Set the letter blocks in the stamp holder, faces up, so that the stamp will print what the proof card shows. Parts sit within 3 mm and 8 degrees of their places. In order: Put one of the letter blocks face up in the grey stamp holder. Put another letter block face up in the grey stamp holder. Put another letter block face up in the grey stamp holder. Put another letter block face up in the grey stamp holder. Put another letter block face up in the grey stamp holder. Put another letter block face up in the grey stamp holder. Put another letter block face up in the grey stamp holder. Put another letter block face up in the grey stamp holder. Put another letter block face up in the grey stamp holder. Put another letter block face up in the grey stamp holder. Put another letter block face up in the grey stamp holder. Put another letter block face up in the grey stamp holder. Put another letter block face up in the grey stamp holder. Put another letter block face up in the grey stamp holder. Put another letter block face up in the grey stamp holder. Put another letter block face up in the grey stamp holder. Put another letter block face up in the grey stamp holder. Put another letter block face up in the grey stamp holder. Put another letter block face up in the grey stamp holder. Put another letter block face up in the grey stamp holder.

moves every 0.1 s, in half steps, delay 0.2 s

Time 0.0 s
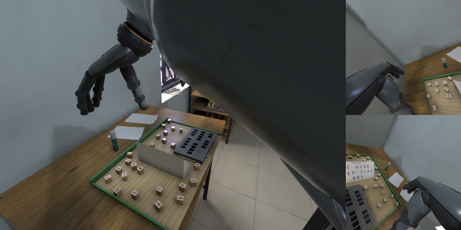C528 R526552435499600500400499506096t517487622i529606624m506607625r482607621e614568434 L467538333501600500600499494096t517513622i529394623m506393625r482393621e522509249

hold
R500496500 L500496500
R500488500e500488500 L500488500e500488500
R500478500e502478499 L500478500e500476500
R502468499e502468499 L502468499e499466498
R502458499e500460500 L502458499e500460500
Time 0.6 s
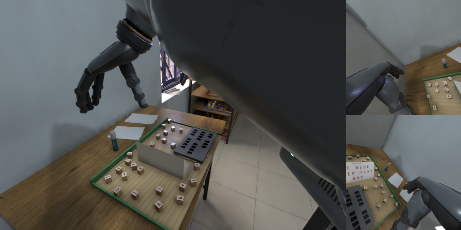C528 R526550435499600500400499506096t517487622i529606624m506607625r482607621e613567434 L467536333501600500600499494096t517513622i529394623m506393625r482393621e522508249

R500450500e497452502 L500450500e501456502
R500448500e497452502 L500448500e502454503
R500454500e498456501 L500454500e500456500
R500456500e500456500 L500456500e500458500
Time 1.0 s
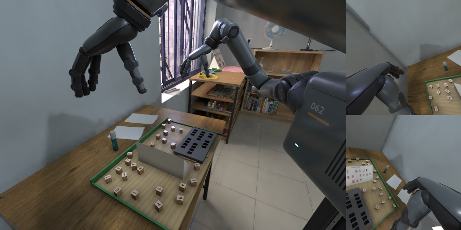C528 R526541435499600500400499506096t517487622i529606624m506607625r482607621e613559435 L467526333501600500600499494096t517513622i529394623m506393625r482393621e522500249

R499456498e500458500 L500458500e500458500
R502458499e500458500 L500456500e500458500
R502458499e500458500 L502456499e500458500
R500460500e500460500 L502460499e501460497
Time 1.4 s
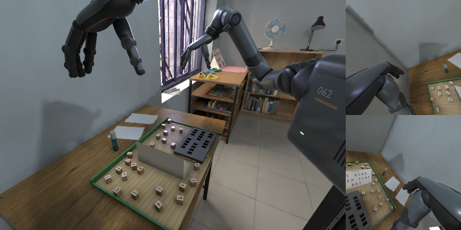C528 R526531435499600500400499506096t517487622i529606624m506607625r482607621e613549435 L467517333501600500600499494096t517513622i529394623m506393625r482393621e522490249

R500460500e500460500 L499460498e500460500
R500462500e502462499 L499462498e500460500
R500460500e500460500 L500462500e500460500
R500460500e500460500 L500462500e500460500
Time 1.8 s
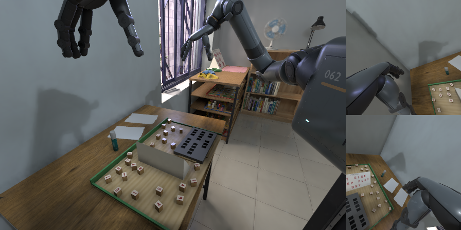C528 R526522435499600500400499506096t517487622i529606624m506607625r482607621e613540435 L467507333501600500600499494096t517513622i529394623m506393625r482393621e522481249

R500462500e500462500 L500462500e500460500
R500462500e500462500 L500460500e500460500
R501460497e500460500 L500460500e500460500
R501458497e500460500 L502460499e500460500
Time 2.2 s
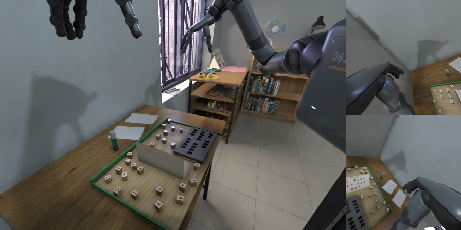C528 R526513435499600500400499506096t517487622i529606624m506607625r482607621e613531435 L467499333501600500600499494096t517513622i529394623m506393625r482393621e522472249

R500460500e500460500 L502460499e500462500
R500466500e502464499 L500464500e499464498
R500476500e507470496 L500476500e498468497
R500488500 L500488500e498480497
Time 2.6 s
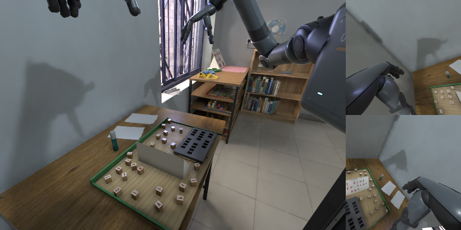C528 R526505435499600500400499506096t517487622i529606624m506607625r482607621e613522435 L467490333501600500600499494096t517513622i529394623m506393625r482393621e522464249

hold
R500498500
hold
hold
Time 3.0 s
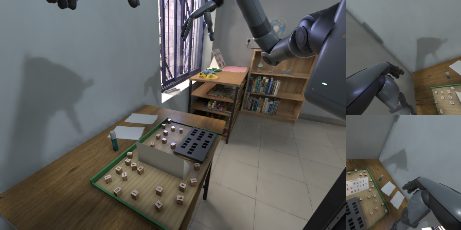C528 R526503435499600500400499506096t517487622i529606624m506607625r482607621e614518434 L467488333501600500600499494096t517513622i529394623m506393625r482393621e522459249

hold
B500500495
B500500481
B500500464
R503500505 L503498505 B500500455
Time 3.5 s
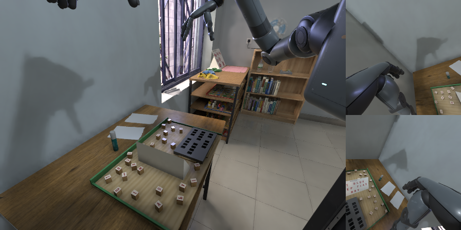C528 R526502435499600500400499506096t517487622i529606624m506607625r482607621e614518434 L467488333501600500600499494096t517513622i529394623m506393625r482393621e522459249

B500500462
L502498503 B500500480
R498498494 L498500494
hold
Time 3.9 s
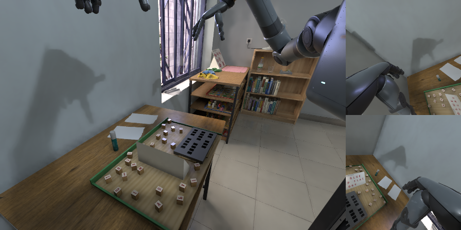C528 R541502445499600500402499518096t517487622i529606623m506607625r482607621e628518433 L471488350501600499598499482096t517513622i529394623m506393625r482393621e516459260

hold
hold
hold
hold
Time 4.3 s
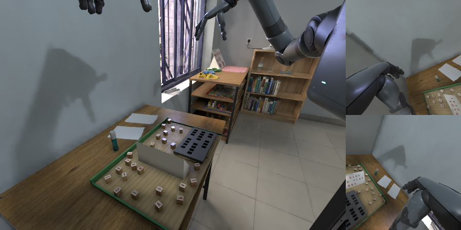C528 R541502444499600500402499518096t517487622i529606623m506607625r482607621e629518433 L470488349501600500598499482096t517513622i529394623m506393625r482393621e515459260

hold
hold
hold
Rm500496500
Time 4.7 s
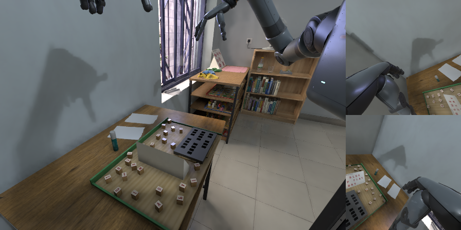C528 R542502445499600500402499518096t517487622i529606623m506607625r482607621e629518433 L471488350501600499598499482096t517513622i529394623m506393625r482393621e515459260

Rm500476498r501485501
Rm500450481r504457493
Ri500499500m500446457r505439466
Rm500467458r503453449
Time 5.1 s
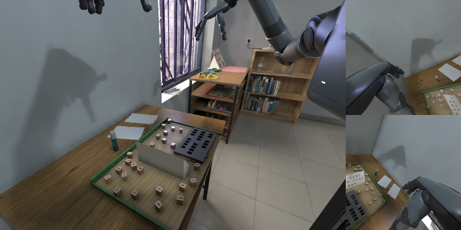C528 R542502445499600500402499518096t517487622i529606623m506598625r482603622e629518433 L471488350501600500598499482096t517513622i529394623m506393625r482393621e515459260

Rm500488475
hold
Rm500499495r500499494
Rr500501495
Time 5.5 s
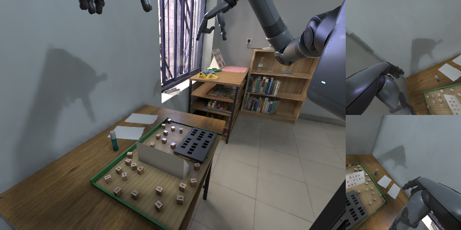C528 R542502445499600500402499518071t517487622i529605624m506544579r487540572e629518433 L471488350501600500598499482096t517513622i529394623m506393625r482393621e515459260

R497502500
R490508503497496500500
R479520509496490501500
R466532512493486501500e481512502
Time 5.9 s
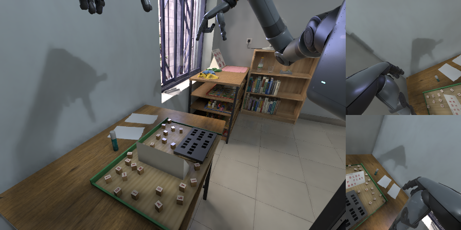C528 R541503445499600500402499518071t517487622i529605624m506544575r487540567e629518433 L471488350501600500598499482096t517513622i529394623m506393625r482393621e515459260

R454546516491482502500e474518503
R441560519490478503500e471518503
R434574520488476504500e466522502
R427588518488474504500
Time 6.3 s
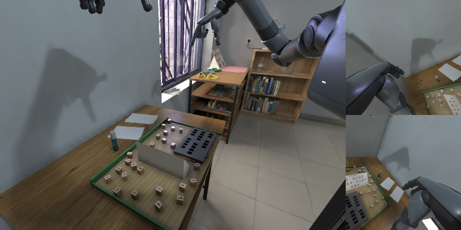C528 R534509447499600495400500508071t517487622i529605624m506544575r487540566e625520434 L471488350501600500598499482096t517513622i529394623m506393625r482393621e515459260

R423602516489472506500
R422612512492474506500
R424622508497476505500
R428628504499476506500e453520496
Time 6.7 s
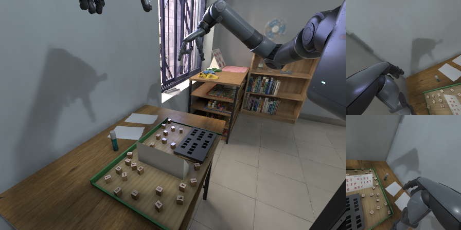C528 R517531452499599485401497486071t517487622i529605624m506544575r487540566e614525434 L471488350501600500598499482096t517513622i529394623m506393625r482393621e515459260

R434630502502478506500e456514497
R444628501507480505500e456512497
R454622501511482504500e459510497
R466612502513484503500e463508496
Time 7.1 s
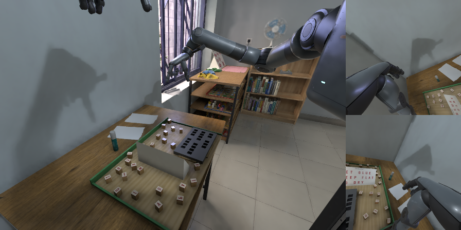C528 R503556453499599484404494471071t517487622i529605624m506544575r487540566e606527434 L471488350501600500598499482096t517513622i529394623m506393625r482393621e515459260

R475598504514486501500e468506495
R485582507513488500500e473502496
R491566508511492501500e479502496
R495548507510494500500e485502497
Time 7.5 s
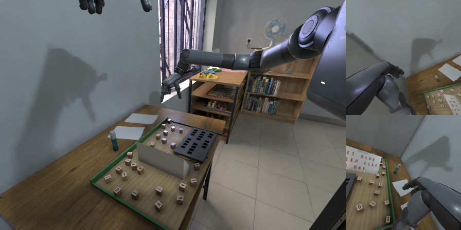C528 R495582454500600494409497458071t517487622i529605624m506544575r487540566e595529433 L471488350501600500598499482096t517513622i529394623m506393625r482393621e515459260

R498528504507496499500e489502499
R498512501e497500500
hold
hold
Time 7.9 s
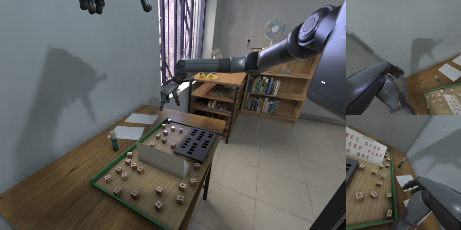C528 R494591456501600499411500454071t517487622i529605624m506544575r487540566e593530433 L471488350501600500598499482096t517513622i529394623m506393625r482393621e515459260

hold
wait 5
R500506500t500503501i499492502
R498514501t500508502i499486502
R498532501501500502500t500512502i499485501
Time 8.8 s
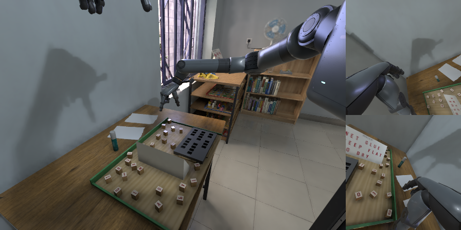C528 R494592456500600500411500454071t517487622i529605624m506544575r487540566e593530432 L471488350501600500598499482096t517513622i529394623m506393625r482393621e515459260

R498546504t500511501i499489500
R500552503t500511500i499490500
R500548503501500502500t500509500i499489500
R498538501t500510500i499489500
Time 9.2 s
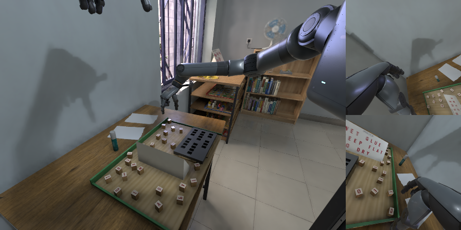C528 R494598456500600500411500454051t517499624i527588625m506544575r487540566e591532431 L471488350501600500598499482096t517513622i529394623m506393625r482393621e515459260

R498522501t500510500i499489500
R500510500t500508500i500494500
Rt500508500i500493500
Rt500508500
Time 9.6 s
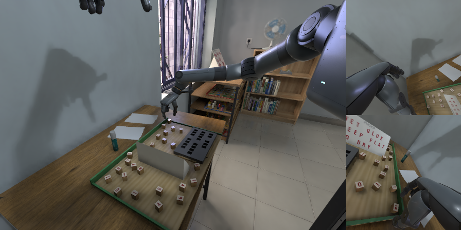C528 R493606457499600501411499454032t517511624i526575625m506544575r487540566e588535429 L471488350501600500598499482096t517513622i529394623m506393625r482393621e515459260

Rt500509500
Rt500506499i499492498m500500499
Rt500502499i500500499m500500499
Rt500501500i500502500m500499500
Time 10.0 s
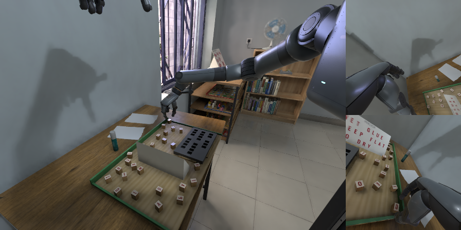C528 R493607457499600501411500454019t517521624i525568625m506544575r487540566e588536428 L471488350501600500598499482096t517513622i529394623m506393625r482393621e515459260

R500500500m500500501
R501508502502502499500
R501516502502504499500
R500522500
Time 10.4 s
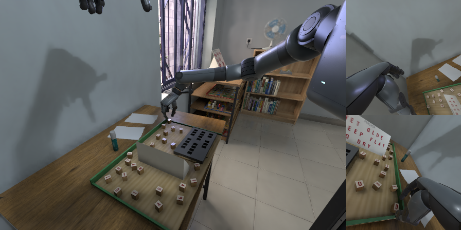C528 R493607457499600501411500454015t517524624i525568625m506544575r487540566e588536428 L471488350501600500598499482096t517513622i529394623m506393625r482393621e515459260

R500522500t500504500i500497500
R500516500t500506500i500495500
R500510500t500506500
Rt500505500i500495500
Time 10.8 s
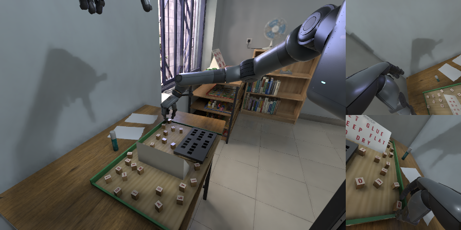C528 R494612457500600501410500456013t517526624i525566625m506544575r487540566e587537427 L471488350501600500598499482096t517513622i529394623m506393625r482393621e515459260

R500502500t500501500i500499500
Rt500504499i500496499m500500499
Rt500508497i499492497m500500497r500500497
Rt501510497i499490497
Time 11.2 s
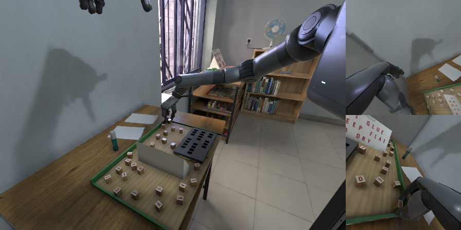C528 R494613457500600501410500456007t517530624i525563625m506544575r487540566e586538427 L471488350501600500598499482096t517513622i529394623m506393625r482393621e515459260

R502498499m500500497r500500497
R502490499t502510498i499490497m500500497r500500497
R502480496500504500500m500500497r500500497
R509476482499514496500m500500497r500500497
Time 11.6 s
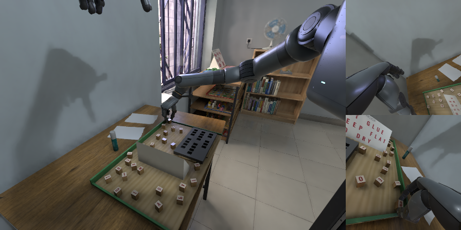C528 R494613457500600501410500456005t516531623i525562625m506544572r487540563e586538427 L471488350501600500598499482096t517513622i529394623m506393625r482393621e515459260

R519476466498528491500
R528478449498542488500m500500497r500501497
R534480437497550487500
R536480430494554487500m500500497r500501498
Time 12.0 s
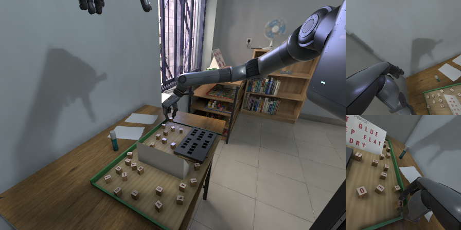C528 R497607451506600501404505474005t516531624i525562625m506544568r487541559e599535430 L471488350501600500598499482096t517513622i529394623m506393625r482393621e515459260

R537482429493558485500
R537486431491558486500t503510497m500501498r500501499
R537488431490558488500
R538490433488558489500
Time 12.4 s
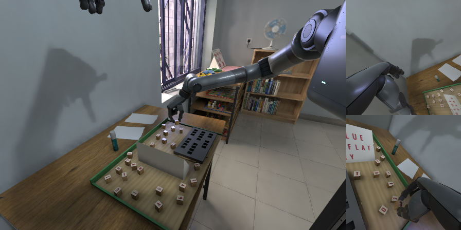C528 R505604437513599494401514509005t516531624i525562625m506544565r487542557e609534431 L471488350501600500598499482096t517513622i529394623m506393625r482393621e515459260

R538492433488558489500
R537494437487556490500
R535498441488552492500
R529502451489542493500
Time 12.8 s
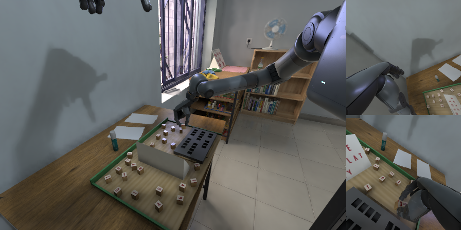C528 R513602422515597479415523548006t517531623i525562625m506545564r486542557e617540426 L471488350501600500598499482096t517513622i529394623m506393625r482393621e515459260

R523508461491532495500
R514514476493520498500
R507516489
R500510497
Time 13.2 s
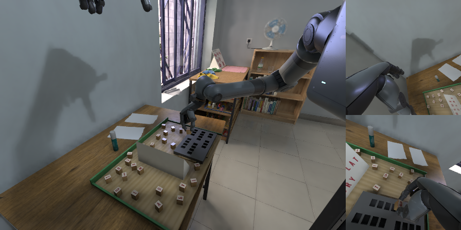C528 R519603411511594468434531568006t517531623i525562625m506545564r486542557e621546420 L471488350501600500598499482096t517513622i529394623m506393625r482393621e515459260

R500504500500500500500
R500500500
hold
R500500500
R500510500500496503500
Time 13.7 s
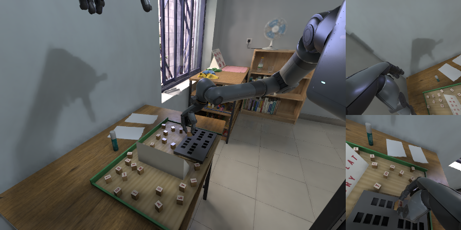C528 R519605411510594467435531569006t517531623i525562625m506545564r486542557e622547419 L471488350501600500598499482096t517513622i529394623m506393625r482393621e515459260

R500520500501494504500
R500518500500496503500
R500512500
R500508500
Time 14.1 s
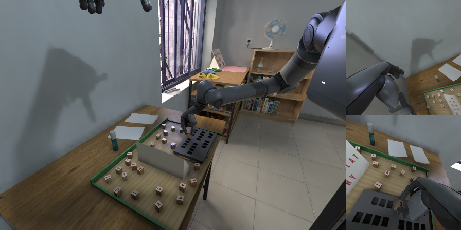C528 R519608411509594467432530567006t517531623i525562625m506545564r486542557e623547418 L471488350501600500598499482096t517513622i529394623m506393625r482393621e515459260

R500506503
R501504504506500498500
R501504502512498496500
R497502497524492488500
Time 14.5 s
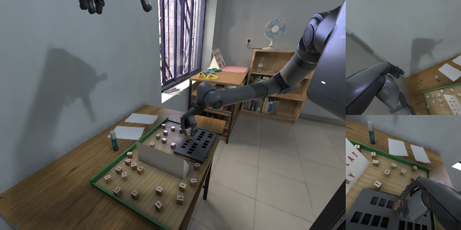C528 R519609411509594468432530567006t517531623i525562625m506545564r486542557e623548418 L471488350501600500598499482096t517513622i529394623m506393625r482393621e515459260

R494500492533490484500
R491500492529492485500e455502508
R491502495521494491500
R499502496521498506500
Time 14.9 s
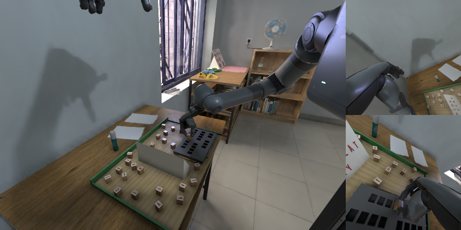C528 R519610411519597486431523569006t517531623i525562625m506545564r486542557e617548419 L471488350501600500598499482096t517513622i529394623m506393625r482393621e515459260

R506504495522500521500
R509506492519500526500
R509506492514500524500
R506508495507500518500
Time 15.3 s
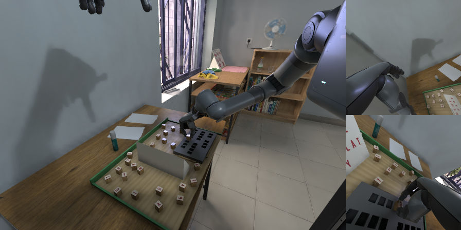C528 R519610410513599502429507570006t517531623i525561625m506545564r486542557e616549418 L471488350501600500598499482096t517513622i529394623m506393625r482393621e515459260

R505508496499500508500
R502506499
hold
hold
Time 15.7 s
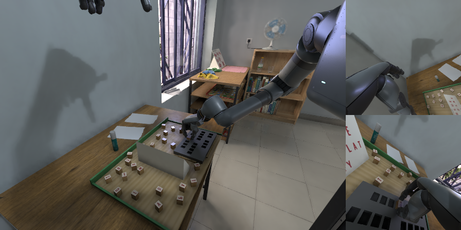C528 R519612410502600506429497570006t517531623i525561625m506545564r486542557e622549416 L471488350501600500598499482096t517513622i529394623m506393625r482393621e515459260

hold
hold
hold
R503502500
hold
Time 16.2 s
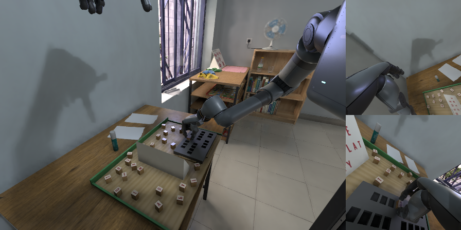C528 R519612410502600506429497570006t517531623i525561625m506545564r486542557e622549416 L471488350501600500598499482096t517513622i529394623m506393625r482393621e515459260

hold
hold
R502500499496500501500t502505499i500495499
R500500497493500503500t500501500i500499500
Rt500499500i500501500
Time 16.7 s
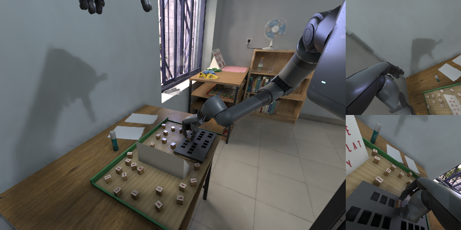C528 R520612410502600506429497570006t517531623i525561625m506545564r486542557e622549416 L471488350501600500598499482096t517513622i529394623m506393625r482393621e515459260

Rt500498500i500501500
Rt500497500i500501500
Rt500497500i500502500
R500496500t500497500i500503499
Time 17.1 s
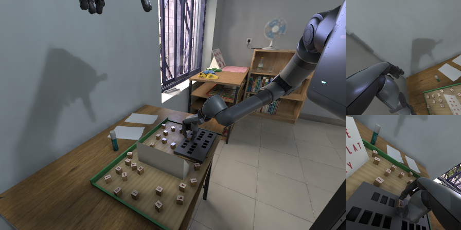C528 R520612409501600503429498570008t516530624i525564625m506545564r486542557e623549416 L471488350501600500598499482096t517513622i529394623m506393625r482393621e515459260

R500490500
R498484501500498500500m500499504r500499504
R494478502500494500500t500497500i500503500m500499507r500498506e497486515
R481478502500480500500t500496500i500504501m500499507r500498506e490476526
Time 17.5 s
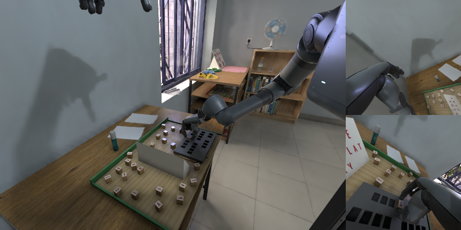C528 R520611409501600503429498570013t516526624i525566624m506545564r486542557e623549417 L471488350501600500598499482096t517513622i529394623m506393625r482393621e515459260

R465480505498462501500m500500506r500499505
R449486510498446501500m500500504r500500504
R438490512498434501500
R431492510497426500500
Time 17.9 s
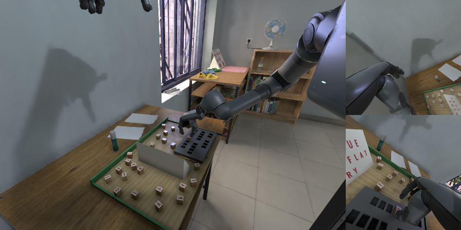C528 R515607410500600503419499558018t516523624i526570625m506544572r487540564e621544421 L471488350501600500598499482096t517513622i529394623m506393625r482393621e515459260

R429494511497424500500m500500501r500500501
R430496513498426501500
R433498513498428501500
R439500513497434500500
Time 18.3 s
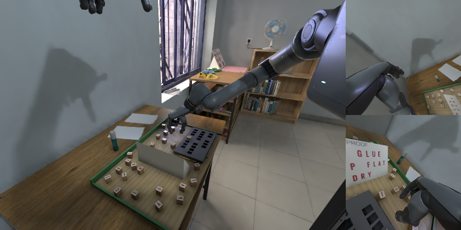C528 R499605413500600501400500502019t516522624i526571625m506544575r487540566e605529433 L471488350501600500598499482096t517513622i529394623m506393625r482393621e515459260

R443502515499442498500
R448502512500448500500
R455504505498454501500
R468508502498464501500
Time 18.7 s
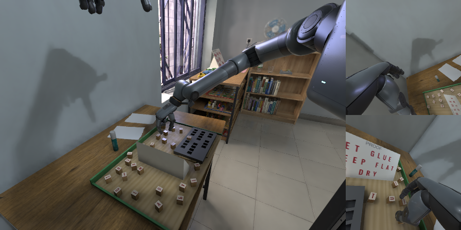C528 R487605416500600501408500462019t516522624i526571625m506544575r487540567e590520436 L471488350501600500598499482096t517513622i529394623m506393625r482393621e515459260

R480510501500476500500
R490510500500486500500
hold
hold
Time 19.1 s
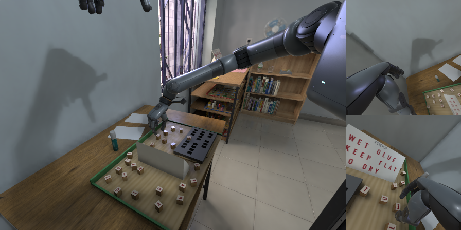C528 R479607416500600500422500437019t516522624i526571625m506544575r487540567e578524431 L471488350501600500598499482096t517513622i529394623m506393625r482393621e515459260

hold
R500508500501502502500
R498516501503502500500t501501500i500498500
R498520501t501502500
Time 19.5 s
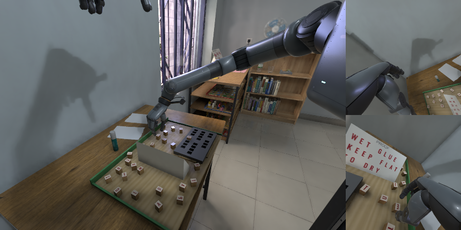C528 R479607416500600500423500436019t516522624i526571625m506544575r487540567e578524431 L471488350501600500598499482096t517513622i529394623m506393625r482393621e515459260

R498520501t501503500i500496500
R500518500t500508500i499494500
R500510500t500510500i500494500
R501504502t500504500i500493500
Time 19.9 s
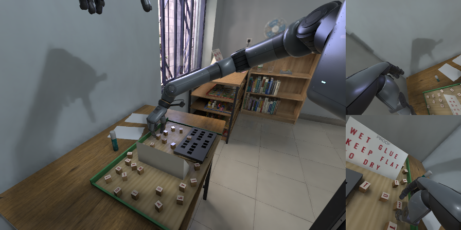C528 R479611417500600501422500437016t517524624i525568625m506544575r487540567e577526430 L471488350501600500598499482096t517513622i529394623m506393625r482393621e515459260

Rt500504500
Rt500502499i499495498
R500498500t501507498i500492497m500500497r500500498
R500490500t501510497i499490496r500500497
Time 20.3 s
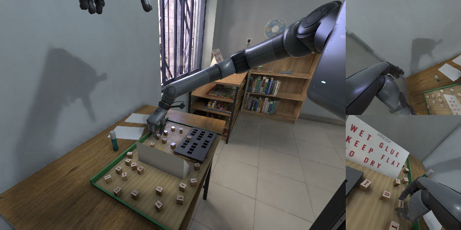C528 R479613417500600501422500437007t517530624i525562626m506544575r487540567e576527429 L471488350501600500598499482096t517513622i529394623m506393625r482393621e515459260

R503478500500504500500t501511497m500500497r500500497
R518470503500518500500t502511497i499490497m500500497r500500497
R538470508500532500500m500500497r500500497
R554474510500546500500m500500497r500500497e576470531
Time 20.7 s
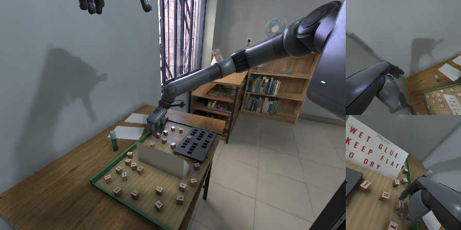C528 R479611417500600501422500438005t516531623i525561625m506544572r487540564e577526430 L471488350501600500598499482096t517513622i529394623m506393625r482393621e515459260

R563476511500556500500e596494520
R568480512500564500500i499489496m500500497r500500497e603514507
R571482512500566500500e603522497
R573486513497568497500m500500497r500501498e592522490
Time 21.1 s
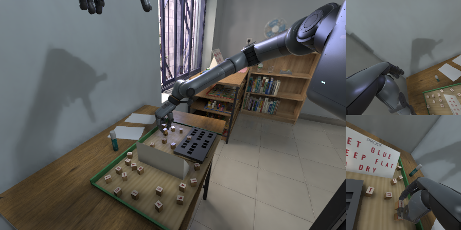C528 R490605419500600502406501466005t516531623i525562625m506544568r487540560e593521436 L471488350501600500598499482096t517513622i529394623m506393625r482393621e515459260

R574490515497570493500e577518487
R572494519493570488500e562510488
R572498522485570484500m500501498r500501499e548500492
R569502522479566481500
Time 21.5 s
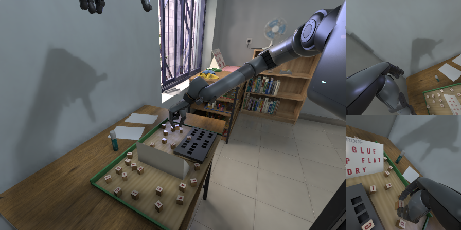C528 R506601421503600499401503515005t516531623i525561625m506544565r487541558e613524435 L471488350501600500598499482096t517513622i529394623m506393625r482393621e515459260

R566506521476560480500
R555512517475550485500
R544516513477540488500
R528520509485526491500
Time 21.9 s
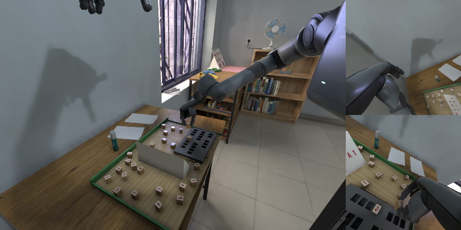C528 R521601425510598481420519558006t516531623i525561625m506545563r487542557e622523433 L471488350501600500598499482096t517513622i529394623m506393625r482393621e515459260

R514522504492512496500
R504516502
hold
R500500500
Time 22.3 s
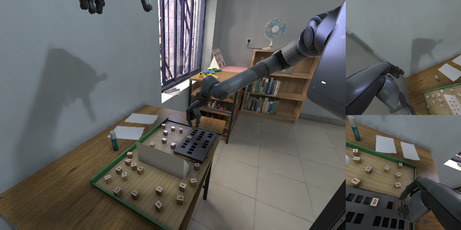C528 R527605426510594467435531570006t516531623i525561625m506545563r487542557e625524432 L471488350501600500598499482096t517513622i529394623m506393625r482393621e515459260

Rt504510498r500501499
hold
hold
hold
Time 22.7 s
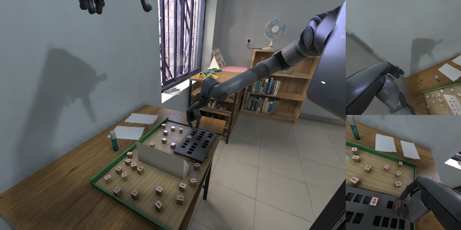C528 R527606426510594467435531570006t516531623i525561625m506545563r486542557e625524432 L471488350501600500598499482096t517513622i529394623m506393625r482393621e515459260

hold
R498498501
hold
hold
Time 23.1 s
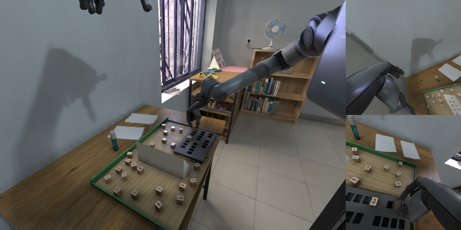C528 R527606426510594467435531569006t517530624i525561625m506545563r486543556e625524432 L471488350501600500598499482096t517513622i529394623m506393625r482393621e515459260

R502510499498500501500
R502518499495500504500
R503516500
R501510502
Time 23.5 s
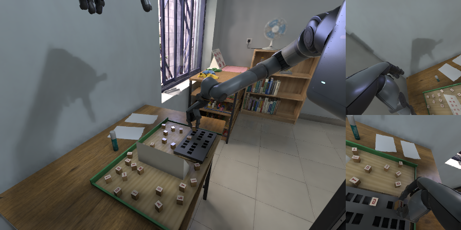C528 R527608426509594466435531569006t517530624i525561625m506545563r486543556e625525432 L471488350501600500598499482096t517513622i529394623m506393625r482393621e515459260

R501504502506498498500t502511497i499490497
R500502503512496496500
R497502497522492490500
R495502491533490484500
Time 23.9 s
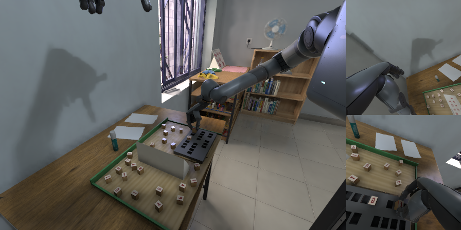C528 R528609427510594468434530569006t517531624i525561625m506545563r486543556e626526431 L471488350501600500598499482096t517513622i529394623m506393625r482393621e515459260

R491500492531492485500
R491500495524494491500
R499502496519498505500
R506504495519500521500
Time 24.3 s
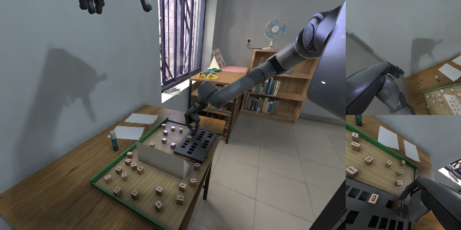C528 R526610426521597489433522571006t517531624i525561625m506545563r486543556e620529431 L471488350501600500598499482096t517513622i529394623m506393625r482393621e515459260

R508506494520500528500
R508508494516500526500e534508485
R507510497505500516500
R504510499498500507500
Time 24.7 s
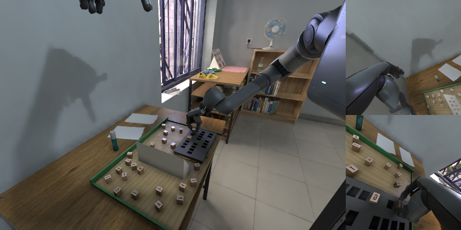C528 R527611425505600505431500572006t517530624i525561625m506545563r486543556e625533428 L471488350501600500598499482096t517513622i529394623m506393625r482393621e515459260

R500504500497500503500
hold
R502502499
hold
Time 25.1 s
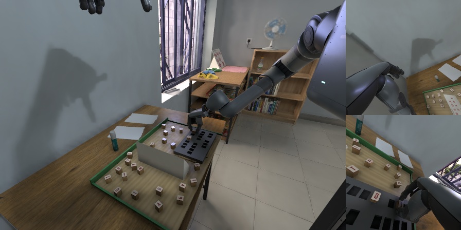C528 R528612425502600504430499572006t517530624i525561625m506545563r486543556e626532428 L471488350501600500598499482096t517513622i529394623m506393625r482393621e515459260

Rt501509498i499493498
R500502500497500503500t501503499i500498499
R500502500493500503500t500499500i500501500
Rt500498500i500501500
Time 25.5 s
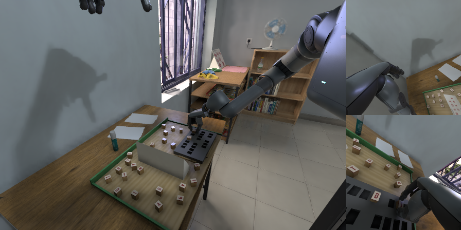C528 R528612425501600503430499572006t517530624i525561625m506545563r486543556e627532428 L471488350501600500598499482096t517513622i529394623m506393625r482393621e515459260

Rt500498500i500502500
Rt500498500i500503500
R500500500t501496500i501506500m500500502r500499502
R500496500t501496500i501506500m500499506r500499505
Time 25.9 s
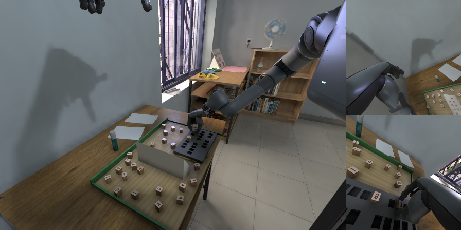C528 R528612425500600500430500572010t516527624i525563625m506545563r486543556e627532428 L471488350501600500598499482096t517513622i529394623m506393625r482393621e515459260

R500492500i500506500m500498507r500499505
R499484498t500501500i500501500m500499507r500499505
R493478498t499498500i500502500m500500505r500499505
R473476499500506500500t500498500m500501504r500499504
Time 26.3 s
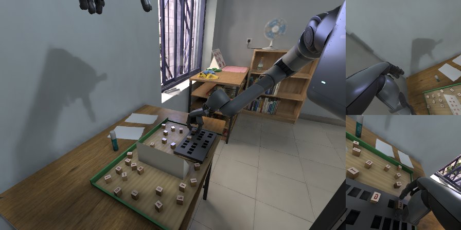C528 R528611425500600500430500572016t517524624i526569625m506543570r487542561e628531428 L471488350501600500598499482096t517513622i529394623m506393625r482393621e515459260

R447476502500512500500r500499503
R420482500500518500500t500499500
R402488500503522500500e406556486
R395496497503522500500e396552479
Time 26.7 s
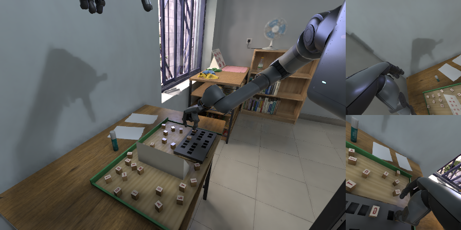C528 R520606425500600500435500576018t517522624i526570625m506544574r487540566e623533428 L471488350501600500598499482096t517513622i529394623m506393625r482393621e515459260

R401500498500520500500
R419504499500518500500
R439508498501514502500
R460512499501508502500
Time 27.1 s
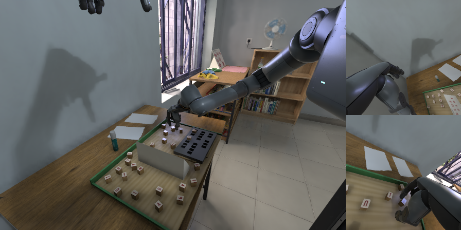C528 R498605425500600501448500586019t517522624i526570625m506544575r487540566e602545424 L471488350501600500598499482096t517513622i529394623m506393625r482393621e515459260

R478512502501504502500
R491508502
hold
R502500499500500500500
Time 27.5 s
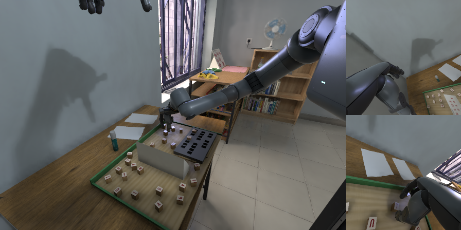C528 R490608425500600501453499589019t517522624i526570625m506544575r487540566e591548419 L471488350501600500598499482096t517513622i529394623m506393625r482393621e515459260

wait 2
R500508500
R501516502499502498500t500502500i500498500
R501520502t500505499i500497499
R498518501t500502500i500499500
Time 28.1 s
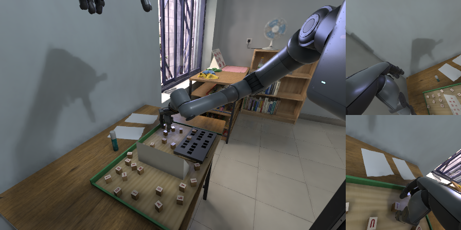C528 R490609425500600501454499589018t517522624i526570625m506544575r487540566e591549418 L471488350501600500598499482096t517513622i529394623m506393625r482393621e515459260

R499514498t500506500i500495500
R500510500t500506501i499493501
R500506500t500503499i500497499
Rt500501500i500499500
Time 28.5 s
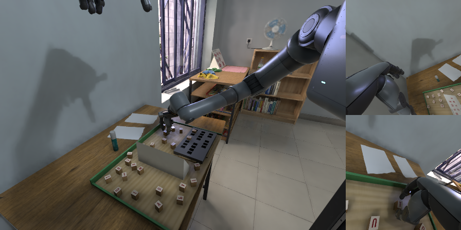C528 R490612425500600501454500589013t517526623i525568625m506544575r487540566e591550417 L471488350501600500598499482096t517513622i529394623m506393625r482393621e515459260

Rt500502499i500497499
Rt500507499i499493499m500500499r500500499
R502490499t501510497i499490497m500500497r500500497
R504480499500498500500t501511497i499490497
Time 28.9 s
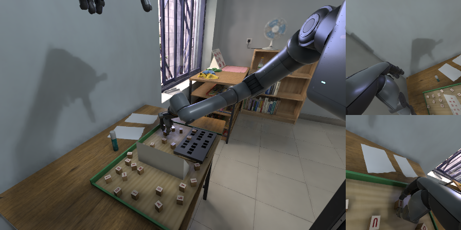C528 R490613425500600501454500589008t517529623i525564625m506544575r487540566e590550417 L471488350501600500598499482096t517513622i529394623m506393625r482393621e515459260

R524474498500492500500m500500497r500500497e528484521
R546470496500486500500t502509498m500500497r500500497e552476533
R570472495500478500500m500500497r500500497e576466536
R588474491500474500500m500500497r500500497e594456537
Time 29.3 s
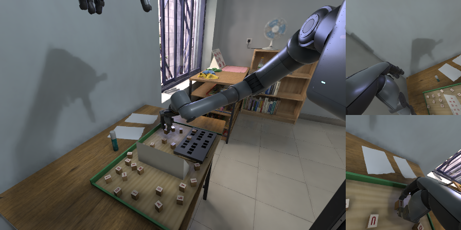C528 R492610424500600501452499588005t516532623i525562624m506544571r487540563e593549419 L471488350501600500598499482096t517513622i529394623m506393625r482393621e515459260

R598480490498476501500e600448532
R598486490494480499500m500500497r500501497e593442525
R580494494479488494500e572438522
R557502498462496487500t503509498m500500497e543440522
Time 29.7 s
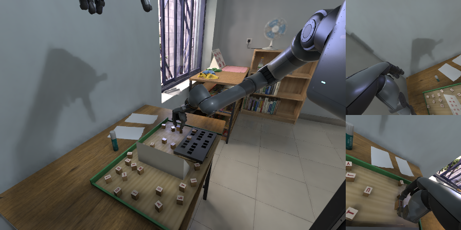C528 R510604423499600501438499578005t516531623i525562624m506544568r487540559e612539427 L471488350501600500598499482096t517513622i529394623m506393625r482393621e515459260

R534506501456500487500r500501499
R517508502463500489500
R507512502477500493500 L499500498
R504514502489500496500
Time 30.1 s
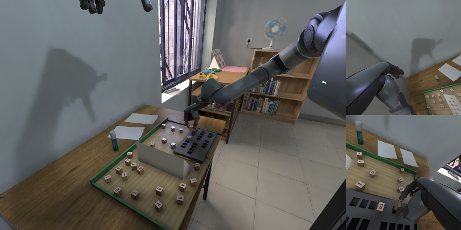C528 R524604421506597478434520572005t516531623i525562624m506544564r487541557e623527431 L471488350501600500598499482096t517513622i529394623m506393625r482393621e515459260

hold
L501500502
L501500502
R501502502
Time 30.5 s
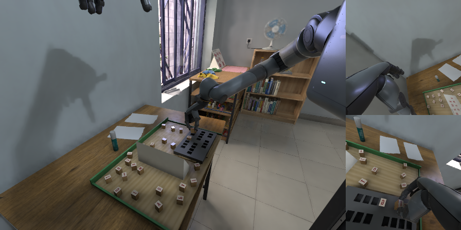C528 R525606421510594467435531569005t517531623i525562624m506544564r487542557e623526432 L471488350501600500598499482096t517513622i529394623m506393625r482393621e515459260

hold
R500508500500500503500
R498516501
R500516503
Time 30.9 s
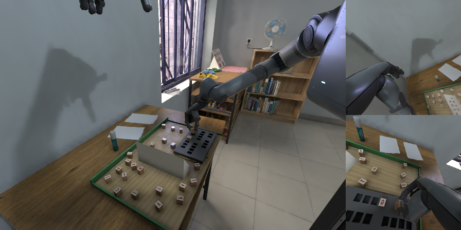C528 R525606421510594467435531569005t517531623i525562624m506544564r487542557e623526432 L471488350501600500598499482096t517513622i529394623m506393625r482393621e515459260

R500508503
R501504504504498499500
R501504504512496496500
R497502497524494488500
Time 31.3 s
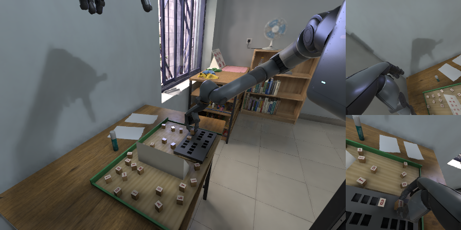C528 R525609422508594467434530569005t517531623i525562624m506544564r487542557e623528431 L471488350501600500598499482096t517513622i529394623m506393625r482393621e515459260

R494500489533492484500
R491500492530492486500
R491500495522494492500
R497502497519496505500
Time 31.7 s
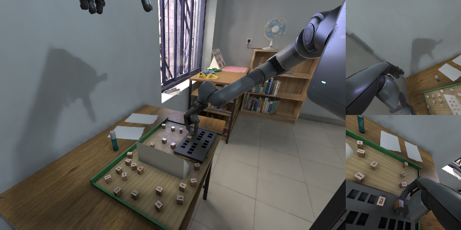C528 R525610422517597483433524571005t517531623i525562624m506544564r487542557e619531431 L471488350501600500598499482096t517513622i529394623m506393625r482393621e515459260

R505504496521498519500
R508506494520500528500
R508508494516500526500
R507510497507500518500
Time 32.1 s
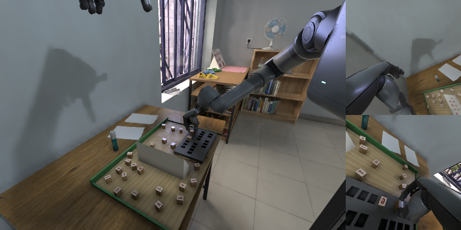C528 R524610421514599500431510571006t517530624i525561624m506544564r487542557e618534430 L471488350501600500598499482096t517513622i529394623m506393625r482393621e515459260

R504510499499500508500e512496498
R502506499497500503500
hold
hold
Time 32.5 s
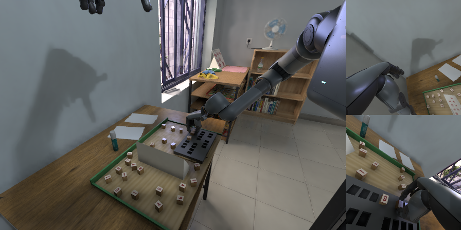C528 R525612420501600506430496572006t516530624i525561624m506544564r487542557e623534428 L471488350501600500598499482096t517513622i529394623m506393625r482393621e515459260

hold
R500504500496500501500t502508498i500494498m500501499r500501500
R500504500493500503500t501503499i500498499m500501500
Rt500499500i500501500m500499500r500499500
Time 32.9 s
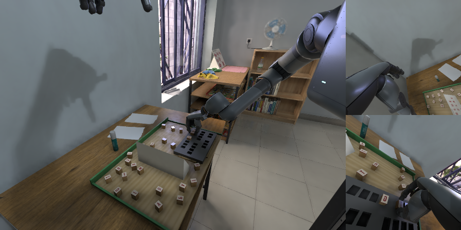C528 R525612420501600505430497572006t516530623i525561624m506544564r487542557e623534428 L471488350501600500598499482096t517513622i529394623m506393625r482393621e515459260

Rt500499500i500501500m500499501r500499500
Rt500498500i500502500
R501502502t500497500i500502500
R503498500t500496500i500503500
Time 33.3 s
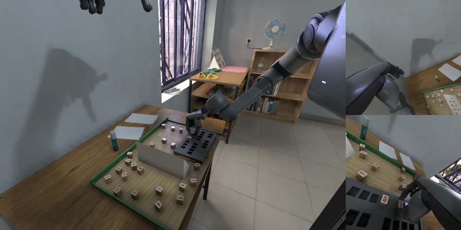C528 R525612420499600503430498572008t516529623i525563624m506544564r487542557e624534428 L471488350501600500598499482096t517513622i529394623m506393625r482393621e515459260

R502494499t500496500i500502500
R499486498m500500501r500500502
R493478498500504500500i500502500m500500505r500499505
R477478490500514500500t501499500m500500506r500499505
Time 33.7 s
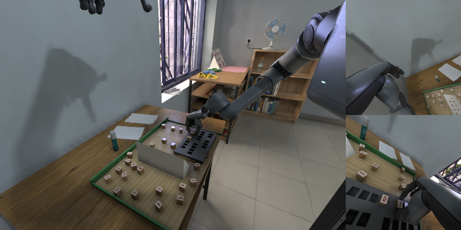C528 R525611420499600502430498572013t516525623i525565624m506544564r487542557e624533428 L471488350501600500598499482096t517513622i529394623m506393625r482393621e515459260

R455482482499524498500i500502500m500500506r500499506
R433486474499534498500m500500505r500499505
R418488469500544500500m500500504r500500504e400574460
R411492464500548500500e383568448
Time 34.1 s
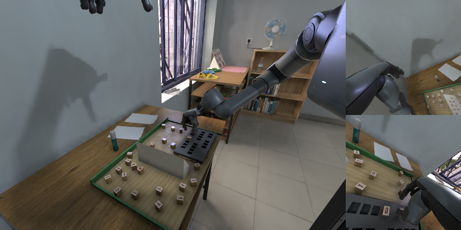C528 R516606417500600502444498583015t517524623i525568624m506544572r487540564e615542424 L471488350501600500598499482096t517513622i529394623m506393625r482393621e515459260

R409492463500548500500e377558437 L499500498
R409494463500548500500e374542430
R410498462500548500500e376524426
R410500465500550500500e376508420
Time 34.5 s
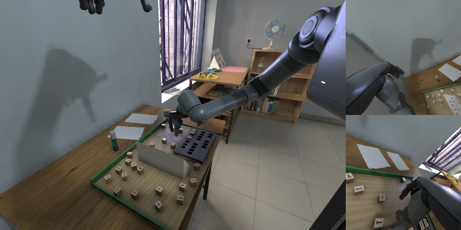C528 R496605409500600501477499597015t517524623i525568624m506544574r487540566e589555411 L471488350501600499598499482096t517513622i529394623m506393625r482393621e515459260

R410500465500550500500e377492417
R414502467500546500500
R421506469500542500500
R436508475500536500500
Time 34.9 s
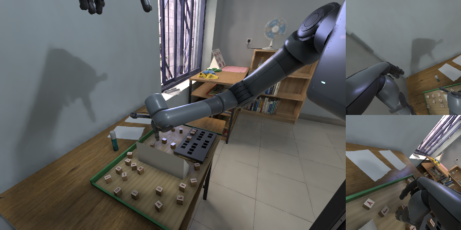C528 R479605402500600500510500599015t517524623i525568624m506544574r487541566e568555398 L471488350501600499598499482096t517513622i529394623m506393625r482393621e515459260

R451508481501528502500
R467510488501518502500
R482512494501510502500
R494508499500506500500
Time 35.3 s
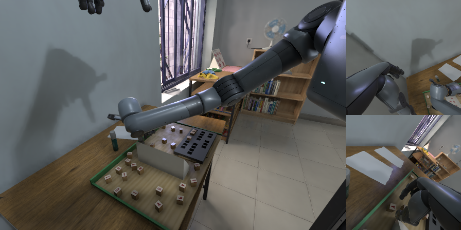C528 R466607396500600500534500594015t517524623i525568624m506544574r487541566e548545381 L471488350501600500598499482096t517513622i529394623m506393625r482393621e515459260

R498502501
hold
hold
R501508502501498502500
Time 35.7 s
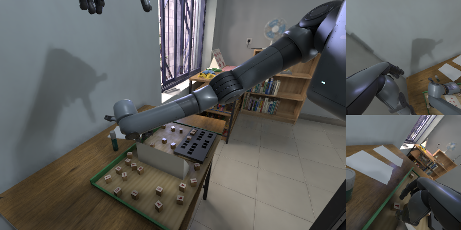C528 R464608396501600500538500592015t517524623i525568624m506544574r487541566e543541376 L471488350501600500598499482096t517513622i529394623m506393625r482393621e515459260

R500516503t500502500
R500520503t500503500i500499500
R500518500t500506499i499495499m500500498r500500498
R500514500t500503500i500497500m500500501r500500501
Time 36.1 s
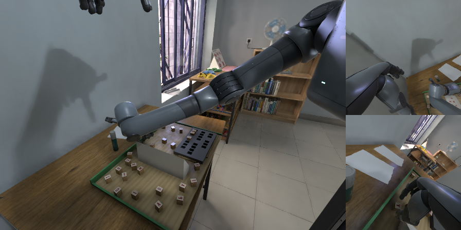C528 R464611396500600501537499593014t517526623i525568624m506544574r487541566e543541374 L471488350501600500598499482096t517513622i529394623m506393625r482393621e515459260

R499510498t500507501i500493501m500500501r500500501
Rt500499501i500500501
Rt500504499i500496499m500500499r500500499
Rt500503500i500496500m500500501r500499500
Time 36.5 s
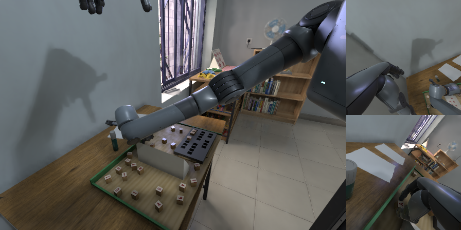C528 R464613396500600501537499593006t517531624i525562625m506544575r487541567e542540373 L471488350501600500598499482096t517513622i529394623m506393625r482393621e515459260

R501498502t500504500m500500501
R501490502t500501500i500500499
R501480502498498501500t501505498i500497498m500500498r500501498
R508466501498486501500t501508497i499493497m500499497r500500497
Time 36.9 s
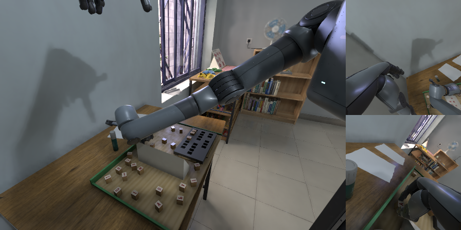C528 R464612396500600501537499593004t517532624i525561625m506544575r487540567e543541373 L471488350501600500598499482096t517513622i529394623m506393625r482393621e515459260

R521458504500470500500t501508497i499492497m500500497r500500497
R541462503500454500500t501508498i499491497m500500497r500500497e582560570
R558468502500440500500m500500497r500500497e602560575
R565474501500432500500m500500497r500500497
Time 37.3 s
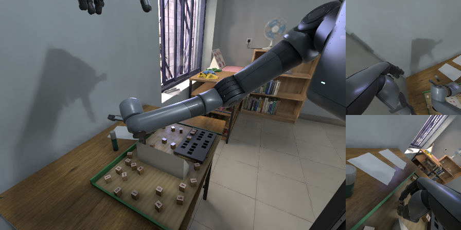C528 R467605396499600500522500597002t516533623i525560624m506543572r487540564e549547382 L471488350501600500598499482096t517513622i529394623m506393625r482393621e515459260

R567482497500428500500m500500497r500500497
R569488496500428500500
R567492497500428500500m500500497r500501497
R567494497500428500500e603476579
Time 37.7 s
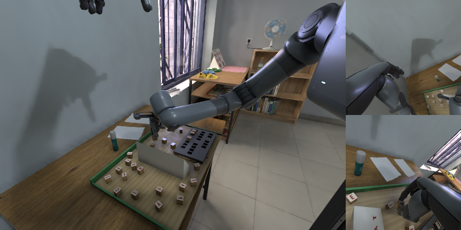C528 R483600396499600500465499594002t516533623i525560624m506544568r487540559e578557403 L471488350501600500598499482096t517513622i529394623m506393625r482393621e515459260

R566496496499428498500m500500497e598460577
R566498496496428498500t502508498r500501499e593448571
R564498497493428498500e588438568
R564500497492430496500m500501499r500502499e574424563
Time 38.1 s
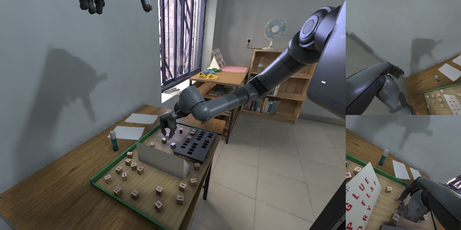C528 R495599396500600500426500567002t516533623i525560624m506544565r487541557e594552415 L471488350501600500598499482096t517513622i529394623m506393625r482393621e515459260

R561500499491430492500
R561502499490430488500
R558504499489430486500
R558506499491430482500
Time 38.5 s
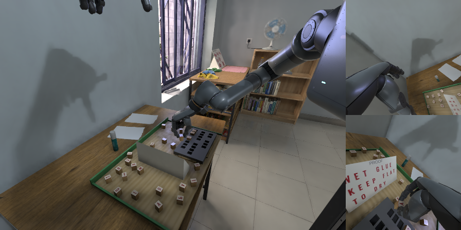C528 R511600395507600496401508512002t516533623i525560624m506544564r486543556e612531432 L471488350501600500598499482096t517513622i529394623m506393625r482393621e515459260

R557506500492432481500
R552508501495436478500
R548510499498440478500
R540510499501450482500
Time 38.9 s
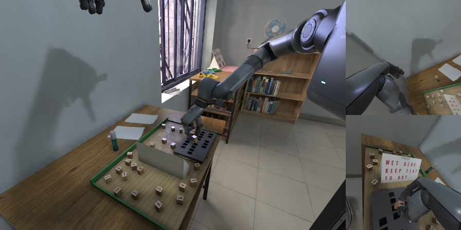C528 R524601394523597499410521462002t516533623i525560624m506545564r486543556e609512439 L471488350501600500598499482096t517513622i529394623m506393625r482393621e515459260

R530512499500462484500
R517514499501476489500
R507516499501488494500
R501510502
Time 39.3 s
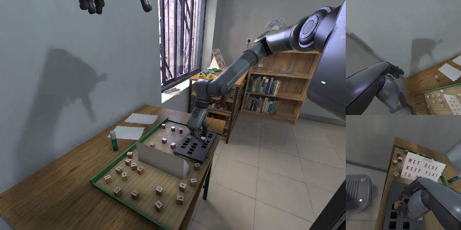C528 R532603394532594507427530439002t516533623i525560624m506545564r486543556e605510439 L471488350501600500598499482096t517513622i529394623m506393625r482393621e515459260

hold
hold
R499510498500502497500
R499520496501504494500
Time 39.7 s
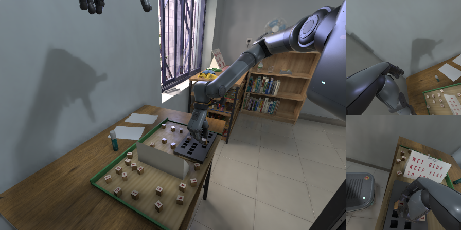C528 R532605394533594509429531437002t516533623i525560624m506545564r486543556e604512439 L471488350501600500598499482096t517513622i529394623m506393625r482393621e515459260

R497518497
R497510500
R498506501
R498506501
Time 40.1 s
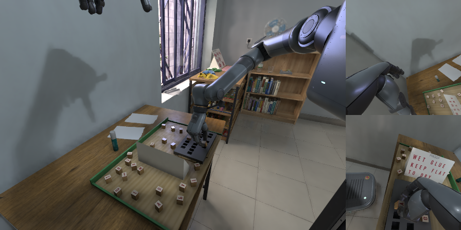C528 R532608394536593508429533438002t516533623i525560624m506545564r486543556e603515438 L471488350501600500598499482096t517513622i529394623m506393625r482393621e515459260

R497504500502500506500
R497502500507498512500t503508498
R503502497513494523500
R509502495516492533500
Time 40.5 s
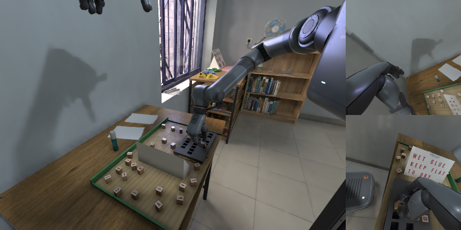C528 R531609394533594510428532438002t516533623i525560624m506545564r486543556e603516438 L471488350501600500598499482096t517513622i529394623m506393625r482393621e515459260

R511502491514492530500
R508502491509494524500
R505504496492496522500
R505504503478498520500
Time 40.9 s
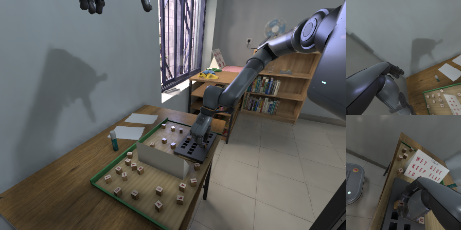C528 R532610393513597521426524437003t517533623i525560624m506545564r486543556e610515438 L471488350501600500598499482096t517513622i529394623m506393625r482393621e515459260

R506504508474500519500
R506506508474500516500
R502508506483500508500
R499508506493500501500
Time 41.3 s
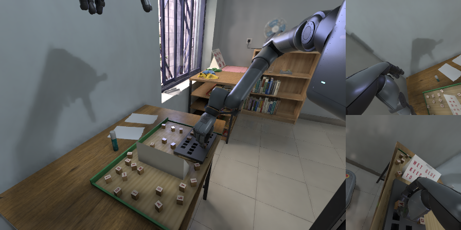C528 R533611394497600505425501434003t517533623i525560624m506545564r486543556e616509438 L471488350501600500598499482096t517513622i529394623m506393625r482393621e515459260

R500504503497502497500 L499500498
hold
hold
hold
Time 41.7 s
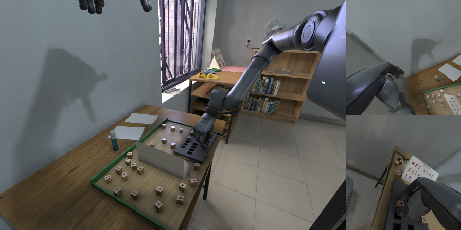C528 R533612394498600501425499434003t517533623i525560624m506545564r486543556e614508439 L471488350501600500598499482096t517513622i529394623m506393625r482393621e515459260

R502500499499500496500t501505499i500496499 L501500502
R502500499497500493500t500501500i500499500
Rt500499500i500501500
Rt500498500i500502500
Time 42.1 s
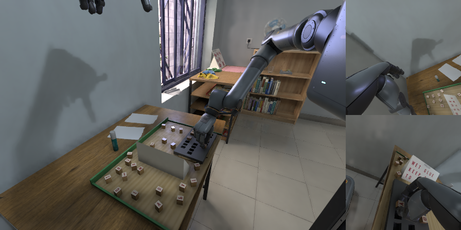C528 R533612394500600501425500434003t517533623i525560624m506545564r486543556e614508439 L471488350501600500598499482096t517513622i529394623m506393625r482393621e515459260

Rt500498500i500502500
hold
R500496500t500497500i500501500m500500502r500499502
R500492500i500501500m500499506r500499505
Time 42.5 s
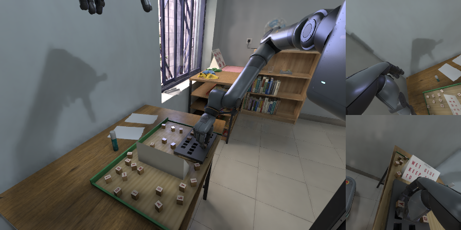C528 R533612394501600500424501434007t516530623i525562624m506545564r486543556e612507439 L471488350501600500598499482096t517513622i529394623m506393625r482393621e515459260

R499484498i500502500m500499507r500499505
R499474496t500497500i500504500m500500507r500499505
R493460482500510500500t501494500i501507501m500500505r500499505
R485448463500520500500r500499504
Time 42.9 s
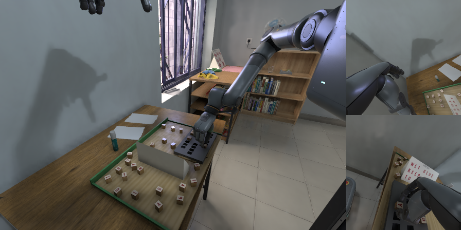C528 R533609394501600500424501434010t516528623i525564624m506543570r487542561e612505439 L471488350501600500598499482096t517513622i529394623m506393625r482393621e515459260

R475442440502532499500r500499503
R465440425500542500500t500499500i500501500m500500501
R459444415501550502500
R456450410501554502500e490646449
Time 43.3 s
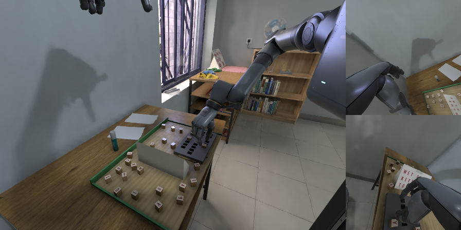C528 R529598384501600500414501449018t517522623i526570625m506543574r487540566e617508438 L471488350501600500598499482096t517513622i529394623m506393625r482393621e515459260

R453458407501556502500e456650433
R455466406502556499500
R455476400502556499500 L497500497
R455488397502556499500
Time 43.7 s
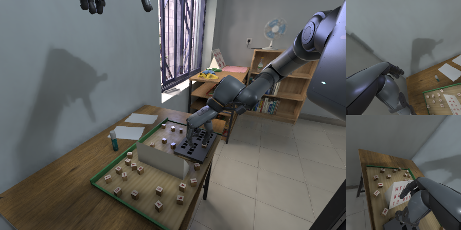C528 R520589364500600500401500488018t517522624i526570625m506543575r487540566e615538428 L471488350501600499598499482096t517513622i529394623m506393625r482393621e515459260

R455508397502556499500
R458526403500554500500
R465550418500546500500 L501500502
R473570437500536500500
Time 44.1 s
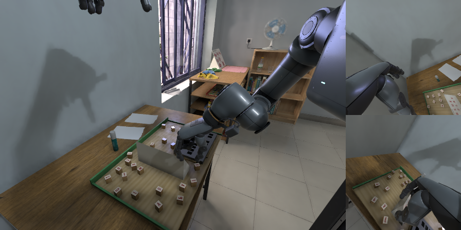C528 R509589340501600500406501535018t517522624i526570625m506543575r487540566e591565396 L471488350501600500598499482096t517513622i529394623m506393625r482393621e515459260

R484576461500522500500e484508454
R492568481500510500500
R498550494500504500500
R499532498
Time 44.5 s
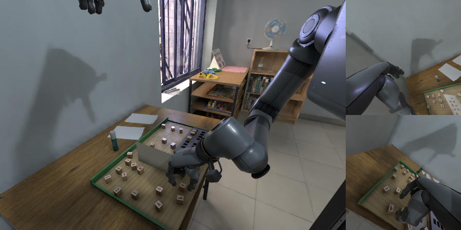C528 R505603331501600501414501551018t517522624i526570625m506543575r487540566e586567384 L471488350501600500598499482096t517513622i529394623m506393625r482393621e515459260

R500514500
hold
R501500502
hold
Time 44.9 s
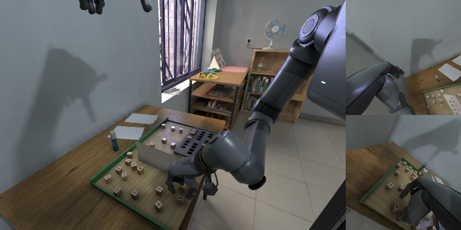C528 R504609330501600500415501552018t517522624i526570625m506543575r487540566e587568383 L471488350501600500598499482096t517513622i529394623m506393625r482393621e515459260

R500502500
R499508498501500502500
R499514498503500503500t500501500i500499500
R499518498t500505499i500495499m500500499
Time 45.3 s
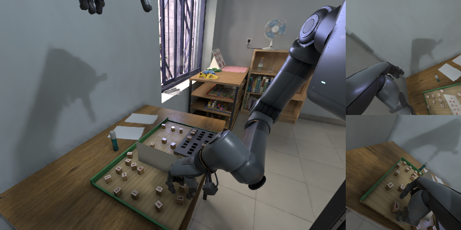C528 R504609330501600500415501552018t517522624i526570625m506543575r487540566e587568383 L471488350501600500598499482096t517513622i529394623m506393625r482393621e515459260

R500522500t500502500i500497500m500501500
R500518500t500507500i500493500
R500512500t500509500i500496500m500500501
Rt500504500i500495500
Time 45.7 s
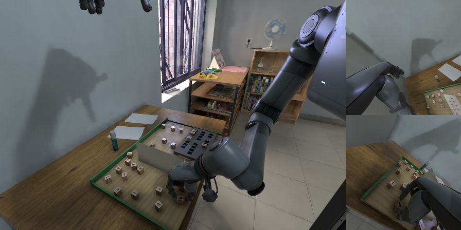C528 R504613330500600502415499552014t517525623i525567625m506544574r487540566e587568383 L471488350501600500598499482096t517513622i529394623m506393625r482393621e515459260

hold
R500500500t500501500i500496499m500500499
R500498500t501506498i500493497m500500497r500500498
R500488500t501510497i499491496r500500497
R500474500i499492497m500500497r500500497
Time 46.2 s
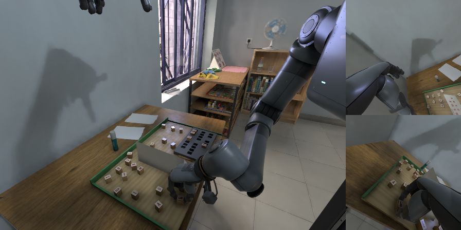C528 R504614330500600501415499552007t517529624i525562625m506544575r487540566e587568382 L471488350501600500598499482096t517513622i529394623m506393625r482393621e515459260

R501452502500498500500i499491498m500500497r500500497
R501432504500494500500m500500497r500500497e491494515
R505416519497478500500m500500497r500500497e494488541
R512408537496462498500m500500497r500500497e507482566
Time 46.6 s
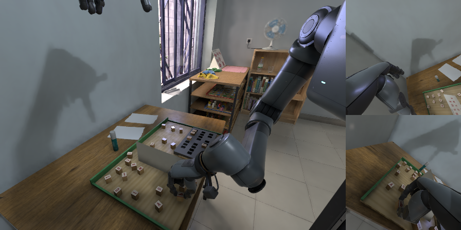C528 R504606330500600501414499551005t516531623i525562625m506544570r487540562e587567384 L471488350501600500598499482096t517513622i529394623m506393625r482393621e515459260

R518422555495446494500e522472590
R520442566495434494500i499491497m500500497r500501498e533456607
R521462570497426493500
R523474569495424491500m500500497r500501498
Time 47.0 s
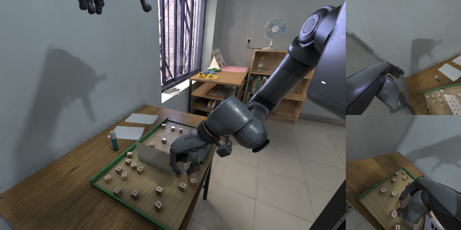C528 R506590337502600499404502527005t516531623i525561625m506544567r487540559e589564396 L471488350501600500598499482096t517513622i529394623m506393625r482393621e515459260

R523486569497424490500
R523492569498424491500
R524500571500424490500t503509498m500501499r500501499
R521506570500422490500
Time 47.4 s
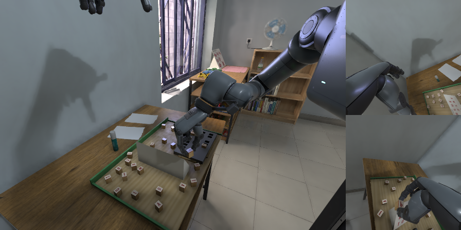C528 R511584353509600499404509472005t516531623i525561625m506544564r487542557e597549419 L471488350501600500598499482096t517513622i529394623m506393625r482393621e515459260

R519510572502424490500
R519512572502424490500
R521516570505424491500
R524520571507424492500
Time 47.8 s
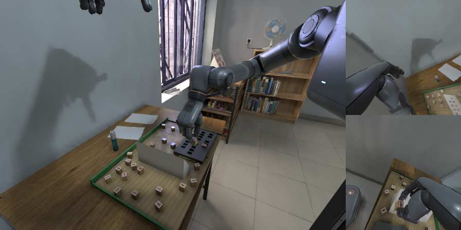C528 R517584368514599507436515424006t517531623i525561625m506545563r486542556e598530433 L471488350501600500598499482096t517513622i529394623m506393625r482393621e515459260

R525524570507424492500
R525528570508424494500
R525532570509424495500
R524536568510426497500
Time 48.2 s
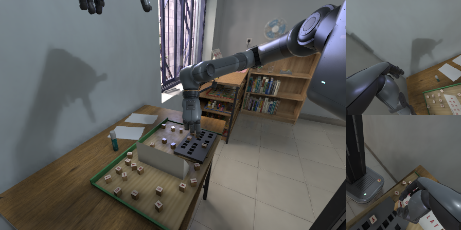C528 R522588383512597519488521403006t517531623i525561625m506545563r486542556e594522436 L471488350501600500598499482096t517513622i529394623m506393625r482393621e515459260

R524538565510430497500
R523540561509436498500
R519540549507448499500
R516540536506460501500
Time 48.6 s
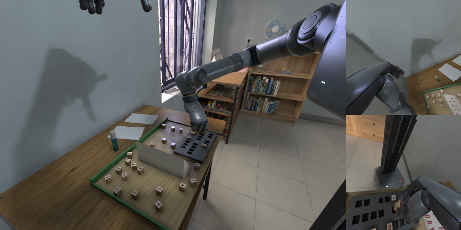C528 R527595398500596529541527413006t517531623i525561625m506545563r486542556e592521436 L471488350501600500598499482096t517513622i529394623m506393625r482393621e515459260

R509534518504476502500
R503526507503490500500
R501514502
hold
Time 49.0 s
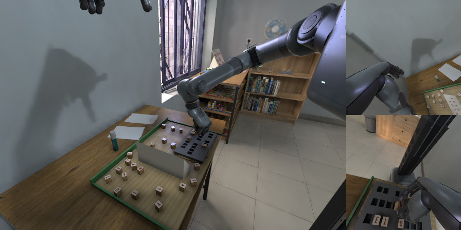C528 R530603407491594532565530431006t517531623i525561625m506545563r486542556e592522435 L471488350501600500598499482096t517513622i529394623m506393625r482393621e515459260

hold
hold
R502510496506504498500
R504520492510506497500
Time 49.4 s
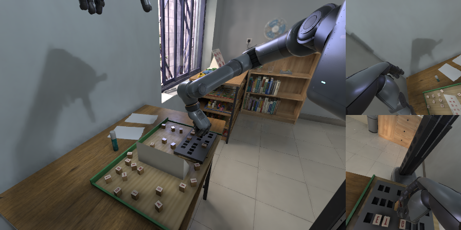C528 R530605407490594532566530432006t517531623i525561625m506545563r486542556e592523435 L471488350501600500598499482096t517513622i529394623m506393625r482393621e515459260

R502518493
R500510497
R500506500
R500506497
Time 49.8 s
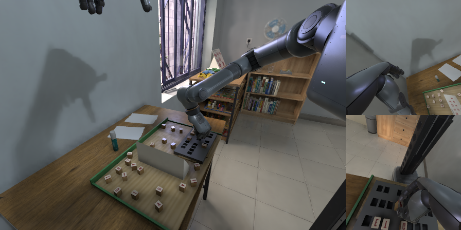C528 R530608406493593537565532431006t517531623i525561625m506545563r486542556e591526434 L471488350501600500598499482096t517513622i529394623m506393625r482393621e515459260

R499506496497500503500
R500502497489498506500
R503500503476494512500
R506500508467490516500
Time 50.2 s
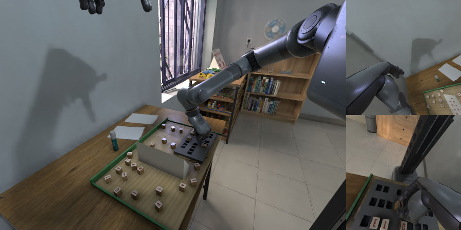C528 R530610405492593535565532431006t517531623i525561625m506545563r486542556e591527434 L471488350501600500598499482096t517513622i529394623m506393625r482393621e515459260

R509500508470492517500
R509502508476494509500
R502502506479496494500
R495504507480498478500
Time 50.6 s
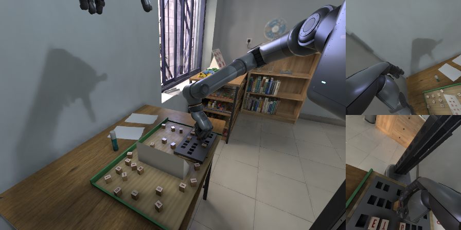C528 R531610406480597514566524429006t517531623i525561625m506545563r486542556e598522436 L471488350501600500598499482096t517513622i529394623m506393625r482393621e515459260

R489506506480498472500
R491508505484500474500 L499500498
R495506504495500484500
R498506501502500493500 L503498500
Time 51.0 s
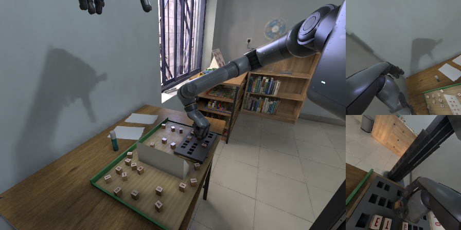C528 R530611407494600499569503428006t517530623i525561625m506545563r486542556e593525434 L471488350501600500598499482096t517513622i529394623m506393625r482393621e515459260

hold
hold
hold
R500500500504500499500t502507499i499493498
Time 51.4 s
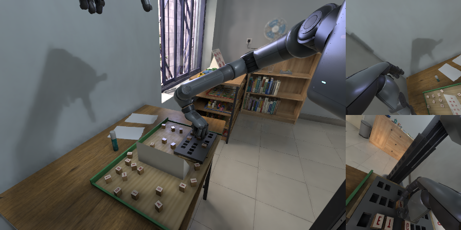C528 R530612407499600499569499427006t517530623i525561625m506545563r486542556e589528433 L471488350501600500598499482096t517513622i529394623m506393625r482393621e515459260

R500500500507500497500t501502499i500498499
Rt500499500i500501500
Rt500499500i500501500
Rt500499500i500502500
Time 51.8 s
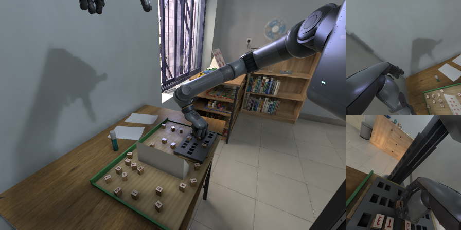C528 R530612407501600502569501427008t516529623i525562625m506545563r486542556e589528432 L471488350501600500598499482096t517513622i529394623m506393625r482393621e515459260

Rt500498500i500502500
R501496502t500497500i500503500
R500492500i500503500m500500502r500499502
R499484498i500503500m500499506r500499505
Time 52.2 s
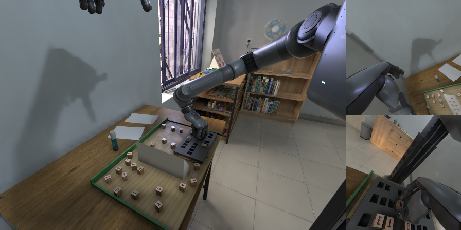C528 R530612408501600502569501427011t516527623i525564625m506545563r486542556e589528432 L471488350501600500598499482096t517513622i529394623m506393625r482393621e515459260

R493476498500504500500t501500500i500501500m500500506r500498506
R474468493500514500500m500500506r500498506
R452464485500524500500m500500505r500499505
R427462477502536499500m500499505r500500504
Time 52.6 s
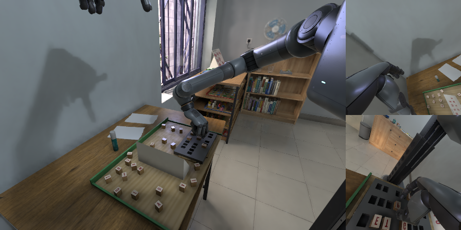C528 R528607407501600502565501424013t517526623i525567625m506545570r487540562e588526433 L471488350501600500598499482096t517513622i529394623m506393625r482393621e515459260

R409458470502546499500
R401458467500552500500 L499500498
R398460466500552503500
R400464468500554503500
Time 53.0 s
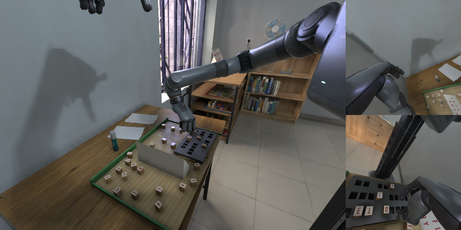C528 R512599402502600502542501409013t517526623i525566625m506544574r487540566e582528431 L471488350501600500598499482096t517513622i529394623m506393625r482393621e515459260

R400466468501554502500
R398470466500554500500
R394474465501554502500e450498473
R393480466501556502500e452496472
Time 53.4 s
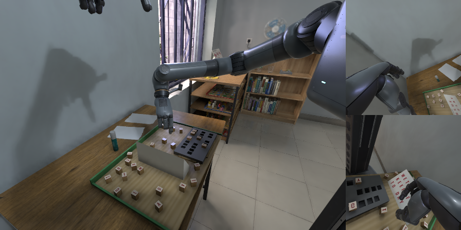C528 R490591395502600501503501400013t517526623i525566625m506544575r487540566e572529426 L471488350501600500598499482096t517513622i529394623m506393625r482393621e515459260

R396486466501556502500e451498468
R396498466501556502500
R398512466503552503500
R416542473501542504500
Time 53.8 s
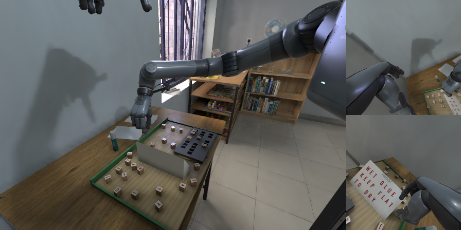C528 R467587387503600500462501407013t517526623i525566625m506544575r487540566e561529419 L471488350501600500598499482096t517513622i529394623m506393625r482393621e515459260

R441570481501532504500
R470578491503518503500
R492572499
R501554502
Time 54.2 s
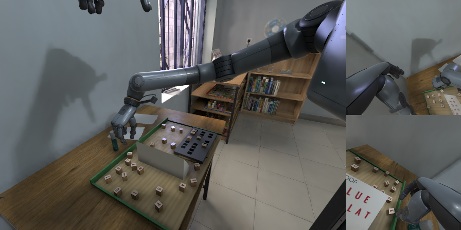C528 R451597382502600499438501422013t517526623i525566625m506544575r487540566e550531408 L471488350501600500598499482096t517513622i529394623m506393625r482393621e515459260

R503534500
R501516502
hold
hold
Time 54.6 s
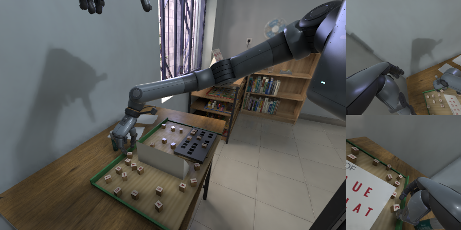C528 R451607382501600500437501422013t517526623i525566625m506544575r487540566e548534402 L471488350501600500598499482096t517513622i529394623m506393625r482393621e515459260

hold
R501508502
R501518502500502503500
R500520500
R500520500t500502500i500498500
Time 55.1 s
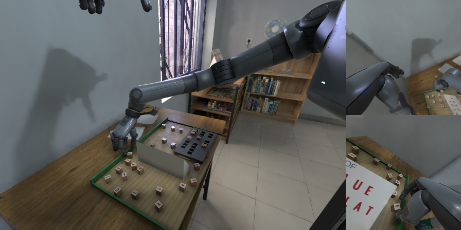C528 R451609383501600501437501422013t517526623i525566625m506544575r487540566e548535401 L471488350501600500598499482096t517513622i529394623m506393625r482393621e515459260

R500516500t499508500i499493500
R500512500t500501500i500499500
Rt501505499i500495499m500500499r500500499
Rt500503500i499496500m500500501r500500501
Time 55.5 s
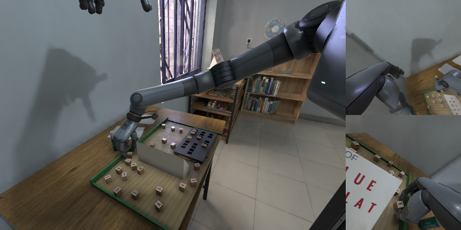C528 R451613383500600500436500423009t517528623i525564625m506544575r487540566e548536399 L471488350501600500598499482096t517513622i529394623m506393625r482393621e515459260

Rr500500501
Rt500499500i500500499
Rt501504499i500497498m500500498r500500498
Rt501508497i499493497m500500497r500500497
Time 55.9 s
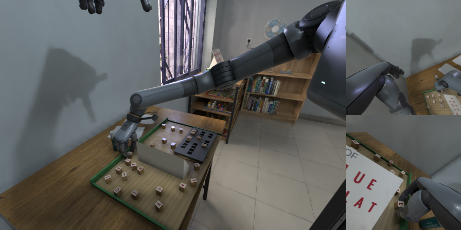C528 R451613383500600500436500423004t517531624i525560625m506543575r487540567e547536398 L471488350501600500598499482096t517513622i529394623m506393625r482393621e515459260

Rt501509497m500500497r500500497
Ri499492498m500500497r500500497
Rm500500497r500500497
R500488500i499491497m500500497r500500497
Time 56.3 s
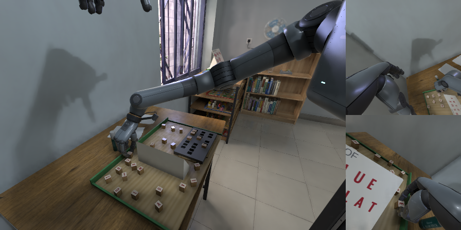C528 R451613383500600500436500423003t517533623i525560624m506544573r487540564e547536398 L471488350501600500598499482096t517513622i529394623m506393625r482393621e515459260

R500476500500498500500m500500497r500500497
R503456500500492500500
R507438502502484499500t502508498m500500497r500501497
R515422506503466497500e494464528
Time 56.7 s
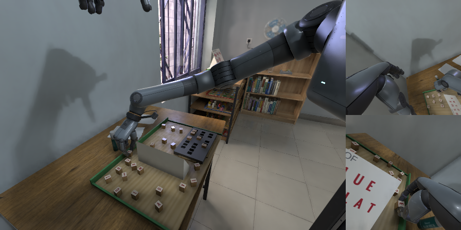C528 R451610383500600500437500422002t516533622i525559624m506544568r487540560e548535401 L471488350501600500598499482096t517513622i529394623m506393625r482393621e515459260

R522416508505448496500m500500497
R529422510506436495500r500501499
R532434510506430495500 L500500500
R537444511506426495500m500501499r500501499
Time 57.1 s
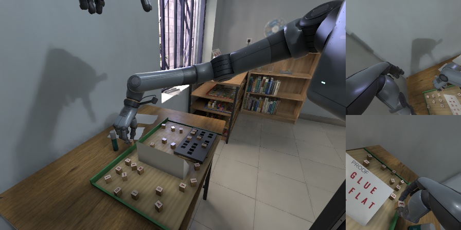C528 R454595384501600503457503410003t516533623i525559624m506544566r487541558e547529406 L471488350501600500598499482096t517513622i529394623m506393625r482393621e515459260

R540452509509424495500
R544460510509422495500
R546466509509422498500
R550472508507424499500e505484516
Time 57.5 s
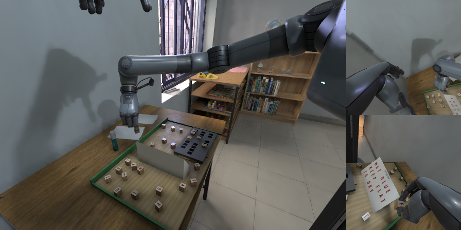C528 R463582386500599510517510402003t516533623i525559624m506545564r486542557e541520404 L471488350501600500598499482096t517513622i529394623m506393625r482393621e515459260

R554476510508424501500
R556482512510422502500e520486535
R560488511508422504500e522474544
R563492508507424502500e529462549
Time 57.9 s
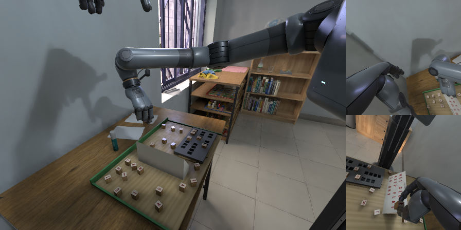C528 R473576389491599515567517428003t516533623i525559624m506545564r486542557e545518410 L471488350501600500598499482096t517513622i529394623m506393625r482393621e515459260

R566496508505424503500e533456550
R567504510504424505500e540460550
R570512510504426505500e545472546
R572518509502428506500
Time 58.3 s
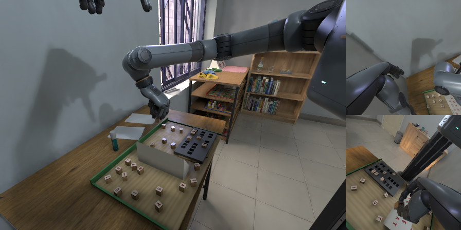C528 R486574391479597512595523477003t516533623i525559624m506545564r486542557e552509421 L471488350501600500598499482096t517513622i529394623m506393625r482393621e515459260

R572526509501430507500
R569542509499432508500
R566558508499436506500
R555574507498448504500
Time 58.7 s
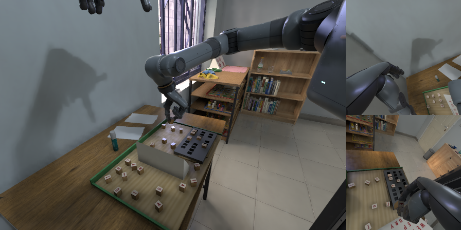C528 R499578392471596502593528523003t516533623i525559624m506545564r486542557e561507428 L471488350501600500598499482096t517513622i529394623m506393625r482393621e515459260

R538584505498464504500
R520580502500480503500t503508498 L499500498
R507566499500492500500
R502548499500498500500
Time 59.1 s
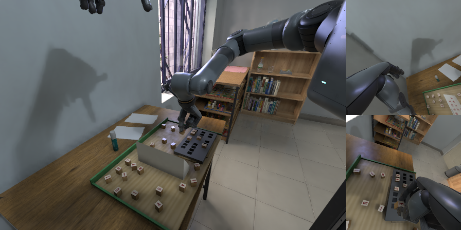C528 R511593394469595489576531557003t516533623i525559624m506545564r486542557e571510433 L471488350501600500598499482096t517513622i529394623m506393625r482393621e515459260

R500530500
R501514502
hold
L501500502
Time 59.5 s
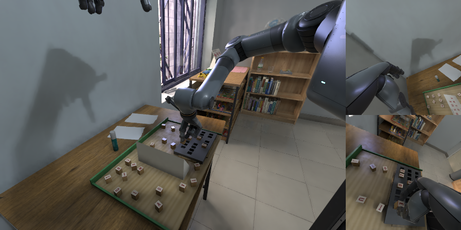C528 R511604393470595488573531561003t517532623i525559624m506545564r486542557e571515432 L471488350501600500598499482096t517513622i529394623m506393625r482393621e515459260

hold
R500500500
R502508499504500505500
R502516496508500509500
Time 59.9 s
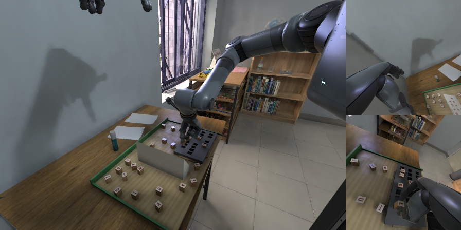C528 R511605394469594488573531560003t517532623i525559624m506545564r486542557e571515431 L471488350501600500598499482096t517513622i529394623m506393625r482393621e515459260

R502516496506500508500
R502510499
R502508499
R503506497
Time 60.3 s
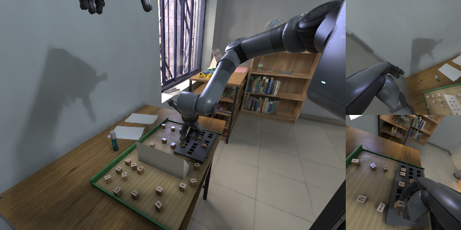C528 R511607393465593492572532562003t517532623i525559624m506545564r486542557e571517431 L471488350501600500598499482096t517513622i529394623m506393625r482393621e515459260

R504504499498498494500
R504502499496496488500
R497502503490492478500
R491502505484490467500
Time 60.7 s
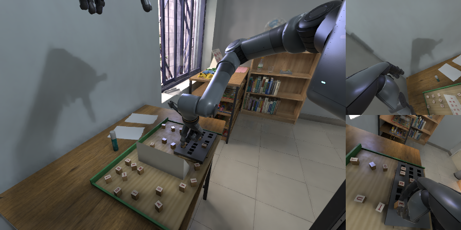C528 R512609393468594491572531562003t517532623i525559624m506545564r486542557e570518430 L471488350501600500598499482096t517513622i529394623m506393625r482393621e515459260

R491502505486492473500e462474487
R496502498491494482500e443438484
R500500503497498490500e427408474
R499500506510500487500e431434463
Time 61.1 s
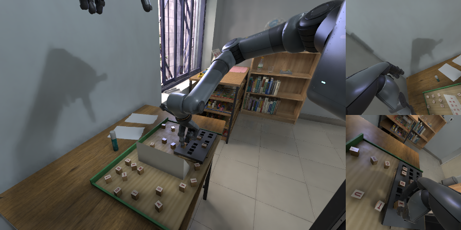C528 R512610393485597481574524563003t518532623i525559624m506545564r486542557e565515428 L471488350501600500598499482096t517513622i529394623m506393625r482393621e515459260

R496500501523500481500
R492504493528500480500
R494508492526500484500
R497508493517500492500
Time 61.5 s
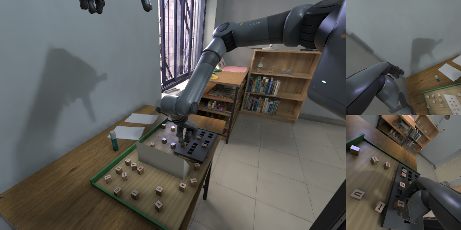C528 R511610394496599487575512565003t517532623i525559624m506545564r486542557e551504421 L471488350501600500598499482096t517513622i529394623m506393625r482393621e515459260

R499506496508500501500
hold
R502502499
hold
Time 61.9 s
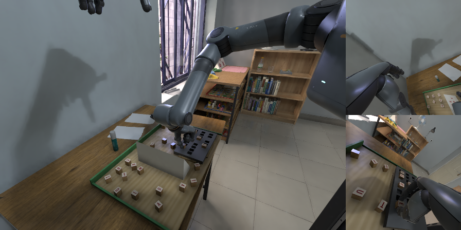C528 R510611393502600500576498565003t517532623i525559624m506545564r486542557e545507414 L471488350501600500598499482096t517513622i529394623m506393625r482393621e515459260

hold
R499500498501500504500t501507499i499494498
R500498500503500507500t501503499i500498499e498492501
R498498501t500499500i500501500
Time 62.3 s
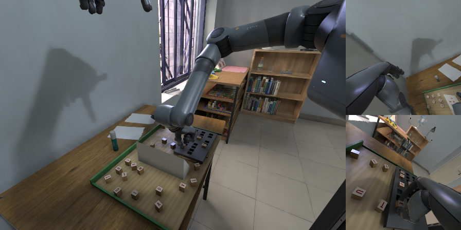C528 R510612393502600500576499566003t517532623i525559624m506545564r486542557e545508414 L471488350501600500598499482096t517513622i529394623m506393625r482393621e515459260

Ri500501500 L500500497
Rt500498500i500501500
Ri500501500
R502496499
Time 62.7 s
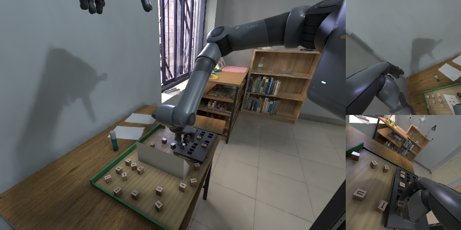C528 R510611393498600501576500566005t517531623i525561624m506545564r486542557e545507415 L471488350501600500598499482096t517513622i529394623m506393625r482393621e515459260

R502492499i500501500m500500502r500499502
R500486500t500498500i500502500m500499505r500499505
R497480503500502500500t500496501i500504501m500500506r500499505 L501498502
R479478506500512500500t500493501i501508501m500500506r500499506
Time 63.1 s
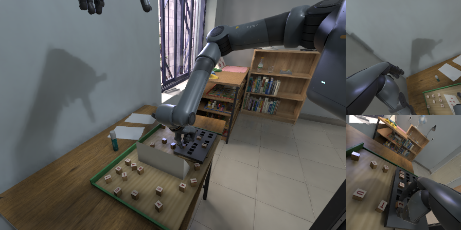C528 R510610392499600501576500566007t517530623i525562624m506544565r487542558e546506415 L471488350501600500598499482096t517513622i529394623m506393625r482393621e515459260

R462482510500524500500m500500506r500499505
R454490509498528501500t500496500
R455498511498526501500r500500502
R468504508500518500500m500500501
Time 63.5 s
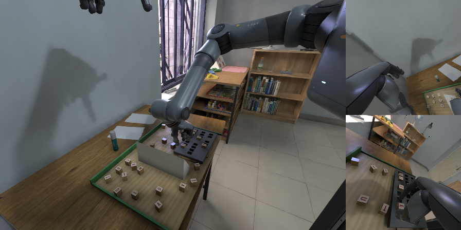C528 R505606394499600501583501556017t517523624i526570625m506544573r487540565e544505414 L471488350501600500598499482096t517513622i529394623m506393625r482393621e515459260

R481506505500510500500r500500501
R494506502500504500500
R500502503500502500500
hold
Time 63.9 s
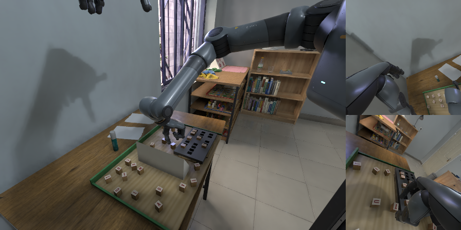C528 R498607396499600501589501546018t517522624i526571625m506544575r487540566e543508411 L471488350501600500598499482096t517513622i529394623m506393625r482393621e515459260

hold
R502508499
R502516499t500501500i500498500
R500522500
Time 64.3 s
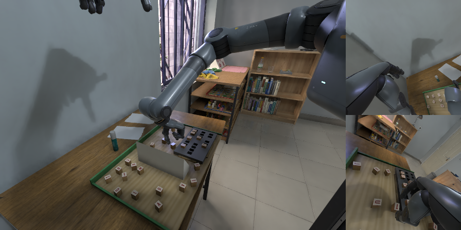C528 R498607396499600501589501545018t517522624i526571625m506544575r487540567e543508411 L471488350501600500598499482096t517513622i529394623m506393625r482393621e515459260

R499522498t500503500i500496500
R500518500t500508500i499494500
R500512500t500510500i499494500
Rt500504500i499493500e496498495
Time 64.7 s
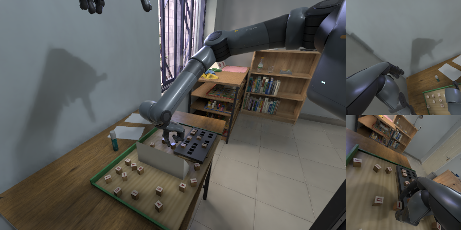C528 R498611396499600501589501545016t517524624i525568625m506544575r487540567e542511409 L471488350501600500598499482096t517513622i529394623m506393625r482393621e515459260

Rt500504500
Rt501503499i500495498
Rt501508498i499493497m500500498r500500498
R502490499t501510497i499490496m500500497r500500497
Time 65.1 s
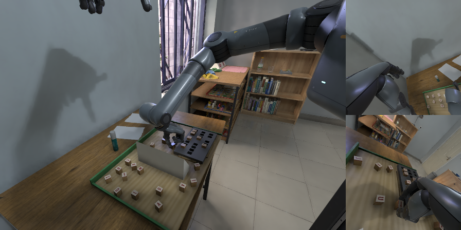C528 R498613396499600501589501545007t516530624i525562626m506544575r487540567e542511408 L471488350501600500598499482096t517513622i529394623m506393625r482393621e515459260

R503478500500502500500t501510497m500500497r500500497
R508462504500508503500t502511497i499489497m500500497r500500497
R519456508501516504500m500500497r500500497
R544464519502532509500m500500497r500500497
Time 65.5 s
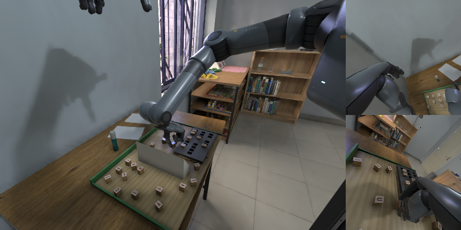C528 R499611396499600501589501545005t516531623i525561625m506544572r487540564e542510410 L471488350501600500598499482096t517513622i529394623m506393625r482393621e515459260

R568478527502548512500
R579488531503558513500i499489496m500500497r500500497e568464566
R580492533504560515500e575464561
R581494530507562515500m500500497r500501498e577468554
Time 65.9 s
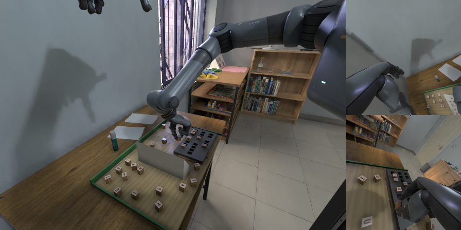C528 R507603399492600503597507523005t516531623i525561625m506544568r487540560e551503421 L471488350501600500598499482096t517513622i529394623m506393625r482393621e515459260

R579496528510562512500e576472546
R578498530510560510500e576474536
R578502530510560510500t503510497m500501498r500501499
R574504528512558508500
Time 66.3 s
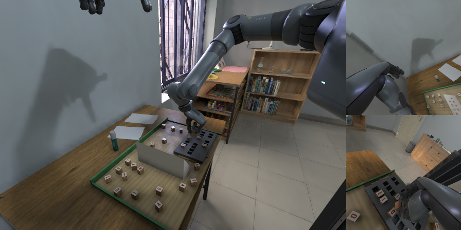C528 R524602407484598514596518478005t516531623i525561625m506544565r487541558e567496432 L471488350501600500598499482096t517513622i529394623m506393625r482393621e515459260

R568506527513552507500 L502500499
R557508523511544504500 L500500500
R544510516508534501500
R526516510506520501500
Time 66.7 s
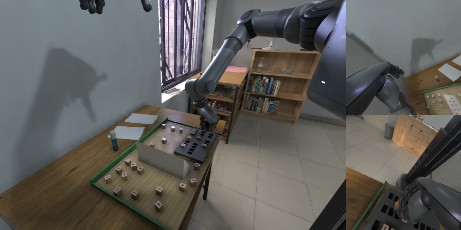C528 R541603414487595529577528443006t516531623i525561625m506545563r487542557e583491438 L471488350501600500598499482096t517513622i529394623m506393625r482393621e515459260

R509518505503508500500 L499500498
hold
R500504500500500500500
hold
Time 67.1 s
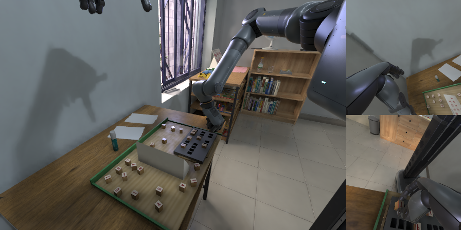C528 R547606416491593535565532431006t516531623i525561625m506545563r487542557e587491439 L471488350501600500598499482096t517513622i529394623m506393625r482393621e515459260

hold
R503506500500500503500
R504514499
R503512497
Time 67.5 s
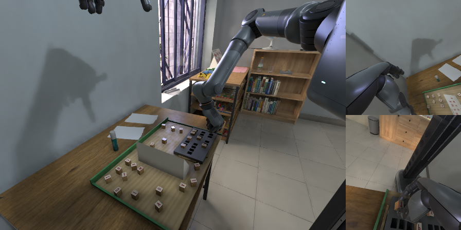C528 R547606416491593535565532431006t516531623i525561625m506545563r487542557e587491439 L471488350501600500598499482096t517513622i529394623m506393625r482393621e515459260

R500508497498498501500
R499504496495498504500
R500502497489496506500
R503502503476494512500
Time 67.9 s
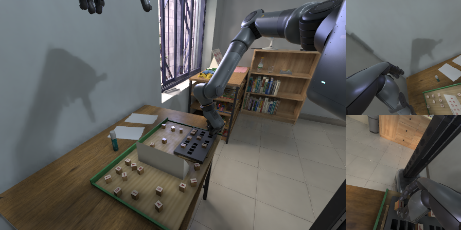C528 R547609416490593534565533432006t516531623i525561625m506545563r487542557e587492439 L471488350501600500598499482096t517513622i529394623m506393625r482393621e515459260

R508502509467492516500
R509500508469492515500
R509500505476494509500
R502502506481496492500
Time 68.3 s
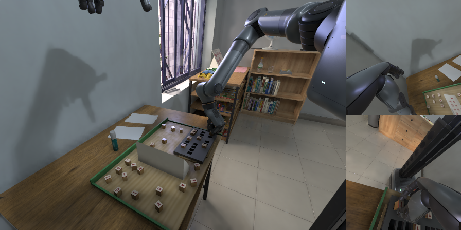C528 R548610416481596519566527430006t516531623i525561625m506545563r487542557e592490439 L471488350501600500598499482096t517513622i529394623m506393625r482393621e515459260

R495504507480498478500
R491506505480500472500e447526494
R491506505484500474500
R494506502493500485500
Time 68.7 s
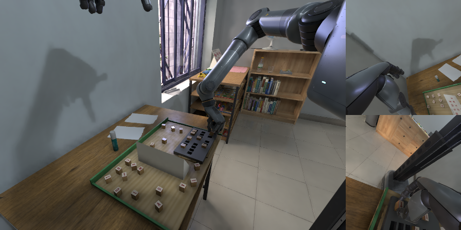C528 R548610417486599500569510428006t516530623i525560625m506545563r487542557e588492439 L471488350501600500598499482096t517513622i529394623m506393625r482393621e515459260

R497506500502500493500
R499504498
hold
hold
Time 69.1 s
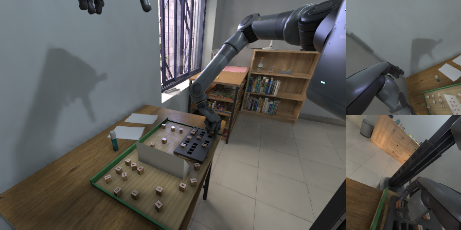C528 R547611418496600496569499428006t516530623i525560625m506545563r487542557e583495438 L471488350501600500598499482096t517513622i529394623m506393625r482393621e515459260

hold
R501500502504500499500t502506499i500495499
R501500502506500498500t500499500i500499500
Ri500501500
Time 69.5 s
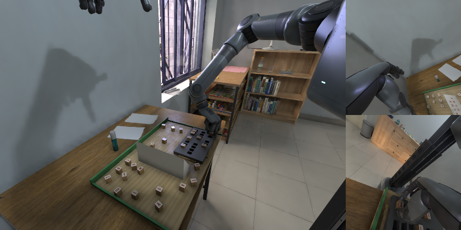C528 R547612417497600496569500428006t516530623i525561625m506545563r487542557e583495438 L471488350501600500598499482096t517513622i529394623m506393625r482393621e515459260

R500500500502500499500t500498500i500501500
Rt500498500i500502500
Rt500498500i500503500
R500496500t500497500i500504500
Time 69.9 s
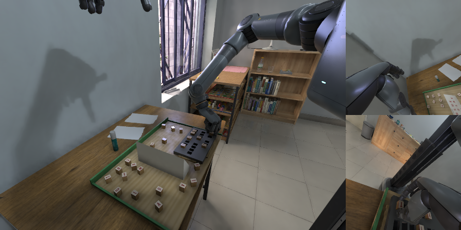C528 R547612418498600499569501428009t516528623i525562625m506545563r487542557e583495438 L471488350501600500598499482096t517513622i529394623m506393625r482393621e515459260

R500492500t500499500
R499484498i500502500m500499504r500499504
R493480498500502500500t501499500i500502500m500498507r500498506
R475480495500514500500t501496500i501504500m500499508r500498506
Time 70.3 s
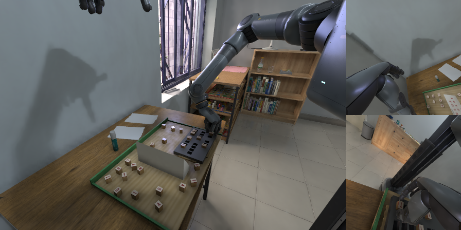C528 R547611418498600499569501428013t516526623i525566625m506545563r487542557e583495438 L471488350501600500598499482096t517513622i529394623m506393625r482393621e515459260

R454482488502526499500m500500506r500499505
R431486481502536499500m500501505r500500504
R413490478502544499500
R406492476502548499500e461514490
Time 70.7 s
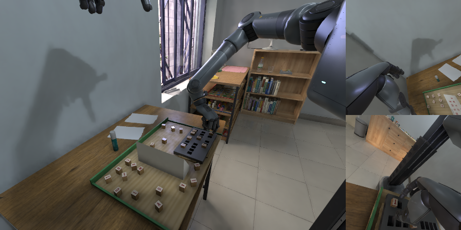C528 R540606416498600500559501419018t517522623i526570625m506543572r487540565e581494438 L471488350501600500598499482096t517513622i529394623m506393625r482393621e515459260

R405494474500550500500e462512487
R405494474500550500500e463514486
R406496476500550500500e466512486
R405498474501550502500e463512483
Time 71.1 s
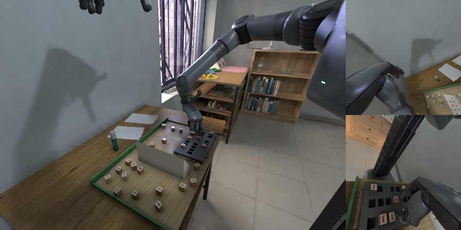C528 R520605411499600501526501403019t517522623i526570625m506544575r487540566e573497435 L471488350501600500598499482096t517513622i529394623m506393625r482393621e515459260

R403500475503550500500e462514482
R403502475502550499500e458510477
R406502476500550500500
R410502478501548502500
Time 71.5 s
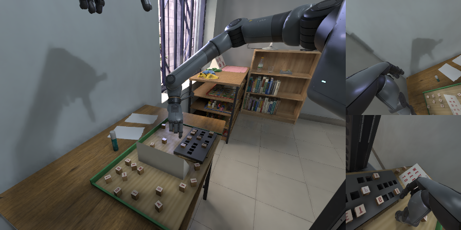C528 R501604406500600502493502400019t517522623i526570625m506544575r487540566e566500432 L471488350501600500598499482096t517513622i529394623m506393625r482393621e515459260

R418508479501544502500
R431508481501538502500
R445508486501530502500e471504477
R464510490501520502500e478504482
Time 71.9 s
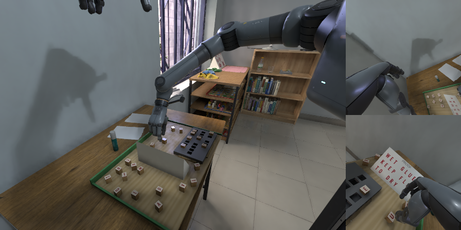C528 R482605401501600501458501409019t517522623i526570625m506544575r487540566e557503426 L471488350501600500598499482096t517513622i529394623m506393625r482393621e515459260

R481510495501510502500e484504487
R492508499e495504494
R497502500
R501500502500500500500
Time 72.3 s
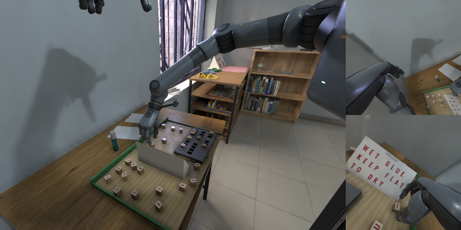C528 R473607399501600501443501418019t517522623i526570625m506544575r487540566e552504422 L471488350501600500598499482096t517513622i529394623m506393625r482393621e515459260

hold
R502500499
R502508499501502502500
R503516500501502504500t500501500i500498500
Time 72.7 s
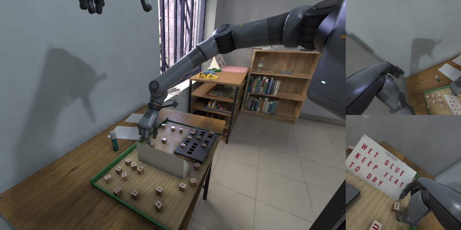C528 R472607399501600501443501418019t517522623i526570625m506544575r487540566e552504422 L471488350501600500598499482096t517513622i529394623m506393625r482393621e515459260

R503520500t500502500
R500520500t500503500i500496500
R500518500t500508500i499494500
R499512498t500510500i500494500
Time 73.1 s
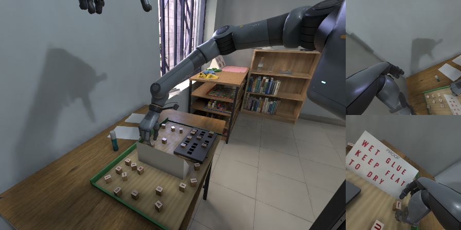C528 R473610399499600501443501418017t517523623i525569625m506544575r487540566e552507421 L471488350501600500598499482096t517513622i529394623m506393625r482393621e515459260

Rt500504500i499494499
Ri500495499
R501500502t501502499i500495498
R501498502t501508498i499493498m500500497r500500498
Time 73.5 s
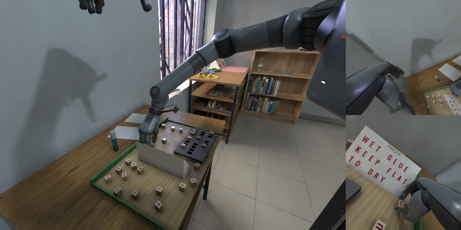C528 R472613398499600501443501418007t517530624i525563625m506544575r487540566e552509421 L471488350501600500598499482096t517513622i529394623m506393625r482393621e515459260

R501490502t501511497i499491497r500500497
R504480502500496500500m500500497r500500497
R517476502498482501500i499490497m500500497r500500497
R529476505498466501500t502509498m500500497r500500497e512492511
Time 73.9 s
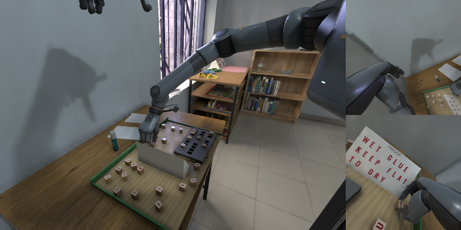C528 R473612399499600501442501418006t516530623i525561625m506544572r487540565e552508421 L471488350501600500598499482096t517513622i529394623m506393625r482393621e515459260

R543480506500450500500m500500497r500500497e506496508
R552478504500438500500e506500508
R559482503499432498500m500500497r500501497e511500507 L500500500
R561482505499430498500e505494503
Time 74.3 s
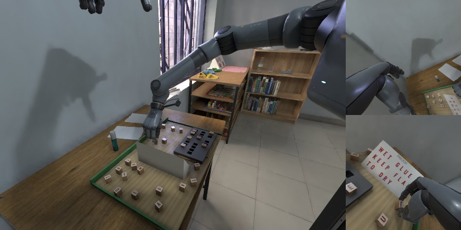C528 R480606400498600501469500405006t516530623i525561625m506544568r487540560e556506424 L471488350501600500598499482096t517513622i529394623m506393625r482393621e515459260

R563484505500430500500e504492505
R565486504500430500500t503510497m500500497r500501498e504490505
R568488502502432499500e505486506
R571492502509434498500e510480510
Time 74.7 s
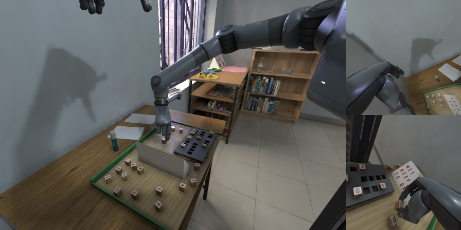C528 R493603401497600500520501402006t516530623i525561625m506544566r487541558e557504426 L471488350501600500598499482096t517513622i529394623m506393625r482393621e515459260

R571498502524444501500e512464511
R564502500537458504500e512456511
R552508497541478506500
R537514495536492507500
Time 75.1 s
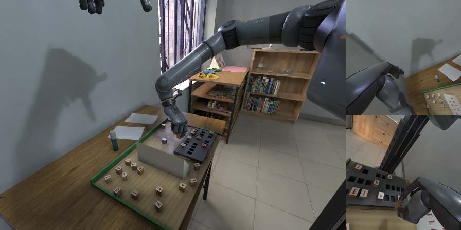C528 R506602401496600508557509419006t516531623i525561625m506544563r487542556e559499428 L471488350501600499598499482096t517513622i529394623m506393625r482393621e515459260

R522516498523498507500
R509518498
R502512499
R500506500500500500500
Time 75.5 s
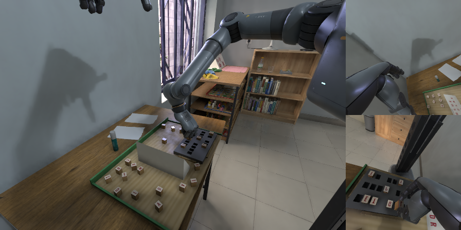C528 R515605401489594533564531430006t516531623i525561625m506544563r487542556e560495429 L471488350501600500598499482096t517513622i529394623m506393625r482393621e515459260

R500500500
hold
hold
hold
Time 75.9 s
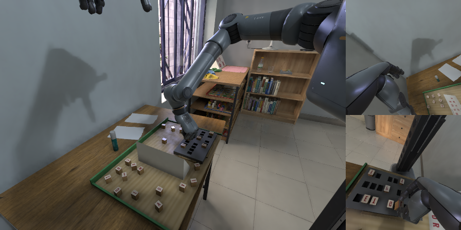C528 R515606401489594533564531430006t516531623i525561625m506544563r487542556e560495428 L471488350501600500598499482096t517513622i529394623m506393625r482393621e515459260

R501508502
R501516502502500499500
R502516499
R499510496
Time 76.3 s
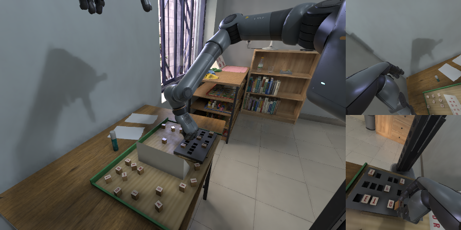C528 R515607402490594533564531430006t516531623i525561625m506544563r487542556e560496428 L471488350501600500598499482096t517513622i529394623m506393625r482393621e515459260

R499504496495498504500
R500502497488496507500
R503500503476494512500
R506500508467492516500
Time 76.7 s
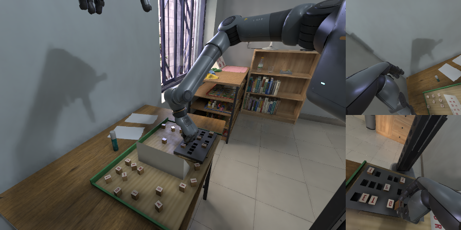C528 R515609401488594531565531430006t516531623i525561625m506544563r487542556e559497428 L471488350501600500598499482096t517513622i529394623m506393625r482393621e515459260

R509502508470492517500
R509502505476494509500
R502502506479498494500
R494502505480498478500
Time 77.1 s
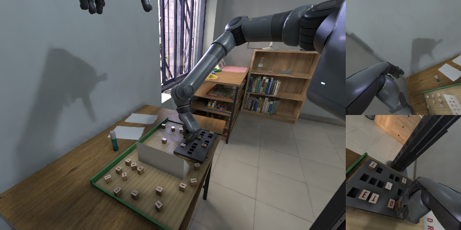C528 R516609402476597508566522428006t517531623i525561625m506544563r487542556e569498433 L471488350501600500598499482096t517513622i529394623m506393625r482393621e515459260

R491506505480498472500e457532476
R491508505484500474500 L499500498
R493508503493500485500
R498506501502500493500 L503500500
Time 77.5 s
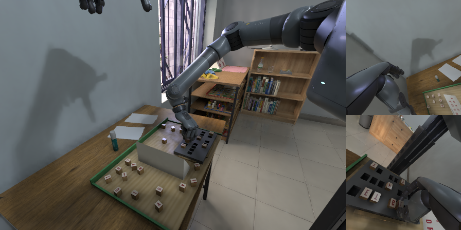C528 R515610403491599495569503427006t517531623i525561625m506544563r487542556e564502431 L471488350501600500598499482096t517513622i529394623m506393625r482393621e515459260

R500502500
hold
hold
hold
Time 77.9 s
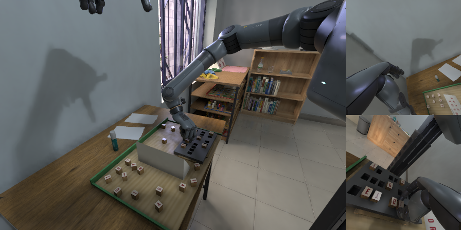C528 R515611403496600495568498427006t517531623i525561625m506544563r487542556e561505428 L471488350501600500598499482096t517513622i529394623m506393625r482393621e515459260

R500500503504500499500t501505499i499495499
R501500502507500497500t500499500i500499500
Ri500501500
Rt500498500i500501500
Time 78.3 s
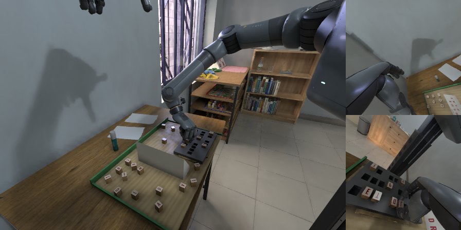C528 R515611403498600497568500427007t516530623i525562625m506544563r487542556e560505428 L471488350501600500598499482096t517513622i529394623m506393625r482393621e515459260

Rt500498500i500502500
Rt500497500i500503500
R500496500i500504500
R500492500t501500500
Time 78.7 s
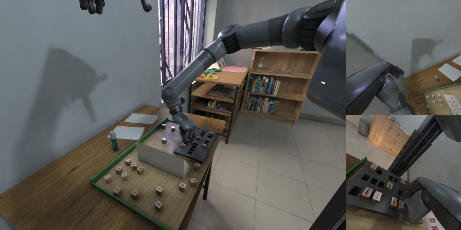C528 R515611403498600498568500427010t516528623i525563625m506544563r487542556e560505428 L471488350501600500598499482096t517513622i529394623m506393625r482393621e515459260

R500484500t501500500i500502500m500499504r500499503
R498478504500504500500t500498501i500502500m500499507r500499505
R494476515500520500500t500496501i500504500m500499507r500499505
R493478529502536499500t500496500m500500506r500499506
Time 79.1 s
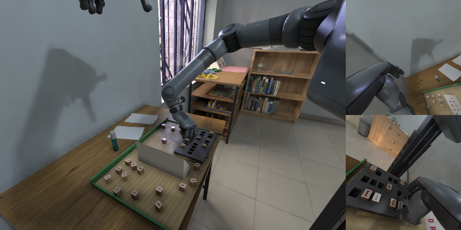C528 R515608404498600498567500426013t517526623i525567625m506543567r487541559e561503429 L471488350501600500598499482096t517513622i529394623m506393625r482393621e515459260

R490484544502552499500m500501505r500499505
R487488554502564499500r500500504e532482518
R487494560502570499500
R484496559502572499500
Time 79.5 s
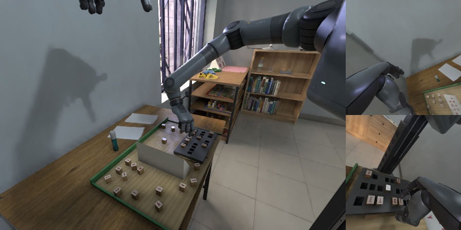C528 R513605411498600499542500409018t517522623i526571625m506543574r487540565e566501431 L471488350501600500598499482096t517513622i529394623m506393625r482393621e515459260

R485500558503568497500
R487502554503564497500
R490508544502554499500
R492510535500542500500
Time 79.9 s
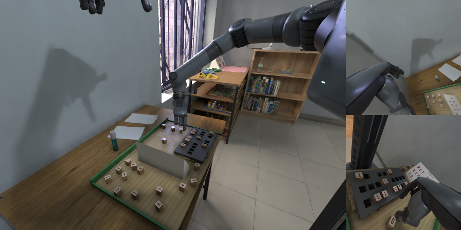C528 R510604424500600502491502400019t517522623i526571625m506544575r487540566e572499435 L471488350501600500598499482096t517513622i529394623m506393625r482393621e515459260

R492512522500526500500
R497512513501514502500
R498508504501506502500
R500502500500502500500
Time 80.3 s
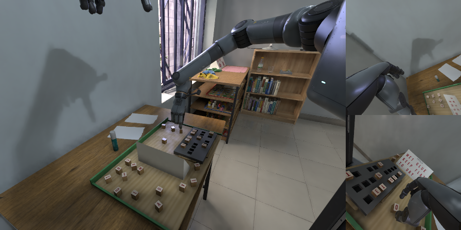C528 R508606431501600501464502407019t517522623i526571625m506544575r487540566e576500436 L471488350501600500598499482096t517513622i529394623m506393625r482393621e515459260

hold
hold
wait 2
R502508499500500503500
R503516500t500502501i500498500e506516501
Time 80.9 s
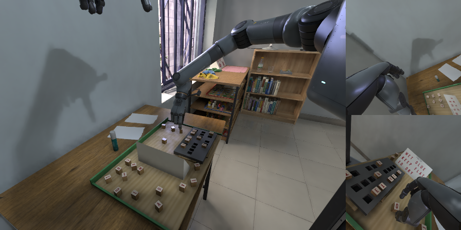C528 R508607431500600501462502407019t517522623i526571625m506544575r487540566e576501436 L471488350501600500598499482096t517513622i529394623m506393625r482393621e515459260

R503520500t500504500i499495499e506524501
R502522499t500502500i500497500e497516497
R500518500t500505500i499495500
R498510501501498502500i500496500
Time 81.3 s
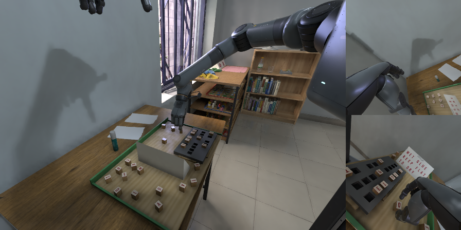C528 R509611431499600501462501407014t517525624i525567625m506544575r487540566e576504436 L471488350501600500598499482096t517513622i529394623m506393625r482393621e515459260

Rt500504500i499494500
R500500500t500505500i499495500
Rt500505500
R500498500t501503499i500497499
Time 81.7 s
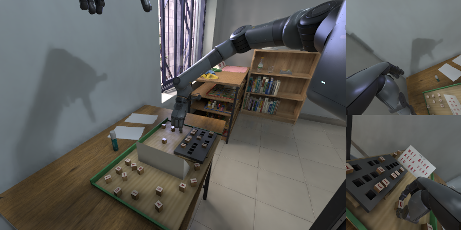C528 R508613431499600502463501407008t517528624i525562625m506544575r487540566e576505435 L471488350501600500598499482096t517513622i529394623m506393625r482393621e515459260

R500490500t501506498i499493497m500500498r500500498
R502478499500498500500t501510497i499489496m500500497r500500497
R514466491500488500500m500500497r500500497
R529460485500476500500t502511497i499490497m500500497r500500497
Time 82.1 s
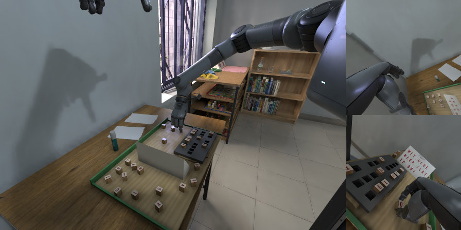C528 R508611431499600502463501407006t516530624i525561625m506544573r487540565e577504436 L471488350501600500598499482096t517513622i529394623m506393625r482393621e515459260

R547464475498460501500m500500497r500500497
R562470468498446501500m500500497r500500497
R571480463502440499500
R571488461503438497500i499489496m500500497r500501497e513478503
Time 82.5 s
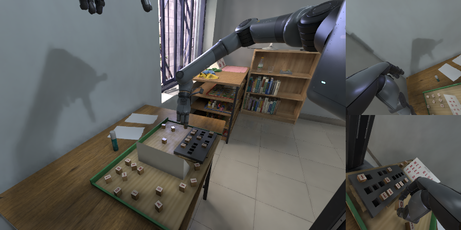C528 R516604427498600501485501401006t516531623i525561625m506544569r487540561e581499438 L471488350501600500598499482096t517513622i529394623m506393625r482393621e515459260

R571494461512436496500e508474501
R568500460522438495500
R564504461529444497500m500500497r500501498
R559506465533452499500
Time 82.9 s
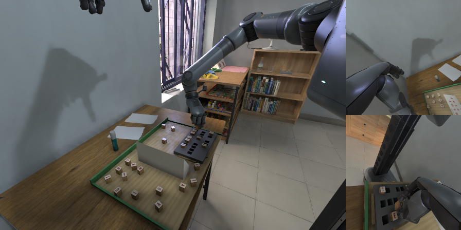C528 R531602419498600508532508406005t516530623i525561625m506544566r487541558e585493438 L471488350501600499598499482096t517513622i529394623m506393625r482393621e515459260

R549510471530460502500
R534514478525470506500
R520518486517482505500
R508518494
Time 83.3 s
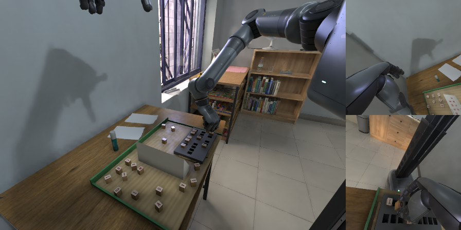C528 R543604412491595530563529428006t516530623i525561625m506544564r486542556e587491439 L471488350501600500598499482096t517513622i529394623m506393625r482393621e515459260

R504512499
R501504502500500500500
R500500500
hold
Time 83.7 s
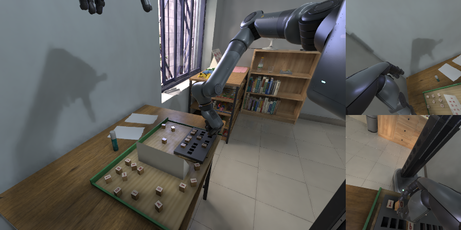C528 R544606411489594533565532430005t516530623i525561625m506544564r486542556e586493439 L471488350501600500598499482096t517513622i529394623m506393625r482393621e515459260

hold
R501506502
R503514500
R502514499
R500508497
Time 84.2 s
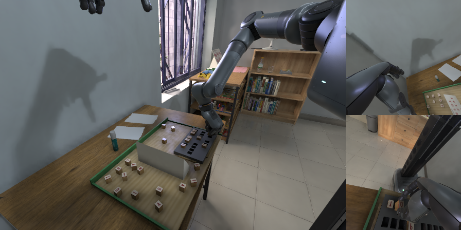C528 R545607412489594533565532431005t516530623i525561625m506544564r486542556e586493439 L471488350501600500598499482096t517513622i529394623m506393625r482393621e515459260

R500504497494500502500
R500502497487498506500t504510498m500501500r500501500
R503502503476494512500
R506502508467492516500
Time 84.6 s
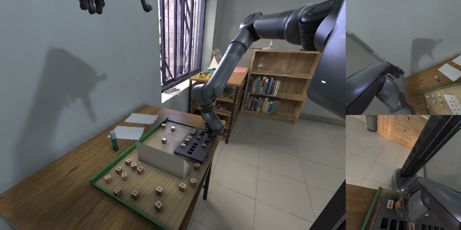C528 R545609411487595528565530430006t516530623i525561625m506544564r486543556e587494439 L471488350501600500598499482096t517513622i529394623m506393625r482393621e515459260

R509500508471492515500
R508500507476494509500
R502502506479498494500
R495504507480498478500 L497500497
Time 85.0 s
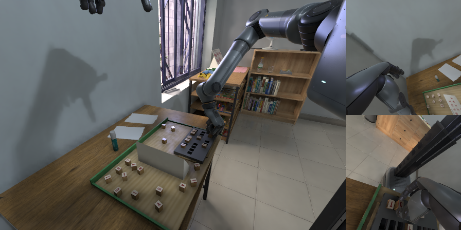C528 R546610412477597510566523428007t517530624i525560625m506545564r486543556e592491440 L471488350501600500598499482096t517513622i529394623m506393625r482393621e515459260

R491506505480498472500
R491508505484500474500e451528493
R494508502493500485500 L501500502
R497504500502500493500
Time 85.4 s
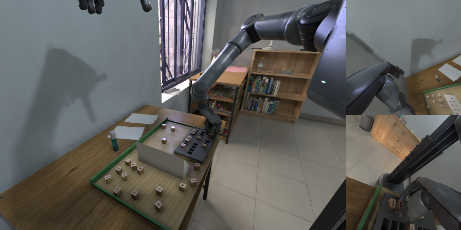C528 R545611413493600493568500427007t517529624i525560625m506545564r486543556e585497439 L471488350501600500598499482096t517513622i529394623m506393625r482393621e515459260

R500502500t501511497i499490497
hold
hold
L500500500
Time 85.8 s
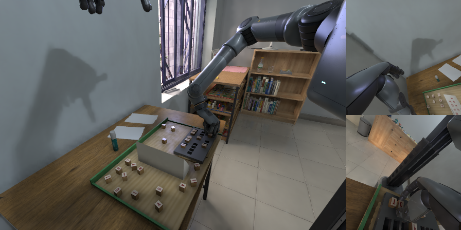C528 R544612413496600494568498427007t517530624i525560625m506545564r486543556e582498438 L471488350501600500598499482096t517513622i529394623m506393625r482393621e515459260

Rt501508498i499492497
R500502500504500499500t501502499i500497499
R501502502507500497500t500499500i500501500
Rt500498500i500501500
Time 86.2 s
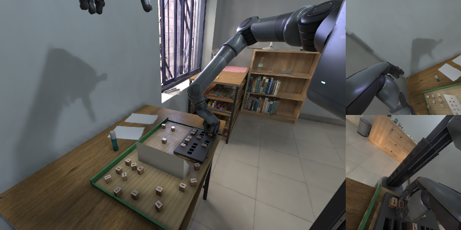C528 R544612413497600495568499427007t516530623i525561625m506545564r486543556e582497438 L471488350501600500598499482096t517513622i529394623m506393625r482393621e515459260

Rt500498500i500502500
R500500500t500497500i500502500
Rt501495500i501505500m500500502r500499502
R500496500t501495500m500499505r500499505
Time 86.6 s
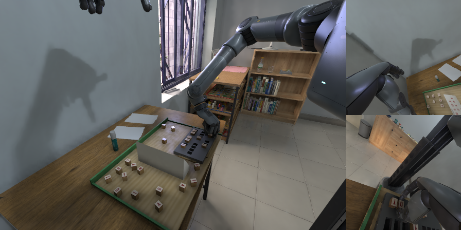C528 R545612413498600498568500427009t516528623i525563625m506545564r486543556e582497438 L471488350501600500598499482096t517513622i529394623m506393625r482393621e515459260

R500492500m500498507r500499505
R500484500498500501500t500500501m500499507r500499505
R497474497497502503500t500499500i500503500m500500506r500499505
R484464487495512504500t500498500r500499504
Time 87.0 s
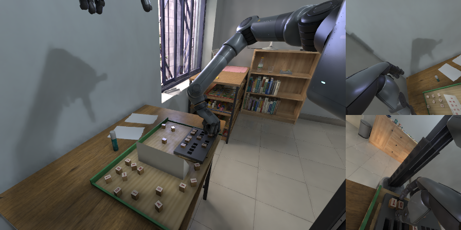C528 R545610413498600497568500427016t517523624i525568625m506543571r487542562e583496438 L471488350501600500598499482096t517513622i529394623m506393625r482393621e515459260

R469458474493524508500t500498500r500499503
R450454461493538508500t500499500
R433452449493548508500
R424456441495552507500
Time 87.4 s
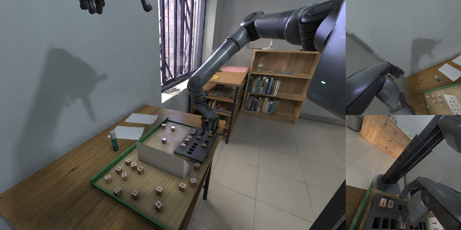C528 R540602409493600494558499419019t517522624i526570625m506544574r487540566e586493439 L471488350501600500598499482096t517513622i529394623m506393625r482393621e515459260

R420460439499554506500
R417466439499556506500e481488495
R414470438500556503500
R410474439501556502500
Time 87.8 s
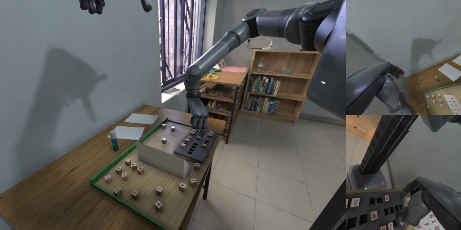C528 R522593397486599496522500402019t517522624i526570625m506544574r487540567e586490439 L471488350501600500598499482096t517513622i529394623m506393625r482393621e515459260

R408478440501554502500
R407480442501554502500
R408484443501552502500e432480473
R416488450501546502500e424468464
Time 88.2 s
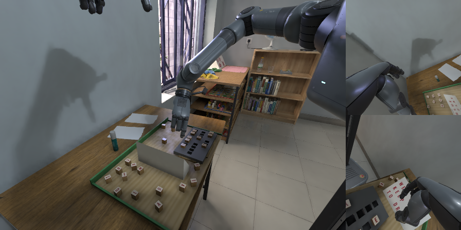C528 R503587384485599503481500402019t517522624i526570625m506544574r487540567e579489437 L471488350501600499598499482096t517513622i529394623m506393625r482393621e515459260

R424492456502540499500e431476463
R426494457500538500500e453520476
R414498454500542500500e459558481
R403504453499548498500e449572472
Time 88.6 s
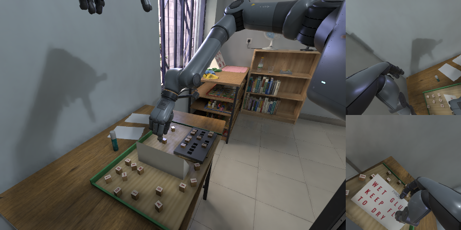C528 R485585373488599508450500414019t517522624i526570625m506544574r487540567e564484430 L471488350501600500598499482096t517513622i529394623m506393625r482393621e515459260

R396510451499550498500
R393516450499550498500
R394526452496550498500
R398536454495546497500
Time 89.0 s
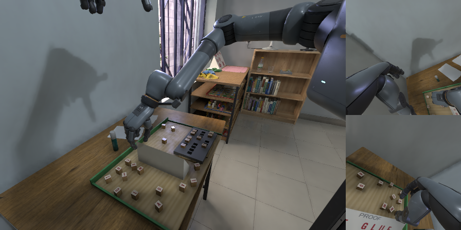C528 R461586362494599509420501440019t517522624i526570625m506544574r487540567e549500419 L471488350501600499598499482096t517513622i529394623m506393625r482393621e515459260

R412552461493540495500
R426564469493534498500
R448566480494524499500e474552423
R471562490494514499500
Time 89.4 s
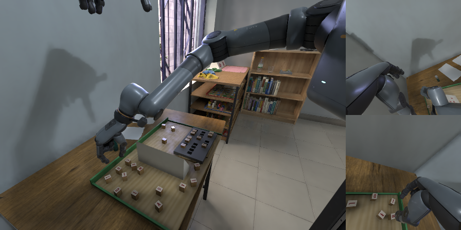C528 R444594354500600505407502464019t517522624i526570625m506544574r487540567e539511405 L471488350501600500598499482096t517513622i529394623m506393625r482393621e515459260

R486546496496506501500
R497530500
R500514503500500500500
hold
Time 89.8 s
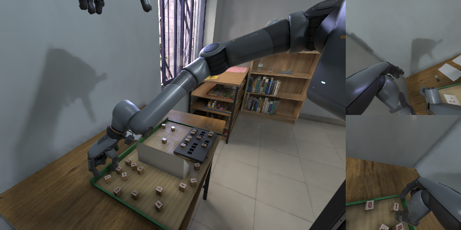C528 R438606351502600500404502473019t517522624i526570625m506544574r487540567e536520392 L471488350501600500598499482096t517513622i529394623m506393625r482393621e515459260

R499500498
hold
R500502500
R501510502501500504500
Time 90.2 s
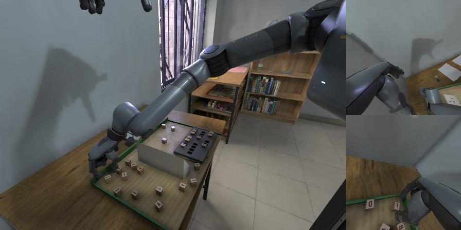C528 R438607351502600501404502473019t517522624i526570625m506544574r487540567e536521391 L471488350501600500598499482096t517513622i529394623m506393625r482393621e515459260

R502516499501502507500t500501500i500499500
R502520499t500505499i499495499m500500499r500500499
R500520500498500501500t500503500i500497500m500500501r500500501
R500516500t500507500i499493500m500500501r500500501
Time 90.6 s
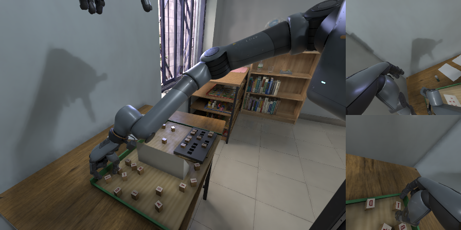C528 R438609351499600501404499473018t517522624i526570625m506544574r487540567e536523391 L471488350501600500598499482096t517513622i529394623m506393625r482393621e515459260

R500512500t500509500i500496500
Rt500503500i500495500
Rt500499500r500500499
Rt501501499i500495498m500500499
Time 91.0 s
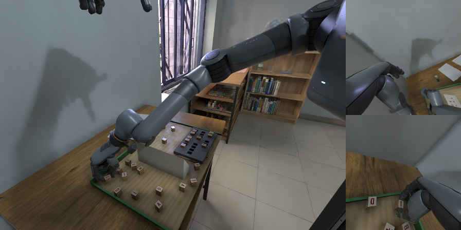C528 R438613351499600500404499473007t517530623i525564625m506544575r487540567e537525389 L471488350501600500598499482096t517513622i529394623m506393625r482393621e515459260

R500498500t501507498i500493497m500500497r500500497
R502488499t501511497i499492497r500500497
R503472500m500500497r500500497
R508450504500504500500m500500497r500500497
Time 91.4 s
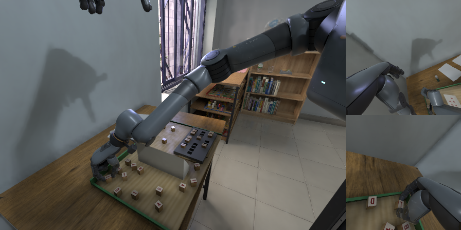C528 R438612351499600501404499473006t517530623i525561624m506544573r487540565e537525389 L471488350501600500598499482096t517513622i529394623m506393625r482393621e515459260

R520432509500508497500t502508498m500500497r500500497e506458555
R544420519498518494500m500500497r500500497e520450576
R568418530497528490500m500500497r500500497e534450586
R585428539496536488500e546458586
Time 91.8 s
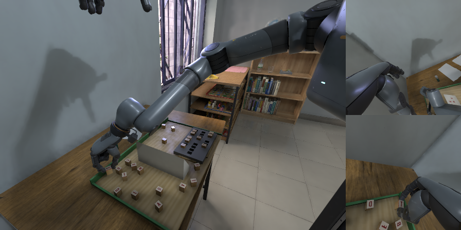C528 R441600353500600501403500478006t516531623i525561624m506544569r487540561e538520397 L471488350501600500598499482096t517513622i529394623m506393625r482393621e515459260

R596442543496540488500m500500497r500501498e554464580
R603458548494542487500e558468572
R606470548493544485500e562474563
R609482548492544483500m500501498r500501499e568478558
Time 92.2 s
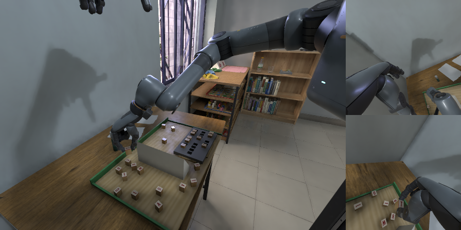C528 R460586361506600496400506505006t516531623i525561624m506544566r487541558e547511416 L471488350501600500598499482096t517513622i529394623m506393625r482393621e515459260

R610492550490546485500e571480553
R611502552490546488500e575480548
R611514552490546488500e578484542
R610526550488544489500e580488536
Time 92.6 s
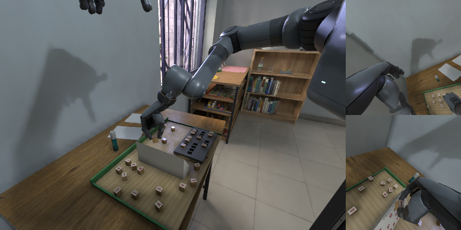C528 R484582371512598485408516537006t516531623i525561624m506545564r487542557e562506429 L471488350501600500598499482096t517513622i529394623m506393625r482393621e515459260

R605542547488542492500e578488530
R591558542489538493500
R575570535491532495500
R549572522493520495500
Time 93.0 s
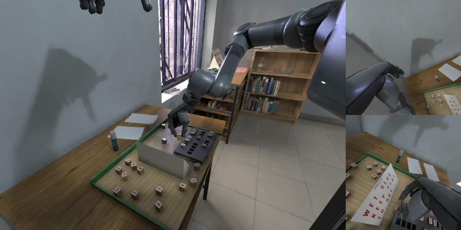C528 R509591382510595472428526564006t516531623i525561624m506545564r487542557e583503438 L471488350501600500598499482096t517513622i529394623m506393625r482393621e515459260

R526564510497510497500 L499500498
R511548504
R503530500
R500514500500500500500 L500500500
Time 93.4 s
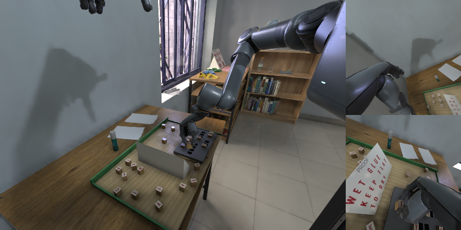C528 R516604385509594468435530570006t516531623i525561624m506545564r487542557e586507438 L471488350501600500598499482096t517513622i529394623m506393625r482393621e515459260

hold
hold
hold
R500506500498500501500
R500512500498498501500
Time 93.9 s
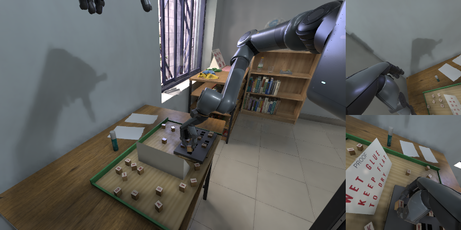C528 R516607386509594468435530570006t516531623i525561624m506545564r487542557e586510438 L471488350501600500598499482096t517513622i529394623m506393625r482393621e515459260

R501512502
R501508504
R501504504506498498500
R501502502512496496500
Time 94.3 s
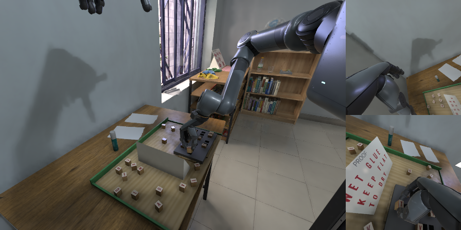C528 R516608386509594468434530569006t516531623i525561624m506545564r487542557e586511438 L471488350501600500598499482096t517513622i529394623m506393625r482393621e515459260

R498502494522494490500
R492500491533492484500e442520480
R491500492530492483500e443518477
R491502495524494491500e458516480
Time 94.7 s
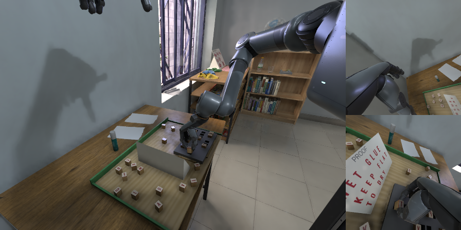C528 R516609386513596477434526570006t516531623i525561624m506545564r487542557e583513436 L471488350501600500598499482096t517513622i529394623m506393625r482393621e515459260

R498504494521496506500
R505502496522498521500
R511504494520500525500
R509508492516500526500
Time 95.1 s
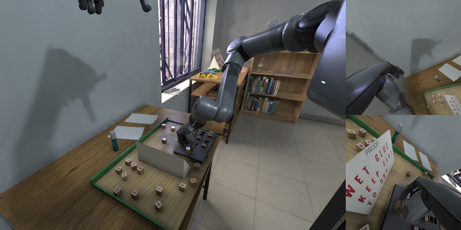C528 R515610385517599499431513572006t516530623i525561624m506545564r487542557e574518432 L471488350501600500598499482096t517513622i529394623m506393625r482393621e515459260

R506510495507500518500
R504508499498500507500
R503504500
hold
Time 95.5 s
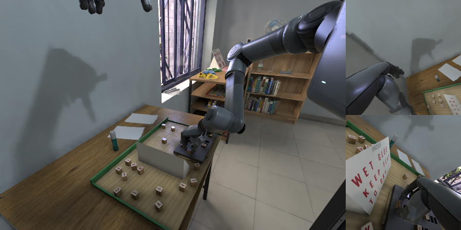C528 R516611384503600508431496572006t516530623i525561624m506545564r487542557e574522431 L471488350501600500598499482096t517513622i529394623m506393625r482393621e515459260

hold
hold
hold
R500500497497500503500t502506498i499494498r500501499
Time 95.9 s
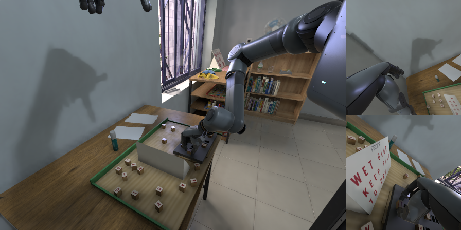C528 R516612385502600506431497572006t516530623i525561624m506545564r487542557e575522431 L471488350501600500598499482096t517513622i529394623m506393625r482393621e515459260

R500500497493500503500t501502500i500498500r500500499
Rt500499500i500501500r500499500
Rt500498500i500501500r500499501
Rt500498500i500501500
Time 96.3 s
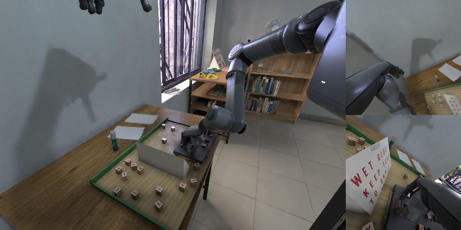C528 R516612384501600504431498572007t517530623i525562624m506545564r486543557e576522431 L471488350501600500598499482096t517513622i529394623m506393625r482393621e515459260

Rt500498500i500501500
R500496500i500501500
R500492500
R500484500i500502500m500499503r500500503
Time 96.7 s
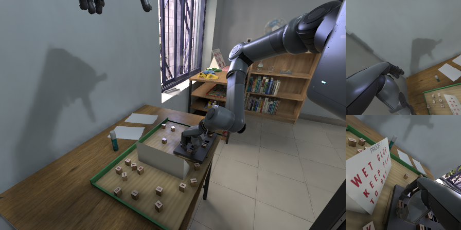C528 R516612384501600503431498572010t516528623i525564625m506545564r487542557e576522432 L471488350501600500598499482096t517513622i529394623m506393625r482393621e515459260

R497474500t500497500i500504500m500500506r500499505
R487458497500494500500t500495500i500505500m500500506r500499505e496474508
R474444490500488500500i500504500m500500506r500499505e491466508
R452438482500480500500i500503500m500500505r500500504e481466502
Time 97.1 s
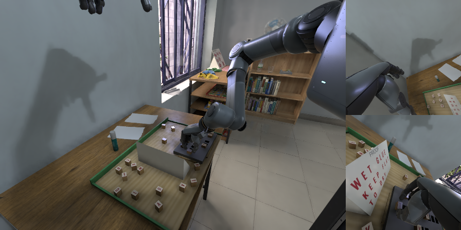C528 R516608384501600503431498572012t516527623i525566625m506544567r487541560e577520432 L471488350501600500598499482096t517513622i529394623m506393625r482393621e515459260

R427436474498474501500m500499504r500500503e472468497
R412442468498468501500t500499501e465474492
R406452463498464501500m500500501e457478486
R402462458498464501500e452484479
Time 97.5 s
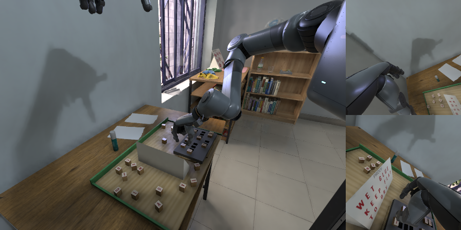C528 R506595380500600502421498562018t516523623i526570625m506544574r487540566e573513433 L471488350501600500598499482096t517513622i529394623m506393625r482393621e515459260

R399470458498464501500t501500500e450492473
R400482455498464501500e445494467
R400494455498464501500
R400510455498462501500
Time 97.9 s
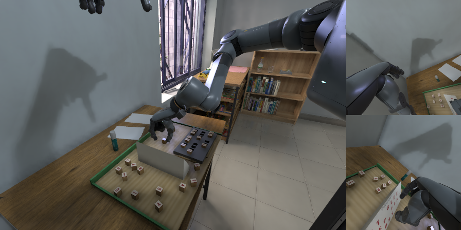C528 R482586370499600501406499535019t517522624i526571625m506544575r487540566e559509426 L471488350501600500598499482096t517513622i529394623m506393625r482393621e515459260

R405530461497464503500
R428558481497472503500
R458578503498480501500e483536470
R488578517498488501500e497534484
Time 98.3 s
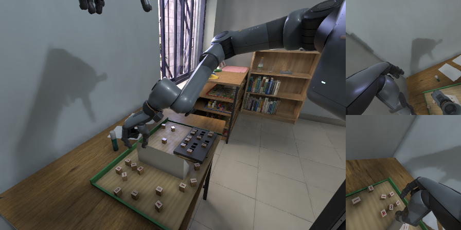C528 R460589362499600500400499509019t517522624i526571625m506544575r487540566e549513416 L471488350501600500598499482096t517513622i529394623m506393625r482393621e515459260

R504564520e509530495
R510548515
R505530506
R501516502500500500500
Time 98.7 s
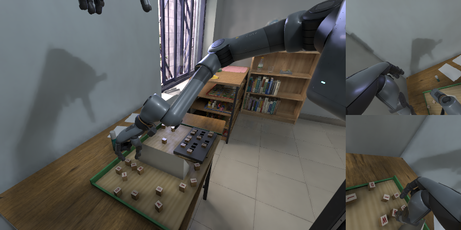C528 R458604365499600499400499501019t517522624i526571625m506544575r487540566e549519414 L471488350501600500598499482096t517513622i529394623m506393625r482393621e515459260

hold
hold
hold
hold
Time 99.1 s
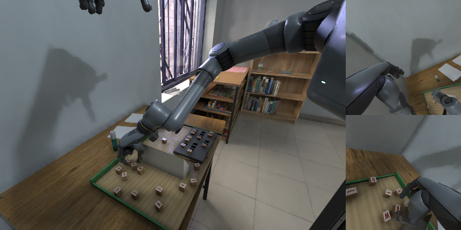C528 R458607365499600499400499501019t517522624i526571625m506544575r487540566e549520413 L471488350501600500598499482096t517513622i529394623m506393625r482393621e515459260

hold
R504504505
R506510508503500500500
R505514506
R503516500
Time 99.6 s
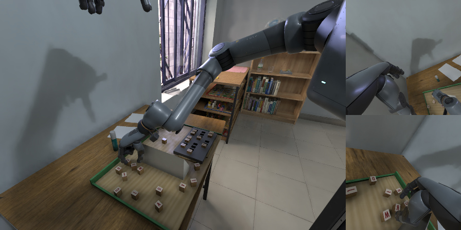C528 R458608366499600500400499501019t517522624i526571625m506544575r487540566e549521414 L471488350501600500598499482096t517513622i529394623m506393625r482393621e515459260

R500516500
R500516500t500503500i500498500
R500512500t500508500i499493500
R500508500t500511500i499489500
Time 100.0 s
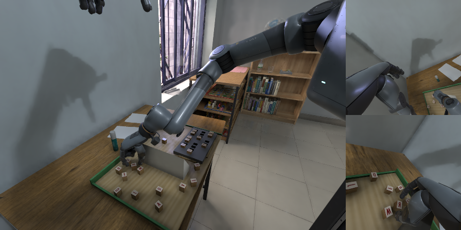C528 R459611366498600501400498501019t517522624i526571625m506544575r487540566e550523413 L471488350501600500598499482096t517513622i529394623m506393625r482393621e515459260

Rt500502500i500499500
Rt500506498i499495498m500500498r500500499
Rt501509497i500492497m500500497r500500497
Rt501511497i499490497m500500497
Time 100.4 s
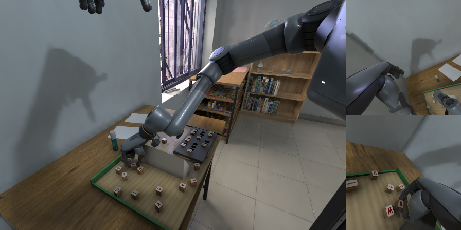C528 R459613366498600501400498501008t517530623i525564624m506544574r487540566e550524412 L471488350501600500598499482096t517513622i529394623m506393625r482393621e515459260

Rt501509498m500500497r500500497
Rm500500497r500500497
Rm500500497r500500497
Rm500500497r500500497
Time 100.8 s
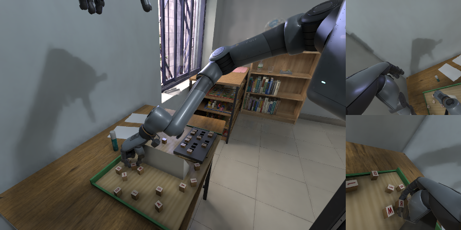C528 R459613366498600501400498501005t516532623i525562624m506544570r487540563e550524412 L471488350501600500598499482096t517513622i529394623m506393625r482393621e515459260

R500498500
R500488500t502508498m500500497r500501497
R500476497
R495458491m500500497
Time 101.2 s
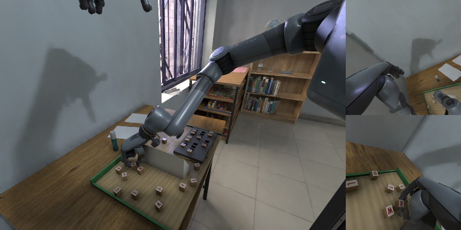C528 R459613366499600501400499501005t516532623i525562624m506544567r487541559e550524412 L471488350501600500598499482096t517513622i529394623m506393625r482393621e515459260

R492440481502502499500m500501498r500501499e489464506
R497416471502506499500e485452507
R510404471502512499500e494448515
R543410496500518500500e518454535
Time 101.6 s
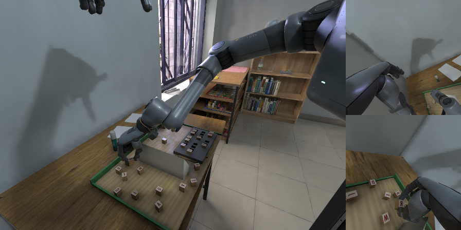C528 R458599362499600501400499503005t516532623i525562624m506545564r487542557e548516414 L471488350501600500598499482096t517513622i529394623m506393625r482393621e515459260

R575428526500524500500e543460553
R596450549500528500500e562468561
R603472558500530497500e569476557
R606488561500530497500e571478550
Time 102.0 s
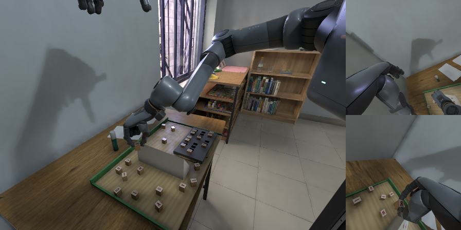C528 R469584364498600501402498517006t516532623i525562624m506545564r486542557e552509421 L471488350501600500598499482096t517513622i529394623m506393625r482393621e515459260

R605500559500530497500
R605508559497530497500
R605516559495530494500
R605524559490530490500
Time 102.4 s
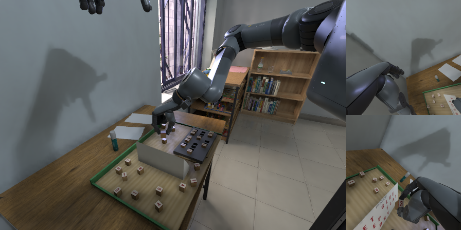C528 R492582377499600501408499539006t516532623i525562624m506545564r486542557e568504432 L471488350501600500598499482096t517513622i529394623m506393625r482393621e515459260

R603530558486530489500
R602538556482530487500e579458516
R598544554479530486500
R590550548477526488500t503508498r500501500
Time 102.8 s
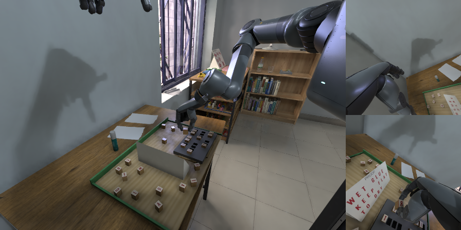C528 R514587389504600491419508558006t516532623i525562624m506545564r486542557e586500439 L471488350501600500598499482096t517513622i529394623m506393625r482393621e515459260

R580556541478524489500
R558556530482518491500
R539552520487512493500
R520540509492506496500
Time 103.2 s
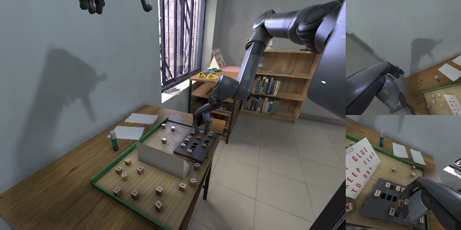C528 R533598399509596474432525569006t517532623i525562624m506545564r486543557e601492440 L471488350501600500598499482096t517513622i529394623m506393625r482393621e515459260

R507528502
R500514500
R500504500
R500500500
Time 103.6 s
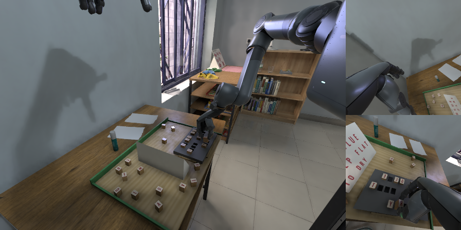C528 R537606401510594469436530570006t517532623i525562624m506545564r486543557e602494440 L471488350501600500598499482096t517513622i529394623m506393625r482393621e515459260

hold
R500502500
R500508500497500503500
R501514502497500505500
R503512503498500504500
R503508503
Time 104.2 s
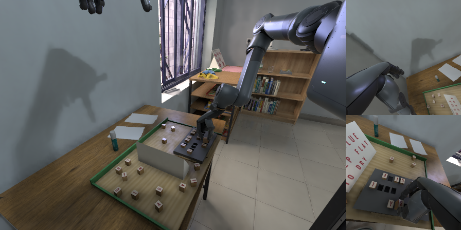C528 R537607401509594468435530570006t517532623i525562624m506545564r486543557e602495440 L471488350501600500598499482096t517513622i529394623m506393625r482393621e515459260

R501504504506498498500
R500502503511496494500
R496502495521494488500
R494502492533490484500
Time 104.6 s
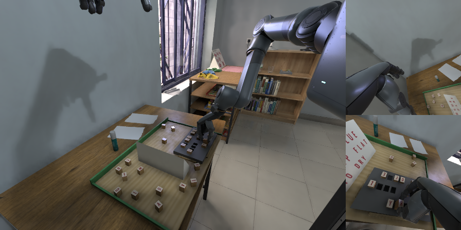C528 R537609401509595469435529570006t517532623i525562624m506545564r486543557e602496440 L471488350501600500598499482096t517513622i529394623m506393625r482393621e515459260

R491500492531490485500
R492500493522494490500e459524494
R499502496522498505500
R505504496522498521500
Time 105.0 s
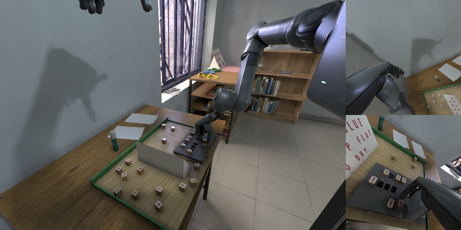C528 R536610401519597488433522571006t517532623i525562624m506545564r486543557e595502440 L471488350501600500598499482096t517513622i529394623m506393625r482393621e515459260

R508506494519500526500
R509508492516500526500
R506510495507500518500
R504508499498500507500
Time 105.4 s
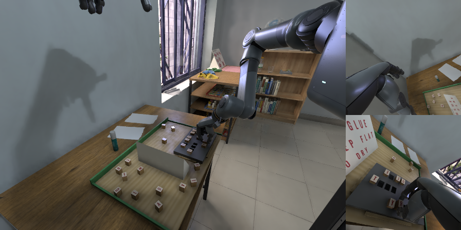C528 R537610400510599504431504572006t517531623i525562624m506545564r486543557e592508439 L471488350501600500598499482096t517513622i529394623m506393625r482393621e515459260

R503504500497500503500
hold
hold
hold
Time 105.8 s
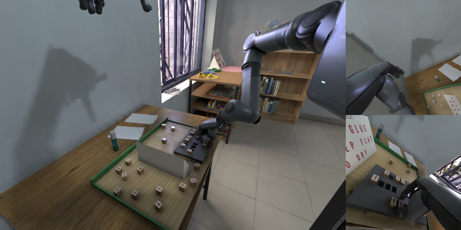C528 R537612400501600506431497572006t517531623i525562624m506545564r486543557e594511439 L471488350501600500598499482096t517513622i529394623m506393625r482393621e515459260

hold
hold
hold
hold
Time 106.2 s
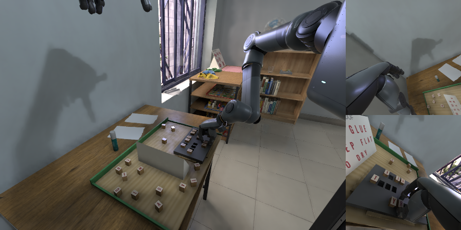C528 R537612400501600506431497572006t517531623i525562624m506545564r486543557e594511439 L471488350501600500598499482096t517513622i529394623m506393625r482393621e515459260

hold
R500502497496500501500t501506499i500494499
R500502497494500502500t500502500i500498500
R500500500495500504500t500499500i500500499
Rt500498500i500501500
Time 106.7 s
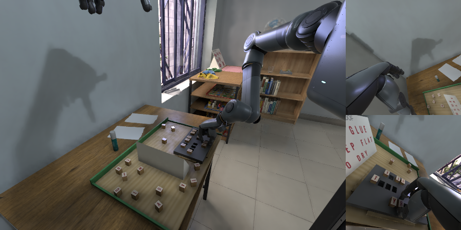C528 R537612399501600504431498572006t517531623i525563624m506545564r486543557e594510439 L471488350501600500598499482096t517513622i529394623m506393625r482393621e515459260

Rt500498500i500502500
hold
R500496500t501498500
R500492500t501498500i500499500
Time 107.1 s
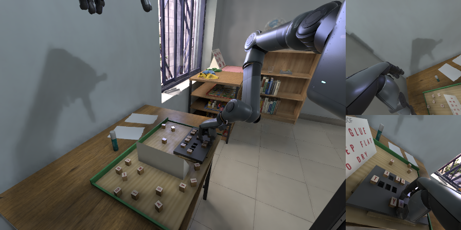C528 R537612399499600502431498572009t517530623i525565624m506545564r486543557e595510439 L471488350501600500598499482096t517513622i529394623m506393625r482393621e515459260

R499484498t500497500i500501500m500499504r500499503
R497474497t499496500i500503500m500499507r500499505
R491458489500502500500t500495500i501505500m500499507r500499505
R478444476m500500506r500499505
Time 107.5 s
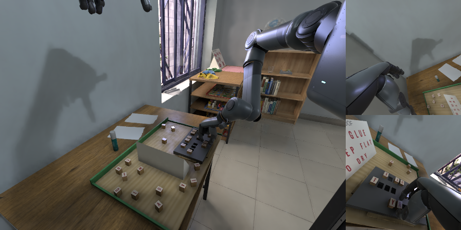C528 R537609399499600502431498572012t517526623i525566624m506544567r487542560e595508439 L471488350501600500598499482096t517513622i529394623m506393625r482393621e515459260

R458438457502504499500i500503500m500500504r500499504e462502495
R438438437502508499500m500500503r500499504e436520490
R429448421499508498500e414538477
R422458414500508500500e401548464
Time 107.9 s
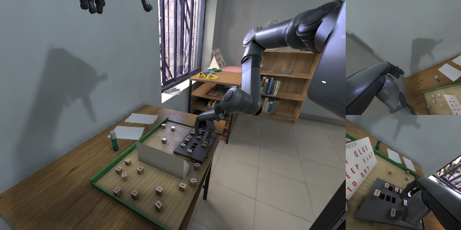C528 R531597392499600503433498574018t517523623i526570624m506544573r487541565e592506439 L471488350501600499598499482096t517513622i529394623m506393625r482393621e515459260

R423466411500510500500e394550449
R426472408500512500500
R428480404500512500500
R430488400500510500500
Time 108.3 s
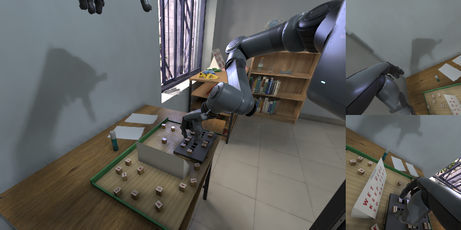C528 R514589373500600502439499579018t517523623i526571624m506544574r487541567e572516432 L471488350501600499598499482096t517513622i529394623m506393625r482393621e515459260

R435496398500510500500e413536405
R440504394501512502500e421530396
R444516393500512503500e436530389
R453530394498512501500e451530388
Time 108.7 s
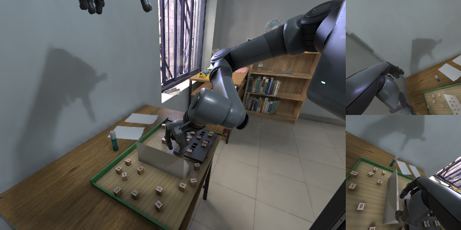C528 R499587351501600502446499584018t517523623i526571624m506544575r487541567e552526413 L471488350501600499598499482096t517513622i529394623m506393625r482393621e515459260

R463548406498512501500e467530396
R474564423498508501500e483528409
R481566448498504501500
R490562472498502501500
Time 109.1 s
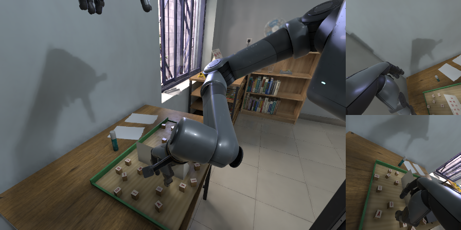C528 R489595330501600502455499589018t517523623i526571624m506544575r487541567e540532389 L471488350501600500598499482096t517513622i529394623m506393625r482393621e515459260

R497548490
R500532497
R500514500
R500504500500500503500
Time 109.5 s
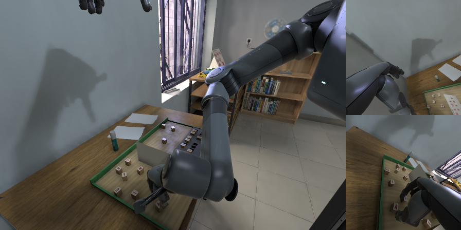C528 R487607324501600502456499590018t517523623i526571624m506544575r487541567e540537378 L471488350501600500598499482096t517513622i529394623m506393625r482393621e515459260

hold
hold
hold
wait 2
R503500500
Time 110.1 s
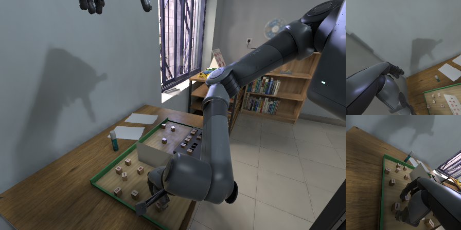C528 R487608324499600501456498590018t517523623i526571624m506544575r487541567e541538377 L471488350501600500598499482096t517513622i529394623m506393625r482393621e515459260

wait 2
R500500500
hold
R500504500499502498500
R498512501
R498518501
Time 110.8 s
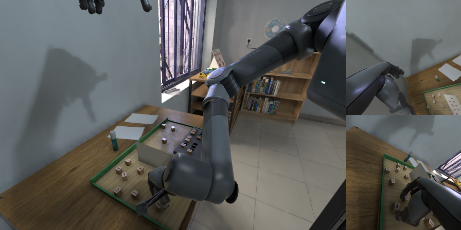C528 R487608324499600501456499590018t517523623i526571624m506544575r487541567e541538377 L471488350501600500598499482096t517513622i529394623m506393625r482393621e515459260

R498522501498500501500t500505500i500496500m500500499r500500499
R500520500t500501500i500499500m500500501r500499500
R500514500t500506500i500495500m500500501
R500508500t499509500i499490500r500500501
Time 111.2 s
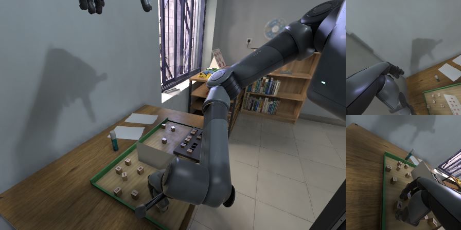C528 R487612325500600500457500590015t517525623i525569625m506544574r487541566e542539377 L471488350501600500598499482096t517513622i529394623m506393625r482393621e515459260

Rt500502500i500498500m500500499r500501500
Rt500499500i500500501m500500499
Rt501501499i500497499
R500494500t500506499i499492498m500500498r500500498
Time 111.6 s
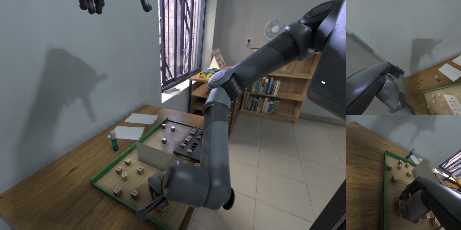C528 R487614325500600500457500590008t517529623i525564625m506544575r487541567e542540376 L471488350501600500598499482096t517513622i529394623m506393625r482393621e515459260

R500484500t501510498i499489497m500500497r500500497e493488503
R500466503i499491497m500500497r500500497
R502448506t501510497m500500497r500500497
R509430514497498500500i499491497m500500497r500500497
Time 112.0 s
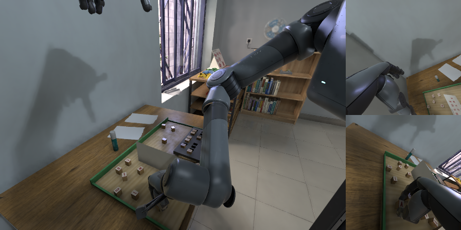C528 R487611325499600500457499590006t516530623i525561625m506544572r487541564e542539377 L471488350501600500598499482096t517513622i529394623m506393625r482393621e515459260

R514414530497496500500t502510498m500500497r500500497
R522412549494494499500m500500497r500500497e506470580
R533422569489494499500e522468600
R541438585486492499500m500500497r500501497e542470613
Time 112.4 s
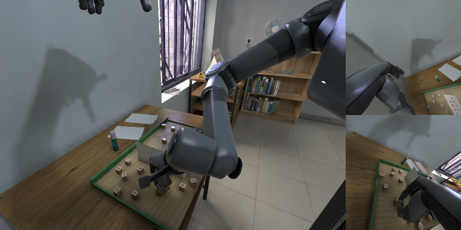C528 R489595329499600498455501589005t516531623i525562624m506544568r487541560e541535385 L471488350501600500598499482096t517513622i529394623m506393625r482393621e515459260

R544458596486490499500e561470617
R548476600486488499500e579468616
R549492602485488497500m500501498r500501499e595462611
R549504602485488497500e606454599
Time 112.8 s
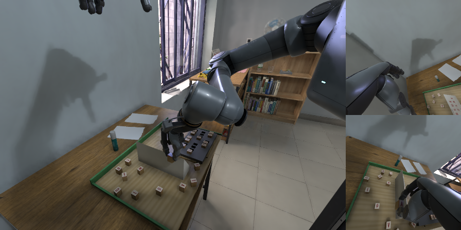C528 R498583347500599488449510585005t516531623i525562625m506544565r487542557e549528409 L471488350501600500598499482096t517513622i529394623m506393625r482393621e515459260

R549516602485488497500e616446586
R546528599486490496500e612440569
R545540597486490496500
R539552589487490497500
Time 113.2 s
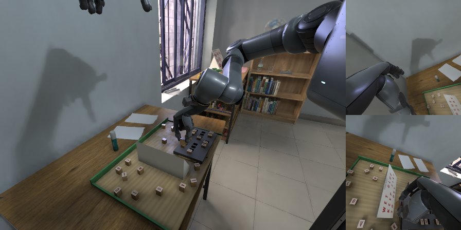C528 R509585369503597476441521578006t516531623i525562625m506545563r486543556e572518431 L471488350501600500598499482096t517513622i529394623m506393625r482393621e515459260

R533562576487492497500
R525564557490494498500
R516560536
R508550517497498500500
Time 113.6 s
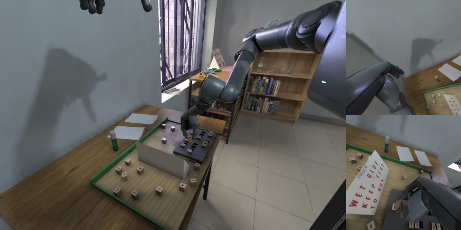C528 R517596387508594468437529572006t516531623i525562625m506545563r486543556e592508439 L471488350501600500598499482096t517513622i529394623m506393625r482393621e515459260

R504536505t503509497
R501520502
hold
hold
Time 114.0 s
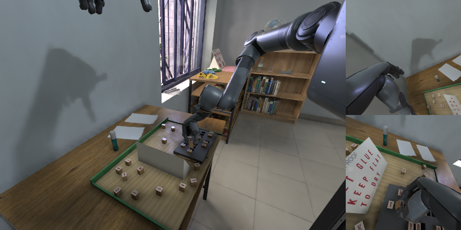C528 R519606391509594466435531570006t516531623i525562625m506545563r486543556e594510439 L471488350501600500598499482096t517513622i529394623m506393625r482393621e515459260

R502500499
hold
R500504497
R499512496503500500500
R499514498
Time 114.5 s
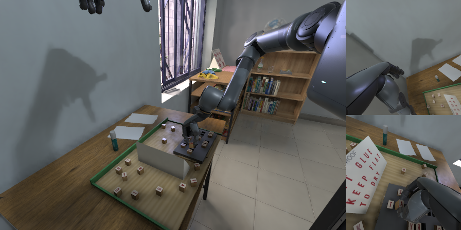C528 R519607391509594466436531570006t517531623i525562625m506545563r486543556e594511439 L471488350501600500598499482096t517513622i529394623m506393625r482393621e515459260

R501510502503498500500
R501506504504498499500
R501504504507498497500
R499502498517496492500e472510494
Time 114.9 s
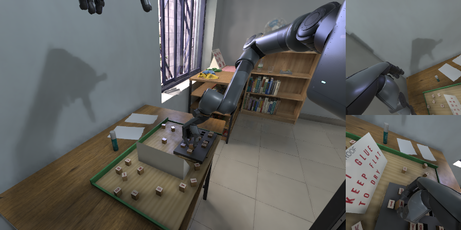C528 R519609391509595469435529570006t517531623i525562625m506545563r486543556e593513438 L471488350501600500598499482096t517513622i529394623m506393625r482393621e515459260

R497500493529492485500
R492500491533490484500
R489502493527492486500
R493502495522496498500
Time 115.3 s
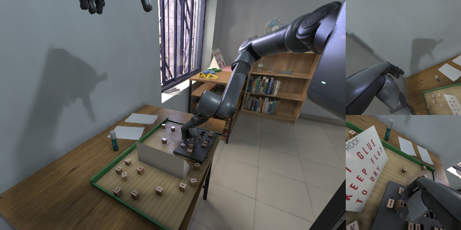C528 R519610391519597487434523572006t517531623i525562625m506545563r486543556e585517436 L471488350501600500598499482096t517513622i529394623m506393625r482393621e515459260

R502502496521498514500
R508504494520498525500
R509508492519500526500
R508508494512500521500
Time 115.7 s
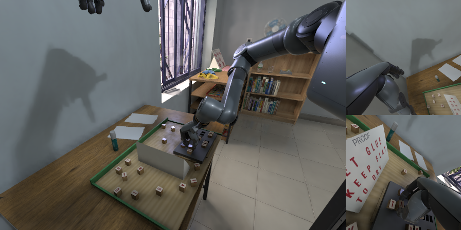C528 R518610390515599501432510573006t517530623i525561624m506545563r486543556e582521434 L471488350501600500598499482096t517513622i529394623m506393625r482393621e515459260

R505508496502500512500
R504506499497500505500
R503504500
hold
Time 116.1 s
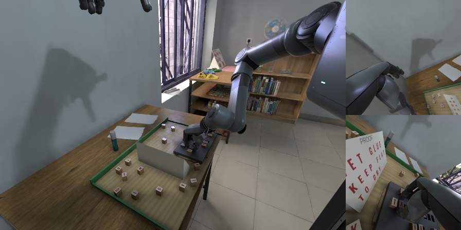C528 R519612389503600507431496573006t517530623i525561624m506545563r486543556e584526432 L471488350501600500598499482096t517513622i529394623m506393625r482393621e515459260

R499502498
hold
R500502500497500500500t502505499i500496499
R499502498494500502500t501500500i500501500
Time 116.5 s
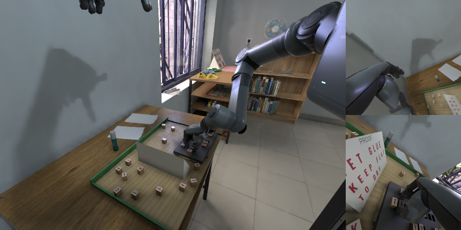C528 R519612389502600507432496573006t517531623i525561624m506545563r486543556e585526433 L471488350501600500598499482096t517513622i529394623m506393625r482393621e515459260

R500502497494500502500t500499500
Rt500498500i500502500
R499502498t500498500i500502500
R499500498t500498500i500502500 L499500498
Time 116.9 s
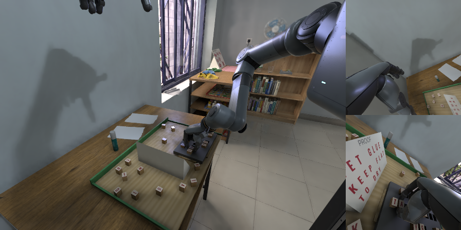C528 R519612389501600504432498573008t517529623i525563625m506545563r486543556e586525433 L471488350501600500598499482096t517513622i529394623m506393625r482393621e515459260

R499498498t500498500i500503500
R500496500
R501488502i500502500m500499502r500499502 L501500502
R501478502m500500506r500499505e499484506
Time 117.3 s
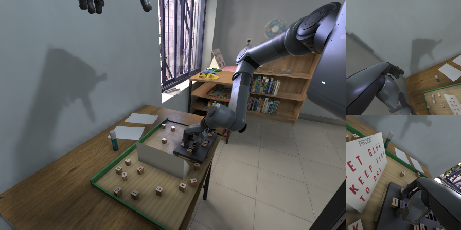C528 R519612389501600504432498573012t516527623i525565624m506545563r486543556e586525433 L471488350501600500598499482096t517513622i529394623m506393625r482393621e515459260

R496464498500498500500t500496500i500504500m500500506r500499505e496476508
R488446492500494500500t500495501m500500506r500499506e496470511
R474432480500484500500m500500505r500499505e491470508
R451424462498470501500m500500504r500499504e477468503
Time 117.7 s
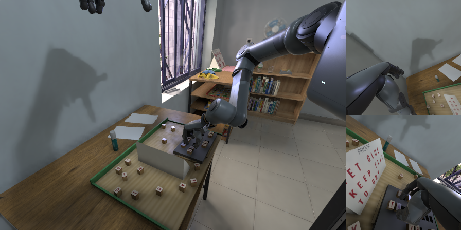C528 R519606389501600504431498572015t516525623i525568624m506544569r487541561e586522434 L471488350501600500598499482096t517513622i529394623m506393625r482393621e515459260

R433432449498458501500m500500503
R421448440500452500500r500500501
R414464435498448501500
R410478434497446500500
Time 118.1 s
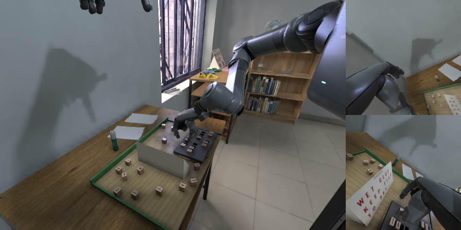C528 R505590378500600503413498549019t516522624i526570624m506544574r487540566e578515434 L471488350501600500598499482096t517513622i529394623m506393625r482393621e515459260

R410488434498446501500e440498474
R410496434498444501500e436494469
R410504434497444500500
R412512432497446500500
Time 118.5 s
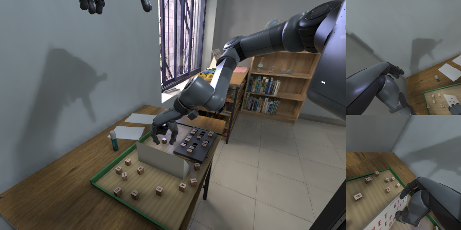C528 R485586363499600502400499510019t516522624i526570624m506544575r487540566e565515429 L471488350501600499598499482096t517513622i529394623m506393625r482393621e515459260

R412522432497446503500
R412530435497446503500
R417540439497450500500
R423550444499454498500
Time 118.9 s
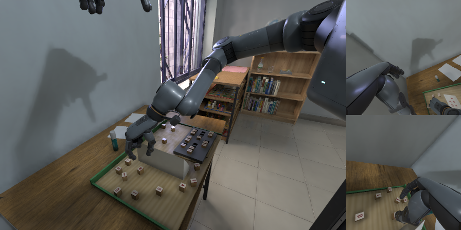C528 R466590349499600501405499469019t516522624i526570624m506544575r487540566e550515417 L471488350501600499598499482096t517513622i529394623m506393625r482393621e515459260

R439556454498464501500e439498418
R458558470498476501500e459506430
R475550485498486501500
R489538493498492501500
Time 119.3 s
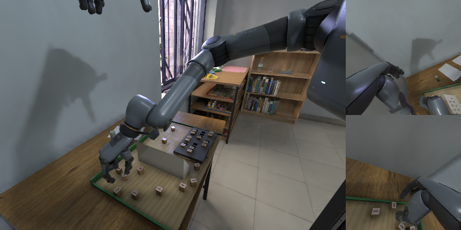C528 R452601338500600500417500444019t516522624i526570624m506544575r487540566e538515400 L471488350501600500598499482096t517513622i529394623m506393625r482393621e515459260

R497524500
hold
hold
hold
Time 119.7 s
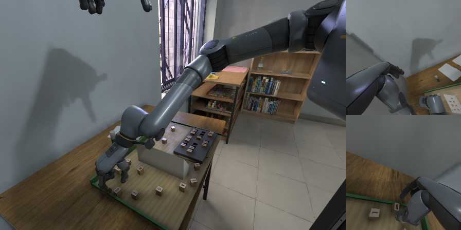C528 R450607338499600499419499441019t516522624i526570624m506544575r487540566e536518396 L471488350501600500598499482096t517513622i529394623m506393625r482393621e515459260

R503508500503502500500
R503516500504504502500t501502500i500499501
R500522500t501505499i500498500
R498520501t500503500i500499500
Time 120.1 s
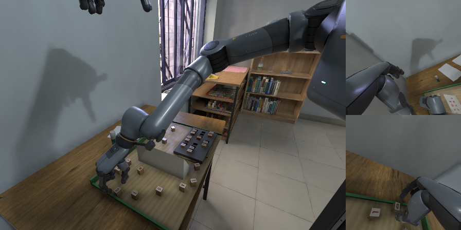C528 R451608338499600500419499442019t516522624i526570625m506544575r487540566e536518396 L471488350501600500598499482096t517513622i529394623m506393625r482393621e515459260

R500516500t500507500i500494500
R502512499t500504500i499490500
Rt500504500i500495500
Rt500504500i500495500
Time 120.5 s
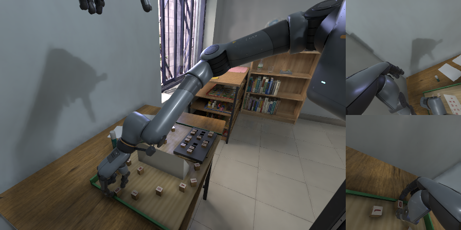C528 R450612338499600501418499443009t517529624i525564625m506544575r487540566e537522394 L471488350501600500598499482096t517513622i529394623m506393625r482393621e515459260

Rt500503499i500497499
Rt501506498i500493497m500500498r500500498
R500488500t501510497i499489496m500500497r500500497
R500474500i499490497m500500497r500500497
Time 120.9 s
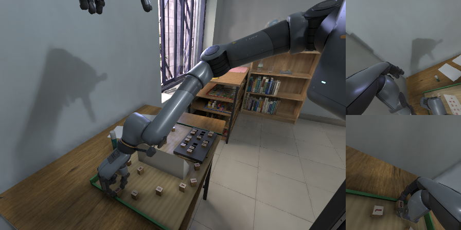C528 R451612338499600501418499443007t517529623i525561625m506544574r487540566e537522394 L471488350501600500598499482096t517513622i529394623m506393625r482393621e515459260

R501452502m500500497r500500497
R507432505500502500500m500500497r500500497
R522414518500510500500m500500497r500500497e514450558
R542408533500520500500
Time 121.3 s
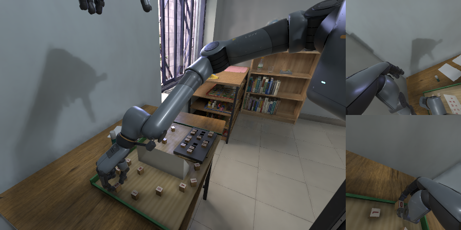C528 R451605338498600501418499443006t516530623i525561625m506544571r487540562e537519397 L471488350501600500598499482096t517513622i529394623m506393625r482393621e515459260

R565420548502530499500t503510498m500500497r500501497
R583440561500538497500
R591462568499542498500
R593478571499544498500m500500497r500501498
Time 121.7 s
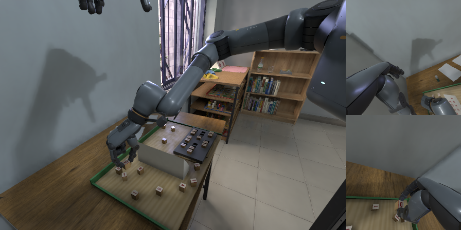C528 R464586348499600501408499462006t516530623i525561625m506544567r487541558e548510417 L471488350501600500598499482096t517513622i529394623m506393625r482393621e515459260

R595492573500546497500
R596500574502546499500e579492550
R595508573500546497500e575486542 L500500497
R595514573499546496500
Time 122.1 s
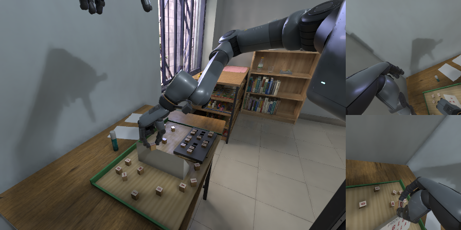C528 R484583363499600501400499494006t516530623i525561625m506544564r486542557e566509431 L471488350501600500598499482096t517513622i529394623m506393625r482393621e515459260

R595520573497546493500
R595524573494546489500
R593528574491544486500
R593532574487544484500 L501500502
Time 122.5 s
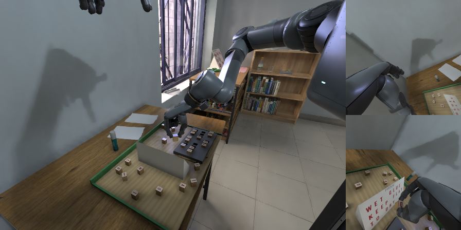C528 R505586379502600498404503528006t516530623i525561625m506544564r486542556e583505438 L471488350501600500598499482096t517513622i529394623m506393625r482393621e515459260

R592536572485544484500
R589538572482542487500
R582542567480540488500
R575544561481536489500
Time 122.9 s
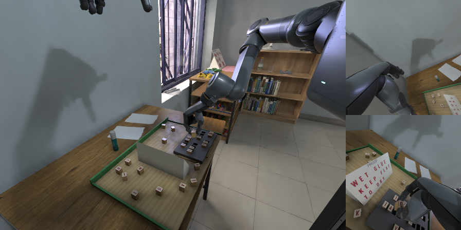C528 R523592393509599486417515553006t516530623i525561625m506544564r486542556e595499440 L471488350501600500598499482096t517513622i529394623m506393625r482393621e515459260

R560542549484528493500
R545540536487522493500
R525534521492512496500
R509526508497504500500
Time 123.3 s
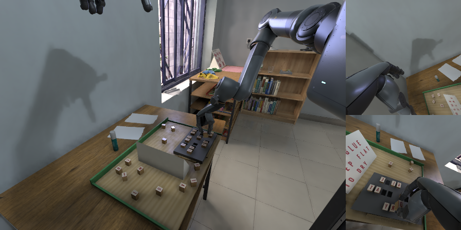C528 R539603405510595469435529570006t516530623i525561625m506544564r486542556e607490440 L471488350501600500598499482096t517513622i529394623m506393625r482393621e515459260

R503514500
R500504500
hold
hold
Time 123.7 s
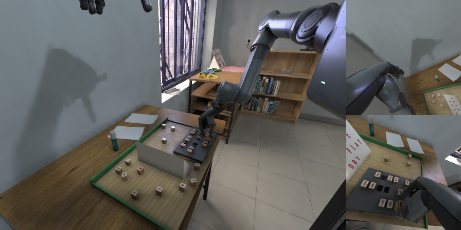C528 R540606406509594468436531570006t516530623i525561625m506544564r486542556e607492440 L471488350501600500598499482096t517513622i529394623m506393625r482393621e515459260

hold
hold
hold
R497500500
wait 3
R502506499500502500500
R502514499498504501500
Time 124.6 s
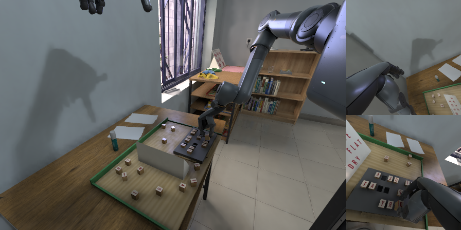C528 R539606406510594468436530570006t516530623i525561625m506544564r486542556e607492440 L471488350501600500598499482096t517513622i529394623m506393625r482393621e515459260

R502514499
R501508502501502502500
R501504504506500498500e490502500
R501502504511496494500
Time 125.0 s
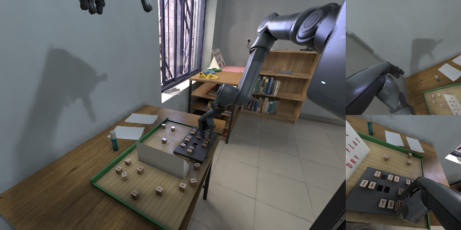C528 R540609406508594467437530571006t516530623i525561625m506544564r486542556e606494440 L471488350501600500598499482096t517513622i529394623m506393625r482393621e515459260

R497502497524492488500 L499500498
R494502489533490484500
R490500490529492485500
R492500493522494490500
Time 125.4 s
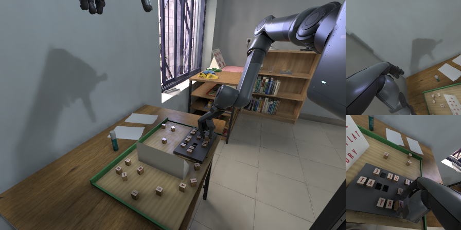C528 R540609406515597480436525573006t516530623i525561625m506544564r486542556e603496440 L471488350501600500598499482096t517513622i529394623m506393625r482393621e515459260

R499502496522496505500
R506504495522498521500
R509506492520500528500
R509508492516500526500
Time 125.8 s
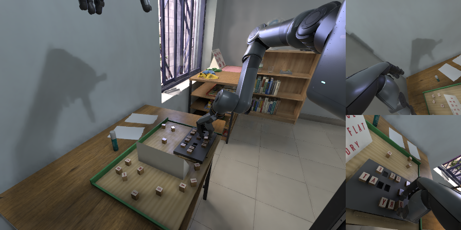C528 R539610405517599499434513574006t516530624i525561625m506544564r486542556e598504440 L471488350501600500598499482096t517513622i529394623m506393625r482393621e515459260

R506508495505500516500
R505508496498500507500
R503504500497500503500
hold
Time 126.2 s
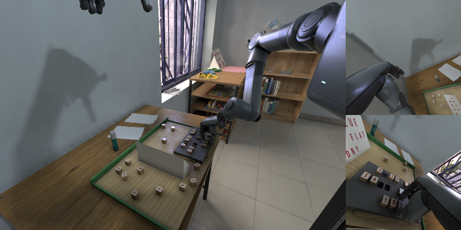C528 R540611404502600507433496574006t516530624i525561625m506544564r486542556e599510439 L471488350501600500598499482096t517513622i529394623m506393625r482393621e515459260

hold
hold
R500500497497500503500t502505499i500495499
R500500497493500503500t500499500i500499500
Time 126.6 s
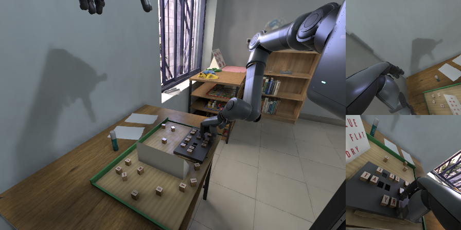C528 R540611405501600506433497574006t516530623i525561625m506544564r486542556e600510439 L471488350501600500598499482096t517513622i529394623m506393625r482393621e515459260

Ri500501500
Rt500498500i500501500
Rt500498500i500502500
Rt500497500i500502500
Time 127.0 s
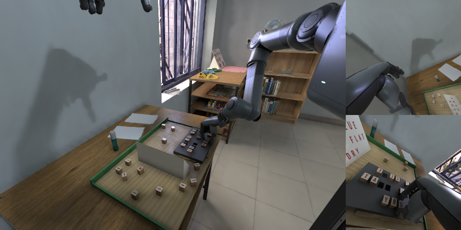C528 R540612404500600503433498574008t516529624i525563625m506544564r486542556e601509440 L471488350501600500598499482096t517513622i529394623m506393625r482393621e515459260

R500496500t500497500i500503499
R500492500i500503499m500500503r500499502
R498482501m500500506r500499505
R496474498i500502500m500500506r500498507
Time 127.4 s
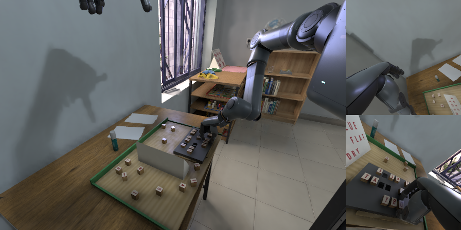C528 R540611404500600502433498574013t516526624i525565625m506544564r487542556e601509440 L471488350501600500598499482096t517513622i529394623m506393625r482393621e515459260

R485460491503492500500m500500506r500499506
R472448481504484499500m500500505r500500505e490472503
R451442468507474497500m500500504r500500503
R431440456509464495500
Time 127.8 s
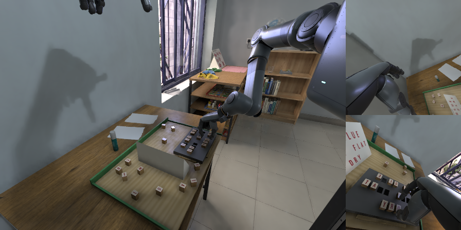C528 R538604403500600504430497571014t516525624i525568625m506544572r487540564e602505440 L471488350501600500598499482096t517513622i529394623m506393625r482393621e515459260

R418446446512458496500r500500501
R414454441513454497500
R413462440513454500500
R413466440511454501500
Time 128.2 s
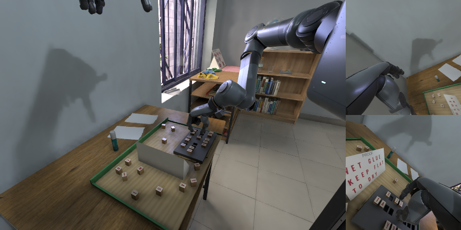C528 R520591391501599513411495545014t516525624i525568625m506544574r487540567e591505439 L471488350501600500598499482096t517513622i529394623m506393625r482393621e515459260

R411472438513454503500e430514480
R410478436513454503500e427510477
R410486434513454503500e429512473
R412492435512454506500
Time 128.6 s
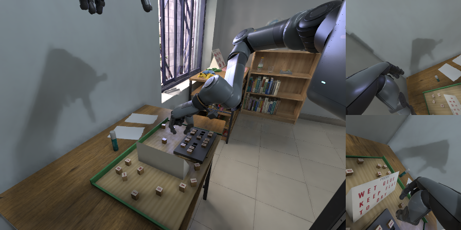C528 R502585380495598521402492516014t516525624i525568625m506544574r487540567e580508436 L471488350501600499598499482096t517513622i529394623m506393625r482393621e515459260

R412500435511454507500
R413510437511456507500
R414524438509456508500
R419540444508456509500e449522456
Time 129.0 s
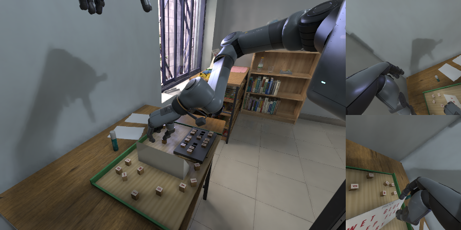C528 R480584364483595527403489477014t516525624i525568625m506544574r487540567e561512427 L471488350501600499598499482096t517513622i529394623m506393625r482393621e515459260

R434564463508462509500e467532462
R455580482505468509500e485544469
R481578505501480504500
R501568520500490503500
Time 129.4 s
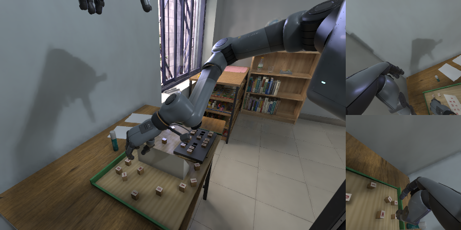C528 R464596355469591526415486450014t516525624i525568625m506544575r487540567e553519418 L471488350501600500598499482096t517513622i529394623m506393625r482393621e515459260

R510548522
R510530515
R505514509
hold
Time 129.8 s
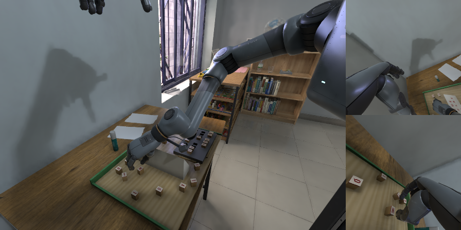C528 R465606358467591525417485446014t516525624i525568625m506544575r487540567e555525417 L471488350501600499598499482096t517513622i529394623m506393625r482393621e515459260

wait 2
R502500499
hold
R502500499
hold
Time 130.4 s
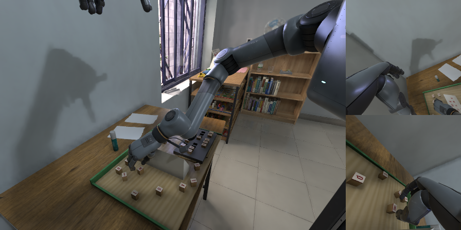C528 R465607359467591525417485446014t516525624i525568625m506544575r487540567e556526417 L471488350501600500598499482096t517513622i529394623m506393625r482393621e515459260

hold
R501500504492500491500
R501502507488500482500
R499502508485500479500
R500506510485502479500
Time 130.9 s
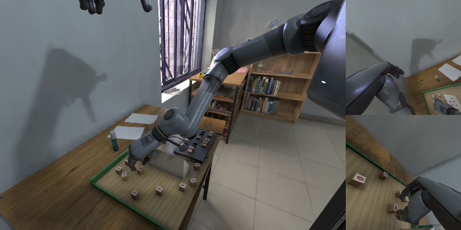C528 R466608360472593522417487446014t516525624i525568625m506544575r487540567e556525418 L471488350501600500598499482096t517513622i529394623m506393625r482393621e515459260

R501510507491502486500
R501514502
R502516499
R500514500t501503500i500499500
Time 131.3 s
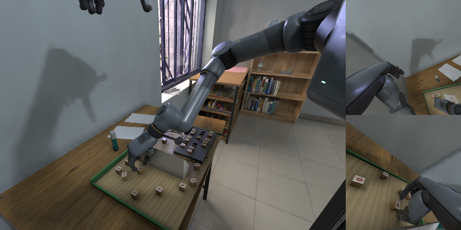C528 R466610361483598514415493448014t516525624i525568625m506544575r487540567e553520418 L471488350501600500598499482096t517513622i529394623m506393625r482393621e515459260

R500512500t500505500i499493500
R499508498t500505500i499491500
Rt500504500i499496500
R500500500t501501500
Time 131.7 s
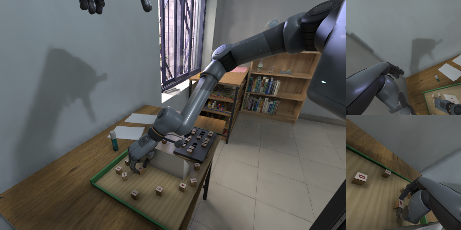C528 R466613361483598514415493448009t517529624i525564625m506544575r487540567e553522417 L471488350501600500598499482096t517513622i529394623m506393625r482393621e515459260

Rt501505499i500497499m500500499r500500499
Rt501509497i499492497m500500497r500500497
Rt501510497i499490497
Rm500500497r500500497
Rt502509498i499490497m500500497r500500497
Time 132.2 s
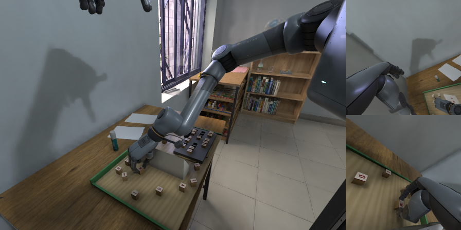C528 R466613361483598514415493448006t516531623i525562625m506544573r487540565e553523417 L471488350501600500598499482096t517513622i529394623m506393625r482393621e515459260

Rm500500497r500500497
R500498500m500500497r500500497
R500488500
R502476499m500500497r500501497
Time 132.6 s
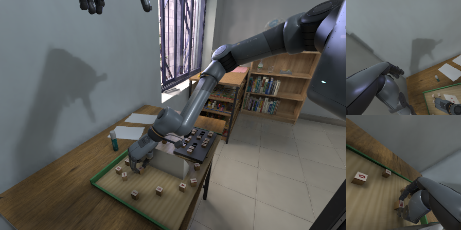C528 R466613361483598514415493448005t516531623i525561625m506544569r487540561e553523417 L471488350501600500598499482096t517513622i529394623m506393625r482393621e515459260

R500456500e492458512
R500436497m500500497r500501498e493446516
R494416487504496502500e490438513
R496406480507490505500e490432510
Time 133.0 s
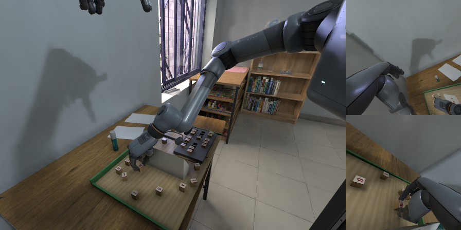C528 R466607360483598514415493448006t516531623i525561625m506544566r487541558e553518418 L471488350501600500598499482096t517513622i529394623m506393625r482393621e515459260

R518412503509474508500m500501499r500501499e515426529
R545430536509458511500e546428548
R563456562506450511500
R570476577503448507500
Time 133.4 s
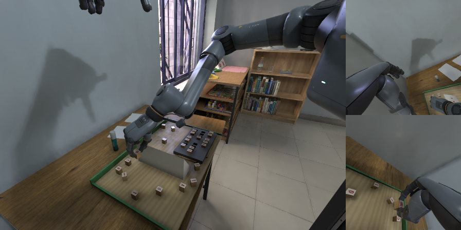C528 R468587360476596516424492436006t516531623i525561625m506545564r486542557e556500426 L471488350501600500598499482096t517513622i529394623m506393625r482393621e515459260

R572490583501448504500
R572498583500448503500
R571504581500450503500
R568508581500450500500
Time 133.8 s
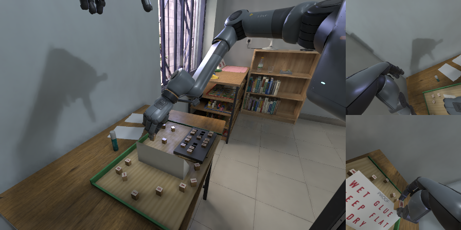C528 R481581374466594509449490414006t516531623i525561625m506545563r486543556e568491433 L471488350501600500598499482096t517513622i529394623m506393625r482393621e515459260

R569514583503448497500e529482507
R571518584506448495500e529506510
R572524583508450491500e523514510 L500500500
R570524580511450488500e512514506 L500500500
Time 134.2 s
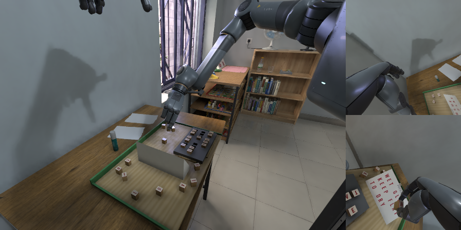C528 R495582390463593497485491402006t516531623i525561625m506545563r486543556e577483435 L471488350501600500598499482096t517513622i529394623m506393625r482393621e515459260

R570526577517450489500e505512503
R568528574521450488500e501508502
R566530572527452489500e501508502
R564534569530454489500e500500500
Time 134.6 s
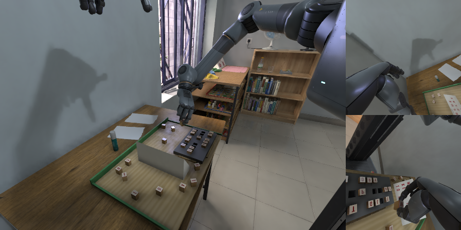C528 R511587407471595493521499402006t516531623i525561625m506545563r486543556e582485437 L471488350501600500598499482096t517513622i529394623m506393625r482393621e515459260

R560538565532458489500e497502500
R551542554532462492500e494506499
R536548535527474491500e486516499
R519550518518486493500e476520496
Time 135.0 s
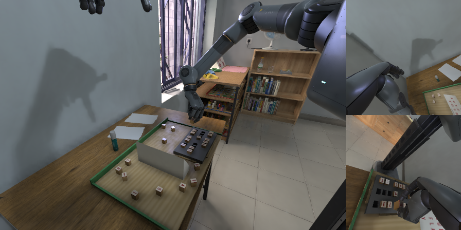C528 R525594422478597505553516417006t516531623i525561625m506545563r486543556e582486437 L471488350501600500598499482096t517513622i529394623m506393625r482393621e515459260

R508542507
R503528503
R501514502
hold
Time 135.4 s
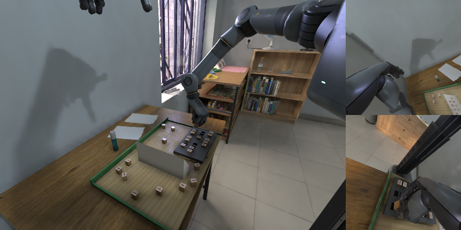C528 R530605427481597515564524427006t516531623i525561625m506545563r486543556e578490437 L471488350501600500598499482096t517513622i529394623m506393625r482393621e515459260

R502500499t503510498
hold
R500500500502500499500
R500508500504500499500
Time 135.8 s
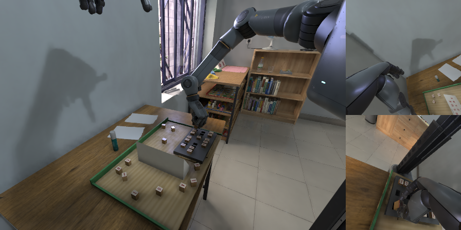C528 R530606427481597515564524427006t516531623i525561625m506545563r486543556e578490437 L471488350501600500598499482096t517513622i529394623m506393625r482393621e515459260

R499514498506500498500
R500514497504500499500
R499508496
R499506496495498504500
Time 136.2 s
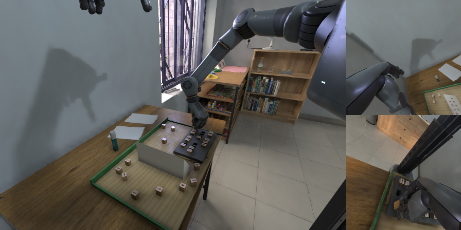C528 R530608427482597518564526427006t516531624i525561625m506545563r486543556e576491436 L471488350501600500598499482096t517513622i529394623m506393625r482393621e515459260

R500504497488498507500
R505502503476494512500
R506500508467490516500
R508502509471492515500
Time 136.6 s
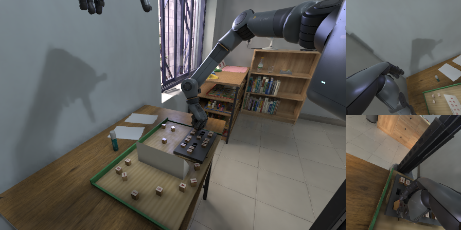C528 R529609427479597514564525427006t516531624i525561625m506545563r486543556e577492436 L471488350501600500598499482096t517513622i529394623m506393625r482393621e515459260

R508502507476496509500
R504504505479498494500
R495504504481498479500
R491506505481498474500 L499500498
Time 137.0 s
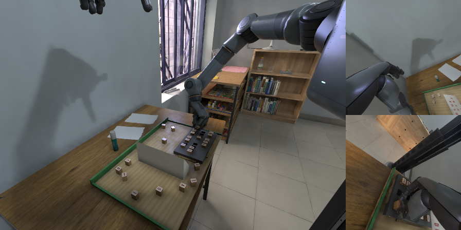C528 R531609428470595493566515427006t516531624i525561625m506545563r486543556e583495438 L471488350501600500598499482096t517513622i529394623m506393625r482393621e515459260

R491508505483500475500
R495508504492500483500
R497506503502500493500
R497504500506500498500
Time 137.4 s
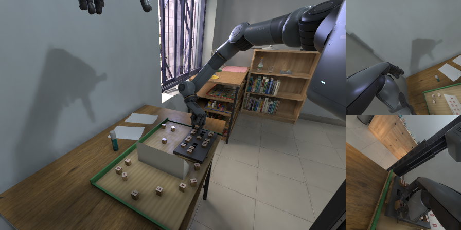C528 R530610428486597478568494427006t517530624i525561625m506545563r486543556e574504435 L471488350501600500598499482096t517513622i529394623m506393625r482393621e515459260

hold
hold
hold
R501504502504500499500t501505499i499495499
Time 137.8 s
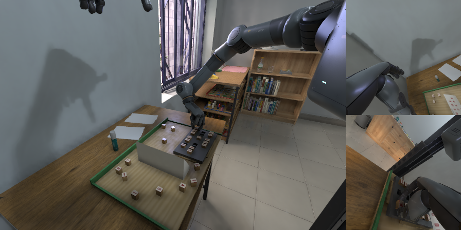C528 R529611428489597480567492426006t516531624i525561625m506545563r486543556e572506434 L471488350501600500598499482096t517513622i529394623m506393625r482393621e515459260

R501504502506500498500t500499500i500499500
Ri500501500
R500502503503500497500t501497500
R500502503502500499500t501497500i500501499 L500500503
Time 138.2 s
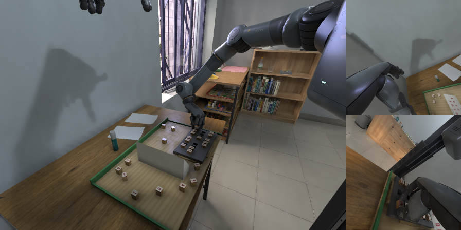C528 R530611429490598482567493426006t515531623i525563625m506545563r486543556e572505434 L471488350501600500598499482096t517513622i529394623m506393625r482393621e515459260

Rt501496500i500502499
R500498500t501494501i500504500
R500494500t501493501
R499486498i500501500
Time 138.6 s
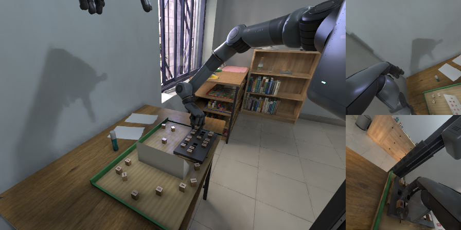C528 R530611429491598482567493426009t516530623i525565625m506545563r486543556e572505434 L471488350501600500598499482096t517513622i529394623m506393625r482393621e515459260

R495478497i500502500m500499505r500499504
R477476488504502499500t500498500i500503500m500500506r500498506
R454480475507502497500m500500506r500498507
R430484461509502495500m500500506r500499505e451502478
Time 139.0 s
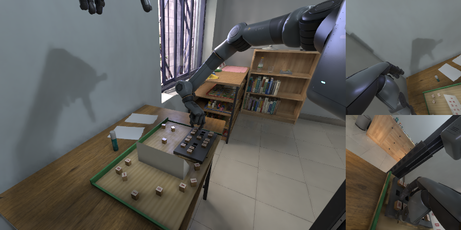C528 R529608429490598483567493426016t516523624i525568625m506545565r487542557e573503435 L471488350501600500598499482096t517513622i529394623m506393625r482393621e515459260

R413488452511504494500m500499505r500500504e437508466 L497500497
R403492447511506494500e431514456
R403496447511506494500m500500502
R409500450512504496500r500500501
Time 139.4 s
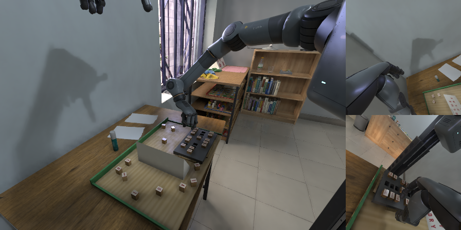C528 R515605421493599489565496424019t516522624i526570625m506544573r487540565e563503430 L471488350501600499598499482096t517513622i529394623m506393625r482393621e515459260

R418504456512504496500 L501500502
R431508463510504497500
R446512472506504498500
R465514482504502499500
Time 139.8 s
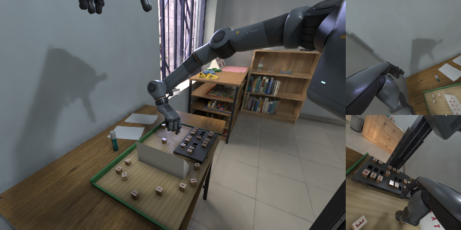C528 R495604411498600497562499422019t516522624i526570625m506544575r487540567e549510417 L471488350501600500598499482096t517513622i529394623m506393625r482393621e515459260

R481512489
R492506496
R497502500
hold
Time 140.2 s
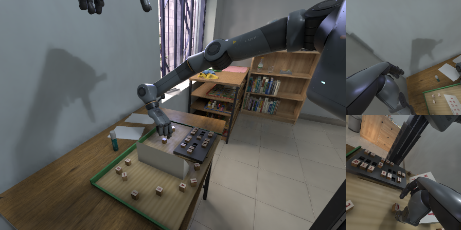C528 R487607406499600501561501421019t516522624i526570625m506544575r487541567e543519407 L471488350501600500598499482096t517513622i529394623m506393625r482393621e515459260

hold
R502508499
R500516497500502500500t500501500
R500522497t501505499i500496499m500500499r500500499
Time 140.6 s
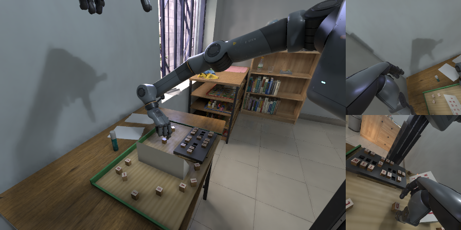C528 R487608406499600501561501421019t516522624i526570625m506544575r487541567e543520406 L471488350501600500598499482096t517513622i529394623m506393625r482393621e515459260

R500520500t501503500i500498500m500499500r500499500
R500516500t500507500i499493500m500500501
R499510498t500504500m500500501
Rt500504499i500496499m500500499r500501499 L502500499
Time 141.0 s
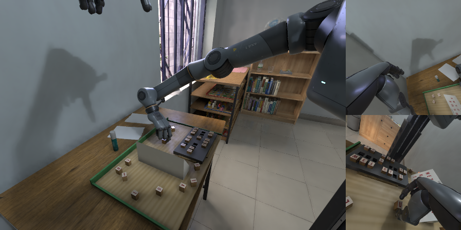C528 R487612406499600501560501420014t517525623i525568625m506544575r487540566e543525402 L471488350501600500598499482096t517513622i529394623m506393625r482393621e515459260

R501502502t500501500i500499500m500500499r500501500
R500500503t500499500
R500498503t500503499i499495499r500500499
R501490502t500508498i499491497m500500497r500500497
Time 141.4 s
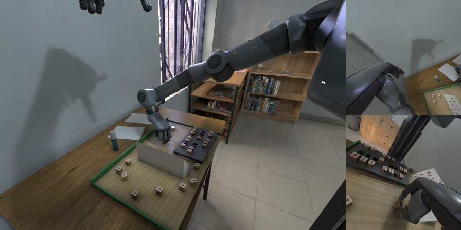C528 R487613406499600501560501420008t517529623i525564625m506544574r487541566e543529399 L471488350501600500598499482096t517513622i529394623m506393625r482393621e515459260

R500474500t501510498i499490497
R499450498m500500497r500500497
R500436497502502499500m500500497r500500497
R499438498509518492500m500500497
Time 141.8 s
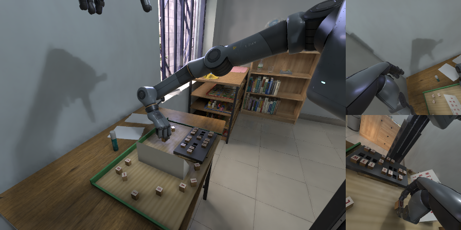C528 R486607406499600501560501420006t516530623i525561624m506544571r487541563e543519406 L471488350501600500598499482096t517513622i529394623m506393625r482393621e515459260

R496450498517538483500m500500497r500500497
R493468501518560481500
R493486503512574483500m500500497r500501497
R497496505507578484500
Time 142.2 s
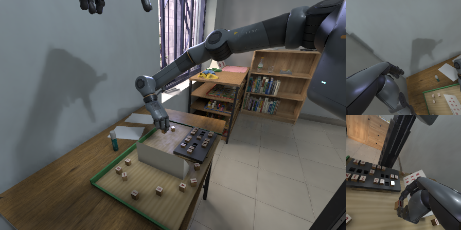C528 R486597406507599509543505410006t516530623i525561624m506544568r487541560e543510411 L471488350501600500598499482096t517513622i529394623m506393625r482393621e515459260

R501496507504580486500m500500497r500501498
R502496506502582490500
R503496503501582492500
R505498503499582493500m500501499r500501499
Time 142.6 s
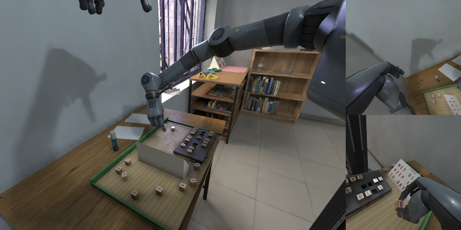C528 R486596407523597505486508401006t516530623i525561624m506544565r487542557e548507417 L471488350501600500598499482096t517513622i529394623m506393625r482393621e515459260

R508500504498580494500
R513500503499580496500
R517500502499582496500
R518498501499582498500
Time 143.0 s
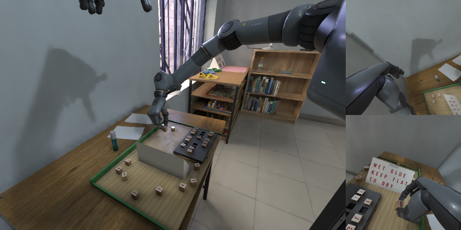C528 R488595407526596486427510433006t516530623i525561624m506545563r486543556e563499430 L471488350501600500598499482096t517513622i529394623m506393625r482393621e515459260

R523500500500582500500
R526502497501582502500
R531502493503580500500t503509497
R532500489504580499500e503442495
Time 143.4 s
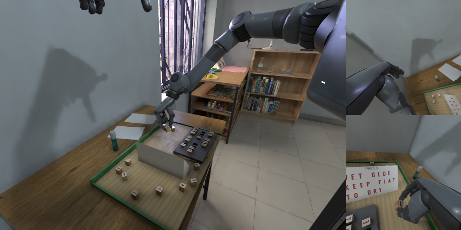C528 R491595407515595474402510481006t516530623i525561624m506545563r486543556e573494435 L471488350501600500598499482096t517513622i529394623m506393625r482393621e515459260

R535502490503580497500e497458493
R544506490502578490500e508486501
R552508488497574484500e519506508
R563514485493558475500e519512508
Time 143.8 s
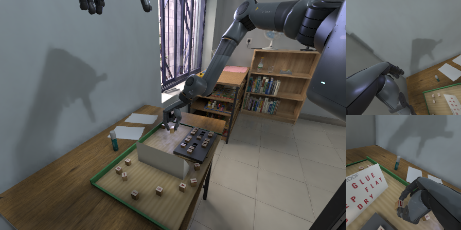C528 R498596405499596471409511540006t517531623i525561624m506545563r486543556e576483435 L471488350501600500598499482096t517513622i529394623m506393625r482393621e515459260

R564520484488538469500e519510508
R546530486493518472500e500514503
R521538491501504482500e479524496
R505536493502498490500e479526496
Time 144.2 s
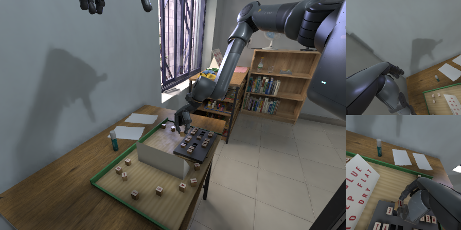C528 R511599402504593464434529569006t517531623i525561624m506545563r486543556e581485437 L471488350501600500598499482096t517513622i529394623m506393625r482393621e515459260

R502528499502498496500e489520499
R500514500e498514501
Re500508500
hold
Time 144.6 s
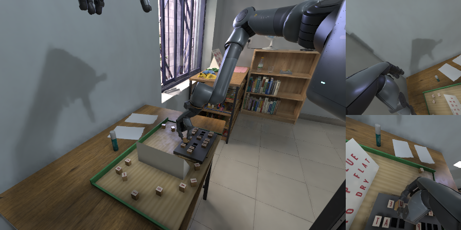C528 R513606401510593465436533569006t517531623i525561624m506545563r486543556e578491436 L471488350501600500598499482096t517513622i529394623m506393625r482393621e515459260

hold
hold
hold
R498500501
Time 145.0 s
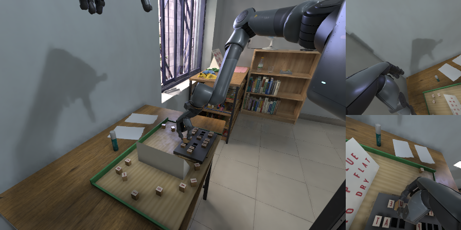C528 R513606401510593466436533569006t517531623i525561624m506545563r486543556e578491436 L471488350501600500598499482096t517513622i529394623m506393625r482393621e515459260

hold
R498498501
hold
hold
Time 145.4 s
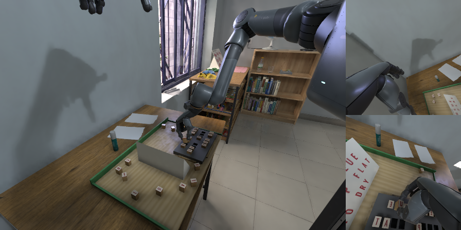C528 R512606401510593466436533569006t517531623i525561624m506545563r486543556e577491436 L471488350501600500598499482096t517513622i529394623m506393625r482393621e515459260

hold
R503508500504498505500
R504516499505498509500
R504514499502498506500
R501508502501498502500
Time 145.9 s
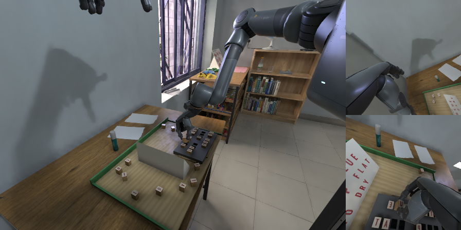C528 R512607401509594467435531569006t517531623i525561624m506545563r486543556e578491437 L471488350501600500598499482096t517513622i529394623m506393625r482393621e515459260

R500504503506498498500
R501502502511496494500
R496502495521494488500
R492502491533490484500
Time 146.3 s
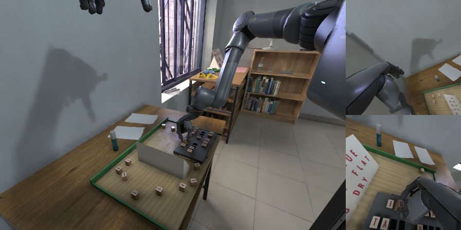C528 R513609402508595470433528569006t517531623i525561624m506545563r486543556e577493437 L471488350501600500598499482096t517513622i529394623m506393625r482393621e515459260

R492500491531490485500e441500475
R493500495524494491500e455498480
R497502497522498505500e474514487
R505504493521498519500
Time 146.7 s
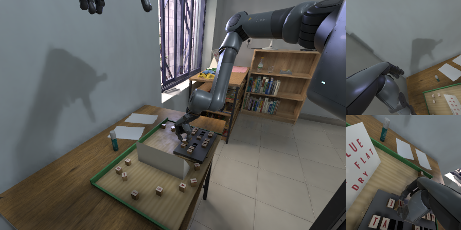C528 R512609401519598489432521570006t517531623i525561624m506545563r486543556e568494433 L471488350501600500598499482096t517513622i529394623m506393625r482393621e515459260

R509506492519498526500e512540506
R509508492516500526500e511542504
R506508495507502518500e506528501 L498500501
R505508496498500507500
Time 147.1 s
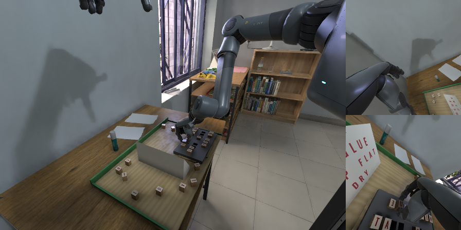C528 R512610400509600504429503571006t517530623i525561624m506545563r486543556e565499431 L471488350501600500598499482096t517513622i529394623m506393625r482393621e515459260

hold
R503502500498500501500
L502500499
hold
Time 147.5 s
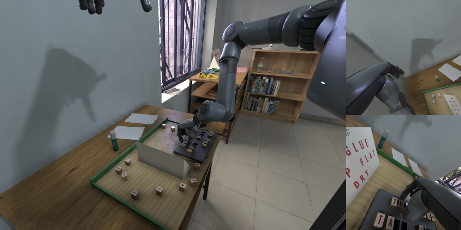C528 R513612400501600507430496571006t517530623i525561624m506545563r486543556e567502432 L471488350501600500598499482096t517513622i529394623m506393625r482393621e515459260

hold
hold
hold
hold
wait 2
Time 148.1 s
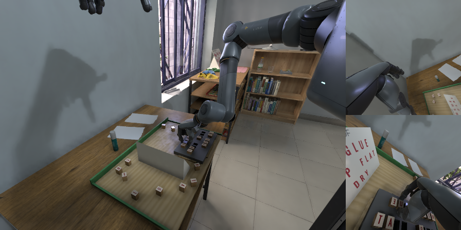C528 R513612400500600506430496571006t517530623i525561624m506545563r486543556e567502432 L471488350501600500598499482096t517513622i529394623m506393625r482393621e515459260

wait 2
R499500498497500503500t502507499i499493498
R499500498494500502500t501502500i500498500
R499502498494500502500t500499500i500501500
Rt500499500i500501500
Rt500498500i500502500
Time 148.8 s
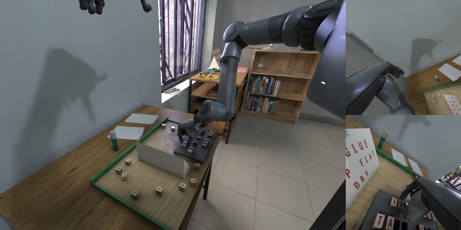C528 R513612399499600504430497571007t516530623i525562625m506545563r486543556e568502433 L471488350501600500598499482096t517513622i529394623m506393625r482393621e515459260

R500500500t500497500i500502500
R500496500i500502500
R500492500
R500482500i500502500m500499504r500499504
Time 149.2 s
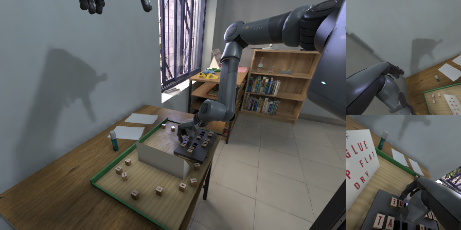C528 R513612399499600503430497571010t516528623i525563625m506545563r486543556e568502433 L471488350501600500598499482096t517513622i529394623m506393625r482393621e515459260

R500472500t500498500i500504500m500500506r500499505
R500452500t501496500i501505500m500500506r500499505
R498436501500496500500m500500506r500499505
R490438513491478502500m500499505r500499505
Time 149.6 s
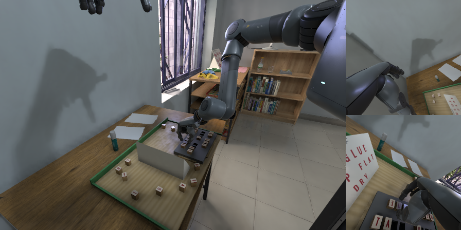C528 R513608399499600503430497571013t516526623i525566625m506544567r487542559e570500434 L471488350501600500598499482096t517513622i529394623m506393625r482393621e515459260

R481452528484458505500i500501500r500499504e576444521
R473474543483438504500t500499501m500500502e574454515
R469492551486424501500e555470507
R469500551489420499500 L498500501
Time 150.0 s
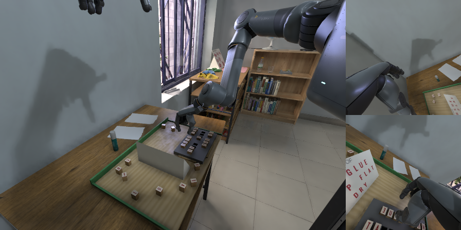C528 R510595403497600495416500554018t517523623i526570625m506543574r487540566e585488438 L471488350501600500598499482096t517513622i529394623m506393625r482393621e515459260

R469502548492418499500
R471504547493418498500
R477506544496416498500
R477506542497416500500
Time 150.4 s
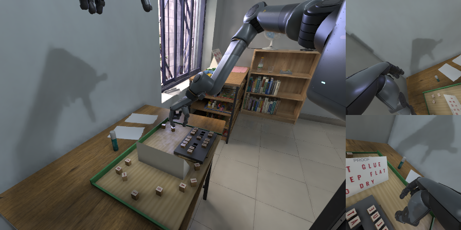C528 R504595413504599489400503497019t517522624i526570625m506544575r487540566e587486438 L471488350501600500598499482096t517513622i529394623m506393625r482393621e515459260

R481508541497418500500
R485508538498418501500
R488510536500418503500
R491512533501418504500
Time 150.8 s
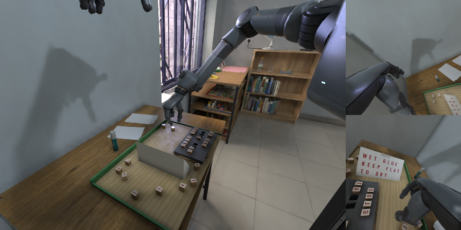C528 R499596423511599492421504439019t517522624i526570625m506544575r487540566e576493436 L471488350501600500598499482096t517513622i529394623m506393625r482393621e515459260

R495512532499420506500
R498512530499424508500
R499516527499430511500
R501526520497448513500
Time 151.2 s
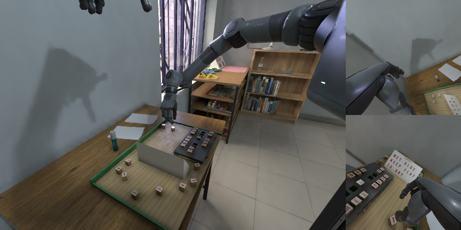C528 R498598429510599499464502407019t517522624i526570625m506544575r487540566e565501431 L471488350501600500598499482096t517513622i529394623m506393625r482393621e515459260

R503532513496466511500
R503532507498484507500
R500526503500496503500
R500514500
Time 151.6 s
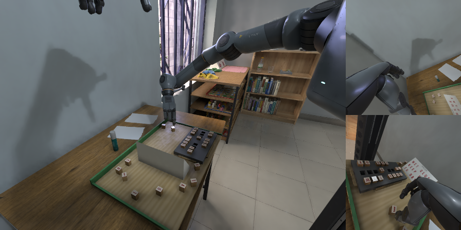C528 R498604434501600499505499400019t517522624i526570625m506544575r487540566e558515424 L471488350501600500598499482096t517513622i529394623m506393625r482393621e515459260

hold
hold
R500508500501500502500
R500516500504502505500t500502500i500499500
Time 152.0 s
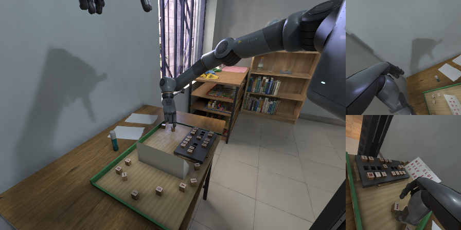C528 R498607434501600499505499400019t517522624i526570625m506544575r487540566e557517423 L471488350501600500598499482096t517513622i529394623m506393625r482393621e515459260

R500520500t500505499i500497499
R500518500t500503500i500499500
R500516500t500507500i500494500
R500512500t500506500i499493501
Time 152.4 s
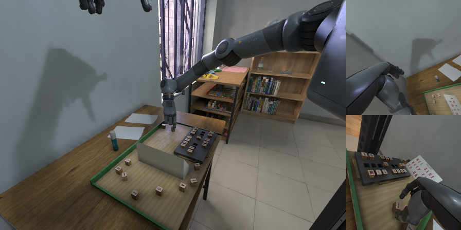C528 R497610434499600500505501400016t517524624i526569624m506544575r487540566e558518423 L471488350501600500598499482096t517513622i529394623m506393625r482393621e515459260

Rt500504499i500497499
Rt500501500i500499500
Rt500501499i500497499
R500498500t500505499i499492499m500500498r500500499
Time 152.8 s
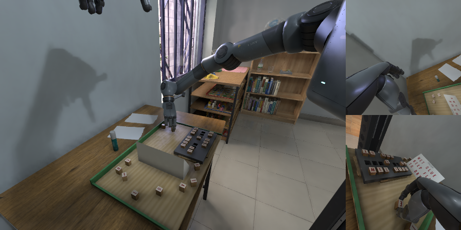C528 R497612434499600500505500400008t517530623i525564625m506544575r487540566e557521421 L471488350501600500598499482096t517513622i529394623m506393625r482393621e515459260

R500488500t501509498i499489497m500500497r500500497
R500474500t501510497m500500497
R500452500t502510497m500500497r500500497
R502436499502502499500m500500497r500500497
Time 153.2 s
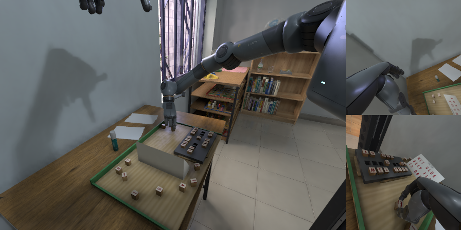C528 R497612434499600501505501400006t516530623i525561625m506544573r487540565e558520422 L471488350501600500598499482096t517513622i529394623m506393625r482393621e515459260

R504436499504520492500m500500497r500500497
R508448494506542488500t502509498m500500497r500500497
R514468491504562486500e542438533
R517484492503576487500m500500497r500501497
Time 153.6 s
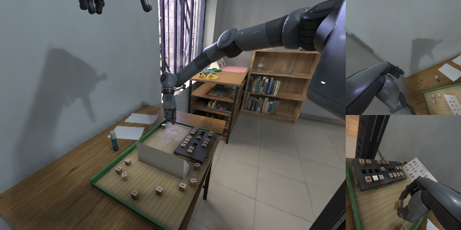C528 R498600434501600502498502400005t516531623i525561625m506544569r487540561e561507428 L471488350501600500598499482096t517513622i529394623m506393625r482393621e515459260

R521494494502580490500
R524496491501580494500
R525496490499580496500m500501498r500501499
R527498489499580496500
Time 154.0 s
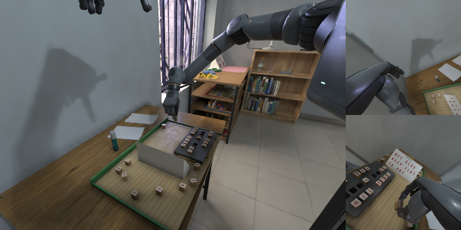C528 R501595433511599502448507415005t516531623i525561625m506544566r487541558e572495435 L471488350501600500598499482096t517513622i529394623m506393625r482393621e515459260

R530498486499580498500
R531500485499580498500
R533500484500580497500
R536500481502580499500
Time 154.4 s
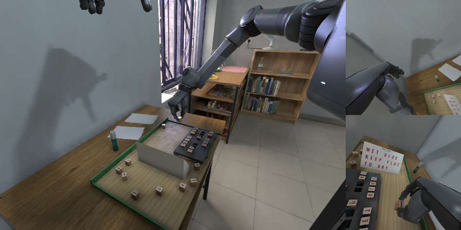C528 R507595430512599493409508459006t516531623i525561625m506545564r487542557e587488438 L471488350501600500598499482096t517513622i529394623m506393625r482393621e515459260

R539500479501580502500e532476498
R542502476503580500500e537496501
R552508476499578493500e537508504
R557510475493572488500e525510503
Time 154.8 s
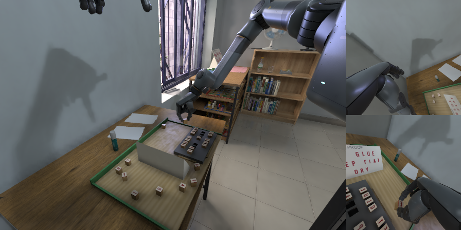C528 R515595426505599487402508519006t516531623i525561625m506545564r487542557e596481438 L471488350501600499598499482096t517513622i529394623m506393625r482393621e515459260

R560512472482560484500e521504501
R557516469474542480500e517500499
R544530478481522482500
R524542486490506488500
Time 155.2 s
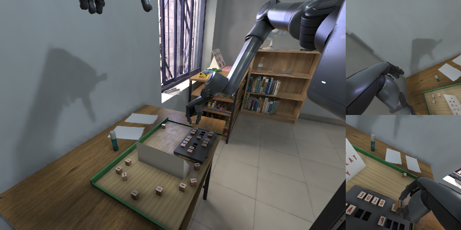C528 R527597419504597477426518565006t516531623i525561625m506545564r487542557e602483439 L471488350501600500598499482096t517513622i529394623m506393625r482393621e515459260

R511538494495500494500
R503528497
R500514500
Rt503509498i499491497r500501500
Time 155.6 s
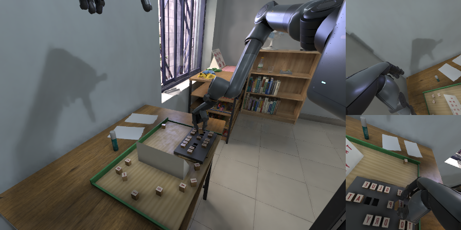C528 R533605416510594466435532569006t516531623i525561625m506545564r487542557e599486439 L471488350501600500598499482096t517513622i529394623m506393625r482393621e515459260

hold
hold
R501508502500500503500
R501516502499502506500
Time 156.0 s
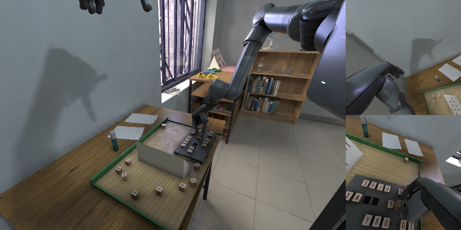C528 R533606416510594467435532569006t517531623i525561625m506545564r486543557e599486439 L471488350501600500598499482096t517513622i529394623m506393625r482393621e515459260

R501516502
R501510504
R501504504503498497500
R501502502511496494500
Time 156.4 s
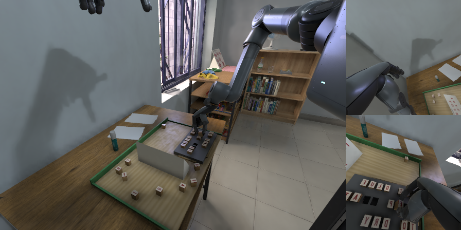C528 R533609416508594466435530570006t517531623i525561625m506545564r486543557e598488440 L471488350501600500598499482096t517513622i529394623m506393625r482393621e515459260

R496500495524494488500
R492500491533490484500
R491500492531490485500
R492500493524494491500
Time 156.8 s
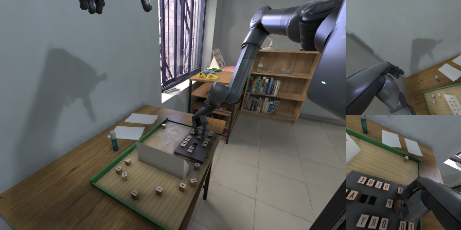C528 R533609416513596475435527571006t517531623i525561625m506545564r486543557e595489440 L471488350501600500598499482096t517513622i529394623m506393625r482393621e515459260

R499502496521498506500
R505504496522498521500
R511506494519498526500
R509508492514500524500
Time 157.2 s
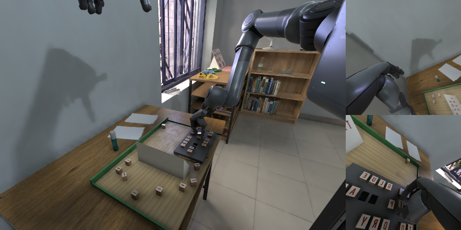C528 R532610416518598495432516572006t517530623i525561624m506545564r486543557e588492439 L471488350501600500598499482096t517513622i529394623m506393625r482393621e515459260

R506510495505500516500
R503508497499500508500e511512501 Le500500500
R504504499497500503500
hold
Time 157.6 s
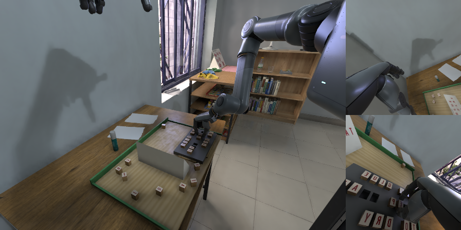C528 R533611415501600506431497572006t517530623i525561624m506545564r486543557e589498439 L471488350501600500598499482096t517513622i529394623m506393625r482393621e515459260

hold
hold
hold
R499500498497500503500t501507498i499493498
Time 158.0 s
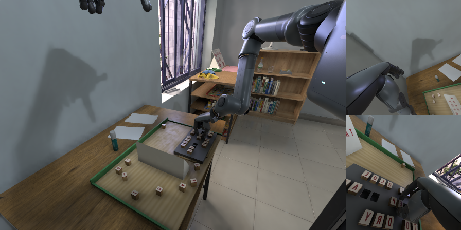C528 R534612415501600504431497572006t517531623i525561625m506545564r486543557e590498439 L471488350501600500598499482096t517513622i529394623m506393625r482393621e515459260

R499500498493500503500t501502499i500498499
Rt500499500i500501500
Rt500499500i500501500
R499500498t500498500i500502500
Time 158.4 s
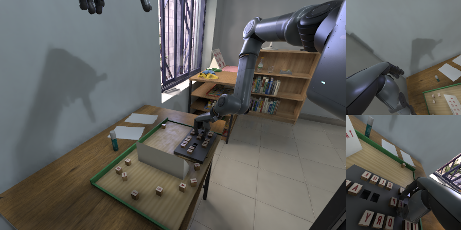C528 R534612414500600502431498572007t517530623i525562625m506545564r486543557e591497440 L471488350501600500598499482096t517513622i529394623m506393625r482393621e515459260

Rt500498500i500502500
R499496498t500497500i500503500
R500492500t500498500
R500484500m500499504r500499503
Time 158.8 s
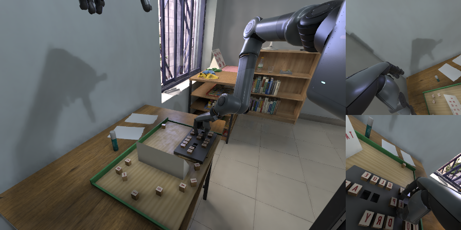C528 R534612414499600501431499572011t517528623i525565625m506545564r486543557e591497440 L471488350501600500598499482096t517513622i529394623m506393625r482393621e515459260

R499478493498500501500i500501500m500499507r500498506
R494478474494494502500t500499500m500499507r500498507
R488480450489488506500i500501500m500500506r500499506
R482484424482482509500m500500504
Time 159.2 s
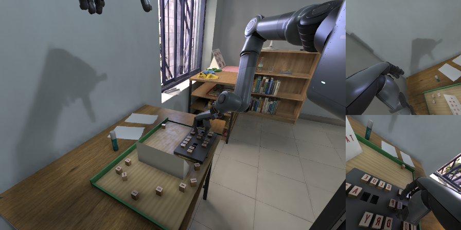C528 R533608413499600500430499572013t517526623i525567625m506544569r487541561e593495440 L471488350501600500598499482096t517513622i529394623m506393625r482393621e515459260

R479488407476478509500m500500503r500500502
R477494398473476509500e473516499
R477498398473476509500
R475502402475478507500
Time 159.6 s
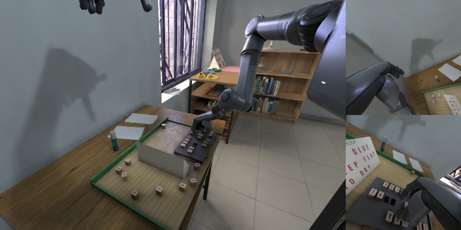C528 R530605398494599488422503563013t516526623i525567625m506544574r487541566e592496440 L471488350501600500598499482096t517513622i529394623m506393625r482393621e515459260

R478506410475480504500
R482508424480482504500
R486510442484486503500e471524490
R489512460488490502500
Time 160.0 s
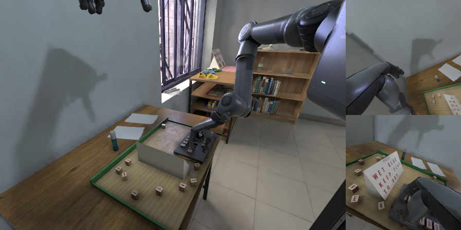C528 R524606376493595469412509547014t517526623i525567625m506544574r487541566e585502438 L471488350501600500598499482096t517513622i529394623m506393625r482393621e515459260

R492512478
R497508490497498500500
hold
hold
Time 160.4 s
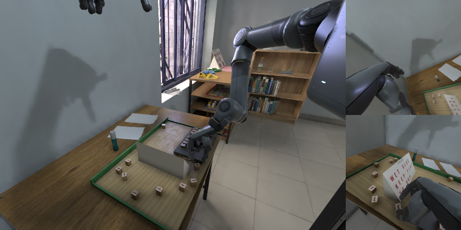C528 R522608366495592460409512539014t517526623i525567625m506544575r487541566e580507437 L471488350501600500598499482096t517513622i529394623m506393625r482393621e515459260

hold
hold
R499500498516500500500
R499500496532500498500
R501502492539500497500
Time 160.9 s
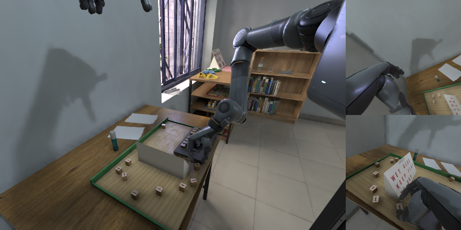C528 R522608366495591460409513539014t517526623i525567625m506544575r487541566e580507437 L471488350501600500598499482096t517513622i529394623m506393625r482393621e515459260

R501502492539498497500e442518473
R501502492539498497500
R499502493536500497500
R500508497523500497500
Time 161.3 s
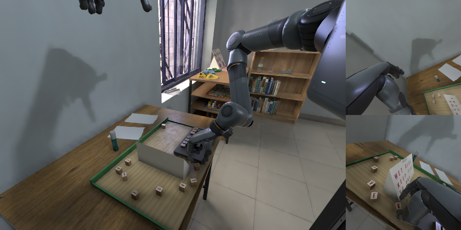C528 R522609365497599484409504541014t517526623i525567625m506544575r487541566e570510432 L471488350501600500598499482096t517513622i529394623m506393625r482393621e515459260

R500514500
R500516500
R502516499t500502500i500498500
R500512500t500504500i499496500
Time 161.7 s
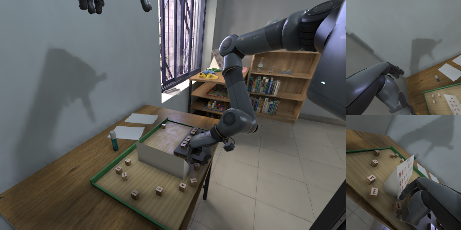C528 R521611365499600502409498541014t517526623i525567625m506544575r487541566e563515428 L471488350501600500598499482096t517513622i529394623m506393625r482393621e515459260

R500508500
Rt500503500i499496500
Rt500503500i499495500
Rt500499500i500499500
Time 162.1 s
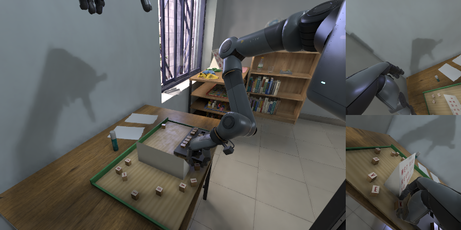C528 R521613365499600501409498541009t517529623i525564625m506544575r487541566e563516427 L471488350501600500598499482096t517513622i529394623m506393625r482393621e515459260

Rt501503499i500496498m500500499
Rt501508498i499493497m500500497r500500497
Rt501510498i499492497
Rm500500497r500500497
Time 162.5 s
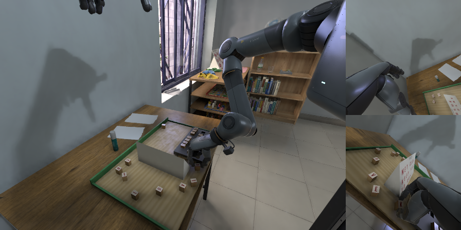C528 R522614365499600501409498541008t516528623i525562625m506544574r487541566e563516427 L471488350501600500598499482096t517513622i529394623m506393625r482393621e515459260

Ri499492498m500500497r500500497
R500498500t502509498i499491498m500500497
R500488500m500500497r500500497
R500476500
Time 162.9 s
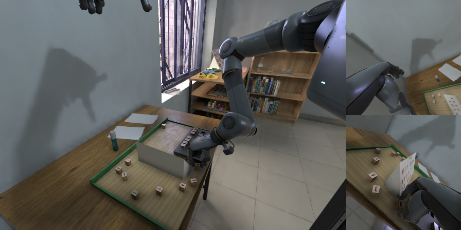C528 R522614365499600501409498541006t516531623i525562625m506544570r487541562e563516427 L471488350501600500598499482096t517513622i529394623m506393625r482393621e515459260

R500456500t502509498i499490497m500500497r500501497e500468510
R501440502503498500500
R508438509513484497500m500500497r500501498
R514446520522468495500
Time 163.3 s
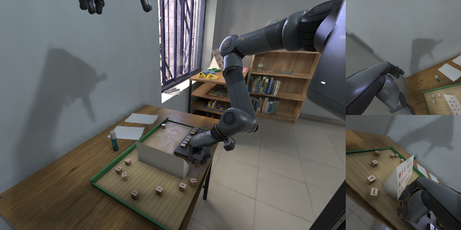C528 R521608365499600501409498541006t516530623i525561625m506544567r487541559e564513428 L471488350501600500598499482096t517513622i529394623m506393625r482393621e515459260

R516466536523450497500
R516486546520436496500m500501499r500501499
R517494553515428496500e589442536
R517496556509426495500e596436530
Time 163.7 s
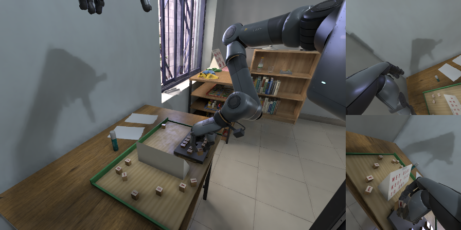C528 R524597370499599514402496519006t516530623i525561625m506544564r487542557e568502433 L471488350501600500598499482096t517513622i529394623m506393625r482393621e515459260

R518498557506426495500e593436520
R515500557505426496500e582446509
R515502557503426495500
R515502557503426495500
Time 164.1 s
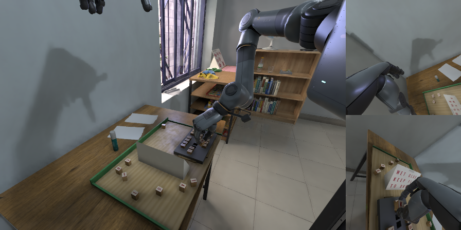C528 R528596383491597522409501458006t516530623i525561625m506545563r486543556e591487439 L471488350501600500598499482096t517513622i529394623m506393625r482393621e515459260

R515502557504426492500
R518504557506428488500
R515502557506430488500
R512502557507428489500
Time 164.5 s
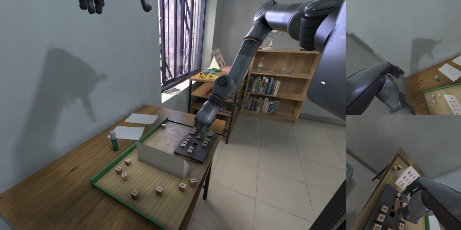C528 R531596394485597519440506420006t516530623i525561625m506545563r486543556e600484439 L471488350501600500598499482096t517513622i529394623m506393625r482393621e515459260

R512504557508428488500
R512506557510428487500
R513508554513430484500
R512508552517432483500
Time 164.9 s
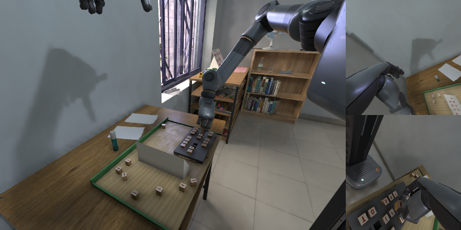C528 R534596406483597516490515402006t516530623i525561625m506545563r486543556e600485439 L471488350501600500598499482096t517513622i529394623m506393625r482393621e515459260

R512512547523438481500
R509514539526446481500
R505524525523464484500
R500536513518482488500e451516493
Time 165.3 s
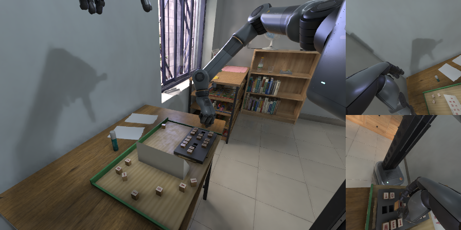C528 R538598418486597521541525412006t516530623i525561625m506545563r486543556e592487439 L471488350501600500598499482096t517513622i529394623m506393625r482393621e515459260

R498536504e458516493
R499528498503500497500
R502516499502500499500
hold
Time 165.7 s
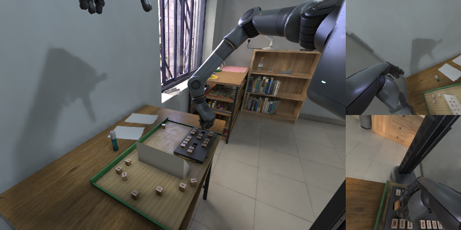C528 R538604422490595531558531425006t516530623i525561625m506545563r486543556e583490438 L471488350501600500598499482096t517513622i529394623m506393625r482393621e515459260

hold
hold
R499506496503502503500
R499514496505502503500
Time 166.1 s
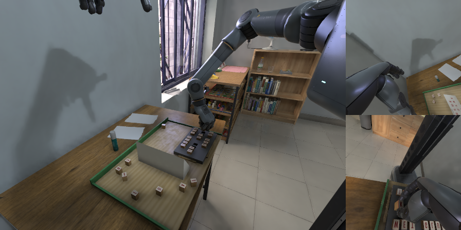C528 R538606422491594531558531425006t516530623i525561625m506545563r486543556e581491438 L471488350501600500598499482096t517513622i529394623m506393625r482393621e515459260

R500514497
R500508497
R499504496494500502500
R499502496489498506500
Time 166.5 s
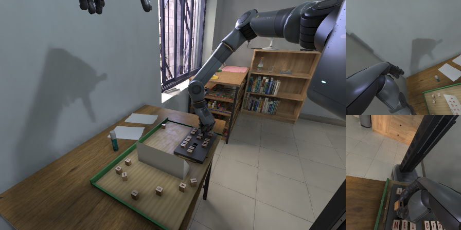C528 R538609421490594534557533425006t516530623i525561625m506545563r486543556e580492437 L471488350501600500598499482096t517513622i529394623m506393625r482393621e515459260

R503500503477494513500
R506500508467490516500
R510500510471492515500
R511502507478494510500
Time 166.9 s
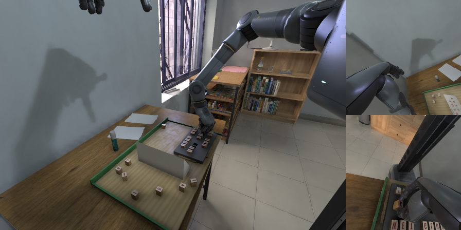C528 R538609420485596525558529424006t516530623i525561625m506545563r486543556e584492438 L471488350501600500598499482096t517513622i529394623m506393625r482393621e515459260

R502502506479496494500
R495504507480498478500
R491506505480500472500
R491508505484500477500
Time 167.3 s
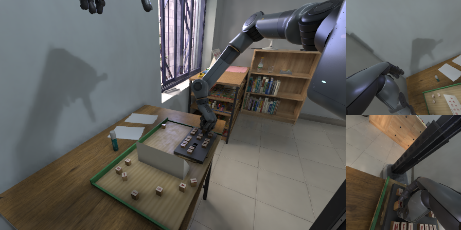C528 R540609422479598505560517422006t515530623i525561625m506545563r486543556e588494439 L471488350501600500598499482096t517513622i529394623m506393625r482393621e515459260

R494508502493500485500
R498506501502500493500
R500502500
Rt503510497
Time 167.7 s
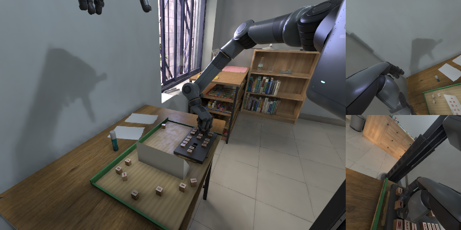C528 R538611422495600494562498421006t516530623i525561625m506545563r486543556e580501437 L471488350501600500598499482096t517513622i529394623m506393625r482393621e515459260

hold
R498500501
R498500501502500499500t502507499i499493498
R500500500504500499500t501502499i500498499
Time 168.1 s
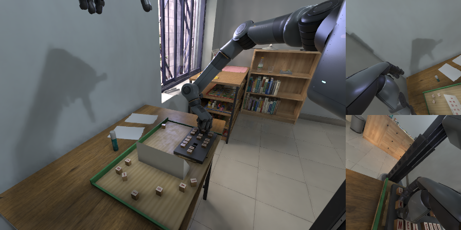C528 R538611422496600495562499421006t516531623i525561625m506545563r486543556e580501437 L471488350501600500598499482096t517513622i529394623m506393625r482393621e515459260

R500500500506500498500t500499500i500501500
R501500502t500499500i500501500
R500500500502500499500t500498500i500501500
Rt500498500i500502500
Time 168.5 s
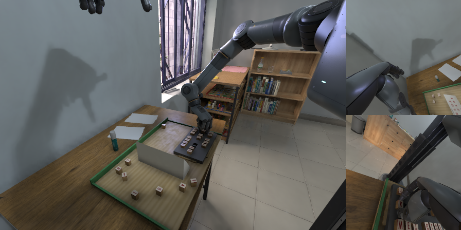C528 R538611423497600498561500421007t516530623i525562625m506545563r486543556e579501437 L471488350501600500598499482096t517513622i529394623m506393625r482393621e515459260

Rt500496500i500504500
R500496500t500498500
R500490500
R500482500t501500500i500502500m500499504r500499503
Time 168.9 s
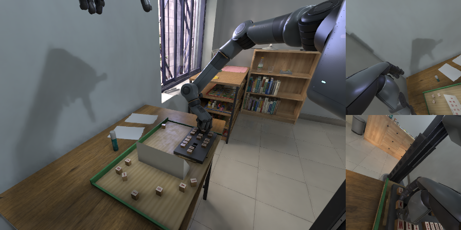C528 R538611423498600499561500421011t515527623i525564625m506545563r486543556e579501437 L471488350501600500598499482096t517513622i529394623m506393625r482393621e515459260

R502472499t501498500i500503500m500499507r500499505
R502452499t501496501i500504500m500499507r500499505
R499436496500504500500m500500506r500499506
R494436477500522500500m500500504r500499505
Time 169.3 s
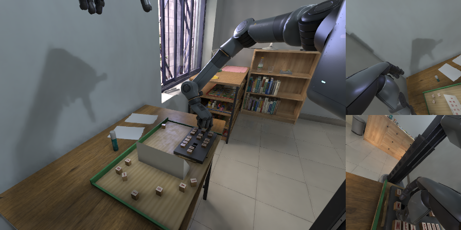C528 R538608423498600498561500421014t516526623i525568625m506544567r487542559e580499437 L471488350501600500598499482096t517513622i529394623m506393625r482393621e515459260

R486446454498542501500m500500503r500499504
R484464436497558503500
R480478424495570504500
R481488420495574504500
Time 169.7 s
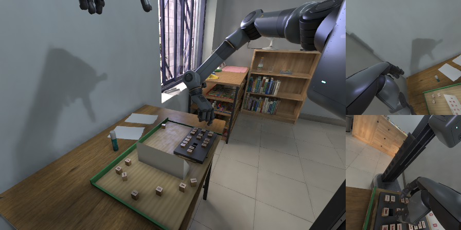C528 R537595418497600499548501412019t516522624i526571625m506543574r487541566e587491439 L471488350501600500598499482096t517513622i529394623m506393625r482393621e515459260

R481492420498574504500
R480496418498576504500
R482496417498576507500
R482498417501576507500
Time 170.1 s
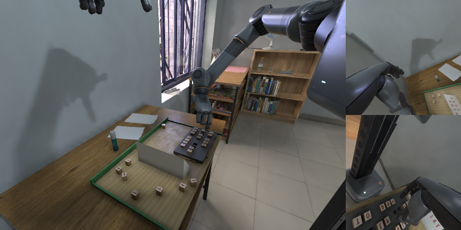C528 R532592401493600500497500400019t516522624i526571625m506543574r487540566e596487439 L471488350501600500598499482096t517513622i529394623m506393625r482393621e515459260

R483500419502574506500
R483500421499568506500e453490496
R482500427501562507500e437498495
R483504429505564503500e423522493
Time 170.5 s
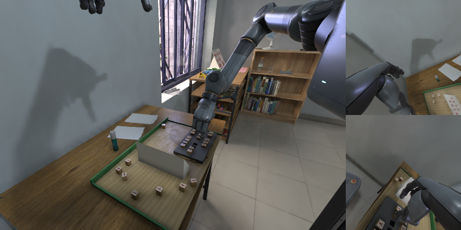C528 R528591384490599505444499417019t516522624i526571625m506543574r487540566e598486439 L471488350501600500598499482096t517513622i529394623m506393625r482393621e515459260

R487510423506570501500e395550482
R486514419507572502500e371572465 Le500498500
R483518419508572504500e363594441
R481526420507570502500e368604416
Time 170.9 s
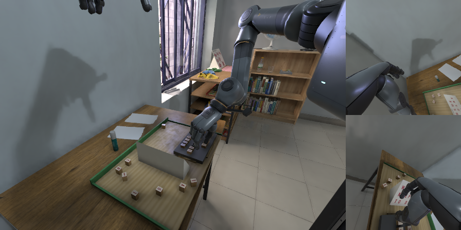C528 R524592365491599512408496461019t516522624i526571625m506543574r487540566e573494435 L471488350501600499598499482096t517513622i529394623m506393625r482393621e515459260

R477534424507566502500
R475542438507552502500
R477548459504530502500
R482548481501514502500
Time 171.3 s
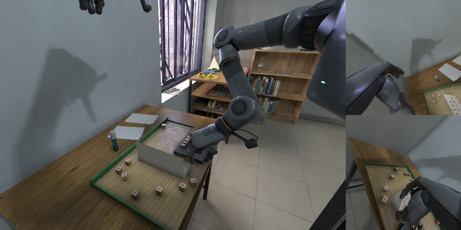C528 R519597351496598518400495505019t516522624i526571625m506543574r487540566e553510421 L471488350501600499598499482096t517513622i529394623m506393625r482393621e515459260

R493538495500504500500e492522481
R499522498
hold
R500502500
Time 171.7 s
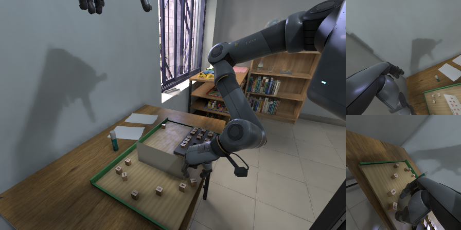C528 R516607346499598520402494520019t516522624i526571625m506543574r487540566e548521412 L471488350501600500598499482096t517513622i529394623m506393625r482393621e515459260

hold
hold
hold
R499508498501500502500
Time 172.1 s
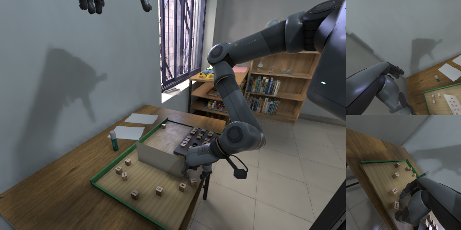C528 R516608346499598520402494520019t516522624i526571625m506543574r487540566e548522412 L471488350501600500598499482096t517513622i529394623m506393625r482393621e515459260

R496516498504500505500
R497520500
R500520500t501505500i500497500
R502516499t500510500i499491500
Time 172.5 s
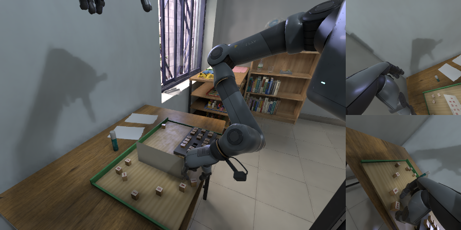C528 R515610346497598522402492520019t516522624i526571625m506543574r487540566e548524410 L471488350501600500598499482096t517513622i529394623m506393625r482393621e515459260

R501512502t500507500i499489500
Rt500506500i499494500
Rt500502499i500498499
Rt501507498i500495498m500500499r500500499
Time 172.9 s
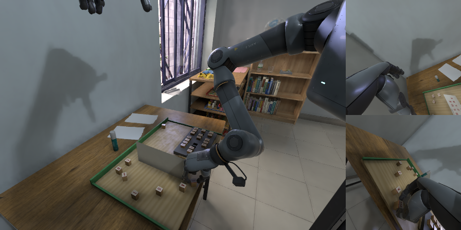C528 R515613346497598522402492520007t517529624i525562625m506543574r487540566e548525410 L471488350501600500598499482096t517513622i529394623m506393625r482393621e515459260

Rt501510497i499491497m500500497r500500497
Rt501511497i499490497
Ri499489496m500500497r500500497
Rm500500497r500500497
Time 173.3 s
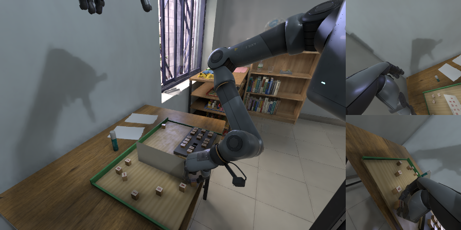C528 R515613346497598522402492520005t516531623i525562625m506543573r487540565e548525410 L471488350501600500598499482096t517513622i529394623m506393625r482393621e515459260

Rt503510498m500500497r500500497
R500498500t503510497i499490497m500500497r500500497
R500488500
R500474500m500500497r500501497
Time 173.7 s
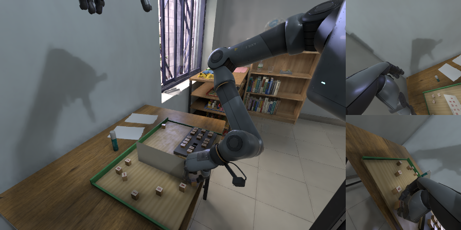C528 R515613346497598522402492520005t515531623i525561624m506543569r487540561e548525410 L471488350501600500598499482096t517513622i529394623m506393625r482393621e515459260

R500452500e496472511
R501436502500496500500e495458517
R509438518506478498500m500501498r500501499
R519450536512458496500
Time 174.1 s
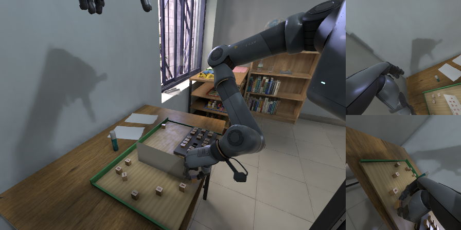C528 R515607346496598521402492520005t516531623i525562625m506544566r487541558e548522411 L471488350501600500598499482096t517513622i529394623m506393625r482393621e515459260

R522468556511442494500
R522486572506432495500
R523494576502426493500e611418583
R523496576501424492500e636436573
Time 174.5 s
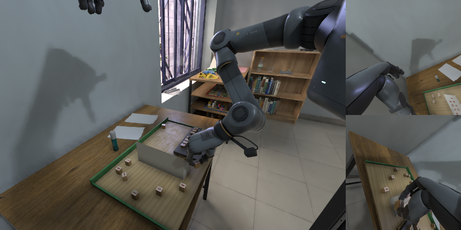C528 R518597353492596526401495491005t516531623i525562625m506545564r487542557e553508422 L471488350501600500598499482096t517513622i529394623m506393625r482393621e515459260

R522498578504424492500
R523502579504424492500
R522502578502424490500
R517502579502424490500
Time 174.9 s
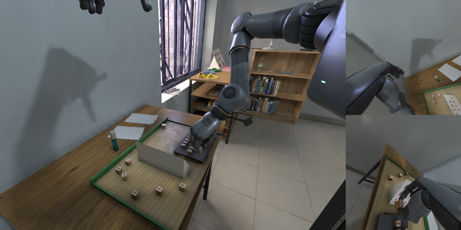C528 R523595370484596523421501439005t516531623i525562625m506545564r487542557e578492437 L471488350501600500598499482096t517513622i529394623m506393625r482393621e515459260

R517504579502426490500e535478502 L499500498
R520506579507426489500e518494501
R521506580508426488500e503500500
R519506580510426487500 L501500502
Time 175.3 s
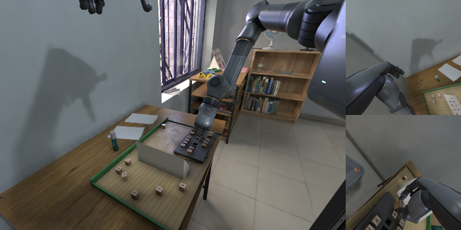C528 R527595386479597515466507406005t516531623i525562625m506545564r487542557e592484439 L471488350501600500598499482096t517513622i529394623m506393625r482393621e515459260

R517508579511426488500
R518510576514426489500t504510498r500501500
R515510570517430489500
R513514561517438489500
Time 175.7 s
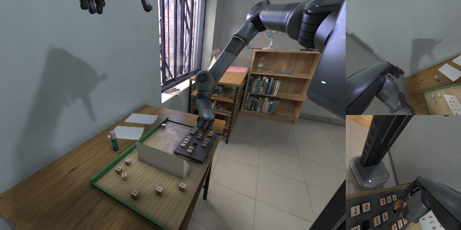C528 R532596403479597510522515404005t516531623i525562625m506545564r487542557e591484438 L471488350501600500598499482096t517513622i529394623m506393625r482393621e515459260

R510526544515458490500
R504538525514476491500
R500536510
R500528503e486522499
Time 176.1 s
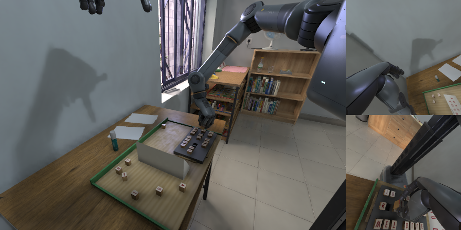C528 R536600416482597513562521424006t517531624i525562625m506545564r486543557e584485438 L471488350501600500598499482096t517513622i529394623m506393625r482393621e515459260

R500516500502500499500e498516501
Re497504500
L502498499
hold
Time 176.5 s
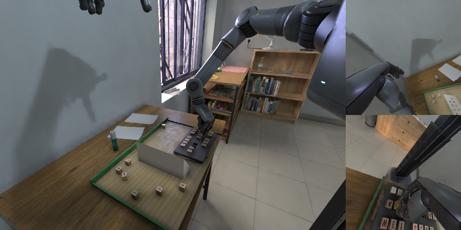C528 R536606417484597515566522428006t517531624i525562625m506545564r486543557e580490437 L471488350501600500598499482096t517513622i529394623m506393625r482393621e515459260

R499500498
R499508498499496506500
R500514500499494508500
R502512499
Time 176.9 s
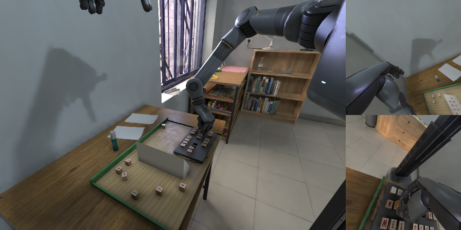C528 R536606417484597516566523428006t517531624i525562625m506545564r486543557e579489437 L471488350501600500598499482096t517513622i529394623m506393625r482393621e515459260

R500508497500498503500t501510497
R499506496495498504500
R499504496489498506500
R503502503478494510500
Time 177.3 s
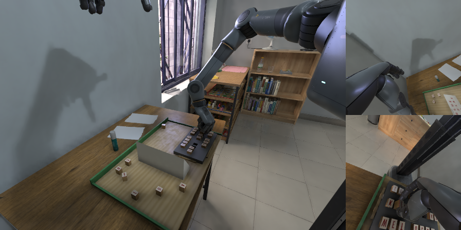C528 R536609416479597514567525430005t517531624i525562625m506545564r486543557e580491437 L471488350501600500598499482096t517513622i529394623m506393625r482393621e515459260

R508502509467492516500
R510502510470492517500
R508502507478494510500
R501502504481498495500
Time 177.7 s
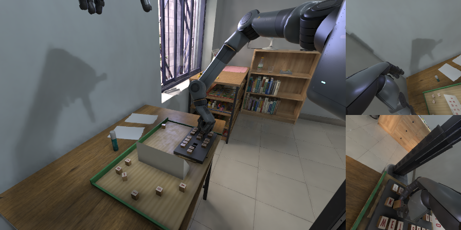C528 R536609417470595496568518429005t516531623i525561625m506545564r486543557e586493439 L471488350501600500598499482096t517513622i529394623m506393625r482393621e515459260

R495504507481498479500
R489506506481498474500
R489508506484500474500
R494508505493500485500
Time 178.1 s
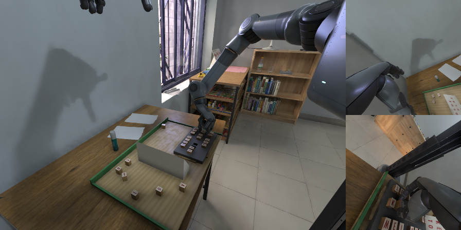C528 R537610418474595482570506429005t516531623i525561625m506545564r486543557e584496438 L471488350501600500598499482096t517513622i529394623m506393625r482393621e515459260

R497506500502500493500
R499504498
hold
hold
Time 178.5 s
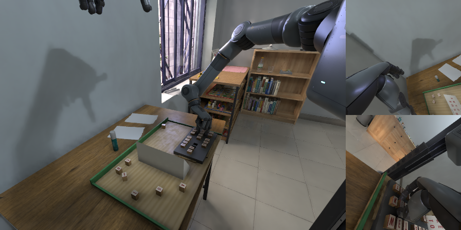C528 R536611418487596476570492429005t516531623i525562625m506545564r486543557e578502436 L471488350501600500598499482096t517513622i529394623m506393625r482393621e515459260

hold
R500502500504500499500t502505499i500495498
R500502500507500497500t500499500i500499500
R498502501i500501500 L499500498
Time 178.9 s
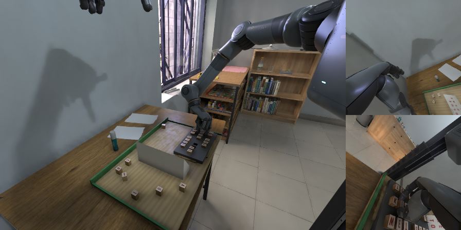C528 R535611418487596477570492429005t516531623i525562625m506545564r486543557e577502436 L471488350501600500598499482096t517513622i529394623m506393625r482393621e515459260

Rt500498500i500501500
R501502502t500497500i500502500
Rt500496500i500502500 L501500502
R503498500t500495500i500504500
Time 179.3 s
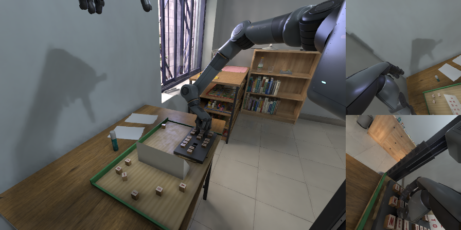C528 R535611418488597480570493429007t515530623i525564625m506545564r486543557e577501436 L471488350501600500598499482096t517513622i529394623m506393625r482393621e515459260

R500494500t501495501
R497486500i500502500m500500502r500499501
R496478501500504500500t501498500i500501500m500499506r500499505
R481478508502516499500m500499507r500499505
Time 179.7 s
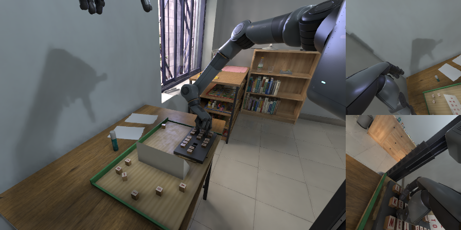C528 R535611419488597480570494429014t516526623i525567625m506545564r486543557e577501436 L471488350501600500598499482096t517513622i529394623m506393625r482393621e515459260

R464482516505528496500m500500507r500499505
R445486524506542495500m500500505r500499505
R431488530508552494500r500499504
R426492532509558492500m500500502r500499503
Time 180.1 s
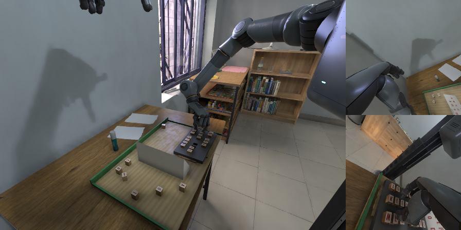C528 R530606421487598484558494419016t516524623i525568625m506544572r487541563e577500436 L471488350501600500598499482096t517513622i529394623m506393625r482393621e515459260

R424494533508558491500e477510490
R424496533507558492500e471514490
R421498533507560492500
R422500534505560491500 L500500500
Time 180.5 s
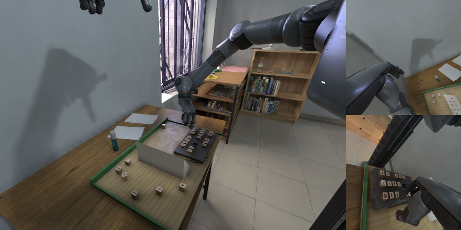C528 R514604429489599494518497402016t516524623i525568625m506544575r487540566e573502435 L471488350501600500598499482096t517513622i529394623m506393625r482393621e515459260

R422502534502558490500
R426504532502556490500
R431506530502552490500
R443508525502544493500
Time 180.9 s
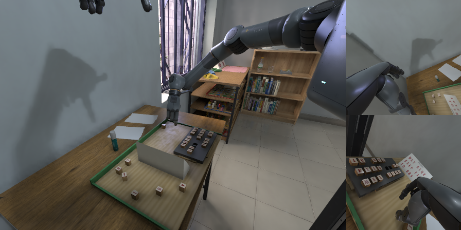C528 R499604435494600500479499402016t516524623i525568625m506544575r487540567e568507432 L471488350501600500598499482096t517513622i529394623m506393625r482393621e515459260

R455512521502534496500
R471512515500522497500
R483512508500514497500
hold
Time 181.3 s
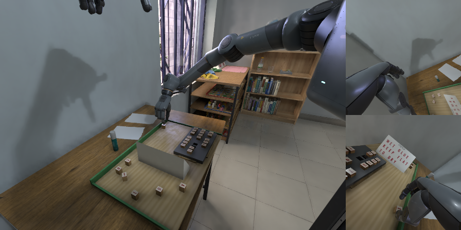C528 R485606441501600501446501416016t516524623i525568625m506544575r487540567e560516425 L471488350501600500598499482096t517513622i529394623m506393625r482393621e515459260

hold
hold
hold
R501508502501500504500
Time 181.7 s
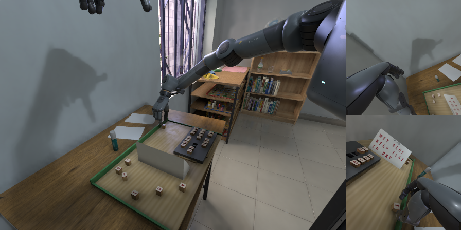C528 R484607442502600501443502418016t516524623i525568625m506544575r487540567e560518424 L471488350501600500598499482096t517513622i529394623m506393625r482393621e515459260

R503516500501500507500
R503520500499500506500
R500520500t501502500i500497500
R500518500t500508500i499491500
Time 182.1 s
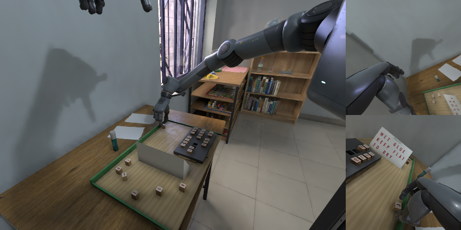C528 R484609442499600501443500418016t516524623i525568625m506544575r487540567e561519425 L471488350501600500598499482096t517513622i529394623m506393625r482393621e515459260

R500510500t500511500i499489500
Rt500509500i499494499
R500502500t500501500
Rt501501499i500495498
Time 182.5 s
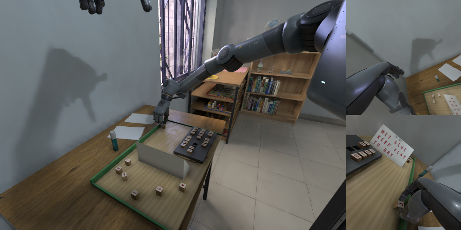C528 R484612442498600501443500418004t516532624i525560625m506544575r487540567e560523422 L471488350501600500598499482096t517513622i529394623m506393625r482393621e515459260

Rt501505498i499490497m500500497r500500498
Rt501509497i499488496r500500497
Rt501510497i499491497m500500497r500500497
Rt502510497m500500497r500500497
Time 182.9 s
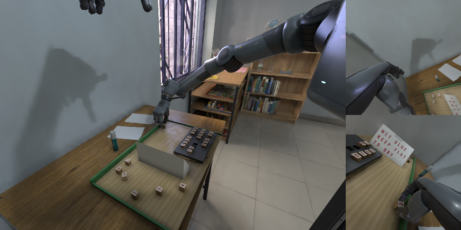C528 R484612442498600501443500418004t516531623i524558624m506544573r487540565e560524422 L471488350501600500598499482096t517513622i529394623m506393625r482393621e515459260

Ri499491497m500500497r500500497
R502498499m500500497r500500497
R502490499
R503480497500496500500m500500497r500500497
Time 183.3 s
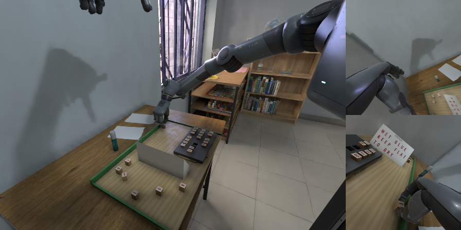C528 R484612442498600501443500418003t515532623i524558625m506544569r487540561e560524422 L471488350501600500598499482096t517513622i529394623m506393625r482393621e515459260

R516478487500484500500
R530480476500470500500m500500497r500501498
R541484465498456501500
R546488458498444501500
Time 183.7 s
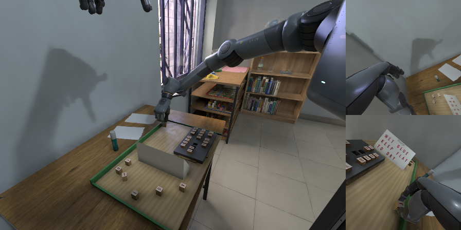C528 R487609440498600501450500414003t516532623i524558625m506544566r487540558e561518425 L471488350501600500598499482096t517513622i529394623m506393625r482393621e515459260

R546494458499436498500t503509498m500501498r500501499
R541496459499432498500e477484490
R531500462499430498500
R520502468500428500500
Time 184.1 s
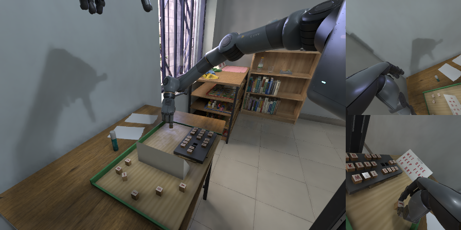C528 R496607432497600500490500400003t516532623i524558625m506544564r487542557e562512427 L471488350501600500598499482096t517513622i529394623m506393625r482393621e515459260

R511504476499432498500
R505506483499436498500
R497510487499446498500
R494514492500460500500
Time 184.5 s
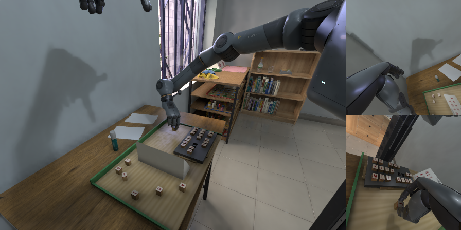C528 R500608426498600499541500409003t516532623i524558625m506545563r487542557e555512423 L471488350501600500598499482096t517513622i529394623m506393625r482393621e515459260

R496518495500476500500
R499518498500490500500
R502516499
R502512499
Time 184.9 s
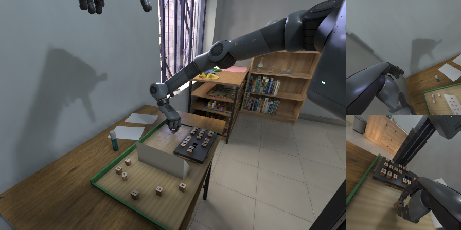C528 R499611424499600498563499423003t516532623i524558625m506545563r487542557e549520414 L471488350501600500598499482096t517513622i529394623m506393625r482393621e515459260

hold
hold
hold
Rt502505499i500495498
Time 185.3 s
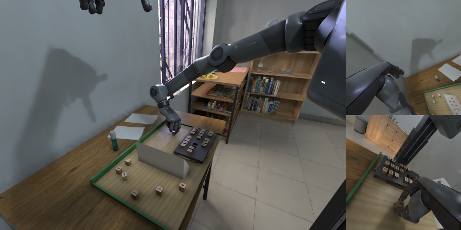C528 R499613424499600498563499423003t516532623i524558625m506545563r487542557e549522413 L471488350501600500598499482096t517513622i529394623m506393625r482393621e515459260

Rt499500500i500499500
Rt500499500i500501500
Rt500498500i500502500
Ri500502500
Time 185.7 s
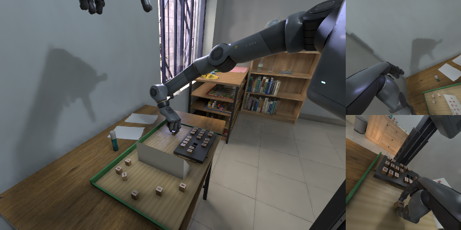C528 R499613424499600498563499422005t515531623i525559625m506545563r487542557e549522413 L471488350501600500598499482096t517513622i529394623m506393625r482393621e515459260

Rt500497500i500503500
Ri500504500m500500501r500500501
R500500500t501499500i500504500m500499506r500499505
Rm500500506r500499505
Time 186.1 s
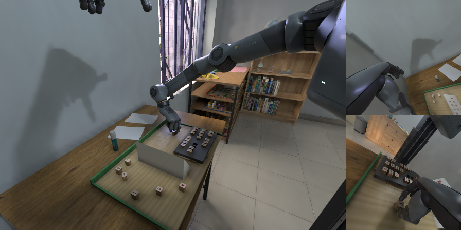C528 R499613424499600498563499422010t515528623i525563625m506545563r487542557e549522413 L471488350501600500598499482096t517513622i529394623m506393625r482393621e515459260

Rm500500506r500499506
R500498500t501500500m500500506r500499505
R500494500500498500500
R500488500500500500500m500500503r500500502
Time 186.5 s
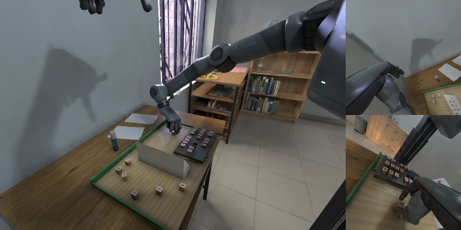C528 R499613424499600498563499422010t516528623i525565625m506544571r487540564e549522413 L471488350501600500598499482096t517513622i529394623m506393625r482393621e515459260

R500482500500502500500m500500502
R500480503500514500500t500494500i501505500r500500501
R501484502502530499500
R500488503502548499500
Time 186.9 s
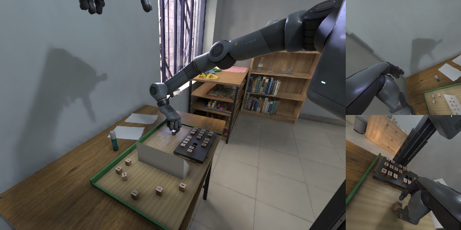C528 R499610424498600498562499422011t517528623i525565625m506544575r487540566e549519415 L471488350501600500598499482096t517513622i529394623m506393625r482393621e515459260

R500488503500564500500i500502500
R500490503502574499500
R500492503502576499500e549458545
R500494503502576499500
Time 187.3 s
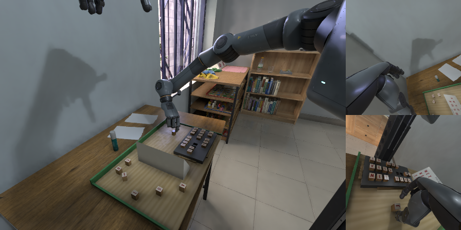C528 R499607425499600500519500402019t517522623i526571625m506544575r487540567e558511425 L471488350501600500598499482096t517513622i529394623m506393625r482393621e515459260

R500494503502578499500
R500496503500576500500
R500498503500572500500
R503500503502564499500
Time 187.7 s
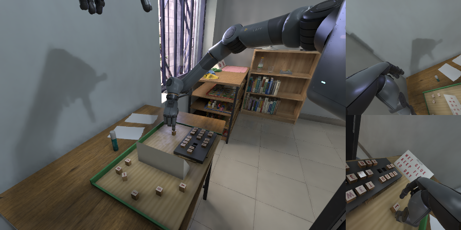C528 R499606425500600501469501405019t517522623i526571625m506544575r487540567e566505431 L471488350501600500598499482096t517513622i529394623m506393625r482393621e515459260

R501500502502552499500
R501504502500536500500
R500506500500524500500
R500504500500514500500
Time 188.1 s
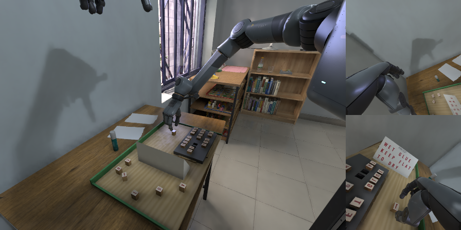C528 R499606426501600501431502427019t517522623i526571625m506544575r487540567e576500436 L471488350501600500598499482096t517513622i529394623m506393625r482393621e515459260

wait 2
R500500500
hold
R500502500501504502500
R503508500501512504500
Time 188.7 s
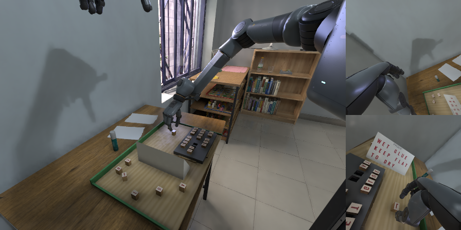C528 R499607426501600501425502434019t517522623i526571625m506544575r487540567e578500437 L471488350501600500598499482096t517513622i529394623m506393625r482393621e515459260

R503512500501514504500
R502514499
R500516500t500501500i500498499
R499518498t500505500i499494499m500500499r500500499
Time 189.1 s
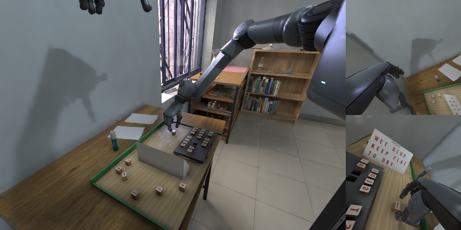C528 R499609426499600501421500439019t517522623i526571625m506544575r487540567e580501437 L471488350501600500598499482096t517513622i529394623m506393625r482393621e515459260

R500516500i500495500m500499500r500501500
R500510500t500509501i499492501m500500501r500500501
Rt500501500i500500501m500500501r500500501
R502502499t500506499i499495499m500500498r500500498
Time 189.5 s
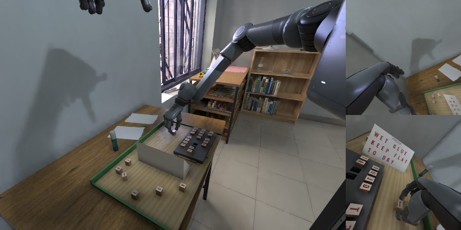C528 R499612426499600502421500439013t517526623i525566624m506544575r487540566e579504437 L471488350501600500598499482096t517513622i529394623m506393625r482393621e515459260

Rt500502499i500497499m500500499r500500499
Rt500505499i499493498m500500499r500500499
R500494500t501509498i499490497m500500497r500500497
R502484499500498500500t501510498i499489497
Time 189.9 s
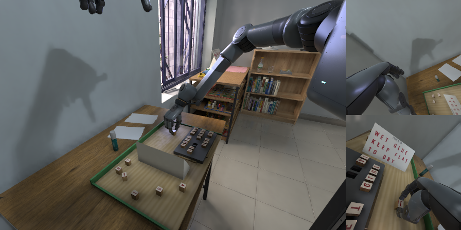C528 R499613426499600502421500439007t517530623i525563625m506544574r487540566e579504437 L471488350501600500598499482096t517513622i529394623m506393625r482393621e515459260

R505476491500488500500m500500497r500500497
R514474479500472500500i499491497m500500497r500500497
R522476467500454500500m500500497
R527476457498438501500t503510497m500500497r500500497
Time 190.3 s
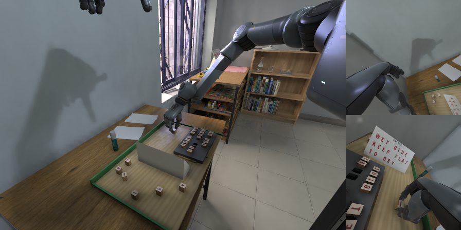C528 R500609425499600502425500434005t516530623i525561625m506544571r487541562e580501437 L471488350501600500598499482096t517513622i529394623m506393625r482393621e515459260

R532480451498430501500
R534482447500426500500m500500497r500501497e472486491
R536484445500424497500e462486487
R534486444505424493500
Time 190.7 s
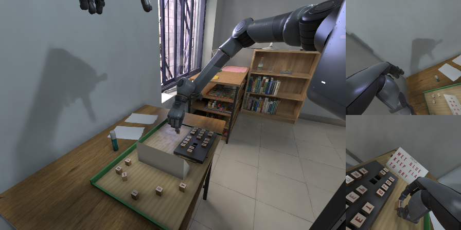C528 R505605417497600501456500410005t516531623i525561625m506544567r487541559e578499437 L471488350501600500598499482096t517513622i529394623m506393625r482393621e515459260

R534490444512426493500i499490497m500501498r500501499
R534492444519426492500
R533496445526430494500
R530500448530436496500
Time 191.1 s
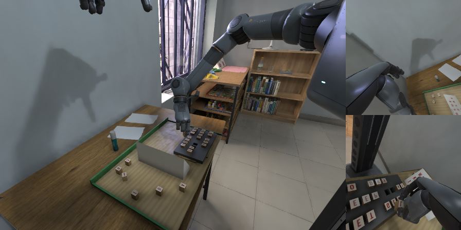C528 R513602405499600505511505401005t516531623i525561625m506544565r487542557e570495434 L471488350501600499598499482096t517513622i529394623m506393625r482393621e515459260

R528504455527444499500
R524510466524454501500e459488471
R517516476518470503500e470502478
R508518488510486502500e482508487
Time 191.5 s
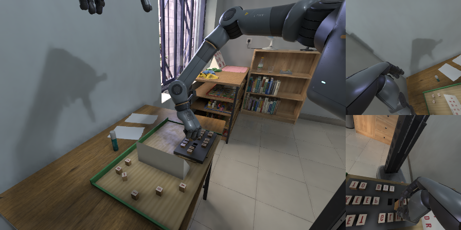C528 R519602394495597524555523420006t516531623i525561625m506545564r486542557e558490427 L471488350501600500598499482096t517513622i529394623m506393625r482393621e515459260

R503516495503494500500e488508492
Re493506495
hold
hold
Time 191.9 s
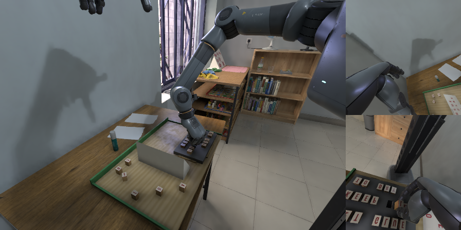C528 R521606391489594532566531431006t516531623i525561625m506545564r486542557e554491424 L471488350501600500598499482096t517513622i529394623m506393625r482393621e515459260

hold
R502508499503504500500
R502514499503508500500
R502514499503506500500
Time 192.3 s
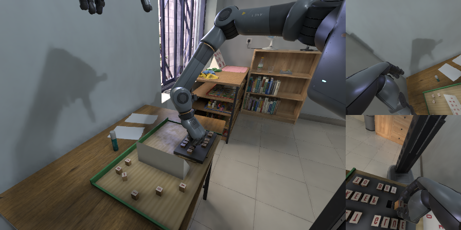C528 R521606391489594532566531431006t516531623i525561625m506545564r486542557e554491424 L471488350501600500598499482096t517513622i529394623m506393625r482393621e515459260

R499508498
R499504496495500504500
R499502496487498506500
R504502502476494512500
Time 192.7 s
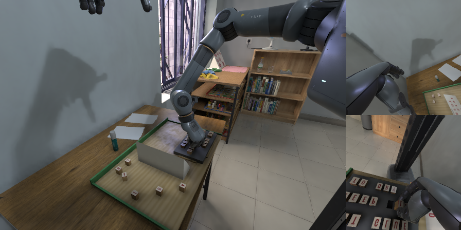C528 R521609391490594533563532429006t516531623i525561625m506545564r486542557e553493423 L471488350501600500598499482096t517513622i529394623m506393625r482393621e515459260

R508502509467490516500
R510500510470492517500
R508500507478494510500
R501502504479496494500
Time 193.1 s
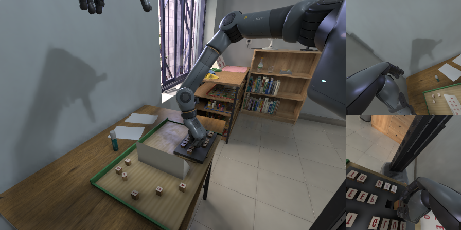C528 R522610391480597515564524427006t516531623i525561625m506545564r486542557e561494429 L471488350501600500598499482096t517513622i529394623m506393625r482393621e515459260

R494504505480498478500
R492506506480500472500 L497500497
R491508505484500477500
R494508502493500485500
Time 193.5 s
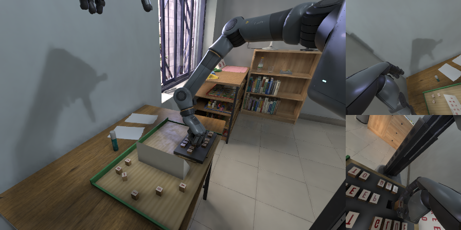C528 R521610392490599497567505426006t516530623i525561625m506545564r486542557e564501430 L471488350501600500598499482096t517513622i529394623m506393625r482393621e515458260

R497506500502500493500 L503500500
hold
L500500500
hold
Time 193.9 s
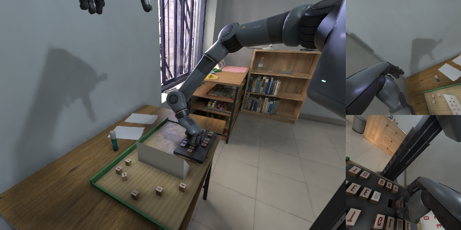C528 R521612392497600495567498426006t516530623i525561625m506545564r486542557e561504428 L471488350501600500598499482096t517513622i529394623m506393625r482393621e515459260

hold
R500500503504500499500t502507499i499493498
R501500502507500497500t501502499i500498499
Rt500499500i500501500
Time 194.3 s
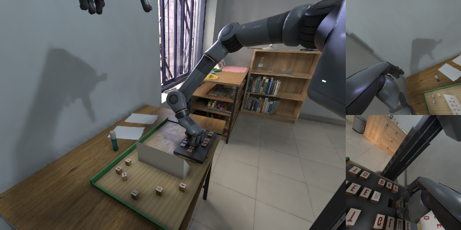C528 R521612393497600497567499426006t516530623i525561625m506545564r486542557e560503428 L471488350501600500598499482096t517513622i529394623m506393625r482393621e515459260

Rt500499500i500501500
Rt500498500i500502500
Rt500498500i500502500
R500496500t500497500i500503500
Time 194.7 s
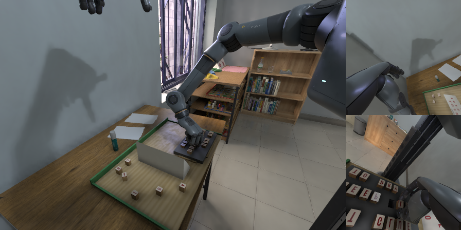C528 R521612393499600499567500426009t516529623i525563625m506545564r486542557e560503428 L471488350501600500598499482096t517513622i529394623m506393625r482393621e515459260

R500492500t500499500
R500484500i500503500m500499504r500499503
R500474500t500498500i500503500m500500506r500498506
R500454500t501498500m500500506r500498506
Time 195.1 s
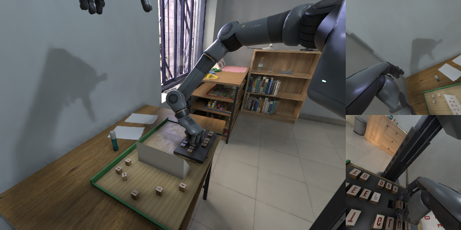C528 R521610393499600499567500426012t516526623i525566625m506545564r486542557e560503428 L471488350501600500598499482096t517513622i529394623m506393625r482393621e515459260

R499436498498502501500m500500506r500499506
R491422495492512509500m500499505r500500504
R480420488485524517500r500500503
R464434478486540521500m500500502
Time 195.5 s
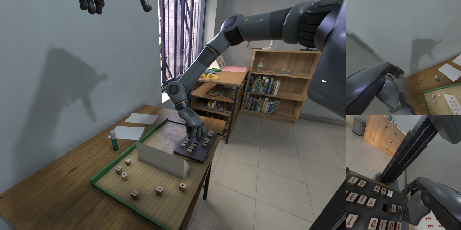C528 R520597392495600496564500423015t517525623i525568625m506544573r487540565e566494432 L471488350501600500598499482096t517513622i529394623m506393625r482393621e515459260

R446456469488556520500
R437472463491566518500
R435482460496568514500
R432486457499568511500e499488498
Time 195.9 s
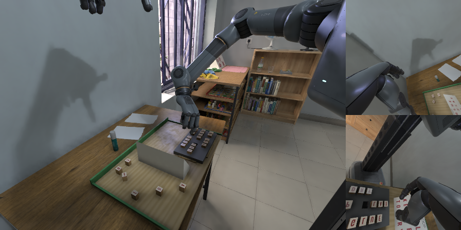C528 R511586387480598493537500407015t517525623i525568625m506544575r487540566e574490435 L471488350501600500598499482096t517513622i529394623m506393625r482393621e515459260

R431490456500570510500e484490493 L500500497
R431494456502570506500
R429498454503570503500
R428502453500570500500
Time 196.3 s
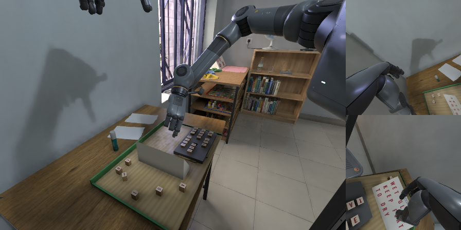C528 R496583379471596505486501401015t517525623i525568625m506544575r487540566e574488435 L471488350501600500598499482096t517513622i529394623m506393625r482393621e515459260

R428506453499570498500 L498500501
R428508455500570497500
R427510461502570496500
R425514465499570496500e411464374
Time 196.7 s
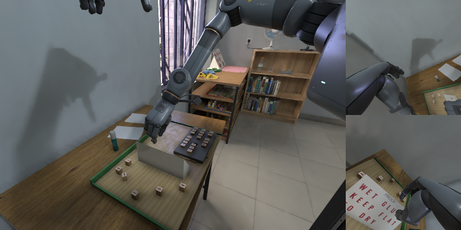C528 R479584367480596518433500426015t517525623i525568625m506544575r487540566e551475418 L471488350501600499598499482096t517513622i529394623m506393625r482393621e515459260

R424518463496570495500e431502396
R427528464491568495500e446528417
R434538466486564496500e457552437 L501500502
R441550468482558497500e471580470
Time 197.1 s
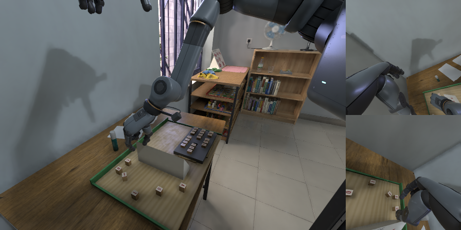C528 R465587360493598520407501462015t517525623i525568625m506544575r487540566e538472399 L471488350501600500598499482096t517513622i529394623m506393625r482393621e515459260

R453560474477548498500e482596494
R470562485479530499500e495598517
R485560494484514503500e510594528
R494548499491506502500e511570520
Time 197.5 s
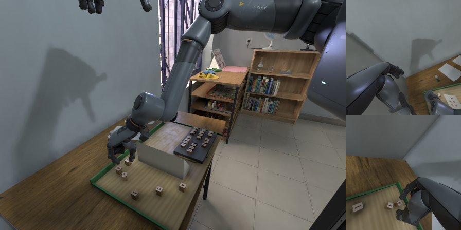C528 R453597354502600506400502501015t517525623i525568625m506544575r487540566e531486391 L471488350501600500598499482096t517513622i529394623m506393625r482393621e515459260

R500532500e503540503
R500514497e502512499
hold
R499500498 L500500497
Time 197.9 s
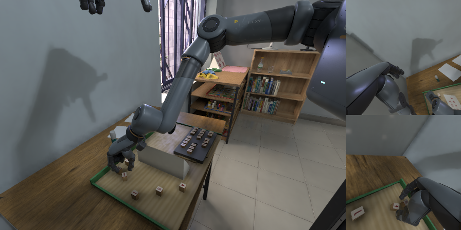C528 R452606354502600500400502505015t517525623i525568625m506544575r487540566e532501395 L471488350501600499598499482096t517513622i529394623m506393625r482393621e515459260

hold
R500502500
R502510499499498506500
R502516499499498508500
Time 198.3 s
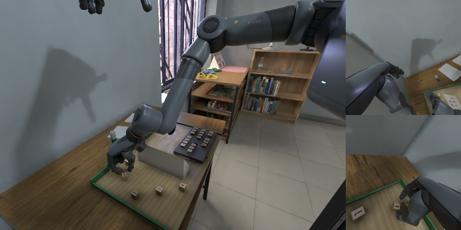C528 R452607353502600500400502505015t517525623i525568625m506544575r487540566e532501394 L471488350501600500598499482096t517513622i529394623m506393625r482393621e515459260

R503520503 L501500502
R501520502t500501501i500497500
R500518500t500507501i499491500
R499512498t500509500i499491500
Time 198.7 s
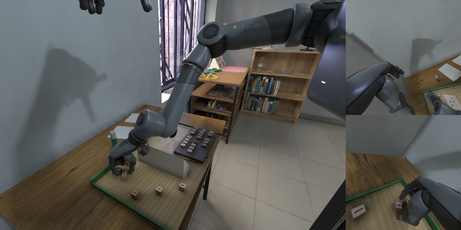C528 R452611354498600500400498504015t517525623i525568625m506544575r487540566e533506396 L471488350501600500598499482096t517513622i529394623m506393625r482393621e515459260

R500506500t500505499i499495499m500500499
Rt500502500i500497500m500500501
Rt501503499i500496499m500501500
Rt501507498i500492497m500500498r500500498
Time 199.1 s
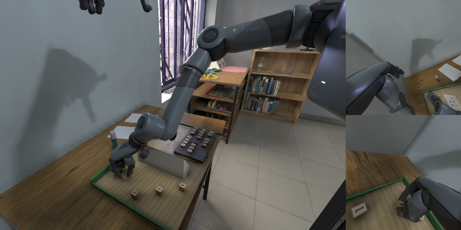C528 R452612354498600500400498504005t517531624i525560625m506544574r487540566e533508395 L471488350501600500598499482096t517513622i529394623m506393625r482393621e515459260

Rt501511497i499489496m500500497r500500497
Rm500500497r500500497
Rm500500497r500500497
Rm500500497r500500497
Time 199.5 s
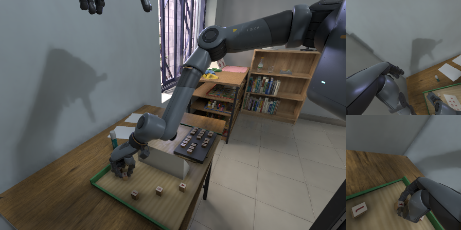C528 R452613354498600500400498504003t516532623i525559625m506544573r487540564e533508395 L471488350501600500598499482096t517513622i529394623m506393625r482393621e515459260

Rm500500497r500500497
hold
Rt503510497m500500497r500501497
R502500499
Rm500500497r500501498
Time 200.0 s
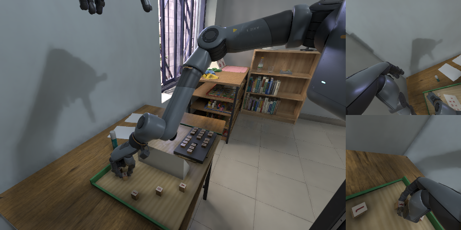C528 R452613354498600500400498504003t516532623i525559625m506544568r487540560e533508395 L471488350501600500598499482096t517513622i529394623m506393625r482393621e515459260

hold
Rm500501498r500501499
hold
R500496500
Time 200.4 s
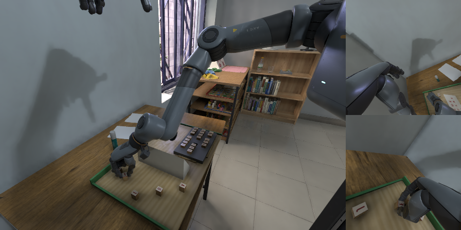C528 R452613353498600500400498504003t516532623i525559625m506545564r487542557e533508395 L471488350501600500598499482096t517513622i529394623m506393625r482393621e515459260

R500488500
R503482500500492500500
R507482502500482500500
R512490506500474500500
R515500509501476502500
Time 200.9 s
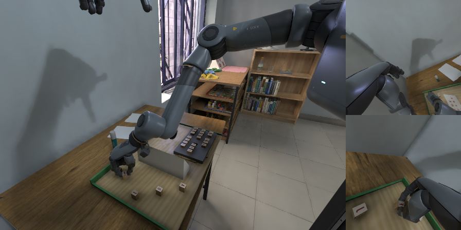C528 R453610353498600500400498502003t516532623i525559625m506545564r487542557e534506396 L471488350501600500598499482096t517513622i529394623m506393625r482393621e515459260

R515510506501482502500
R507514502
R502516499e498512494
R499512498e497510493
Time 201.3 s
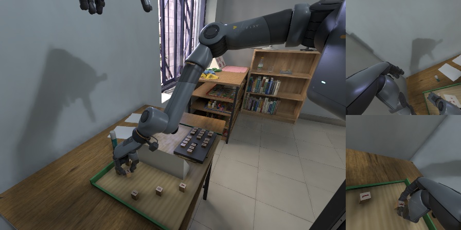C528 R455610355497600501401498485003t516532623i525559625m506545564r487542557e536506401 L471488350501600500598499482096t517513622i529394623m506393625r482393621e515459260

R500506500e502502499
hold
hold
hold
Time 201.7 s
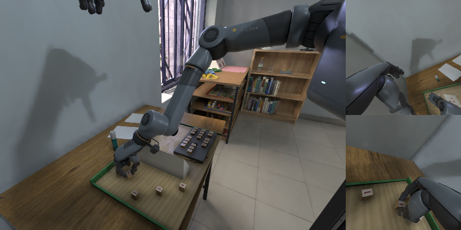C528 R455613355497600501401498484003t516532623i525559625m506545564r487542557e536508400 L471488350501600500598499482096t517513622i529394623m506393625r482393621e515459260

hold
Rt502505499i500495498
Rt501500500i500499500
Rt500499500i500501500
Rt500498500i500502500
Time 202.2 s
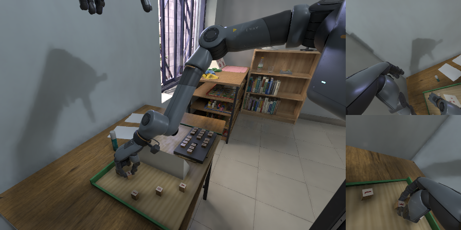C528 R456613355497600501401498484003t516532623i525559625m506545564r487542557e536508400 L471488350501600500598499482096t517513622i529394623m506393625r482393621e515459260

Rt500498500i500502500
Rt500497500i500503500
Ri500504500m500500502r500499501
Rm500499505r500499505
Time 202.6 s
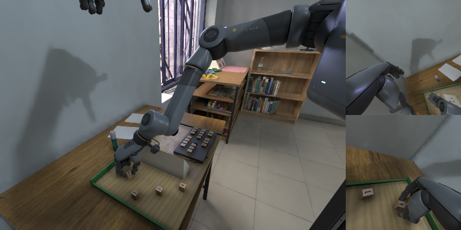C528 R456613355498600501401498484007t516530623i525561625m506545564r487542557e536508400 L471488350501600500598499482096t517513622i529394623m506393625r482393621e515459260

Rt501499500m500498507r500498506
Rm500499507r500499506
R500498500m500500505r500500505
R500494500
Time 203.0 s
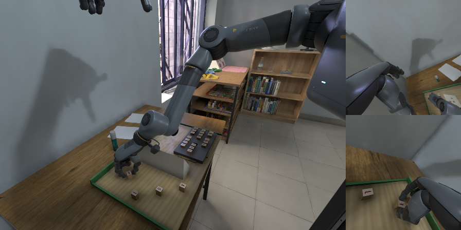C528 R456613355498600501401498484010t516528623i525565625m506544569r487541561e536508400 L471488350501600500598499482096t517513622i529394623m506393625r482393621e515459260

R500488500m500500502r500500502
R500482500500502500500
R500480500500514500500t500495500i501506500
R502484499500530500500
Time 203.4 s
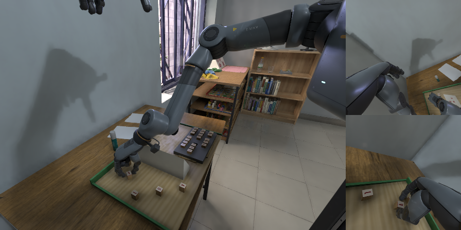C528 R456611355498600501401498485011t517527623i525565625m506544574r487540566e535506401 L471488350501600500598499482096t517513622i529394623m506393625r482393621e515459260

R502488499500548500500e489492483
R502490499502564499500t500498500i500501500e483498470
R503492497502572499500e484502461
R503492497502576499500e485508456
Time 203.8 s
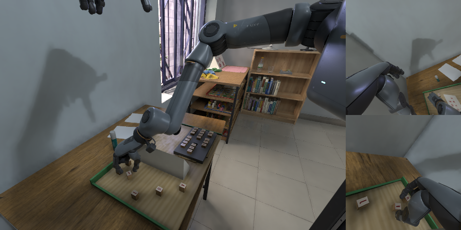C528 R456608355498600500401498512018t517523623i526571625m506543575r487540567e534504397 L471488350501600499598499482096t517513622i529394623m506393625r482393621e515459260

R502494499502578499500e485522453
R503496497503578500500
R503496497503576500500e490526444
R502498499502572499500
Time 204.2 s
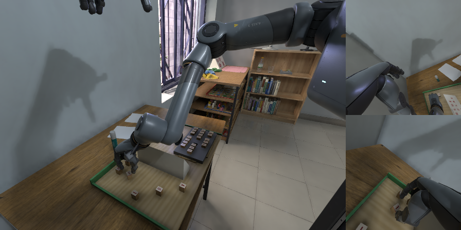C528 R456606354499600501419499558018t517522623i526571625m506543575r487540567e531506391 L471488350501600500598499482096t517513622i529394623m506393625r482393621e515459260

R502500499502564499500
R504502499500552500500
R502502499501538502500
R501506502503524500500
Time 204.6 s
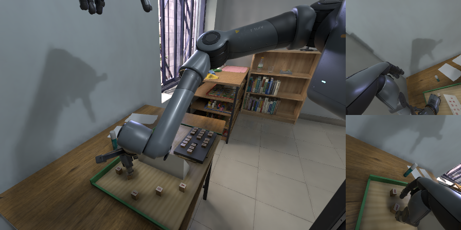C528 R457606354500600501460499592018t517522623i526571625m506543575r487540567e530513379 L471488350501600500598499482096t517513622i529394623m506393625r482393621e515459260

R502504499500514500500
hold
R500500500
hold
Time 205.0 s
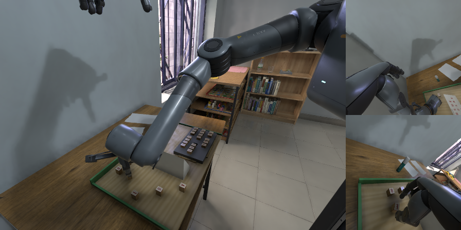C528 R457607354499600501480499598018t517522623i526571625m506543575r487540567e530517373 L471488350501600500598499482096t517513622i529394623m506393625r482393621e515459260

hold
R500508500
R500516500
R500522500498500501500t500504499i499496499m500500499r500500499
R500520500t500502500i500498500m500501500r500500501
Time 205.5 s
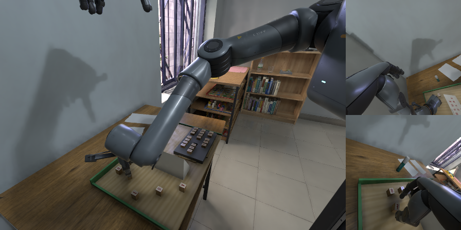C528 R457608354499600501480499598018t517522623i526571625m506543575r487540567e530517372 L471488350501600500598499482096t517513622i529394623m506393625r482393621e515459260

R500516500t500507500i499493500r500500501
R500512500t500505501m500500501
Rt501503500i500496499m500500499r500500499
Rt500499500i500499500m500499500
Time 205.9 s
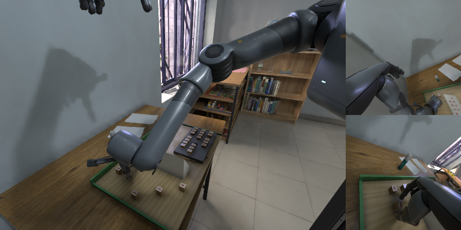C528 R457612354499600501480499598012t517527623i525566625m506544575r487540567e531521370 L471488350501600500598499482096t517513622i529394623m506393625r482393621e515459260

Rt500504500i500496500
R501498502t500504500i500497500m500500501
R501488502t500502500i500498500r500500501e493484508
R500474500t501503499i500497499m500500499r500501500
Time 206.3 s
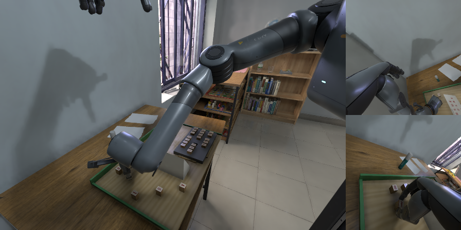C528 R457613354499600500480499598007t517529624i525562625m506543575r487540566e531521370 L471488350501600500598499482096t517513622i529394623m506393625r482393621e515459260

R500454500t501507498i500493498m500500497r500500498
R505434503500498500500t501510497i499490496r500500497
R517412512498496501500m500500497r500500497e493426565
R533402525496492501500t501510498i499490497m500500497r500500497
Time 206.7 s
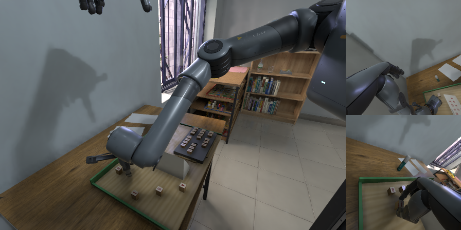C528 R457607354499600500480499598006t517530623i525562625m506544574r487541566e530516374 L471488350501600500598499482096t517513622i529394623m506393625r482393621e515459260

R557410542492488499500m500500497r500500497
R577430554487484500500m500500497r500500497
R590454564486480501500m500500497r500500497
R599476569484478500500e581452620
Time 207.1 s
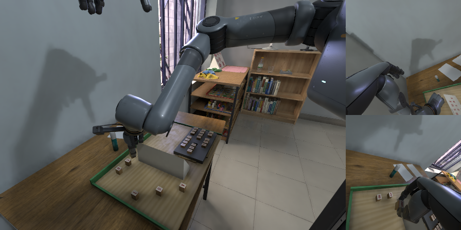C528 R464588359497600497474502597005t516531623i525561625m506544570r487540562e531499392 L471488350501600500598499482096t517513622i529394623m506393625r482393621e515459260

R602496572484478500500t503509497m500500497r500501497e594460609
R601508570483478498500
R599518569485478497500
R598528567485478497500m500501498r500501499
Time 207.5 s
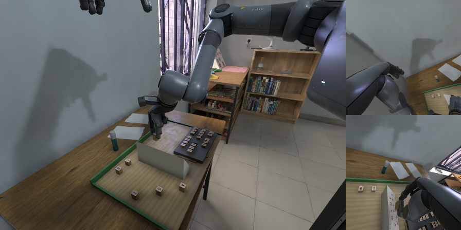C528 R487582375497599484457513589005t516531623i525561625m506544566r487541558e554488424 L471488350501600500598499482096t517513622i529394623m506393625r482393621e515459260

R595538567483478498500
R591546565485480497500
R583554559487482497500
R573558552489484499500
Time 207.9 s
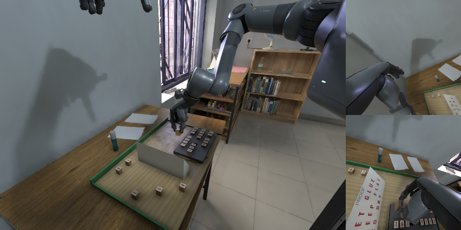C528 R509589390502596473443523579006t516531623i525561625m506545564r486542557e579487436 L471488350501600500598499482096t517513622i529394623m506393625r482393621e515459260

R554558538492488499500
R536554525493492498500 L499500498
R517542515e494512499
R504528505
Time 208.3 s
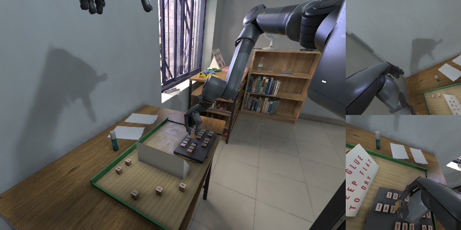C528 R522599399506594468436529571006t516531623i525561625m506545564r486542556e589488439 L471488350501600500598499482096t517513622i529394623m506393625r482393621e515459260

R499514498
hold
hold
R501498502
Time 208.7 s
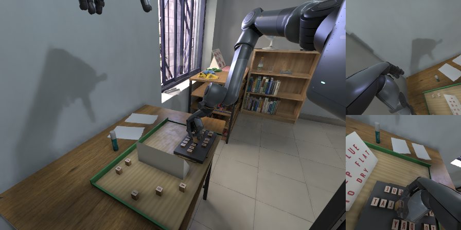C528 R524606401508594466435531569006t516531623i525561625m506545564r486542556e587490439 L471488350501600500598499482096t517513622i529394623m506393625r482393621e515459260

R501500502
R500508500498500501500
R500514500500502503500 L500500500
R501512502
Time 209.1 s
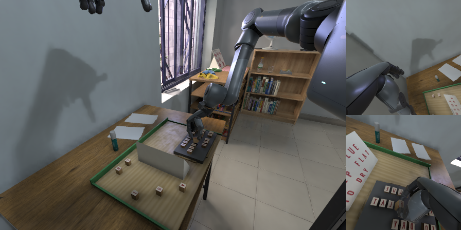C528 R525606401508594466435530569006t516531623i525561625m506545564r486542556e588490439 L471488350501600500598499482096t517513622i529394623m506393625r482393621e515459260

R501508504
R501504504504498499500
R501502502511496494500
R496502495524494488500
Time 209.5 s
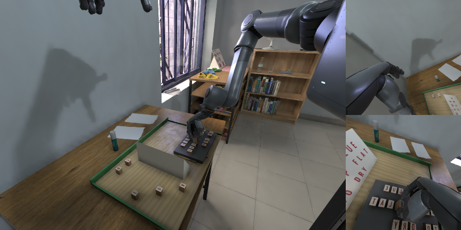C528 R525609401506594466435530570006t516531623i525561625m506545564r486542556e587492439 L471488350501600500598499482096t517513622i529394623m506393625r482393621e515459260

R492502491533490484500
R491500492530490483500
R493500495524494491500e451504483
R499502496521496506500t503510498r500501500e471512490
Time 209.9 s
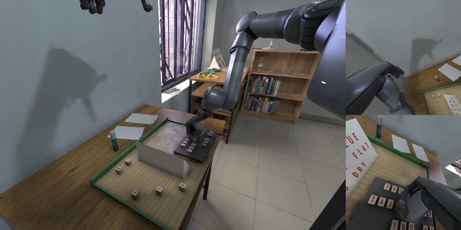C528 R524609401515597481434524571006t516530623i525561625m506545564r486542556e580494437 L471488350501600500598499482096t517513622i529394623m506393625r482393621e515459260

R503504495522498521500e496532498 Le500502500
R511506494520500525500e508548501
R511506494516500526500
R506508495507500518500
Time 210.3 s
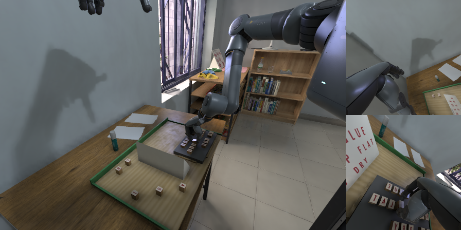C528 R524610400510599501431506572006t517530623i525560625m506545564r486543556e574500435 L471488350501600500598499482096t517513622i529394623m506393625r482393621e515459260

R503508497498500507500
R503506500497500503500
hold
hold
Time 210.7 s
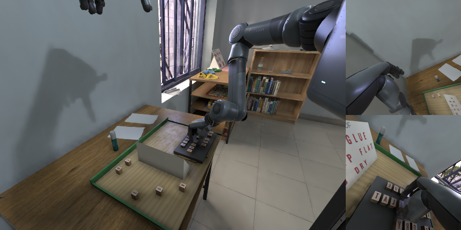C528 R525611400500600505431496572006t517530623i525561625m506545564r486543556e575503435 L471488350501600500598499482096t517513622i529394623m506393625r482393621e515459260

hold
hold
R500500500
hold
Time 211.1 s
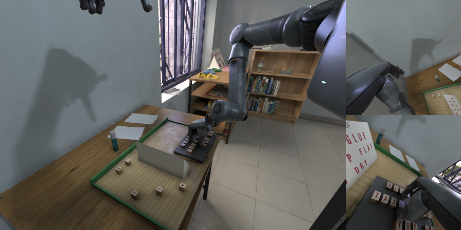C528 R525612400499600505431496572006t517530623i525561625m506545564r486543556e575503436 L471488350501600500598499482096t517513622i529394623m506393625r482393621e515459260

hold
R499500498496500501500t502508498i499492497
R499500498493500503500t501503499i500497499e517504505
Rt500499500i500501500
Rt500499500i500501500
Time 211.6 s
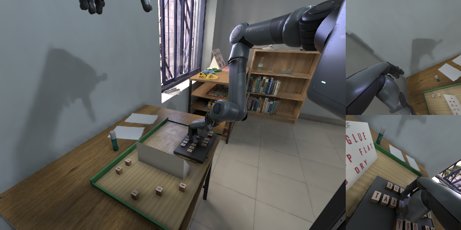C528 R525612400499600503431497572006t517530623i525561625m506545564r486543556e576503436 L471488350501600500598499482096t517513622i529394623m506393625r482393621e515459260

Rt500498500i500501500
Rt500498500i500502500e511504504
R499496498t500496500i500504500
R500492500t500497500m500500502r500499502
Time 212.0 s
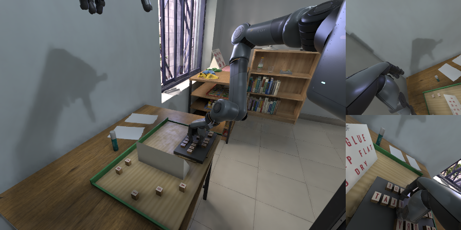C528 R525612399498600501431498572009t517528624i525563625m506545564r486543556e578503436 L471488350501600500598499482096t517513622i529394623m506393625r482393621e515459260

R500486500m500499505r500499505
R498480501t500499500i500503500m500498507r500499505
R492466506t501493500i501508500m500499507r500499505
R485454517t500488500i501513500m500500506r500499505
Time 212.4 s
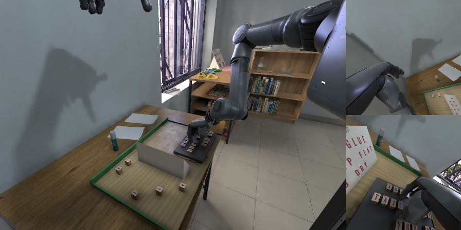C528 R525610399498600501431498572014t516525624i525567625m506544566r487542559e579503437 L471488350501600500598499482096t517513622i529394623m506393625r482393621e515459260

R476440527t500484500i501516500r500499504
R469430535t500483500i502517500r500499503
R468426536499500498500t500482500i501517500
R468432534t500483500i501517500
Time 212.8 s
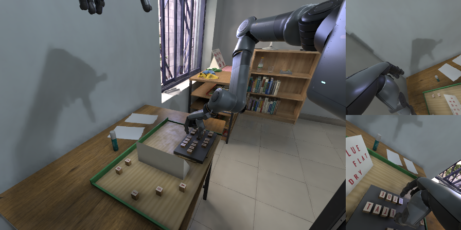C528 R522600403498600501431498572031t517514624i527580625m506543574r487541565e584496438 L471488350501600500598499482096t517513622i529394623m506393625r482393621e515459260

R473444530t500485498i501514499
R476456524m500500501
R482472519
R490484513e504486499
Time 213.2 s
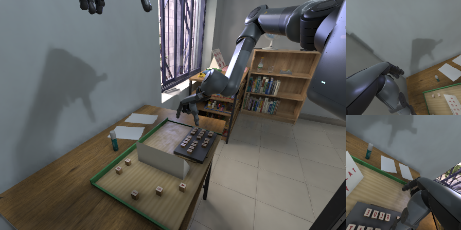C528 R515586410499600501431499572065t517492623i529603625m506543574r487540567e591487439 L471488350501600500598499482096t517513622i529394623m506393625r482393621e515459260

R495494507e499492498
Re497496500
hold
hold
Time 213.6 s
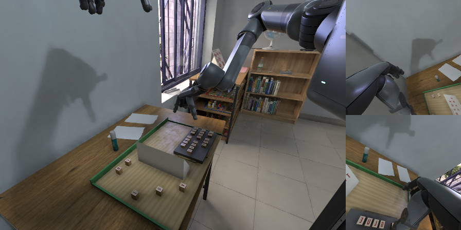C528 R512581413499600501431499572069t517488622i529603624m506543575r487540567e593484439 L471488350501600500598499482096t517513622i529394623m506393625r482393621e515459260

hold
hold
hold
hold
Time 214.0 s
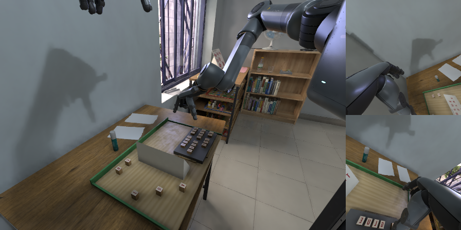C528 R512581413499600501431499572069t517488622i529603624m506543575r487540567e592484439 L471488350501600500598499482096t517513622i529394623m506393625r482393621e515459260

hold
hold
hold
hold
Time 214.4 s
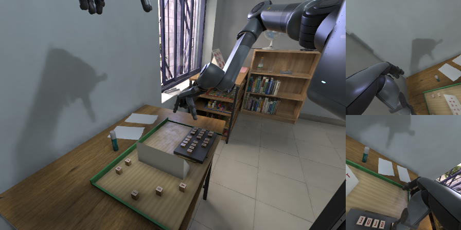C528 R512581413499600501431499572069t517488622i529603624m506543575r487540567e592484439 L471488350501600500598499482096t517513622i529394623m506393625r482393621e515459260

hold
hold
hold
hold
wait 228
done
